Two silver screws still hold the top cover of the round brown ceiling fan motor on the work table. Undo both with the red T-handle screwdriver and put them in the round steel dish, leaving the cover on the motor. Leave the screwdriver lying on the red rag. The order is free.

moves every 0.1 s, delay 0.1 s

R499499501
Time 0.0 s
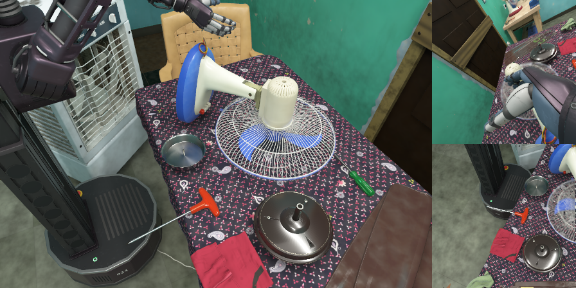C549 R502600466578533553545530416080t513490603i518589604m503590605r489590602l476588586e445548408

Rt500499500i500502500
Rt500493497i500508496m500505498r500502499
Rt500487493i500515492m500510494r500508496l499504497
R498500500t499483489i500519487m500517488r500514492l499509493
Rt500486489i500515489m500513490r500515490l498515486
Ri500509492m500509493l499513488
Rt500496496i500504496m500506496r500506495
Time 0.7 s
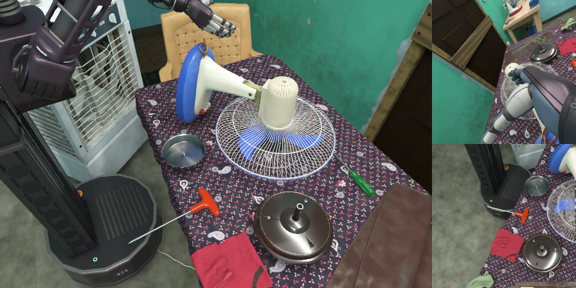C549 R502600466578533553545530416080t512473593i518606594m503605595r489603595l476595581e445548408

Rt500498498r500505495
Rl499503496
R500501500501501501500r500502498l499503496
R504507495503504504500
R510517486507510510500
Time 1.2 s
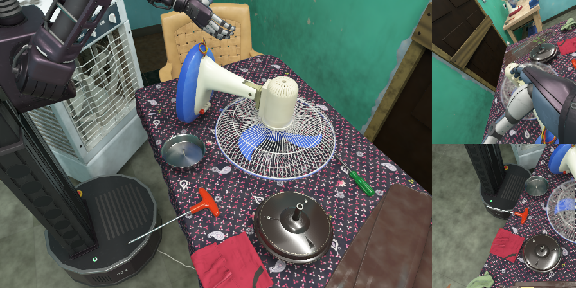C549 R502600466578533553544531416080t512469589i518610590m503611591r489611588l475603573e445548408

R516531474512517517500
R521545462518524524500e531529473
R521559451521531529500l499502497e536540465
R518572440524539534500e536549458
R510582432525546538500e531556452
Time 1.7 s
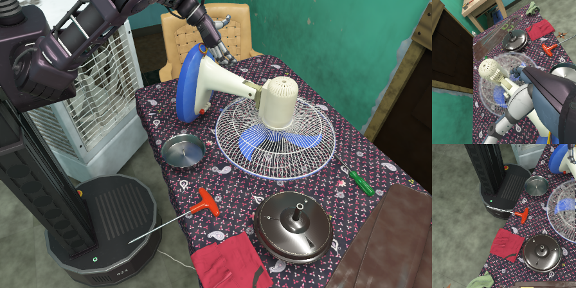C549 R510618451580548537503557418080t512468589i518610590m503611591r489611588l475603572e456559398

R500586427525551539500e524561446
R489585423524555539500e515563442
R481580420522558538500e504562440
R475570420520559535500e493557440
R472560422517558531500e482550441
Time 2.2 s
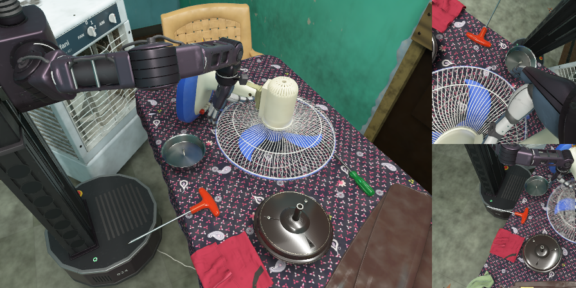C549 R510660414551586503415551484080t512468589i518610590m503611591r489611588l475604572e467587372

R472548425514554526500
R474536431511548521500
R478525440508541516500
R482516452506532511500
R488509467503522507500
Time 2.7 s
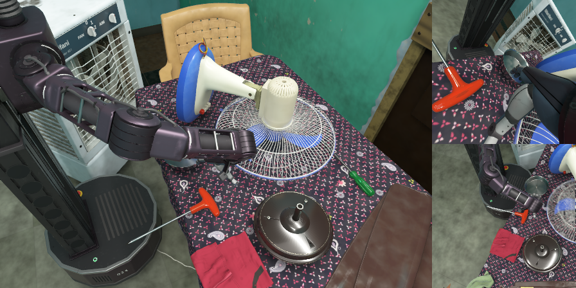C549 R497683378509600499427508568080t512468589i518610590m503611591r489611588l474604571e457606348

R493504482501512504500
hold
hold
hold
hold
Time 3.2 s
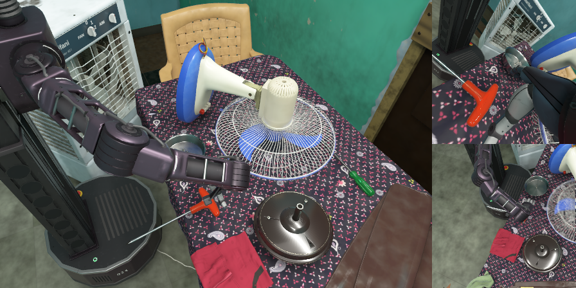C549 R493686369502600500443501582080t512468589i518610590m503611591r489611588l474604571e452608342

hold
R499499501
R498499502
hold
R499499501
hold
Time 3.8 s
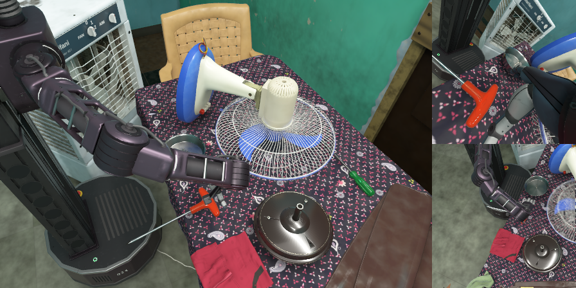C549 R493686369502600500442501582080t512468589i518610590m503611591r489611588l474605571e452608342

hold
R497509498500499504500t500505504i500495504m500495504r500495504l501497503
R495518496500499507500t500505503i500495503m500498501
R494524495499499508500t500502502i500496503m500496503
R496524497499499505500t500502502i500497502m500498501
R497521498500499503500t500508505i500494504m500496502
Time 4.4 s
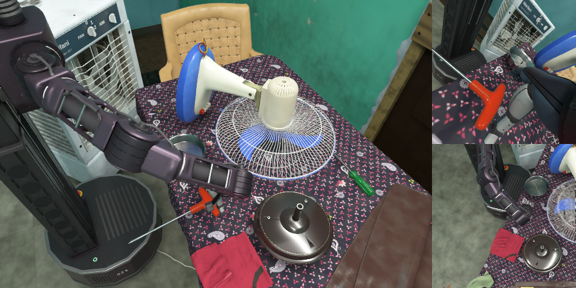C549 R491693367494600500441496581080t512472592i518605593m503607594r489606591l476600576e456612347

R498517500500500501500t500501501i500499500m500499500
R499510500t500504502i500497501m500497501
Rt500497498i500503498m500501500
hold
R499499501
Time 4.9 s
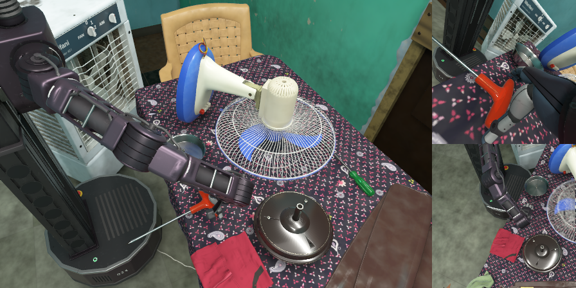C549 R491699367492600500441495581080t512476594i518603595m503605595r489606592l476600576e458617351

hold
Rt500502502i500496503m500495504r500496504l501495505
hold
Rt500503502i500496503m500495503r500495504
Rt500503502i500496503m500495503r500493504l500495504
Ri500496503m500495503r500493504
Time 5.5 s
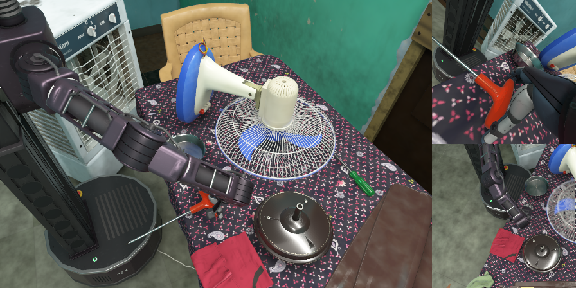C549 R491699367492600500441496581080t512477596i518600597m503600599r489601596l477595581e458617351

Rt500502502i500496503m500496503r500494504l500491506
Rt500503502i500495503m500500501r500495503
Rt500504502i500494503m500500499r500494503
Rt500502501i500494503r500494502
Rt500509504i500495502m500495502r500498501l500502499
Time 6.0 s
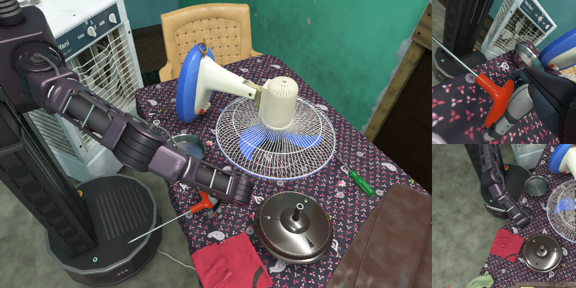C549 R491699367492600500441496581080t512481599i518594602m503598601r489591602l477586587e458617351

Rt501520506i499491503m500491503
Rt501530506i499486503m500488503
Rm501487502
Rt499529504i499487504m502477506r500494500l500497502
Rt498529503i498490503m503473506r500493500l500496502
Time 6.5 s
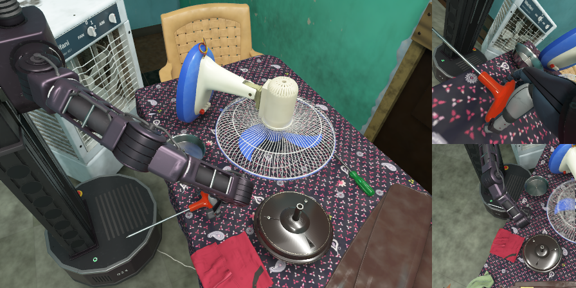C549 R491699367492600500441496581080t514489602i519583605m501601600r489590602l477588586e458617351

Rm503472506
Ri498493501m504471504r500499500
R499500501
R499496501e500496501
R499488501t497529502i497495501m504473504r501499500e500489501
R499482501m504475505e500484501
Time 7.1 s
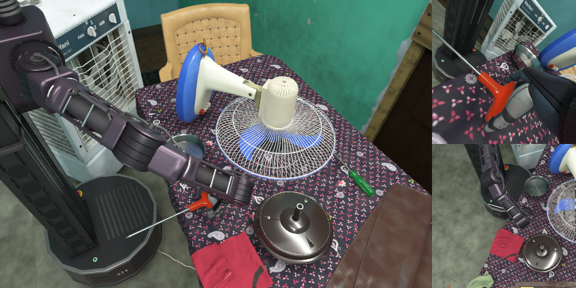C549 R491698367492600500441495581080t514490603i519580607m501602602r489586602l477584588e458616351

R498483501e500484501
R498489500
Rt497525501m505470505r501497501
hold
hold
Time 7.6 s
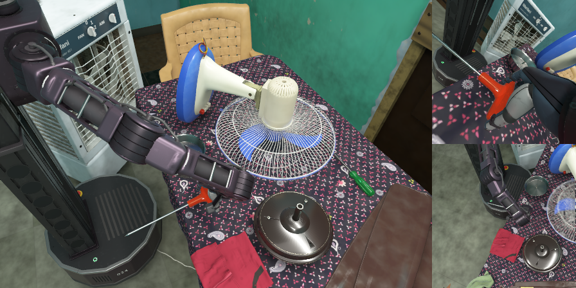C549 R491692367492600500441496581080t513492604i519582606m502605601r489586602l477584588e458610351

Rt497524501i496493501m505471505
hold
R500495500500500499500m505469506
R502485499502500496500
R505471497503501492500
R507457495505502489500
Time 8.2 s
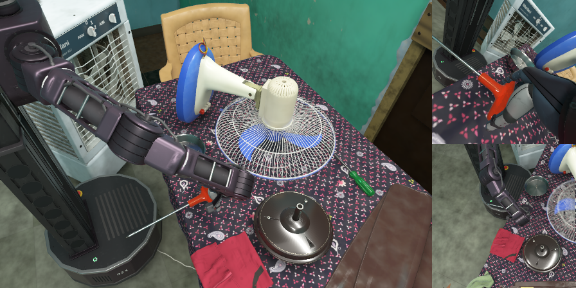C549 R492690367494600500441496581080t511492603i519582606m503605601r489585602l477584588e457609349

R508449493506502486500t499523502i495494501m504468506r502498500
R509444492507502485500
R511443492507502483500m504466506
R514445491508503482500t499523502i495495501m504465506
R517448489509503479500
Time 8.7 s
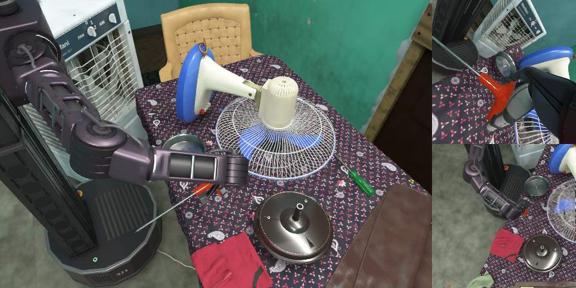C549 R497666364517598511443501582080t511491603i519582606m503604601r489584602l477584588e444600334

R520453487510503477500t500523502m504467505r501499501
R522458486510503476500
R524462485510503475500
R524465485510503475500
R524466486511503475500
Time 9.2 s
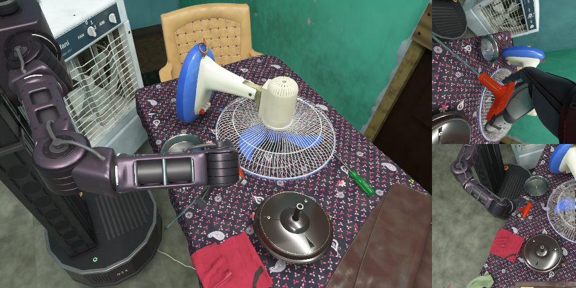C549 R509643357553581524449507586080t512491603i519582606m503604601r489584603l477584588e434601327

R525466486511504475500
R525466486511504475500
R525467486510504476500
R525467486510503475500
R525467487510504476500
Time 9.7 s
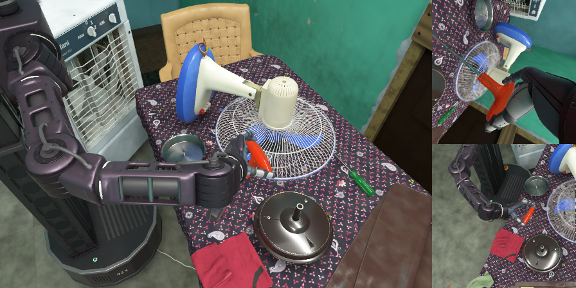C549 R522626350582547533458510590080t512491603i519582606m503604601r489584603l477584588e432601326

R523469488509506477500t500522502m504466505r501498500
R519476491507511481500
R510487497503518489500e482511491
R502495501501524496500e469516485
R497498504501527499500e467515485
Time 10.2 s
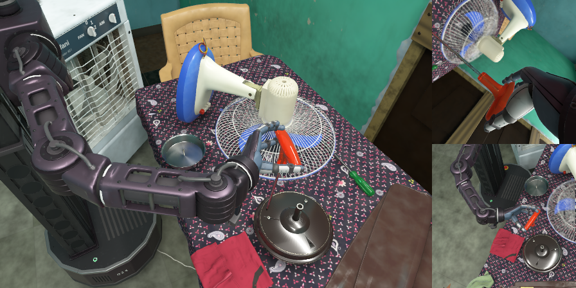C549 R533613345596514523476509597080t513491603i519582606m502603602r489583603l477584588e433601326

R496499504501526500500e472506489
R497500504500525500500
R498499503500523500500
R497499502500518500500
R498498502500512500500
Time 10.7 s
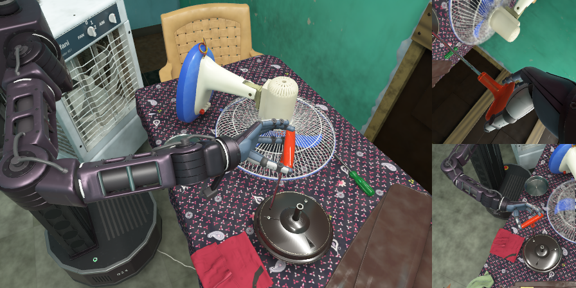C549 R533613344597513481518509598080t513491603i519582606m502603602r489583603l477584588e421602321

R498499503500508500500t497522502
R498499502501506500500
R499499503500506499500e505468506
R500499505500506499500
R500500507500506500500
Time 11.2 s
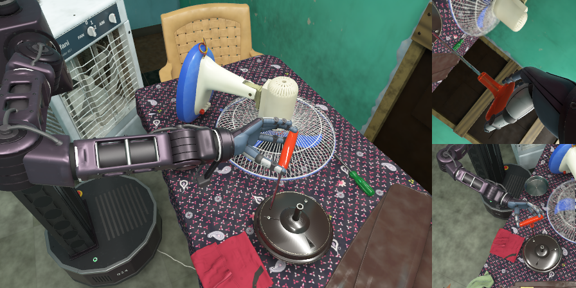C549 R532612343593513466534508594080t513491603i519582606m502603602r489583603l477584588e420587322

R500501505500507501500
R500500503500513501500
R501500504500521500500
R501501505500526501500
R500503505500527501500
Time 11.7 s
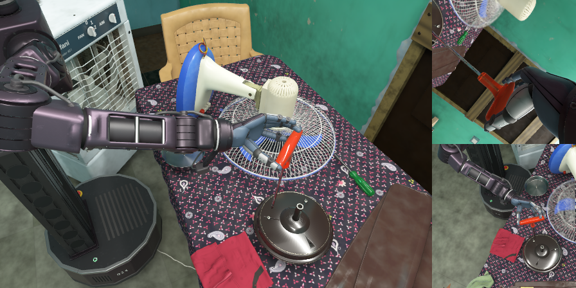C549 R532612344585513448551507586080t513491603i519582607m502603602r489583603l477584588e427572329

R500503503501527501500
R500502503501527501500
R500501502501527501500
R500501502500527501500e531497529
R500501502500527501500
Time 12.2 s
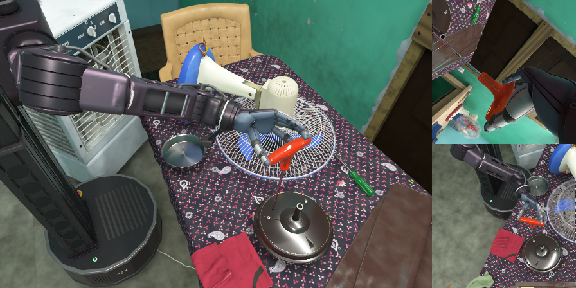C549 R531613345553515416584508554080t513491603i519582607m502603602r489583603l477584588e440567340

R501500503501527501500e532491542
R501501502501527501500e531489549
R501501502501527500500e530490555
R501501503500526500500e527498552
R501500502500525500500
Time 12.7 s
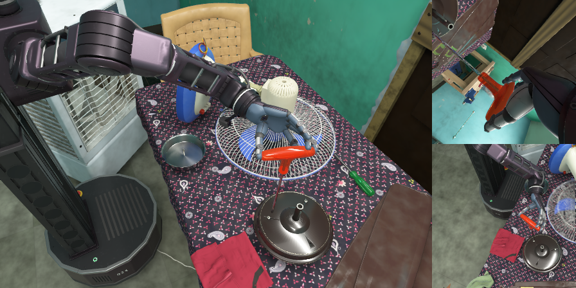C549 R531614344509517402599509511080t513491603i519582606m502603602r489583603l477584588e455563361

R500500502501517500500t496522502r502499500
R499500500501508500500
hold
hold
hold
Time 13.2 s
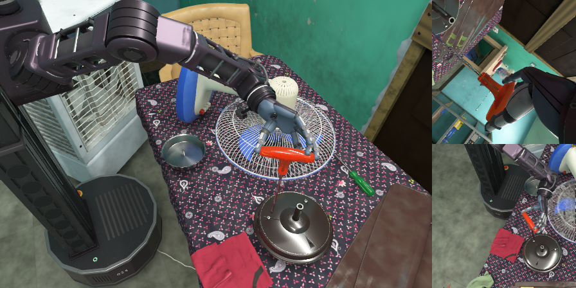C549 R530615345485517403599510487080t512491603i519582607m502603602r489583603l477584588e461565372

hold
hold
R498498500
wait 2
R498499500t499522502r501499500
hold
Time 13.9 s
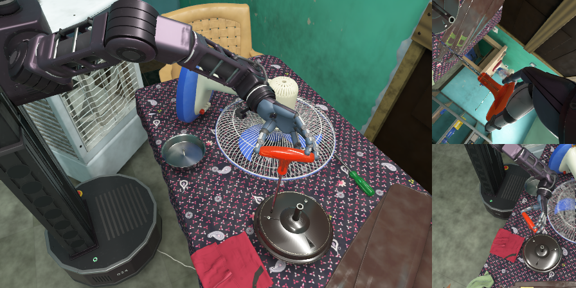C549 R530615345485517403599510487080t512491603i519582607m502603602r489583603l477584588e461565372

hold
R498503500
R497507500
R496510499
R496510499
R497508500
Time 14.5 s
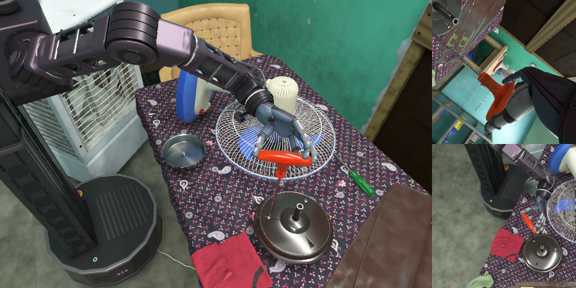C549 R530618344486517403599510487080t512491603i519582607m502603602r489583603l477584588e461566372

R498506502
R499505503
R499504503
hold
R499502501
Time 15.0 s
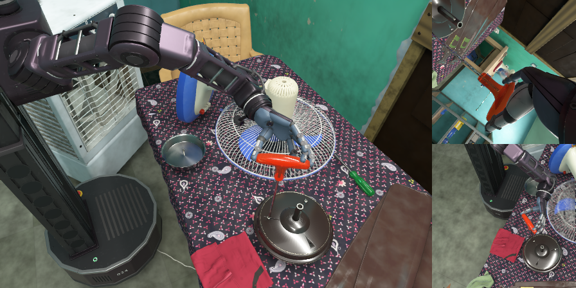C549 R529620345485517402599509487080t511491603i519582607m502603602r489584603l477584588e462568372

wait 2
R499503501t501522502m505467505
R499503501500499501500
R498503499500490500500
R497503497500479499500
R494502493500467499500e472483459
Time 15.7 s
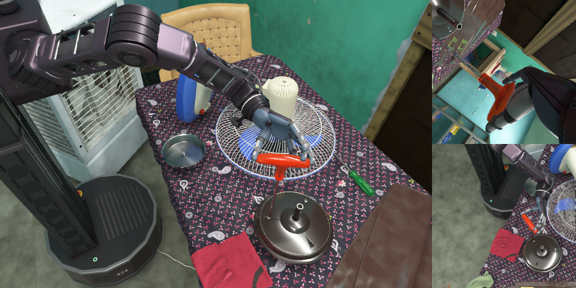C549 R529621345494516402600508495080t510491603i518582607m502604601r488584603l477584588e462567371

R493502492500457498500e462486446
R493502492500452498500e454494438
R495502493500451497500e451504438
R496502494500456498500e454511447
R497501495500461498500e461518457
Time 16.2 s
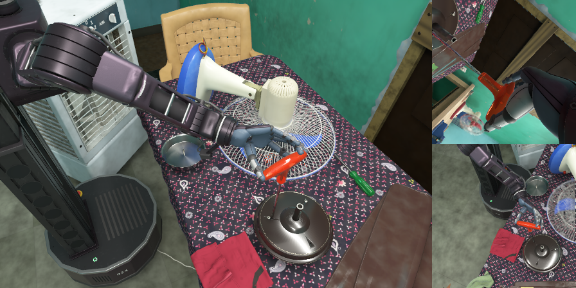C549 R530621341561515422578504562080t513491603i519582607m502603602r489583603l477584588e444562346

R498500496500465498500e466524463
R499501496499468498500e473527470
R501501495499472499500e485523481
R502501495498474499500e501513495
R503500495499472498500m505466505e516507506
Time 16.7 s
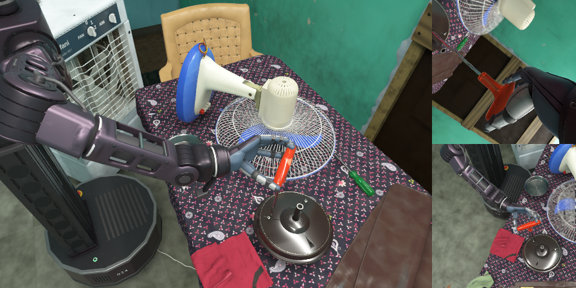C549 R531621340593512466534503594080t513491603i519582607m502603602r489583603l477584588e429572330

R504500498500465498500e526518509
R504501500500462499500
R502503499499472500500
R500502498499483500500
R499499500499490499500t497522502m505467505
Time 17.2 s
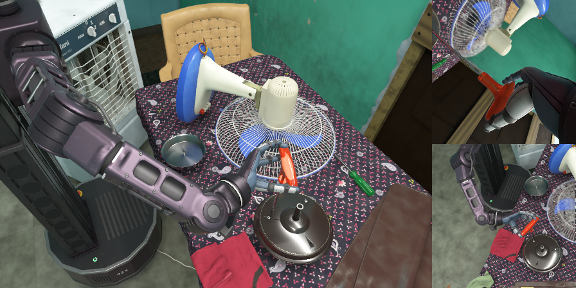C549 R533622340598509516484503599080t514491603i519582607m502603602r489583603l477584588e439583332

R500499500499492499500e509519504
R501499500500492499500
R500499499500493500500
R498496498500498500500e499509500
R497495501500503500500e487501491
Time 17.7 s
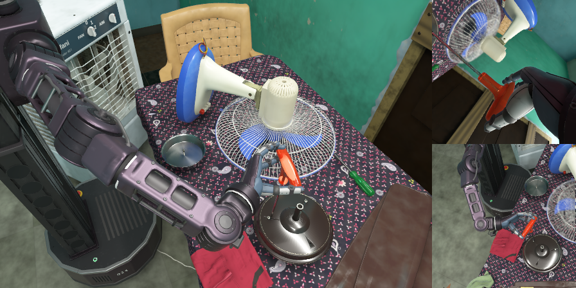C549 R534622339595509529471504595080t513491603i519582607m502603602r489583603l477584588e444592335

R498493505500505500500e483497488
R498493506500505500500e487492492
R498493505500508500500e488484493
R496495504500514500500e484470495
R493496503500521500500
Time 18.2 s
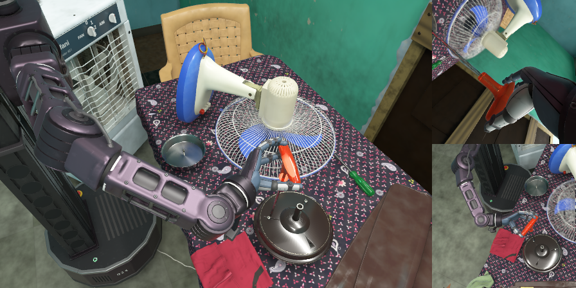C549 R534619340598509519481503598080t513491603i519582607m502603602r489583603l477584588e438589331

R491499503500528501500
R492499504500531501500
R493500505500530502500
R494500506500525502500
R496500509500520502500e489508493
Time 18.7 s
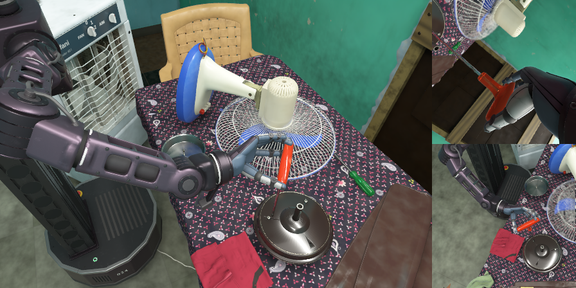C549 R531618340596510472527503596080t513491603i519582607m502603602r489583603l477584588e426577327

R497500509499518501500
R498500508499518501500
R499499506499521501500
R501497509500528501500
R501498510499534501500t496522502
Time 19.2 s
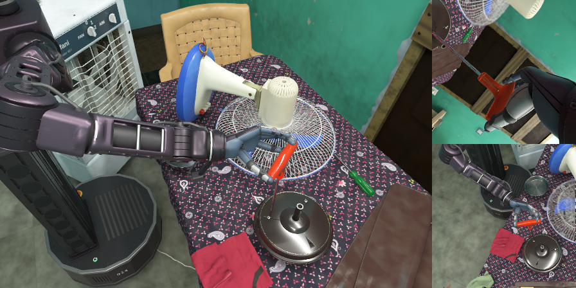C549 R529618342581512443557504582080t513491603i519582607m502603602r489583603l477584588e427574328

R499501509499529502500e525518508
R499502506499520502500e516528500
R500499504500513501500e510531497
R501498505500511500500e508538496
R501498505499510500500e507556496
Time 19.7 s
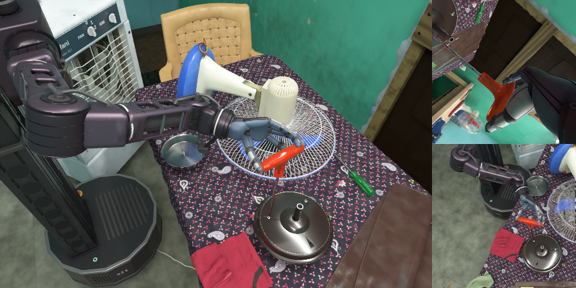C549 R529618344553513416584507554080t511491603i519582607m502603602r489583603l477584588e437581331

R501498501499511500500e503584498
R500498500499511500500e505607514
R500499501499511500500t499523502e509607533
R501498505499511500500e516593553
R502498506499512500500e521583574
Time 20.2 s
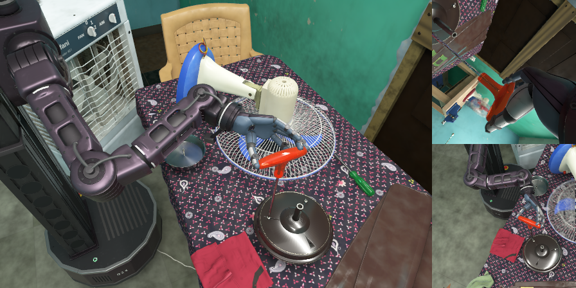C549 R529618344537513408592508538080t511491603i519582607m502603602r489583603l477584588e440621335

R502500506499513501500e521558573
R502501505498514501500e520531561
R502498505498514500500e518512548
R502498504499514500500e517505543
R503498505499514500500e517500539
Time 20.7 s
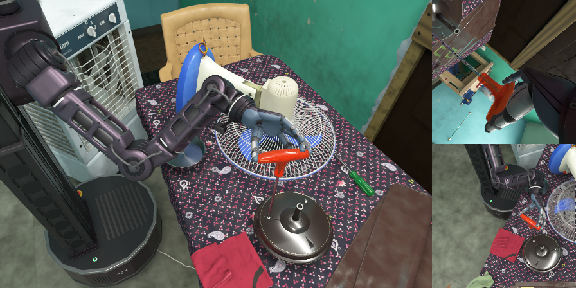C549 R529618346515513402598510516080t512491603i519582607m502603602r489583603l477584588e449646366

R504498504499517501500e519494540
R505498505499521501500e522487544
R504498505499518501500t500522502e518485536
hold
hold
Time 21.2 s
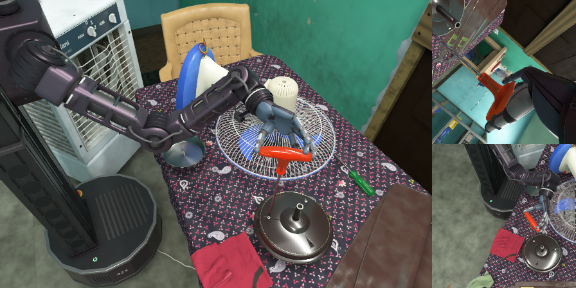C549 R531618348486512402598512487080t512491603i519582607m502603602r489583603l477584588e458643386

hold
hold
R498501501
R497503501e498504505
R497504500e498504508
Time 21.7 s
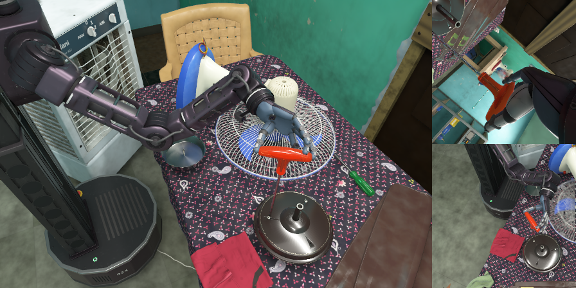C549 R531619348485512402598511487080t513491603i519582607m502603602r489583603l477584588e458642387

R498503500e499503508
R499501501
hold
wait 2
R498499500
R498500500e501500506
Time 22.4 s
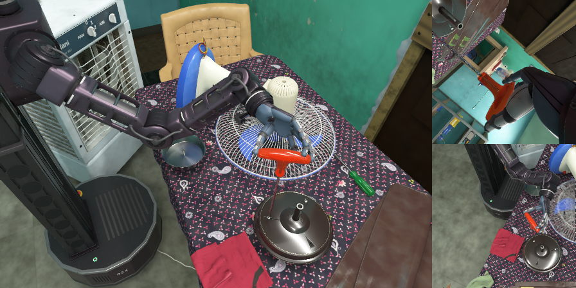C549 R530620348486512402598511487080t513491603i519582607m502603602r489583603l477584588e457644390

Re500501509
R498501502
R498502502e499502507
R499503501e499501507
R499502500e500500506
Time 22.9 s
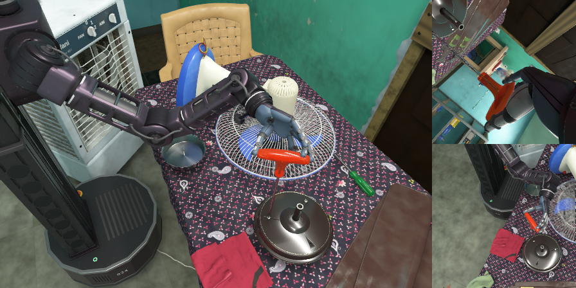C549 R530621349486512402598511487080t513491603i519582607m502603602r489583603l477584588e457644393

hold
hold
hold
R499503501
R499504501500499501500e498503505
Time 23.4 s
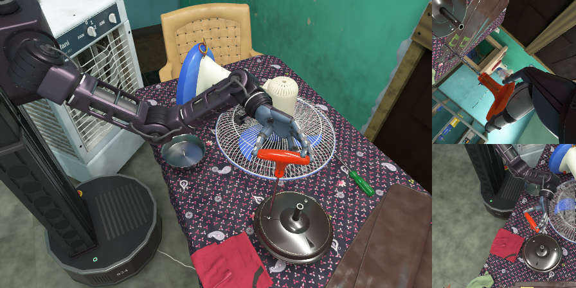C549 R530621348486512402599511487080t512491603i519582607m502603602r489583603l477584588e457644395

R497504500500490500500e490513506
R494504498501479500500
R490505495501467499500
R489505492500457499500
R490505490499452498500
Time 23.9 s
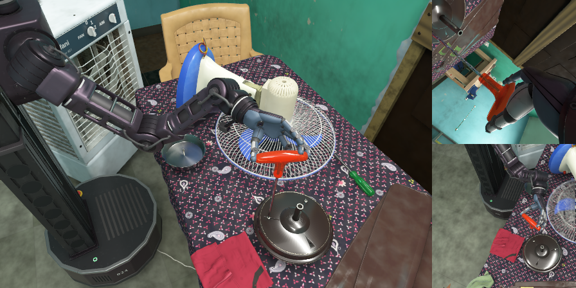C549 R529621347516512402598508517080t511491603i517582607m501603602r488583603l477584588e451652393

R492504490498451498500
R494504491499454499500
R496504492499456500500
R497504492499458500500e460474424
R499504491499461500500e474472445
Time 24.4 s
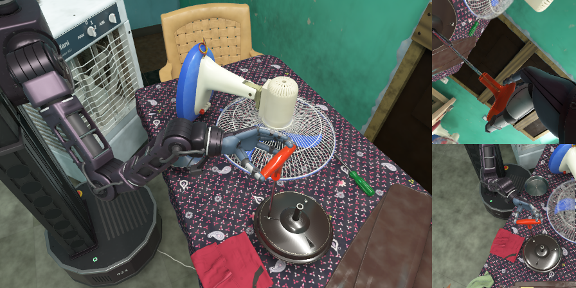C549 R527622343580508440560506580080t511491603i517582607m501603602r488583603l477584588e430657358

R501504490500463500500e494476469
R503505491499461500500e511475481
R505505492499457499500
R506504493499459498500e531453483
R506504495499465498500t499522502i497497500e530445482
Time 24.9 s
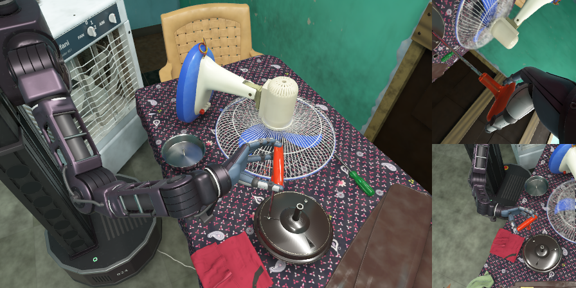C549 R529622340600506501499504600080t511491603i517582607m501603602r488583603l477584588e429644341

R504501496499476498500e520446482
R500496498499493500500e501472485
R498492501498507501500e483499489
R495493506498517501500e472520492
R494495507499523501500e467523494
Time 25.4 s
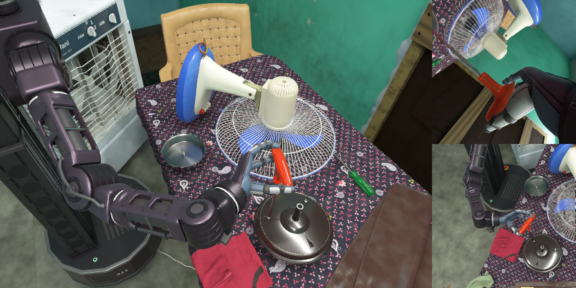C549 R530621339598505519481505598080t512491603i519581607m502603602r489583603l477584588e434628334

R494497508500528502500e465519493
R496497509500531502500
R496497510500530501500
R497496511500526500500
R498496511500522499500e500509505
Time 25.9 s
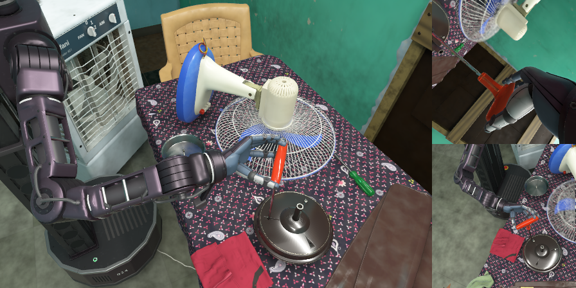C549 R528620341595508471529507596080t512491603i519581607m502603602r489583603l477584588e418634329

R500497509500521500500e513531523
R501498507501523501500e522538534
R503499509500529502500e532536544
R504498510500537502500e542530552
R505497511500543502500e551520559
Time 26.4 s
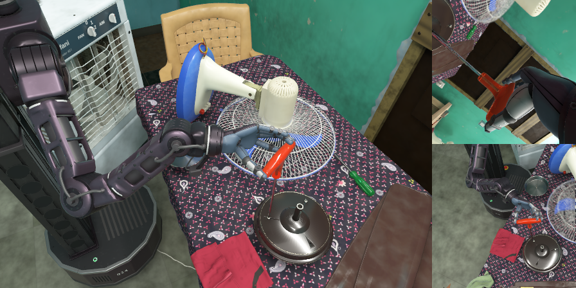C549 R528619344575510435565507576080t512491603i519581607m502603602r489583603l477584588e424645340

R507496511500546502500e556510568
R509496509500547502500e557503583
R510497509500547503500e555492594
R509498509499540504500e544481584
R508498508499532504500e532474563
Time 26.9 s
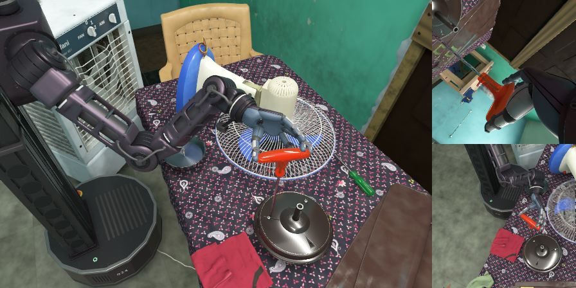C549 R530618347508513401599510509080t512491603i519581607m502603602r489583603l477584588e450650376

R504499505499519502500e519479535
Re507491514
R499501500
hold
hold
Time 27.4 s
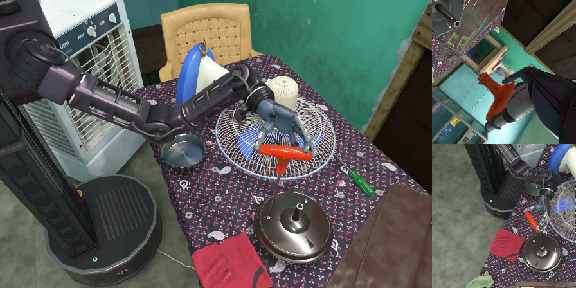C549 R531617349485512402598512487080t512491603i519581607m502603602r489583603l477584588e458642393

hold
R499502500
R499505501e499502505
R499506501e499502508
R499504501e499501508
hold
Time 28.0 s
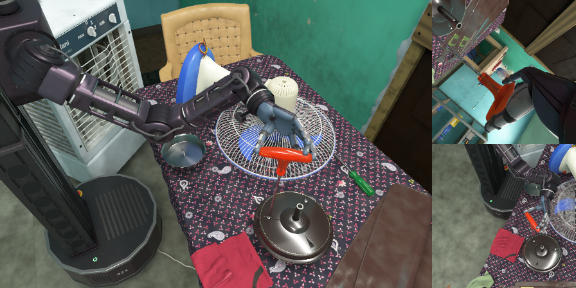C549 R531619349485512402598512487080t512491603i519581607m502603602r489583603l477584588e458643395

hold
hold
R498500501
R497501501e499502506
R497503501e499502509
R498504501500499500500e498503508
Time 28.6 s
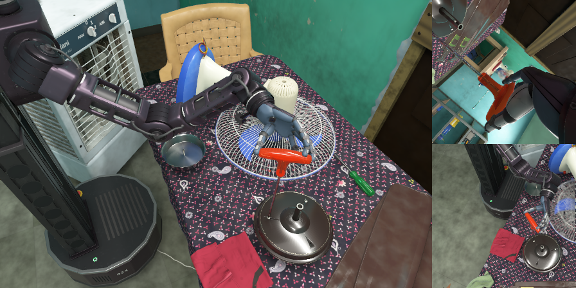C549 R531620349485512402598512487080t512491603i519581607m502603602r489583603l477584588e457643397

R497504500500490501500
R496504498500479501500
R494504495501466501500
R494504493501458501500
R495503493500453501500
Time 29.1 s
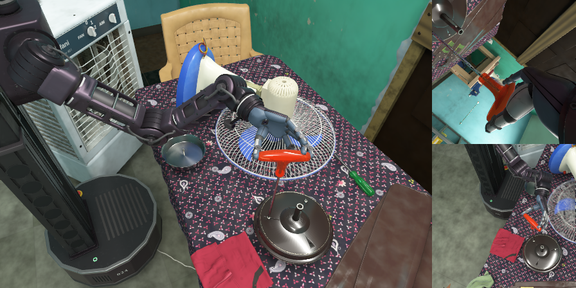C549 R530621348509512401599512511080t511491603i517581607m501603602r488583603l477584588e452651396

R496503494499452501500
R497503494499452501500
R498503494499453502500
R500503494499454502500e474479431
R501503494499454502500e486472447
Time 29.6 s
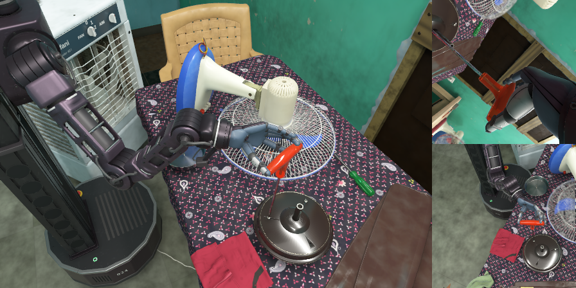C549 R531621345576511436563511577080t511491603i517581607m501603602r488583603l477584588e436656362

R502503495499454502500e500466460
R504503495499453502500e511454463
R505503496499456501500e518444467
R504502497499463500500e521440474
R502499497499476500500e515451483
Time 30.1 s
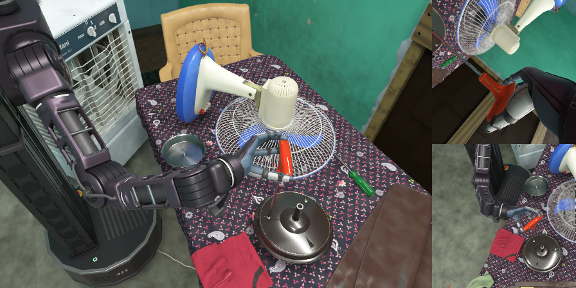C549 R533621345599512507492512599080t511491603i517581607m501603602r488583603l477584588e437638342

R500495498499495500500
R498492501499510501500
R496493504499519500500
R495496505499526500500
R495498505499533500500
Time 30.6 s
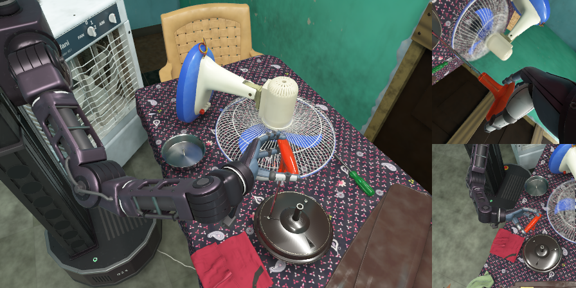C549 R533620345598512513485512598080t512491603i519581607m502603602r489583603l477584588e436631336

R496498506500537500500
R496497508500537499500e485514501
R497497509500535498500e501520515
R499497508500536499500e517527531
R501497507500540499500e531528545
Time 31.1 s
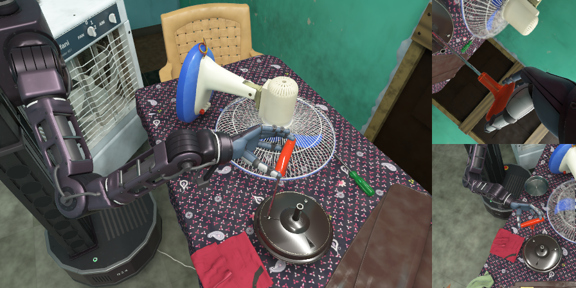C549 R531619345589512456542513590080t512491603i519581607m502603602r489583603l477584588e426640337

R501497506501544499500e540523555
R502497507501546499500e545513560
R502497506500547499500e548507574
R503497506500547500500e548499588
R504498507500544501500e543487589
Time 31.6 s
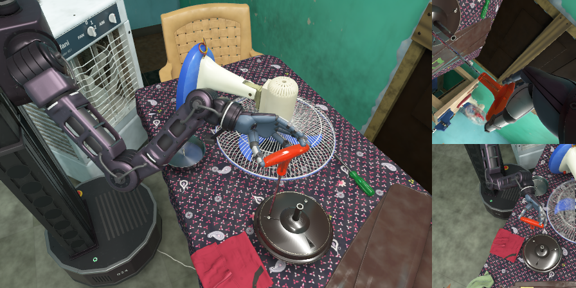C549 R531618346538512408591511539080t512491603i519581607m502603602r489583603l477584588e444650364

R504499508500536501500e534477571
R503499506499526501500e523477547
R501500503499514501500
R499500501
hold
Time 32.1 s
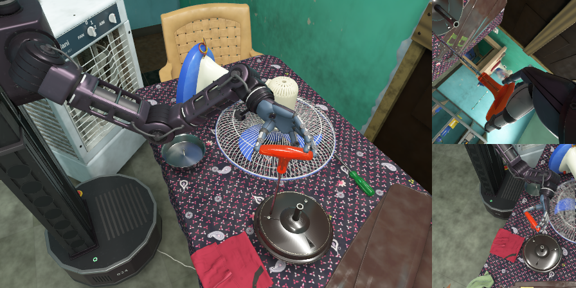C549 R531617349485512402598511487080t512491603i519581607m502603602r489583603l477584588e459642394

hold
R498503500
R497506499e497504504
R497506498e497504507
R498504500e498502508
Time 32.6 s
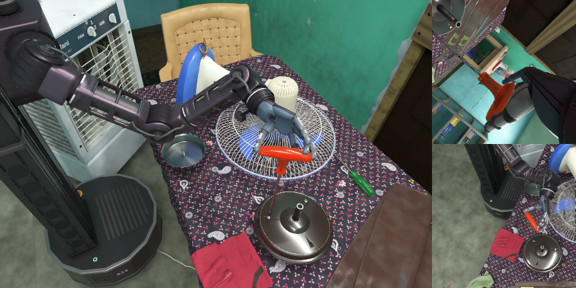C549 R531619348485512402598512486080t512491603i519581607m502603602r489583603l477584588e458643395

hold
Rt497523502
hold
hold
R499499501
R499500501e500500506
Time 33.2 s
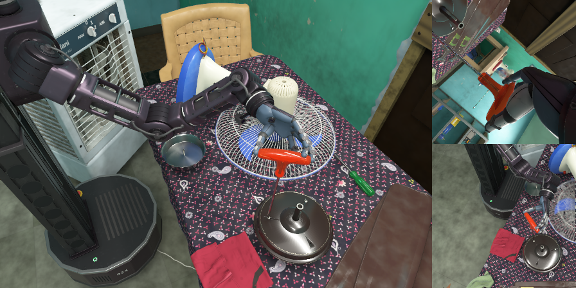C549 R530620348485512402598512486080t512491603i519581607m502603602r489583603l477584588e458643397

R499502501e500500509
R499503501500498500500e498502508
R498503500501490500500
R496503497501479501500
R494504495501466501500e474532472
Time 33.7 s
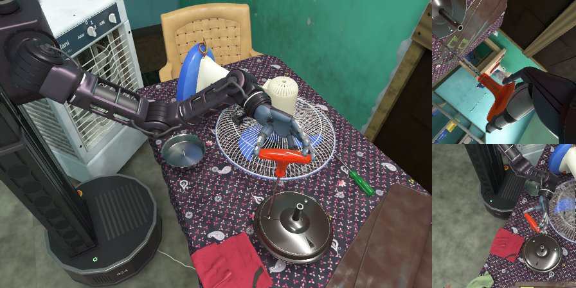C549 R531620348493512401599511495080t510491603i518581607m502604602r488583603l477584588e456645399

R494503493500458501500e468533452
R495503493499453501500
R496499494499452500500t501522502
R497499495499453500500
R498499495500454500500e467488424
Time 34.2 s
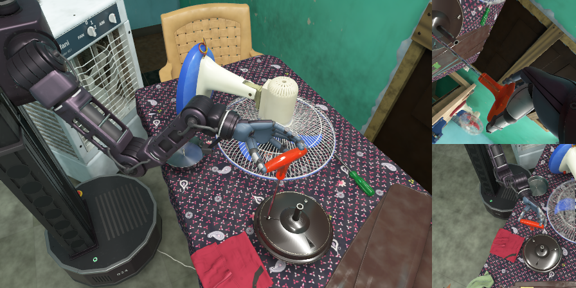C549 R531622346560512421578512561080t510491603i518581607m502604602r489583603l477584588e443657377

R499499495500454501500e473478433
R500499495500455501500e484470445
R502499495500455500500t502522502m504467505e499465460
R503500495500453500500e514456469
R503499497501455499500e521447473
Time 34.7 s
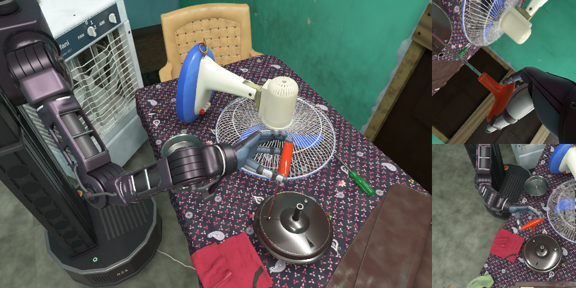C549 R533622345598513484514513598080t511491603i518581607m502604602r489583603l477584588e433647347

R503499498501463499500e523442478
R502496497500476500500e517449485
R499492497500491500500e505471489
R498491500500505500500e490497491
R497494504500516500500e478519493
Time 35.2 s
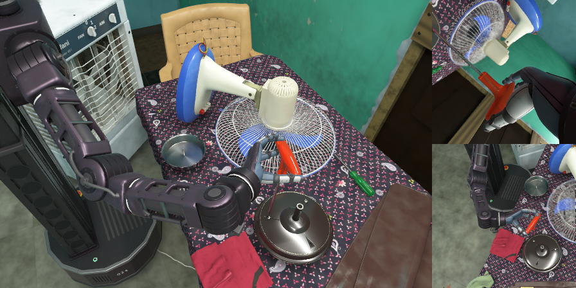C549 R534620345596512527472512595080t514491603i519581607m502603602r489583603l477584588e441624337

R496498505499526501500e472532497
R495499505499537501500
R494497505500542499500t497522502m505466505
R494496508500539498500e479517499
R496496509500535497500e497520512
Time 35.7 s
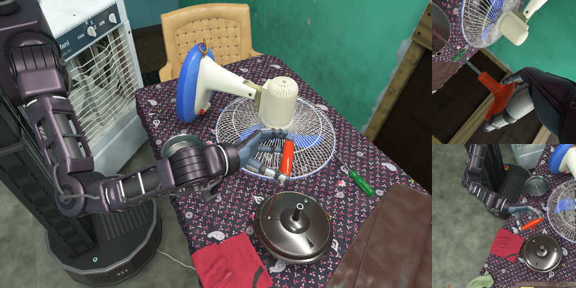C549 R532619344596514474524513596080t514491603i519581607m502603602r489583603l477584588e427636334

R499497508500535498500e515527528
R500498507500539499500e527530542
R501498506500542500500e537525552
R501497507500545500500
R502497507500548499500t496522502m505467505e548507567
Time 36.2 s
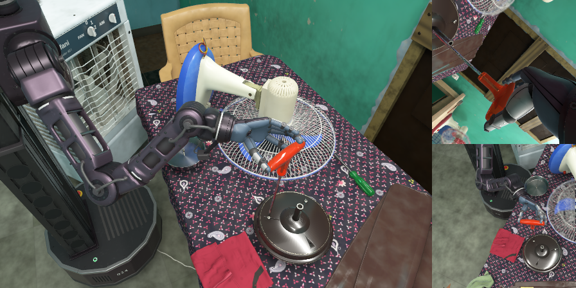C549 R531619346562512422577513563080t513491603i519581607m502603602r489583603l477584588e434647349

R503498506500549499500e549501582
R504498507500546500500e545491588
R504498508499539501500e537481576
R503498507499528502500e526477553
R501499504499515502500
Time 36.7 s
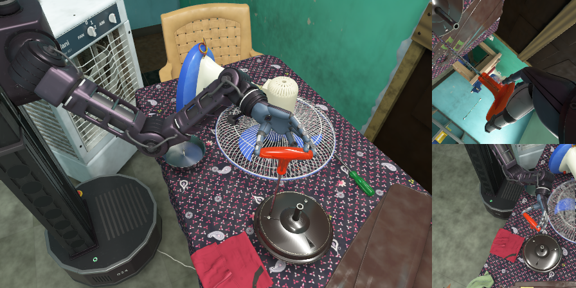C549 R531617348494512401599511495080t512491603i519581607m502603602r489583603l477584588e455646385

R499500501500506501500
hold
hold
R500503501
R500506500e498503505
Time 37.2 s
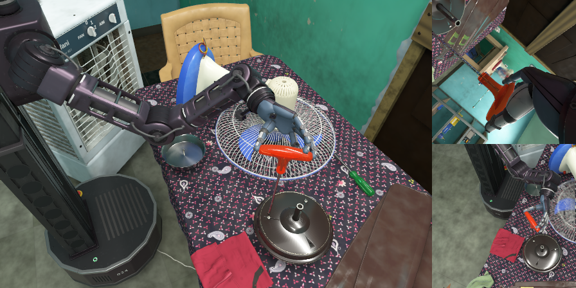C549 R531617348485511402598512486080t512491603i519581607m502603602r489583603l477584588e459642392

R500506500e498503508
R499504500e499502508
hold
hold
hold
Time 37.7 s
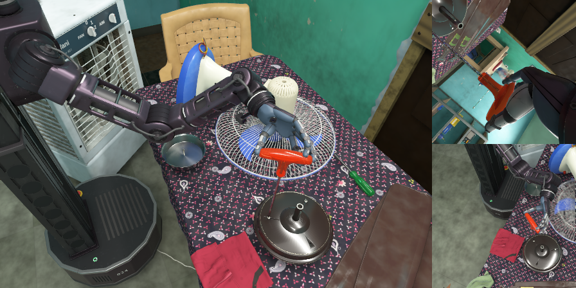C549 R531620348485511402598513486080t512491603i519581607m502603602r489583603l477584588e458643395

R499500501
R499501501e499500505
R499502501e499501508
R499502501500498500500e498503507
R498502500500490500500e491513501
R496502499500479500500
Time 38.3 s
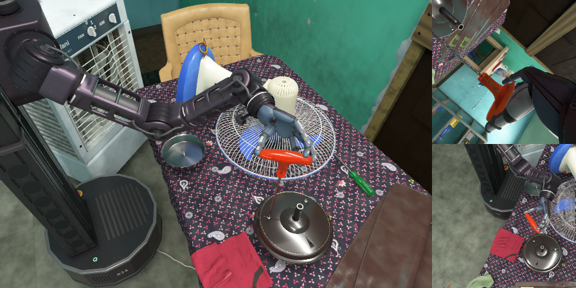C549 R531621348487511402599512488080t511491603i518581607m502603602r489583603l477584588e458643397

R494502496500467500500t500522502m504467505
R493502495500458500500
R493501494500453501500
R495501494499452501500
R497501495499452501500
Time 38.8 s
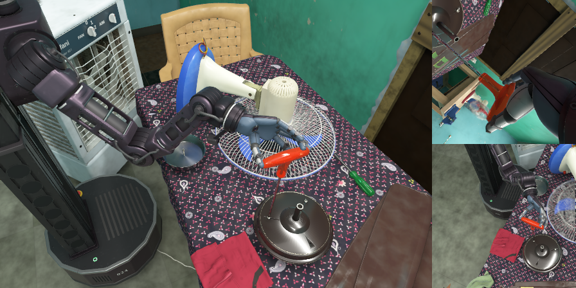C549 R531621347546512412587512548080t511491603i518581607m501603602r488583603l477584588e446656384

R497501495499453501500
R498501495500454501500e474480436
R499502495500454501500e488474453
R501502495500453501500e501466462
R503502495499452501500e511454464
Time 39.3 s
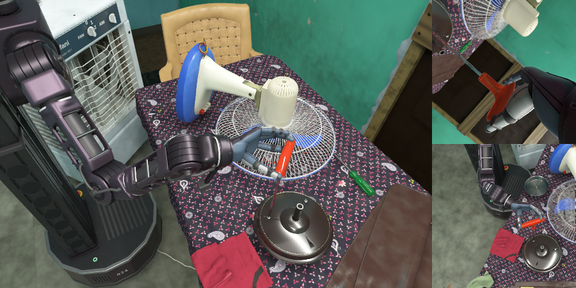C549 R532621346595511470528512595080t511491603i518581607m501603602r488583603l477584588e433651352

R503501496499456500500e518445468
R503500497500463500500e521441476
R501498497500477500500e515453484
R499494498499492500500
R498492501499505500500e489498491
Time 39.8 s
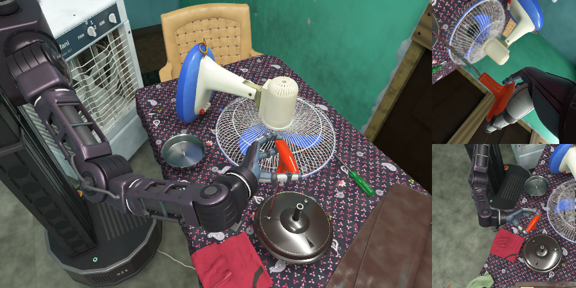C549 R533621345596511527471512595080t512491603i518581607m501603602r488583603l477584588e441628339

R497493504499516500500e479518494
R496497505500527501500e471531498
R496499504500538501500e467533498
R496498505500542500500e470524497
R496496508500538498500e483518502
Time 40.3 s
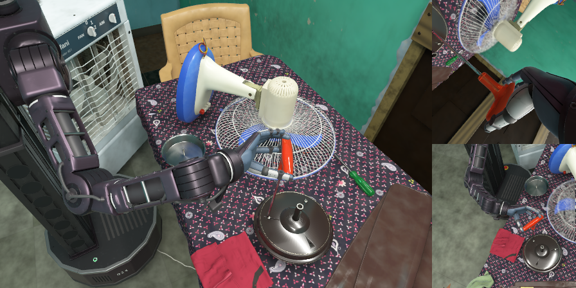C549 R533620345598514486512513598080t512491603i518581607m502603602r489583603l477584588e430635336

R497496509500535498500e500520515
R499498508500535498500e516527531
R501498506500539499500e528528545
R502498506500542499500e538523555
R502497506500546500500
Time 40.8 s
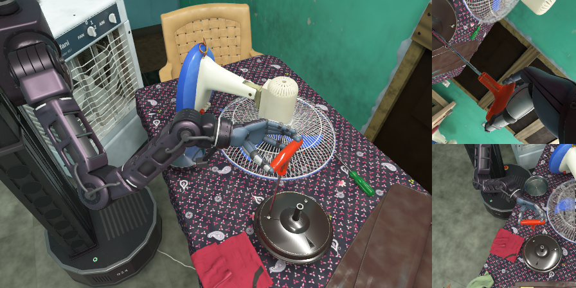C549 R531619346571511431568513572080t512491603i518581607m502603602r489583603l477584588e432647346

R502497506500548500500e547505571
R503497506500549499500e547497584
R504498507500545500500e543487586
R504499507499538501500e535478572
R503499506499527501500e524476548
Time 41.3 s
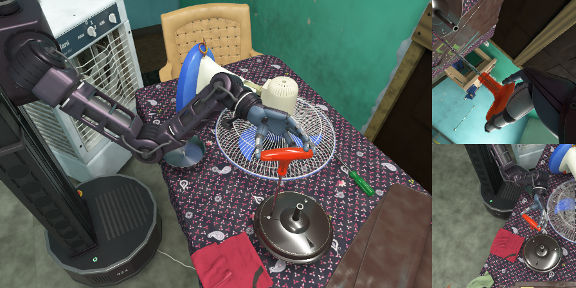C549 R531618347503512401599511504080t512491603i518581607m502603602r489583603l477584588e453648382

R501499503499514501500e512485523
hold
hold
hold
R497503501
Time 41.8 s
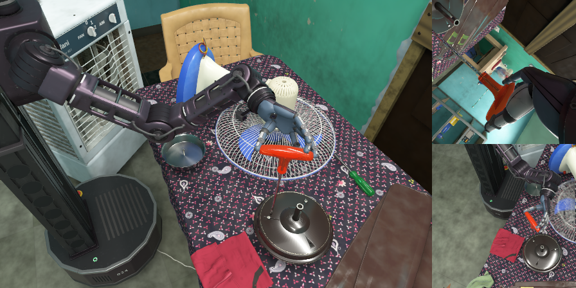C549 R531617348485511402598512486080t512491603i518581607m502603602r489583603l477584588e459642394

R495506500e496505505
R496506500t497523502i496497500m505466505e496505508
R497504501e498502508
hold
hold
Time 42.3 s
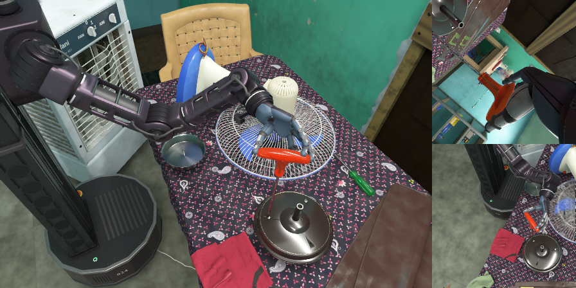C549 R530620348485511402598512486080t512491603i519581607m502603602r489583603l477584588e457644397

R499499500
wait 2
R501497501
R502496502e504495507
Re503496509
R500499502
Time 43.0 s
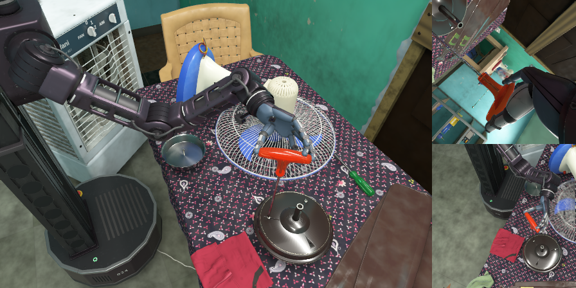C549 R531619348485511402598512486080t512491603i519581607m502603602r489583603l477584588e458643398

hold
hold
hold
R498500500t499523502m504467505
R498501501
R498501501
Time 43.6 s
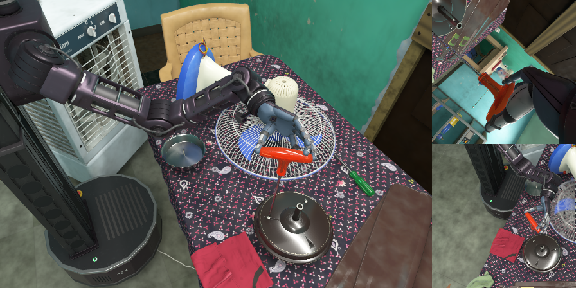C549 R531620349485511402598512486080t512491603i519581607m502603602r489583603l477584588e458643399

R498501501
R498502500
R498503500500498500500
R497502500501490500500
R496502499501479500500
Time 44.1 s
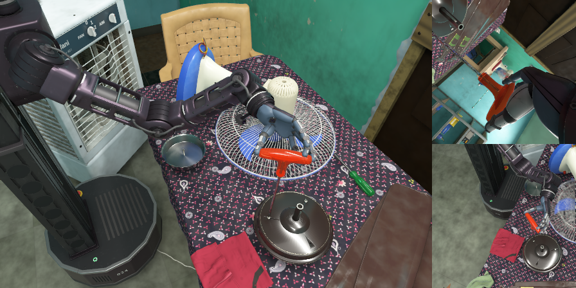C549 R531621349486511402598512487080t512491603i518581607m502603602r489583603l477584588e457644399

R494502496501467500500
R493502494500458500500
R493502493499453500500
R495501493499452501500
R497501494499453501500
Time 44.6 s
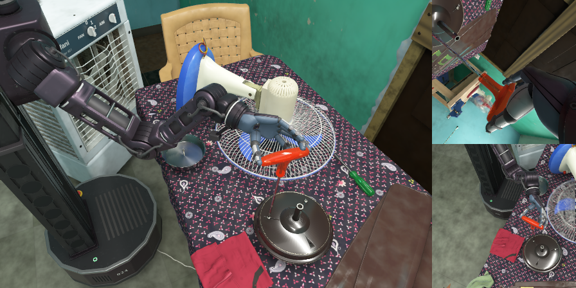C549 R531621347539511409591511541080t510491603i518581607m501604602r488583603l477584588e446656386

R498501494499454501500e468490423
R499502494499453501500e475481435
R500502494500453501500t501522502e487473447
R501502493500453501500e500465458
R503502494499452501500e511452461
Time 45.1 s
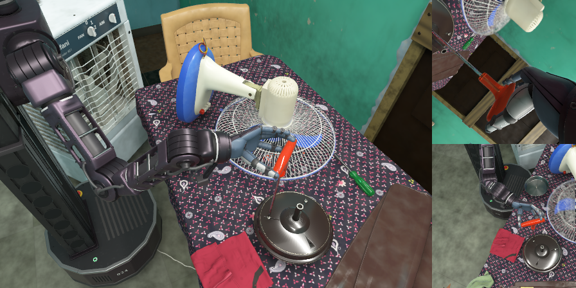C549 R532621346592511463536512593080t511491603i518580607m501603602r488583603l477584588e434651353

R504501495499456500500e517443466
R504501497500463500500e520440473
R502498496500477500500e515452483
R499494497499492500500e505476490
R498492501499505500500e491501494
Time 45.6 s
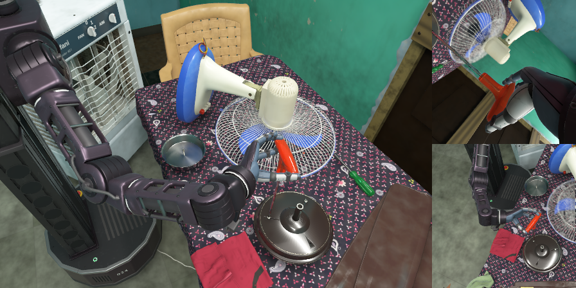C549 R533621345596511526473512595080t511491603i518581607m501603602r488583603l477584588e441628339

R497494504500516500500m505466505
R496497505500528501500
R496499505500538501500
R495497506500541500500e469522496
R496496508500538498500e483517502
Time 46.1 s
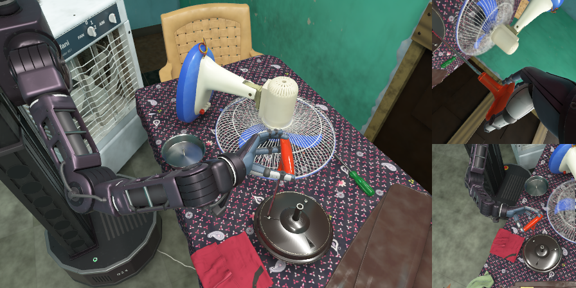C549 R533620345599513494504513599080t513491603i519581607m502603602r489583603l477584588e430635336

R497496509500535498500e500520515
R499497508500536499500t497523502m504467505e517527531
R501497506500539499500e529528545
R502497506500543499500e538524555
R502498507500545499500e544514561
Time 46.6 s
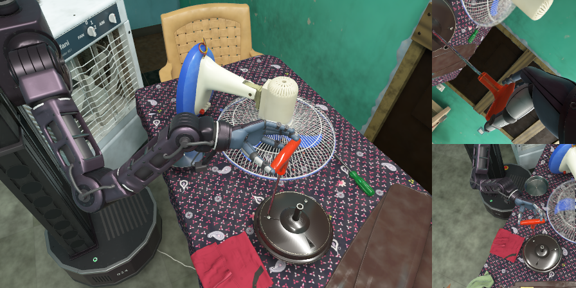C549 R531619346576512436563513577080t513491603i519581607m502603602r489583603l477584588e431647346

R503498506500548500500e548506571
R504498506500549500500e549496585
R504497507500546500500e544485587
R503498508500537501500e534477571
R502498506499526501500e524477547
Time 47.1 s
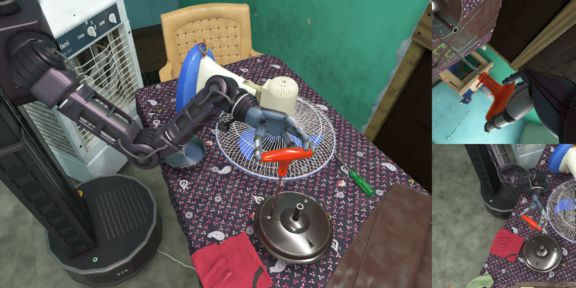C549 R531618347509512401599511510080t513491603i519581607m502603602r489583603l477584588e453648382

R500499502499514501500e513485523
hold
R499500500
hold
hold
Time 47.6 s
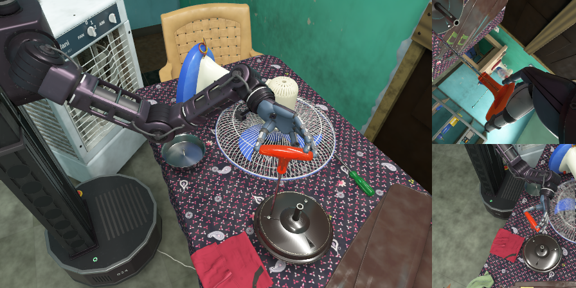C549 R531617348485511402598511487080t513491603i519581607m502603602r489583603l477584588e458642394

R497502500
R495505499e497504504
R495505499e497504507
R497503500e499502508
R498501501
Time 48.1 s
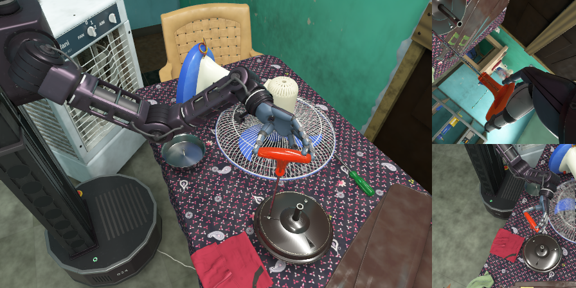C549 R530619348486511402598512487080t513491603i519581607m502603602r489583603l477584588e457644396

R499500501
hold
hold
R499499501t496523502m505467505r502500500
R499500501e501498506
Re501498509
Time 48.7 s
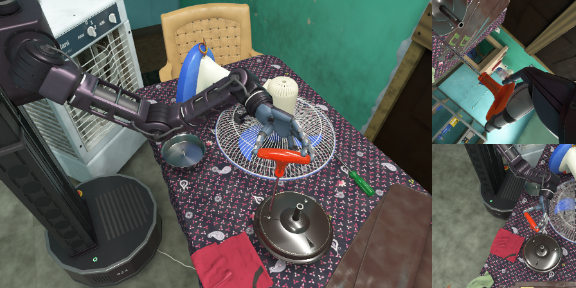C549 R530620348485511402598512487080t512491603i519581607m502603602r489583603l477584588e457644397

R499501501
R499502501
R498503500500499500500
R497502499501490500500
R496501498501479500500t499523502
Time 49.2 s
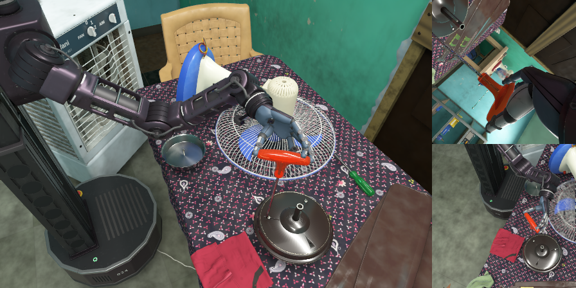C549 R530621348487511402599512488080t511491603i519581607m503603602r489583603l477584588e457644399

R494500495500467500500e474530474
R493500494500458500500e469531454
R494499493500453499500t501522502m504467505r502499500
R496499493499453499500
R497499493499453500500
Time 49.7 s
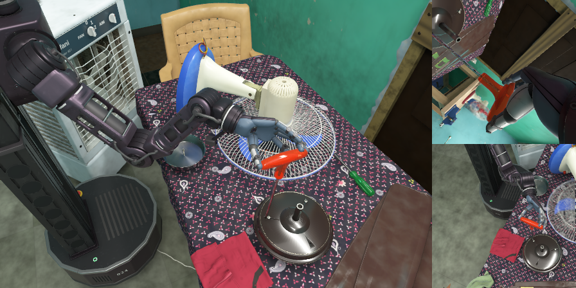C549 R530621346547512413587512548080t510491603i519581607m503604602r489583603l477584588e445656384

R498499494499454501500e467486423
R499499494500456501500e473476433
R501500494501457501500t501523502m503467505e484470445
R503500493501456501500e499465459
R504500493501455500500e514458471
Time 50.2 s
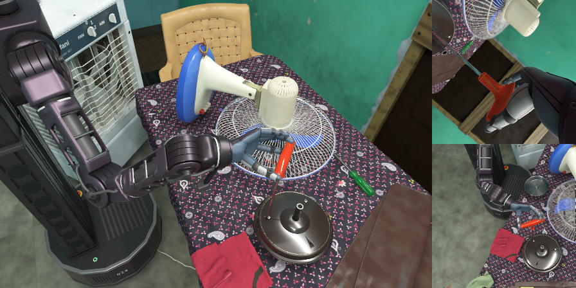C549 R532621345594512469530513595080t512491603i519581607m502603602r489583603l477584588e432650350

R504499495501456500500e522447475
R504499498501463500500e525443480
R502497497500475499500e520450486
R500493497500490499500e507470490
R498491500500503500500e492494491
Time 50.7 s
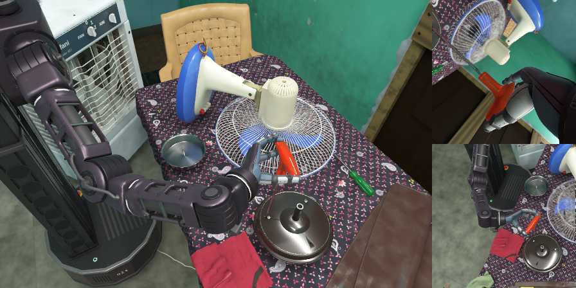C549 R534621344595511527471512595080t513491603i519581607m502603602r489583603l477584588e441627338

R497494504500515501500e479517493
R496497505500525500500e471532497
R495499505499536500500e465534497
R494498506499541500500t497522502m505466505e466525495
R494495508500539498500e478516498
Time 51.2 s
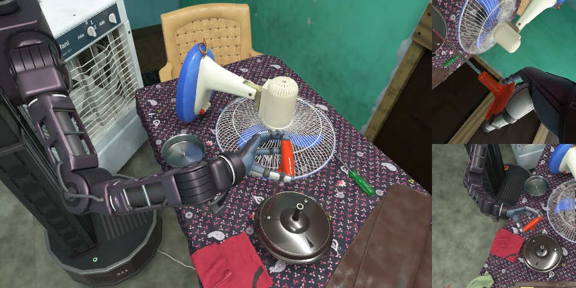C549 R533620344599513490509513599080t514491603i519581607m502603602r489583603l477584588e431634335

R496495509500534497500e495518509
R499497508500534498500e512525524
R500498507500537499500t497523502m505467505e526529539
R501498507500541500500e536526550
R502498507500545500500e544518559
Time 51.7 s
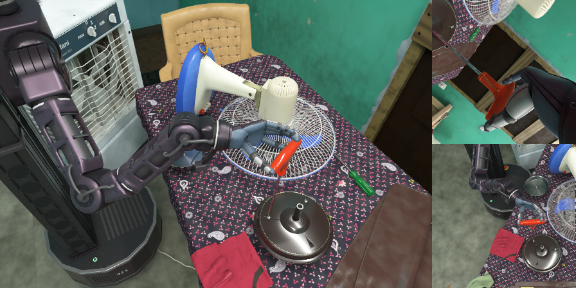C549 R531619346575511434564513575080t513491603i519581607m502603602r489583603l477584588e430644342

R503497507500548500500e548508565
R504497506500549499500e550501580
R504497507500547500500e547492588
R504499508499540501500e538483578
R503498507499530502500e528477556
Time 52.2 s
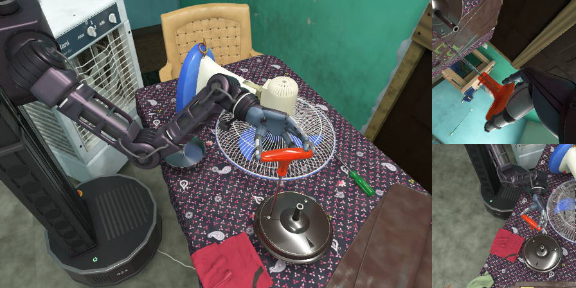C549 R531617347506512401599512508080t513491603i519581607m502603602r489583603l477584588e451648377

R501499504499517502500e515483530
R499500501500507501500
hold
hold
R499499501t496522502
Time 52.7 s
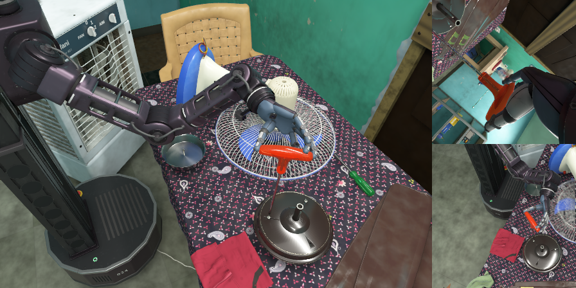C549 R531617348485511402598513486080t513491603i519581607m502603602r489583603l477584588e459642392

R499501500
R499504499e498503503
R498506498e498504505
R498505500e498503507
R498502500e499502506
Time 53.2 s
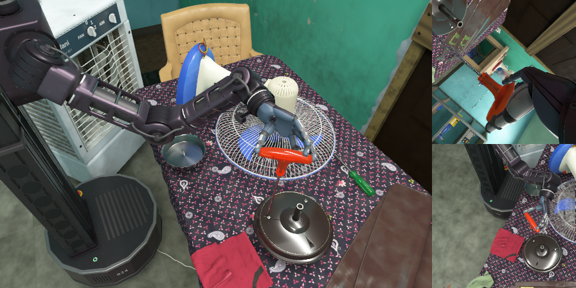C549 R531619348485511402598513487080t511491603i519580607m503603602r489583603l477584588e458643393

R499501501t499523502i496498500m503467505e499501507
R499501501e500501507
R499502501e499501507
R498502500e499501505
hold
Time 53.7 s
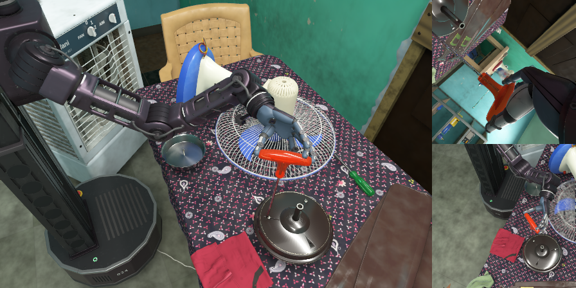C549 R531621348485511402598513487080t511491603i519580607m503603602r489583603l477584588e458644397

hold
Rt500523502
hold
R499498501
R499495501
R499493501e502496506
R501494501e503495509
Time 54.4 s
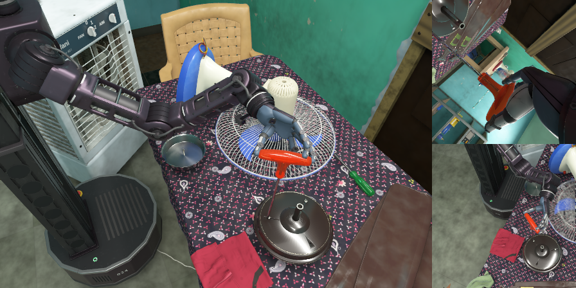C549 R531620348485511402598513486080t512491603i519580607m502603602r489583603l477584588e458643398

R503497502e503494509
hold
R501499501
R499499501
hold
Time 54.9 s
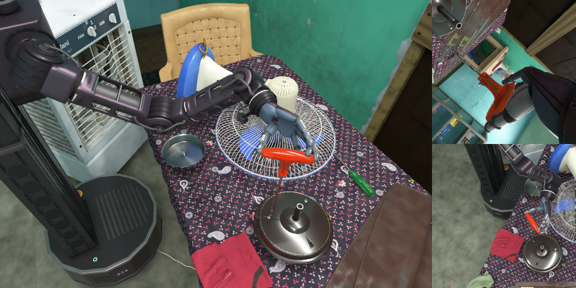C549 R532619348485511402598513486080t512491603i519580607m502603602r489583603l477584588e459641401

hold
hold
R497500500
R495500499
hold
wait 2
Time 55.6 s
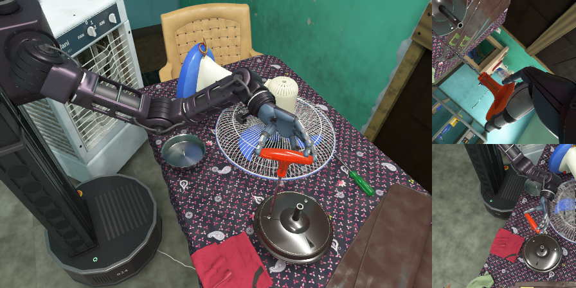C549 R531620348485511402598513487080t512491603i519580607m502603602r489583603l477584588e458642401

R499500501
R498501501
R498501501
R498501501
hold
hold
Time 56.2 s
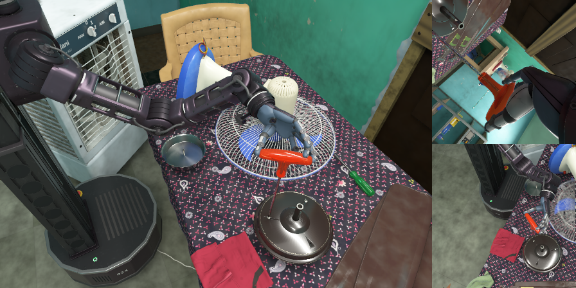C549 R531620348485511402598513486080t512491603i519581607m502603602r489583603l477584588e458643401

R499500500
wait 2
R498501500500490500500
R496502499500478500500
R494502497500465500500
R493502495500457500500
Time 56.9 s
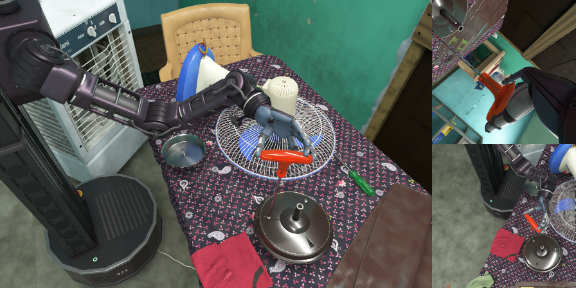C549 R531621348498511401599513499080t511491603i518580607m502603602r489583603l477584588e455647400

R494501494500453500500
R495501495499453500500
R496501495499454501500
R497501495499454501500
R498501495500453501500e476482432
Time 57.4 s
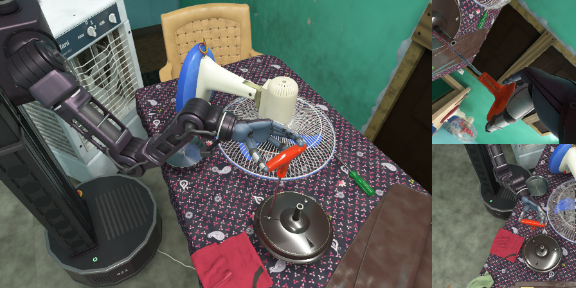C549 R531621346566510425574512567080t511491603i518580607m501604602r488583603l477584588e440657373

R499501494500453501500e487474446
R500502494500452501500e501466458
R502502494499451501500e510452459
R503501495499455500500e516442463
R503500496500463500500e516438470
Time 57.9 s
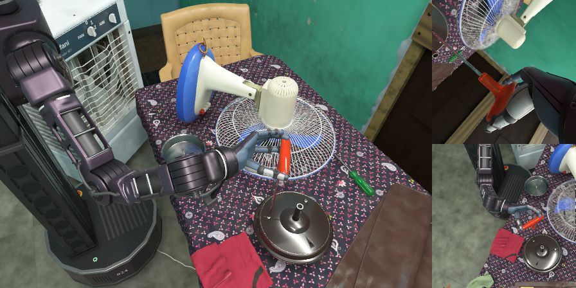C549 R532621346599511494504513599080t511491603i518580607m501603602r488583603l477584588e436644347

R501497496500478500500e511452480
R499493497499493500500
R498492501499507500500
R497494504499518500500
R496498505500529501500
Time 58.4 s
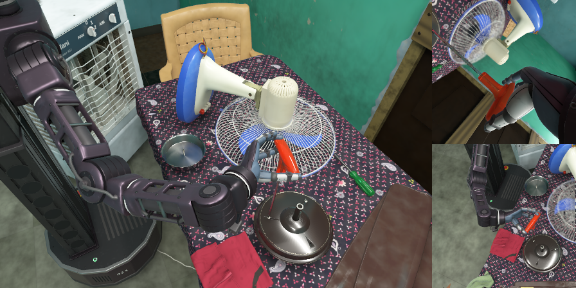C549 R533619345596511524474513596080t513491603i519580607m502603602r489583603l477584588e439627337

R496499505500538500500
R496497507500541499500
R496495509500539498500e486517504
R498496509500536498500e504522519
R500498507500537499500e520528536
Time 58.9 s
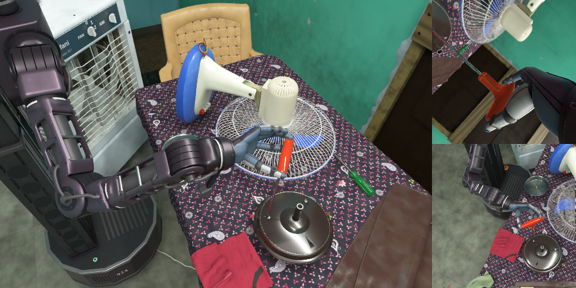C549 R532619345593512466532514594080t513491603i519580607m502603602r489583603l477584588e426639336

R501498506500540499500e531527547
R502497506500543499500e539521556
R502497506500546499500
R503497506500548500500e548503573
R504498506500549500500t497523502m505467505e548494587
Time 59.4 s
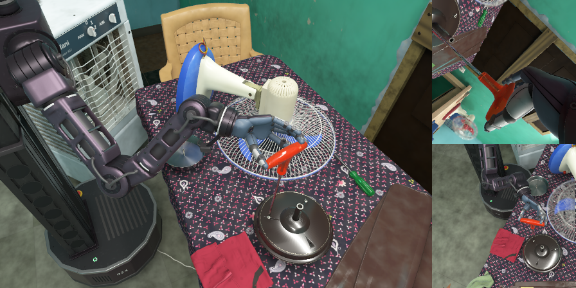C549 R531618346551511415584513552080t513491603i519580607m502603602r489583603l477584588e440650359

R504498507500544501500e542483585
R503498508499536501500e532476567
R502498505499524501500e521478541
Re511487519
hold
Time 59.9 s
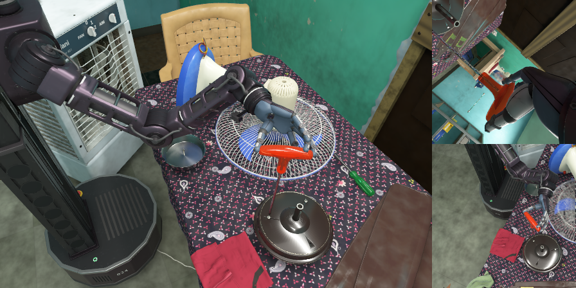C549 R531617348488510401599512489080t512491603i519580607m503603602r489583603l477584588e458643393

hold
hold
hold
hold
R499503500
R500506500e499502505
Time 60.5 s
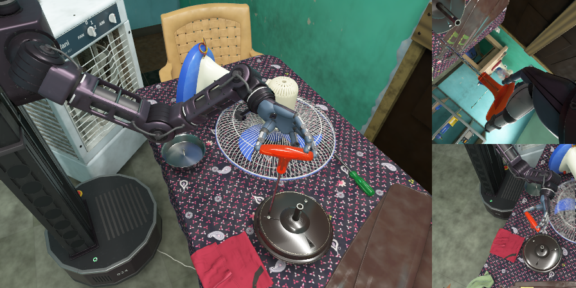C549 R531617348485510402598513487080t512491603i519580607m503603602r489583603l477584588e459642394

R500506500e499501508
R499503501e500500508
hold
hold
hold
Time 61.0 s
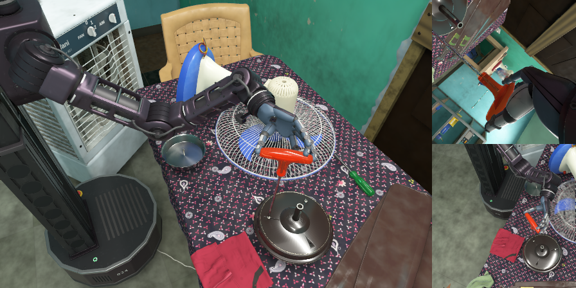C549 R531619348485510402598513487080t512491603i519580607m503603602r489583603l477584588e458643397

R499499500
R499500500e501499505
Re500499508
R498501501
R498501501
R499502500
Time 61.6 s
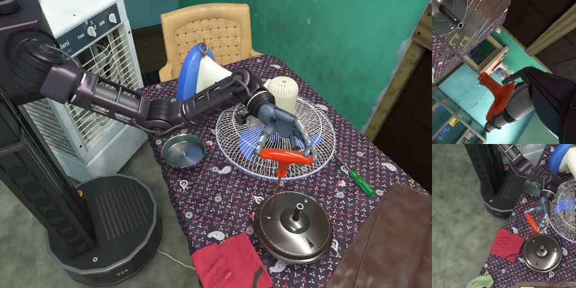C549 R531620348485510402598513487080t512491603i519580607m503603602r489583603l477584588e458643399

R499501500
hold
hold
R498501500500490500500
R496502499500479500500t499522502m504467505
R494502497501466501500
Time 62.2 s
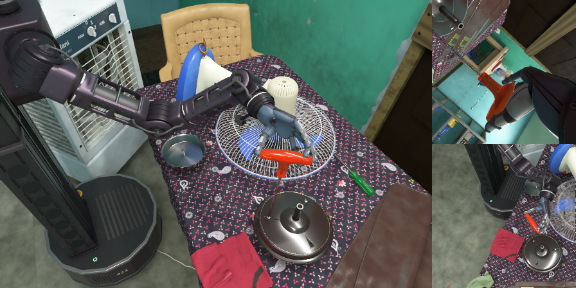C549 R532621348489510401599513491080t511491603i519580607m502604602r489583603l477584588e457644399

R493502496500457501500
R494502495500453500500
R495501495499453500500
R496501495499453501500
R496501496499454501500t501522502e468491422
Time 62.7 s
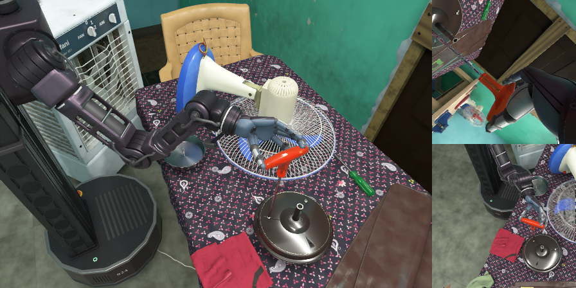C549 R531621346554510416583512555080t511491603i518580607m502604602r488583603l477584588e443657379

R497501495499453502500e475482434
R499502494500453502500e486474447
R501502494500452501500e499465457
R502502494500451501500e509452460
R503501495499455500500e516443465
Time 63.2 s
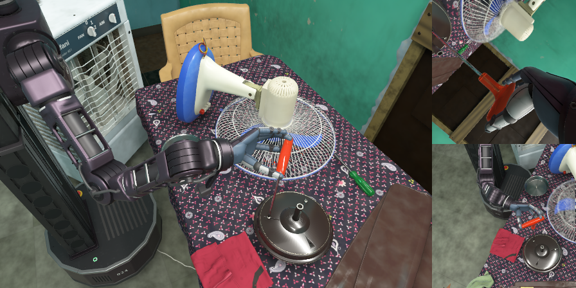C549 R532621346597511478521513597080t512491603i518580607m501604602r488583603l477584588e434648349

R502501496499463500500e519440472
R501498496500478500500e513455484
R499493498499493500500e503479491
R499492502499507500500e490504495
R498494504499518500500
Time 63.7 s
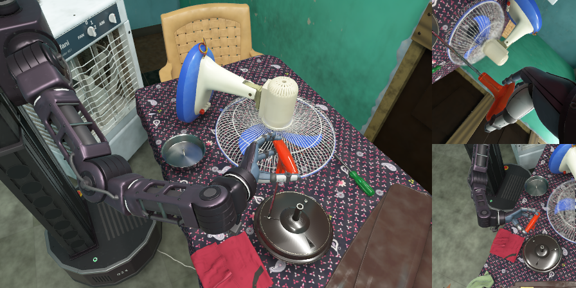C549 R533620345596511528471512595080t513491603i519580607m502603602r489583603l477584588e440627338

R496498505500529500500
R496499505500538500500
R496497507500541499500e472521497
R497495509500539498500e486518504
R498496509500535498500e504522518
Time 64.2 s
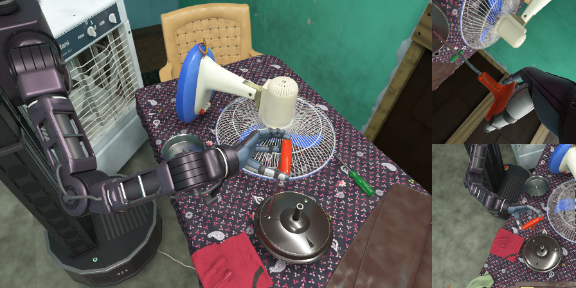C549 R532620345597512478520514597080t513491603i519580607m502603602r489583603l477584588e427638336

R500497508500537499500e520527535
R502497506500540499500e532527548
R502497506500543499500e539520557
R503498506500546500500e544511563
R503497506500548500500e547502574
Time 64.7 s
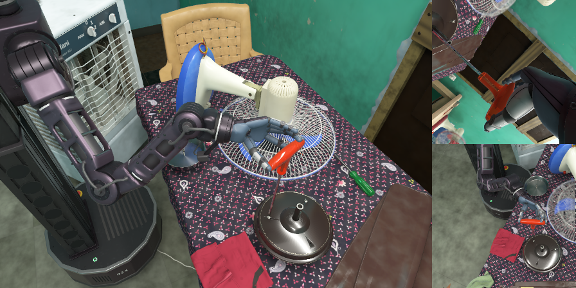C549 R531618346564510424575513565080t513491603i519580607m502603602r489583603l477584588e436650353

R504498505500549500500e548494588
R504498506500545500500e542483585
R503499507500536501500t497523502e532475566
R502498505499524501500e521477541
R500499503499511501500
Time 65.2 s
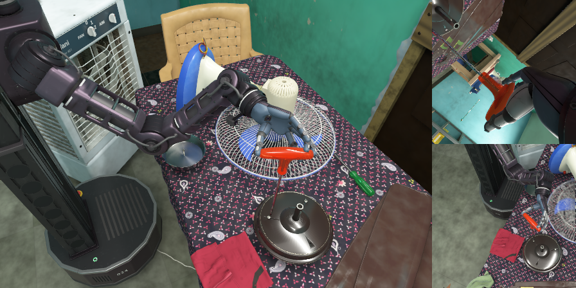C549 R531617348495511401599512496080t513491603i519580607m502603602r489583603l477584588e456645390

hold
hold
hold
R499503500
R498506499e498503505
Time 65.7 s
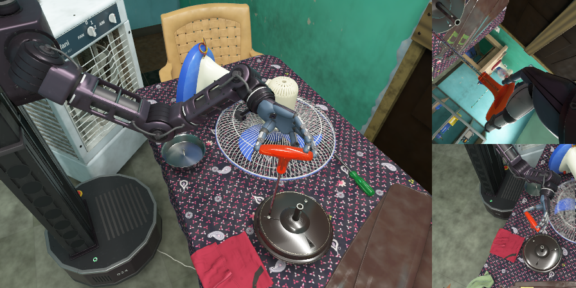C549 R531617348485510402598512487080t512491603i519580607m502603602r489583603l477584588e458642395

R498506499e498502508
R498503500e499501508
hold
hold
hold
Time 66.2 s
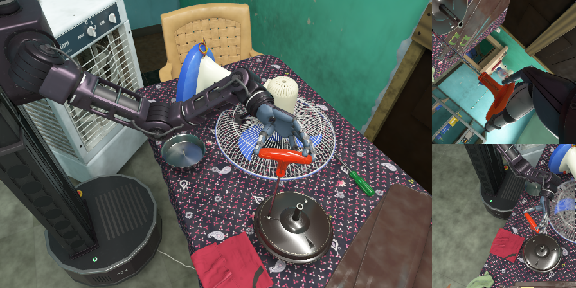C549 R531620348485510402598513487080t512491603i519580607m502603602r489583603l477584588e458643398

R499499500
Re501498505
R499500501
R499501501e500499509
R499502501
R499502501
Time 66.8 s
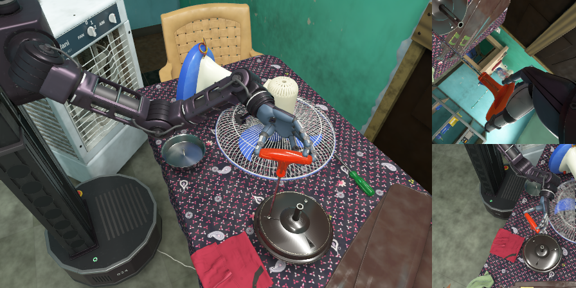C549 R531620348485510402598513487080t512491603i519580607m502603602r489583603l477584588e458643400

hold
hold
hold
R497501499500490500500
R496502498501479501500
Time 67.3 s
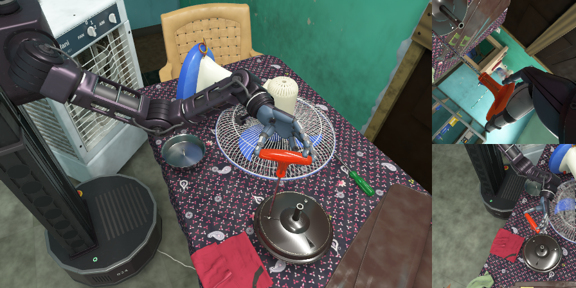C549 R531620348486510401598512488080t512491603i519580607m502604602r489583603l477584588e457643400

R494502497501466501500
R493502496500457500500e470533460
R494502495499453500500
R495501494499452501500
R496501494499453501500
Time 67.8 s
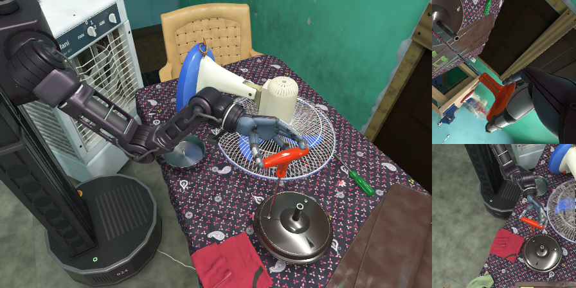C549 R531621347547510412587512548080t511491603i518580607m502604602r488583603l477584588e446656387

R497501495499454501500e468491423
R498501495499453502500e476481435
R499502495500453502500e487473447
R501502494500453501500e500466457
R502502494499453501500e509453459
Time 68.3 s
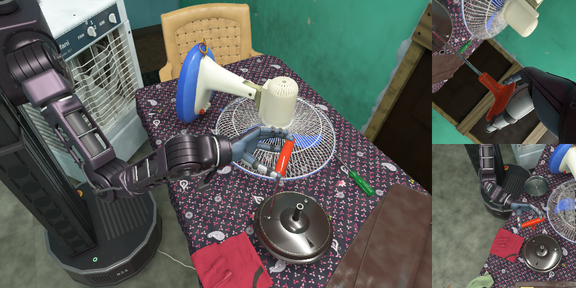C549 R531621346595511470528512595080t511491603i518580607m501604602r488583603l477584588e434652354

R503501495499456500500e515444464
R503500496499463500500e518439471
R501498496499477500500t500522502e514451480
R500494497499492500500e503474488
R498492501499506500500
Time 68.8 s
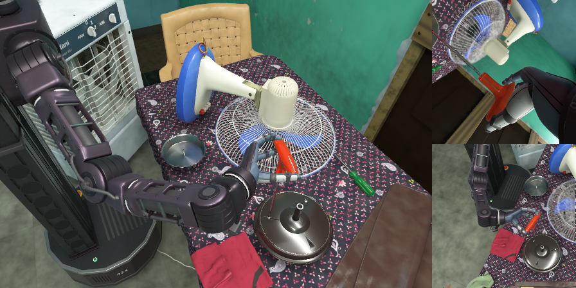C549 R533621345596510527471512595080t512491603i518580607m502603602r488583603l477584588e440628339

R497493504499516500500
R496497505499527501500
R496499506499537501500
R496498507500542499500e469523497
R496495509500539498500e483519503
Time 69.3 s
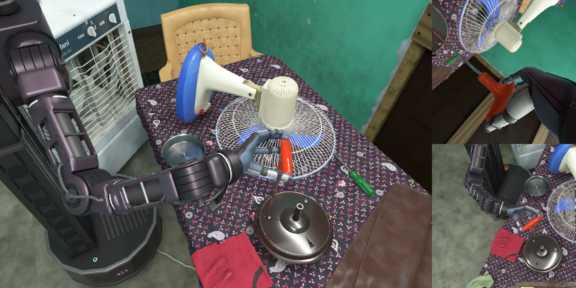C549 R532620345598513487511514598080t513491603i519580607m502603602r489583603l477584588e430636336

R498496509500535498500e501521516
R500498508500536499500e517527532
R501498507500539499500e529528545
R502497506500543499500e538524556
R503497506500545499500
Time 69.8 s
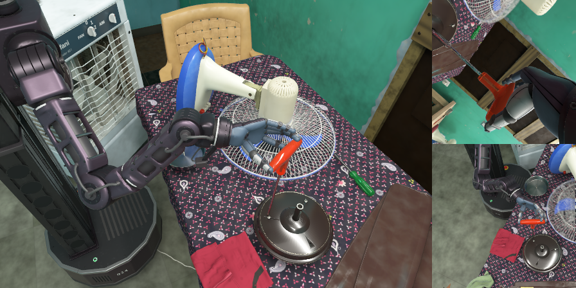C549 R531619346571511431568514572080t513491603i519580607m502603602r489583603l477584588e431647346

R503497506500548499500e547505571
R504498506500549500500e548496585
R504498507500546500500e544486588
R504498508500537501500e535477571
R502499506499527501500e524476547
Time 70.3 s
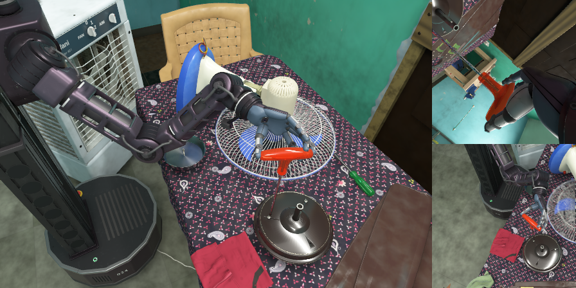C549 R531617347503511401599512504080t513491603i519580607m502603602r489583603l477584588e453648382

R501499502499514501500e512484523
hold
hold
R498500501
hold
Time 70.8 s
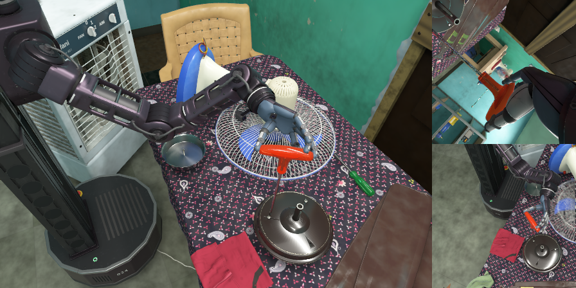C549 R531617348485510402598512486080t513491603i519580607m502603602r489583603l477584588e458642395

R499500501
R499502500
R498504500e499503504
R498505500e498503507
R498503501e499502508
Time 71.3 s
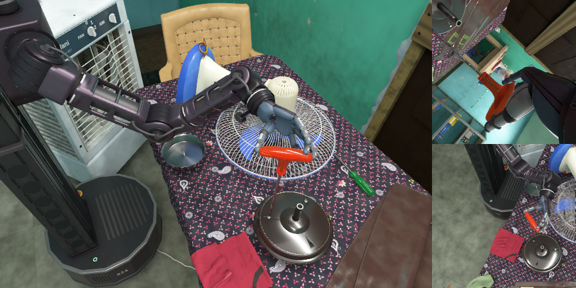C549 R531619348485510402598513487080t513491603i519580607m502603602r489583603l477584588e458643395

hold
hold
R498499500
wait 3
R498499500e500499505
R498500499e500499508
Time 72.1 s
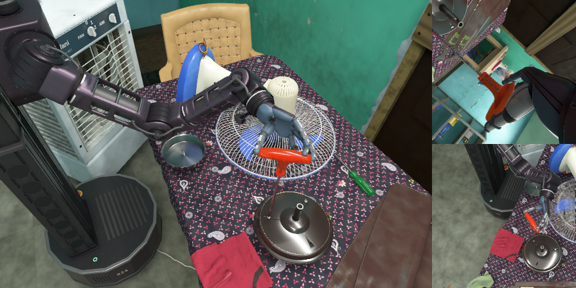C549 R531619348485510402598513486080t513491603i519580607m502603602r489583603l477584588e458643397

R499501500e500499508
R499502501e500500504
R499502501
hold
hold
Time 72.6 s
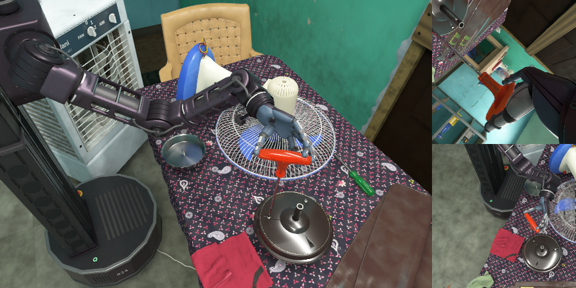C549 R531620348485510402598512486080t512491603i519580607m502603602r489583603l477584588e457643400

R497501499500490501500
R496502498501479501500
R494503497501466501500
R494502495500457500500e469533460
R494502494499452500500
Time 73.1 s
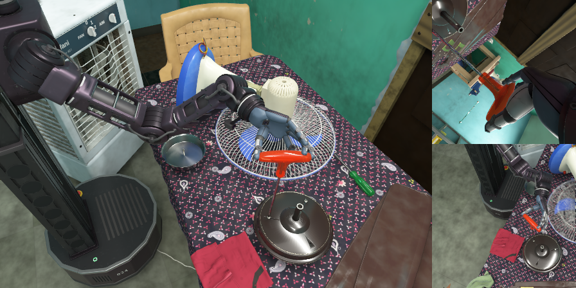C549 R531621348509511401599513510080t512491603i518580607m502604602r488583603l477584588e452650397

R495501494499452501500
R496501495499453501500
R497501495499453501500e467490422
R498502495499454502500e475481435
R500502494499453502500e487472446
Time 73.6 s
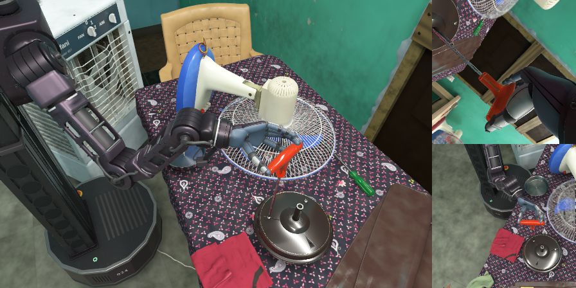C549 R531621346576510436563512577080t512491603i518580607m501604602r488583603l477584588e436656364

R501502493500453502500e500465457
R503502493500452501500e510453460
R503501495499456500500t498522502e516444465
R503501496499463500500e519439472
R501498496499477500500e514451481
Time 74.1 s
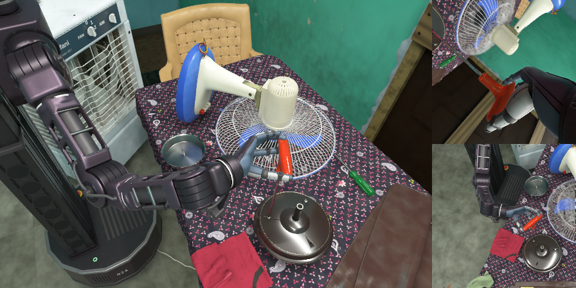C549 R532621345599510508490512599080t511491603i518580607m501604602r488583603l477584588e437638342

R499494497499492500500e504475489
R498492501499505500500
R497494504499517500500
R496497506499528501500
R496499506499537501500
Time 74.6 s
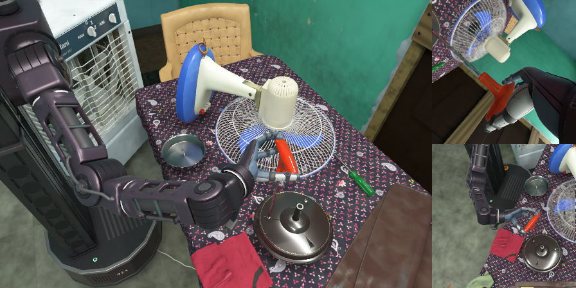C549 R533619345598511518481513597080t512491603i519580607m502603602r489583603l477584588e437630337

R496497507499541499500
R496496509500538498500e483517502
R497496510500534498500e501521516
R500497509500536499500e518528533
R502498507500539499500e530528545
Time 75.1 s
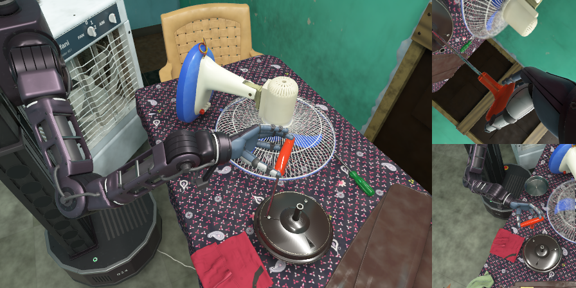C549 R531619345590511457541514590080t512491603i519580607m502603602r489583603l477584588e426641337

R502498507500543499500e539523555
R503498507500545499500e544514561
R503497506500548499500e548505571
R504497505500549500500e549496584
R504498506500546501500e544485586
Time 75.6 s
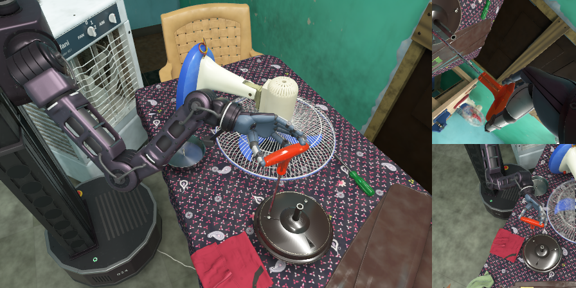C549 R531618346540510409590512541080t512491603i519580607m503603602r489583603l477584588e444650364

R504499507500538501500e535477572
R503499506499526501500e524477547
R501499503499514501500e513485523
hold
hold
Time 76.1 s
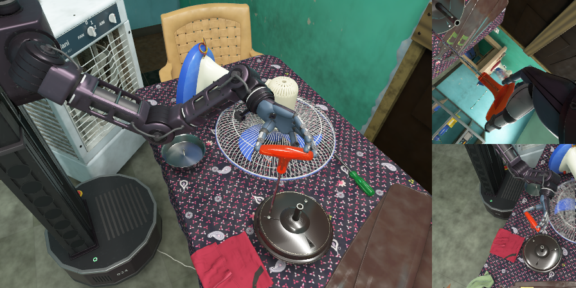C549 R531617348485510402598513487080t512491603i519580607m503603602r489583603l477584588e458642394

hold
R499503500
R499506499e498503504
R499506499e498502507
Re499501508
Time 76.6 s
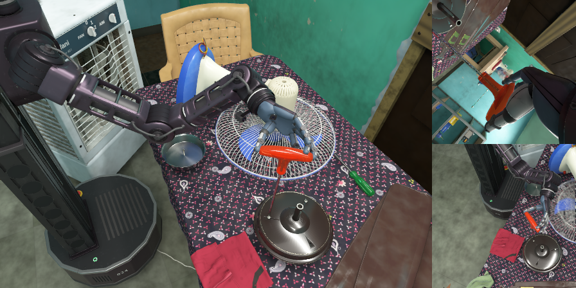C549 R531618348485510402598513486080t512491603i519580607m503603602r489583603l477584588e458643394

hold
hold
hold
R499500500
Re500500506
R499501500
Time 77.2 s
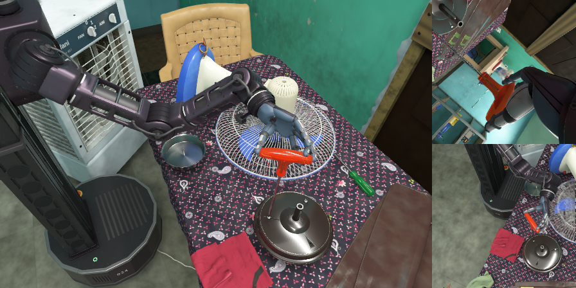C549 R531619348485510402598513486080t512491603i519580607m503603602r489583603l477584588e458643396

R499501501e500500508
R499501501e499500505
R498501501
R498501501
hold
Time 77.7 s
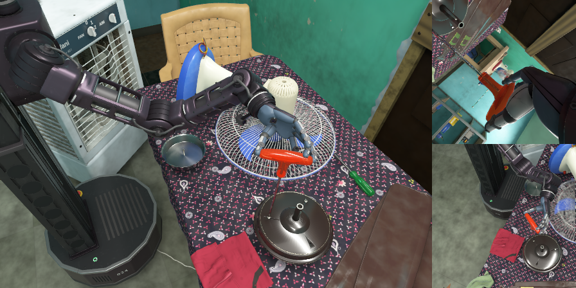C549 R531620348485510402598513486080t512491603i519580607m502603602r489583603l477584588e458643399

hold
R498502500500490501500
R496502499501478501500
R494503497501465501500
R493503495500457500500e469533460
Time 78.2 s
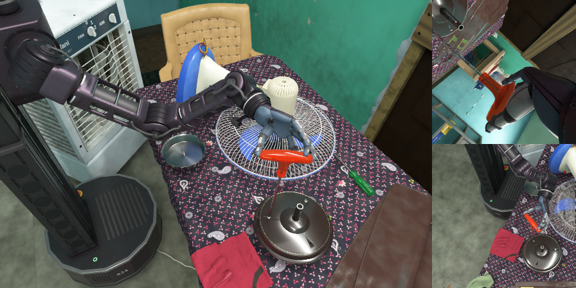C549 R531620348498510401599513499080t511491603i518580607m502604602r488583603l477584588e455647398

R494502495499453500500e466527439
R495502495499452501500
R496501495499453502500
R497502496499454502500e467490423
R498502496499454502500e475481436
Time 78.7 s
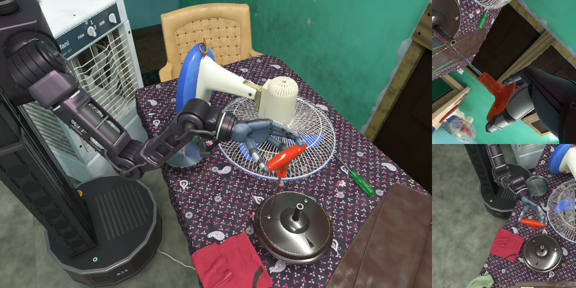C549 R531621346566510426573512567080t511491603i518580607m502604602r488583603l477584588e439657370

R499502495499454501500e485474448
R500502494499454501500e498467458
R501502494499453501500e509454460
R502502495499455501500e516444464
R502501495500462500500e520440472
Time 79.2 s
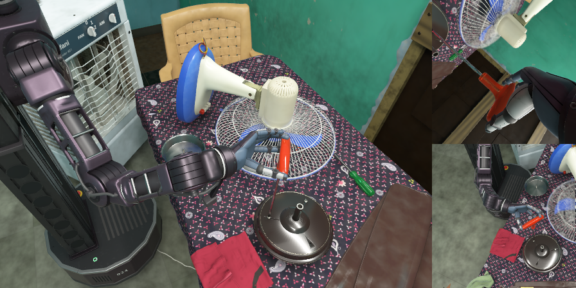C549 R532621346599510493506513599080t511491603i518580607m501604602r488583603l477584588e435644346

R501498495500476500500e516453483
R500494497499491500500t501522502m504467505e506475491
R499493501498506501500e491501494
R497494505499517500500
R496497506499528501500
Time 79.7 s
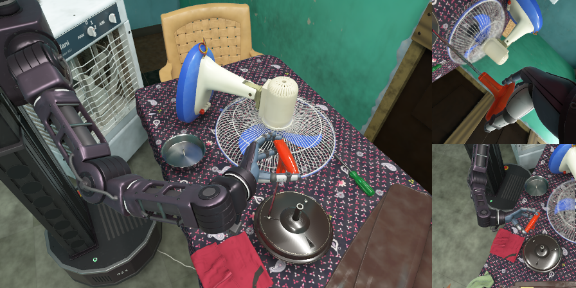C549 R533620345596510525474513596080t513491603i518580607m502603602r489583603l477584588e439628337

R496498506499537500500
R497497507500541499500e471522497
R497496509500539498500t497523502m504466505e484519504
R498496509500536498500e503522518
R500497508500537499500e519527534
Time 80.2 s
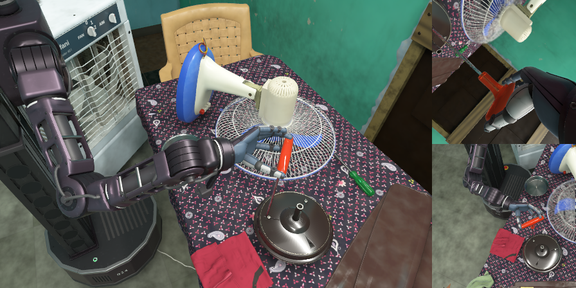C549 R531619345594511467531514594080t513491603i519580607m502603602r489583603l477584588e426640336

R501498506500540499500m504467505e530527547
R502498506500543499500e538521556
R503498506500546499500e544512563
R504498506500548500500e548504574
R504498505501549500500e548495587
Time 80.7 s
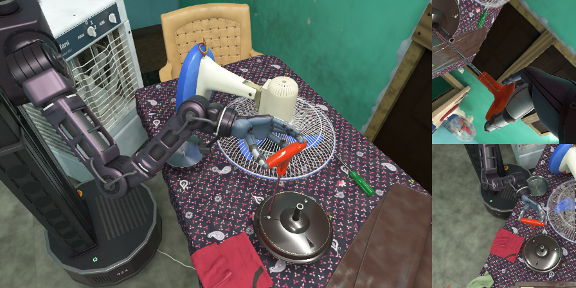C549 R531618346553510416583513554080t513491603i519580607m502603602r489583603l477584588e440651359

R504498507500545500500e543484586
R504498507499537501500e534475569
R502498506499525501500e522476543
R500499502500513501500e511485521
R499500501t496523502
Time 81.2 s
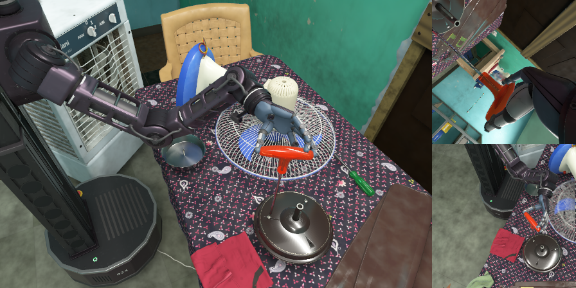C549 R531617348488510401599512490080t513491603i519580607m502603602r489583603l477584588e458643393

hold
hold
R499502499
R498504497e498503502
R498504497e498503506
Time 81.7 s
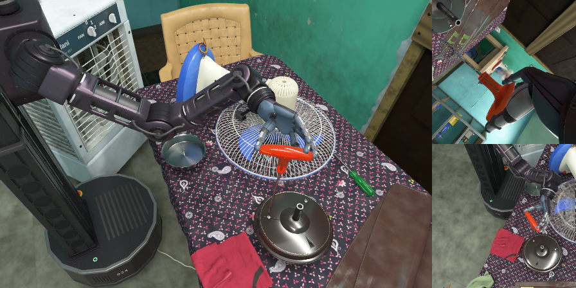C549 R531618348485510402598513486080t512491603i519580607m502604602r489583603l477584588e459642395

R498503500e499502507
Re499500504
hold
hold
hold
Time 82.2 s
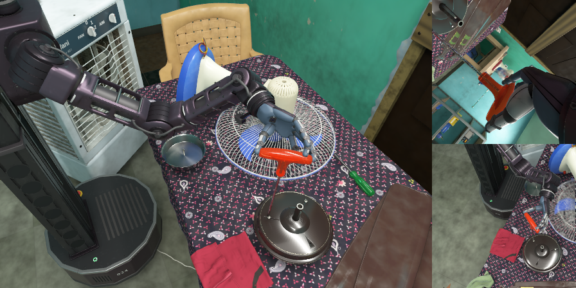C549 R531619348485510402598513486080t511491603i519580607m502604602r489583603l477584588e458643397

Rt499523502
R499498500
R500498500e501498504
R501499500e502498505
hold
hold
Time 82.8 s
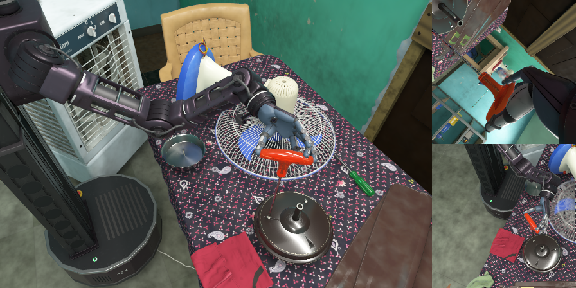C549 R531619347485510402598513486080t512491603i519580607m502604602r489583603l477584588e458642399

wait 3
R498499501
R498500501
R498501501
R498502500
hold
hold
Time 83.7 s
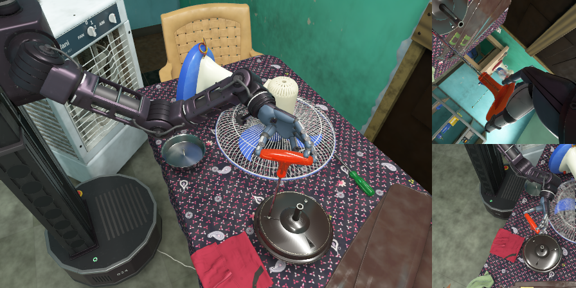C549 R531620348485510402598513486080t512491603i519580607m502604602r489583603l477584588e458643399

hold
R498500500500490500500
R496501500500478500500
R494502498500465500500
R494502497500458500500
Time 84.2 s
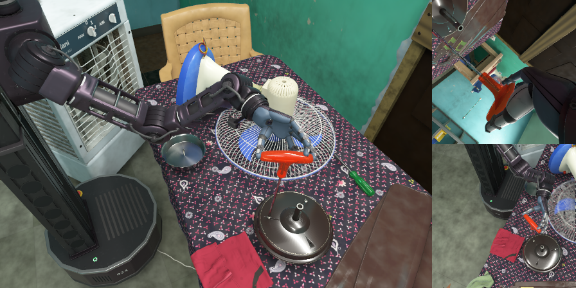C549 R531620347503510401599513505080t511491603i518580607m502604602r489583603l477584588e455647398

R494501496500453500500
R495501496499452500500
R496500496499453501500
R496501496499454501500
R497501495500455501500e474481434
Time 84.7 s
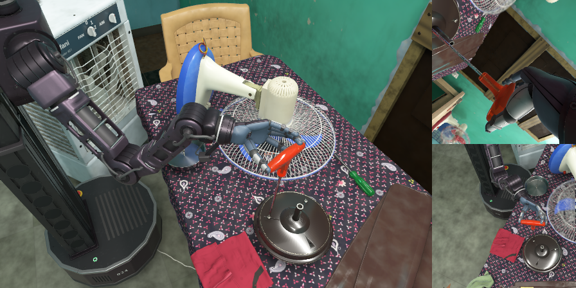C549 R531620346572510431568513572080t512491603i518580607m502604602r488583603l477584588e440657370

R498501494500455501500e484474447
R500501494500454501500e499467459
R501501494499452501500e509453461
R501500495500455500500e516444465
R502500495500463500500e519441473
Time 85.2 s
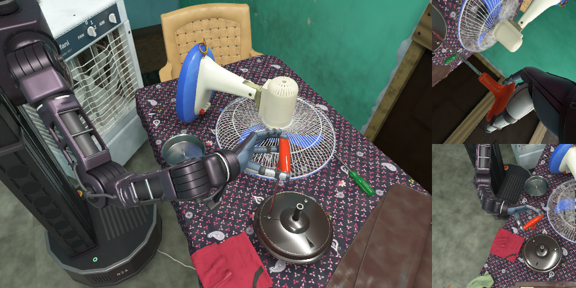C549 R532621346599510501498513599080t511491603i518580607m502604602r488583603l477584588e435644345

R501497495500477500500e516454484
R499493497499492500500e506477491
R498492501499505500500
R497494504499517501500
R497497505499528501500
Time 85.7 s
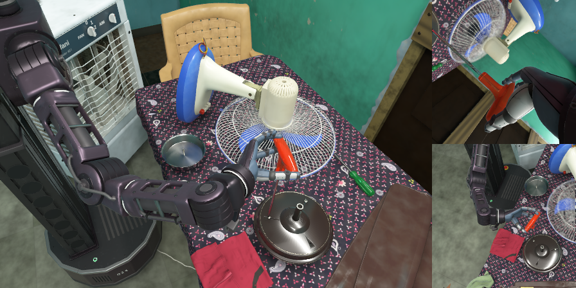C549 R532619345597510522477513596080t512491603i519580607m502603602r489583603l477584588e439628337

R497499506499538500500
R497498507500541499500
R497496509500539498500e485519505
R498496509500536498500e503523519
R500497508500537498500e519529536
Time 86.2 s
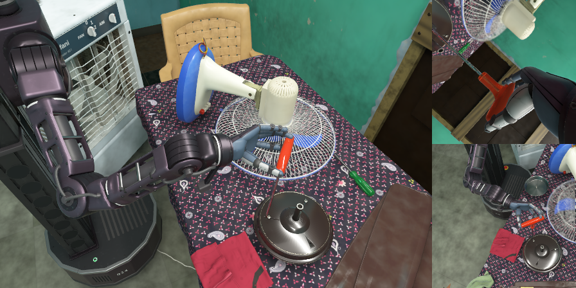C549 R531619346592511462536515592080t512491603i519580607m502603602r489583603l477584588e426640336

R502498506500540499500e530528548
R502498506500543499500e539522558
R503498506500546499500
R503498506500548499500e546503573
R504498505500549500500e547493586
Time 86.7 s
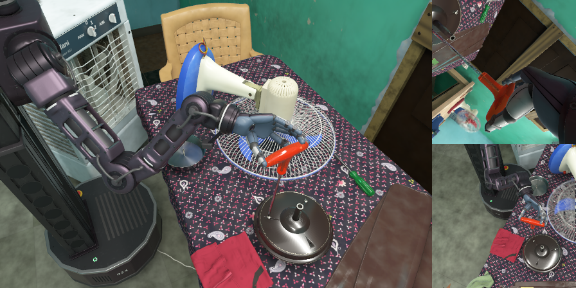C549 R531618347546509412587513547080t512491603i519580607m502603602r489583603l477584588e440651360

R504498506500545501500e543483587
R504499507499536501500e533475568
R502499505499526501500e522476543
Re511485520
hold
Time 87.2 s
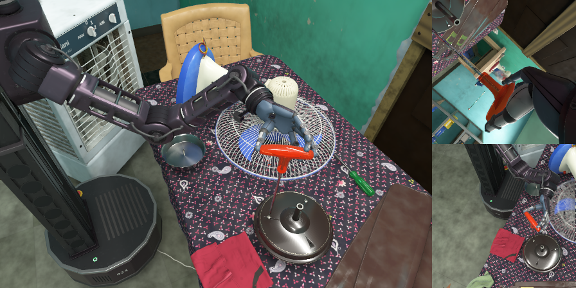C549 R531617348486509401598513487080t512491603i519580607m502603602r489583603l477584588e458643394

hold
hold
R500503500500500500500
R500505500e499502504
R499505500e499502507
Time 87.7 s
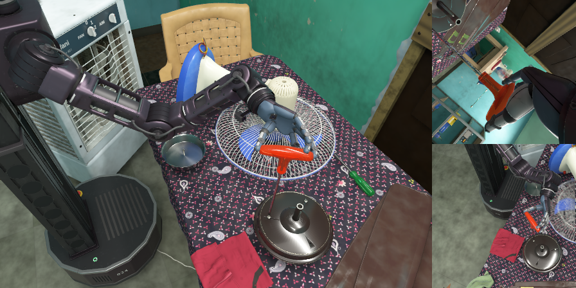C549 R531618348485509402598513486080t512491603i519580607m502603602r489583603l477584588e458642396

R499503501e500501508
hold
hold
hold
R498499500
R498499499e500499505
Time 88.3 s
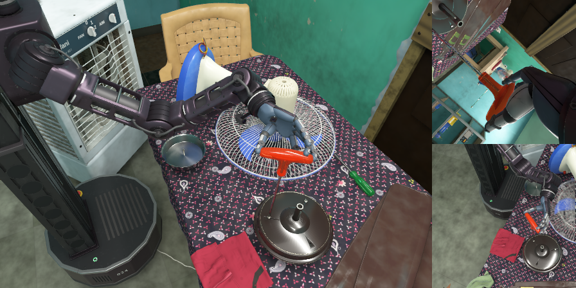C549 R531619348485509402598513486080t512491603i519580607m502603602r489583603l477584588e458643398

R498500499e500499508
R498500501e500499508
R498501501
R498501501
hold
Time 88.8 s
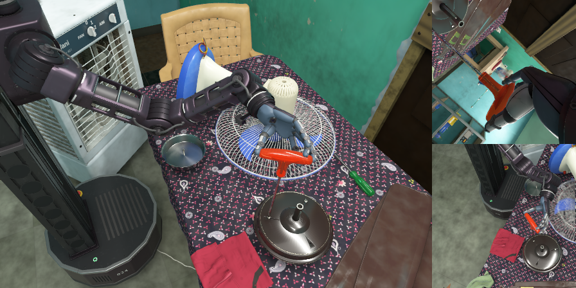C549 R531620348485509402598513486080t512491603i519580607m502603602r489583603l477584588e458643401

hold
R498501500500490500500
R496502499501479501500
R494502497501466501500
R493502496500457500500e469534461
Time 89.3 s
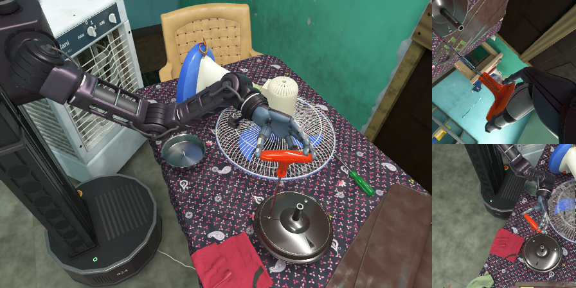C549 R531620348503510401599513504080t512491603i518580607m502604602r488583603l477584588e455647400

R493502495499453500500
R494501495499452500500
R496501495499453501500
R496501496499453501500e468492421
R497501495499454502500e476482435
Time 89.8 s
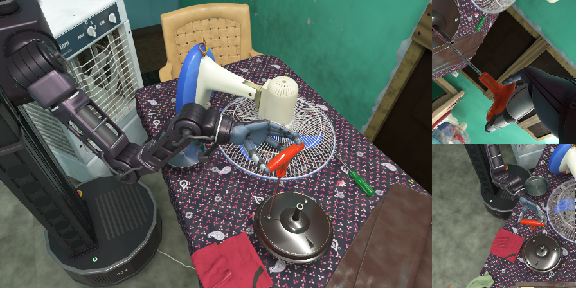C549 R531620346571509431568513572080t512491603i518580607m501604602r488583603l477584588e440658372

R498501494500453502500e486474446
R500502493500452502500e499465455
R501502493500451501500e508452457
R502501493499455500500e514443462
R502500495499464500500e517440470
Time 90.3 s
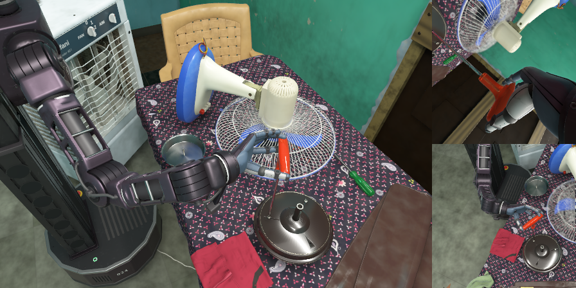C549 R532621346600510503496513599080t511491603i518580607m501604602r488583603l477584588e435644346

R501497496499478500500e512454481
R499493497499493500500e503477490
R498492501499507500500e490503494
R497494505499518500500
R496498506499529501500
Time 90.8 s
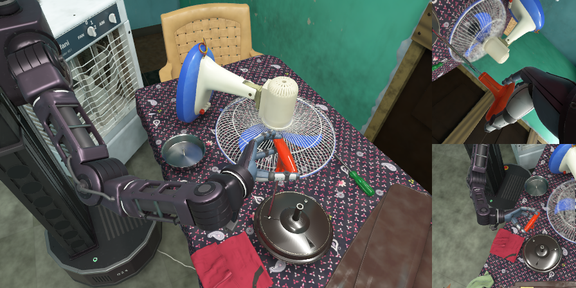C549 R532619345597509521478513597080t512491603i519580607m502603602r489583603l477584588e438628337

R497499506500538501500
R497498508500541499500e472522498
R497496510500538498500e487519506
R498497510500535498500e505523521
R501497508500537498500
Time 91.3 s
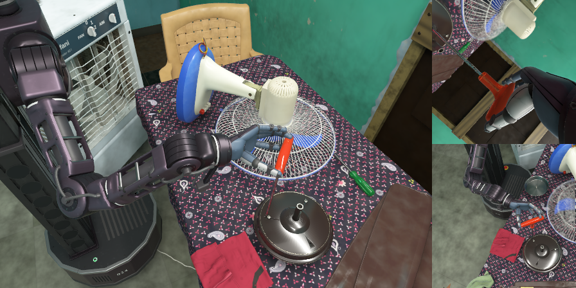C549 R531619346592510461537515592080t512491603i519580607m502603602r489583603l477584588e426640336

R502498506500541499500
R503498506500544499500
R503498506500546500500
R504498506500548499500e548503576
R504497505500549499500e548494591
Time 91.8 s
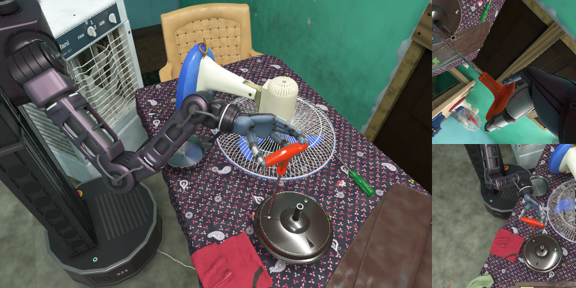C549 R531618347544509411588513545080t512491603i519580607m502603602r489583603l477584588e440651360

R504498507500544500500e542482587
R504498507500536501500e533473568
R502499505499524501500e521476540
Re511486518
R499500500500503501500
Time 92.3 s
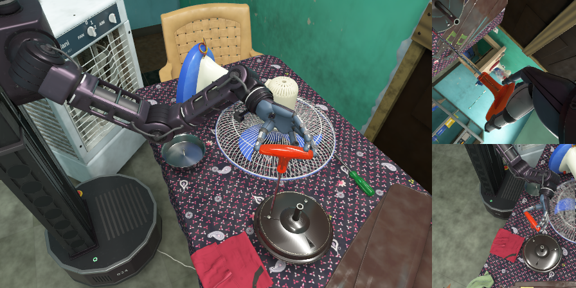C549 R531617349486509401598512487080t512491603i519580607m502603602r489583603l477584588e458643395

hold
hold
R499503501
R498505500e498503505
R498505500e498503508
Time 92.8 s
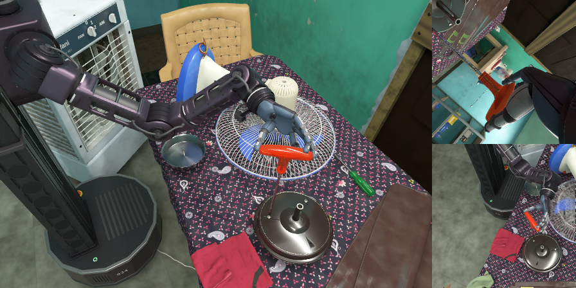C549 R531618348485509402598513486080t512491603i519580607m502603602r489583603l477584588e458642396

R498503500e499501508
hold
hold
hold
R499500501
R499501501e500500505
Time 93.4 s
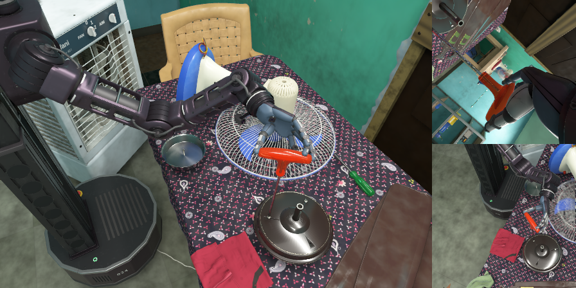C549 R531619348485509402598513486080t512491603i519580607m502603602r489583603l477584588e458643399

R499502500e500500508
R498502500e500500508
hold
hold
hold
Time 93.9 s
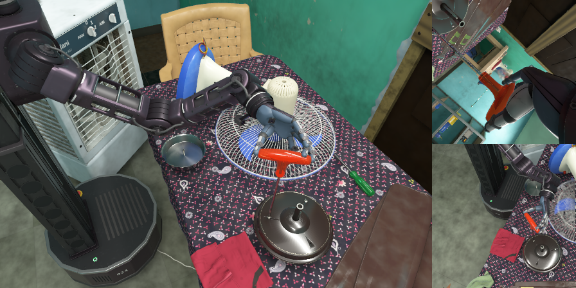C549 R530620348485509402598513486080t512491603i519580607m502603602r489583603l477584588e457643401

R498501500500490500500
R496502499501479501500
R494503498501466501500
R493502496500459500500e470533462
R494502494499454500500e467529440
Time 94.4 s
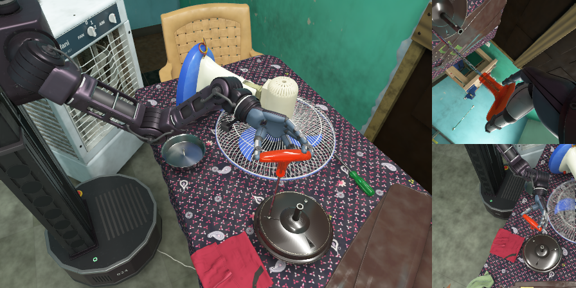C549 R530620348517510402598512518080t511491603i518580607m501604602r488583603l477584588e452650399

R495501494499453501500
R496501495499453501500
R496501495499453501500e467493419
R497502495499453502500e474483431
R498502493499453502500e485474443
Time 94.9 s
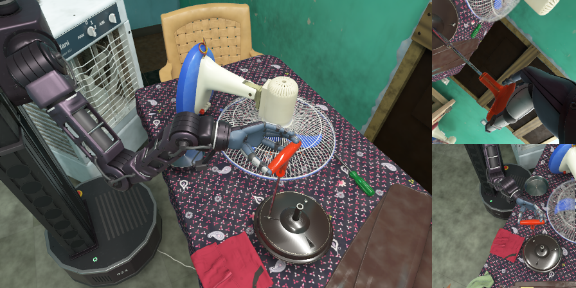C549 R531621346581509441558512581080t511491603i518580607m501604602r488583603l477584588e437657366

R500502493499453502500e498466455
R502502493499452501500e508454458
R503501494500456500500e514445462
R503501495500463500500e517440469
R501498495499475500500e513449479
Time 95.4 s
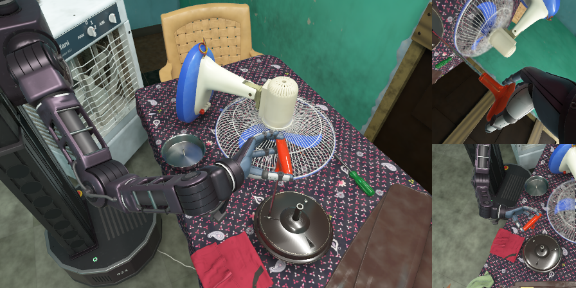C549 R532621345599509514485512598080t511491603i517580607m501604602r488583603l476584588e437639343

R499494497499490500500e504471487
R499492501499504500500
R498494505499516501500t497523502
R496497506499527501500
R496499507499537501500
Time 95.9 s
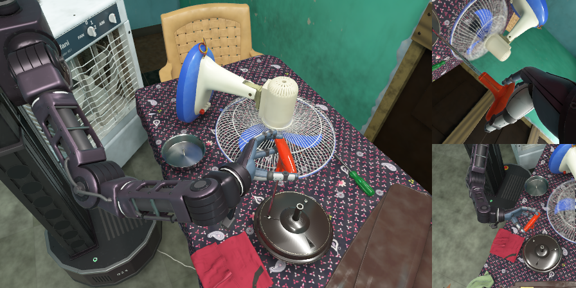C549 R532619345598510515484513598080t512491603i519579607m502603602r489583603l477584588e436630337

R496498508499541500500e469523497
R496496510500538498500e483518503
R498496510500535498500e500521515
R500497508500536498500e517526531
R502497507500539499500e530528545
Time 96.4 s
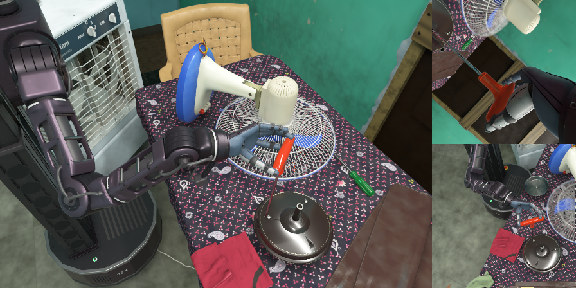C549 R530619346588510453545514588080t512491603i519579607m502603602r489583603l477584588e426642338

R503497506500542499500e538523556
R504498506500545500500e545515563
R504498506500548500500e547505571
R504498506500549500500e548497584
R504497506500546500500e544485588
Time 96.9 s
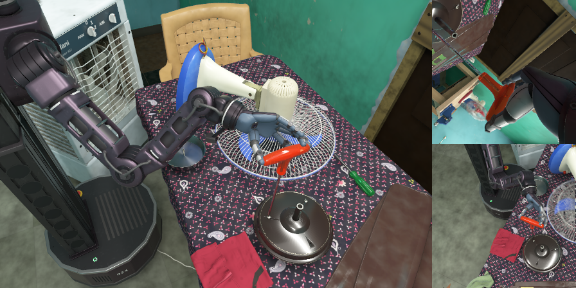C549 R531618346533509406593513534080t512491603i519579607m502603602r489583603l477584588e443651365

R504498507500538501500e535477573
R503499505499528501500e525475550
R501500503499515501500e513484525
hold
R498500500500501501500
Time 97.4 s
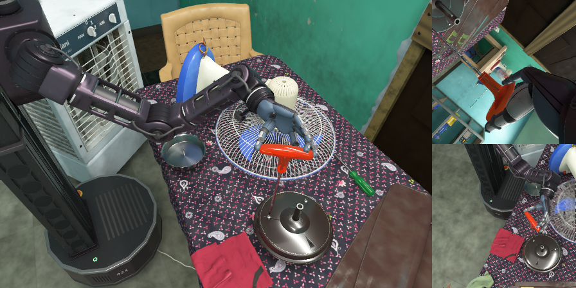C549 R531617349486509401598513487080t512491603i519579607m502603602r489583603l477584588e458643395

hold
hold
R499501500
R499504498e499501502
R499505498e499502505
Re499501507
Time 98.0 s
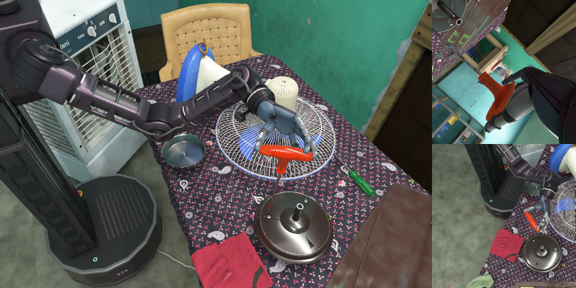C549 R531618348485509402598513486080t512491603i519579607m502603602r489583603l477584588e458643396

R499501501
hold
hold
hold
R499499500e501499503
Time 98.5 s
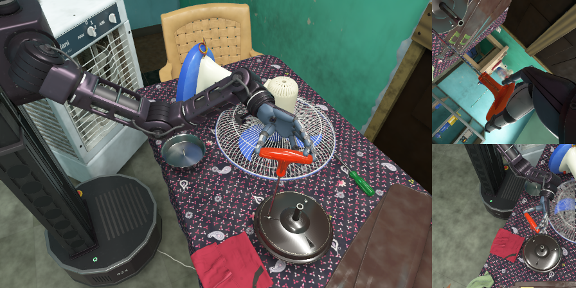C549 R531619348485509402598513486080t512491603i519579607m502603602r489583603l477584588e458643398

R500499501e501498506
R500500501t499523502e501498507
R499501501e500499507
R499501501
R498501501
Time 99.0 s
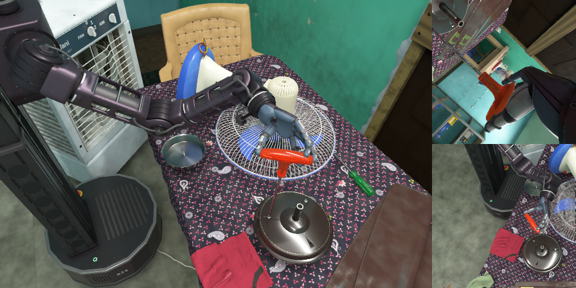C549 R531620348485509402598514486080t512491603i519579607m502603602r489583603l477584588e458643400

hold
R498500500
R499500500
hold
hold
R498501500500490500500
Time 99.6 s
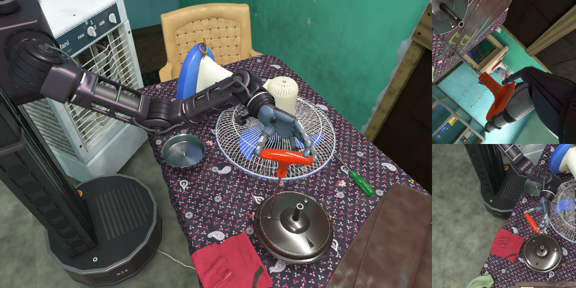C549 R531620348485509402598513486080t512491603i518579607m502604602r489583603l477584588e458643401

R496502500500479500500
R494502498501466500500
R493502497500457500500e469534461
R493501496499453500500
R494501496499452500500
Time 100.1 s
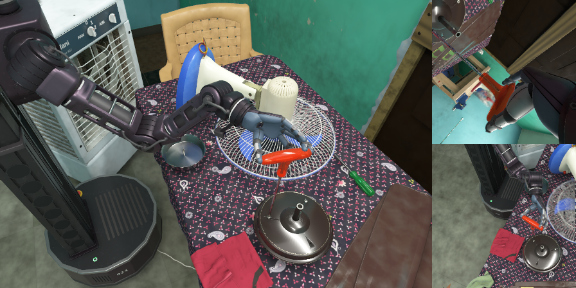C549 R531620347532509406594512533080t511491603i518579607m502604602r488583603l477584588e449653394

R495501496499453501500
R496501496499454501500e467491422
R496501495499454502500e475482434
R497502494500453502500e485474445
R499502493500452501500e499466456
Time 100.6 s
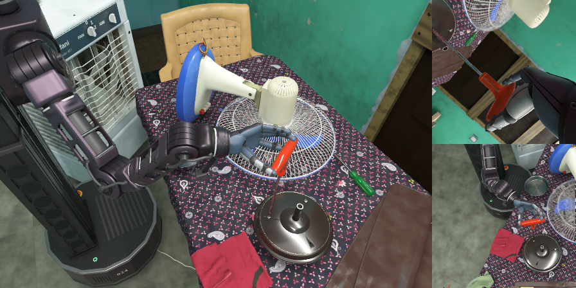C549 R531620346589509455543513589080t512491603i518579607m501604602r488583603l477584588e434654358

R501502493500450501500e509452458
R502501494500455500500e515444463
R502500495500464500500e517441471
R500497496499478500500e512456482
R499493497499493500500e503478490
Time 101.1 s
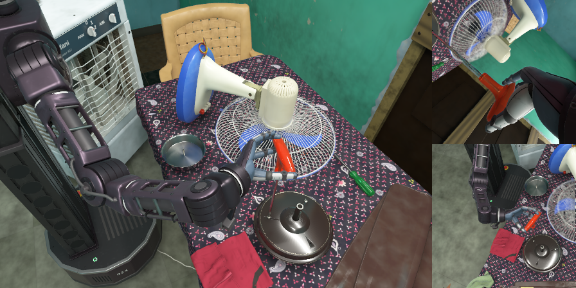C549 R532620346596509525474512596080t511491603i518579607m502604602r488583603l477584588e438633340

R498492502499507500500
R498494505499518500500
R497498506499529501500
R497499506500538501500
R497498507500541499500e472523499
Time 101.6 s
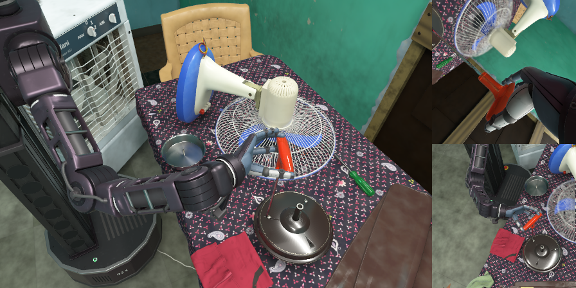C549 R532619345599511500499514599080t512491603i519579607m502603602r489583603l477584588e433634337

R497496509500539498500e487519507
R499496509500536498500e505523521
R501497508500537498500e521527537
R503498506500540499500e532527550
R503498506500543499500e540520559
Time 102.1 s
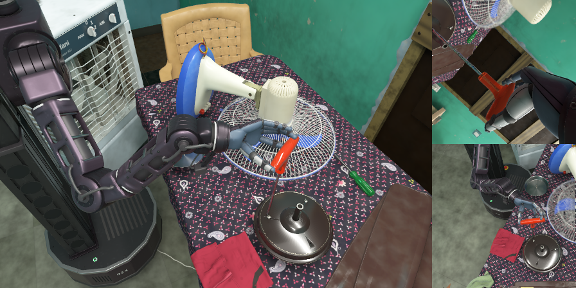C549 R531618346579509439559514579080t512491603i519579607m502603602r489583603l477584588e429646343

R503498506500546500500e545511565
R504498505500548500500e547502576
R504497505500549500500e547491588
R504498506500544500500e541480584
R503499507499536501500e532473566
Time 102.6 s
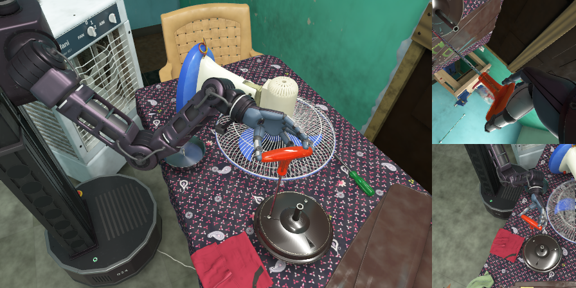C549 R531617347513509401598512514080t512491603i519579607m502603602r489583603l477584588e450651378

R502499505499524501500e521476540
hold
R500500501500503501500
hold
hold
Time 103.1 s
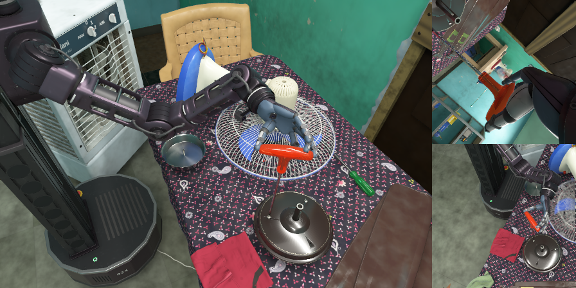C549 R531617348485508401598513486080t512491603i519579607m502603602r489583603l477584588e458642396

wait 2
R498502500
R498504499e498502505
R498505499e499502508
Re499501508
R499501501
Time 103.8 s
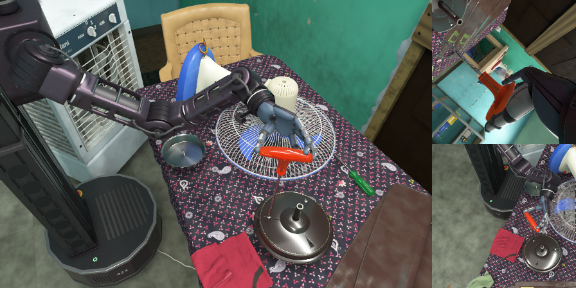C549 R531619348485508401598513486080t512491603i519579607m502603602r489583603l477584588e458643398

hold
hold
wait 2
R499500501
R499502501
hold
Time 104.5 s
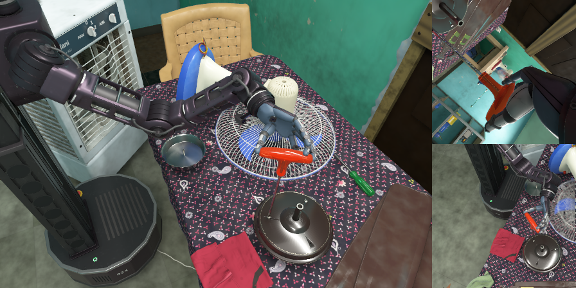C549 R531619348485508401598513486080t512491603i519579607m502603602r489583603l477584588e458643399

R498501500
hold
hold
hold
R498501500500490500500
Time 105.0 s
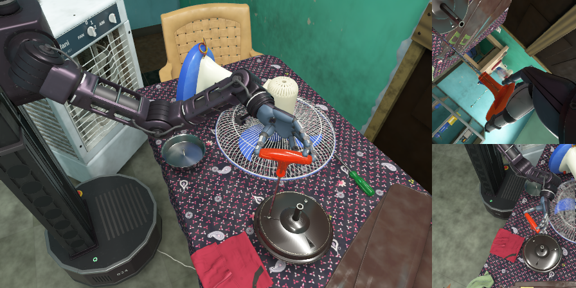C549 R531620348485508401598513486080t512491603i518579607m502603602r489583603l477584588e457643399

R496502500500479500500
R493502498501466500500
R493502496500458501500
R493501494499453500500
R494501494499452500500
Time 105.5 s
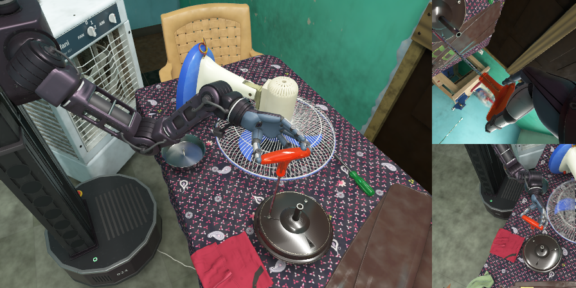C549 R531620347532509406593513533080t511491603i518579607m502604602r488583603l477584588e449654392

R495501495499453501500
R496501496499454502500
R497501495500455502500e472480432
R498501493500455502500e483473447
R499501492500454501500e498467460
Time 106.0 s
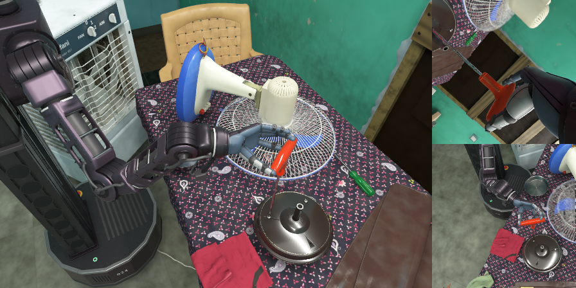C549 R531620346589509455543513589080t512491603i518579607m501603602r488583603l477584588e433654356

R501501492499452501500e511456465
R502501493499455500500e519447469
R503500495500462500500e521441474
R501497495500477500500e514453482
R499493497499492500500e503474488
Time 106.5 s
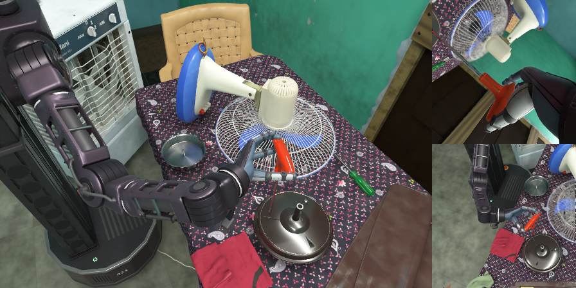C549 R532620345597508524475512596080t511491603i518579607m502604602r488583603l477584588e438633340

R498492501499506500500e490500492
R497494505499517500500e480520496
R497497507499527501500e473532500
R497499507499537501500e468532500
R497498508500541499500e472524500
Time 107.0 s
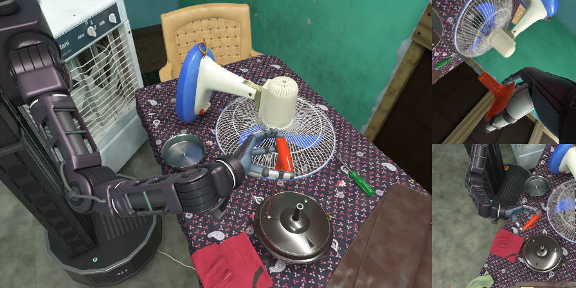C549 R531619345599510501497514599080t512491603i519579607m502603602r489583603l477584588e432634336

R497496509500538498500e485518505
R499496510500535498500e502521517
R501497508500536499500e519527534
R503498507500539499500t497523502
R503498506500542499500
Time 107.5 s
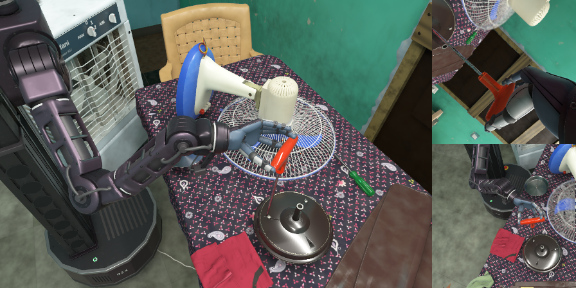C549 R531618346581509442557514581080t512491603i519579607m502603602r489583603l477584588e428645342

R503498506500546499500
R504498505500548499500e547504574
R505498505500549500500e548495587
R505498506500546501500e544483588
R504498507500537501500e534475571
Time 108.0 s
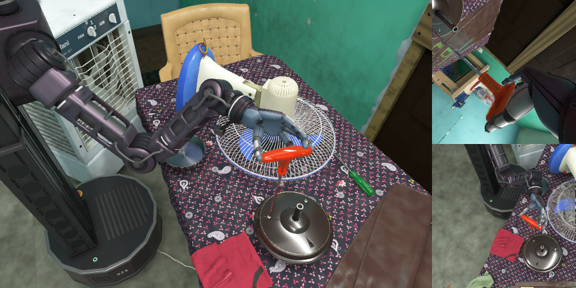C549 R531617347516509402598512517080t512491603i519579607m502603602r489583603l477584588e449651375

R502498505499526501500e523475546
R500500502499514501500
hold
R499500500
hold
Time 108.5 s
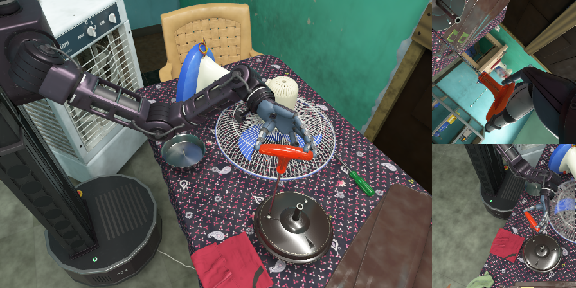C549 R531617348485508401598513486080t512491603i519579607m502603602r489583603l477584588e458642396

hold
R499501501
R500504500e499501505
R500505500e499501508
R499504501e500500508
Re500500504
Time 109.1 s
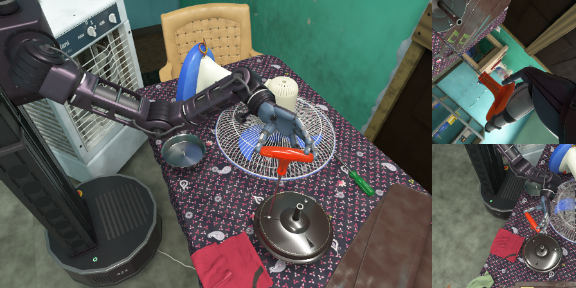C549 R531619348485508401598513486080t512491603i519579607m502603602r489583603l477584588e458643398

hold
hold
R499500500
R499501500e500500505
R499502500e500500508
R499502501e500499508
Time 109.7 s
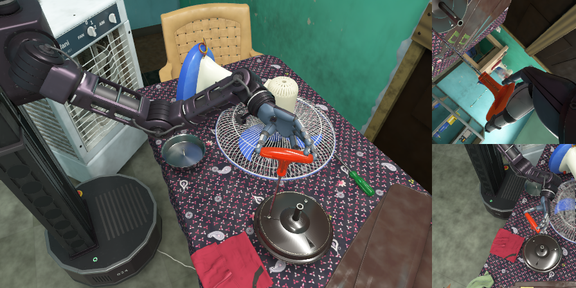C549 R531619348485508401598513486080t512491603i519579607m502603602r489583603l477584588e458643399

Rt499523502
hold
hold
R499499501
R499497501
hold
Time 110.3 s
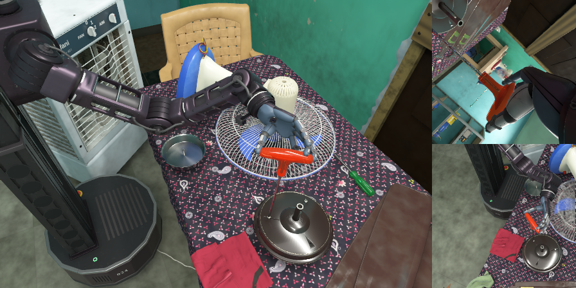C549 R531620348485508401598513486080t511491603i518579607m502604602r488583603l477584588e458643401

R499497501
R499498502
R498500501
R498502501
R498502500t500522502m503467505
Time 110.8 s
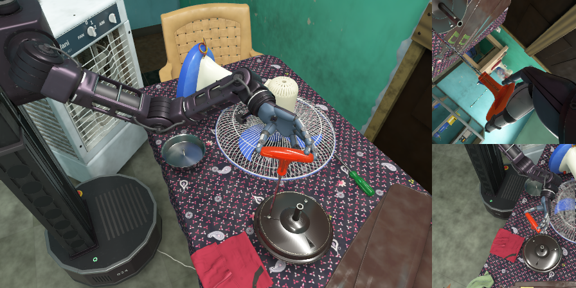C549 R532619349485508401598513486080t512491603i518579607m502604602r489583603l477584588e458642402

R499501500
hold
hold
R498501500501490500500
R496502500501479500500
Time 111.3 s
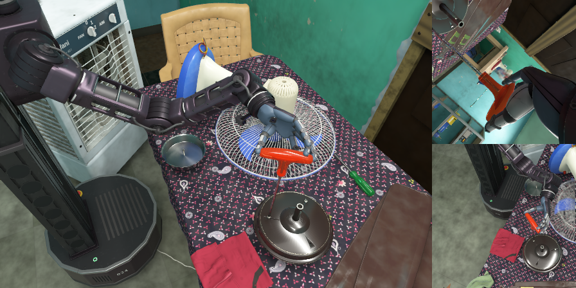C549 R532620349486508401598513487080t512491603i518579607m502603602r489583603l477584588e458643402

R493502499501467500500
R492502497500459500500e470535464
R492502495499454500500
R493501494499453500500
R494501495499453501500
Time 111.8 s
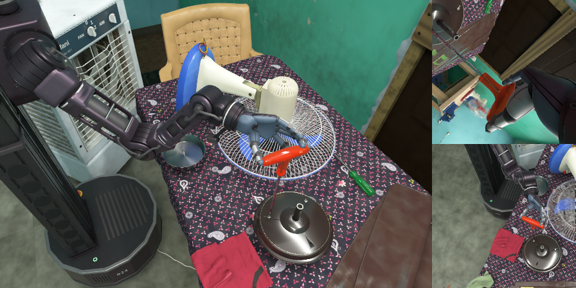C549 R531620347546509412588513547080t511491603i518579607m502604602r488583603l477584588e446656389

R495501496499454501500e467494421
R496501495500453501500e473484432
R497502493500453501500e483475443
R499502492500452501500e496467453
R500502492500452501500e507455457
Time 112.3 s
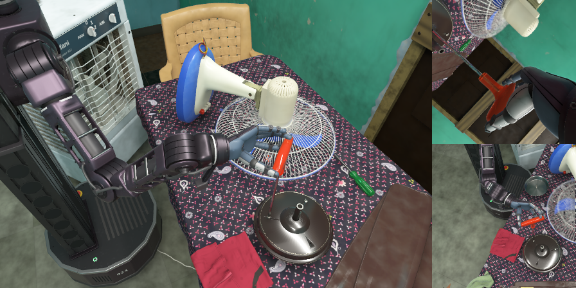C549 R530620346595508469530513595080t512491603i518579607m501603602r488583603l477584588e433653355

R501501493500455500500e514445461
R502500494500462500500e516440469
R501498495499476500500e513452479
R499493498499492500500e503476488
R498492502499506500500
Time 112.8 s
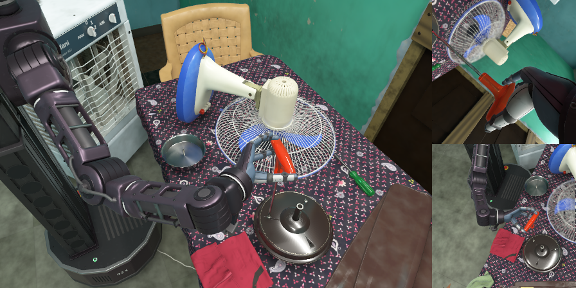C549 R531620345596508528471513595080t513491603i518579607m502603602r488583603l477584588e439629338

R497494505500517501500
R497498506500528501500
R498499507499538501500t497523502m504466505
R498497508499541499500
R498496510500538498500e487518506
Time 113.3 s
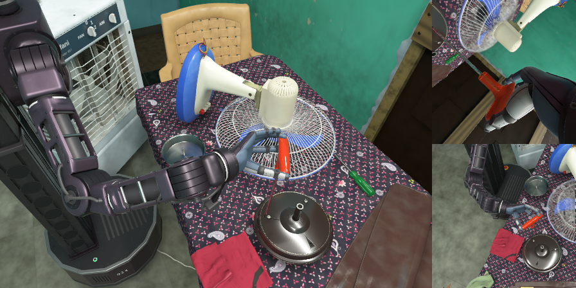C549 R531619345598511486512515598080t513491603i518579607m502603602r489583603l477584588e429637336

R499496510500535498500e505523521
R502497508500537499500e521528537
R503498506500540499500e532527549
R504498506500543499500e540521559
R504498506500546499500
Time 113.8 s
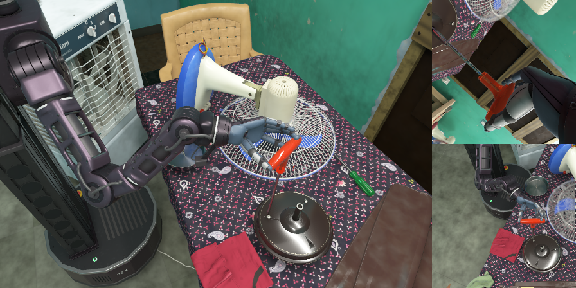C549 R531618347571509430569514571080t513491603i518579607m502603602r489583603l477584588e432649348

R504498505500548499500e547502575
R504498504500549500500e547492587
R504498505500545501500t497523502m504467505r503500500e542481585
R504498506500537501500e534473568
R503498505499525501500e522475542
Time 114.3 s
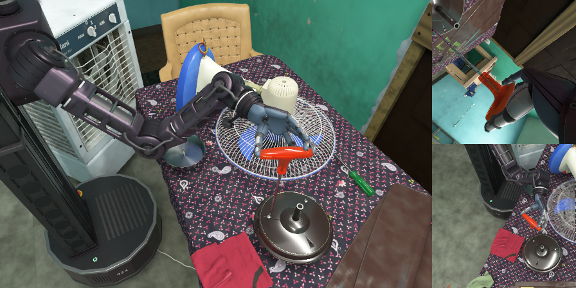C549 R531617347501509400599512502080t512491603i519579607m502604602r489583603l477584588e453649386

Re511485520
R499500501500504501500
hold
hold
R499503500
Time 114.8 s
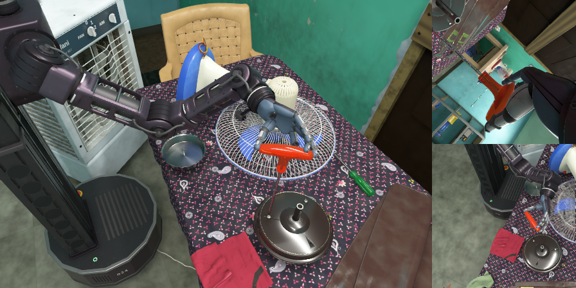C549 R531617348485509402598513486080t512491603i519579607m503604602r489583603l477584588e459642397

R499506499e498503503
R499506498e498503506
R499503500e499501507
Re499500504
hold
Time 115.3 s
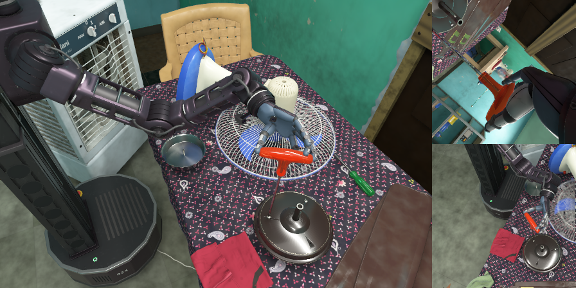C549 R531619348485509402598513486080t512491603i519579607m503604602r489583603l477584588e458643399

hold
R499500500
hold
R499500500
R499501500
R498502500
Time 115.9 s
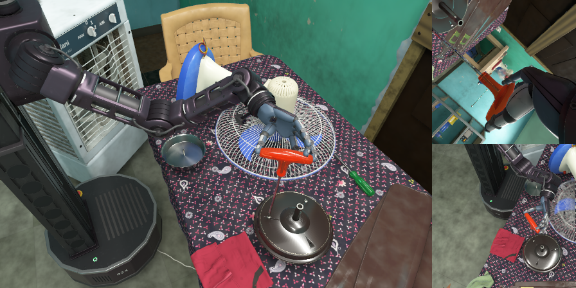C549 R531619348485509402598513486080t512491603i519579607m503604602r489583603l477584588e458643399

R498502501
hold
hold
hold
R498502500500490500500
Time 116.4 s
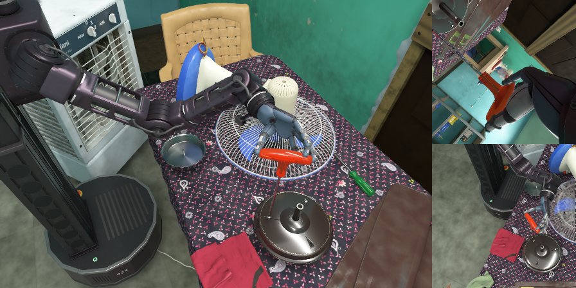C549 R531620348485509402598513486080t512491603i519579607m503604602r489583603l477584588e458643399

R496502499500478500500
R494503497501465501500
R493502496500457501500e468532460
R493502495499453500500t501522502r503499500e465526439
R494502495499453500500
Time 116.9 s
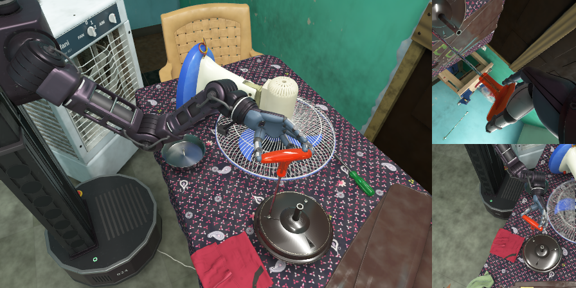C549 R531620347525509404596512526080t510491603i518579607m502604602r488583603l477584588e449654392

R495501495499454501500
R496501496499454502500e466489420
R497502496499454502500e473480433
R498502494500454502500e483473446
R500502493500454502500e497467459
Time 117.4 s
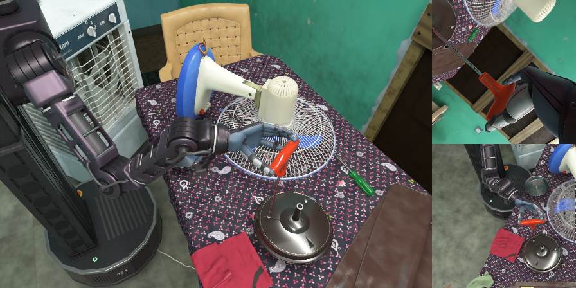C549 R531620346586508449550513586080t512491603i518579607m502604602r488583603l477584588e433654356

R502502493500452501500e511456465
R502502494499455500500e519447469
R502501495499463499500e521444475
R501498495499477500500e515454483
R499494497499491500500e504475489
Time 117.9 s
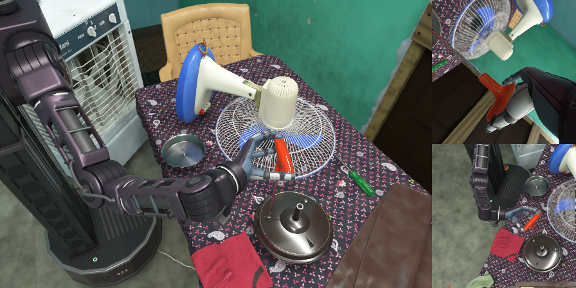C549 R532620345598508520479513597080t511491603i518579607m502604602r488583603l477584588e438633340

R499493501499505500500e490499492
R498494505499516500500e480519496
R497497507500528501500e472532500
R496498507500538501500e468532500
R497498507500541500500e471524499
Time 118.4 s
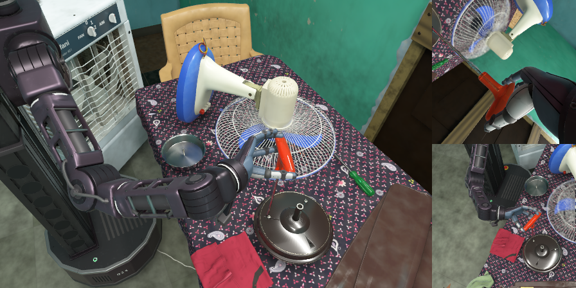C549 R532619345599510508491513599080t513491603i519579607m502604602r489583603l477584588e433634336

R497496509500538498500e485518505
R499496509500534498500e503521518
R501497508500536498500t497523502m503466505
R502498507500539499500
R503498506500542499500
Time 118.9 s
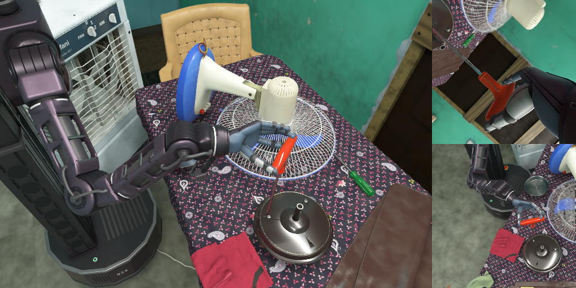C549 R531618346584509447552514584080t513491603i519579607m502603602r489583603l477584588e428646342

R503497506500545500500
R504498505500548500500e548504575
R504497505500550500500e549495589
R505498506500546500500e543483589
R504498506500538501500e534474571
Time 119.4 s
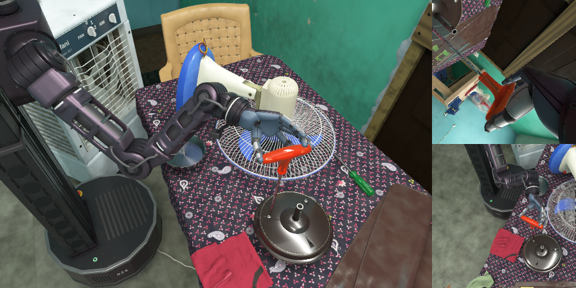C549 R531617346524509403596512525080t513491603i519579607m502603602r489583603l477584588e449651376

R503499505499526501500e523474546
R500500503499514501500
R499500501
hold
hold
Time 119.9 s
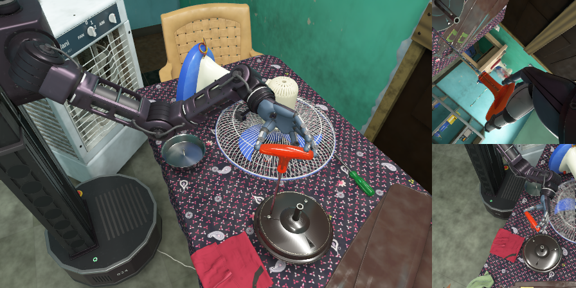C549 R531617348485508402598512486080t513491603i519579607m502604602r489583603l477584588e458642397

R498503500
R497505500e498504505
R497505500e498503508
R498503501e499501508
Re500500504
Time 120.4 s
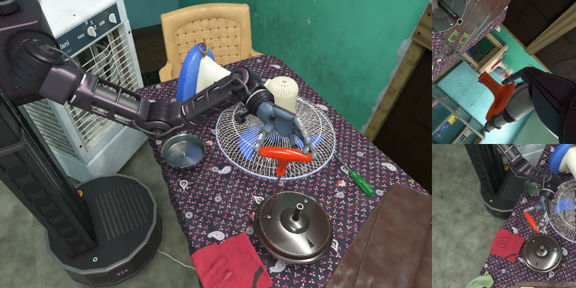C549 R531619348485508401598513486080t513491603i519579607m502604602r489583603l477584588e458643398

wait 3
R498499500
hold
R498500500
hold
R498501500
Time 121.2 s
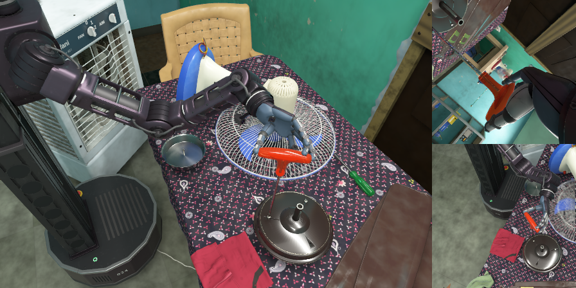C549 R530619348485508401598513486080t513491603i519579607m502604602r489583603l477584588e457644399

R498502501
hold
R499500501t497523502m504467505
hold
hold
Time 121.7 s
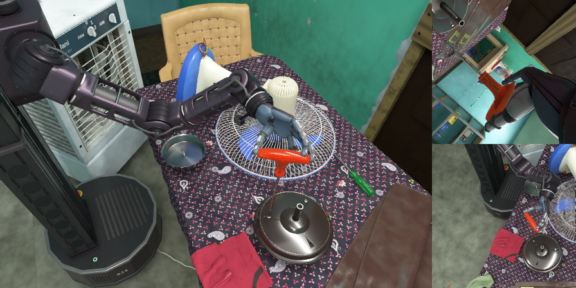C549 R530620348485508401598512486080t512491603i518579607m502604602r489583603l477584588e457644399

hold
R497501500500490501500
R496502499500478501500
R494502496501465501500
R493502494500457501500e468531458
R493501494499453500500e465525437
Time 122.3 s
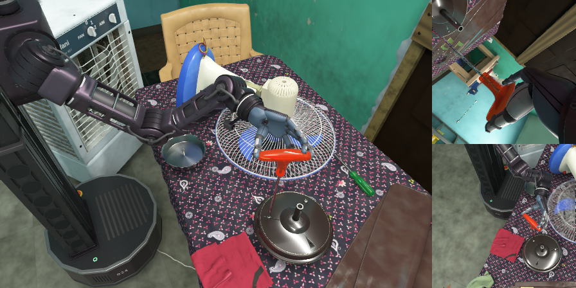C549 R530620348510509401599513511080t511491603i518579607m502604602r488583603l477584588e452651396

R495501494499453500500e464514424
R496501495499454501500e464501420
R496501495499455502500e466488421
R497501495499455502500e472480432
R499501493499455502500e483473445
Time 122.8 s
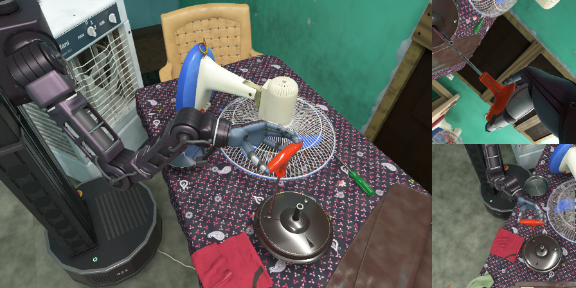C549 R530620346576508435563512576080t512491603i518579607m501604602r488583603l477584588e435656362

R501501492500454501500e497466458
R502501492499454501500e511458466
R503501493499456500500e518448469
R503501495499462500500e522442474
R501498495499474500500e517448481
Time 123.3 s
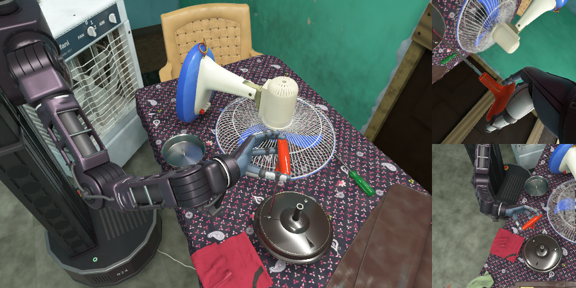C549 R532620345600508506493512599080t512491603i518579607m501604602r488583603l477584588e435639342

R499494497499489500500e506469487
R499492500499503500500e492494491
R498494504499515501500e481516494
R496497507499525501500e473531499
R496498507499535501500e467534500
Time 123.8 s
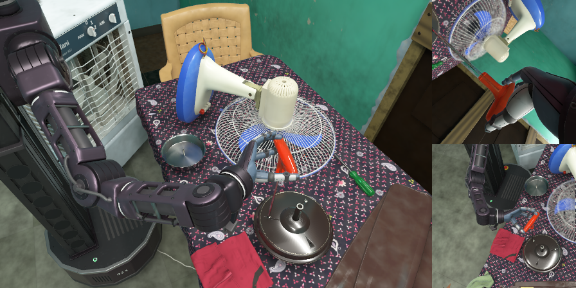C549 R532619344598509520479513597080t512491603i519579607m503604602r489583603l477584588e436629336

R496498508499541500500e469525498
R496496510499540498500e480518501
R497496510500536497500e497520513
R500497509500535498500e515526530
R502498507500538499500e529529545
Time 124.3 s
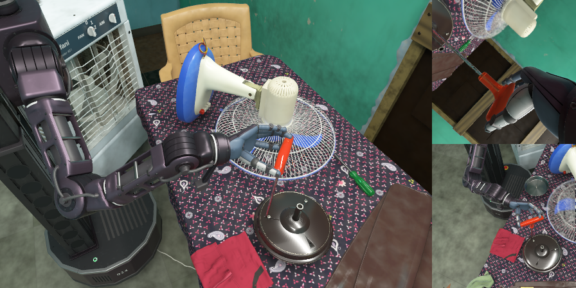C549 R530618345591509459539514591080t512491603i519579607m503604602r489583603l477584588e425641337

R503498507500542500500e539525556
R504498507500545500500e545516563
R504497507500547500500e548506570
R505497506500548499500e548497583
R505498505500547500500e545486588
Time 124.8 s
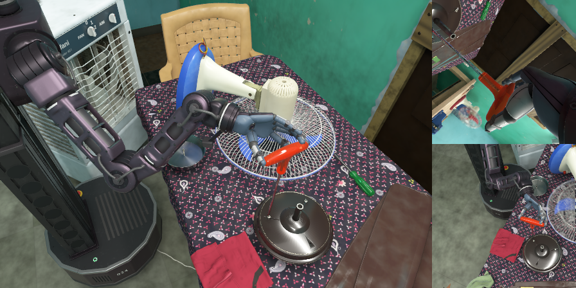C549 R531617347543508410589513543080t512491603i519579607m503604602r489583603l477584588e443651364

R505499506500539501500e537477575
R503499506499530502500e527474553
R501499503499517501500e514482527
hold
R499500500
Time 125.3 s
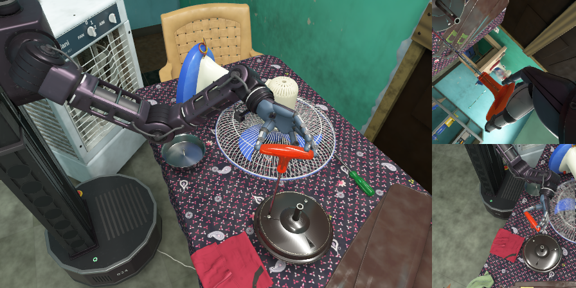C549 R531616348486508401598513487080t512491603i519579607m503604602r489583603l477584588e458643395

hold
R499500501
R499501501
R499504500e499502503
R499505500e499502506
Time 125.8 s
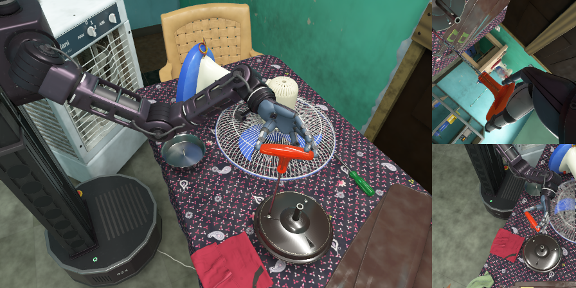C549 R531617348485508401598513486080t512491603i519579607m503604602r489583603l477584588e458642395

R499504500e499501507
Re499500505
hold
Rt499522502m503467505
hold
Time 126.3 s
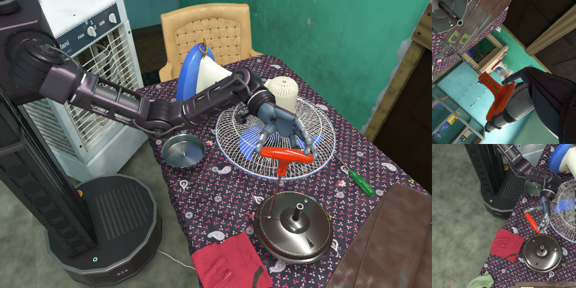C549 R531619348485508401598513486080t512491603i519579607m503604602r489583603l477584588e458643398

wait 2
R498499501e500500506
R498500501e500500509
R498501501e500500508
R499501501
R499502500
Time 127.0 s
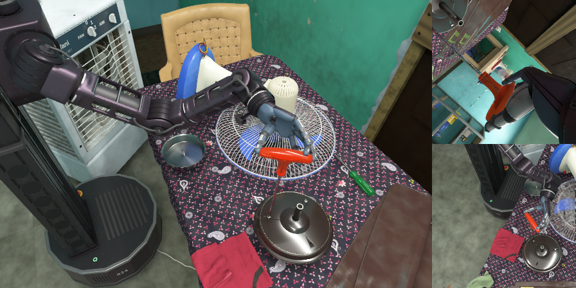C549 R531619348485508401598513486080t512491603i519579607m503604602r489583603l477584588e458643401

hold
R498500501
hold
hold
hold
R498501500500490501500
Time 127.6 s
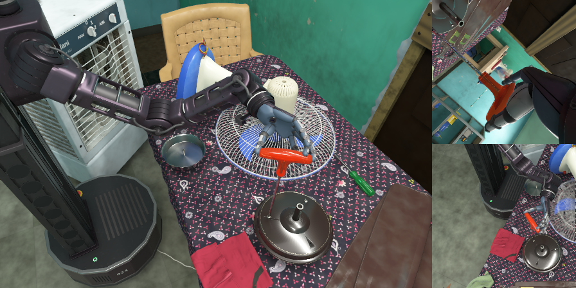C549 R531620348485508401598513486080t512491603i518579607m502604602r489583603l477584588e458643401

R496502499500478501500
R493502497501465500500
R492502496501457500500e468534461
R493501495499453500500
R494501495499452500500
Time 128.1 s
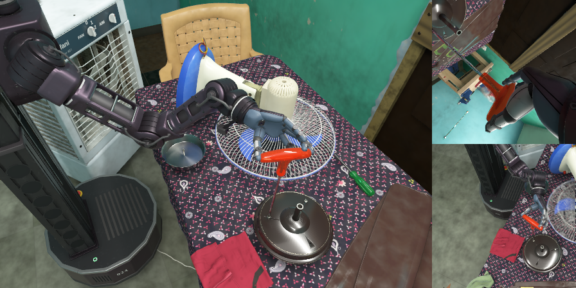C549 R531620348525509404596513526080t511491603i518579607m502604602r488583603l477584588e449654394

R495501495499453501500
R495501495499454501500e467491422
R496501494499454501500e474482433
R497501493500455501500e484475446
R499501492500454501500e498467456
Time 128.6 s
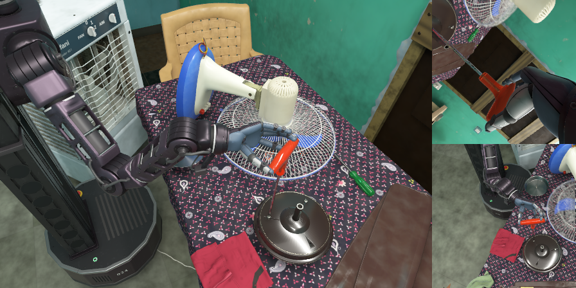C549 R530620346586508449550513586080t512491603i518579607m501604602r488583603l477584588e434655358

R501502492499452501500e508454459
R502501493499455500500e515444463
R502500494499463500500e518440469
R501497495500477500500e514453480
R500493497499492500500
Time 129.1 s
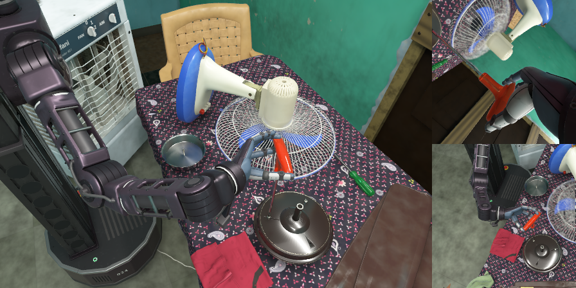C549 R531620345598508520479513597080t511491603i518579607m502604602r488583603l477584588e438633340

R499492502499505500500
R497494505499517501500
R497498507499528501500
R497499507499537500500
R497498508500541499500
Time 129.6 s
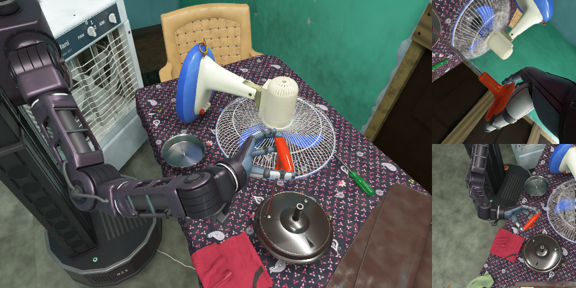C549 R531619345599510507491514599080t513491603i518579607m502604602r489583603l477584588e433634337

R497496509500538498500e485518505
R499496510500535498500e503522519
R501497508500536499500e520528535
R503498507500539499500e531527548
R503498506500542499500e539522558
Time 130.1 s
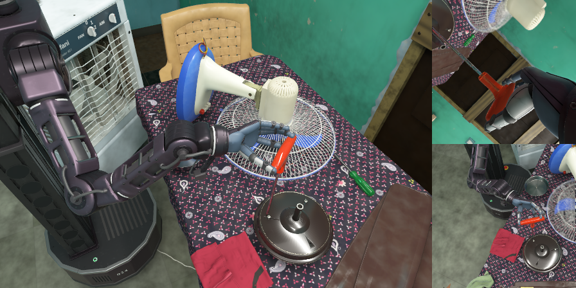C549 R530618346584508447552515584080t513491603i518579607m502604602r489583603l477584588e428646343

R504498506500546499500
R504498505500548500500e547503573
R505498504500549500500t497523502m503466505e548493586
R505498505500545500500e543482586
R504499506500538501500e535474571
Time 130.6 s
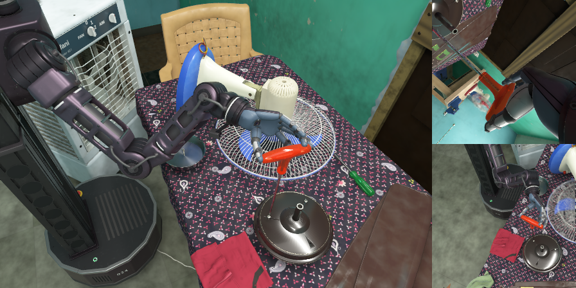C549 R531617346524508403596513525080t512491603i518579607m502604602r489583603l477584588e448651376

R502498506499527501500e524474546
R501499503499514501500e513483522
hold
hold
hold
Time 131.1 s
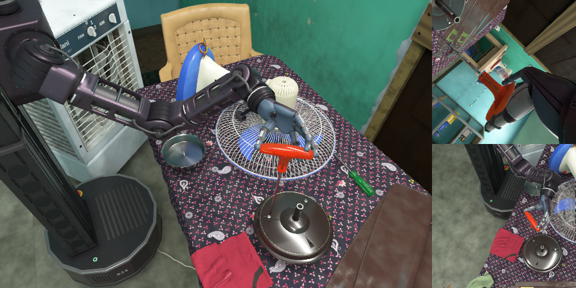C549 R531616348485508401598513486080t512491603i518579607m502604602r489583603l477584588e458642397

hold
hold
R498502500
R498505500e498502504
R498505500e499502508
Re500500508
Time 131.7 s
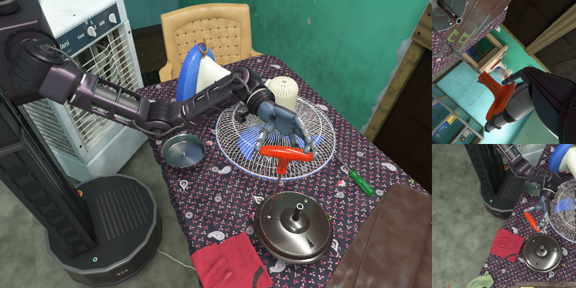C549 R531618348485508401598513486080t512491603i518579607m502604602r489583603l477584588e458643397

R498500501
hold
hold
R499499500
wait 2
R499499501
R499500501
R499501501
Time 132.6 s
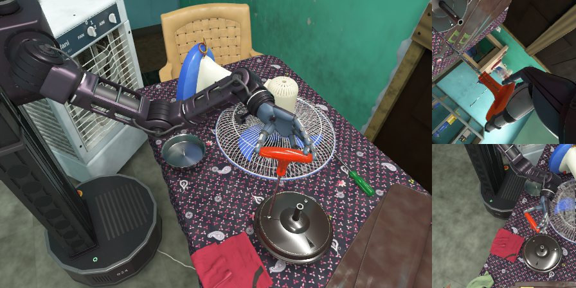C549 R531619348485508401598513486080t512491603i518579607m502604602r489583603l477584588e458643399

hold
R499502501
hold
hold
R498500500
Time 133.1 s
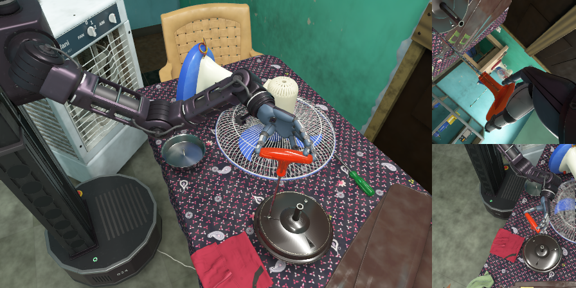C549 R531620348485507401598513486080t512491603i518579607m502604602r489583603l477584588e457643399

hold
hold
R498501500501490500500
R496502499501479501500
R493502498501466501500
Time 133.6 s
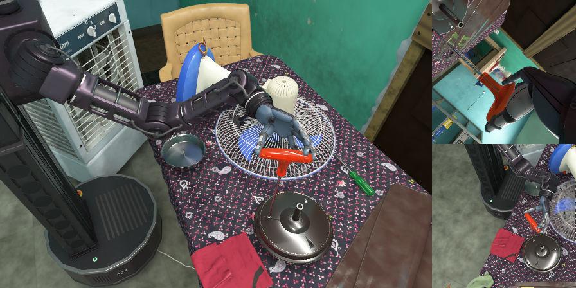C549 R531620348493508401599513494080t511491603i518579607m502604602r488583603l477584588e457645399

R492502496500458500500e468533460
R493501495499453500500m505467505r504499500
R494501494499452500500
R495501494499453501500
R495501495499454501500e465489422
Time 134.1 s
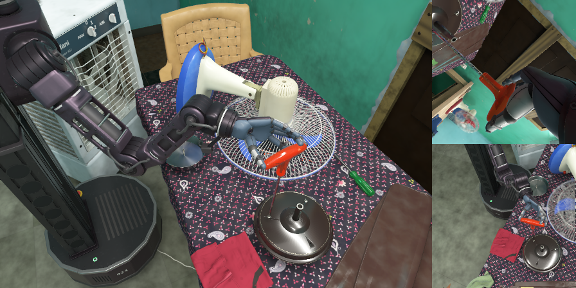C549 R531620347560508421578512561080t511491603i517579607m501604602r488583603l476584588e442658377

R496501495499454502500e473480434
R497501494499455502500e483473447
R500502492499454502500e498466458
R502502492499452501500e511456464
R502501493500455500500e518447468
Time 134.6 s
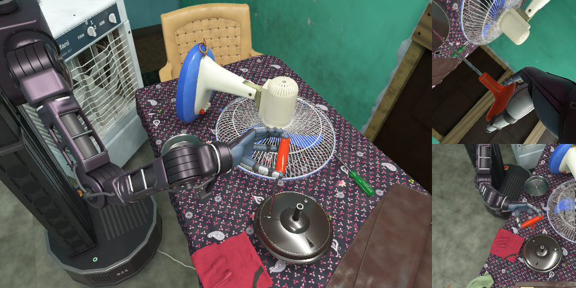C549 R531620346598508485514513598080t511491603i517579607m501604602r487583603l476584588e432648348

R502501494500463500500e521443474
R501497494499477500500e515453482
R500493497498492500500e504474489
R499492502498505500500e490499493
R497494505499516500500e480519496
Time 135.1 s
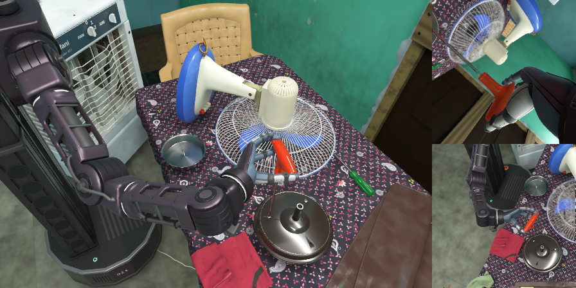C549 R532619344596508526473513595080t512491603i518579607m502604602r489583603l477584588e439627337

R497498507499527501500e472532500
R497499507499538501500e468532500
R497497508500541500500e472524500
R497495510500538498500e485518505
R499496510500535498500t499523502m502466505e503521518
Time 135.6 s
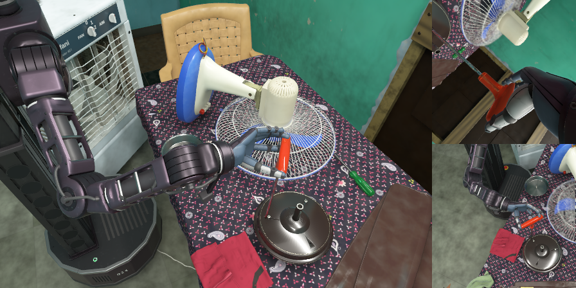C549 R531618345596510473525514596080t512491603i519579607m503604602r489583603l477584588e426639336

R501498508500536498500e519527534
R503498506500539499500e531528548
R503498506500542499500
R504498506500546500500
R504498505500548500500e547503573
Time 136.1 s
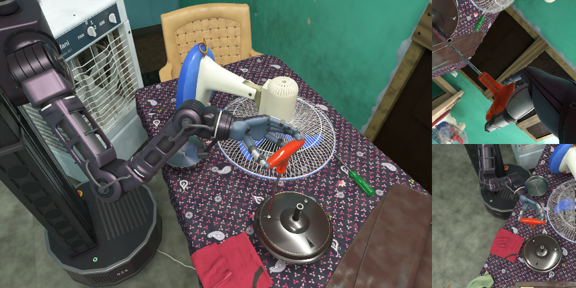C549 R531618347561508421578513561080t512491603i519579607m502603602r489583603l477584588e435650353

R505497505500549500500e548494586
R505498506500545500500e543483587
R504499506500537501500e534475570
R502499505499527501500e523474546
R500499502499514501500e512484522
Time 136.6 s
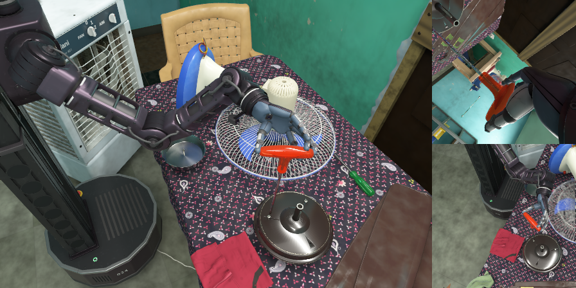C549 R531616348493509401599512494080t512491603i519579607m502603602r489583603l477584588e456646391

hold
R499500500
hold
hold
R499502500
R499505499e499502503
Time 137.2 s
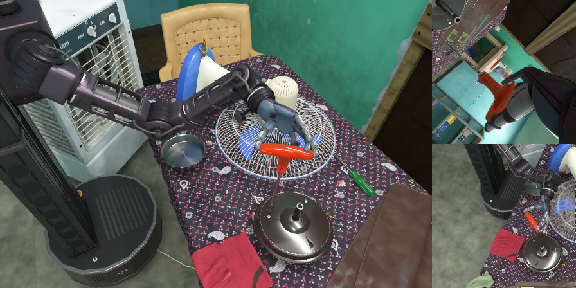C549 R531617348485508401598513486080t512491603i519579607m502603602r489583603l477584588e458642397

R499505499e499501506
R498503500e499501507
hold
hold
hold
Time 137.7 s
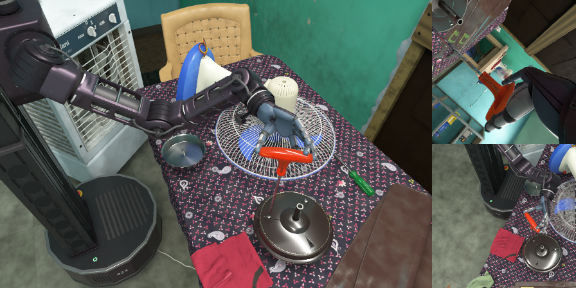C549 R531619348485508401598513486080t512491603i519579607m502603602r489583603l477584588e458643399

R499500501
R499500502e500499506
R499501502e500499509
Re500499509
R498501500
R498502500
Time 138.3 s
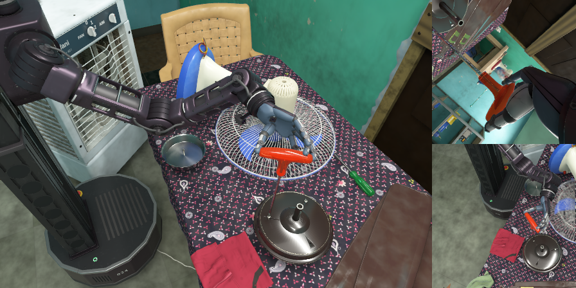C549 R531619348485508401598513486080t512491603i519579607m502603602r489583603l477584588e458643401

hold
hold
hold
R498501500501490501500
R496502499501479501500
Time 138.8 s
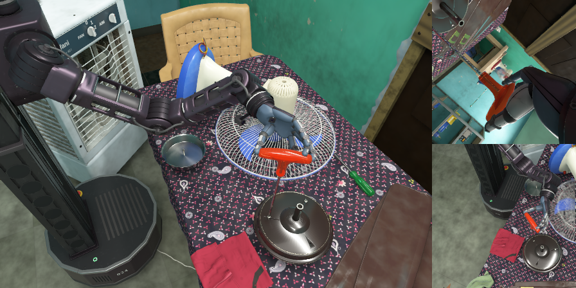C549 R531620348485508401598513486080t512491603i518579607m502603602r488583603l477584588e457643402

R494503498500467500500m504467505
R493503496500459500500
R493502495500455500500
R494501494499453501500
R495501495499453501500
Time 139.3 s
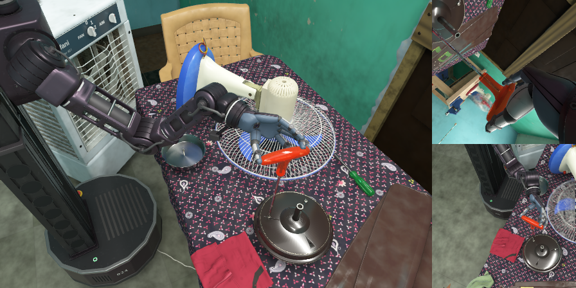C549 R530620347538508408591512539080t511491603i518579607m502604602r488583603l477584588e446656390

R496501495499453501500
R496502495499453502500e472483428
R498502494499453502500e483475441
R499502493499452502500e497467454
R501502493499451501500e507454456
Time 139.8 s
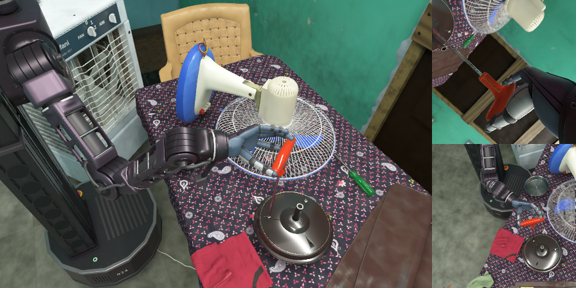C549 R531620346592508462537513592080t512491603i518579607m501604602r488583603l476584588e434653355

R502501493499454500500e513443461
R502501494500463500500e517440468
R501498495500477500500e512452479
R499494498499492500500e503476488
R498493502498505500500e491501494
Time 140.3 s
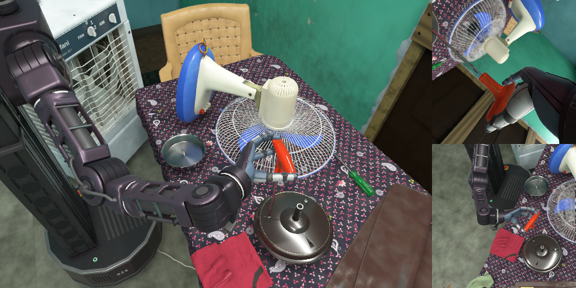C549 R532620345596507526473512596080t512491603i518579607m502604602r488583603l476584588e439629338

R497494505499516501500
R497497506499527501500
R497498507499538501500
R497498508500541499500t497523502m503466505r503500500
R497496510500539498500e485519505
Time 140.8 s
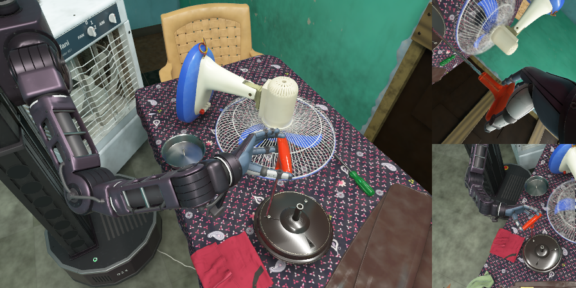C549 R531619345599510494504515599080t512491603i519579607m502603602r489583603l477584588e429637336

R499496510500535498500e504523519
R501497508500536498500e520528535
R503498507500539499500e531528548
R503498506500543499500e539522559
R504497506500546500500e544513565
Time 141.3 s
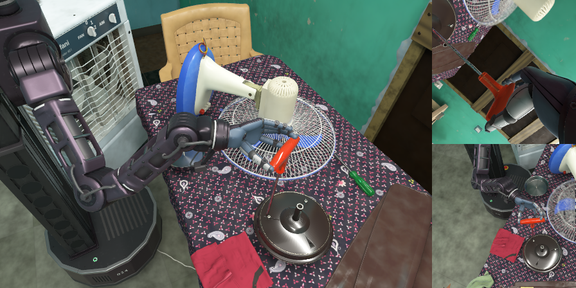C549 R531618346576508436563514577080t512491603i519579607m503603602r489583603l477584588e431648347

R504498505500548500500e547503573
R504498505500549500500e548494586
R504498506500545500500e542483587
R504499507500537501500e534475571
R503499505499526501500e524474545
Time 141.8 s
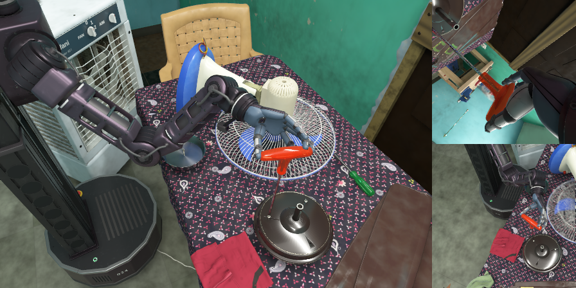C549 R531617347509509401599512510080t512491603i519579607m503603602r489583603l477584588e453649385

R501500502499514501500e513484522
hold
hold
hold
R499502500
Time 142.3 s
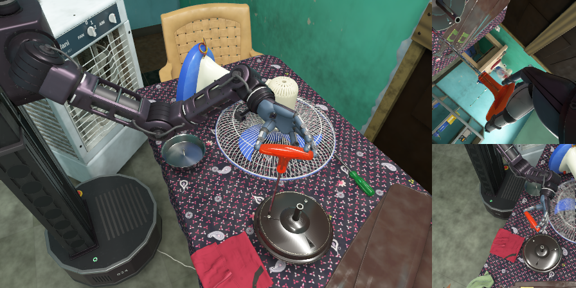C549 R531617348485508401598513486080t512491603i519579607m503604602r489583603l477584588e458642397

R500504499e500500504
R500504499e500500507
R499503500e500500507
hold
Rt499523502m503467505r502499500
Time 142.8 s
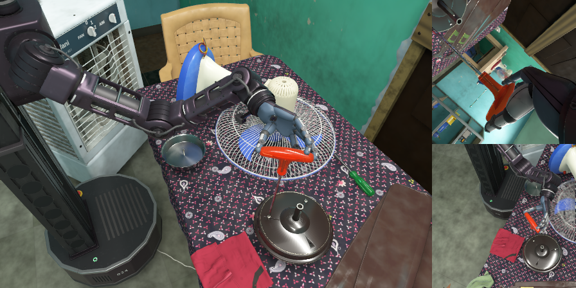C549 R531618348485508401598513487080t512491603i519579607m503604602r489583603l477584588e458643399

hold
hold
R499499502
hold
R499500502
R499501501
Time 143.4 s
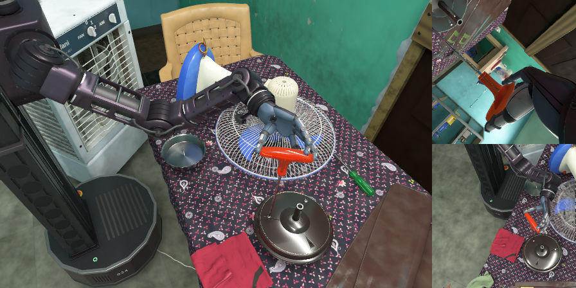C549 R531619348485508401598513487080t512491603i519579607m502604602r489583603l477584588e458643399

R498502500
R498502500
hold
hold
R498501500500490500500
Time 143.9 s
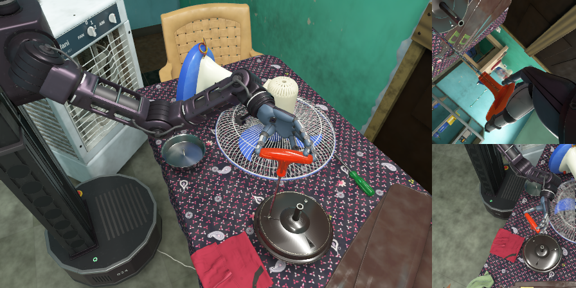C549 R531620348486508401598513487080t512491603i518579607m502604602r489583603l477584588e458643399

R496502500500479500500
R493502498501466500500
R492502496500458500500
R493501495499454500500
R494501495499453501500
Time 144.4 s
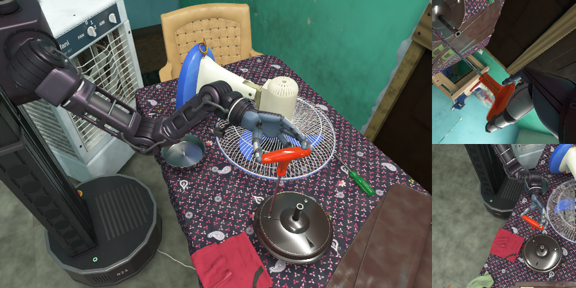C549 R531620348532508406594513533080t511491603i518579607m502604602r488583603l477584588e449654392

R495501495499452501500
R495501495499453501500
R496501494500455501500e471480430
R497501494500456502500e486476452
R499501493500455502500e499470464
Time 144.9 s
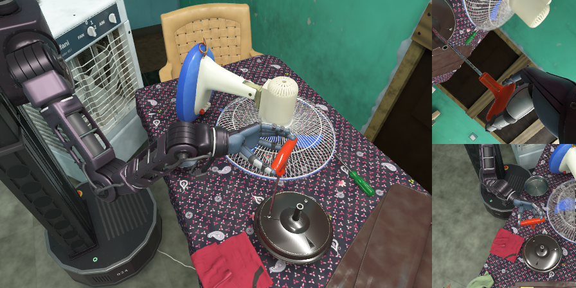C549 R531620346589508455544513589080t512491603i517579607m501604602r488583603l476584588e433654356

R501501493499453501500e509458465
R502501493500455500500e515447466
R502500494500462500500e519442472
R501498494500475500500e515451481
R499494497499490500500e505473488
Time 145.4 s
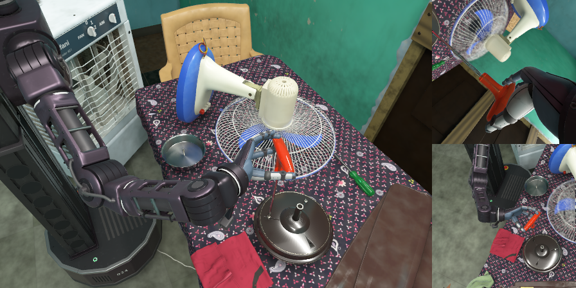C549 R531620345597508523476513596080t511491603i518579607m502604602r488583603l476584588e437634340

R498492501499504500500e492498493
R498493505499516500500e480518496
R497496507499527500500m503466505r503500500e473531500
R497499507499536500500e469533501
R497498507500541500500e473525501
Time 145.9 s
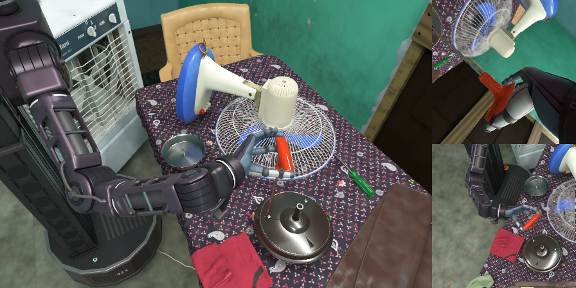C549 R531618345600509502496514599080t512491603i518579607m502603602r488583603l477584588e433634336

R498496509500539499500e485519505
R499495509500536498500e502521517
R501497508500537498500e518527534
R503498507500540499500e531528549
R503498506500543499500e539523559
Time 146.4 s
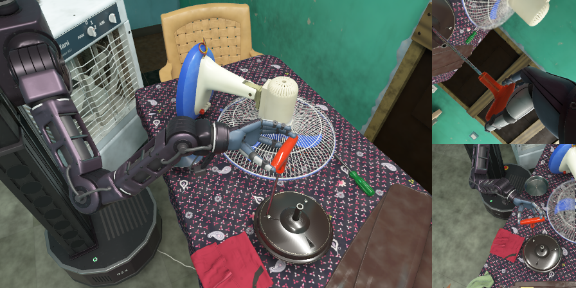C549 R531618346581508442557514581080t512491603i518579607m502603602r489583603l477584588e428646342

R504498506500546499500e544513566
R504498505500548499500e547504574
R504498505500548500500e547493586
R504498505500545501500e543482587
R504498507500538501500e534473571
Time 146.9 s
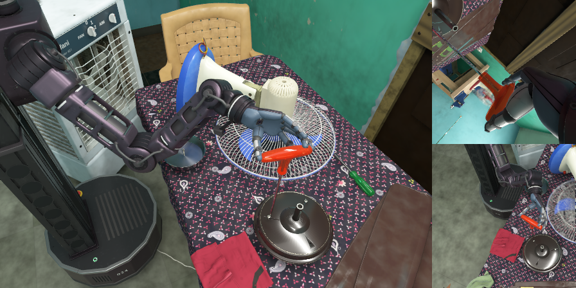C549 R531617347517508402598512517080t512491603i518579607m502603602r489583603l477584588e449651376

R503499506499527501500e523474545
R501500503499514501500e512484521
hold
Rt497523502
hold
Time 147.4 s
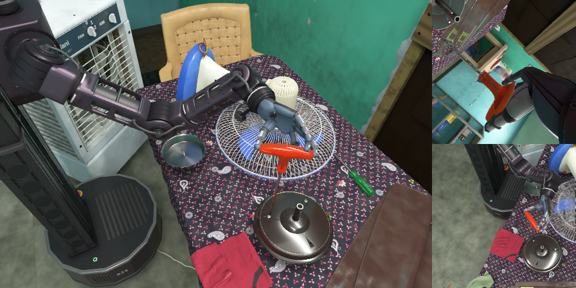C549 R531616348485507401598513486080t512491603i518579607m502603602r489583603l477584588e458642397

hold
hold
R498502500
R498504500e499502505
R498504500e499502508
R499502501e499500508
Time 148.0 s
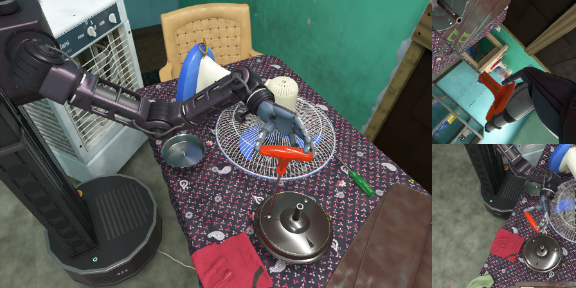C549 R531618348485507401598513486080t512491603i518579607m502603602r489583603l477584588e458643397

hold
R499500500
hold
R498499500
hold
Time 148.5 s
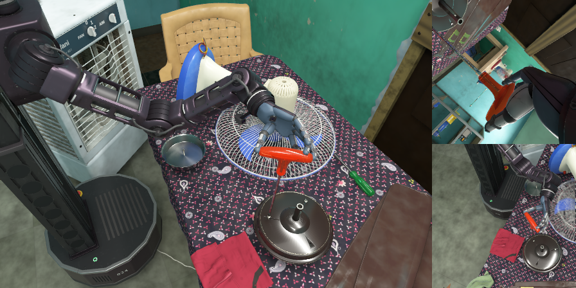C549 R531618348485507401598513486080t512491603i518579607m502603602r489583603l477584588e458643399

hold
R499499501
R499500502
hold
R499501501
R499502500
hold
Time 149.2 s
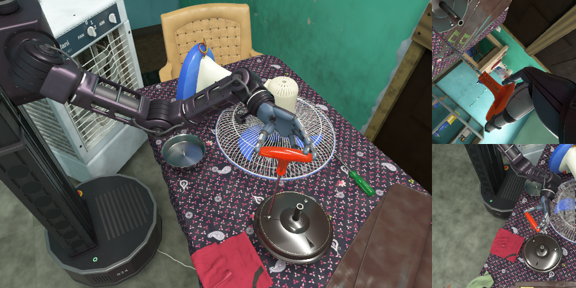C549 R531619349485507401598513486080t512491603i518579607m502603602r489583603l477584588e458643400

R498500500
hold
hold
hold
R497501500501490500500
R496501499501478500500
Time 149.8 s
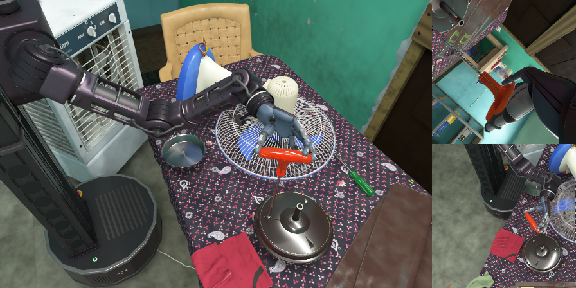C549 R531620348486507401598513487080t512491603i518579607m502603602r488583603l477584588e457643399

R493502498501466500500m504467505
R492502496500458500500
R492501495499453500500
R494501494499452501500
R495500494499453501500
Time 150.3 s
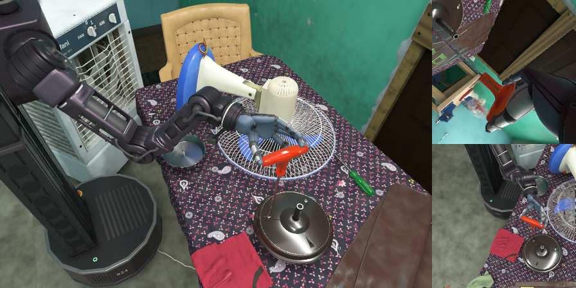C549 R530620347547507412587512547080t511491603i518579607m502604602r488583603l477584588e445656387

R495500495499455501500
R496501494499456502500e471481430
R497501493500457502500e486477451
R499501493500456502500e499471463
R502501493499453501500e509459464
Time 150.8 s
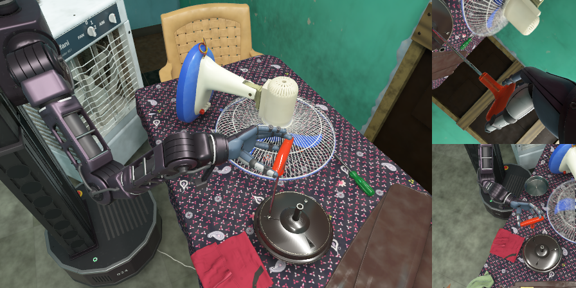C549 R530620346594508467532513594080t512491603i518579607m502604602r488583603l477584588e432652353

R502501492499454500500e515445463
R502500493500461500500e519441470
R501498494500473500500e516448480
R500494497499489500500e506469487
R499492501499503500500e493494491
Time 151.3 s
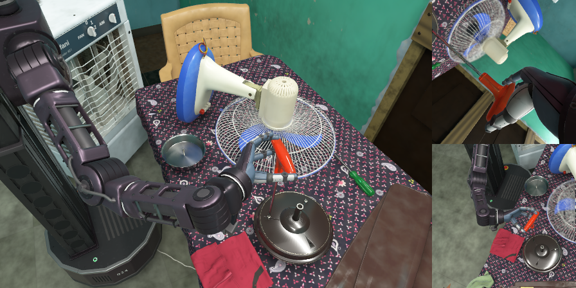C549 R531620344596507528472512595080t512491603i518579607m502604602r488583603l477584588e439630338

R497493505499515500500e481517495
R497497506499525501500e475530500
R497499507499536501500e469533501
R497498508499541500500e471525499
R497496510500539498500e482518503
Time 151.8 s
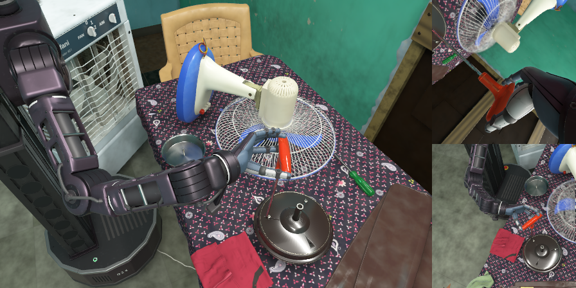C549 R531619345599510489509514599080t512491603i518579607m503604602r489583603l477584588e430636336

R498496510500535498500e499520514
R501498509500535499500t499522502m502467505e516526531
R503498507500539499500e530529546
R503497506500542499500e538524557
R504497506500545499500
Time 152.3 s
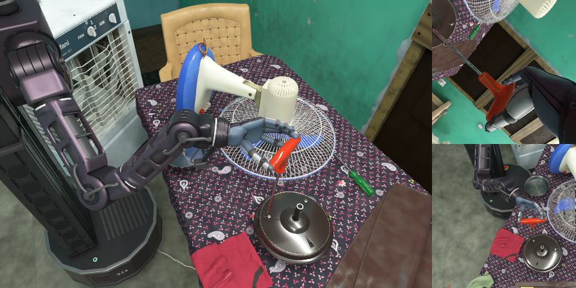C549 R531618347574508433566514574080t512491603i518579607m502604602r489583603l477584588e431648346

R504498506500547500500m503466505e546505570
R505498505500549500500e548496584
R505498505500547500500e545485589
R504498506500539501500e536476575
R503499506499529501500e525473550
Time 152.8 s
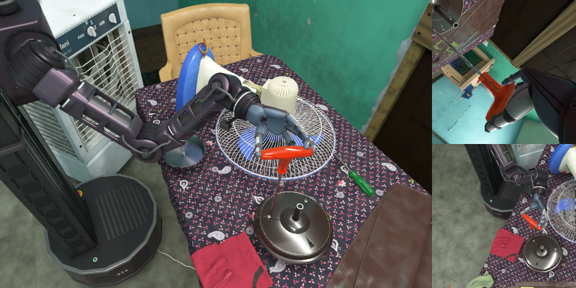C549 R531616347505508400599512506080t512491603i518579607m502603602r489583603l477584588e452649383

R501499503499517501500e514481526
R500500501
hold
hold
hold
R499503500
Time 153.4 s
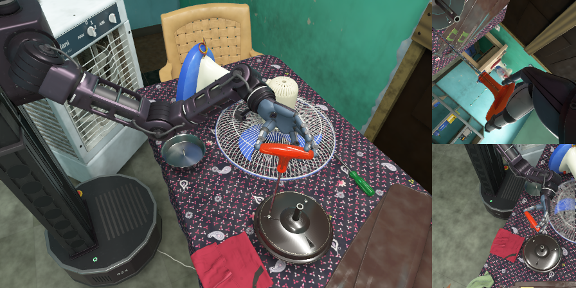C549 R531616348485507401598513486080t512491603i518579607m502603602r489583603l477584588e459642396

R498505499e498503504
R498505499e499502507
R498503501e499501508
Re500500504
hold
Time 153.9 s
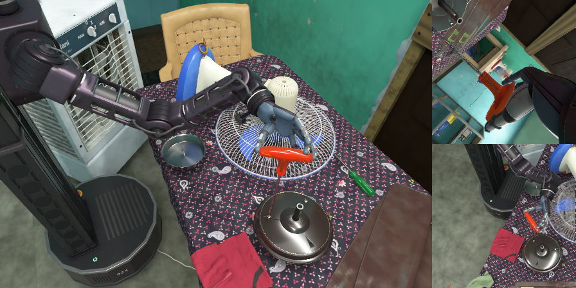C549 R531618348485507401598513486080t512491603i518579607m502603602r489583603l477584588e458643398

R499499500
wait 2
R499499501
hold
R499500501
R499501501
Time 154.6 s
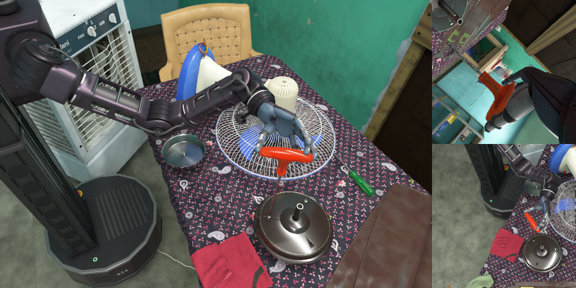C549 R531619348485507401598513486080t512491603i518579607m502603602r489583603l477584588e458643399

R498502501
R498502501
hold
hold
R498501500501490500500
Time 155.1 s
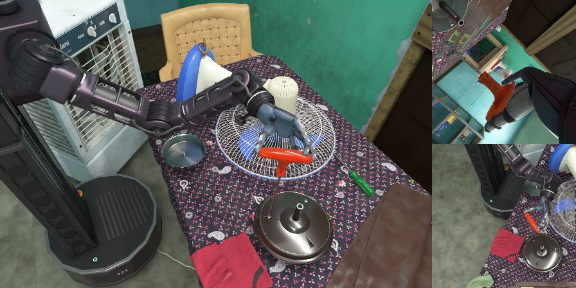C549 R531619348485507401598513486080t512491603i518579607m502603602r489583603l477584588e457643399

R496502499501478500500
R493502498501465500500
R492502496500457500500
R493501494499454500500
R494501494499452501500
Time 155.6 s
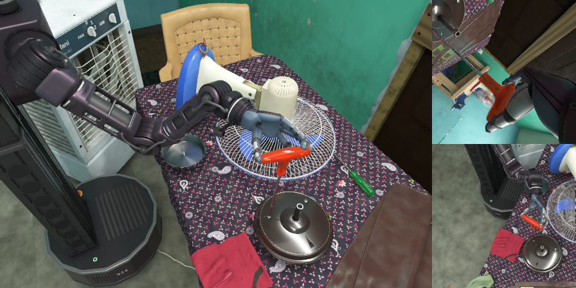C549 R531620348533508406593512534080t511491603i518579607m502604602r488583603l477584588e449654392

R495501495499454501500
R495501495499455501500
R496501495499457501500e470480431
R498501494500456502500e484476450
R499501493500456502500e498471463
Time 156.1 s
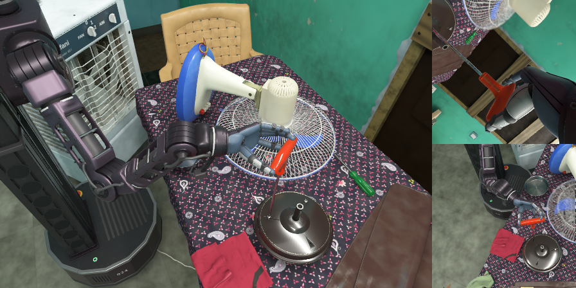C549 R530620346588507454545513588080t512491603i518579607m501604602r488583603l477584588e433654356

R501501492499454501500e509460465
R502501493499455500500e515447465
R502500493500461500500e520442472
R501498494500473500500e518449481
R500494497499489500500e507471489
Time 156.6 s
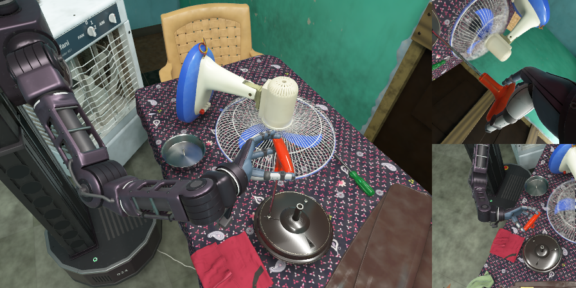C549 R531620345597508522477512596080t511491603i518579607m502604602r488583603l476584588e437634340

R499492501499503500500e493495492
R498493505499515500500e481516495
R497496506499525500500e474530500
R497498507499536500500e469533501
R497498508500541500500e471526500
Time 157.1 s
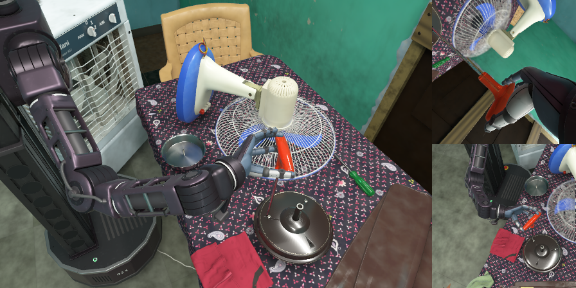C549 R531618345600509504494514599080t512491603i518579607m502603602r489583603l477584588e433633336

R497497510500539499500e482519503
R498496509500535498500e499520515
R501498508500535498500e516526531
R502498507500539499500e529528546
R503498506500542499500e538524556
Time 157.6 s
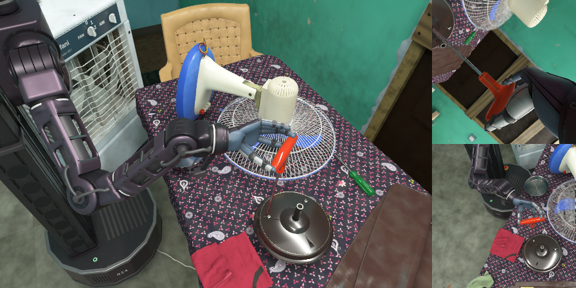C549 R530618346582508444555514582080t512491603i518579607m502603602r489583603l477584588e428645342

R504497506501545499500
R504498505501547500500e547505571
R504498505500549500500e548495584
R504498505500547500500e544484588
R504498507499540501500e536475575
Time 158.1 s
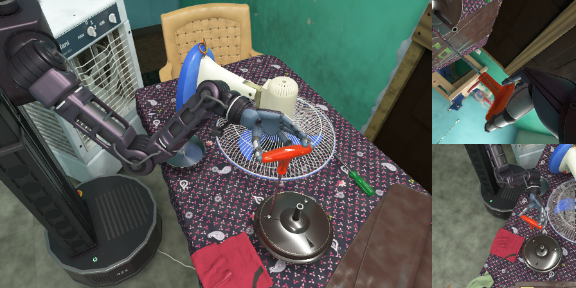C549 R531617347520508402597512520080t512491603i518579607m502603602r489583603l477584588e448651374

R503499506499529502500e526473551
R501499503499516501500e514482526
R500500501500506501500
hold
hold
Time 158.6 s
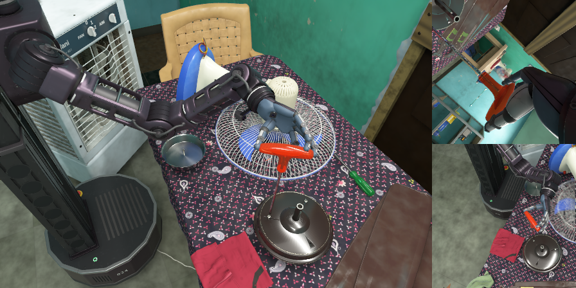C549 R531616348485508401598513486080t512491603i518579607m502603602r489583603l477584588e458642397

R499498502
R502492506e504494508
R507487511499499500500e507488515
R517489518499497499500e509484515
R526493522498495498500
R533498523498493498500
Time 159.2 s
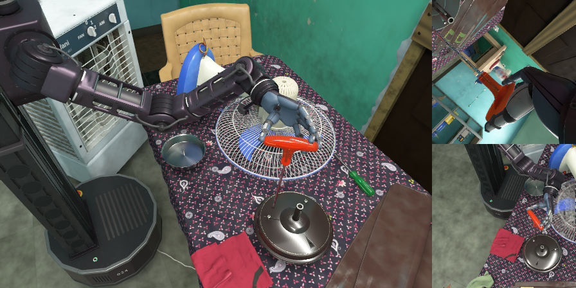C549 R534613352486507401598513487080t512491603i518579607m502603602r489583603l477584588e461638401

R535501522498492498500t497523502
R534504520499493498500
R531507517499494498500
R523509509499496499500
R515511503
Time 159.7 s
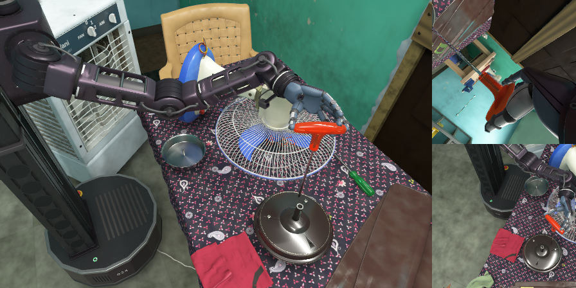C549 R551614363497504400600510497080t512491603i518579607m502603602r489583603l477584588e466627403

R506508500
R501503500500499499500
hold
hold
R499502500
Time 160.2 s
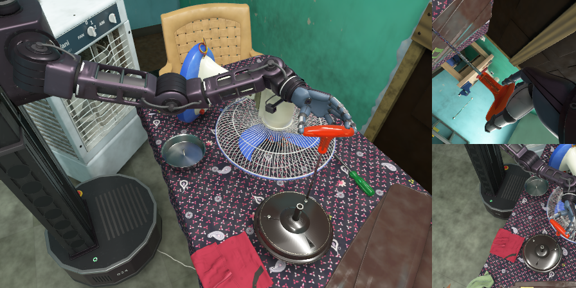C549 R556618363499504400600509499080t512491603i518579607m502603602r489583603l477584588e467623402

R499505501
R499504501
R498502500
R498500500
hold
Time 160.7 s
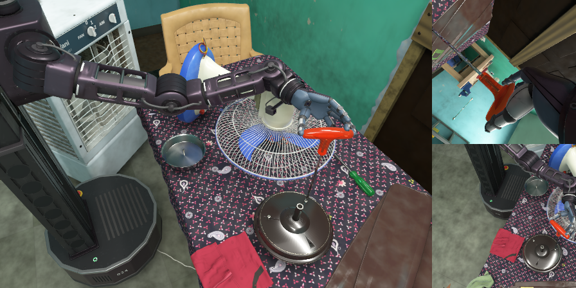C549 R556619363499504400600509499080t512491603i518579607m502603602r489583603l477584588e467624402

hold
R498499501
R498500501
R498501501
R498501501
R498501501
R498501501
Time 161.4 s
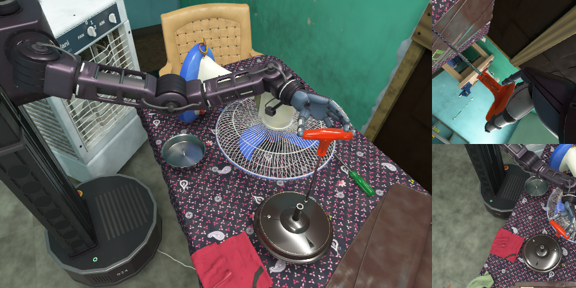C549 R556620364499504400600509499080t512491603i518579607m502603602r489583603l477584588e467624402

R498501500
hold
hold
R499502500
R499503500500498501500
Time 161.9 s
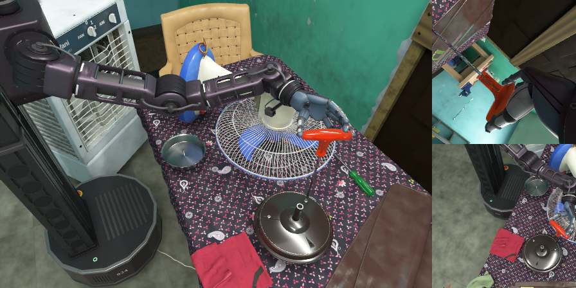C549 R556621364499504400600508500080t511491603i518579607m502604602r488583603l477584588e467624402

R498503500500490501500
R496504499500479502500
R495504498499470502500t500522502m504467505r504499500
R493503496498464502500
R494502494498462502500
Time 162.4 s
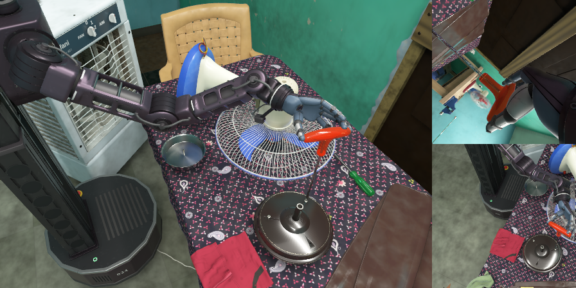C549 R555621363528503404595509528080t510491603i517579607m502604602r487583603l476584588e461638400

R495502493497460501500
R496502494497459502500e475510419
R496501496497462502500
R497501497498466502500
R498502498498469502500e482471433
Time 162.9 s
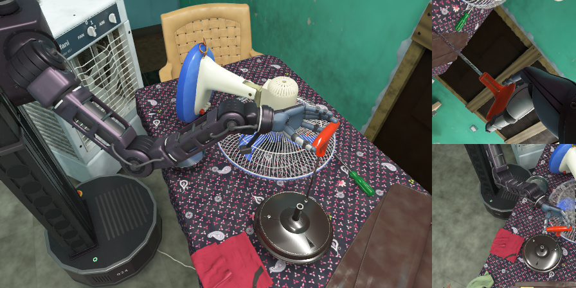C549 R555621361580501440559512580080t511491603i518579607m502604602r488583603l476584588e450648370

R498502496498471503500e487465445
R499502494498473503500e494470465
R500502493498474502500e504480487
R501503495498473502500e513486504
R501503496498472501500
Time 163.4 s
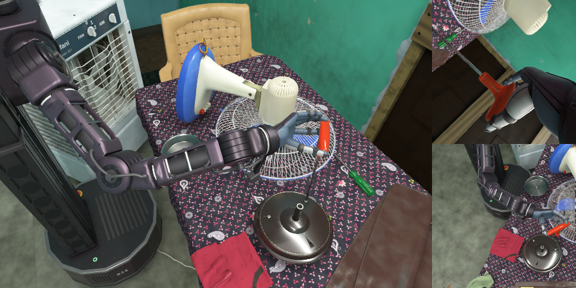C549 R555621360598502482517515597080t512491603i518579607m502604602r488583603l476584588e445635348

R502503496498472501500
R501499498498482501500
R499494502498497501500
R498493504499512500500
R497493506500521499500m503466505
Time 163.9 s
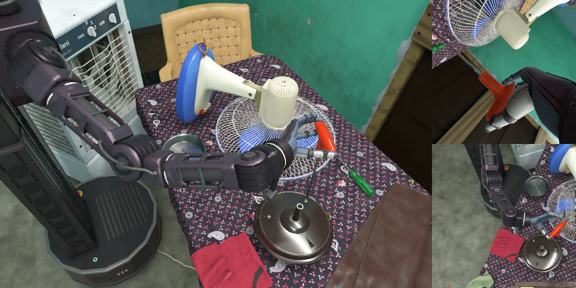C549 R556620360600504508491516598080t513491603i518579607m502604602r488583603l477584588e453626352

R496496506501525499500
R497497507501526499500
R498497508501526498500
R499497509501525498500
R500498508501528498500
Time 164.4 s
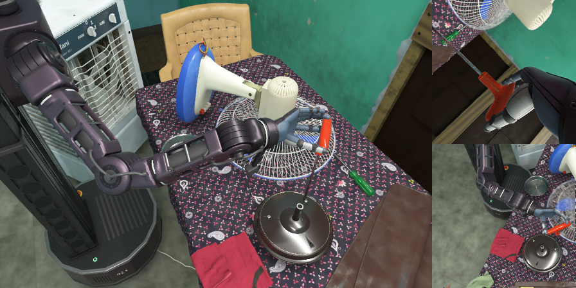C549 R555619361594502467532516593080t513491603i519579607m502603602r489583603l477584588e445634347

R501497506502532498500
R502498505502534498500e522528576
R502499505502538499500e525514582
R503500506502542500500e526496575
R504499506503545500500e528478566
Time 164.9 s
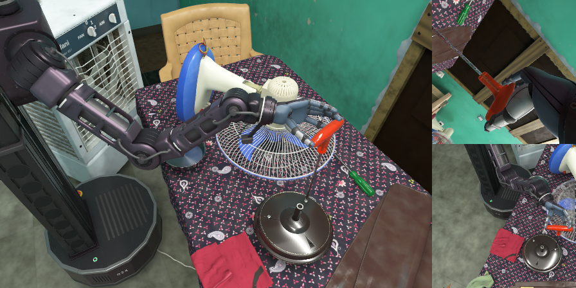C549 R555618362562502422577512562080t513491603i519579607m502603602r489583603l477584588e452647375

R504498506502545499500e531461556
R504497506501540499500
R503496505500532499500
R500497502500520499500t496523502m503466505
hold
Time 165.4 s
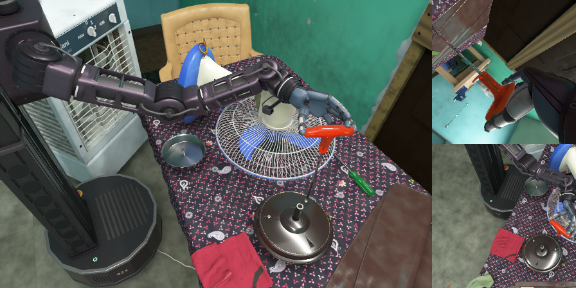C549 R556618364503504400600509503080t513491603i519579607m502603602r489583603l477584588e466628399

hold
hold
hold
R499502500
R499505500
R499505499
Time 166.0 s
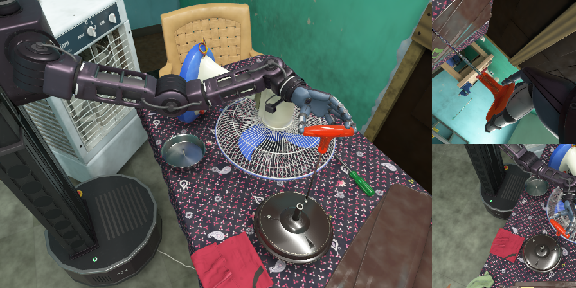C549 R556618364499504400600509500080t512491603i518579607m503604602r489583603l477584588e468623401

hold
R498500500
Rt499523502m503467505
hold
hold
R499500501
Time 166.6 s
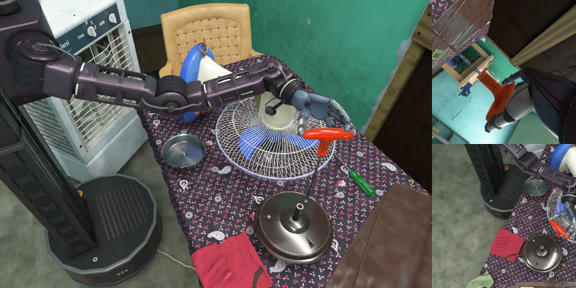C549 R556620363499504400600509500080t512491603i519579607m503604602r489583603l477584588e467624400

hold
R499500501
R498500501
R498501501
R498502500
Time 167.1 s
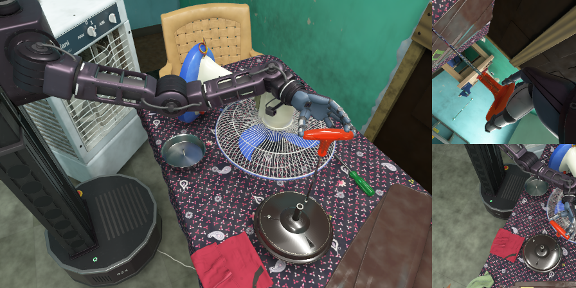C549 R556620363499504400600509500080t512491603i519579607m503604602r489583603l477584588e468624400

hold
hold
hold
R498502500500490501500
R497503499500479501500
R494503497499468501500
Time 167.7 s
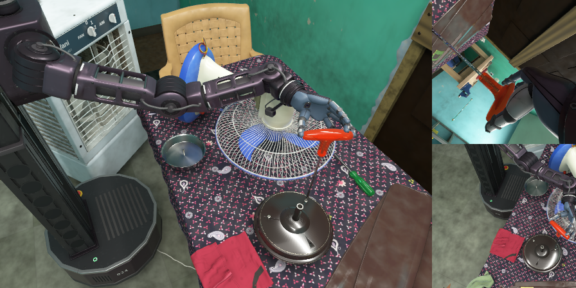C549 R556621364503504400600509503080t511491603i518579607m503604602r489583603l477584588e467626400

R493503496498461502500
R493502494497458501500t502522502m503467505
R494501494497457501500
R495501495497459501500
R496501497498464502500e477488425
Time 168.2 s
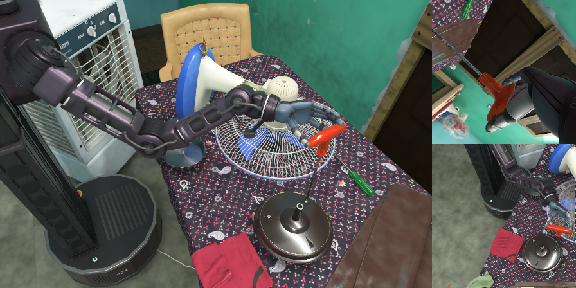C549 R556621362560502420579511560080t511491603i518579607m502604602r488583603l477584588e453647380

R496501498498469502500e481478435
R498501498498471502500e483467440
R498501497499473502500
R499501494499476502500e491461460
R499501493499478502500e499475481
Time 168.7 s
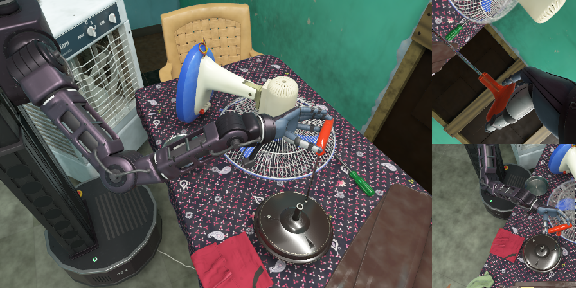C549 R555621362593501462537515592080t511491603i518579607m502604602r488583603l477584588e445636348

R500501495499478501500e506489499
R500502497499478501500
R501502497499476501500
R501501496498474501500
R500498498499482500500
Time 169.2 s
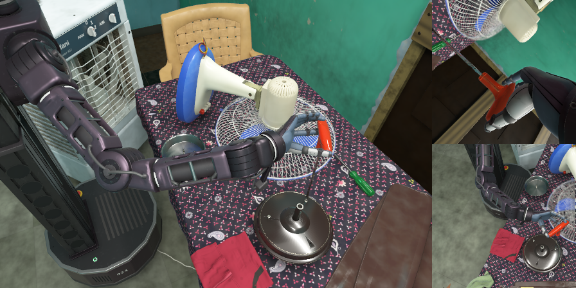C549 R556621360600503498501516599080t513491603i518579607m502604602r488583603l477584588e448628346

R499494502499495500500
R498493504500509500500
R497494504500520500500t498522502m503466505
R496496505501523499500
R497497506501522499500
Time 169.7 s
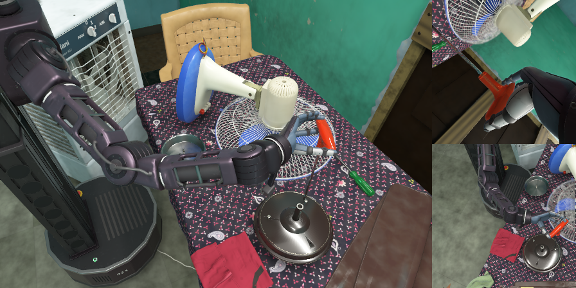C549 R556620360600504501498517599080t514491603i519579607m502603602r489583603l477584588e449626346

R498498506501520499500
R499498506501519499500t496523502i497499500e493495491
R499498507502518498500
R500498507502521498500
R500498505501525499500
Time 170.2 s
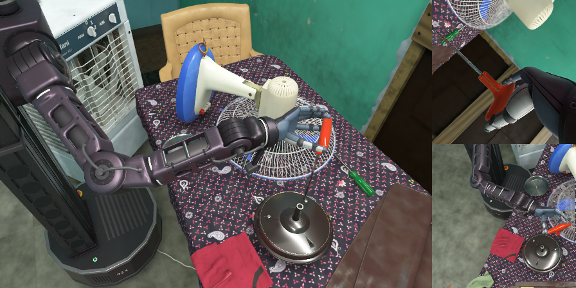C549 R555619362594502467532515594080t513491603i519579607m503603602r489583603l477584588e444628341

R501498504501529499500
R501498503502532499500
R502499504502538499500
R503500505502544499500e529503582
R504499507502548499500e532482580
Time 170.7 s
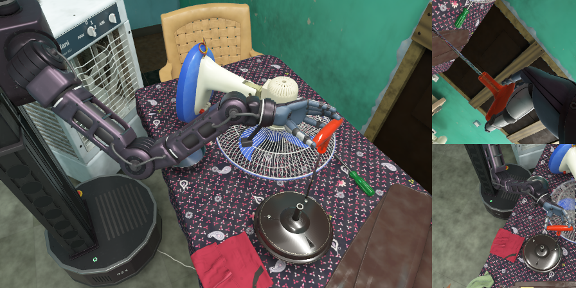C549 R555618362568502427573512568080t512491603i519579607m503603602r489583603l477584588e452644370

R504498508502547499500e534461567
R503497508501540499500
R502496505500530499500
R499496502500517499500
hold
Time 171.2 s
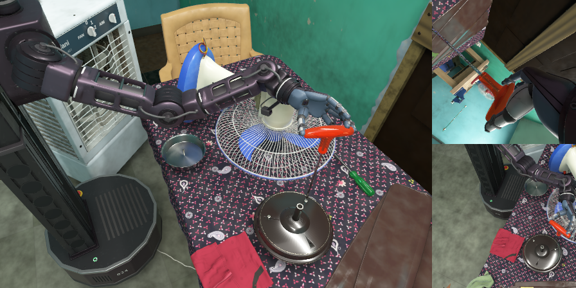C549 R556618363505504400599509505080t512491603i519579607m503603602r489583603l477584588e466627398

hold
hold
hold
R499502500
R499505499
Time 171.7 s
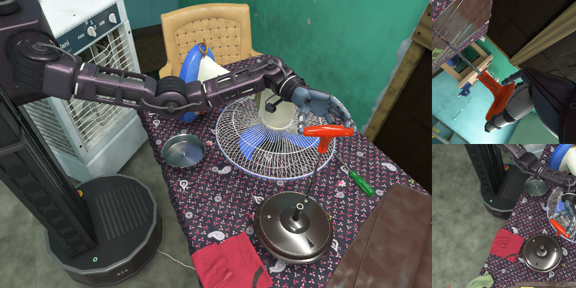C549 R556618364499504400600509500080t512491603i519579607m503603602r489583603l477584588e468624399

R498505499
R498503499
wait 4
R498498501
hold
hold
hold
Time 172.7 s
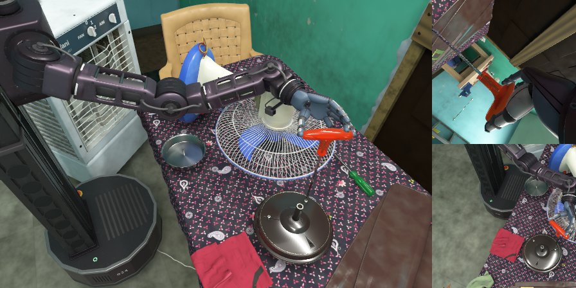C549 R556620363500504400600509500080t512491603i519579607m503603602r489583603l477584588e467624399

hold
R498499500
R498500500
R498501500
R498501500
R498501500
Rt498523502r502500500
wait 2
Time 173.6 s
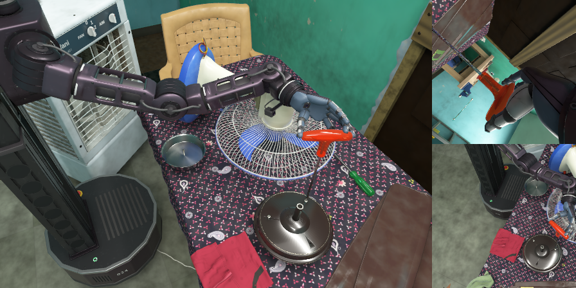C549 R555620363500504400600508500080t512491603i519579607m503603602r489583603l477584588e467625399

R498502500500490501500
R497502499499478501500
R494503496499466501500
R493502494498458502500
R494501494497455501500
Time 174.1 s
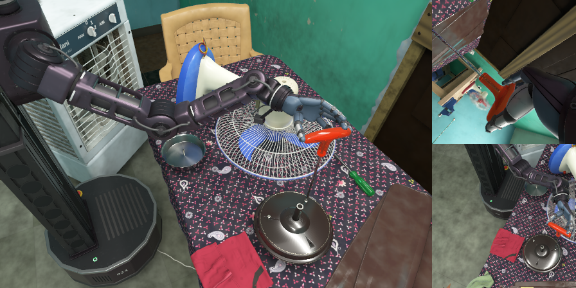C549 R555621363531504405595509531080t511491603i518579607m502604602r488583603l477584588e461638393

R495500494496454501500
R496500495497459501500e473494421
R497500497498465502500e478480430
R498500498498471502500
R498500499498473502500
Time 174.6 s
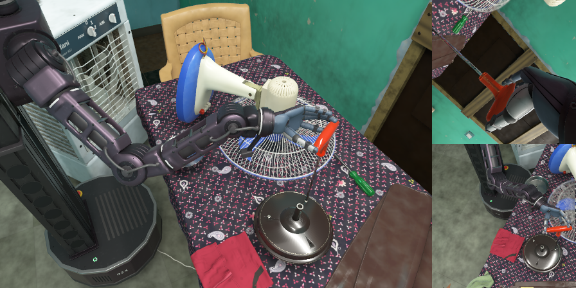C549 R556621361584501445554513583080t511491603i518579607m502604602r488583603l477584588e448643360

R498500497499476501500e488450449
R498501495499480502500t500522502i497500500m503467505r503499500e493458466
R500500494499483502500e500476486
R500500495499484501500
R500500497499483500500
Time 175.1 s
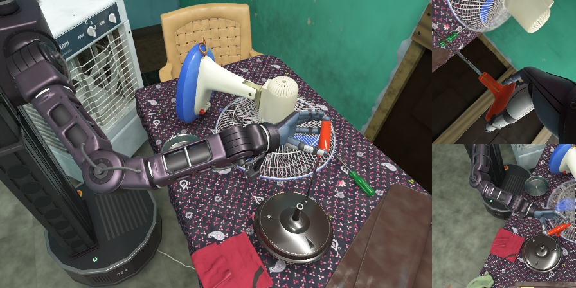C549 R556621360597503478522515596080t513491603i518579607m502604602r488583603l477584588e444625340

R500501498499482500500
R501501498498479501500
R501501497498476501500
R500497499499483501500
R499494502500495500500
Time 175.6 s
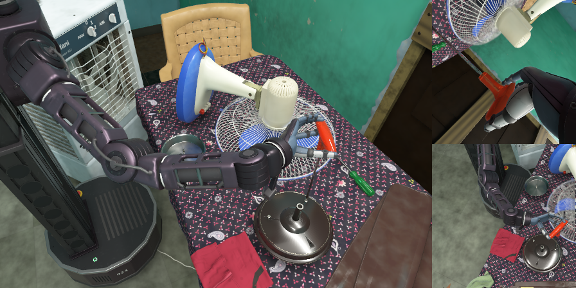C549 R556621360599503511488516598080t513491603i518579607m502604602r488583603l477584588e451624348

R498493503500510500500
R497494504500520500500
R496496505500522499500t497522502m503466505
R496496505501519499500
R498498504501517499500
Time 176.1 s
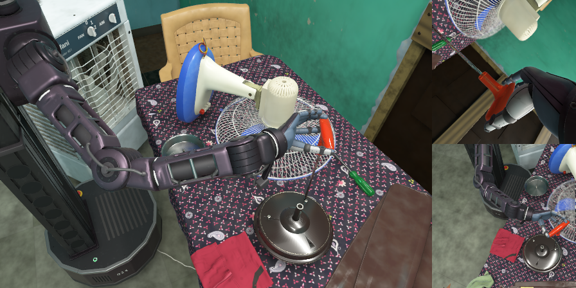C549 R556619360599503490509516598080t513491603i518579607m502604602r489583603l477584588e447626343

R499499504501516499500e492489488
R498499505501515499500
R498498507501514499500
R499498507501517499500
R500498505501523498500
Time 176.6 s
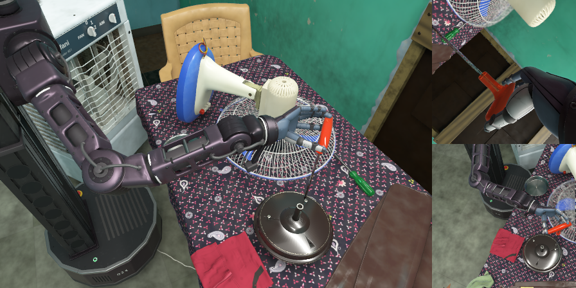C549 R555619361594502465534515593080t513491603i518579607m502604602r489583603l477584588e443624340

R500498503501528498500
R500498504501531499500
R501499505502537499500t496523502r503500500
R502499505502542499500
R503499507502546499500
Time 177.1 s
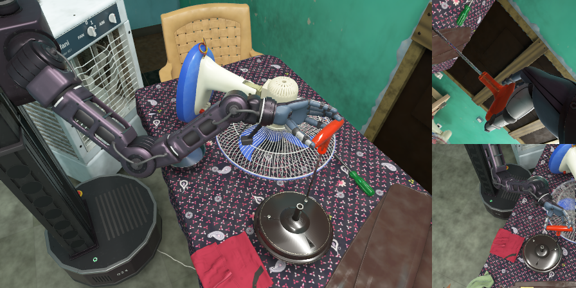C549 R555618361564502423576512564080t512491603i518579607m502604602r489583603l477584588e451643366

R504498508502547499500
R503497509501542499500
R502496507500533499500
R500496503500520499500
hold
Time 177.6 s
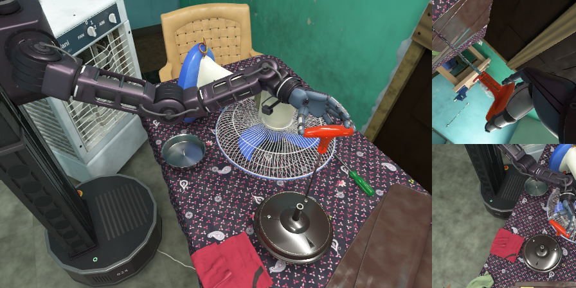C549 R555618364502504400600509503080t512491603i519579607m503604602r489583603l477584588e466629398

hold
hold
hold
R499502500
R499505499
R499505499
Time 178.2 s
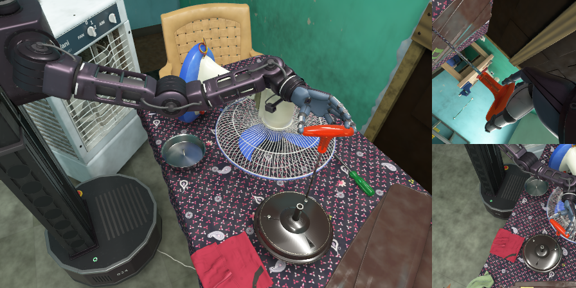C549 R555618363499504400600509499080t512491603i519579607m503604602r489583603l477584588e468624400

R499502499
R498500500
hold
hold
hold
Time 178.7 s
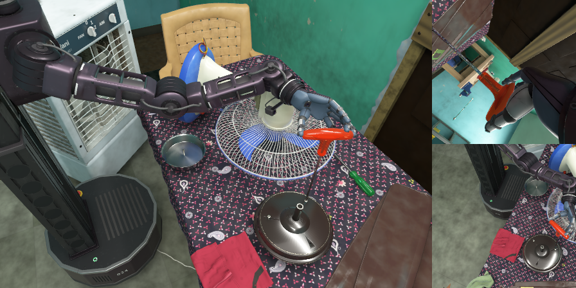C549 R556619363499504400600509499080t512491603i519579607m503604602r489583603l477584588e467624399

R499499500t498522502m503467505r503499500
R499500500
R499500500
R499501500
R499501500
R498501500
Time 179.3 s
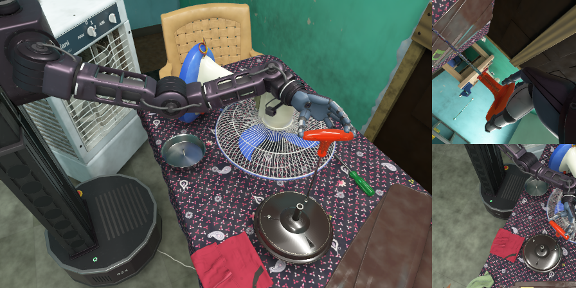C549 R556620363499504400600509499080t512491603i519579607m503604602r489583603l477584588e468624399

hold
hold
hold
R498502500499490501500
R497503500499478501500t499522502
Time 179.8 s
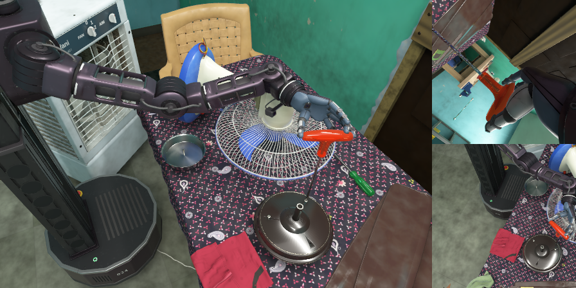C549 R556620363500504400600509500080t512491603i519579607m503604602r489583603l477584588e468624399

R495503497499467501500
R494502495498461502500
R494501494497458501500
R495501495497457501500
R496501496497459501500e473499422
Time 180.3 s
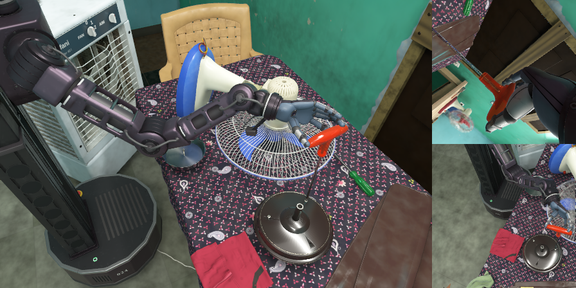C549 R556621362555502417583510555080t511491603i518579607m502604602r488583603l477584588e456645384

R496500498498464502500t501522502m503467505e478486430
R497500499498470502500e482474437
R498500499498473502500
R499501498499475501500e487451445
R499501496499478502500e491454460
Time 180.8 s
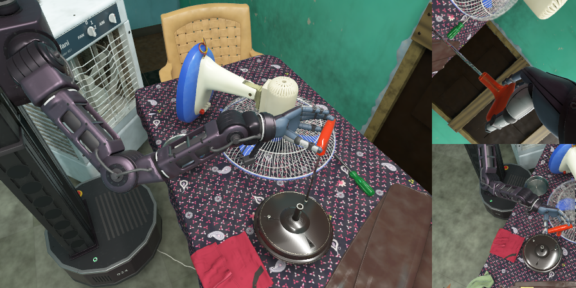C549 R556621362591501458541514590080t511491603i518579607m502604602r488583603l477584588e446638351

R499501494499482502500e497471480
R500501495499483501500
R500501497499482501500
R500501498499481501500
R500501498499479501500
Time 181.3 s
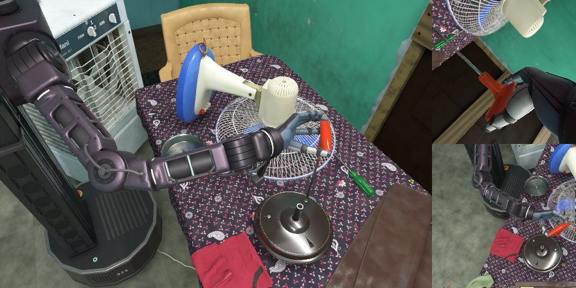C549 R556621360599502488512515598080t513491603i518579607m502604602r488583603l477584588e445627342

R501501498498476501500
R500498499499482500500
R499494502499493500500
R498493503500508500500
R497494504500519500500
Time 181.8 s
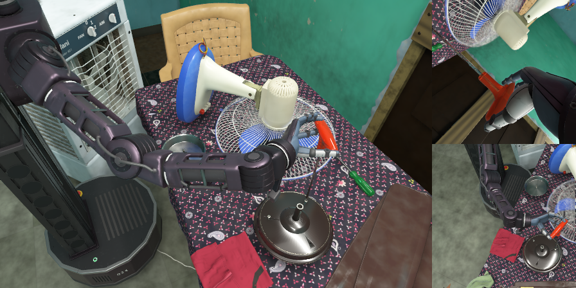C549 R557620360599503512487517598080t513491603i519579607m502604602r489583603l477584588e453622349

R496496505501523499500
R497496505501520498500
R498498504501518499500
R498499504501516499500t497522502m503466505e492491488
R498498506501515499500
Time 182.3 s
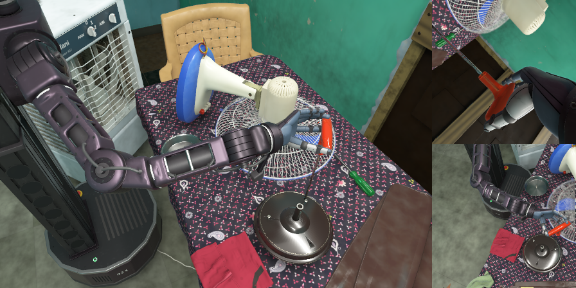C549 R556619360598503478521516596080t513491603i519579607m502604602r489583603l477584588e444625341

R498498507501515499500
R499498507501520499500
R500498504501525498500
R501498503501529498500
R501499503502533498500
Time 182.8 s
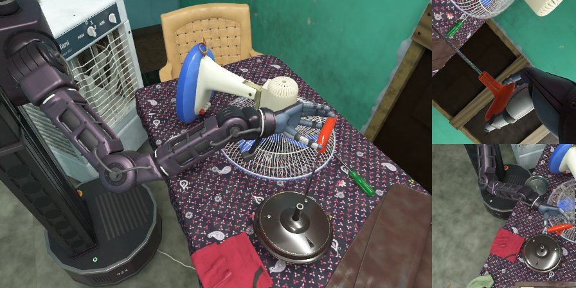C549 R556618362586501448551514585080t513491603i519579607m503604602r489583603l477584588e446635349

R501499505502539499500t496522502
R502499506502544499500e530503582
R503499508502548499500e533481577
R504498508502546499500
R503496507501539499500
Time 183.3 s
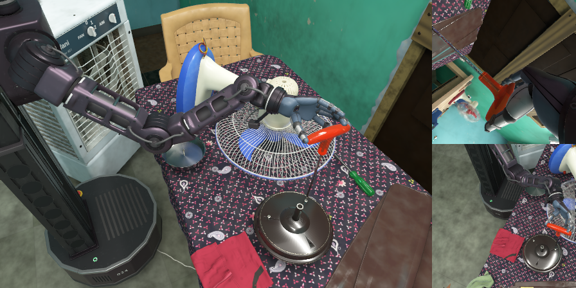C549 R555619362533503405594510533080t512491603i519579607m503604602r489583603l477584588e458642385

R501495505500529499500
R499496502499516499500
hold
hold
hold
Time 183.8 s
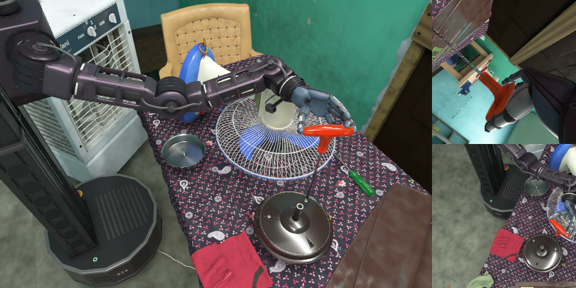C549 R555617363499503400600508499080t512491603i519579607m503604602r489583603l477584588e468624399

R499503501
R498505500
R498505500
R498502500
hold
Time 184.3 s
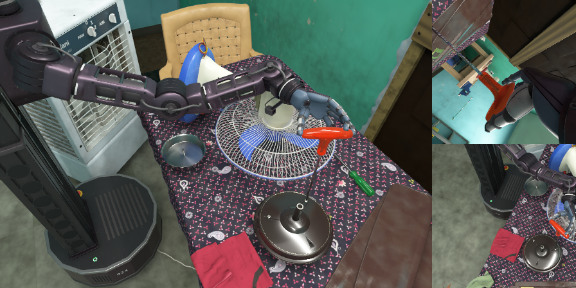C549 R555619363499503400600508499080t512491603i519579607m503604602r489583603l477584588e467625399

hold
R499500500
R499502500
R498502500
R498502500
hold
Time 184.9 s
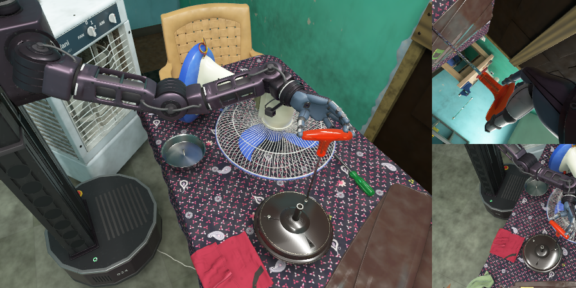C549 R555620363499503400600508499080t512491603i519579607m503604602r489583603l477584588e467625399

hold
hold
Re500500505
hold
Re499500511
Re499499513
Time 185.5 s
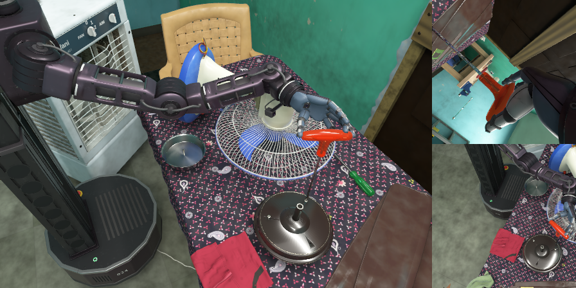C549 R555620363499503400600508499080t511491603i518579607m503604602r489583603l477584588e467625400

R498502501500492501500t499522502m502467505
R497503500500482502500
R495503498499473502500
R494503496499468501500
R494502495498465501500
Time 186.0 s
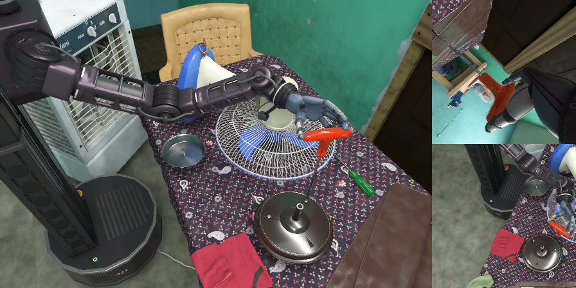C549 R556621363519503402598509519080t511491603i518579607m502604602r488583603l477584588e462636403

R494501494498463501500
R496501495497462501500
R496501496497463501500e478506420
R497501497497465502500e479492421
R497501498498467502500
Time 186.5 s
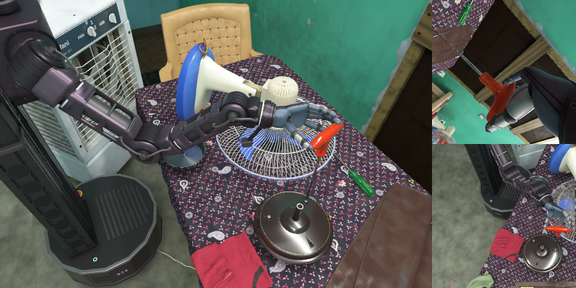C549 R555621361571501430570511571080t511491603i518579607m502604602r488583603l477584588e451649378

R498501497498469502500e484471433
R498502495499470503500e491470452
R499502494499470503500e501475476
R500502495498470502500e511478493
R502501496498470501500
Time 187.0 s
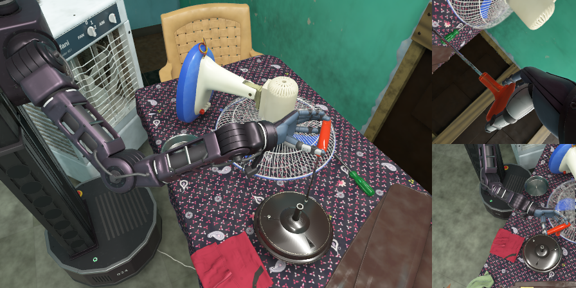C549 R555621360597502474525514596080t512491603i518579607m501604602r488583603l477584588e446638351

R502501496498470501500
R501499497498476501500
R499495500499489500500
R498493502499504500500
R497493504500516500500m503465505
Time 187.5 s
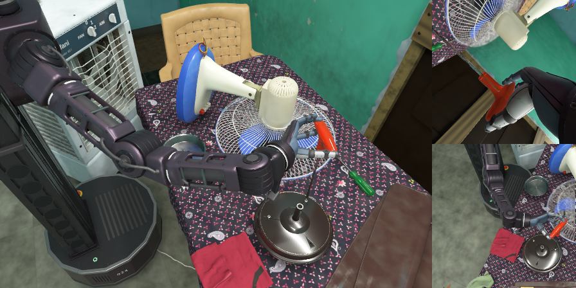C549 R556620360599503514486516598080t512491603i518579607m502603602r488583603l477584588e455625353

R496496506500524500500
R496498507501527499500
R497498508501528498500m503466505
R498497508502527498500
R499497508502528498500
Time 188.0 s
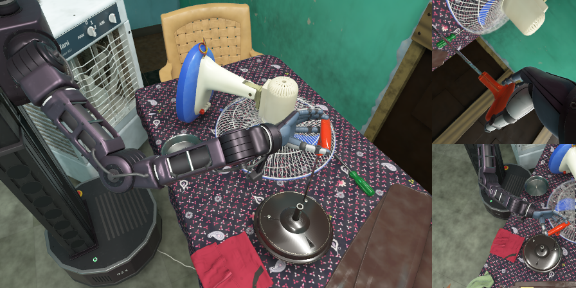C549 R555619360597503476523516596080t512491603i518579607m503603602r489583603l477584588e446635349

R500497506502530498500
R501498505501531498500
R502498505502534498500
R502499505502539499500
R503500507502542500500e526491579
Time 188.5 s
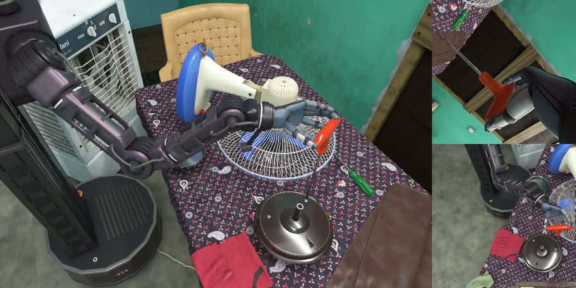C549 R555618362574501433567512574080t512491603i519579607m503603602r489583603l477584588e451646371

R503500508502543500500e527473558
R503499507502542499500e529458541
R503497504501537499500e528449529
R502496503501530499500
R500497502500518499500
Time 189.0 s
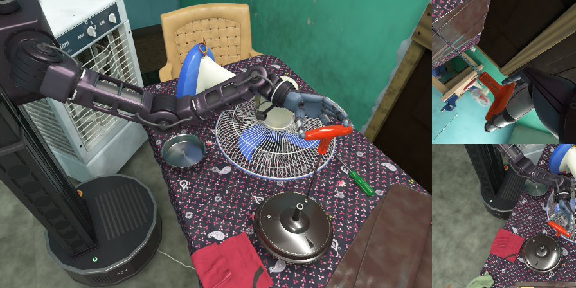C549 R556618363515503401598509515080t512491603i519579607m503603602r489583603l477584588e463633399

R498497501
hold
hold
hold
hold
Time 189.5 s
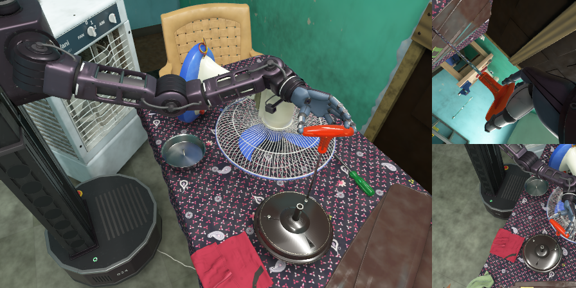C549 R555617363499503400600508499080t512491603i519579607m503603602r489583603l477584588e467624401

R498502501
R497505500
hold
R498502500
hold
hold
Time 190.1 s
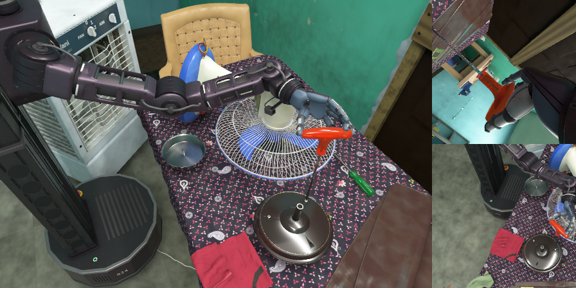C549 R555619363499503400600508499080t512491603i519579607m503603602r489583603l477584588e467625401

hold
R499499500
R499500500
R498501500
R498501500
R498501500
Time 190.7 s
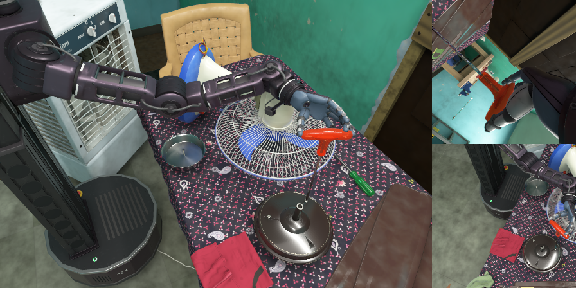C549 R555620363499503400600508499080t512491603i519579607m503603602r489583603l477584588e467625401

R499501500
hold
hold
R498502500500489501500
R496503499500478502500
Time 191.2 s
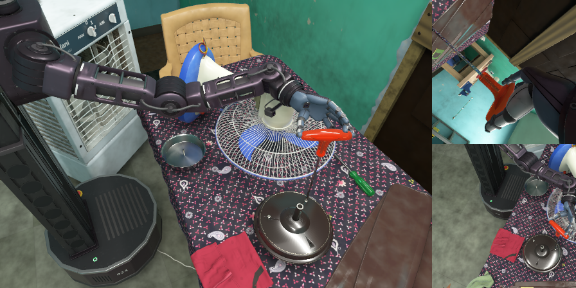C549 R555620363499503400600508499080t512491603i519579607m503604602r489583603l477584588e467625401

R494503497499468502500
R493503495498462501500
R494502493497459501500
R495501493497458501500
R496501495497459502500
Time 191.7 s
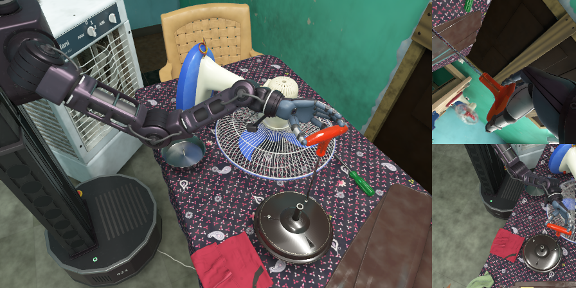C549 R555621362549502413587510549080t511491603i518579607m502604602r488583603l477584588e455646388

R496501497497464502500e477489424
R497501498498469502500e481477434
R498501498498472502500
R499501497498473502500e486456442
R499501495499476502500e492460460
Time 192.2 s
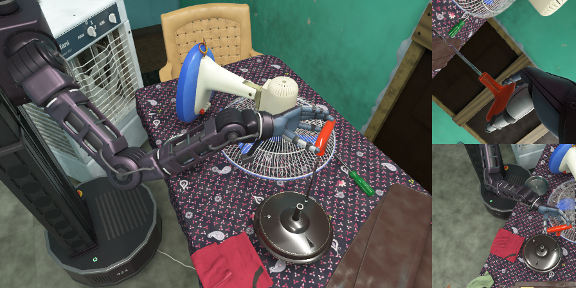C549 R555621362589500454546513588080t511491603i518579607m502604602r488583603l477584588e445640353

R500501493499479502500e499474481
R500501494499479502500
R501501496498478501500
R501502497498476501500
R502502497498475501500
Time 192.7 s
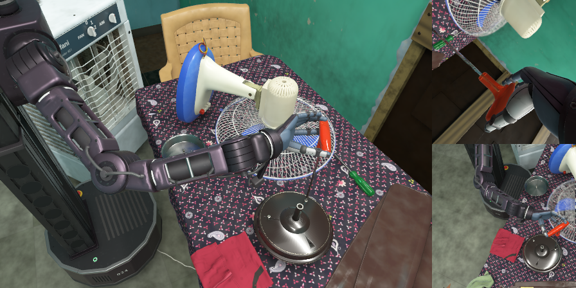C549 R555621360599502490509515598080t512491603i518579607m502603602r488583603l477584588e446629345

R500498499498481500500
R499494501499493500500
R498493503499508500500
R497494504500519500500
R496496506500523499500e474512479
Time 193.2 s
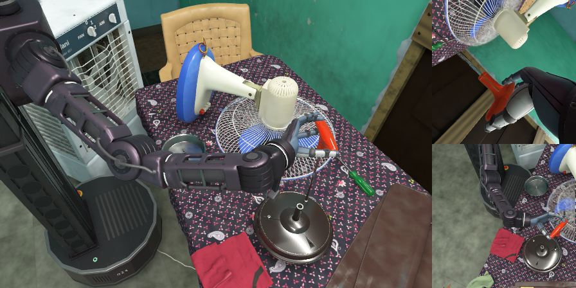C549 R556620360599503510490516598080t513491603i519579607m503603602r489583603l477584588e452624349

R496497505501521499500
R497498505501519499500e486495484
R498499505501518499500e492495490
R499498507501517499500
R499497508501518498500
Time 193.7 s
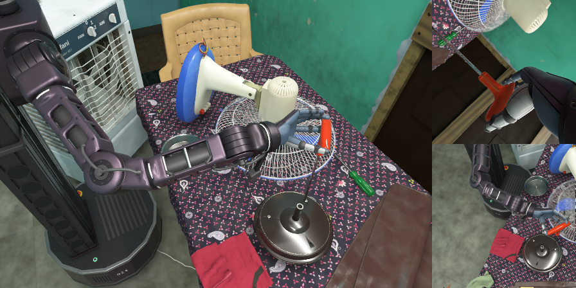C549 R555619360597502474525516596080t513491603i519579607m503603602r489583603l477584588e443626340

R500498507501523498500
R500499504501528499500
R501499504502531499500
R501498504502535499500
R502499506502541499500e528510580
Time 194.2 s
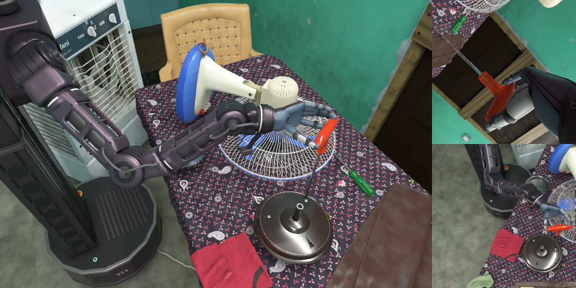C549 R555618362579501439560513579080t513491603i519579607m503603602r489583603l477584588e449642359

R503499506502545499500e531491581
R504499508502547499500e533470573
R504498508501543499500
R503497507500535499500
R501496504500523499500
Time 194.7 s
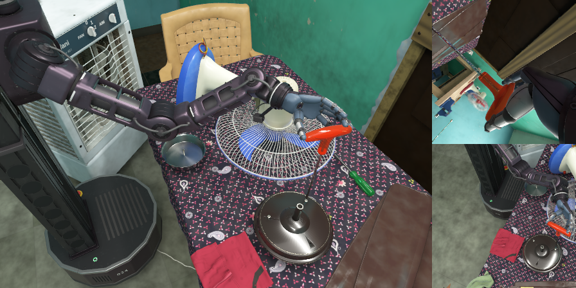C549 R555618363520503402598510520080t513491603i519579607m503603602r489583603l477584588e462636394

R499497501500511499500
hold
R498499500
hold
R498500501
R498502500
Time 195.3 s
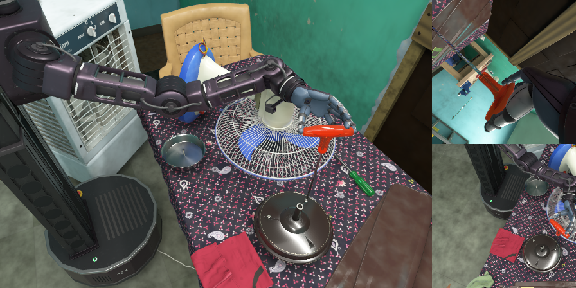C549 R555617363499503400600508499080t513491603i519579607m503603602r489583603l477584588e468624400

R498504500
R498504499
R498502500
hold
hold
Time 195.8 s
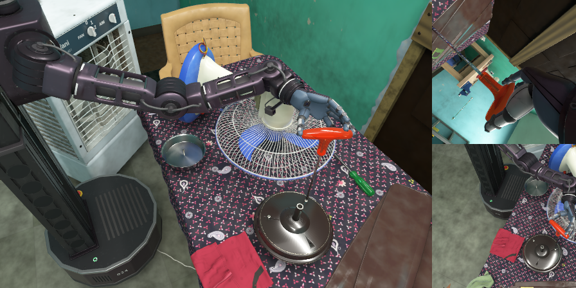C549 R555619363499503400600509499080t513491603i519579607m503603602r489583603l477584588e467625399

R498500501
R498501501
R498502501
R499502500
hold
hold
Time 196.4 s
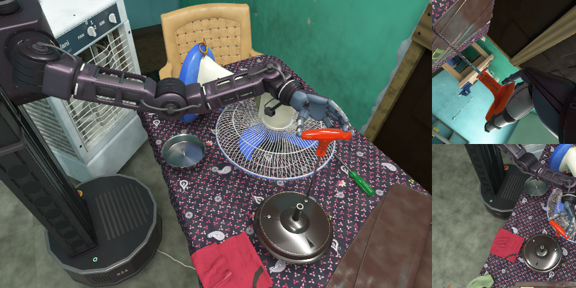C549 R555620363499503400600508499080t512491603i519579607m503603602r489583603l477584588e467625399

hold
R498502500500490501500
R496503499500478502500
R493503496499465502500
R493503494498457502500
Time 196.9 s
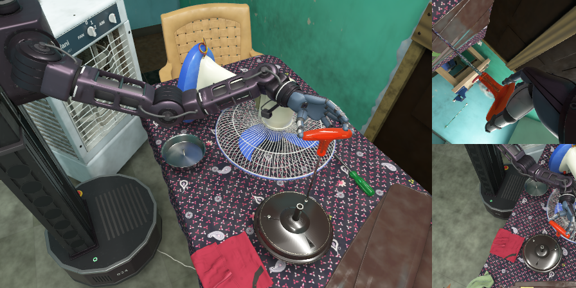C549 R555620364512503401599509512080t511491603i518579607m502604602r488583603l477584588e464633397

R493502493497455501500
R495501494497455501500
R496501495497459502500e473494420
R497500497497465502500
R497500498498471502500
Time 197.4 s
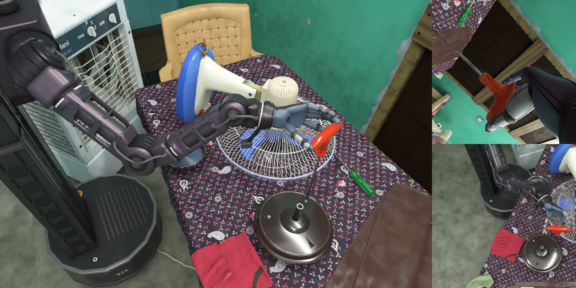C549 R555621361574501433567512573080t511491603i518579607m502604602r488583603l477584588e449646366

R498500498498473502500
R498501498499476502500e488450448
R499501495499480502500e493458466
R499501495499484502500
R500500495499485501500
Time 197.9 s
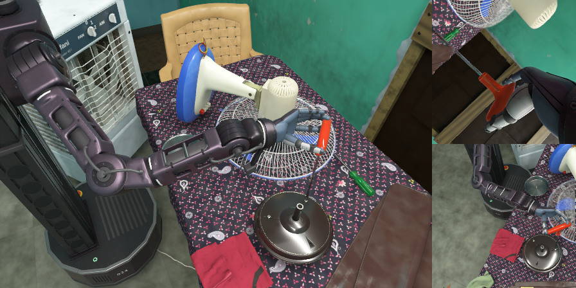C549 R555621361595501470530515594080t512491603i518579607m502604602r488583603l477584588e443628341

R500501497499484501500
R500501498499483500500
R501501498498481501500
R502501496498477501500
R501499498498480501500
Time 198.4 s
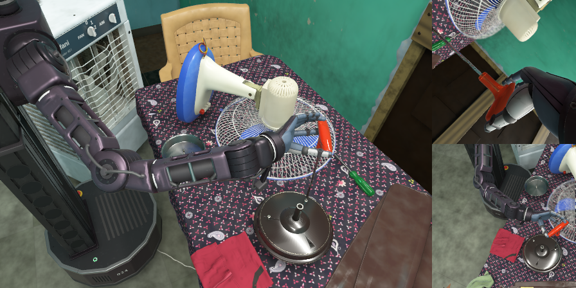C549 R556620360600502497503515599080t513491603i518579607m502603602r488583603l477584588e447627344

R499495501499491500500
R498493503499505500500
R497493504500517500500
R496495505500522499500
R496497505501520499500t496523502r503500500
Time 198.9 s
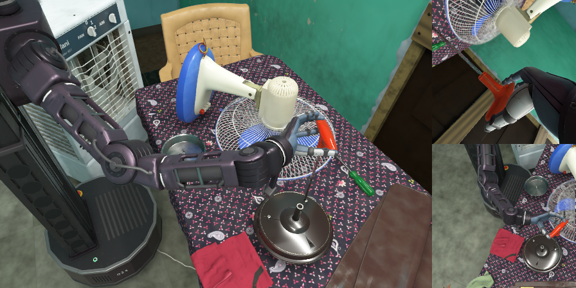C549 R556619360600503504496517599080t513491603i519580607m503603602r489583603l477584588e450625346

R497498505501516499500
R499498504501515499500
R499499504500515499500e494488490
R498498506501514499500e498500499
R498498507501514499500e503521512
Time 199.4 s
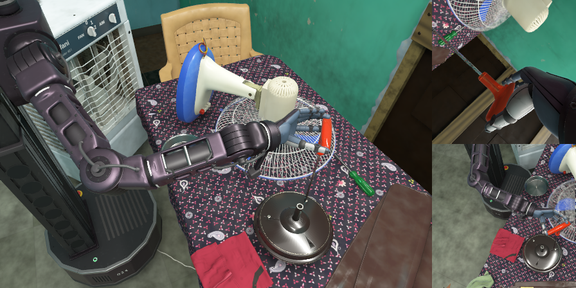C549 R555619360596502474526516595080t512491603i519580607m503604602r489583603l477584588e443622338

R499498507501519499500e509543532
R501499504501525498500
R501498503502530498500t498522502m502467505
R501499504502535499500
R502498505502541499500
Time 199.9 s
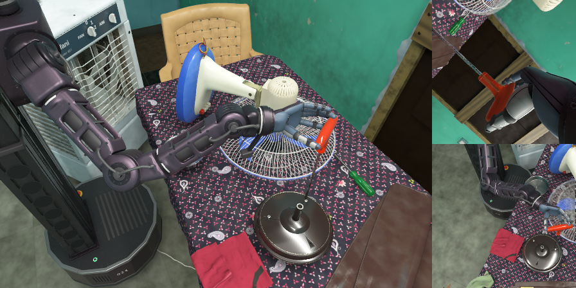C549 R555618362582501443557513581080t512491603i519580607m503604602r489583603l477584588e448639355

R503499507502545499500
R504499508502548499500
R504498509501545499500
R503496507500538499500t499522502m502466505
R501496505500526499500
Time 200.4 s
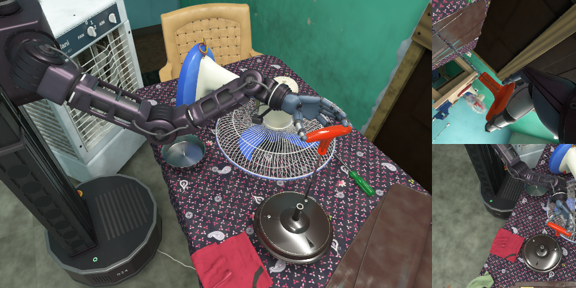C549 R555618362523504403597510523080t512491603i519580607m503604602r489583603l477584588e462637393

R499497502500513499500
R499498501500504500500
hold
hold
hold
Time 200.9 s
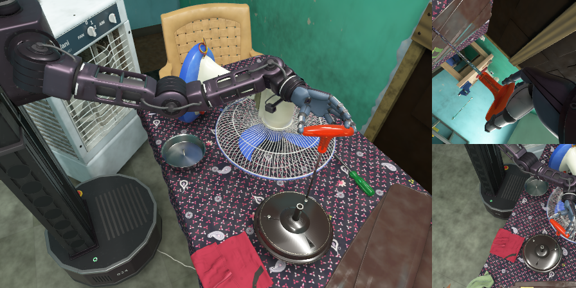C549 R555617364499503400600509499080t512491603i519580607m503604602r489583603l477584588e468624400

hold
R498501499
R499504499
R499504499
R499502500
hold
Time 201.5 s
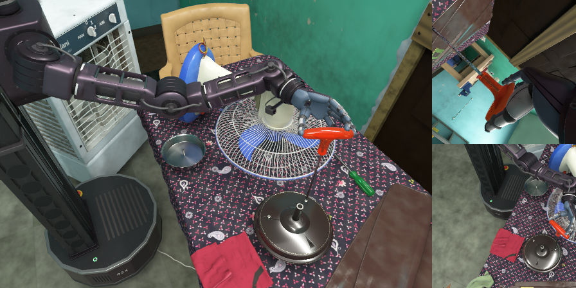C549 R556619363499503400600509500080t512491603i519580607m503604602r489583603l477584588e468624399

hold
hold
R498501500
R498502500
R499503501
R499502501
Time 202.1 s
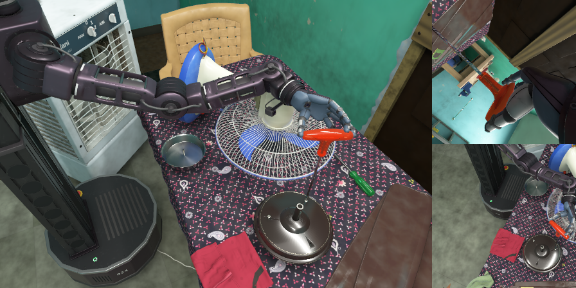C549 R556620363499503400600509500080t512491603i519580607m503604602r489583603l477584588e467624399

hold
hold
hold
R498502500500490501500
R496503499500478501500
R494503497499467501500
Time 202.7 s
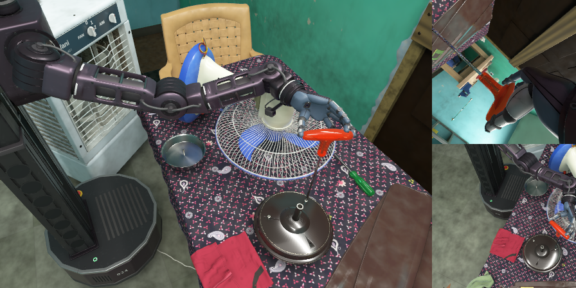C549 R556620363503503400600509503080t512491603i518580607m503604602r489583603l477584588e467627398

R493503495498461501500e468549465
R494502494497458501500e469535448
R495501494497457501500
R496501495497459502500t501522502m503467505r504499500e474499420
R496500497497464502500e477485426
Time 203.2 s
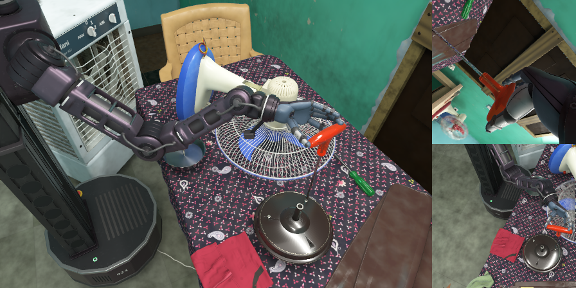C549 R556621362561501421578511561080t511491603i518580607m502604602r488583603l477584588e453647378

R497500498498470502500
R498501499498473501500
R499501498499474502500e486453445
R498501496499478502500
R499501494499482502500e497471479
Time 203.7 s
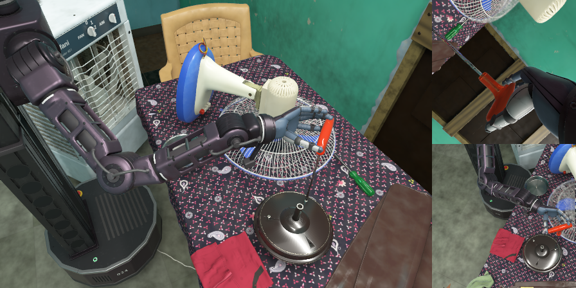C549 R556621362593500462537515592080t511491603i518580607m502604602r488583603l477584588e444633346

R500501494499483501500e503492498
R500501497499482501500e510507513
R501501498499481501500
R501502498498478501500
R501501497498476501500
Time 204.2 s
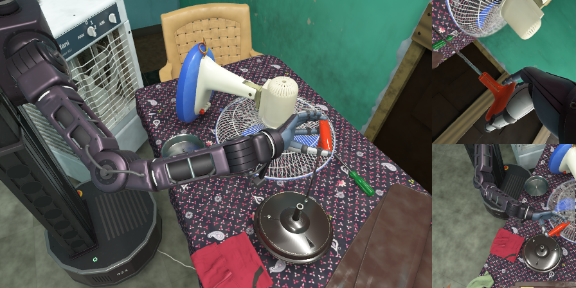C549 R556620360600502492508516598080t513491603i518580607m502604602r488583603l477584588e446628344

R500498499499483500500
R499494501500495500500
R498493503500509500500
R497494504500519500500
R496496506500522499500t497522502m503466505
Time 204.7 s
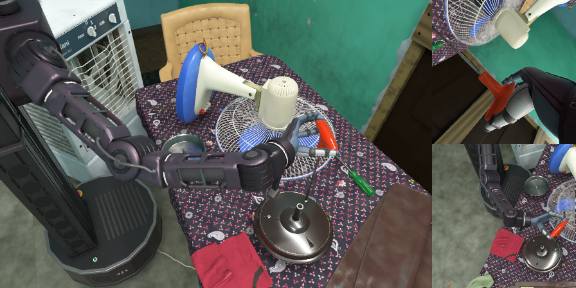C549 R557619360600503509491516598080t513491603i518580607m502604602r489583603l477584588e452624348

R497497506501520499500e481500481
R498498504501518499500e487491483
R498499504501517499500e492491488
R498498506501516498500e497500497
R498497507501516498500e502520512
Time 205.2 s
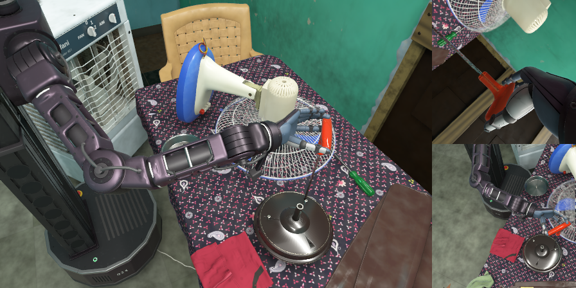C549 R556619361597502475524516596080t513491603i519580607m503603602r489583603l477584588e444624340

R499498506501521499500e509540533
R500499504501526499500e515548551
R501498503502529499500
R501499504502534499500
R502499505502540499500
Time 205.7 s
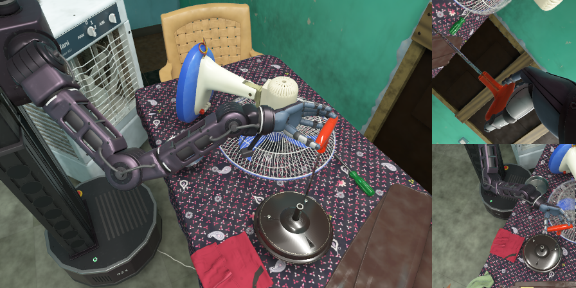C549 R555618362582501442557514581080t513491603i519580607m503603602r489583603l477584588e448640356

R503499507502545499500e530499583
R504498507502547499500e533476575
R504497507501545499500t496522502e533457561
R503497507500538499500
R501496505500526499500
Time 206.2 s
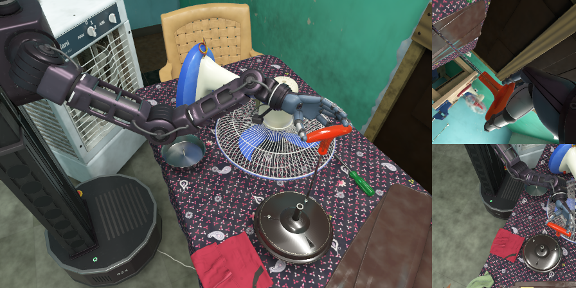C549 R556618362523504403597510523080t513491603i519580607m503603602r489583603l477584588e462637392

R499497502500514499500
hold
hold
hold
R499501500
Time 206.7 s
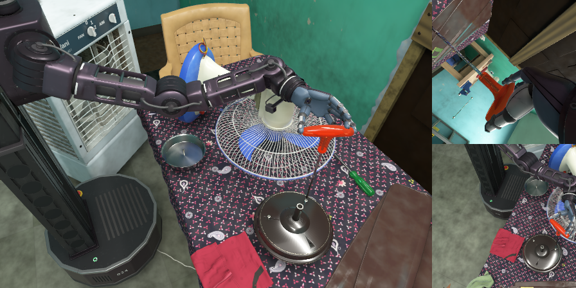C549 R555617363499503400600509499080t512491603i519580607m503603602r489583603l477584588e468623399

R499503500
R499504499
hold
R498501500
hold
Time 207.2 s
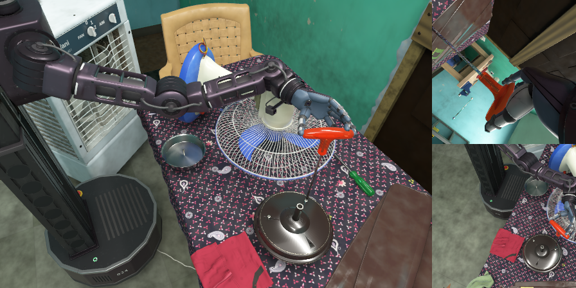C549 R556619363499503400600509499080t512491603i519580607m503603602r489583603l477584588e468623399

hold
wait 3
R499500500
R499501500
R498502500
R498501500
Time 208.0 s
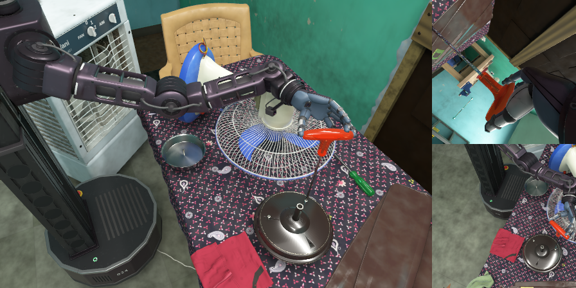C549 R556620363499503400600509499080t512491603i519580607m503603602r489583603l477584588e468623399

hold
hold
R498502500500490501500
R496503499499478501500
R494503496498464501500t499522502m502467505
R493502494498456502500
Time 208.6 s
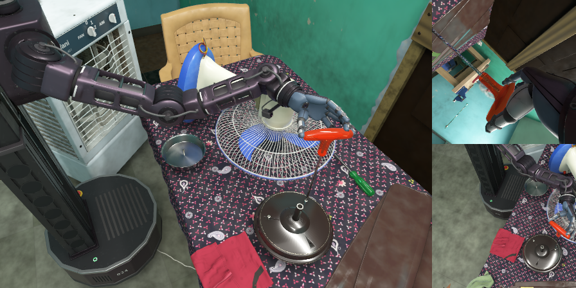C549 R556620363512503401599509512080t511491603i518580607m502604602r488583603l477584588e464632396

R493501494497453502500
R494500495496454501500
R496500497497460501500e473492420
R497500497498466502500e478478430
R498500499498471502500
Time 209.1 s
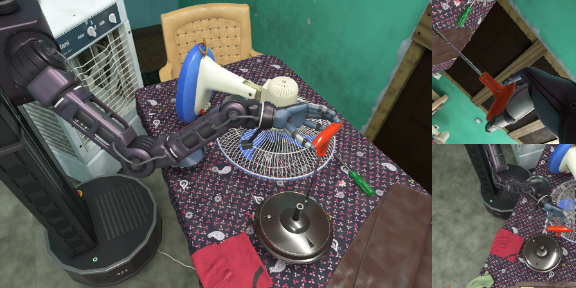C549 R555621361575500434566512574080t511491603i518580607m502604602r488583603l477584588e449645365

R498500499498473501500
R498500499499478501500
R498500496500484502500t501522502m502466505e493450464
R499500495500487502500e497463479
R500500495499489501500e499482492
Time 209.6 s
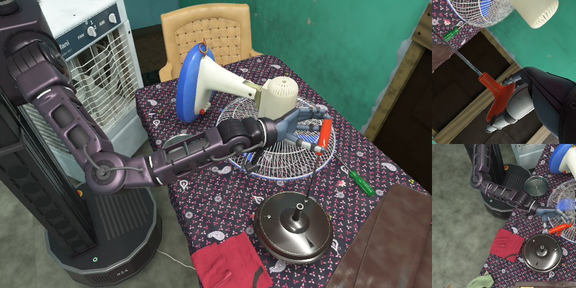C549 R556621362595501469531515594080t511491603i518580607m502604602r488583603l477584588e443625340

R500500497499489500500
R500500499499488501500
R499501499499487501500
R499501499499487500500
R500501498499485500500
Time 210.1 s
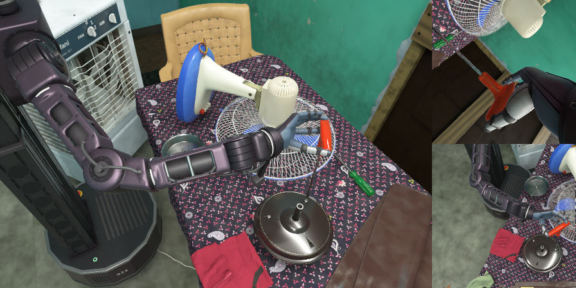C549 R556620360599502488511516598080t513491603i518580607m502603602r488583603l477584588e445624341

R501501497499480501500
R501499499499481501500t498522502m503466505
R499495502499491500500
R499493503499505500500
R497493503500518500500
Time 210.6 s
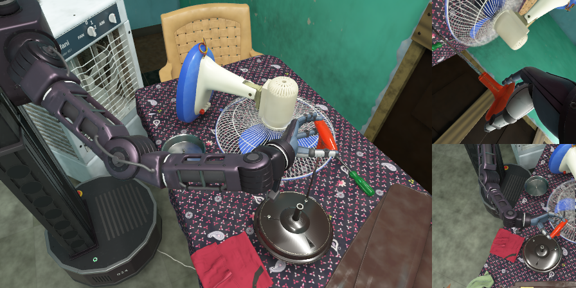C549 R556620360599502514486517598080t513491603i518580607m502603602r489583603l477584588e453621348

R496495504501521500500
R496497505501518499500
R498498504501515499500t497522502
R499499504501514499500e493492490
R499498504501513499500e495490492
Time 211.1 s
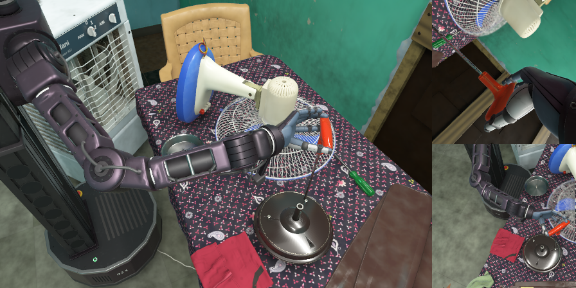C549 R556619361599502485514516598080t513491603i518580607m502603602r489583603l477584588e444623339

R498498504501512499500e499494496
R498498506501511499500e500505502
R499498506501513499500e504526515
R500499506501519499500
R500499504501526499500
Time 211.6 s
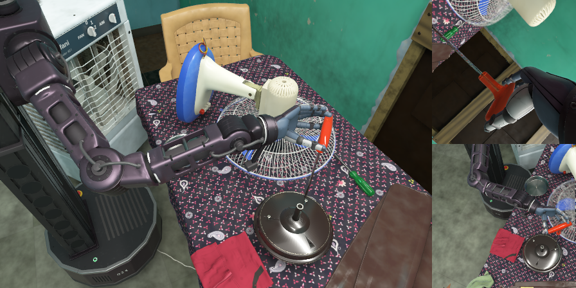C549 R555618362594501465535515593080t513491603i518580607m502603602r489583603l477584588e444624340

R500499503501531499500
R501498503501536498500
R502498505502542498500t496523502
R503499507502546499500
R504499508502549499500
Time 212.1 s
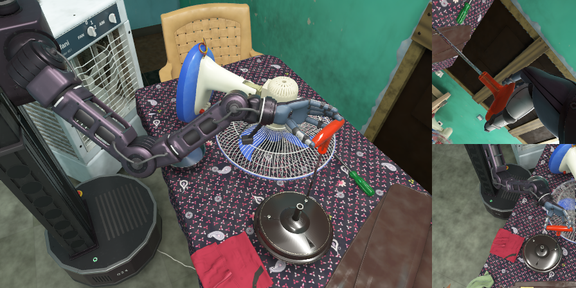C549 R555618361562501422577511562080t513491603i518580607m502603602r489583603l477584588e453644371

R504497508501545499500
R503496508500536499500
R500495504500523499500
R498496501500511499500
hold
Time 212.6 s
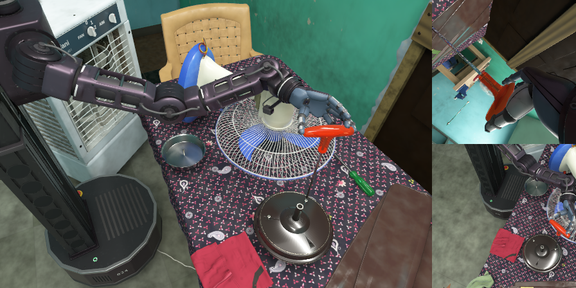C549 R556617364502503400600509502080t512491603i518580607m503603602r489583603l477584588e467626399

hold
hold
R499499501
hold
R499501500
R498504499
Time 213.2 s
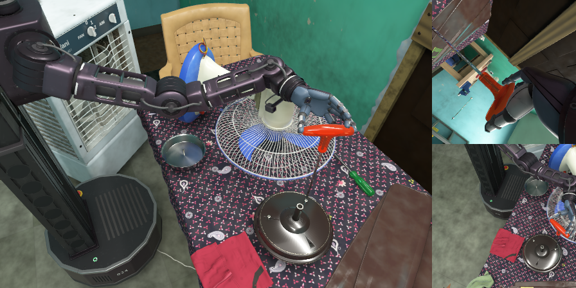C549 R555617364499503400600508499080t512491603i518580607m503603602r489583603l477584588e468624399

R498505499
R498503500
hold
hold
hold
R499499500
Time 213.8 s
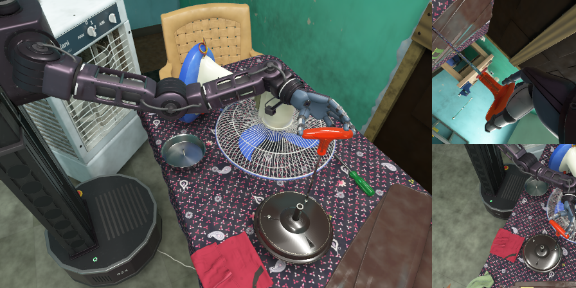C549 R555619363499503400600508499080t512491603i518580607m503603602r489583603l477584588e467624399

R499500499
hold
R498501500
R498502501
R498502501
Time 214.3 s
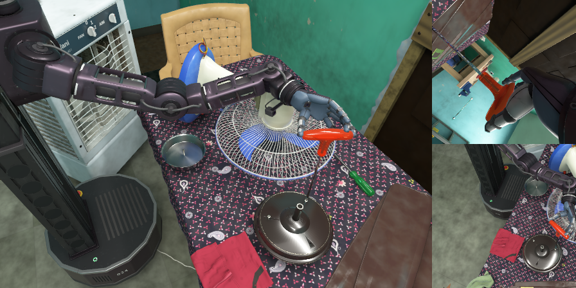C549 R556620363499503400600508500080t512491603i518580607m503603602r489583603l477584588e467624399

hold
Rt499522502
hold
hold
R498502499500490501500
R497503498499478501500
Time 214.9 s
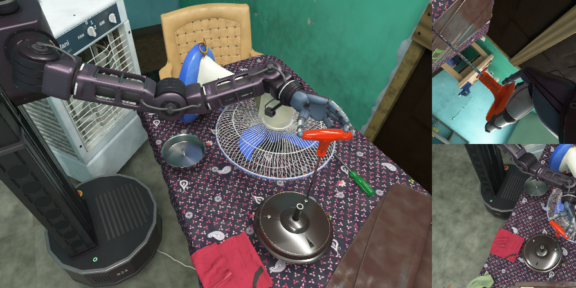C549 R556620363500503400600508500080t512491603i518580607m503604602r489583603l477584588e467625399

R494503496498466502500
R494502494498458502500
R494501494497454501500
R495501494497455501500e468512422
R496500496497459501500e473495422
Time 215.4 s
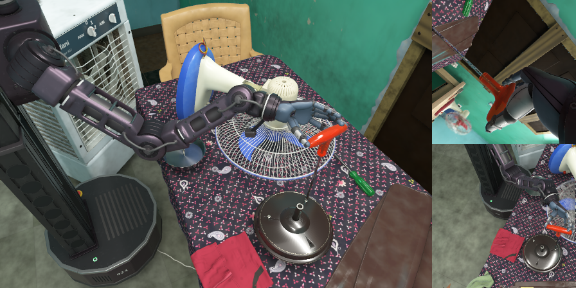C549 R556621362558501419581510558080t511491603i517580607m502604602r488583603l477584588e455645381

R497500497498466502500e478481431
R498500499498471501500
R498500499498473501500
R498500499499476501500
R498500496499482502500e492448462
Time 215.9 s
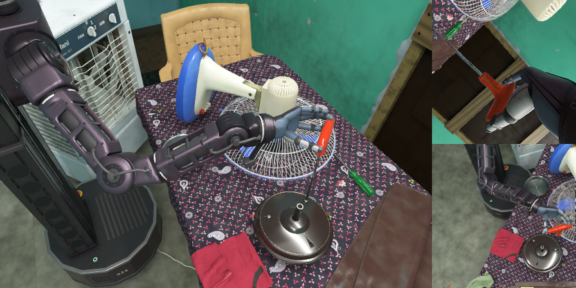C549 R556620362592500460539514591080t511491603i518580607m502604602r488583603l477584588e445636348

R499501495499487502500e496463479
R500501496499489501500e500484493
R500500497499489501500
R500501498499488501500
R500501499499487501500
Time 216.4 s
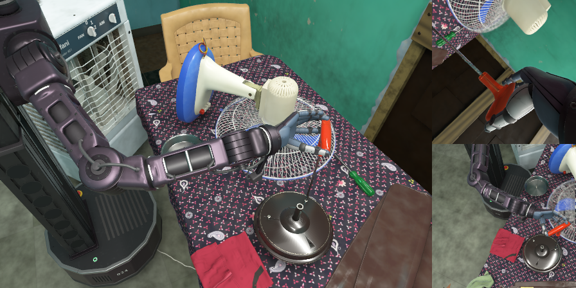C549 R556620360598501481518515597080t512491603i518580607m502603602r488583603l477584588e443622338

R500501500499487500500
R500501498498483501500
R501501496498478501500
R500498498499481501500
R499495502499492500500
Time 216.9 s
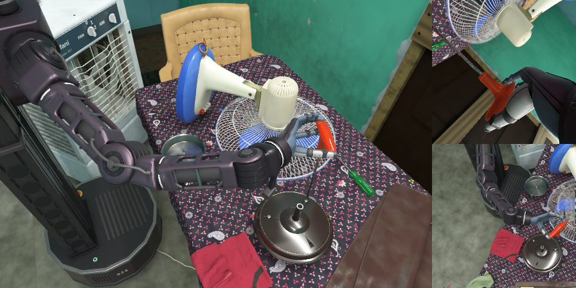C549 R556620360599502510490516598080t513491603i518580607m502603602r488583603l477584588e450624346

R498493503499507500500
R497493504500519499500
R496496505501522499500
R496497505501518499500
R498498504501515499500e489496488
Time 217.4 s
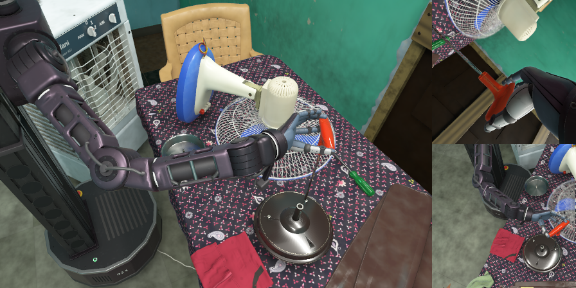C549 R556619360600502492508516598080t513491603i518580607m502603602r489583603l477584588e447624343

R499498503501514499500e493493491
R499499504501513499500
R498499505501512499500
R498498507501511499500
R499498507501514499500e505532519
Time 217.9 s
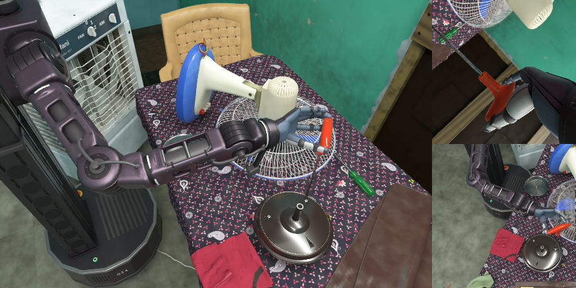C549 R556618361595501470530515594080t513491603i518580607m503603602r489583603l477584588e443620337

R500498505501521499500e511549538
R500498503501527499500e516552554
R500498503501531499500
R501499504501536499500
R502499505502542499500
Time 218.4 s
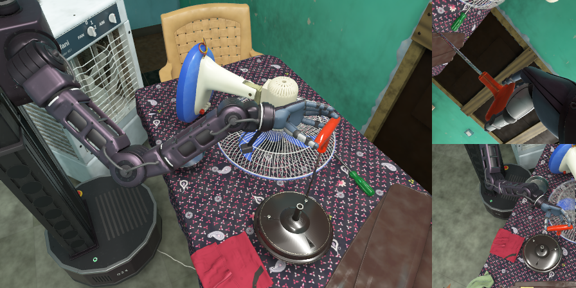C549 R555618362576501435564513576080t513491603i518580607m503603602r489583603l477584588e448640357

R503499507502546499500
R504499508502548499500t497523502m503465505
R504497509501543499500
R502495507500535499500
R500495504499522499500m502466505
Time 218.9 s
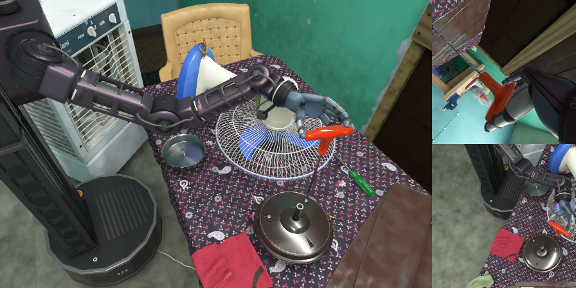C549 R556618363513503401599509513080t513491603i519580607m503603602r489583603l477584588e463635394

R499497501499510499500
hold
R498499500
hold
hold
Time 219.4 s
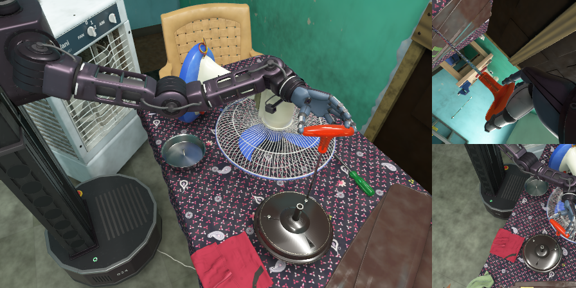C549 R555617363499502400600508499080t513491603i519580607m503603602r489583603l477584588e468624400

R498502501
R498504501
R498504501
R498502500
hold
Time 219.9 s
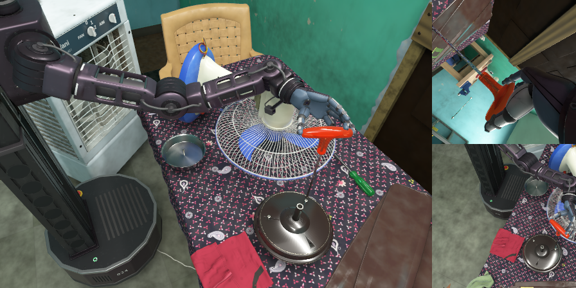C549 R555619364499502400600509499080t513491603i519580607m503603602r489583603l477584588e467625399

R498499500
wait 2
R499499501
R499500501
R499500500
R499501500
R498501500
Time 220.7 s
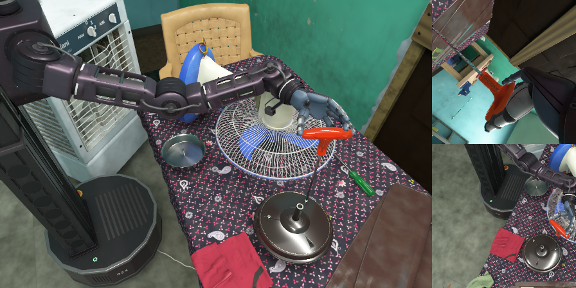C549 R555620364499502400600509499080t513491603i519580607m503603602r489583603l477584588e467625399

R498501501
R498501501
hold
hold
R498502499500490501500
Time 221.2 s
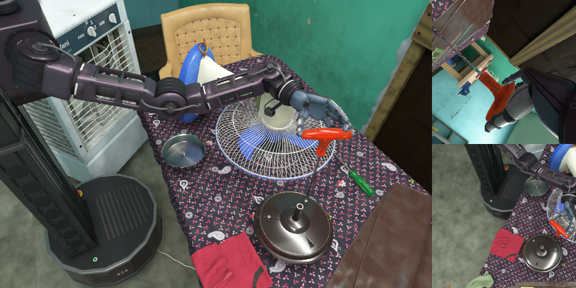C549 R555620364499502400600508499080t512491603i518580607m503603602r489583603l477584588e467625399

R496503498500478501500
R494503496499467502500
R493502494498461502500e468549464
R493501493497457501500
R494501493497456501500
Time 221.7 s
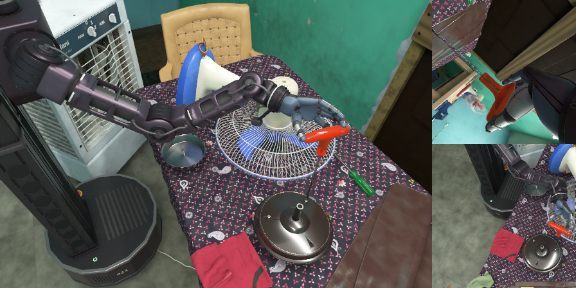C549 R555620363537502407593510537080t511491603i517580607m502604602r488583603l477584588e458643390

R495500495497458502500e472497416
R496500496498464502500e477482424
R497500498498470501500e480471433
R498500498498472501500
R499500499498475502500e487448444
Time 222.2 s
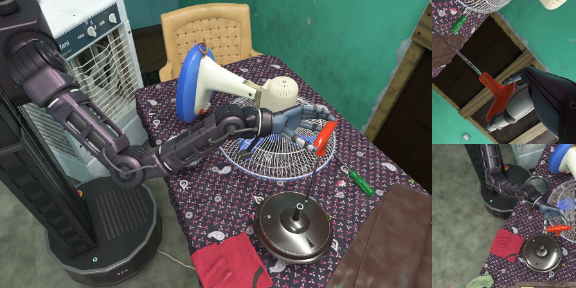C549 R555620362585500447553513584080t511491603i518580607m502604602r488583603l477584588e446642356

R498500496499481502500
R499501496500486502500
R500500495499488502500
R500500496499488501500t500522502m503467505
R500501498499487500500
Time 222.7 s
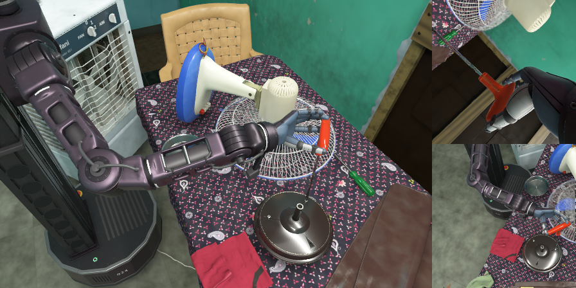C549 R555620361597501476524515596080t512491603i518580607m502604602r488583603l477584588e443622338

R500501498499486500500m503466505
R499501498499486501500e511502511
R500501497498482501500
R501501496498478501500
R500498499499483500500
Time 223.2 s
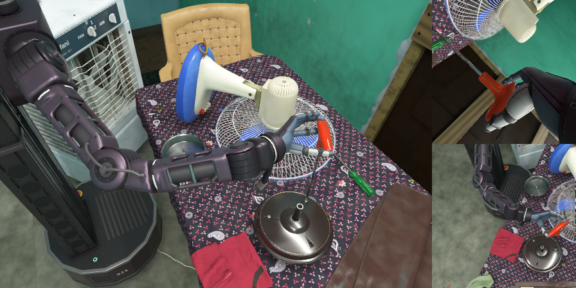C549 R555620360600501499501516599080t513491603i518580607m502603602r488583603l477584588e447625344

R499494502499495500500
R498493504499509500500
R497493504500520500500t497522502r503500500
R496496506501520499500
R497497505501515499500
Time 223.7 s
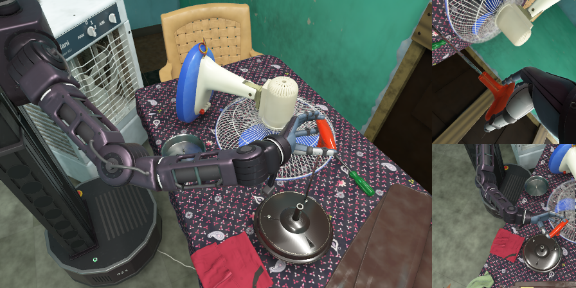C549 R556619360600502501499517599080t513491603i519580607m503603602r489583603l477584588e448624344

R499498504501512499500
R499499503501511499500
R499499503500511499500
R498499503500510500500e497483491
R498499504500509500500
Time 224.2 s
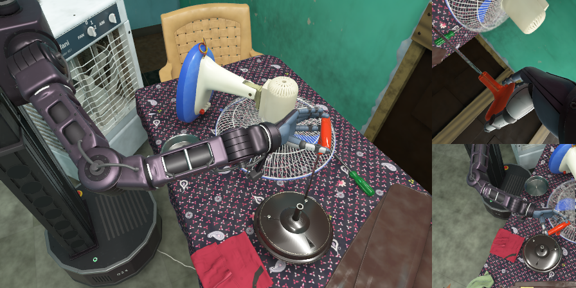C549 R555619361598501478522515596080t513491603i519580607m503603602r489583603l477584588e443620337

R498498506501508499500e500505502
R499498507501509499500e502518509
R499498505501514499500t496523502e506538522
R500499504501522499500
R501499503501529499500
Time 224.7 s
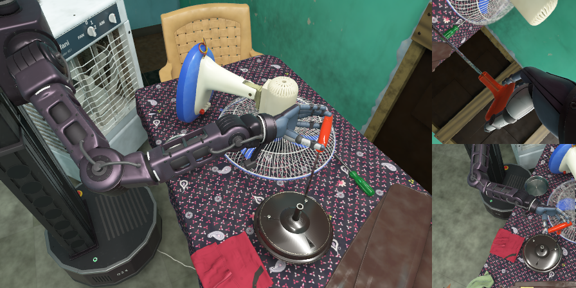C549 R555618362593500462537515592080t513491603i519580607m503603602r489583603l477584588e443625340

R502498504502535499500
R502498505502541499500
R503499507502545499500
R504498508502548499500
R504497508501547499500
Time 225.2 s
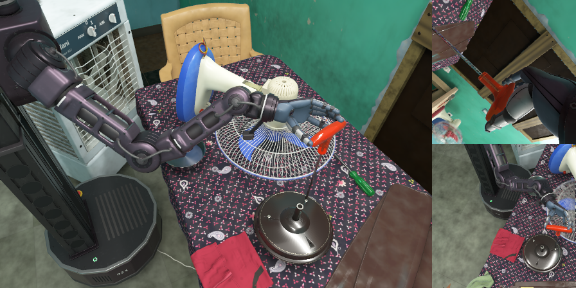C549 R555618361555502416583511554080t512491603i518580607m503603602r489583603l477584588e455643375

R503496507500540499500
R502495506500529498500
R500496503500515499500
hold
R498499500500501500500
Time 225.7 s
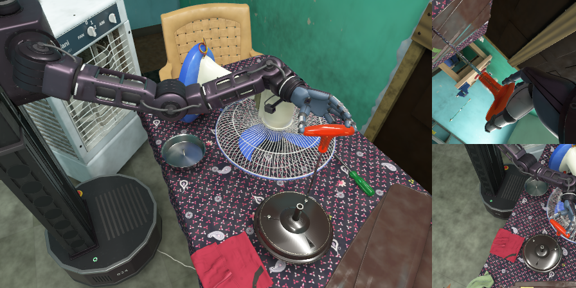C549 R556617364500503400600509500080t512491603i518580607m503603602r489583603l477584588e468624398

hold
hold
R499501500
R499503500
R499504499t498522502
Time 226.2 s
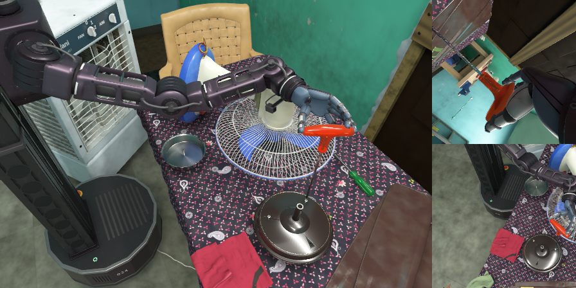C549 R556617364499503400600509499080t512491603i518580607m503603602r489583603l477584588e468623399

hold
hold
R498499501
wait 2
R499500500
R498501500
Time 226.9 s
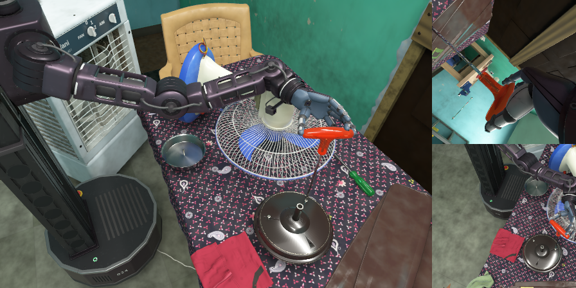C549 R556619363499503400600509499080t512491603i519580607m503603602r489583603l477584588e468623399

R498501500
R498501500
R499501500
R499501500
R498501500
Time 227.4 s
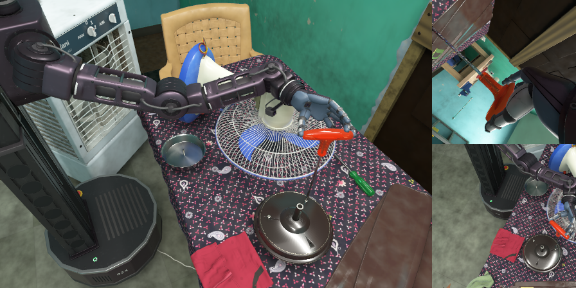C549 R556620363499503400600509499080t512491603i518580607m503603602r489583603l477584588e468624398

Rt499522502
hold
hold
hold
Re500500508
hold
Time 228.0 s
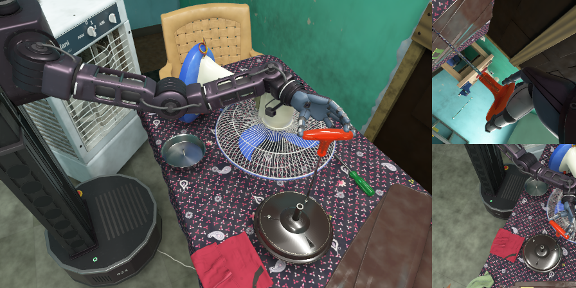C549 R556620363499503400600508499080t512491603i518580607m503604602r489583603l477584588e468624398

Re499500513
R499501501500497501500
R498502501499487501500e488530508
R496503500499477501500
R494503497499470501500t501522502m502467505
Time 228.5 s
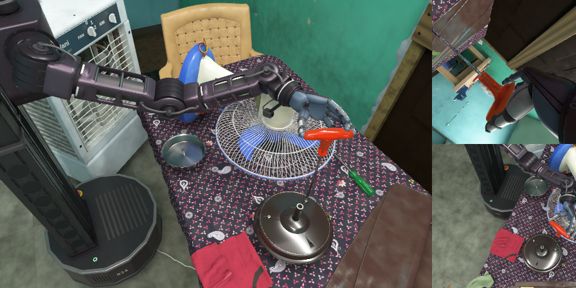C549 R556620363509503400599509510080t511491603i518580607m503604602r488583603l477584588e466628403

R493503496498466501500e475543488
R494502494497465501500e477536467
R495501495497464501500e478528442
R496501496497462501500e479516421
R496501497498463502500e478501416
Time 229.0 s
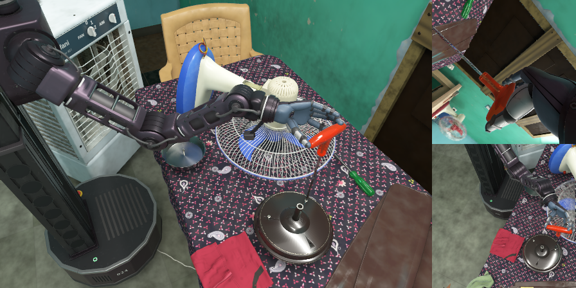C549 R556620362562500421578511561080t511491603i518580607m502604602r488583603l477584588e455647391

R497501498498465502500e479487418
R498502498498467502500e483477430
R498502496498467502500e489474448
R499502494499467503500e499475470
R500502494499467502500e510475487
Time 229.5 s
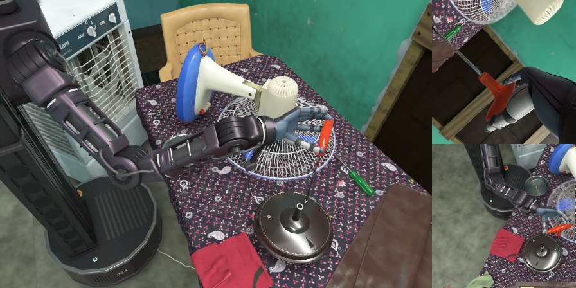C549 R555620361594500467533515593080t512491603i518580607m502604602r488583603l477584588e447642357

R501502495498467501500e518471497
R501502496498469501500
R500499498499476501500
R499495500499489500500
R499493503499504500500
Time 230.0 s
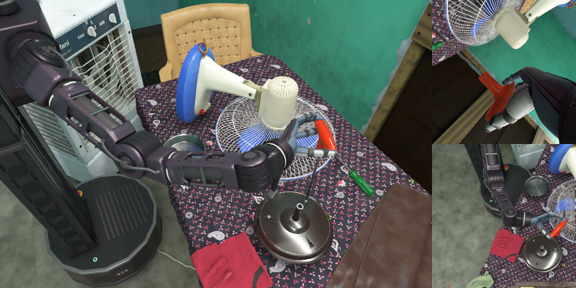C549 R556620360599502513486516598080t512491603i518580607m502604602r488583603l477584588e455627354

R498494504500516500500t499522502m502465505
R496496506501524499500
R496498507501529499500
R497498507501531498500t497522502m503466505
R498497508502531498500
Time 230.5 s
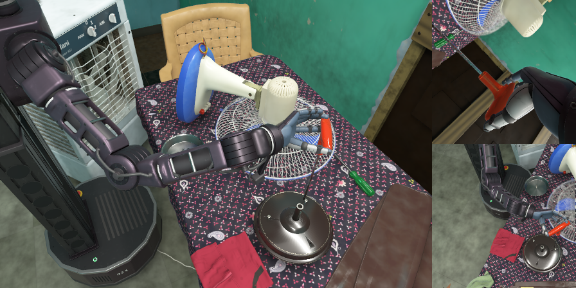C549 R556619361598502480520517597080t514491603i518580607m502603602r489583603l477584588e448636352

R500497508502531497500
R501496507502531497500t496522502
R501498505502533498500
R501498504502536499500
R502499505502538500500
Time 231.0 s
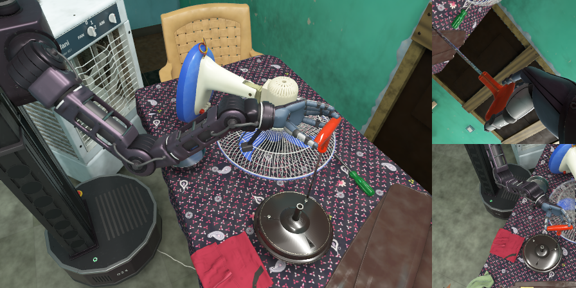C549 R555618362574499433567512574080t513491603i519580607m503603602r489583603l477584588e451647370

R503500507502539500500e522482575
R503500508502539500500e523469553
R503499507502538500500e525458531
R503497504502535499500
R502496502501529498500
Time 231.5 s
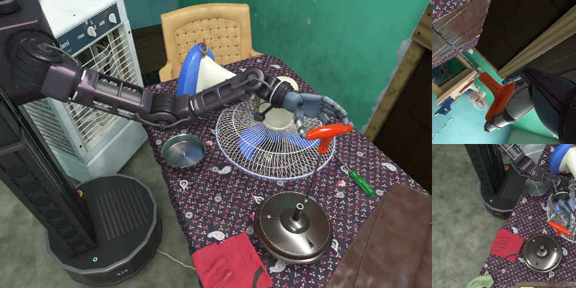C549 R556618363520502402598510520080t513491603i519580607m503603602r489583603l477584588e461638400

R499496502500517498500
hold
hold
R498498500
hold
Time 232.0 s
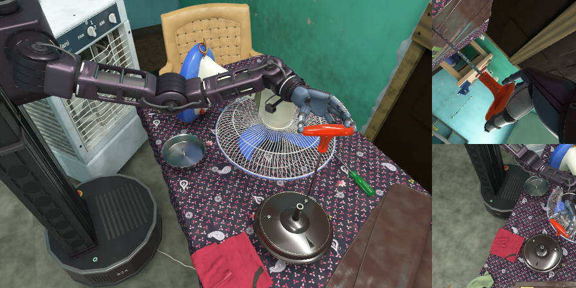C549 R555617364499502400600508499080t513491603i519580607m503603602r489583603l477584588e467624403

R498501500
R497504500
R497505500
hold
R498501501
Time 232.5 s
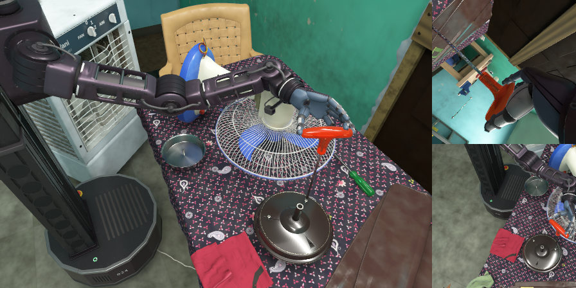C549 R555619363499502400600508499080t513491603i519580607m503603602r489583603l477584588e467625403

Rt496523502
hold
hold
R498499500
R499499499
R499500499
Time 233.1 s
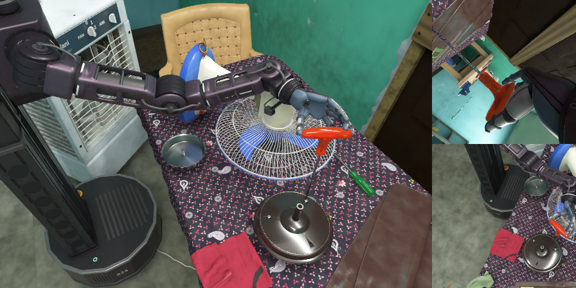C549 R555619364499502400600508499080t512491603i519580607m503603602r489583603l477584588e467625403

R499500500
R498501500
R498502500
hold
hold
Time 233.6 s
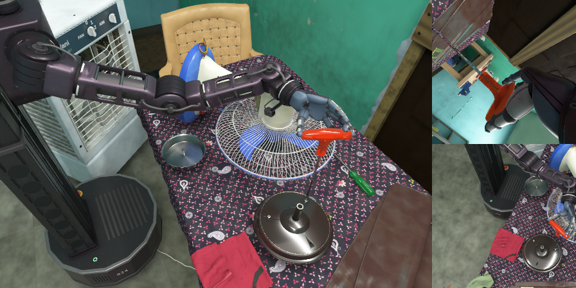C549 R555620363499502400600508499080t512491603i518580607m503604602r489583603l477584588e467625402

R498502500500490501500
R497502499499479502500
R494503497499469502500t499522502m502467505
R493502495498464502500
R494501494497462501500
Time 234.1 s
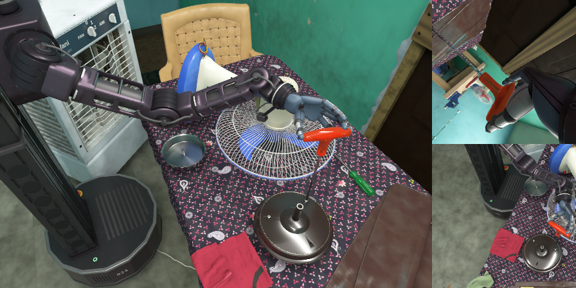C549 R555620363522502403597509523080t511491603i518580607m502604602r488583603l477584588e461638401

R496500494497461501500
R497500495497461501500
R496500496498463502500e478495418
R497500497498467502500e481484428
R498500498498469502500
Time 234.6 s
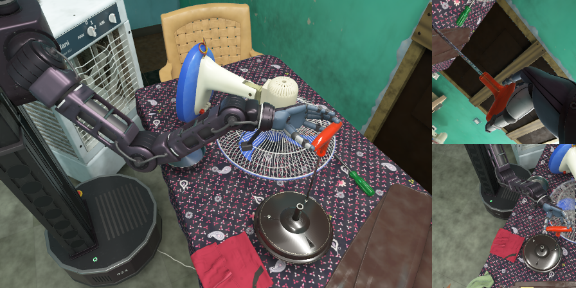C549 R555620361576500435565512575080t511491603i518580607m502603602r488583603l477584588e450648371

R499500497498471502500e485464439
R499501495499473502500e491465456
R499501494499475502500e501476481
R500501495498475502500m503466505e511486502
R501501496498474501500
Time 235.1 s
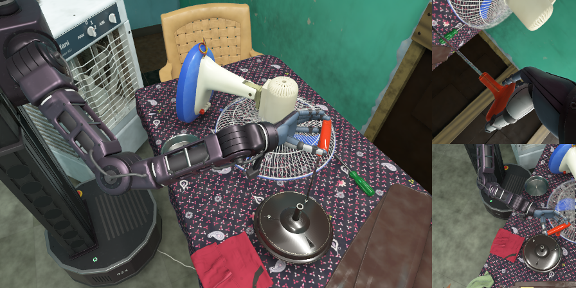C549 R555620360597501476524514596080t512491603i518580607m502603602r488583603l477584588e445634347

R502501497498473501500
R501499497498476500500
R499496499
R498493502499500500500
R498493504500514500500
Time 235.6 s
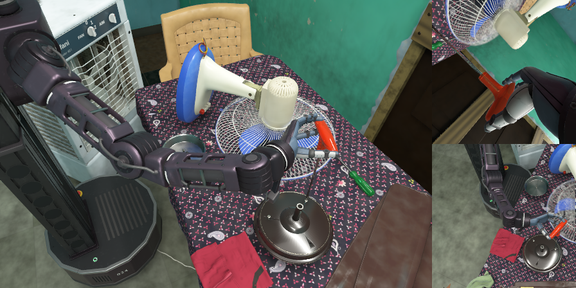C549 R556620359599501514486516598080t513491603i518580607m502603602r488583603l477584588e455624352

R497495505500523500500
R496497506501526499500
R496497507501525498500
R497498508501524498500t496523502m503465505
R498498509501524498500
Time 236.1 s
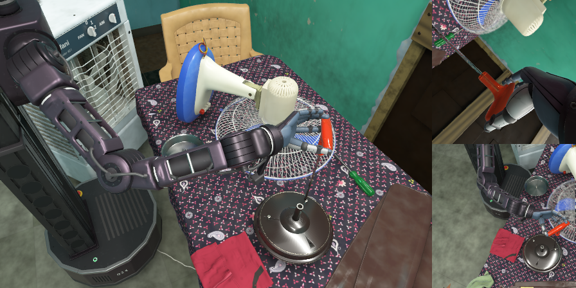C549 R556619360598501480520516597080t513491603i518580607m503603602r489583603l477584588e446632346

R500497508502527498500
R501497505502529498500m502467505
R501498504502531499500
R501499505502535499500
R502500506502539499500e525505580
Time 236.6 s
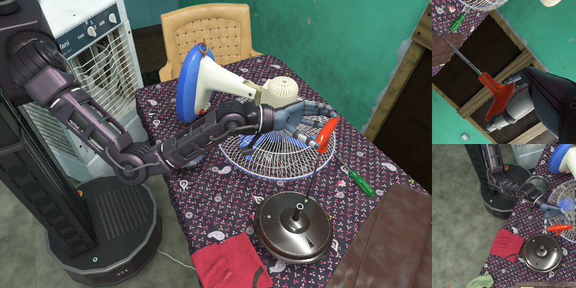C549 R555618362579500439560513579080t512491603i519580607m503603602r489583603l477584588e449645364

R503500508502543500500t498522502m502466505e527487570
R504499507502546500500e531467558
R504497506501544499500e531452545
R503497505501537499500
R501497504500525499500
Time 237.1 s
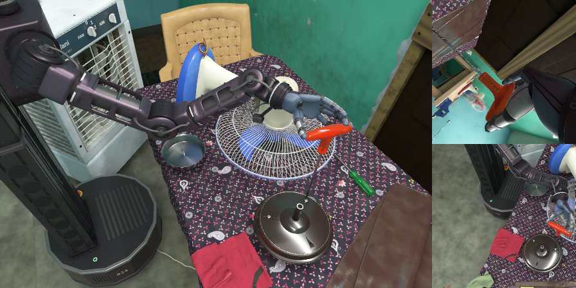C549 R556618363521502402597510521080t512491603i519580607m503603602r489583603l477584588e462636396

R499497501
hold
hold
R498499500
hold
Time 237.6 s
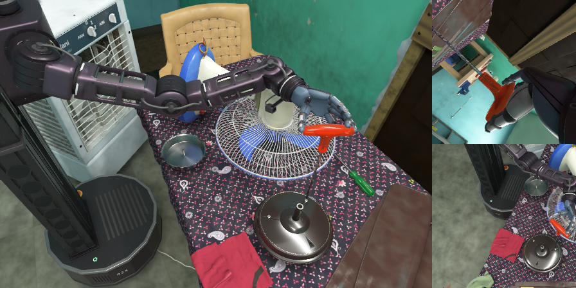C549 R555617364499502400600509499080t512491603i519580607m503603602r489583603l477584588e468624400

hold
R499502501t499522502
R500504501
R500504501
hold
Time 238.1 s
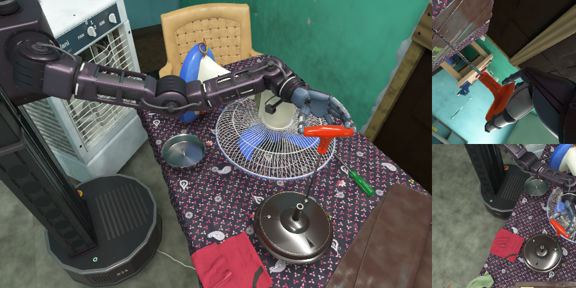C549 R556618364499502400600509500080t512491603i519580607m503603602r489583603l477584588e468624400

R498500500
hold
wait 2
R498501501
R498502501
R499503501
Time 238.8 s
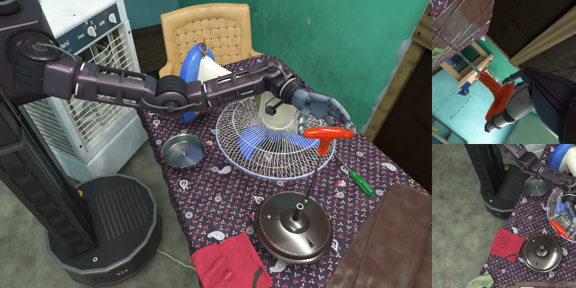C549 R556619364499502400600509500080t512491603i519580607m503603602r489583603l477584588e468624400

R499502501
hold
hold
hold
R498502500500490500500
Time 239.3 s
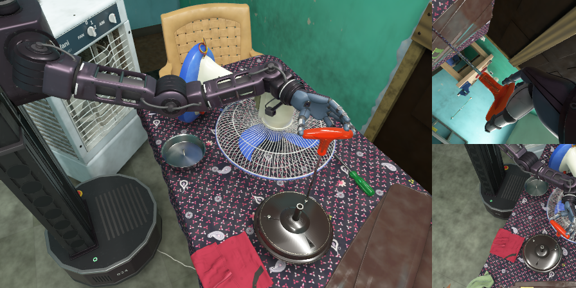C549 R556620364499502400600509500080t512491603i518580607m503603602r489583603l477584588e468624400

R496503499500479501500
R493503497499467502500
R492503495498461502500
R492502493497458501500
R494501494497457501500
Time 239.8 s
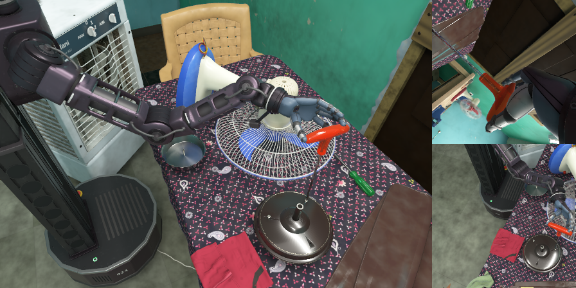C549 R555620363543501410590510543080t511491603i518580607m502604602r488583603l477584588e458642392

R495501495497458501500t501522502m503467505r504499500e473501418
R496501497498464502500e477487425
R496500498498469502500e480474432
R497500499498471502500e482460434
R498501498499474501500
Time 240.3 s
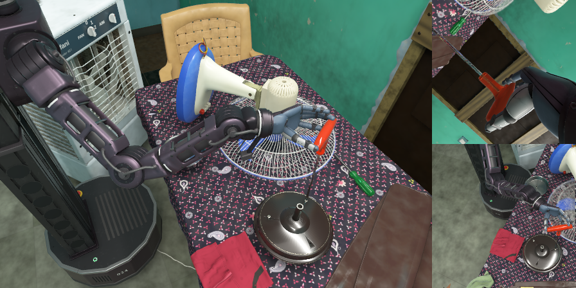C549 R555620362587499450549514586080t512491603i518580607m502604602r488583603l477584588e447643358

R498501495499478502500e490456458
R499501494499482502500e497470478
R500501495499483502500e503490497
R500501496499483501500m502466505e509504510
R500501498499481501500
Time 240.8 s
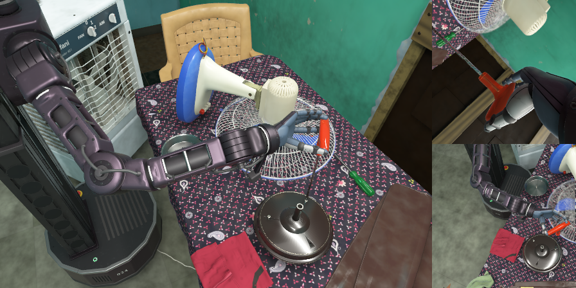C549 R555620361598501482517516597080t513491603i518580607m502603602r488583603l477584588e443627341

R500502498499478501500
R501501497498476501500
R500498499499483500500
R499494502500495500500
R498493504500509500500
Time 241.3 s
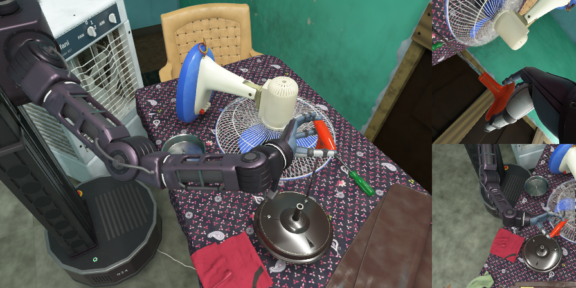C549 R556620360599501514486517598080t513491603i518580607m502603602r488583603l477584588e452624349

R497494504500520500500
R496496506501522499500
R497497505501520498500t497522502m503465505r503500500e482499482
R499498504501518499500e488490484
R499499505501516499500e493490489
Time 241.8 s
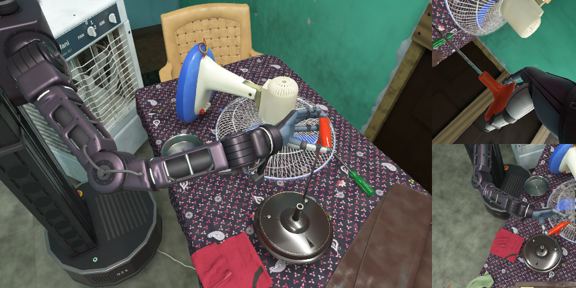C549 R555618361599501484516516597080t514491603i518580607m502603602r489583603l477584588e445627342

R499498507501515499500t496523502m502466505e498500498
R499498507501515499500
R500498506501520499500
R501499504502527498500
R501498503502531498500
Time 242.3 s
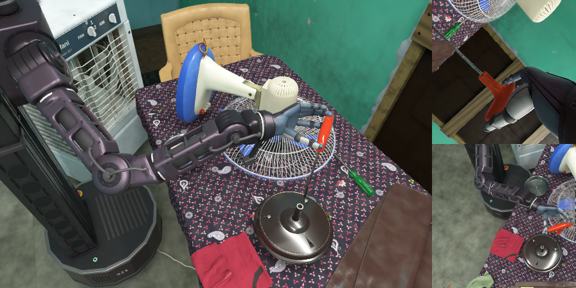C549 R555618362590500456544515589080t513491603i518580607m503603602r489583603l477584588e445632345

R501498504502535499500
R502499505502540499500
R503499506502544499500e530497582
R504499507502546499500e532476574
R504497507501544499500
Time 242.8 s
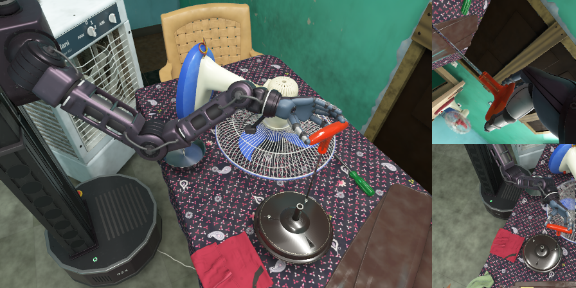C549 R555618362545502411589510545080t513491603i518580607m503603602r489583603l477584588e456644381

R503497506501537499500
R501496504500527499500
R499497502500515499500
hold
hold
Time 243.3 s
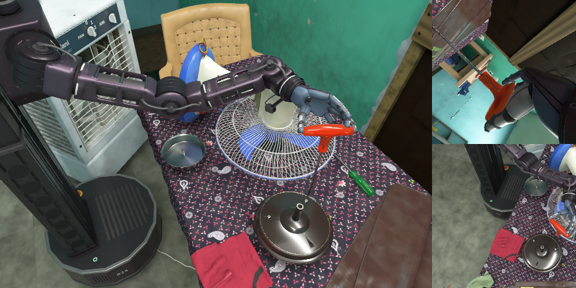C549 R555617364499502400600508499080t513491603i518580607m503603602r489583603l477584588e467624400

Rt496523502m503466505
hold
R497501499
R496504498
R496504498
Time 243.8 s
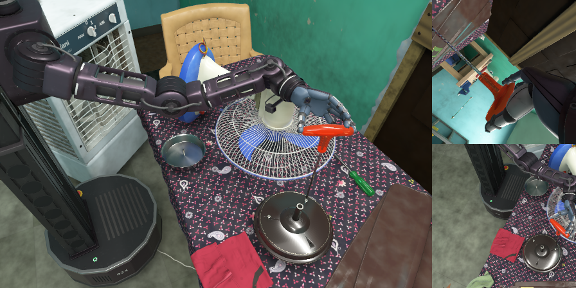C549 R555617363499503400600508499080t512491603i519580607m503603602r489583603l477584588e468624400

R498503500
hold
hold
hold
R500498500
R501498501
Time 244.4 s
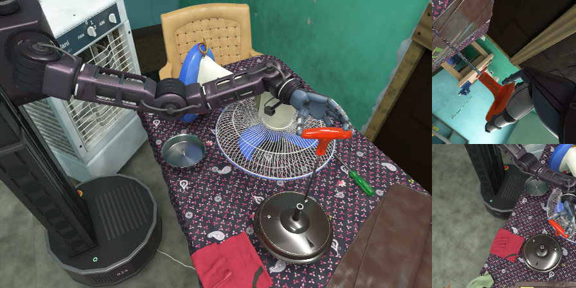C549 R555619363499502400600508499080t512491603i519580607m503603602r489583603l477584588e467625399

R501499501
hold
Rt498522502m502467505
R498498500
hold
R498499500
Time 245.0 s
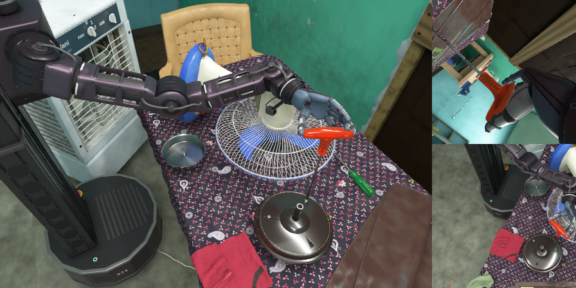C549 R556619363499503400600508499080t512491603i519580607m503603602r489583603l477584588e468624400

R499500500
R499501501
R498502501t499522502m501466505
hold
R498500500
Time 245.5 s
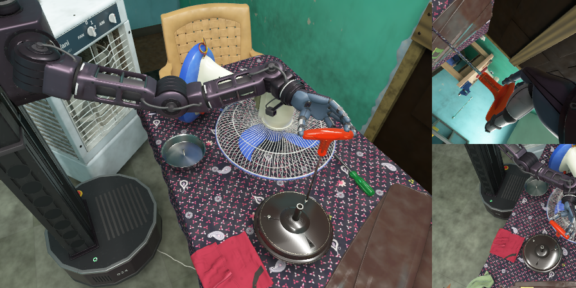C549 R556620363499502400600508499080t512491603i518580607m503603602r489583603l477584588e468624400

R499500500
hold
hold
R498501500500489501500
R496502499499478501500
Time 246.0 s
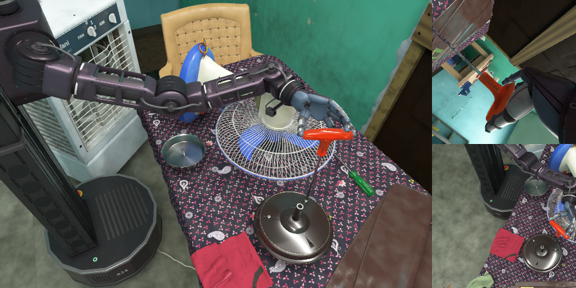C549 R556620363500503400600508500080t512491603i518580607m503603602r489583603l477584588e468624400

R494502497498467501500
R493502496498461501500
R493501495498457501500
R494500494497456501500t501522502m503467505r504499500
R495500495497458501500e472497417
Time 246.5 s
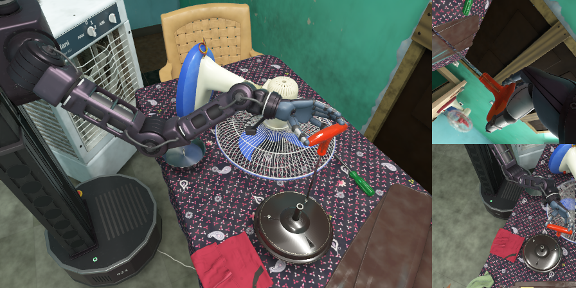C549 R555620362556501417582511556080t511491603i518580607m502603602r488583603l477584588e456645384

R496500497498464501500e477483426
R497500498498470501500
R498500499498473501500
R499500499499475501500
R498500497500481501500e491447457
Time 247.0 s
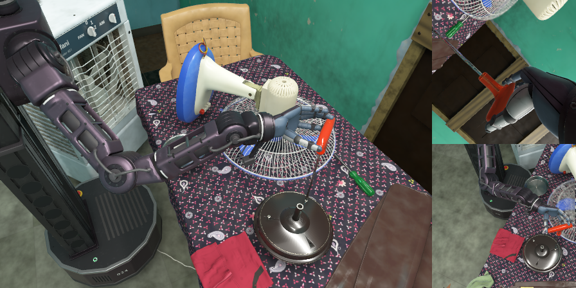C549 R556620362591499459541514590080t511491603i518580607m503603602r489583603l477584588e445637350

R498500495500486502500e495461475
R499500496499488502500e499482491
R500500497499488501500e503501503
R500500498499487500500
R500501499499487500500t500522502m502466505r503500500
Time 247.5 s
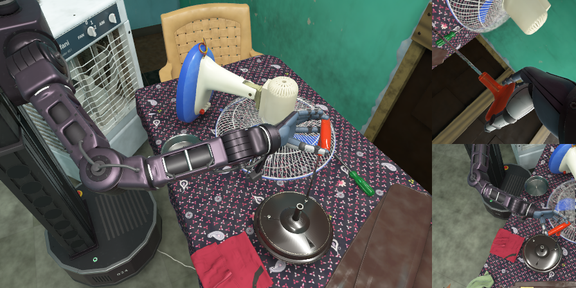C549 R556620361598501481518515597080t513491603i518580607m502603602r488583603l477584588e443622339

R499501500499487500500
R500501498499484501500
R501501497499478501500
R500498498499481501500
R499494502500492500500t498522502
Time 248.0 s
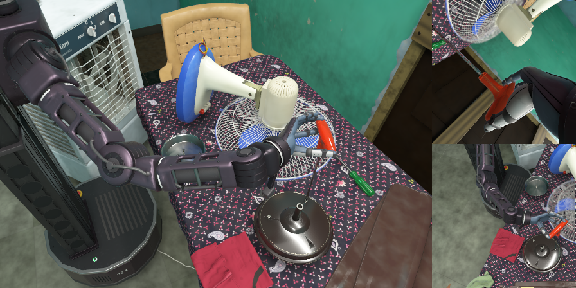C549 R556620360600501510490516598080t513491603i518580607m502603602r488583603l477584588e450624346

R498493503500507500500
R497494504500519500500
R496496505501522500500
R497497506501519499500
R498497504501515499500e490496489
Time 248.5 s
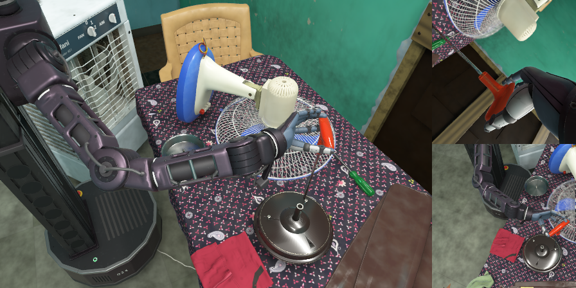C549 R556618361600502491508516598080t513491603i518580607m502603602r489583603l477584588e446625342

R499498503500514499500e493493491
R499499504501513499500
R498498505501512499500t497523502m503465505
R498498506501512499500e501514507
R499499506501516499500e506537525
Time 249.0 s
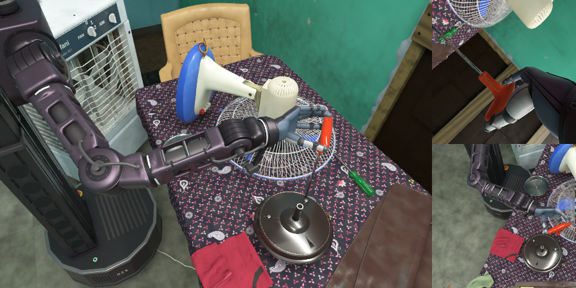C549 R555618361595501469531515594080t513491603i518580607m503603602r489583603l477584588e443622338

R500499505501523499500t496523502m502466505
R501498504501529499500
R501498504501533498500
R502498504501538498500
R502499505502543499500
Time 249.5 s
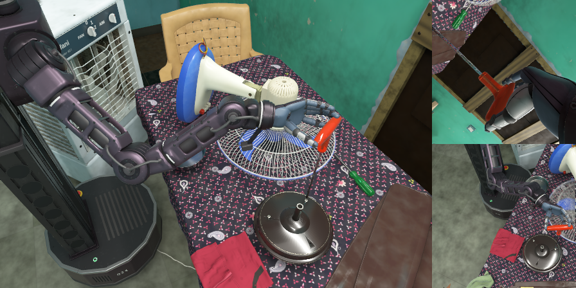C549 R555617362574500432567512573080t512491603i518580607m503603602r489583603l477584588e449641360

R503499507502546499500
R504499509502546499500
R503497508501540499500
R502496506500532499500
R500496502499519499500
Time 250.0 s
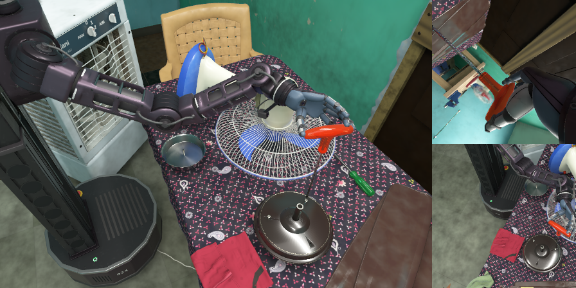C549 R556617363511502401599509511080t512491603i518580607m503603602r489583603l477584588e463634396

R498497501
R498498500500502500500
hold
hold
hold
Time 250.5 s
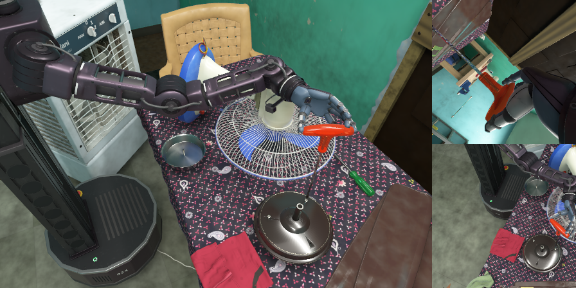C549 R555617364499502400600509499080t512491603i518580607m503603602r489583603l477584588e468623400

R498502500
R498504500
R498504500
R499502501
hold
hold
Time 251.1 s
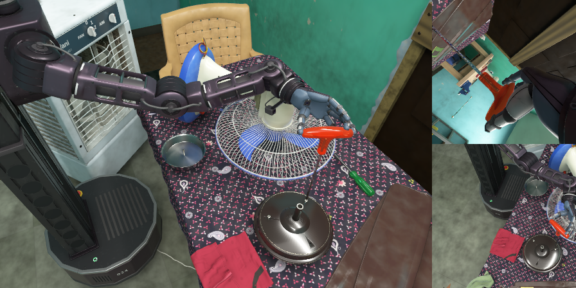C549 R555619363499502400600509499080t512491603i518580607m503603602r489583603l477584588e467624400

R498499500
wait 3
R498500501
R498501501
R499502500
R499502500
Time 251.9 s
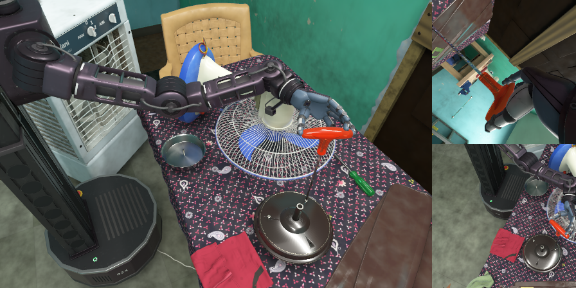C549 R555619364499502400600509499080t512491603i518580607m503603602r489583603l477584588e467624400

hold
hold
R498502500500489501500t498522502m502467505
R496502499500478501500
R493503497499467501500
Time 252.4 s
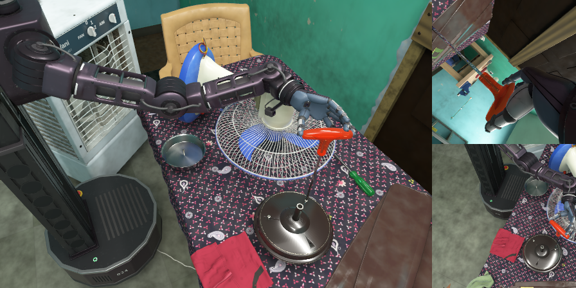C549 R556620364503502400600509503080t511491603i518580607m502603602r488583603l477584588e466627399

R493502495498461502500
R493501494497458501500
R495500494497457501500
R496500495497459501500e473500421
R496500497497464502500e477486427
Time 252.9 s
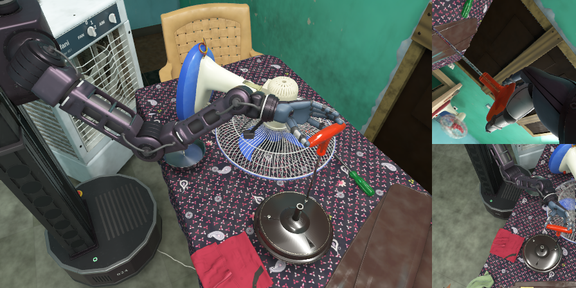C549 R555620362561500421579511561080t511491603i517580607m502603602r488583603l476584588e453647377

R496500498498470502500
R498500499498472502500
R498500498499474501500e486450442
R498500495499479501500e490453458
R499500494500484502500e496467477
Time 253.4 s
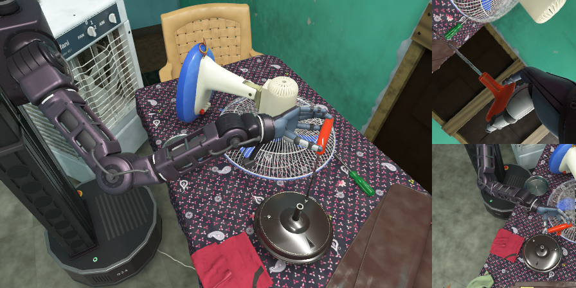C549 R555620362593499462537515592080t511491603i518580607m502603602r488583603l477584588e444633345

R500500495499486502500t500522502
R500500497499485501500
R500501498499484501500
R500501498499483501500m503466505
R501501497498479501500
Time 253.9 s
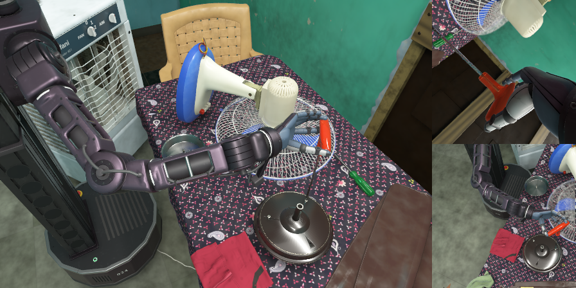C549 R555620360599501488512515598080t513491603i518580607m502603602r488583603l477584588e445627342

R501500498498477501500
R500497500499485500500
R499493502500498500500t497522502
R498493504500512500500
R496494505500521500500
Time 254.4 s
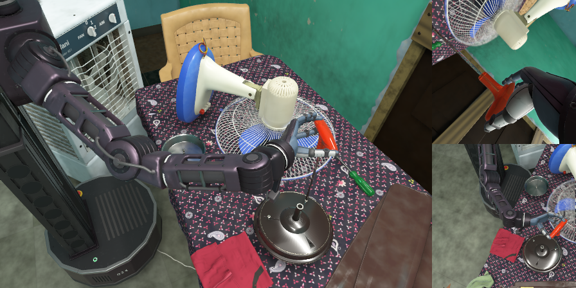C549 R556619360599501513487516598080t513491603i518580607m502603602r489583603l477584588e452623348

R496497506500521499500
R497497504501517498500
R499499504501515499500
R499499504501515499500
R498498505501514499500
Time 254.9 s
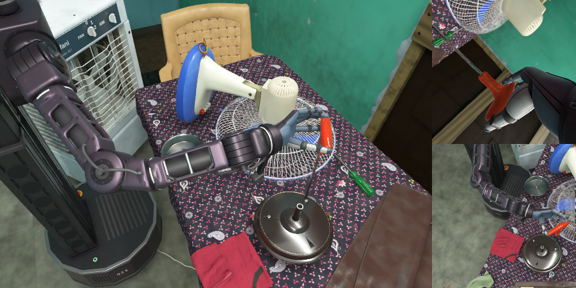C549 R556618360598501481518516597080t513491603i518580607m502603602r489583603l477584588e444625340

R497497507501512499500
R499498507501514499500t496523502
R500499505501521499500
R501499504501528499500
R501498504501532499500
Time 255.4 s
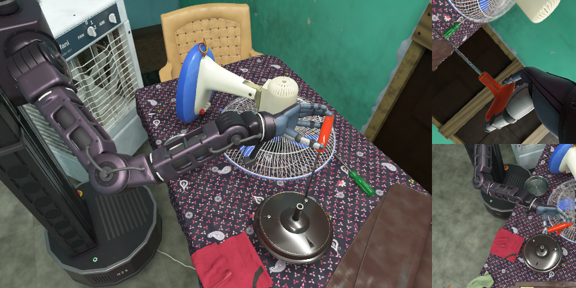C549 R555618362591500457542514590080t512491603i518580607m503603602r489583603l477584588e445632345

R502498504502536498500
R502499505502541499500e528512581
R503500507502546499500e531492582
R504498508502548499500e535469574
R504497508501543499500
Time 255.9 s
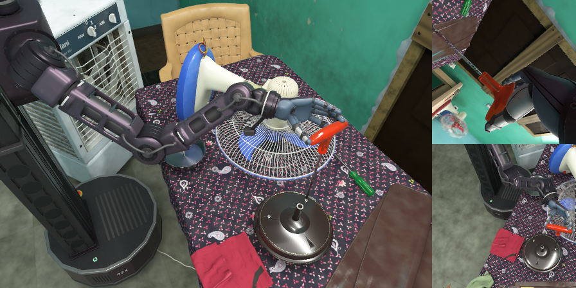C549 R555618362548501412587511547080t512491603i518580607m503603602r489583603l477584588e456643381

R503495507500535499500
R500496503500522499500
R498496501500510499500
hold
hold
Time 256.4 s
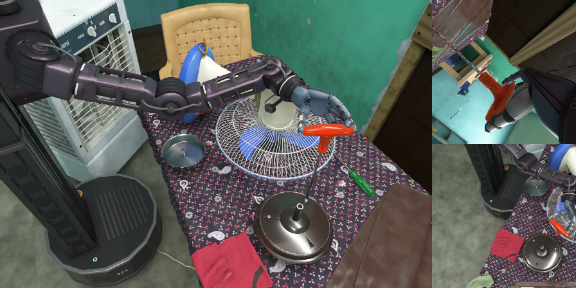C549 R555617364499502400600509499080t512491603i518580607m503603602r489583603l477584588e468624399

hold
hold
R499502500
R499505500
R499505500
hold
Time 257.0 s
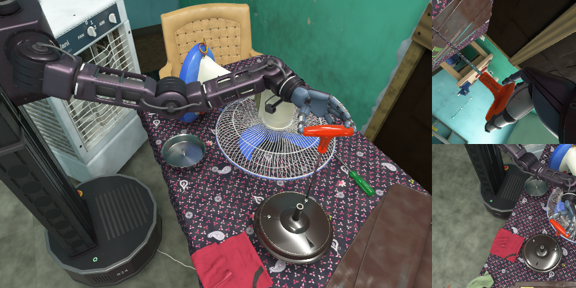C549 R555618364499502400600509499080t512491603i518580607m503603602r489583603l477584588e468624399

R498500500
hold
hold
hold
R499499500
hold
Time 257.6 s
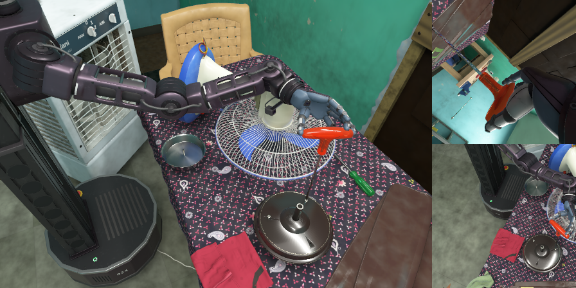C549 R556619363499502400600509500080t512491603i518580607m503603602r489583603l477584588e467624399

R499499500
R499500500
R499501500
R498502500
hold
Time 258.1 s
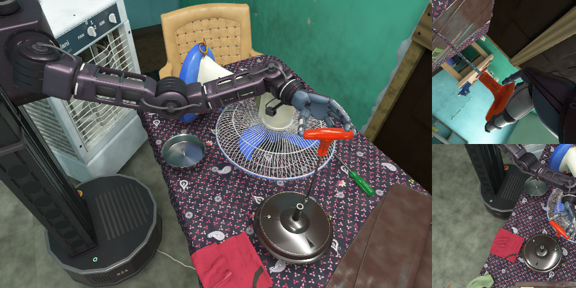C549 R556620363499502400600509499080t512491603i518580607m503603602r489583603l477584588e468624399

Rt499522502m502467505
hold
hold
R498501500499490501500
R497502500499478501500
R494503497499466501500
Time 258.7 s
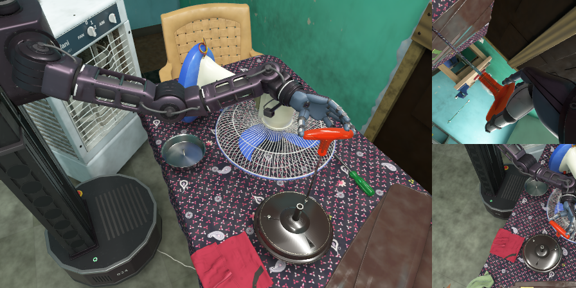C549 R556620363507502400599509507080t511491603i518580607m502603602r488583603l477584588e467627398

R493502495498458501500
R493501494497455501500
R494500495497456501500
R496500496497460501500e473494423
R496500497498466501500e478480430
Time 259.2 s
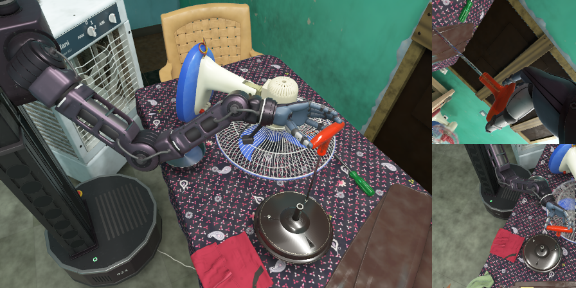C549 R555620362569500427572511568080t511491603i517580607m502603602r488583603l477584588e452646373

R497500498498470501500e481467434
R498500499498472502500
R498499500499476501500
R498499497499483501500e492447462
R499501496500488502500e496462479
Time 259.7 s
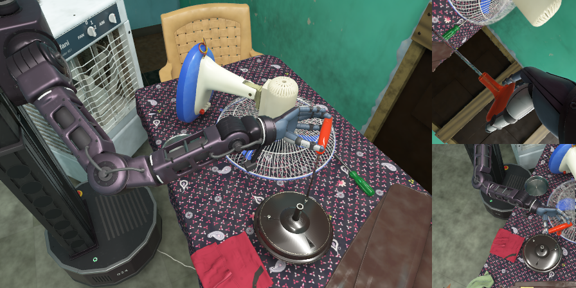C549 R555620362594499467533515593080t511491603i518580607m503603602r489583603l477584588e444629342

R499500496500491501500e498477489
R500500497499491501500t500522502r503499500e501497500
R500500498499490501500
R500500500499489501500m502465505
R499501500499488500500
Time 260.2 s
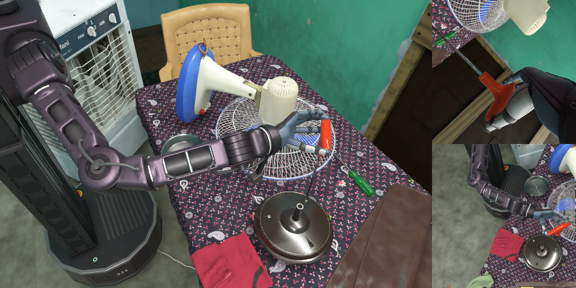C549 R556620361598501483517515597080t513491603i518580607m502603602r488583603l477584588e443621338

R499501500499489500500
R499501499499487501500
R501501497499481501500
R501499498499480501500m503466505
R500495501500489500500
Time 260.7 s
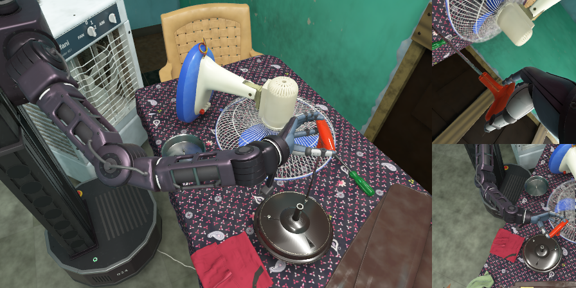C549 R556620360600501508492516598080t513491603i518580607m502603602r488583603l477584588e449624345

R498493503500502500500
R497493503500516500500
R496495504500521500500t497523502r503500500
R496497505501518499500
R498498504501514499500
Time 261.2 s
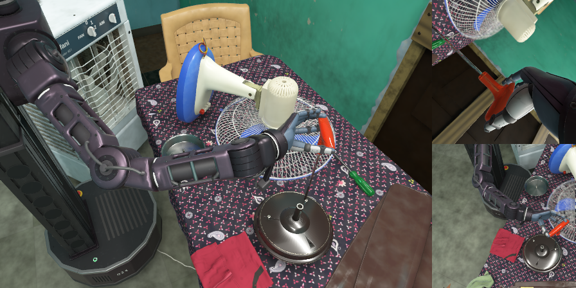C549 R556618361600501494506517598080t513491603i518580607m502603602r489583603l477584588e447624342

R499499503501512499500
R499498503500511499500e495490491
R498498503500511499500e497489493
R498499504501510500500
R499498506501510499500e501501501
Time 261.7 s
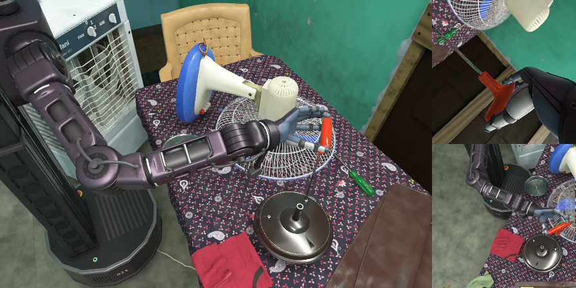C549 R555618361597500474526516595080t513491603i518580607m502603602r489583603l477584588e443619337

R499499507501510499500e503518509
R500498506501515499500
R500499503501523499500t496523502
R500499503501530499500
R501499504501535498500
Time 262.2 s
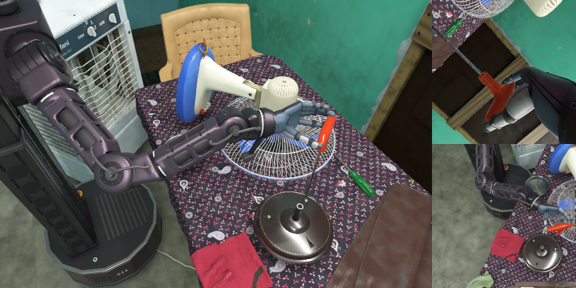C549 R555618362586500449550514585080t513491603i518580607m503603602r489583603l477584588e445632346

R502498505502541498500
R503499506502546499500
R503499508502548499500
R503498508502547499500
R503496508501538498500
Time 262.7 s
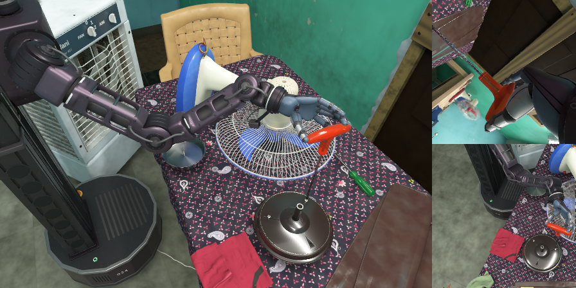C549 R555618362531502405595510531080t512491603i518580607m503603602r489583603l477584588e458642385

R502495505500527499500
R499496502499514499500
hold
hold
hold
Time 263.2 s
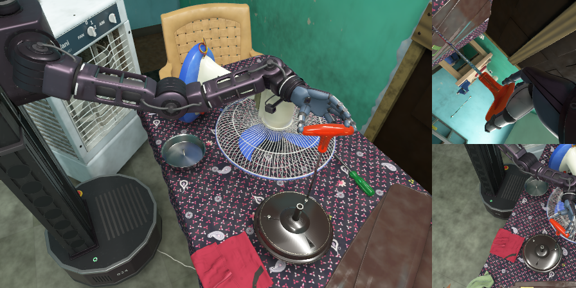C549 R555617363499501400600508499080t512491603i518580607m503603602r489583603l477584588e467624399

hold
hold
R498502501
R498504501
R498505501
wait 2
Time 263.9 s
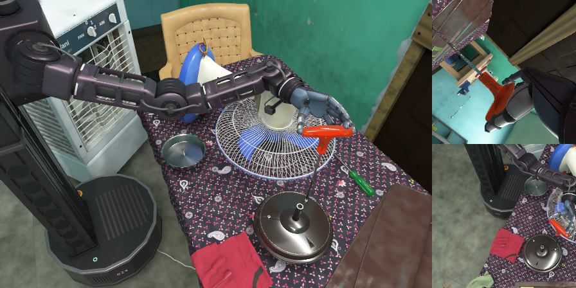C549 R555618364499501400600508499080t512491603i518580607m503603602r489583603l477584588e467625399

hold
R499500500
R499502500
R499502500
R498502501
hold
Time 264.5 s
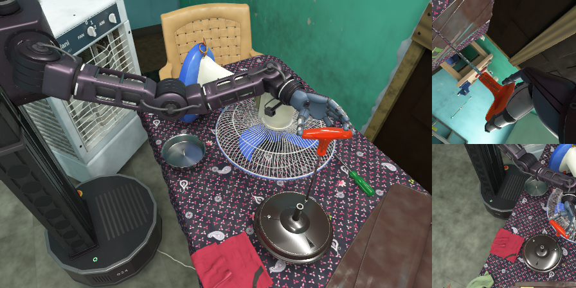C549 R555620364499501400600508499080t512491603i518580607m503603602r489583603l477584588e467625399

hold
hold
R498502499500490501500m502467505
R496503498500478502500
R493503495499466502500
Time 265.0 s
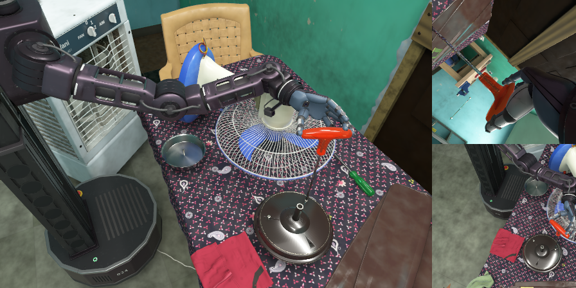C549 R555620364503502400600508503080t511491603i518580607m502603602r488583603l477584588e466628398

R492502494498458502500
R493501493497455501500t500522502e467533440
R494501494497455501500e469513425
R495500495497460501500e473495422
R496500496497466502500e477479425
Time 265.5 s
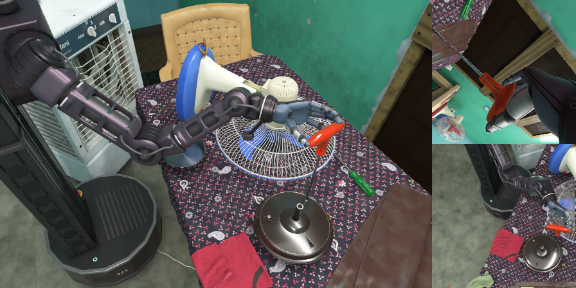C549 R555620362564500423577510563080t511491603i517580607m502603602r488583603l476584588e452647374

R498500497498470502500e481466432
R499500498498472502500
R499500499499476501500
R498500497499484501500
R498501495499489502500e495459476
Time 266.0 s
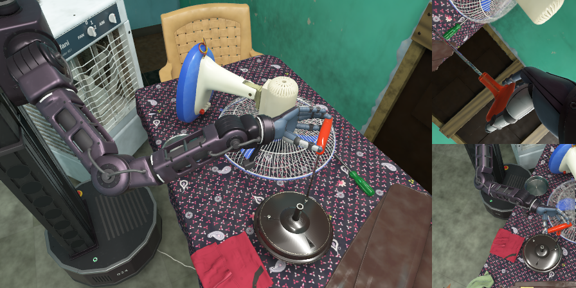C549 R555620362593499464536514592080t511491603i518580607m502603602r488583603l476584588e443630343

R499501496499490502500e497474488
R500500496499491501500e501495499
R500500498499490500500e503513508
R500501499499489500500
R499501499499489501500
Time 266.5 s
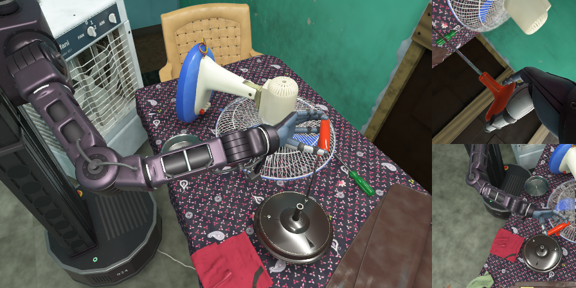C549 R555620360598500480519515597080t513491603i518580607m502603602r488583603l476584588e443621338

R500501499499489501500
R500501498499488501500
R501501497499482501500
R501500497498480501500
R500496500499487500500
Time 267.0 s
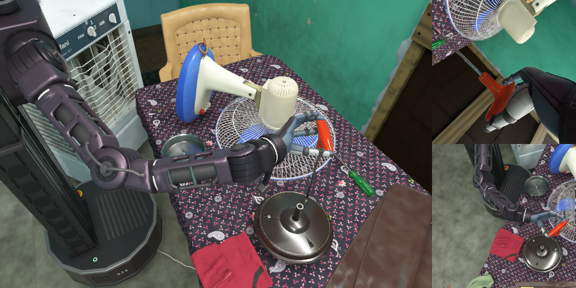C549 R555620360600501502498516599080t513491603i518580607m502603602r488583603l476584588e448625344

R499493502499499500500
R498493504500513500500t497523502m503466505
R496495505500521500500
R496497506501520499500
R497497505501515499500
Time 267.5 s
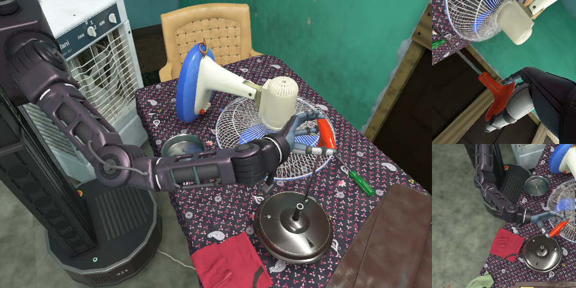C549 R556619360600501499501516599080t513491603i518580607m503603602r489583603l477584588e447624343

R499498503500512499500
R499499502500511500500e495492492
R498499503500511499500
R498499505501510499500
R498498506501509499500e500498499
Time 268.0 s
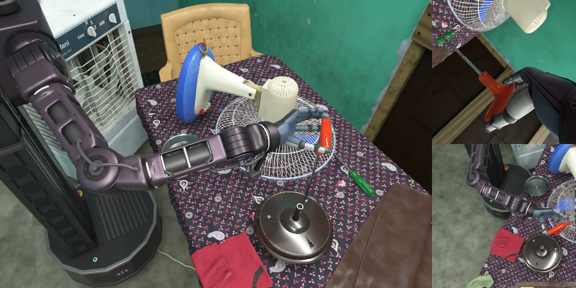C549 R555618360597500476524516596080t513491603i518580607m503603602r489583603l477584588e442620337

R499498507501509499500e504519510
R500498505501514499500e506539523
R500499504501522499500
R500499504501529499500
R501499504501534499500
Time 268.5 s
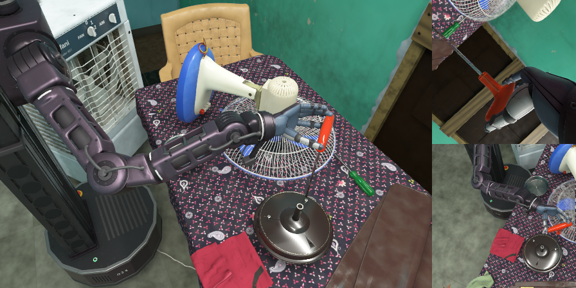C549 R555618362590499456544514589080t513491603i518580607m503603602r489583603l477584588e444631344

R503498505502540499500
R504498506502545499500
R504499508502549499500
R504498509502548499500
R503496508501540499500
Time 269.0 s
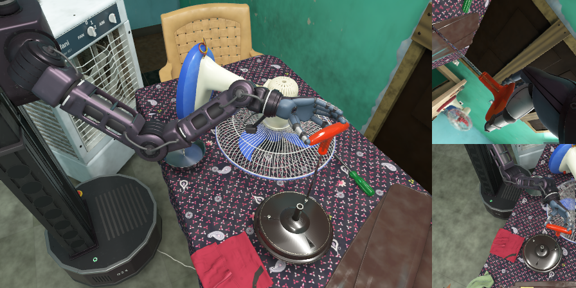C549 R555618362542502409590511542080t513491603i518580607m503603602r489583603l477584588e458642384

R502495506500530499500
R500496502499517499500
hold
hold
hold
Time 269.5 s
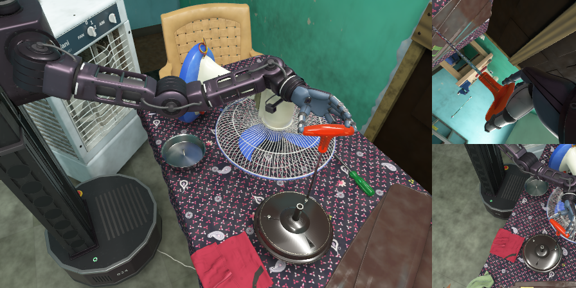C549 R555617363499502400600509499080t513491603i518580607m503603602r489583603l477584588e468623399

R498501501
R498504501
R498504501
R498502501
R498500501
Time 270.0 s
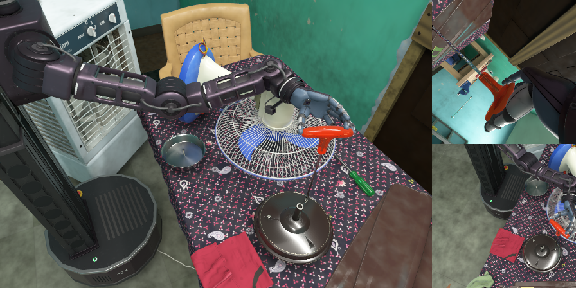C549 R555618364499502400600509499080t513491603i518580607m503603602r489583603l477584588e467624399

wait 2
R499499500
R499500500
R498501500
R498501500
R498501500
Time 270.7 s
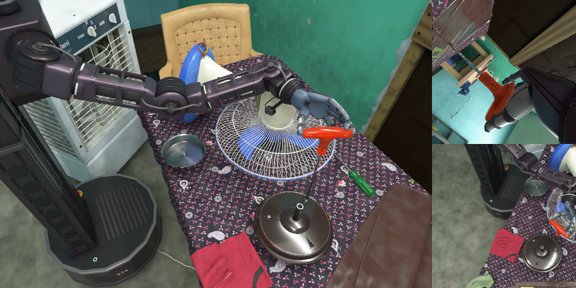C549 R555619364499502400600509499080t513491603i518580607m503603602r489583603l477584588e467624399

R499501500
hold
hold
hold
R498502500500490501500
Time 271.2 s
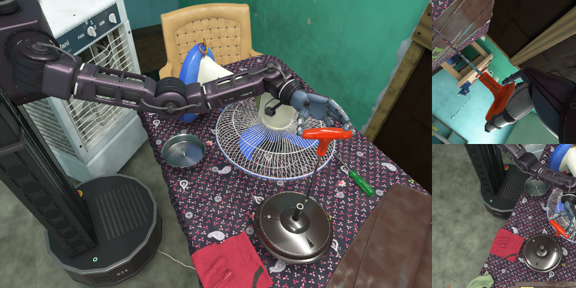C549 R555620364499502400600508499080t512491603i518580607m503603602r489583603l477584588e467624399

R496503499500478501500
R493503496499465502500
R492502494498457502500
R493501493497455501500
R494501494497456501500e469514426
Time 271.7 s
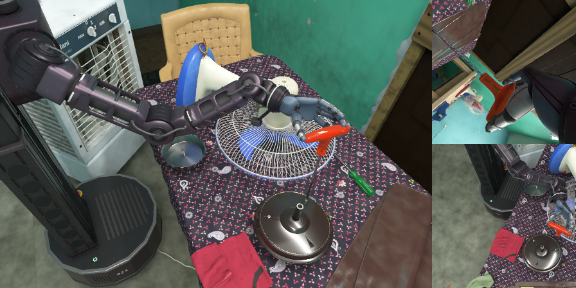C549 R555620363539502408592510539080t511491603i517580607m502603602r487583603l476584588e458643388

R495500495497460501500e474496425
R496500497497466501500
R498500498498471502500
R498500498498473502500
R498500498499476502500e487447446
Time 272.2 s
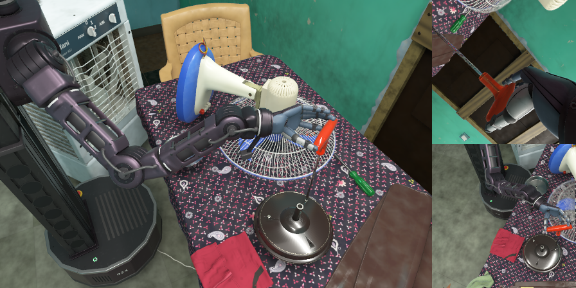C549 R555620362585499448552513585080t511491603i518580607m502603602r488583603l476584588e446641355

R498501496499482502500e492452462
R499501496499485501500e496464477
R500501495499487501500e500484492
R500500496499487501500e504503505
R500500498499487501500e508514514
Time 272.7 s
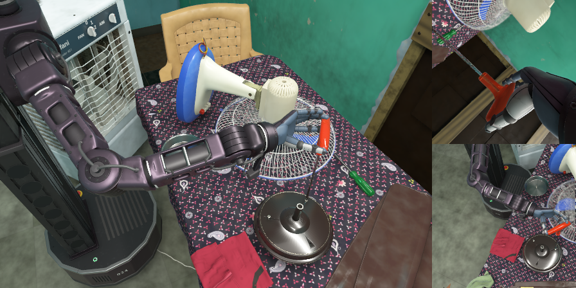C549 R555620361597500476523515596080t512491603i518580607m502603602r488583603l476584588e443623338

R500501499499486501500
R500501499498485501500
R500501497498480501500
R501500497498478501500
R500496499499487500500
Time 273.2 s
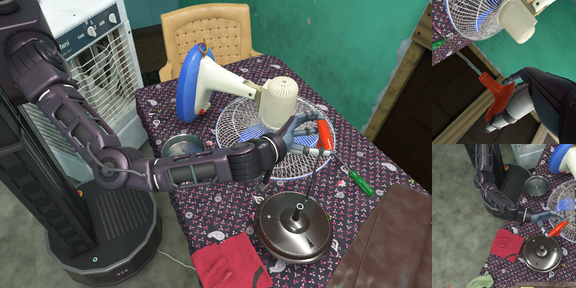C549 R555620360600501502498516599080t512491603i518580607m502603602r488583603l476584588e448626345

R499493502499500500500
R498493503499514500500
R496494505500521499500
R496496505501519499500
R497498505501515499500
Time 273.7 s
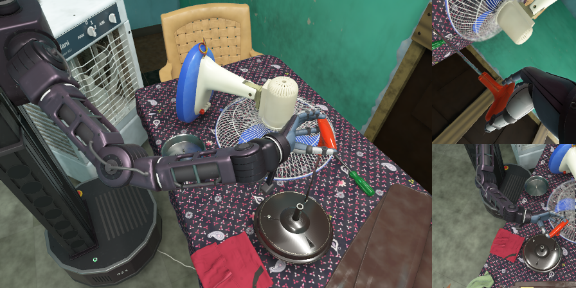C549 R556618360600501498502517599080t512491603i518580607m503603602r489583603l477584588e447625344

R499498503500512499500e491489486
R499499503500512499500
R498499503501511499500e495483489
R498499505501511500500
R498498507501510500500e501506503
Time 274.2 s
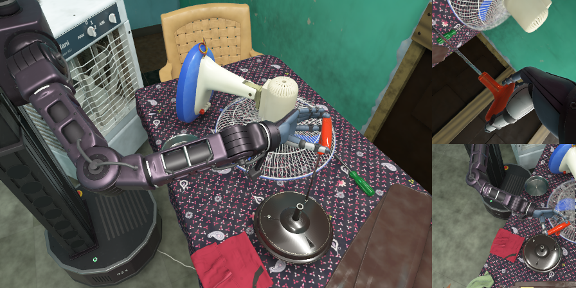C549 R555618360597500476524516596080t512491603i518580607m503603602r489583603l477584588e443619337

R499498507501511499500e503523512
R500499505501516499500
R500498504501524498500
R501499503501530499500
R501499504502536499500
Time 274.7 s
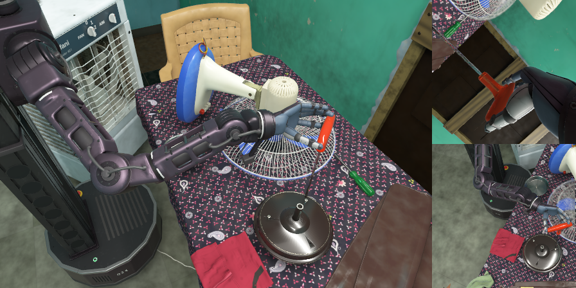C549 R555618362588500453547514587080t512491603i518580607m503603602r489583603l477584588e445633347

R502499505502542499500
R503499507502546498500
R504498508502548499500
R504497508501546499500
R503496508500537499500
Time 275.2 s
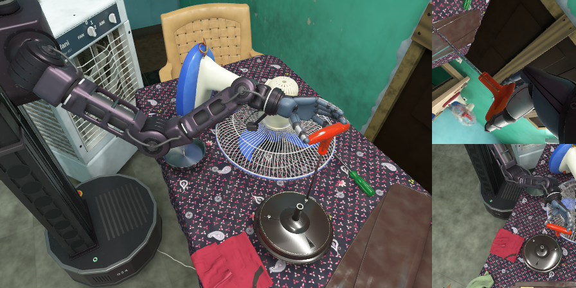C549 R555618362537502407592510537080t512491603i518580607m503603602r489583603l477584588e459641386

R501496505500526499500
R499496502500513499500
hold
hold
hold
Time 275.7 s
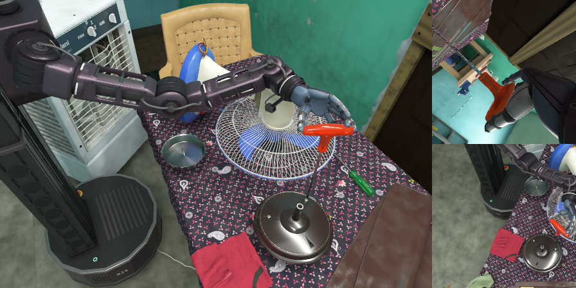C549 R555617364499502400600508499080t512491603i518580607m503603602r489583603l477584588e468624399

hold
R499502500
R498505500
R498505500
hold
R499500501
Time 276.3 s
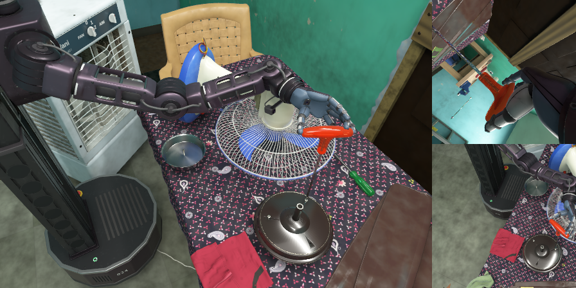C549 R555618363499502400600509500080t512491603i518580607m503603602r489583603l477584588e467625399

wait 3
R498499500
hold
R498500500
R498500500
R498501500
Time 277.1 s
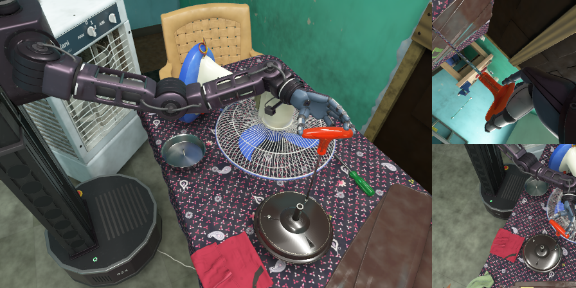C549 R555619364499502400600508500080t512491603i518580607m503603602r489583603l477584588e467625399

R498501500
R499501500
hold
hold
hold
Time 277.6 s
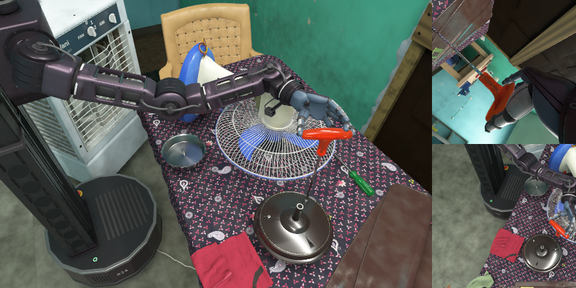C549 R555620363499502400600508500080t512491603i518580607m503603602r489583603l477584588e467625399

R498501500500490501500
R496502499499478501500
R493503496499466502500
R492502494498458502500
R493501493497455501500
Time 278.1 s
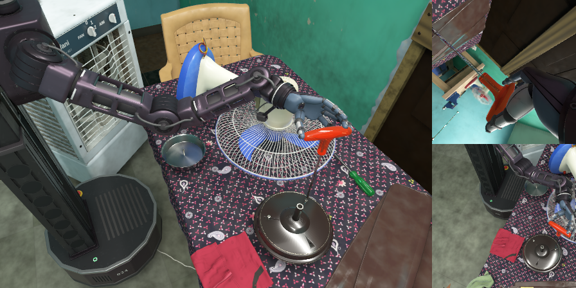C549 R555620363524502403597509524080t511491603i518580607m502603602r488583603l477584588e461638393

R495500494496454501500e468513420
R496500495497459501500e473495420
R496500497498465502500e478481429
R497500498498471502500e481468436
R498499498498473501500
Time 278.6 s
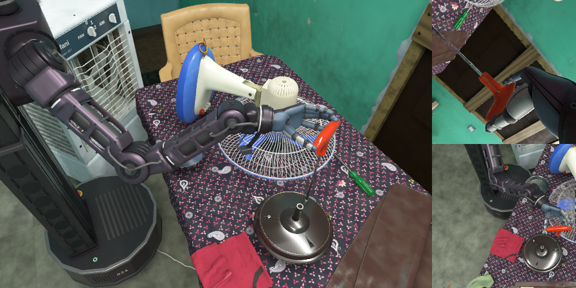C549 R555620362581499441559512580080t511491603i518580607m502603602r488583603l477584588e448644360

R498499498498476501500
R498500496499482502500t500522502m502467505e492447460
R499500495500487502500e497464479
R500500496499489501500e500484493
R500500497499489501500
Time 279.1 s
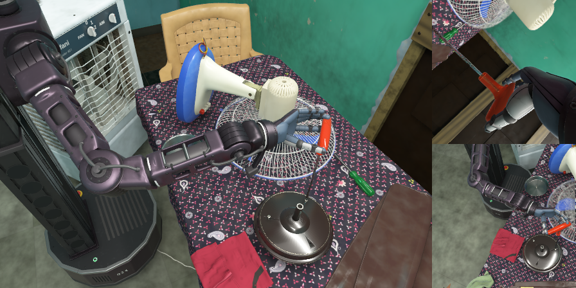C549 R555620361596500473527515595080t512491603i518580607m502603602r488583603l477584588e443622338

R500500498499488501500m502466505
R499501499499487500500
R499501500499487500500
R500500498499484501500
R502501496498479501500
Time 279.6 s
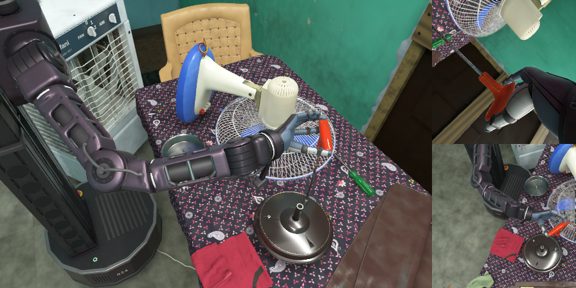C549 R555620360600500493507516599080t513491603i518580607m502603602r488583603l477584588e445626342

R501498498499481501500
R499494502499492500500t497523502m503466505r504500500
R498492502500506500500
R497493503500518500500
R496496505501522500500
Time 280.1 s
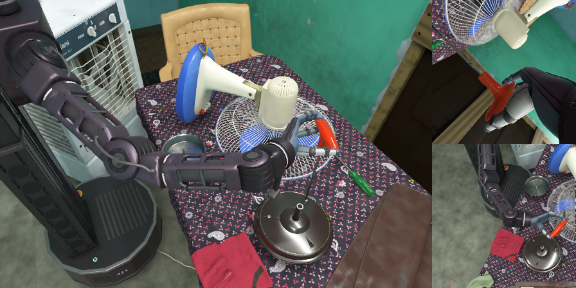C549 R556619360599501511489517598080t513491603i518580607m502603602r489583603l477584588e451622347

R496498506501519499500
R497499505501515498500
R499499503500513499500t496523502e494493491
R499498504500513499500e496490492
R499498505501513500500e497492495
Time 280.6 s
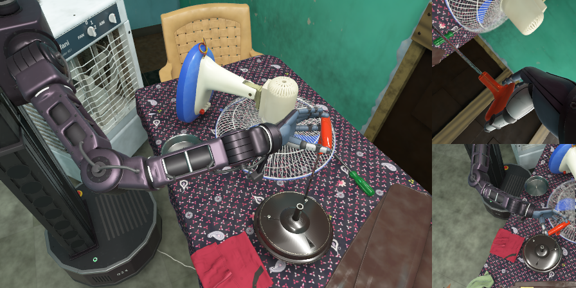C549 R555618360598501480519516597080t513491603i518580607m503603602r489583603l477584588e443622338

R498498507501512499500e500507503
R498498506501513499500
R499499505501520499500
R501499503501527499500
R501498504501531498500
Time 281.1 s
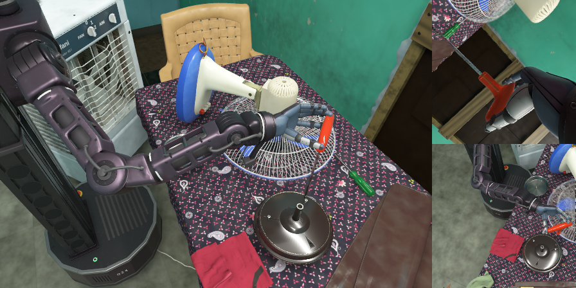C549 R555618362591500458542514590080t512491603i518580607m503603602r489583603l477584588e444631344

R502498505501535498500
R502499506502541499500
R503499506502546499500
R504499508502548499500
R504497509501544499500
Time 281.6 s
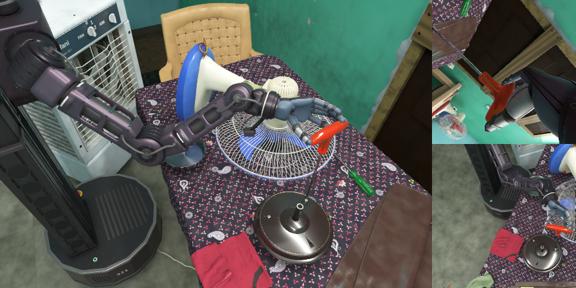C549 R555618361549501413587511549080t512491603i518580607m503603602r489583603l477584588e456644381

R503496507501536499500
R501495504500523499500
R499496501499511499500
R498498501
hold
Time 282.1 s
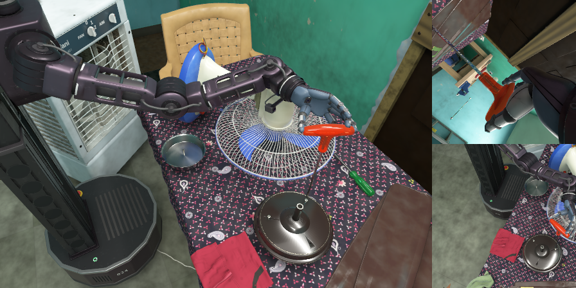C549 R555617364499502400600509500080t512491603i518580607m503603602r489583603l477584588e468624400

hold
hold
R498497500501500500500
R495490496504500500500
R491482491508500500500
R485481483513499500500
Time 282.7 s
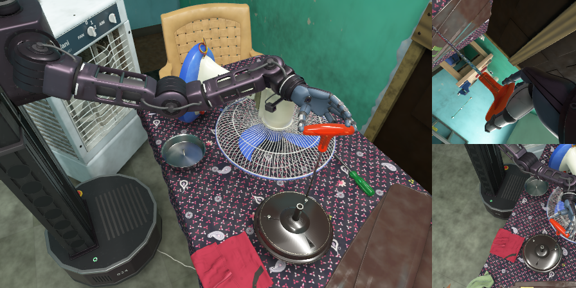C549 R555616363499504400600509499080t512491603i518580607m503603602r489583603l477584588e468624399

R480486478517499500500
R477495474519499501500e497508496
R477501473519499501500e497507497
R477506474519499501500e498505501
R477507473519499500500e500500505
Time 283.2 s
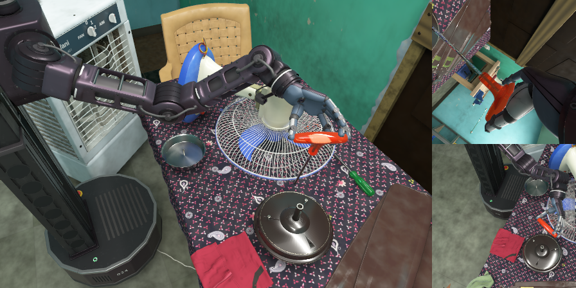C549 R547612352501531405599510504080t512491603i518580607m503603602r489583603l477584588e466627397

R477508473520499500500e502494509
R478510473519499500500e504488509
R478513474519500501500e505485507
R478516474519500501500e506481504
R478520474520499501500e507479500
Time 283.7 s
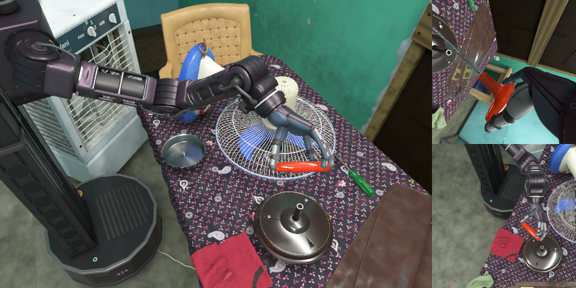C549 R537619339502560420599509509080t512491603i518580607m503603602r489583603l477584588e467624401

R479523474519499501500t498523502e507477496
R480528475519499501500e507475492
R480533475520499501500e506473487
R480539476520499500500e506471480
R481543477519499500500e504475473
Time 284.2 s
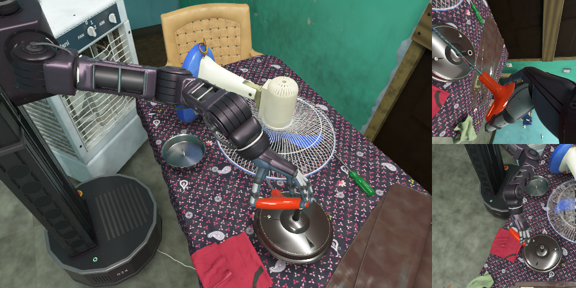C549 R527633327502583444599508514080t512491603i518580607m503603602r489583603l477584588e471613399

R481546477519499501500e501478465
R482547478519499501500e498485455
R482547477520499501500e493494446
R482547477520499501500e487504441
R482546478519499501500e481512438
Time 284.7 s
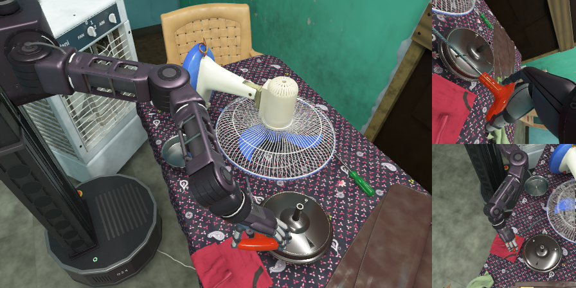C549 R519656316501597474598504518080t512491603i518580607m503603602r489583603l477584588e471604381

R482544479518499500500e474518437
R485536482515500500500
R488526486512500500500
R493513492
hold
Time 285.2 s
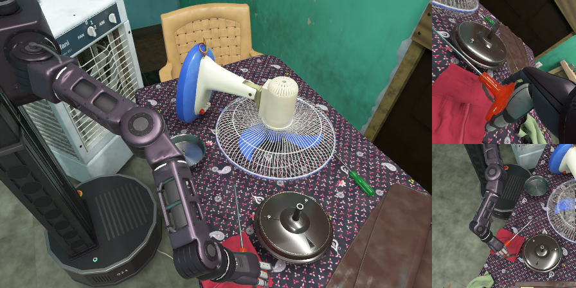C549 R512677307499600502598500520080t512491603i518580607m503603602r489583603l477584588e459613354

R499499502500500499500
hold
hold
hold
hold
hold
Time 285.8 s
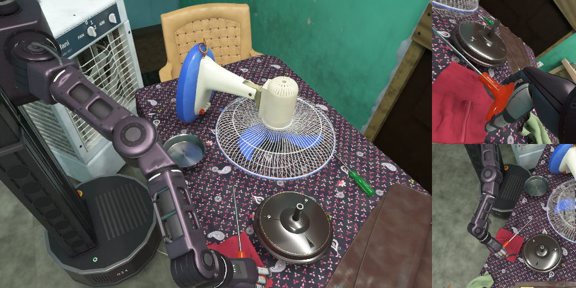C549 R512678306500600504598499520080t512491603i518580607m503603602r489583603l477584588e457614351

hold
R499498502
hold
R499499502
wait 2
R499500501
R499507501e497510497
R499516501e497518496
R499524502e497525497
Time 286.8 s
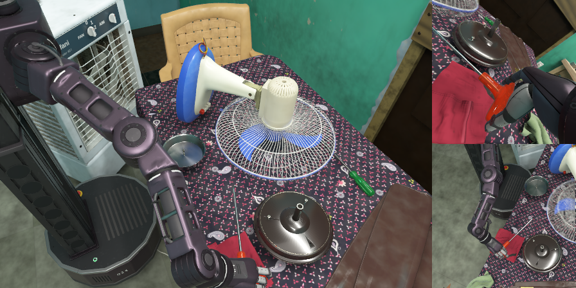C549 R512679306500600504598499520080t512491603i518580607m503603602r489583603l477584588e457615351

R499524501e496525496
R499521502e497523497
R498516501e498519497
R498515502e499518498
R498515502e499517498
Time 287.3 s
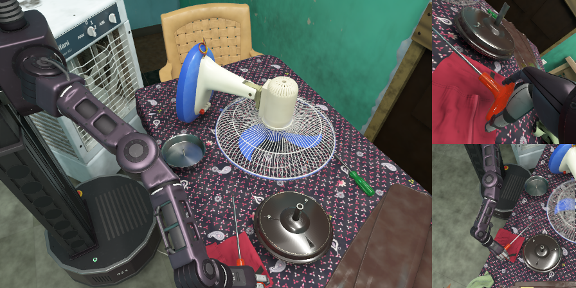C549 R512690306500600504598499520080t512491603i518580607m503603602r489583603l477584588e457626351

R499514502e499517498
R499511501e500515498
R499505501e502510500
Re502506500
hold
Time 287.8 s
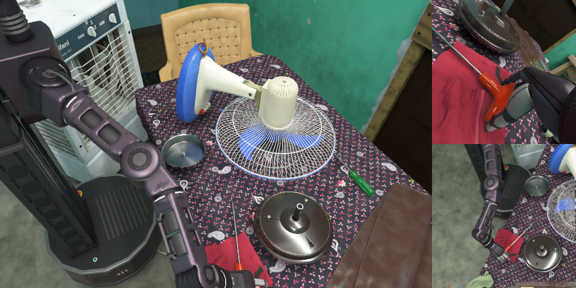C549 R512697306500600504598499520080t512491603i518580607m503603602r489583603l477584588e457633351

Rt499522502m502467505
hold
hold
Rm502466505
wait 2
Rt499513502i498499500m501485504r502500500
Rt500502500i499500500m500497501r501500500
Rt500498500i500502500m500501499r500502500l500502499
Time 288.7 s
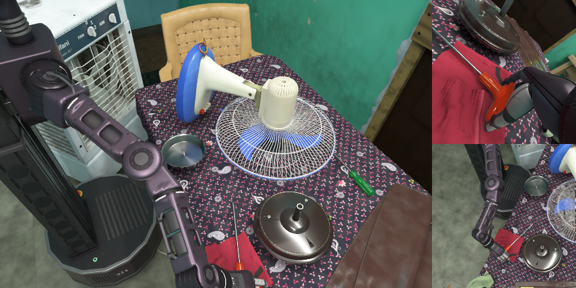C549 R512697306500600504598499520080t513491603i518580607m503604602r489583603l477584588e458633352

Rt500496499i500504499m500503498r500504500l500504498
Rt500494498i499510496m500505495r501509498l500509494
Rt500487493i499528483m501509489r501524487l498516487
Rt499482487i499531478m501506489r501527481
Ri498524479m501505491r502523482l499509492
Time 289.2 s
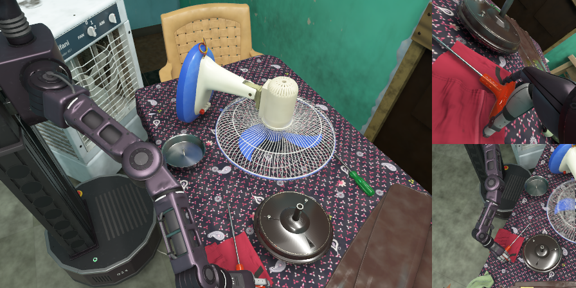C549 R512697306500600504598499520080t513483600i519591603m503611595r488594600l476593582e458633352

Ri499509491m500499498r501508492l499506493
Ri500500501m500497502r501500501
R499500501t501499499i500497505r500497504
Rt500500499
Rm500499501r500498501
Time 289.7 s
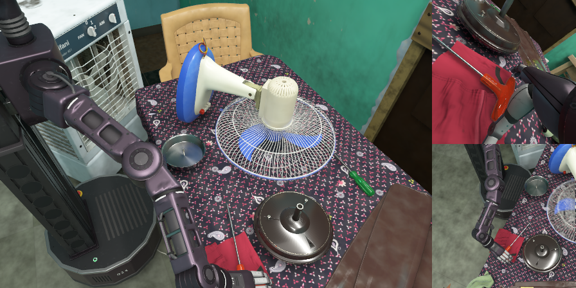C549 R512697306500600504598499520080t512469589i518612588m504612590r490613587l474603572e457633352

Rt500500499
Rt501500500
R499498502
R499493502
R499485502
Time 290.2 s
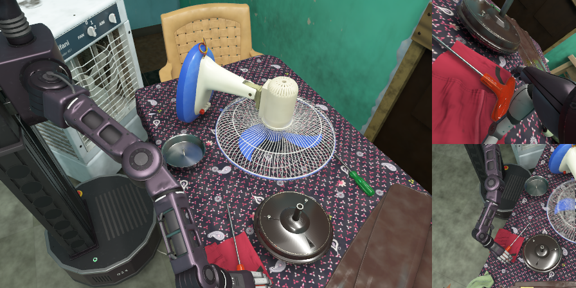C549 R512697306500600504598499520080t513469589i517610590m504611591r490611588l474604572e457633352

R499477504
R500471506e510478508
R502470513e513472513
R504471519e513466517
R504474521
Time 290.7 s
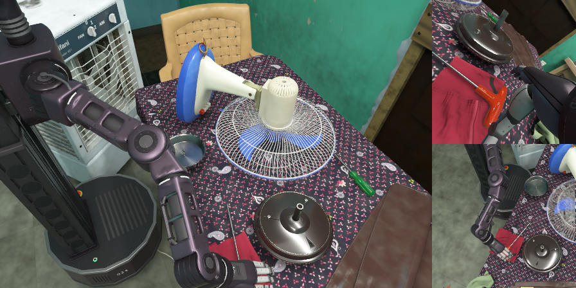C549 R512685309500600504598499520080t513469589i517610590m504611591r490611588l474604572e462625356

R503479517
R501488511e502482506
hold
hold
hold
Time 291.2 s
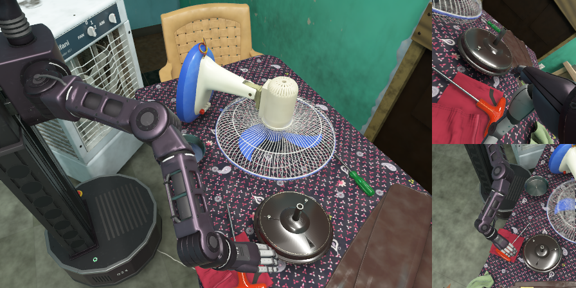C549 R513678315500600504598499520080t513469589i517610590m504611591r490611588l474604572e465613363

hold
R499499501
hold
Rt500501501i501498502m500499501
Rt500506506i501492507m500495504r499486507l500500501
Rt500513511i502486511m501489509r500450507l502474516
Rt501517512i502485511m502484512r501429482l506441509
Rt502514509i501487508m502488509r502442465l507434482
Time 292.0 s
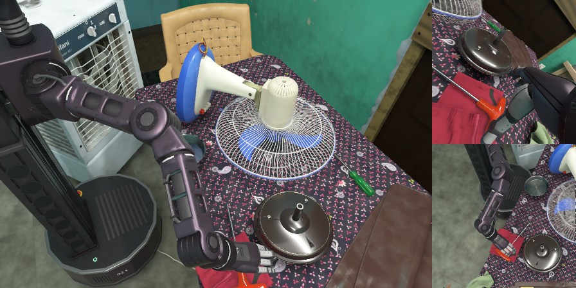C549 R513678315500600504598499520080t513477597i519601598m504603597r489576597l475589584e465613363

Rt500509504i500491504m501489506r502473463l505458464
Rt499504501i500495502r501494480l502486473
hold
Rl501500498
Rl501500498
Rt499504501i500499500m500498500l500500497
R501498503t499518502i500488501m500488500l500500497
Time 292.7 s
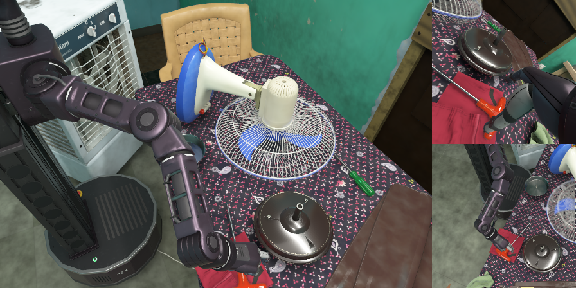C549 R513678315500600504598499520080t513489603i520587605m506590605r491534556l482533553e465613363

R502497506i500489500
R504496509t500514500m500488500e501493501
R506495512500499500500t500511500i500493499m500488500e500490505
R508494515t500513500i500489500m500488500e502492508
R510493518499499500500t500514500i500488500m500488500e505495513
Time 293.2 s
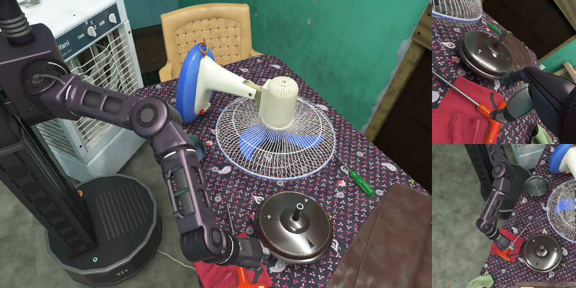C549 R515677318500600504598499520052t512509605i519574605m505574605r491534556l482533550e466610364

R511493520i500489500m500488500e505494515
R512493522499499500500t500504500i500492500m500489500
R512493523499498500500t500502500m500494500
R512493523i500499500m500499500
R513493523499499500500t501508498i500496499m500497499r500500499l500500499
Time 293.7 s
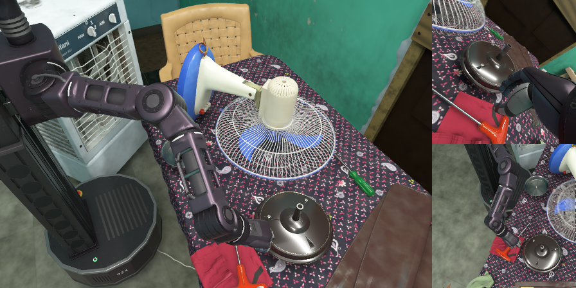C549 R521674327500600503597500522023t512522605i519558606m505556606r491534556l482533550e468607372

R513494524498499500500t500501500i500498500m500498500l501500500
R513496524t501505499i500496499m500496499l500500499
R513499523499499500500t500497500i500499500m500501500r500500501l500500501
R512501521t500498500m500501500
R510504518
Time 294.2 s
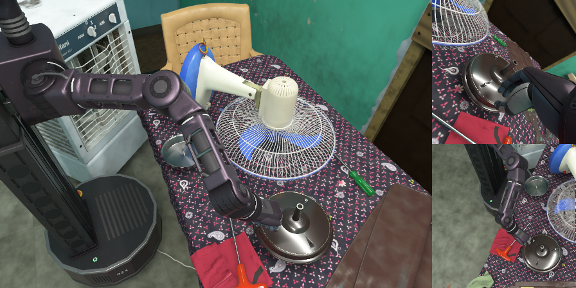C549 R527672339499600501597500524015t513527604i519554605m505554605r491534555l482533550e470606381

R508506515
R506507513499499499500
R504508510
R503508508
R502507506
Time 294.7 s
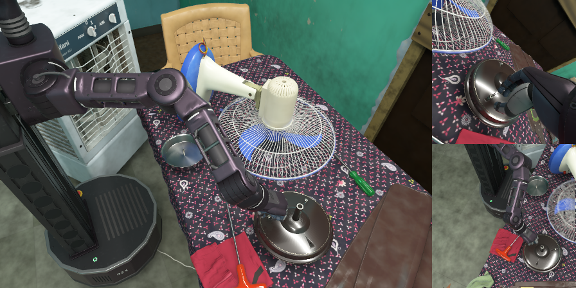C549 R532675346500600500597500525018t513524604i519555605m505555605r491534556l482533551e471609386

R502506506
R501504504
hold
hold
hold
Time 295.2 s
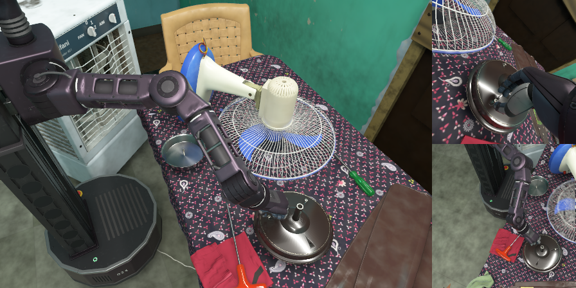C549 R533678348500600500597500525018t513524604i519555605m505555605r491534556l482533551e471611387

hold
hold
R499499500
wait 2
R499503500
R499507500
R499509500
R499508501
R499505501
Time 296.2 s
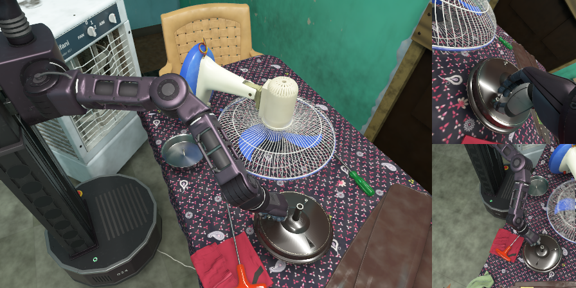C549 R533681347500600500597500525018t513524604i519555605m505555605r491534556l482533551e472613386

hold
hold
hold
Rt500504500i500496500m500495500
hold
Ri500496500m500495500
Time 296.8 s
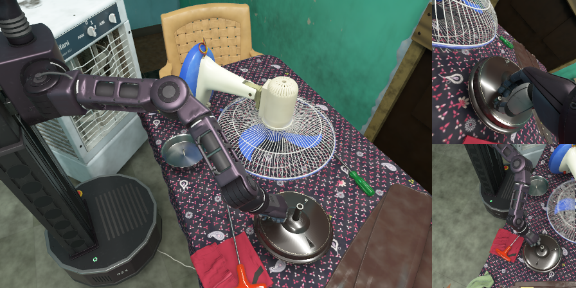C549 R533682347500600500597500525014t513526604i520553605m506553605r491534556l482533551e472614386

Rt500503500i500496500m500495500
Rt500503500i500496500m500495500
Rt500503500i500495500m500495500
Rt500502500i500495500m500495500
Rt500498500i500495500m500496500
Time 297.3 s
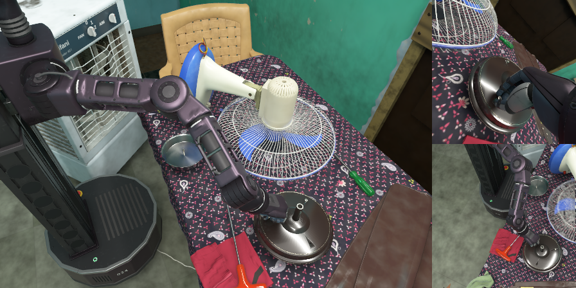C549 R533682347500600500597500525004t513529604i520547605m506545605r491534556l482533551e472614386

Rt500502499i500499499m500499499r500500499l500500499
Rt501507498i499498498m499499498r500500498l501500498
Rt501507498r500500497
Ri499497499m500498499l501500498
Rt500504499r500500498l500500498
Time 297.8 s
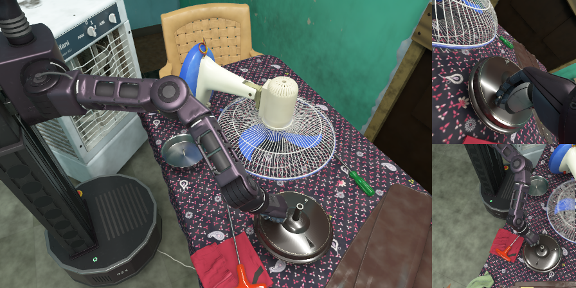C549 R533682347500600500597500525001t513531604i520546605m505543604r492534554l482533549e472614386

Rr500500498l500500498
Rr500500498l500500498
Rr500501498l500501498
hold
R499497500
R499494500
R499491501
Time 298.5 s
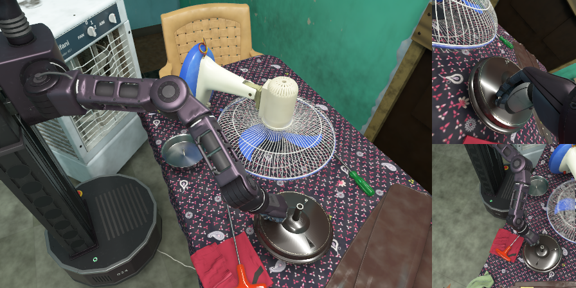C549 R533682347500600500597500525001t513530604i519545605m505542604r492534550l482534545e472613386

R499490501i500499500r500501499
R499489501t500501500i500501500r500501500
R499489500t500501501i501499501m500500501r500499505l500499505
R499489500i501498501
R499490500t500502501
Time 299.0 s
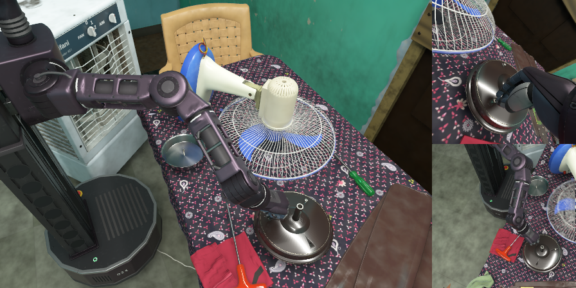C549 R533677348500600500597500525000t513533604i519544605m505542604r492535551l482533546e471611387

R499492501
Rt500505498i499496499m500497499l501500499
Rt500507498r500500498l501500498
hold
Rt500504499i499498499
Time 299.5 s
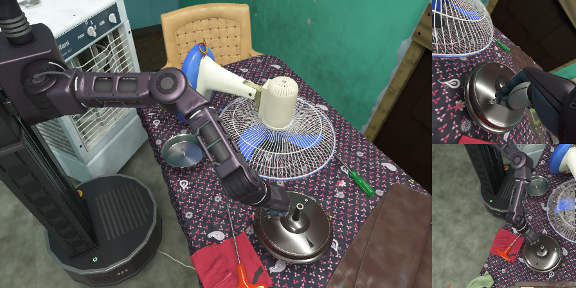C549 R533675348500600500597500525000t513535604i520542605m506542605r492534554l482533549e471609388

R499501500500501500500t500503499i499499500m499499500r500500499l500500499
R499504500500503500500t500497499i501507501m500505500r500500501l500500501
R498506501500505500500t500492500i500508500m500510500r500500502
R498507501500506500500t500491500i500510500m500511500
R499506501500506500500m500507500l500500501
R499507500500506500500i500504500
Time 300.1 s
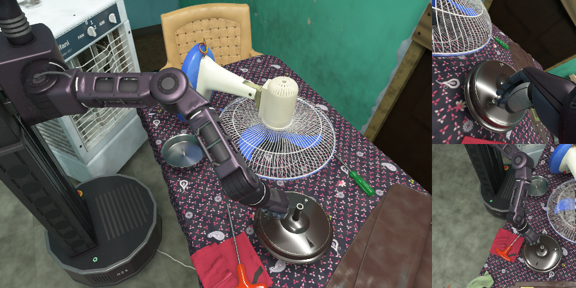C549 R533677348500600500598500520008t513529604i520549606m506550605r492533555l482533549e472610389

R499507500500505500500
R499507501
R499507501
R499508501
R499506500
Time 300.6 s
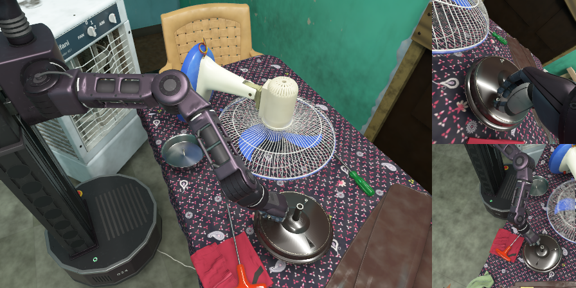C549 R533681348500600500599500513015t513526604i520553606m505553605r492534555l482533550e472613390

hold
hold
R498499500500501500500t500501500i500498500m500499500
Rt500505500i500494500m500496500
hold
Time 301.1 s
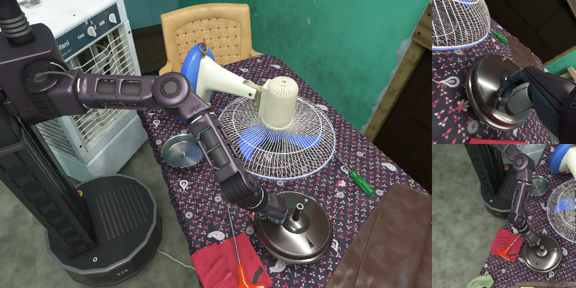C549 R533682348500600500599500513013t513526604i520552606m505552605r492534555l482533550e472614390

Rt500504500i500494499m500496500
Rt500499500i500494499m500495500
Ri500495500
Ri500498500m500495500
Rt500503500m500499500
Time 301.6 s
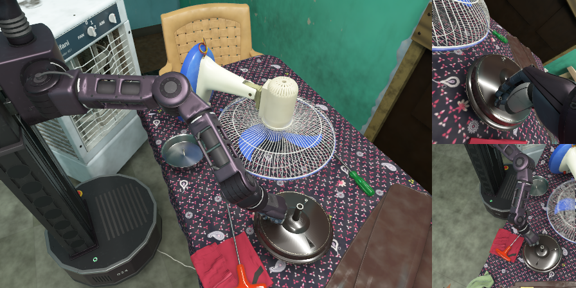C549 R533682348500600500599500512004t513528605i521544606m506545605r492534555l482533550e472614390

Rt500507499i499498499m500499499r500500499l500500499
Rt500506499r500500498l500500498
Rt500506498i499497499m500498499
Rr500500498l501501498
Ri499496499r500500498
Rm499497499l500501498
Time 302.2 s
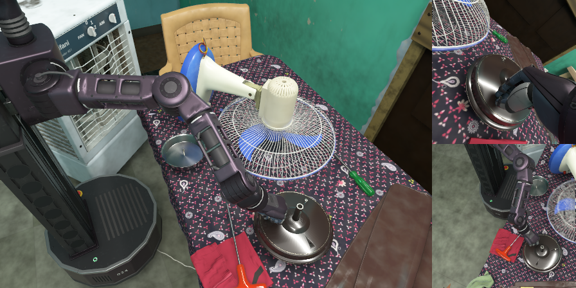C549 R533682348500600500599500513001t512531604i520544605m506545605r492534553l482533548e472614390

R499499501500498500500t501505499r500501498
R499499501500493500500
R499500500500488500500
R498500500500485500500
R499499501500483499500t501506498m500499499
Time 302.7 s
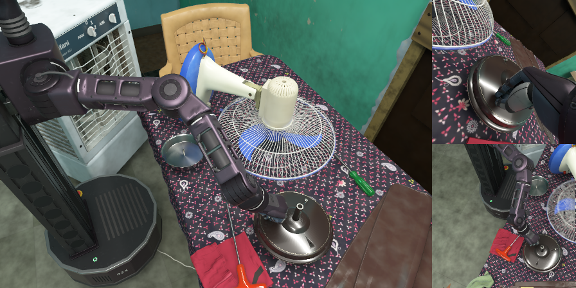C549 R533682348500600500598500521000t513530605i520543606m505543605r492534551l482534546e472615388

R499499500500483499500t500507498r500501499l500500499
R499498500500484500500t500508498i499496499m500498500
R499497500500488500500i499495498r500501499
R499496501500491500500m500497499r500500499l500501499
R499494501500494500500m500496498
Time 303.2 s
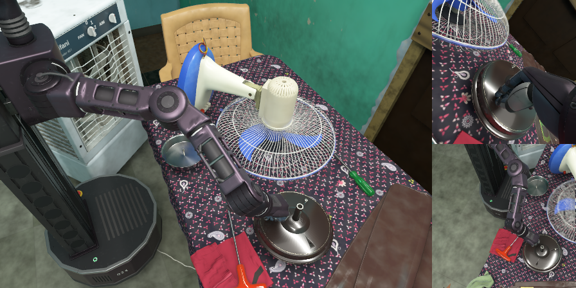C549 R533682347500600500589500545000t513532604i521543606m505544605r492535550l482534545e471617381

R499493501i498497499
hold
hold
hold
R499494500
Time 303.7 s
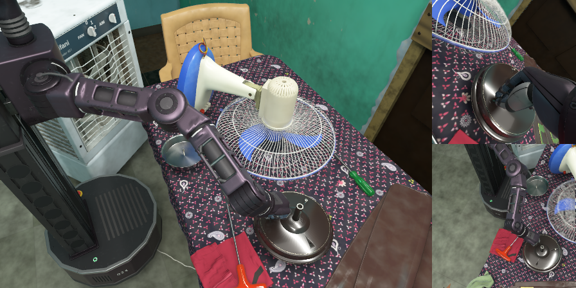C549 R533680348500600500587500550000t513531605i520544606m505543605r492535549l481535544e471617379

R499489500e499491497
R498485501
R497484502
R490484510501500500500e500478511
R480485519502500501500e500469520
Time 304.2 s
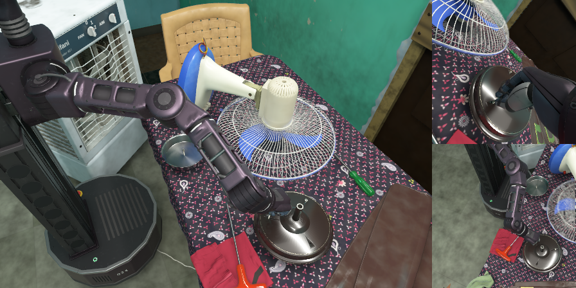C549 R533676348500600500587500550000t513531605i520544606m505543605r492535549l481535544e471613380

R468489531503500501500e497458528
R460495538504501502500e495461531
R456499542505501503500e493466533
R455500542505501504500
R455501542505501504500
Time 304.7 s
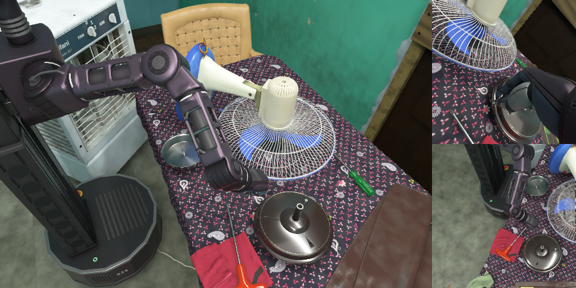C549 R518672362498600505587499549000t513531605i520544606m505543605r492535549l481535544e469595393

R456501541506502503500e489476523
R456501542506501503500e486472515
R456502542506501504500e486474513
R456502542505501504500e486475509
R455503542505501503500e487479509
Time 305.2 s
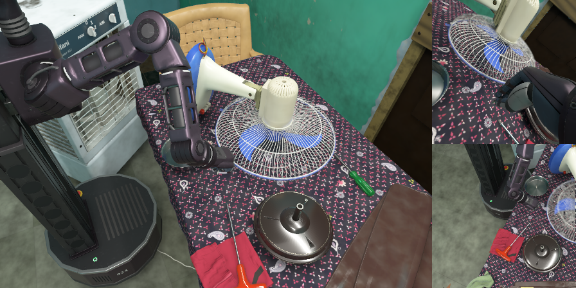C549 R497672382493599514588499547000t513531605i520544606m505543605r492535549l481535544e463583405

R456504542505501503500e489486513
R458507539505501503500e494496516
R468515530504501503500
R478524520
R489528510e513522494
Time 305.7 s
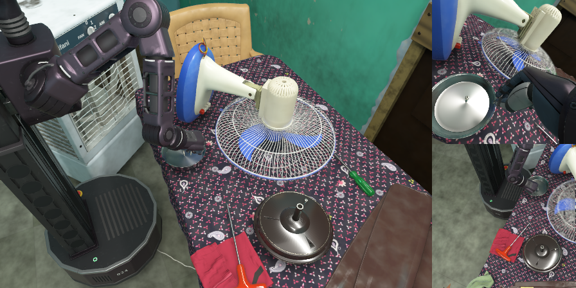C549 R476676400489597522589500545000t513531605i520544606m505543605r492535549l481535544e459578411

R495526504
R499516501501500500500
Ri499495498m500498499r499501499
hold
hold
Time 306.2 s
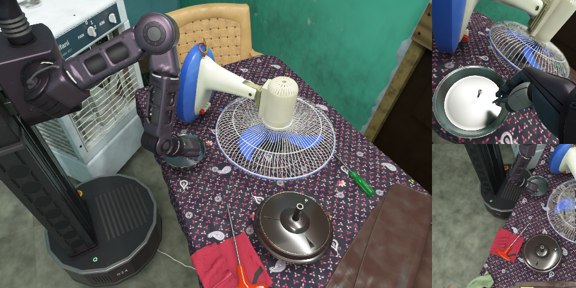C549 R474686403489597523590500545000t513531605i520543606m505543605r492535549l481535544e463586410

hold
R500503499
R500507498
R500509498
R501508499
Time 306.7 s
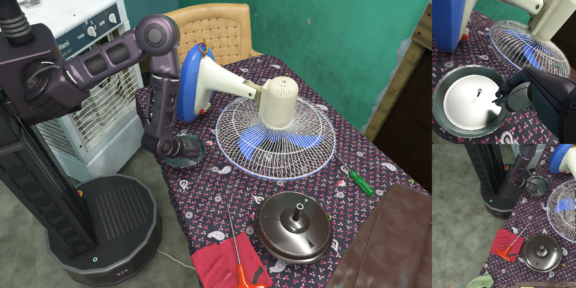C549 R474687403488597523590500544000t513531605i520543606m505543605r491536548l481535544e464587409

R500505500
hold
hold
hold
Rt500504499i499498499m500498499
Rt500501500i500499500m500499500
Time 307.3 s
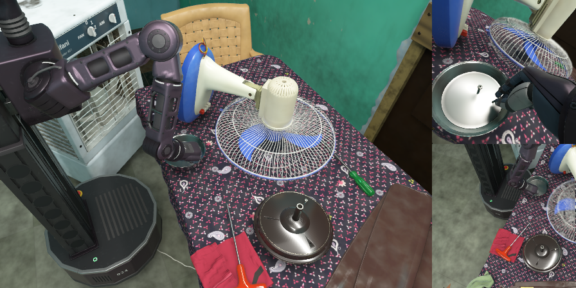C549 R474689402489597523590500544000t513531605i520543606m505543605r491536548l481535544e465590409

Rt500498500i500502500m500502500
Rt500496500i500504500m500505500
Rt500494500i500508499m500509500r500500501l500500501
Ri500510500m500509500r500499504l500499503
Rt500499500i500506500m500505500r500500503
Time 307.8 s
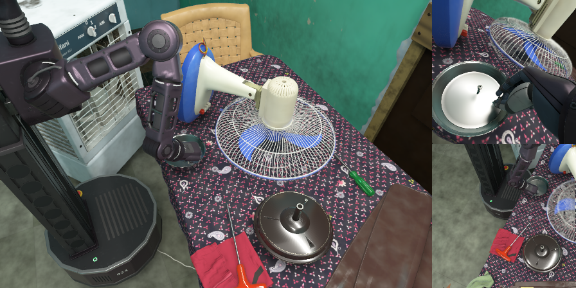C549 R474689402489597523590500544008t512527605i520547606m505548605r491536548l481535544e465590409

Ri500502500m500501500r500498504l501498503
Ri500499500m500499500l501499502
Rr500499503l501499502
hold
Rr500500502l500500501
Rl500500501
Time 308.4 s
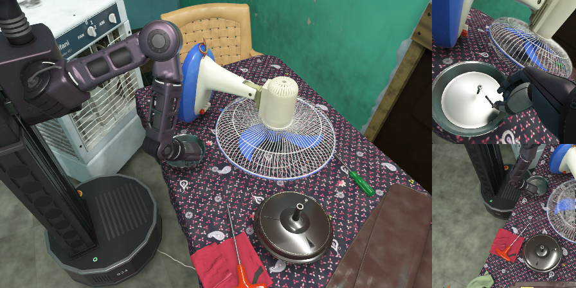C549 R474689402489597523590500544014t512526605i520552606m505552605r491534555l482533549e465590409

hold
hold
hold
R500500500
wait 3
R499489501t500499500i500501500m500502500
R500477500
R506468497499502499500e485468501
R516467493498505499500i500501500e483468499
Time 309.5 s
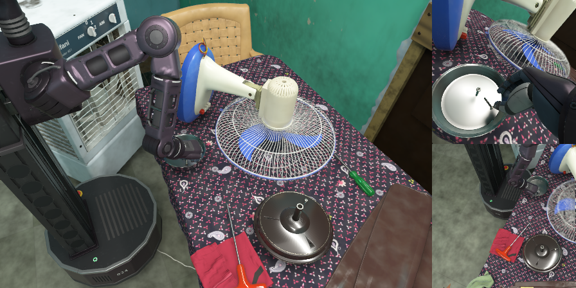C549 R475685402488597523590500544015t512525605i520553606m505554605r491534556l482533550e463586409

R530475485497509498500e488478498
R543485479495512496500e495491498
R549492475495514495500
R551494475495515495500
R551494474495515495500
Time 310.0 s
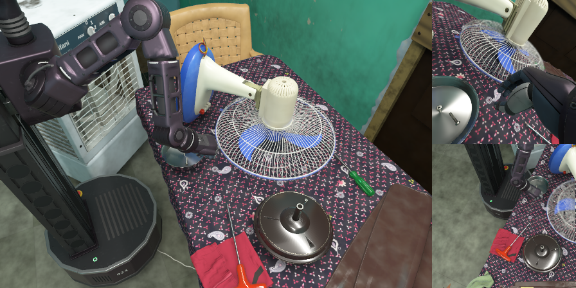C549 R491675394496598519595498530016t512525605i520554606m505554605r491534556l482533550e459577409

R552494475494515495500e506509497
R552495475494515495500e507511494
R552496474495514496500e510519498
R551497474495513496500e513527503
R551498474495513496500e514534507
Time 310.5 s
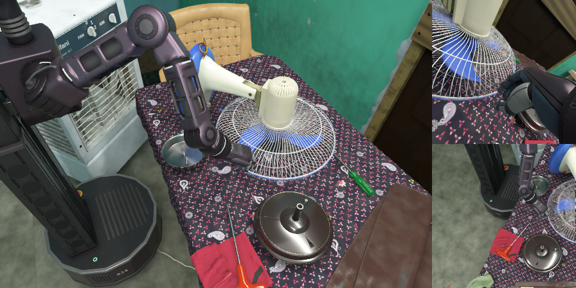C549 R517673382507599511600493507016t512525605i520554606m505554605r491534556l482533550e462582407

R552499475495513495500e515540505
R552500475495512496500e514540496
R552500475496511496500e513541488
R550501475496511496500e512542480
R545505478496509496500e511544474
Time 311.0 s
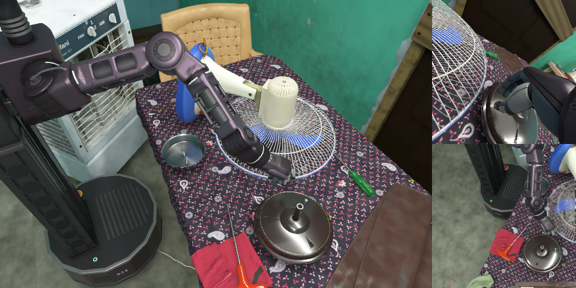C549 R543672369513599501598487487016t512525605i520554606m505554605r491534556l482533550e469599406

R538510481497506497500
R527515486
R517516491499502498500
R507512496
R502505499500500499500
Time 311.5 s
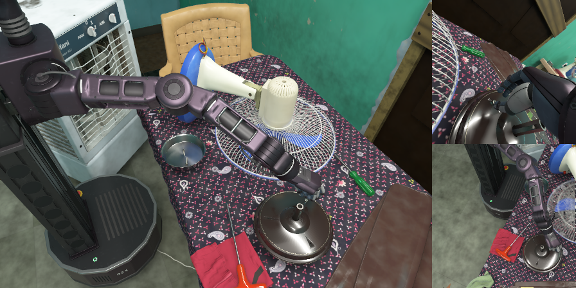C549 R560677361516599496596483479016t512525605i520554606m505554605r491534556l482533550e472619393

R499500500
hold
hold
hold
hold
R497499500
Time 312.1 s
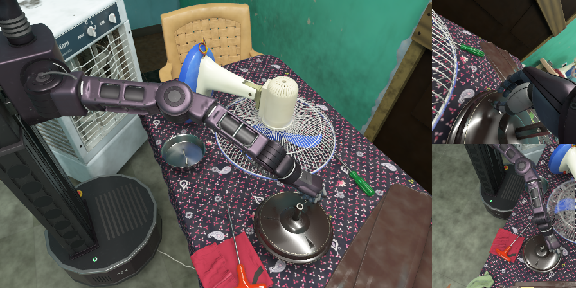C549 R561678361517598496596483479016t512525605i520554606m505554605r491534556l482533550e472621392

hold
hold
hold
R499502501
R498506501
R498509500
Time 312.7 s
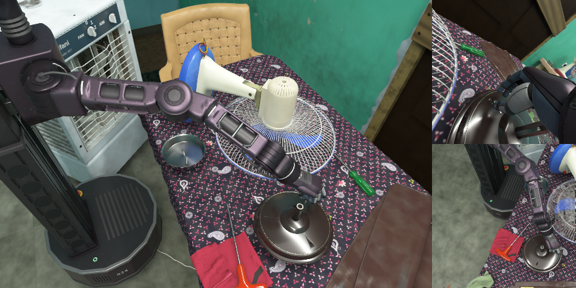C549 R561679361517598496596483479016t512525605i520554606m505554605r491534556l482533550e472621392

R498509501
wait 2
Rt500498500
R499501500t501498500
hold
Rt500504500i500494500m500495500
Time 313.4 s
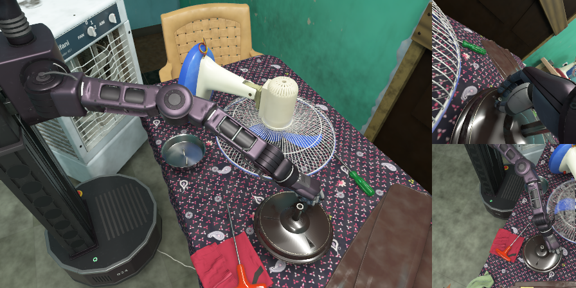C549 R560682361517598496596483479016t512526604i520554606m505554605r491534556l482533550e472624391

R499501501t500504500
Ri500494500m500495500
Rt500499500i500493500m500495500
Ri500494500m500495500
Ri499495499m500495500
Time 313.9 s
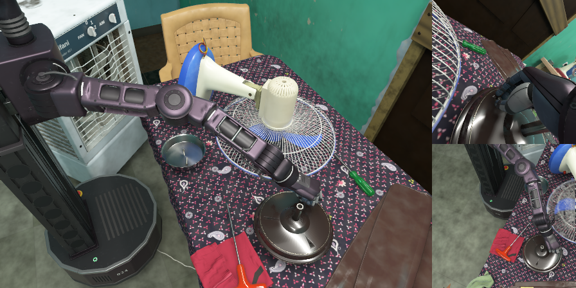C549 R560682361517598496596483479006t512528604i521546606m505547605r491534556l482533550e472624391

Rt500501500m500499500
Rt501505499i499496499m500499499r500500499l501500499
Rt501507498m500498498r500500497l501500498
Rt501508498i499495498m500497498
Rl501500498
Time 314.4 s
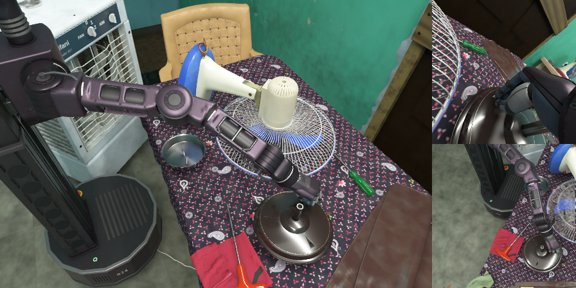C549 R560682361517598496596483479002t512529604i520542606m505545605r491534554l482533549e472624391

Rr500500498l500500498
Ri499498499r500500498
Rr500500498l500500498
hold
Ri499497499r500501498l501501498
R499500500500497500500
R499500500500494500500
R500500500500492500500
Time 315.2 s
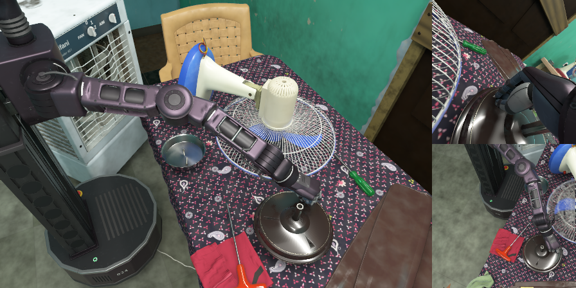C549 R560682361517599497596483480001t512530604i520542605m505545605r492534550l482534544e472624391

R499500500500491500500r500501499l500501499
R499499499500491500500
R499498500500492499500
R499497500500494499500
R499495500500496500500
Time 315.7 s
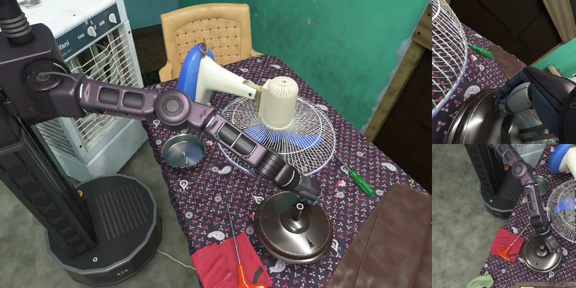C549 R560682361517599499598483493001t514529604i520541605m505544604r492535549l482535543e471624387

R499494500t498507498i500499500
R499493500500499500500t500507498i499498499
Rm500499500
hold
hold
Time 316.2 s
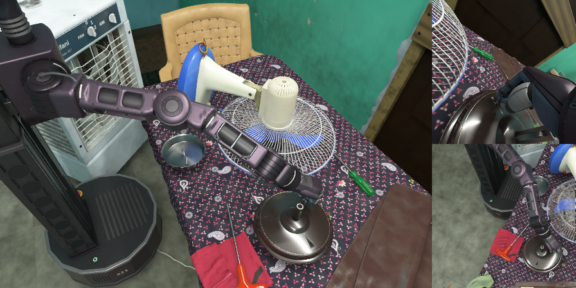C549 R561680361517599500598483497000t513533603i519540605m505542604r492535548l482535543e471623386

hold
hold
R499498500500505501500t501503500i500499500l500500501
R499498500500511502500t500499501i501504501m500504501r500500502l500500502
R499499501500515503500t500495501i501510501m500508501r500499503l500499503
R499500501500516503500t500494501m500509501r500498504l501498505
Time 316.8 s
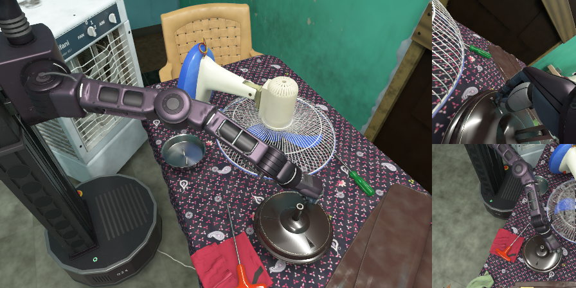C549 R561680361515599498598485488000t513533604i520543605m505544604r492535550l482535545e472623387

R499501501500514503500i500508500r500498503l500499504
R498502500501511502500t500497500r500499503l500499503
R498503500501507501500
R498504500
R498504500r500501501
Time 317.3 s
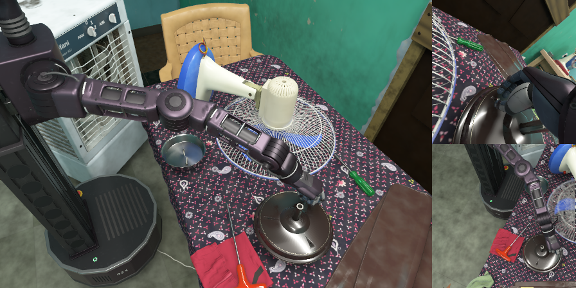C549 R561681361511599497595489470012t513527604i520552605m505552605r492533554l482532550e471626390

R498502500
hold
hold
R499500500t500504500i500494500m500495500
hold
Rt500502500i500494500m500495500
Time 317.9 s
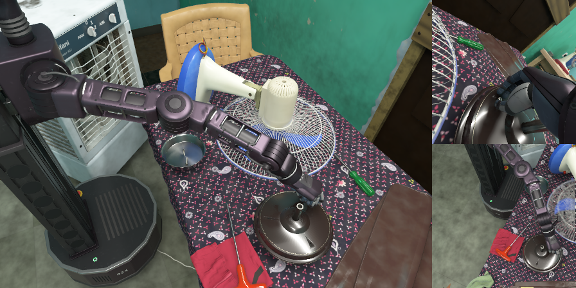C549 R561682361511599497595489470009t513528604i520550606m505550605r492534555l482532550e471627389

Rt500499500i500494500m500495500
Ri500495500m500495500
Rt500503499i499498499m500500499
Rt500508498i499498498m500499498r500500499l500501499
Rt501511497i499497498m500498498r500500497l501500498
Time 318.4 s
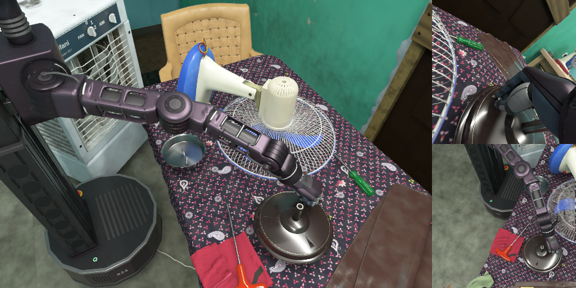C549 R561682361511599497595489470003t513528604i520543606m505545605r492534555l482532550e471627389

Rt501509498l501500498
Rm499496498l501500498
Rr500500498l501500498
Rr500500498l500500498
Rm500499500r500500498l500500498
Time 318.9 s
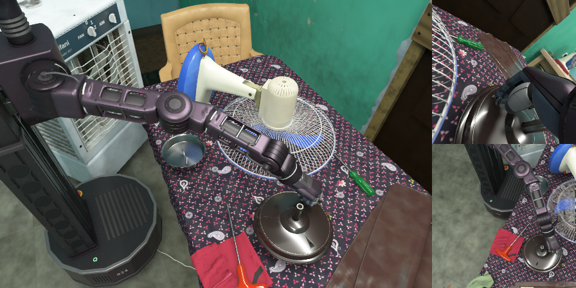C549 R560682361511599497595489470000t513531604i520543605m505543604r492534552l483533547e471627389

hold
Rr500500498l500501498
hold
hold
R499500501500498500500r500501499l500501499
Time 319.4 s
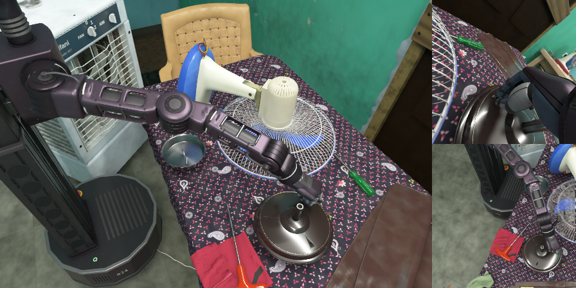C549 R560682361511599497595489470000t513531604i520543605m505544604r492534549l482534544e471627389

R499500501499496500500
R499499500500494500500
R499499500500493500500t500508497i499496498m500498499r499501499l500501499
R499499500500493500500
R499499500500494499500
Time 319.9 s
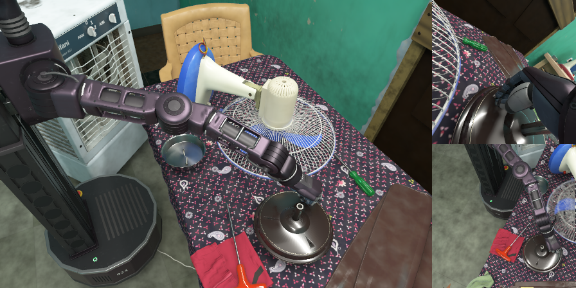C549 R560682361511599498597489478000t513530604i520542604m505543604r492535548l482535543e471627387

R499498500500496499500
R499497500500497500500
R499496500
R499496500i499498500m500499500r500501500
R499496501t502504499m500499500l500499501
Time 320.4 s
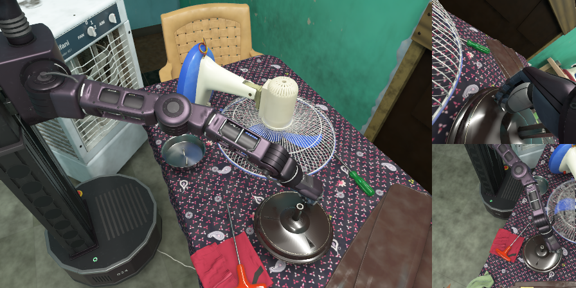C549 R560681361511599498598489483000t512534603i519540603m505543604r491535547l482535543e471626385

R499495501t502504499i500499500m500498499
Ri500498499m500498499
R498497501
Rt501504499l500501499
hold
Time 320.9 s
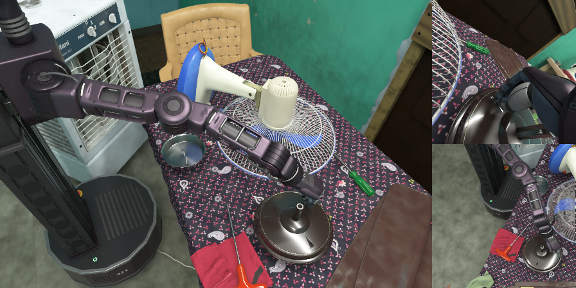C549 R561680361511599498598489483000t512535603i520541604m505543604r491536547l481534543e471625386

hold
Rt501503499i499499500m500499500l501500501
Rt501498500i500504500m500504500r500498502
Rt501493501i500509501m500508501r500498506l501497504
Rt500491501i501511501m500509501r500498507l501498506
Rt500493501
Ri500504500r500500503l500500503
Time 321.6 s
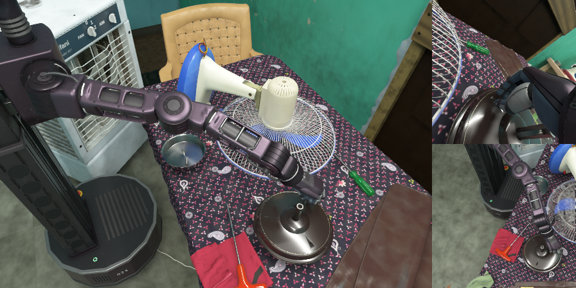C549 R561680361511599498598489483010t513528604i520551605m505551605r491534553l482533548e471625386

hold
Rl500500501
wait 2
R498499501500505499500
R498501501500509499500
R498502501500510500500
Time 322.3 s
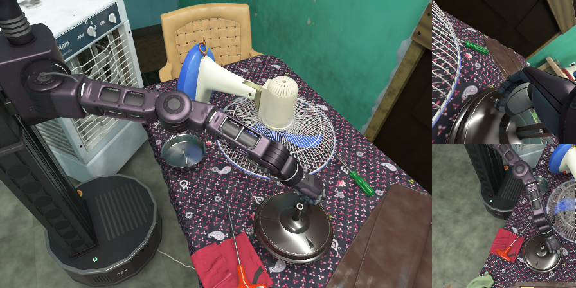C549 R561680361511599498597489479014t513526604i520553605m505552605r492534555l482533550e471625387

R498504501500509500500
R498504500
R498503500
hold
hold
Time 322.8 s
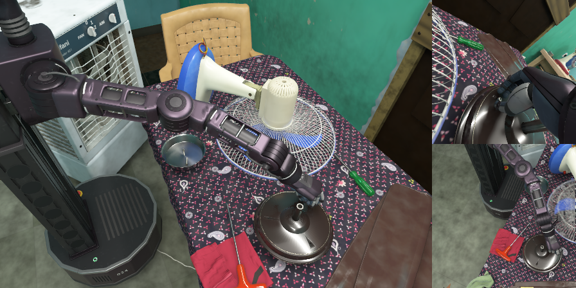C549 R560682361511599497595489470014t513526604i520553605m505552605r492534555l482533550e471627390

Rt500504500i500495500m500495500
hold
Rt500504500i500495500m500495500
Rt500499500i500495500m500495500
R499499501i500495500m500495500
Ri500494500m500495500
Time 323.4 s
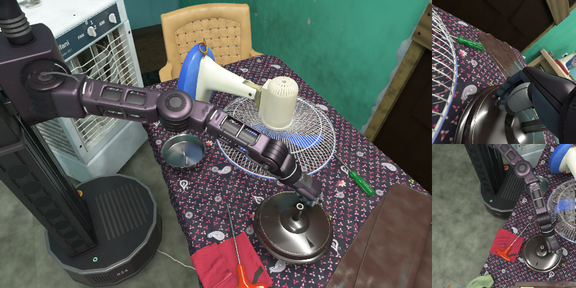C549 R560682361511599497595489470006t513528604i520547606m505546605r492534555l482533550e471627390

Rt500505499i499499499m500499499
Rr500500498l500500498
Rt500507499i499500499m500499499
Rt500505499i500498499m500498499r500500497
Rl500500498
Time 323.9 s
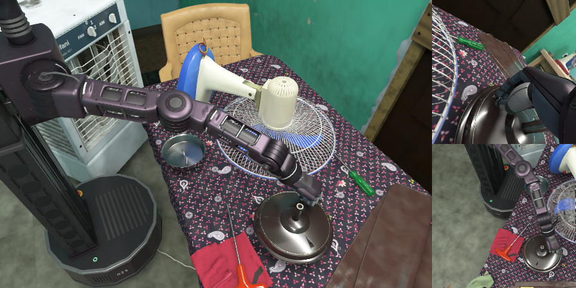C549 R561682361511599497595489470002t513530604i519545605m505544605r492534554l482533549e471627390

Rr500501498
Ri500499500
Rl501501499
R498499501t500505499r500500499
R497499502500501501500i499499499
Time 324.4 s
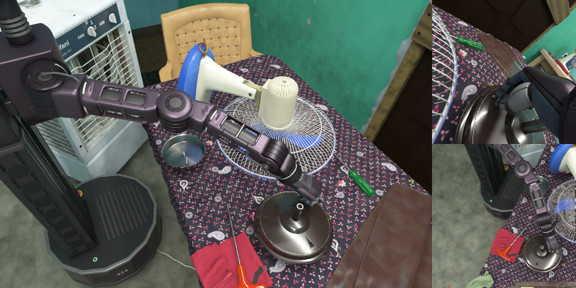C549 R560682361511599497595489470001t513529604i520543605m505544605r492535551l482533546e471627390

R496499502500501502500i499498499r500500499
R495500503501501503500t500505498m500498499
R494500504501501503500m500498499l500500499
R494499504501501503500r500500499
R493499505501501503500
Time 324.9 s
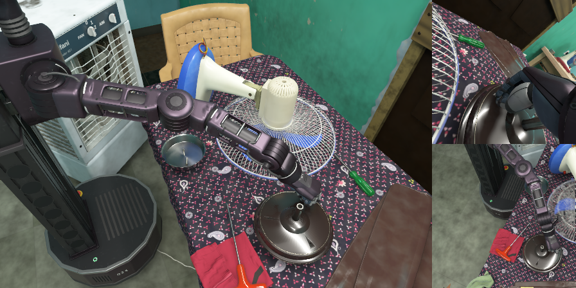C549 R559682361508600497595492468000t513533603i520545605m505547606r492535551l482534546e471627391

R493499504501501503500t500502500
R492500504501501504500m500495498
R492500503501501504500
R492500502501500503500
R493500502501500502500m499494498
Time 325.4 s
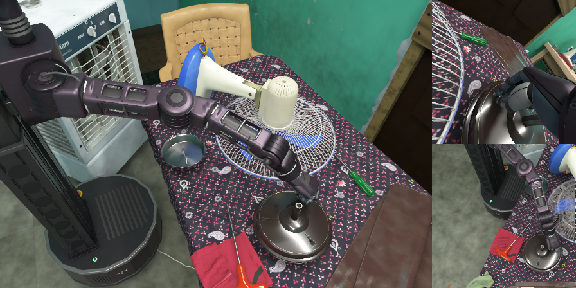C549 R557682363502600499594497467000t513534603i520546606m506548606r492535550l482534545e472626392

R494500501501501502500
Rt501501500
hold
Ri499495498
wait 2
R498500500
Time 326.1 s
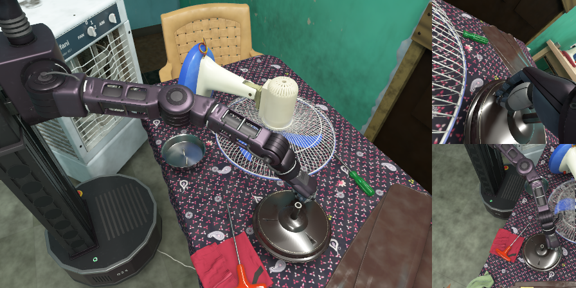C549 R556682363500600500594500466000t513534604i520546605m505547607r492535550l482534545e472625393

Rt500502499i499495499m500494497
R499501500i499496499
R500501500t500503499
Rm500495498
hold
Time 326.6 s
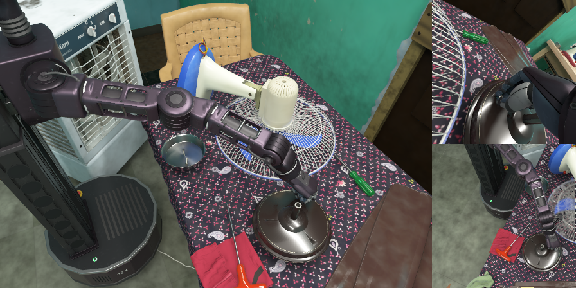C549 R557682363500600500594500466000t512533604i520544605m505546606r492535550l482534545e471626390

R498500500t501505498m500497499
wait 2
R499500500500498500500
R499499500500496500500
R499499500500494500500
R499499500500493499500
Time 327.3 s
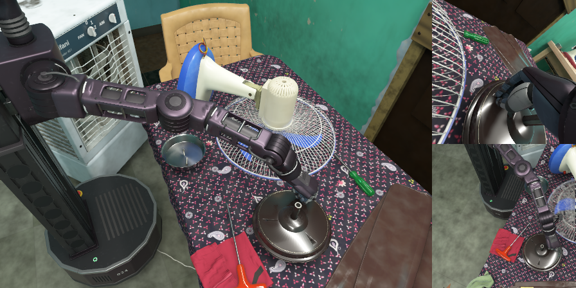C549 R557682363500600500595500469000t512533604i520544605m505546606r492535550l482534545e471627389

R499498500500493499500t502503500i499499500
R499497500500494500500
R499497500t501504499l500500501
R498496500i500498499m500498499r500500501
R498495500m500499500
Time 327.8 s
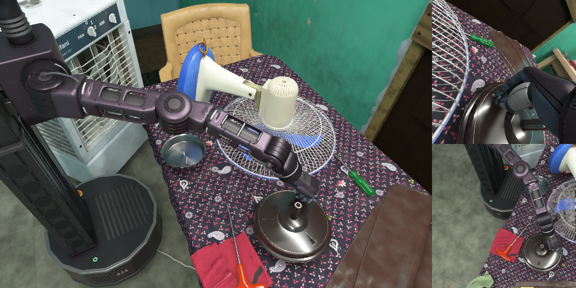C549 R557682363500600500598500478001t513531604i520544606m505545605r492535550l482534545e471626387

R498494501t500505499i500497499m500498500
R498495501t499502500m500497499
hold
hold
Rt500503499i499498499m499498499
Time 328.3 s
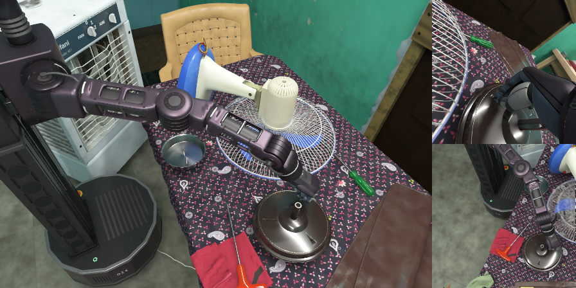C549 R557680363500600500598500478000t513534604i520543605m506542605r492535551l482534546e471625388

Rt500504498i499497499m499497499
Rr500500499l500500499
Rt500503499m500498499
Rt500501500i499499500m500499500
R497498499500502500500t500499500i500502500m500503500r500500501l501500501
R496497498500505500500t500494501i501508501m500508501r500498503l500500501
R494497496500509500500t500492500i501511501m500511500r500498503l501498503
R493498495500511499500i500508500r500499503
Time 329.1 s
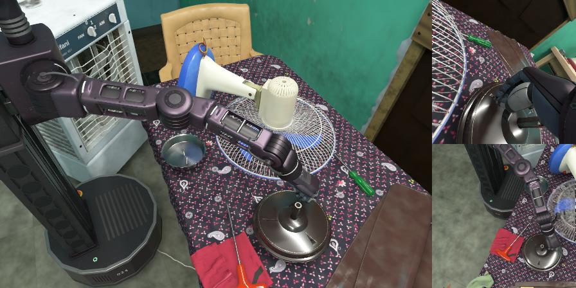C549 R556680362500600500597500474002t513531604i520546605m505546605r492533552l482534546e472624389

R492499495500512499500t500496500l501499502
R493499495500511500500l500500501
R495499497500508500500r500501501l500500501
R496500498500505500500l500500501
Rr500501501
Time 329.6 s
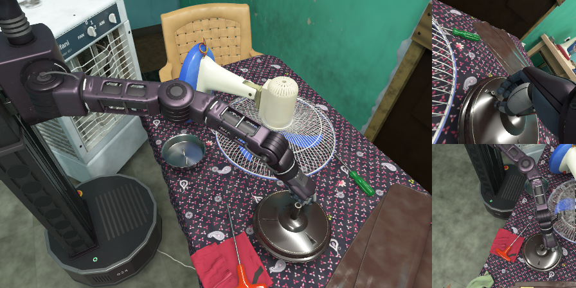C549 R554680360500600501591500458014t513526604i520552605m505553605r492533554l482532549e472624395

R498499500
Rl500501501
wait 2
R501499503
R504499506
R507499509
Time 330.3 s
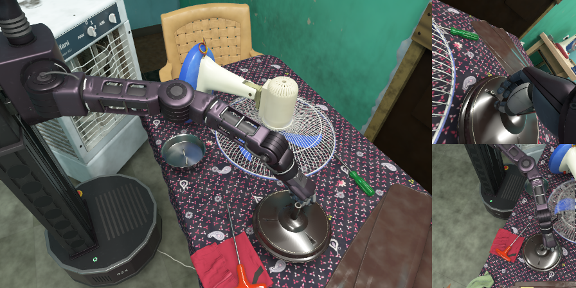C549 R554680360500600500590500457014t513526604i520552605m505553605r492534555l482533550e472624395

R507500509
R504503507
R501505504
R498504502
R496503501
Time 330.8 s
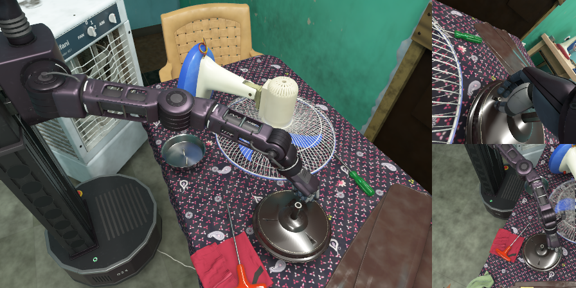C549 R557681363500600500590500457014t513526604i520552605m505553605r492534555l482533550e471627391

R496501502
R496500502
R498499503
R500499503
R501499503
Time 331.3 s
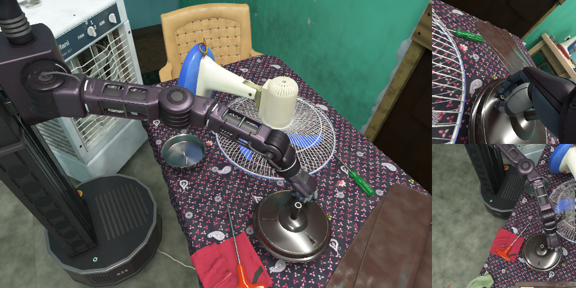C549 R556682364500600500590500457014t513526604i520552605m505553605r492534555l482533550e471627393

R501499503m501499500
R500499505
R499498505
R499498505
R499498504
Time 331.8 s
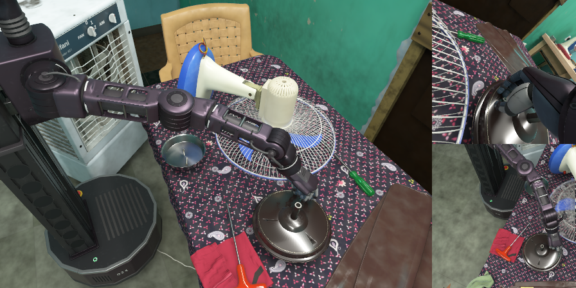C549 R557682366500600500590500457014t513526604i520552605m506553605r492534555l482533550e471628392

R500499502
R502499500
R501499498500503499500
R498500495500507498500
R496499495499510497500
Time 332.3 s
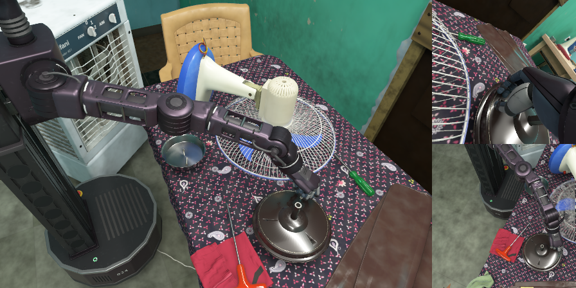C549 R558682366500600500590500456014t513526604i520552605m506552605r492534555l482533550e471628388

R495499494499510497500
R496499494500509497500
R496499494500508498500
R497499496500506499500
hold
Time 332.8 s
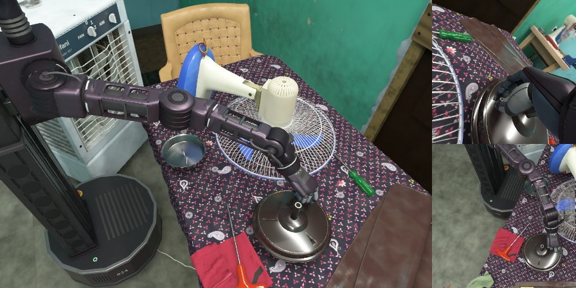C549 R557682363505600500582496442014t513526604i520552605m506552605r492534555l482533550e471629394

hold
hold
Rt500504500i500496500m499495500
hold
Rt500504500i500495500m500495500
Ri500495500m500495500
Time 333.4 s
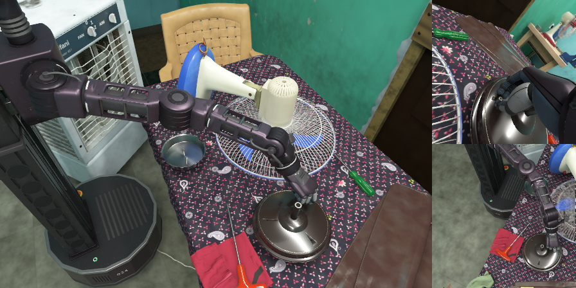C549 R557682363505600499580496440009t513528604i520550605m505549605r492534555l482533550e471629394

Rt500499500i500495500m500495500
Ri500495500m500495500
Rt500504499i499499499m500499499
Rt500508498i499499499m500499498r500500498l500500498
hold
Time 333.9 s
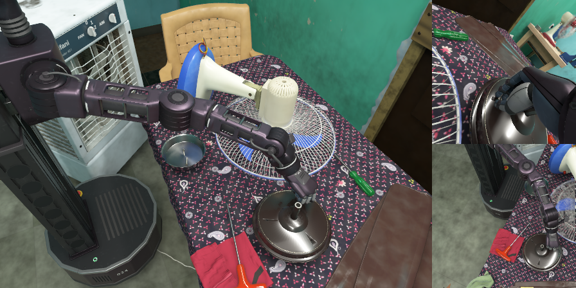C549 R557682363505600499580496440004t513528605i520544606m505544606r492534555l482533550e471629393

Rt500507498i500498499m500497498r500500497
Rm500496499l500500498
Rt501505499r500500498
Rr500500498l501500498
hold
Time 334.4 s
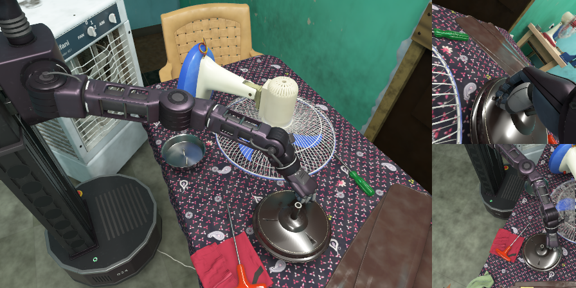C549 R557682363505600499580496440001t512531604i520544605m506544605r492534552l482533547e471629394

R498499500499496500500
R498499500499490501500r500501499l500501499
R499499501500485502500
R499499500500482502500
R499499500500480501500
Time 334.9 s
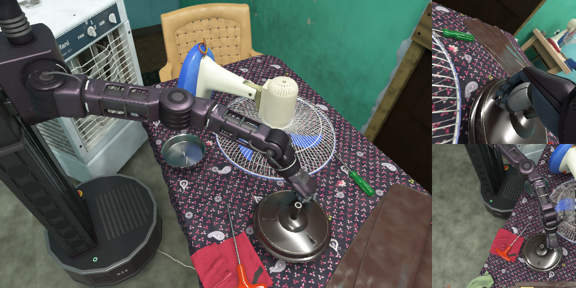C549 R557682363504600499586497450001t513531604i520544605m506544605r492535550l482534545e471629393

R499499500499479500500
R499499501499481500500
R498499500499483500500e500495486
R498499500500488500500
hold
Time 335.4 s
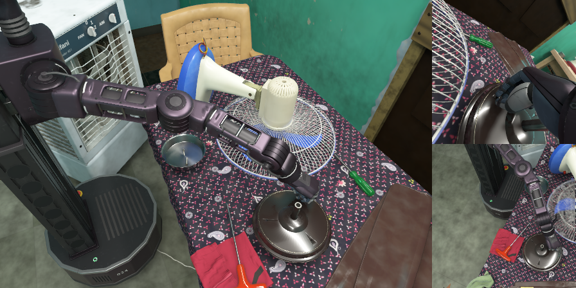C549 R557682363502600499598497480001t513531604i520544605m506544605r492535550l482534545e471626388

hold
hold
R498498501500499500500
R498498501500498499500
R498497500500497499500
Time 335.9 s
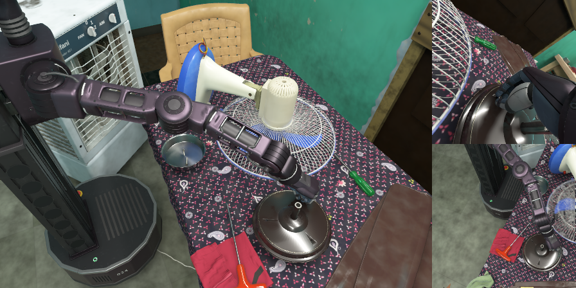C549 R557682363502600500599498485001t513531604i520544605m506544605r492535550l482534545e471626387

R498496500
R498494500
R498493501500499500500
R499494501
hold
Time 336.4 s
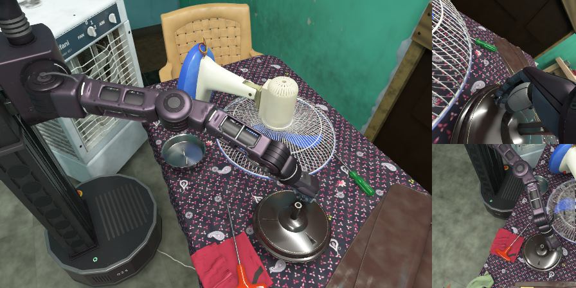C549 R557681363503600500599497488001t513531604i520544605m506544605r492535550l482534545e471624387

hold
hold
R498494501
R498489501
R497485501
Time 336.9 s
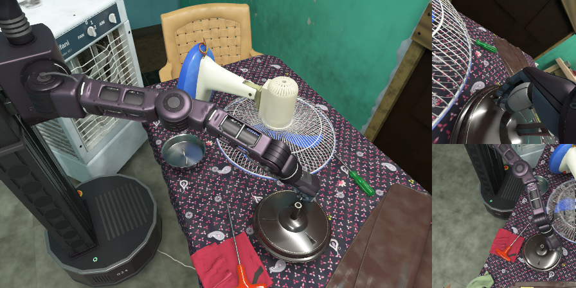C549 R557680363503600500599497489001t513531604i520544605m506544605r492535550l482534545e472624387

R495484502
R485485508500497500500
R473486516501494501500
R460491525503489502500t500507498i499498500m499497498r499500499l500500499e495457539
R452495529504486502500t500508498m499496498
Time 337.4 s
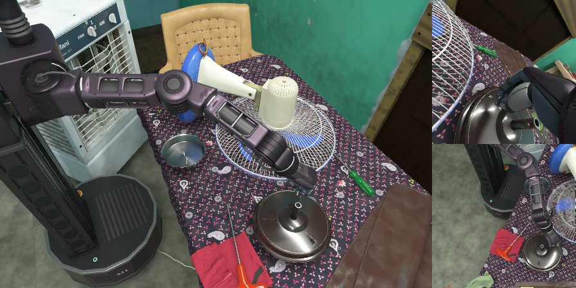C549 R553673365503600501600497492001t513531604i520544605m506544605r492535550l482534545e472614397

R448499530505484502500t500508497i499497499r500501498
R448500530505483503500i499495498l500501499
R449500530505483503500i499494498e490475518
R450500530505483503500t500507498m500496498r500501499l500501499e490477515
R449500530505484503500e490480514
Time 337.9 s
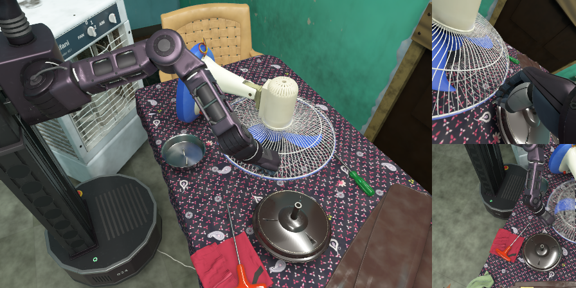C549 R529672379499600508598500518000t513533604i520545605m505543605r492536548l482535544e467597411

R449501531505484503500e490483513
R450502531505484503500
R450502530505484503500e491483505
R449502530505484503500e491478498
R449502530506484503500e490474491
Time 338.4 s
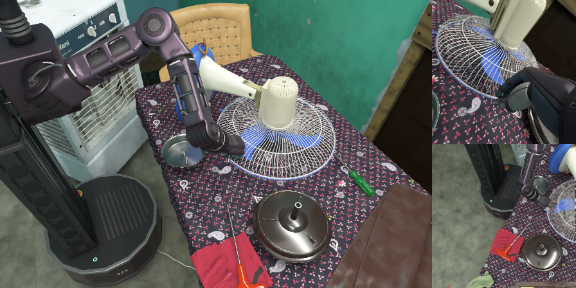C549 R504673394492599514590501543000t513532604i521544605m505543605r492536547l482535543e462588418

R450503530505484503500e492480492
R453506529505485503500e494484489
R464515523504488502500e502498490
R476524515503492502500e509513492
R488528506
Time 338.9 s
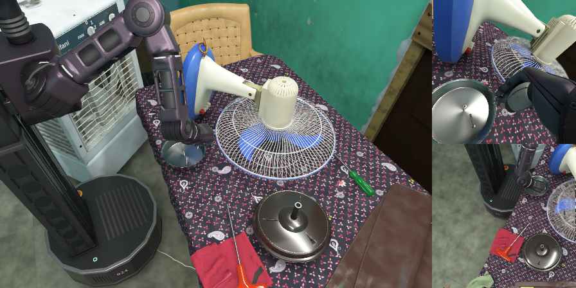C549 R481676407485597519577500564000t513532604i521544605m505543605r492536547l482535543e458579414

R496525503t500505499i499497499m500498500
R499515501r500499501l500499500
Rm500498499l500499501
R499500500
hold
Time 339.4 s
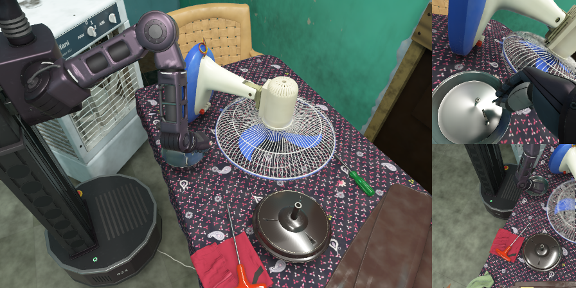C549 R478686409483597519575500566000t512532605i521544606m505543606r492536548l482535544e463587413

hold
hold
hold
R500500501
hold
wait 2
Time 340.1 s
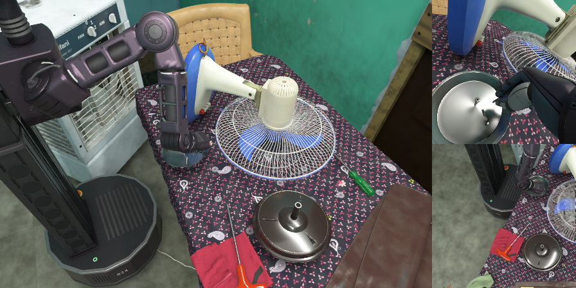C549 R479686409483597519575500566000t512532605i521544606m505543605r492535548l481534544e463587413

R500502500
R500506500
R500508501
R499508501
R499505501
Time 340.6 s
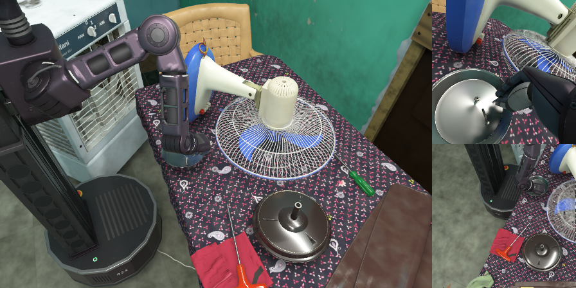C549 R479688409483597519575500566000t512532605i521544606m505543605r492535548l481534544e464589413

hold
Rt501506498i498496498m500498499r500500501
hold
hold
Rt500503499i500498499m500499499
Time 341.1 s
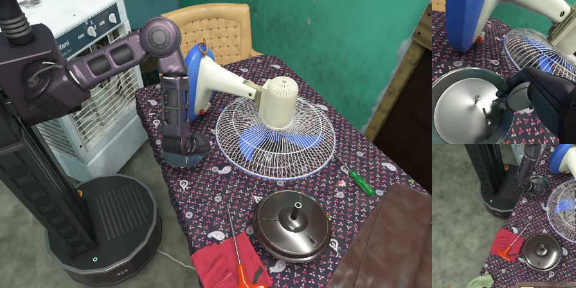C549 R479689409483597519575500566000t513532605i520544605m505543605r492535549l481534544e464590413

Rt499500500i501500500m500499500r500500499
Rt500498500i500502500m500502500
Rt500496500i500504500m500504500
Rt500494500i500508500m500509500r500500502l500500501
Rt500496500i500507500m500509500r500499504
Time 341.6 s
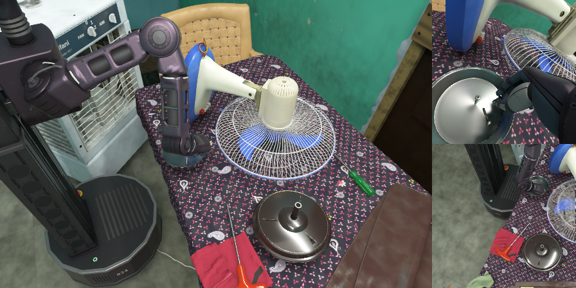C549 R479689409483597519575500566005t512529605i520547605m505546605r492535548l481534544e464590413

Rt500499500i500504500m500505500l501498503
Rr499500503l501498503
Rr500500502l500500502
Rr500500502l500500501
Rl500500501
Rr500500501l501499502
Rr500500501l500500501
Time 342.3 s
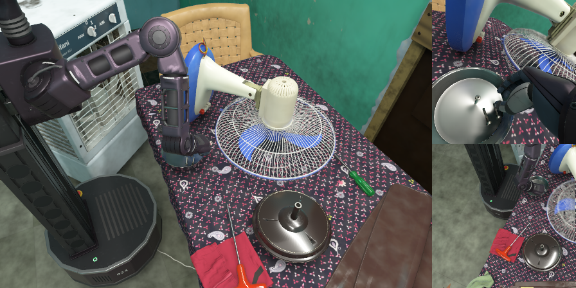C549 R479689409483597519575500566014t512527605i520553605m505553605r492534554l482533549e464590413

R499498500t500494500i499505500m500506500l500500501
R499488500t500487500i499513500m500513500r500499501
R500477500500500499500
R501465499500502496500e486469499
R504459496500504493500
R507461492500508489500
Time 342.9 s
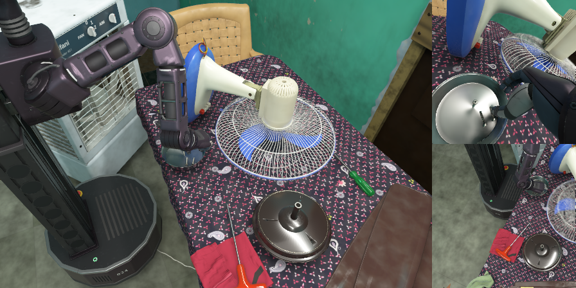C549 R479682408485597520576499565038t512515605i520565605m505565605r492534556l482533550e461583414

R509467489500510485500
R511471488500512483500e487476483
R512473489501512483500e488477479
R511474489501512483500e489482485
R511474489500511483500e490485487
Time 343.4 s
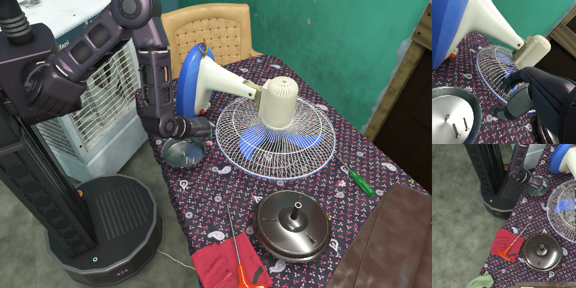C549 R485665404512597521583479552039t512514605i519566605m505566605r492533556l482533550e454570409

R510475490500511484500e490485484
R509478491500509486500e492489486
R505487494500506491500e496495493
hold
R500499501
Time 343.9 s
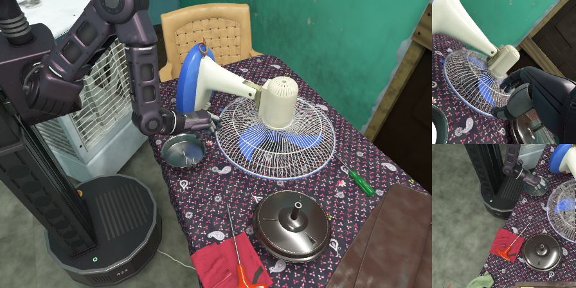C549 R491654398538591517583458538039t512514605i519566605m505566605r492533556l482533550e449564403

hold
hold
hold
hold
hold
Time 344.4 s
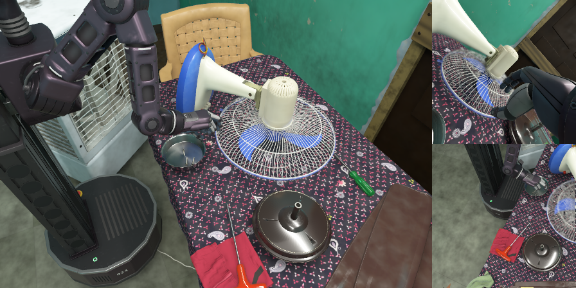C549 R491654398539591517583458538039t512514605i519566605m505566605r492533556l482533550e449564403

hold
hold
hold
hold
hold
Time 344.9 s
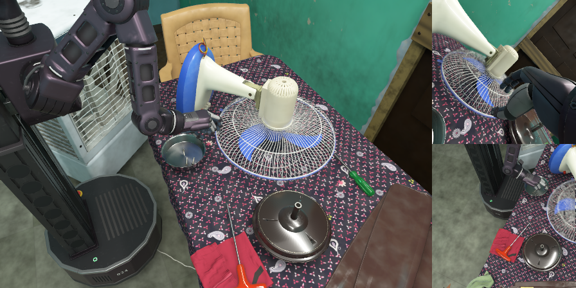C549 R491654398538591517583458538039t512514605i519566605m505566605r492533556l482533550e450564403

done
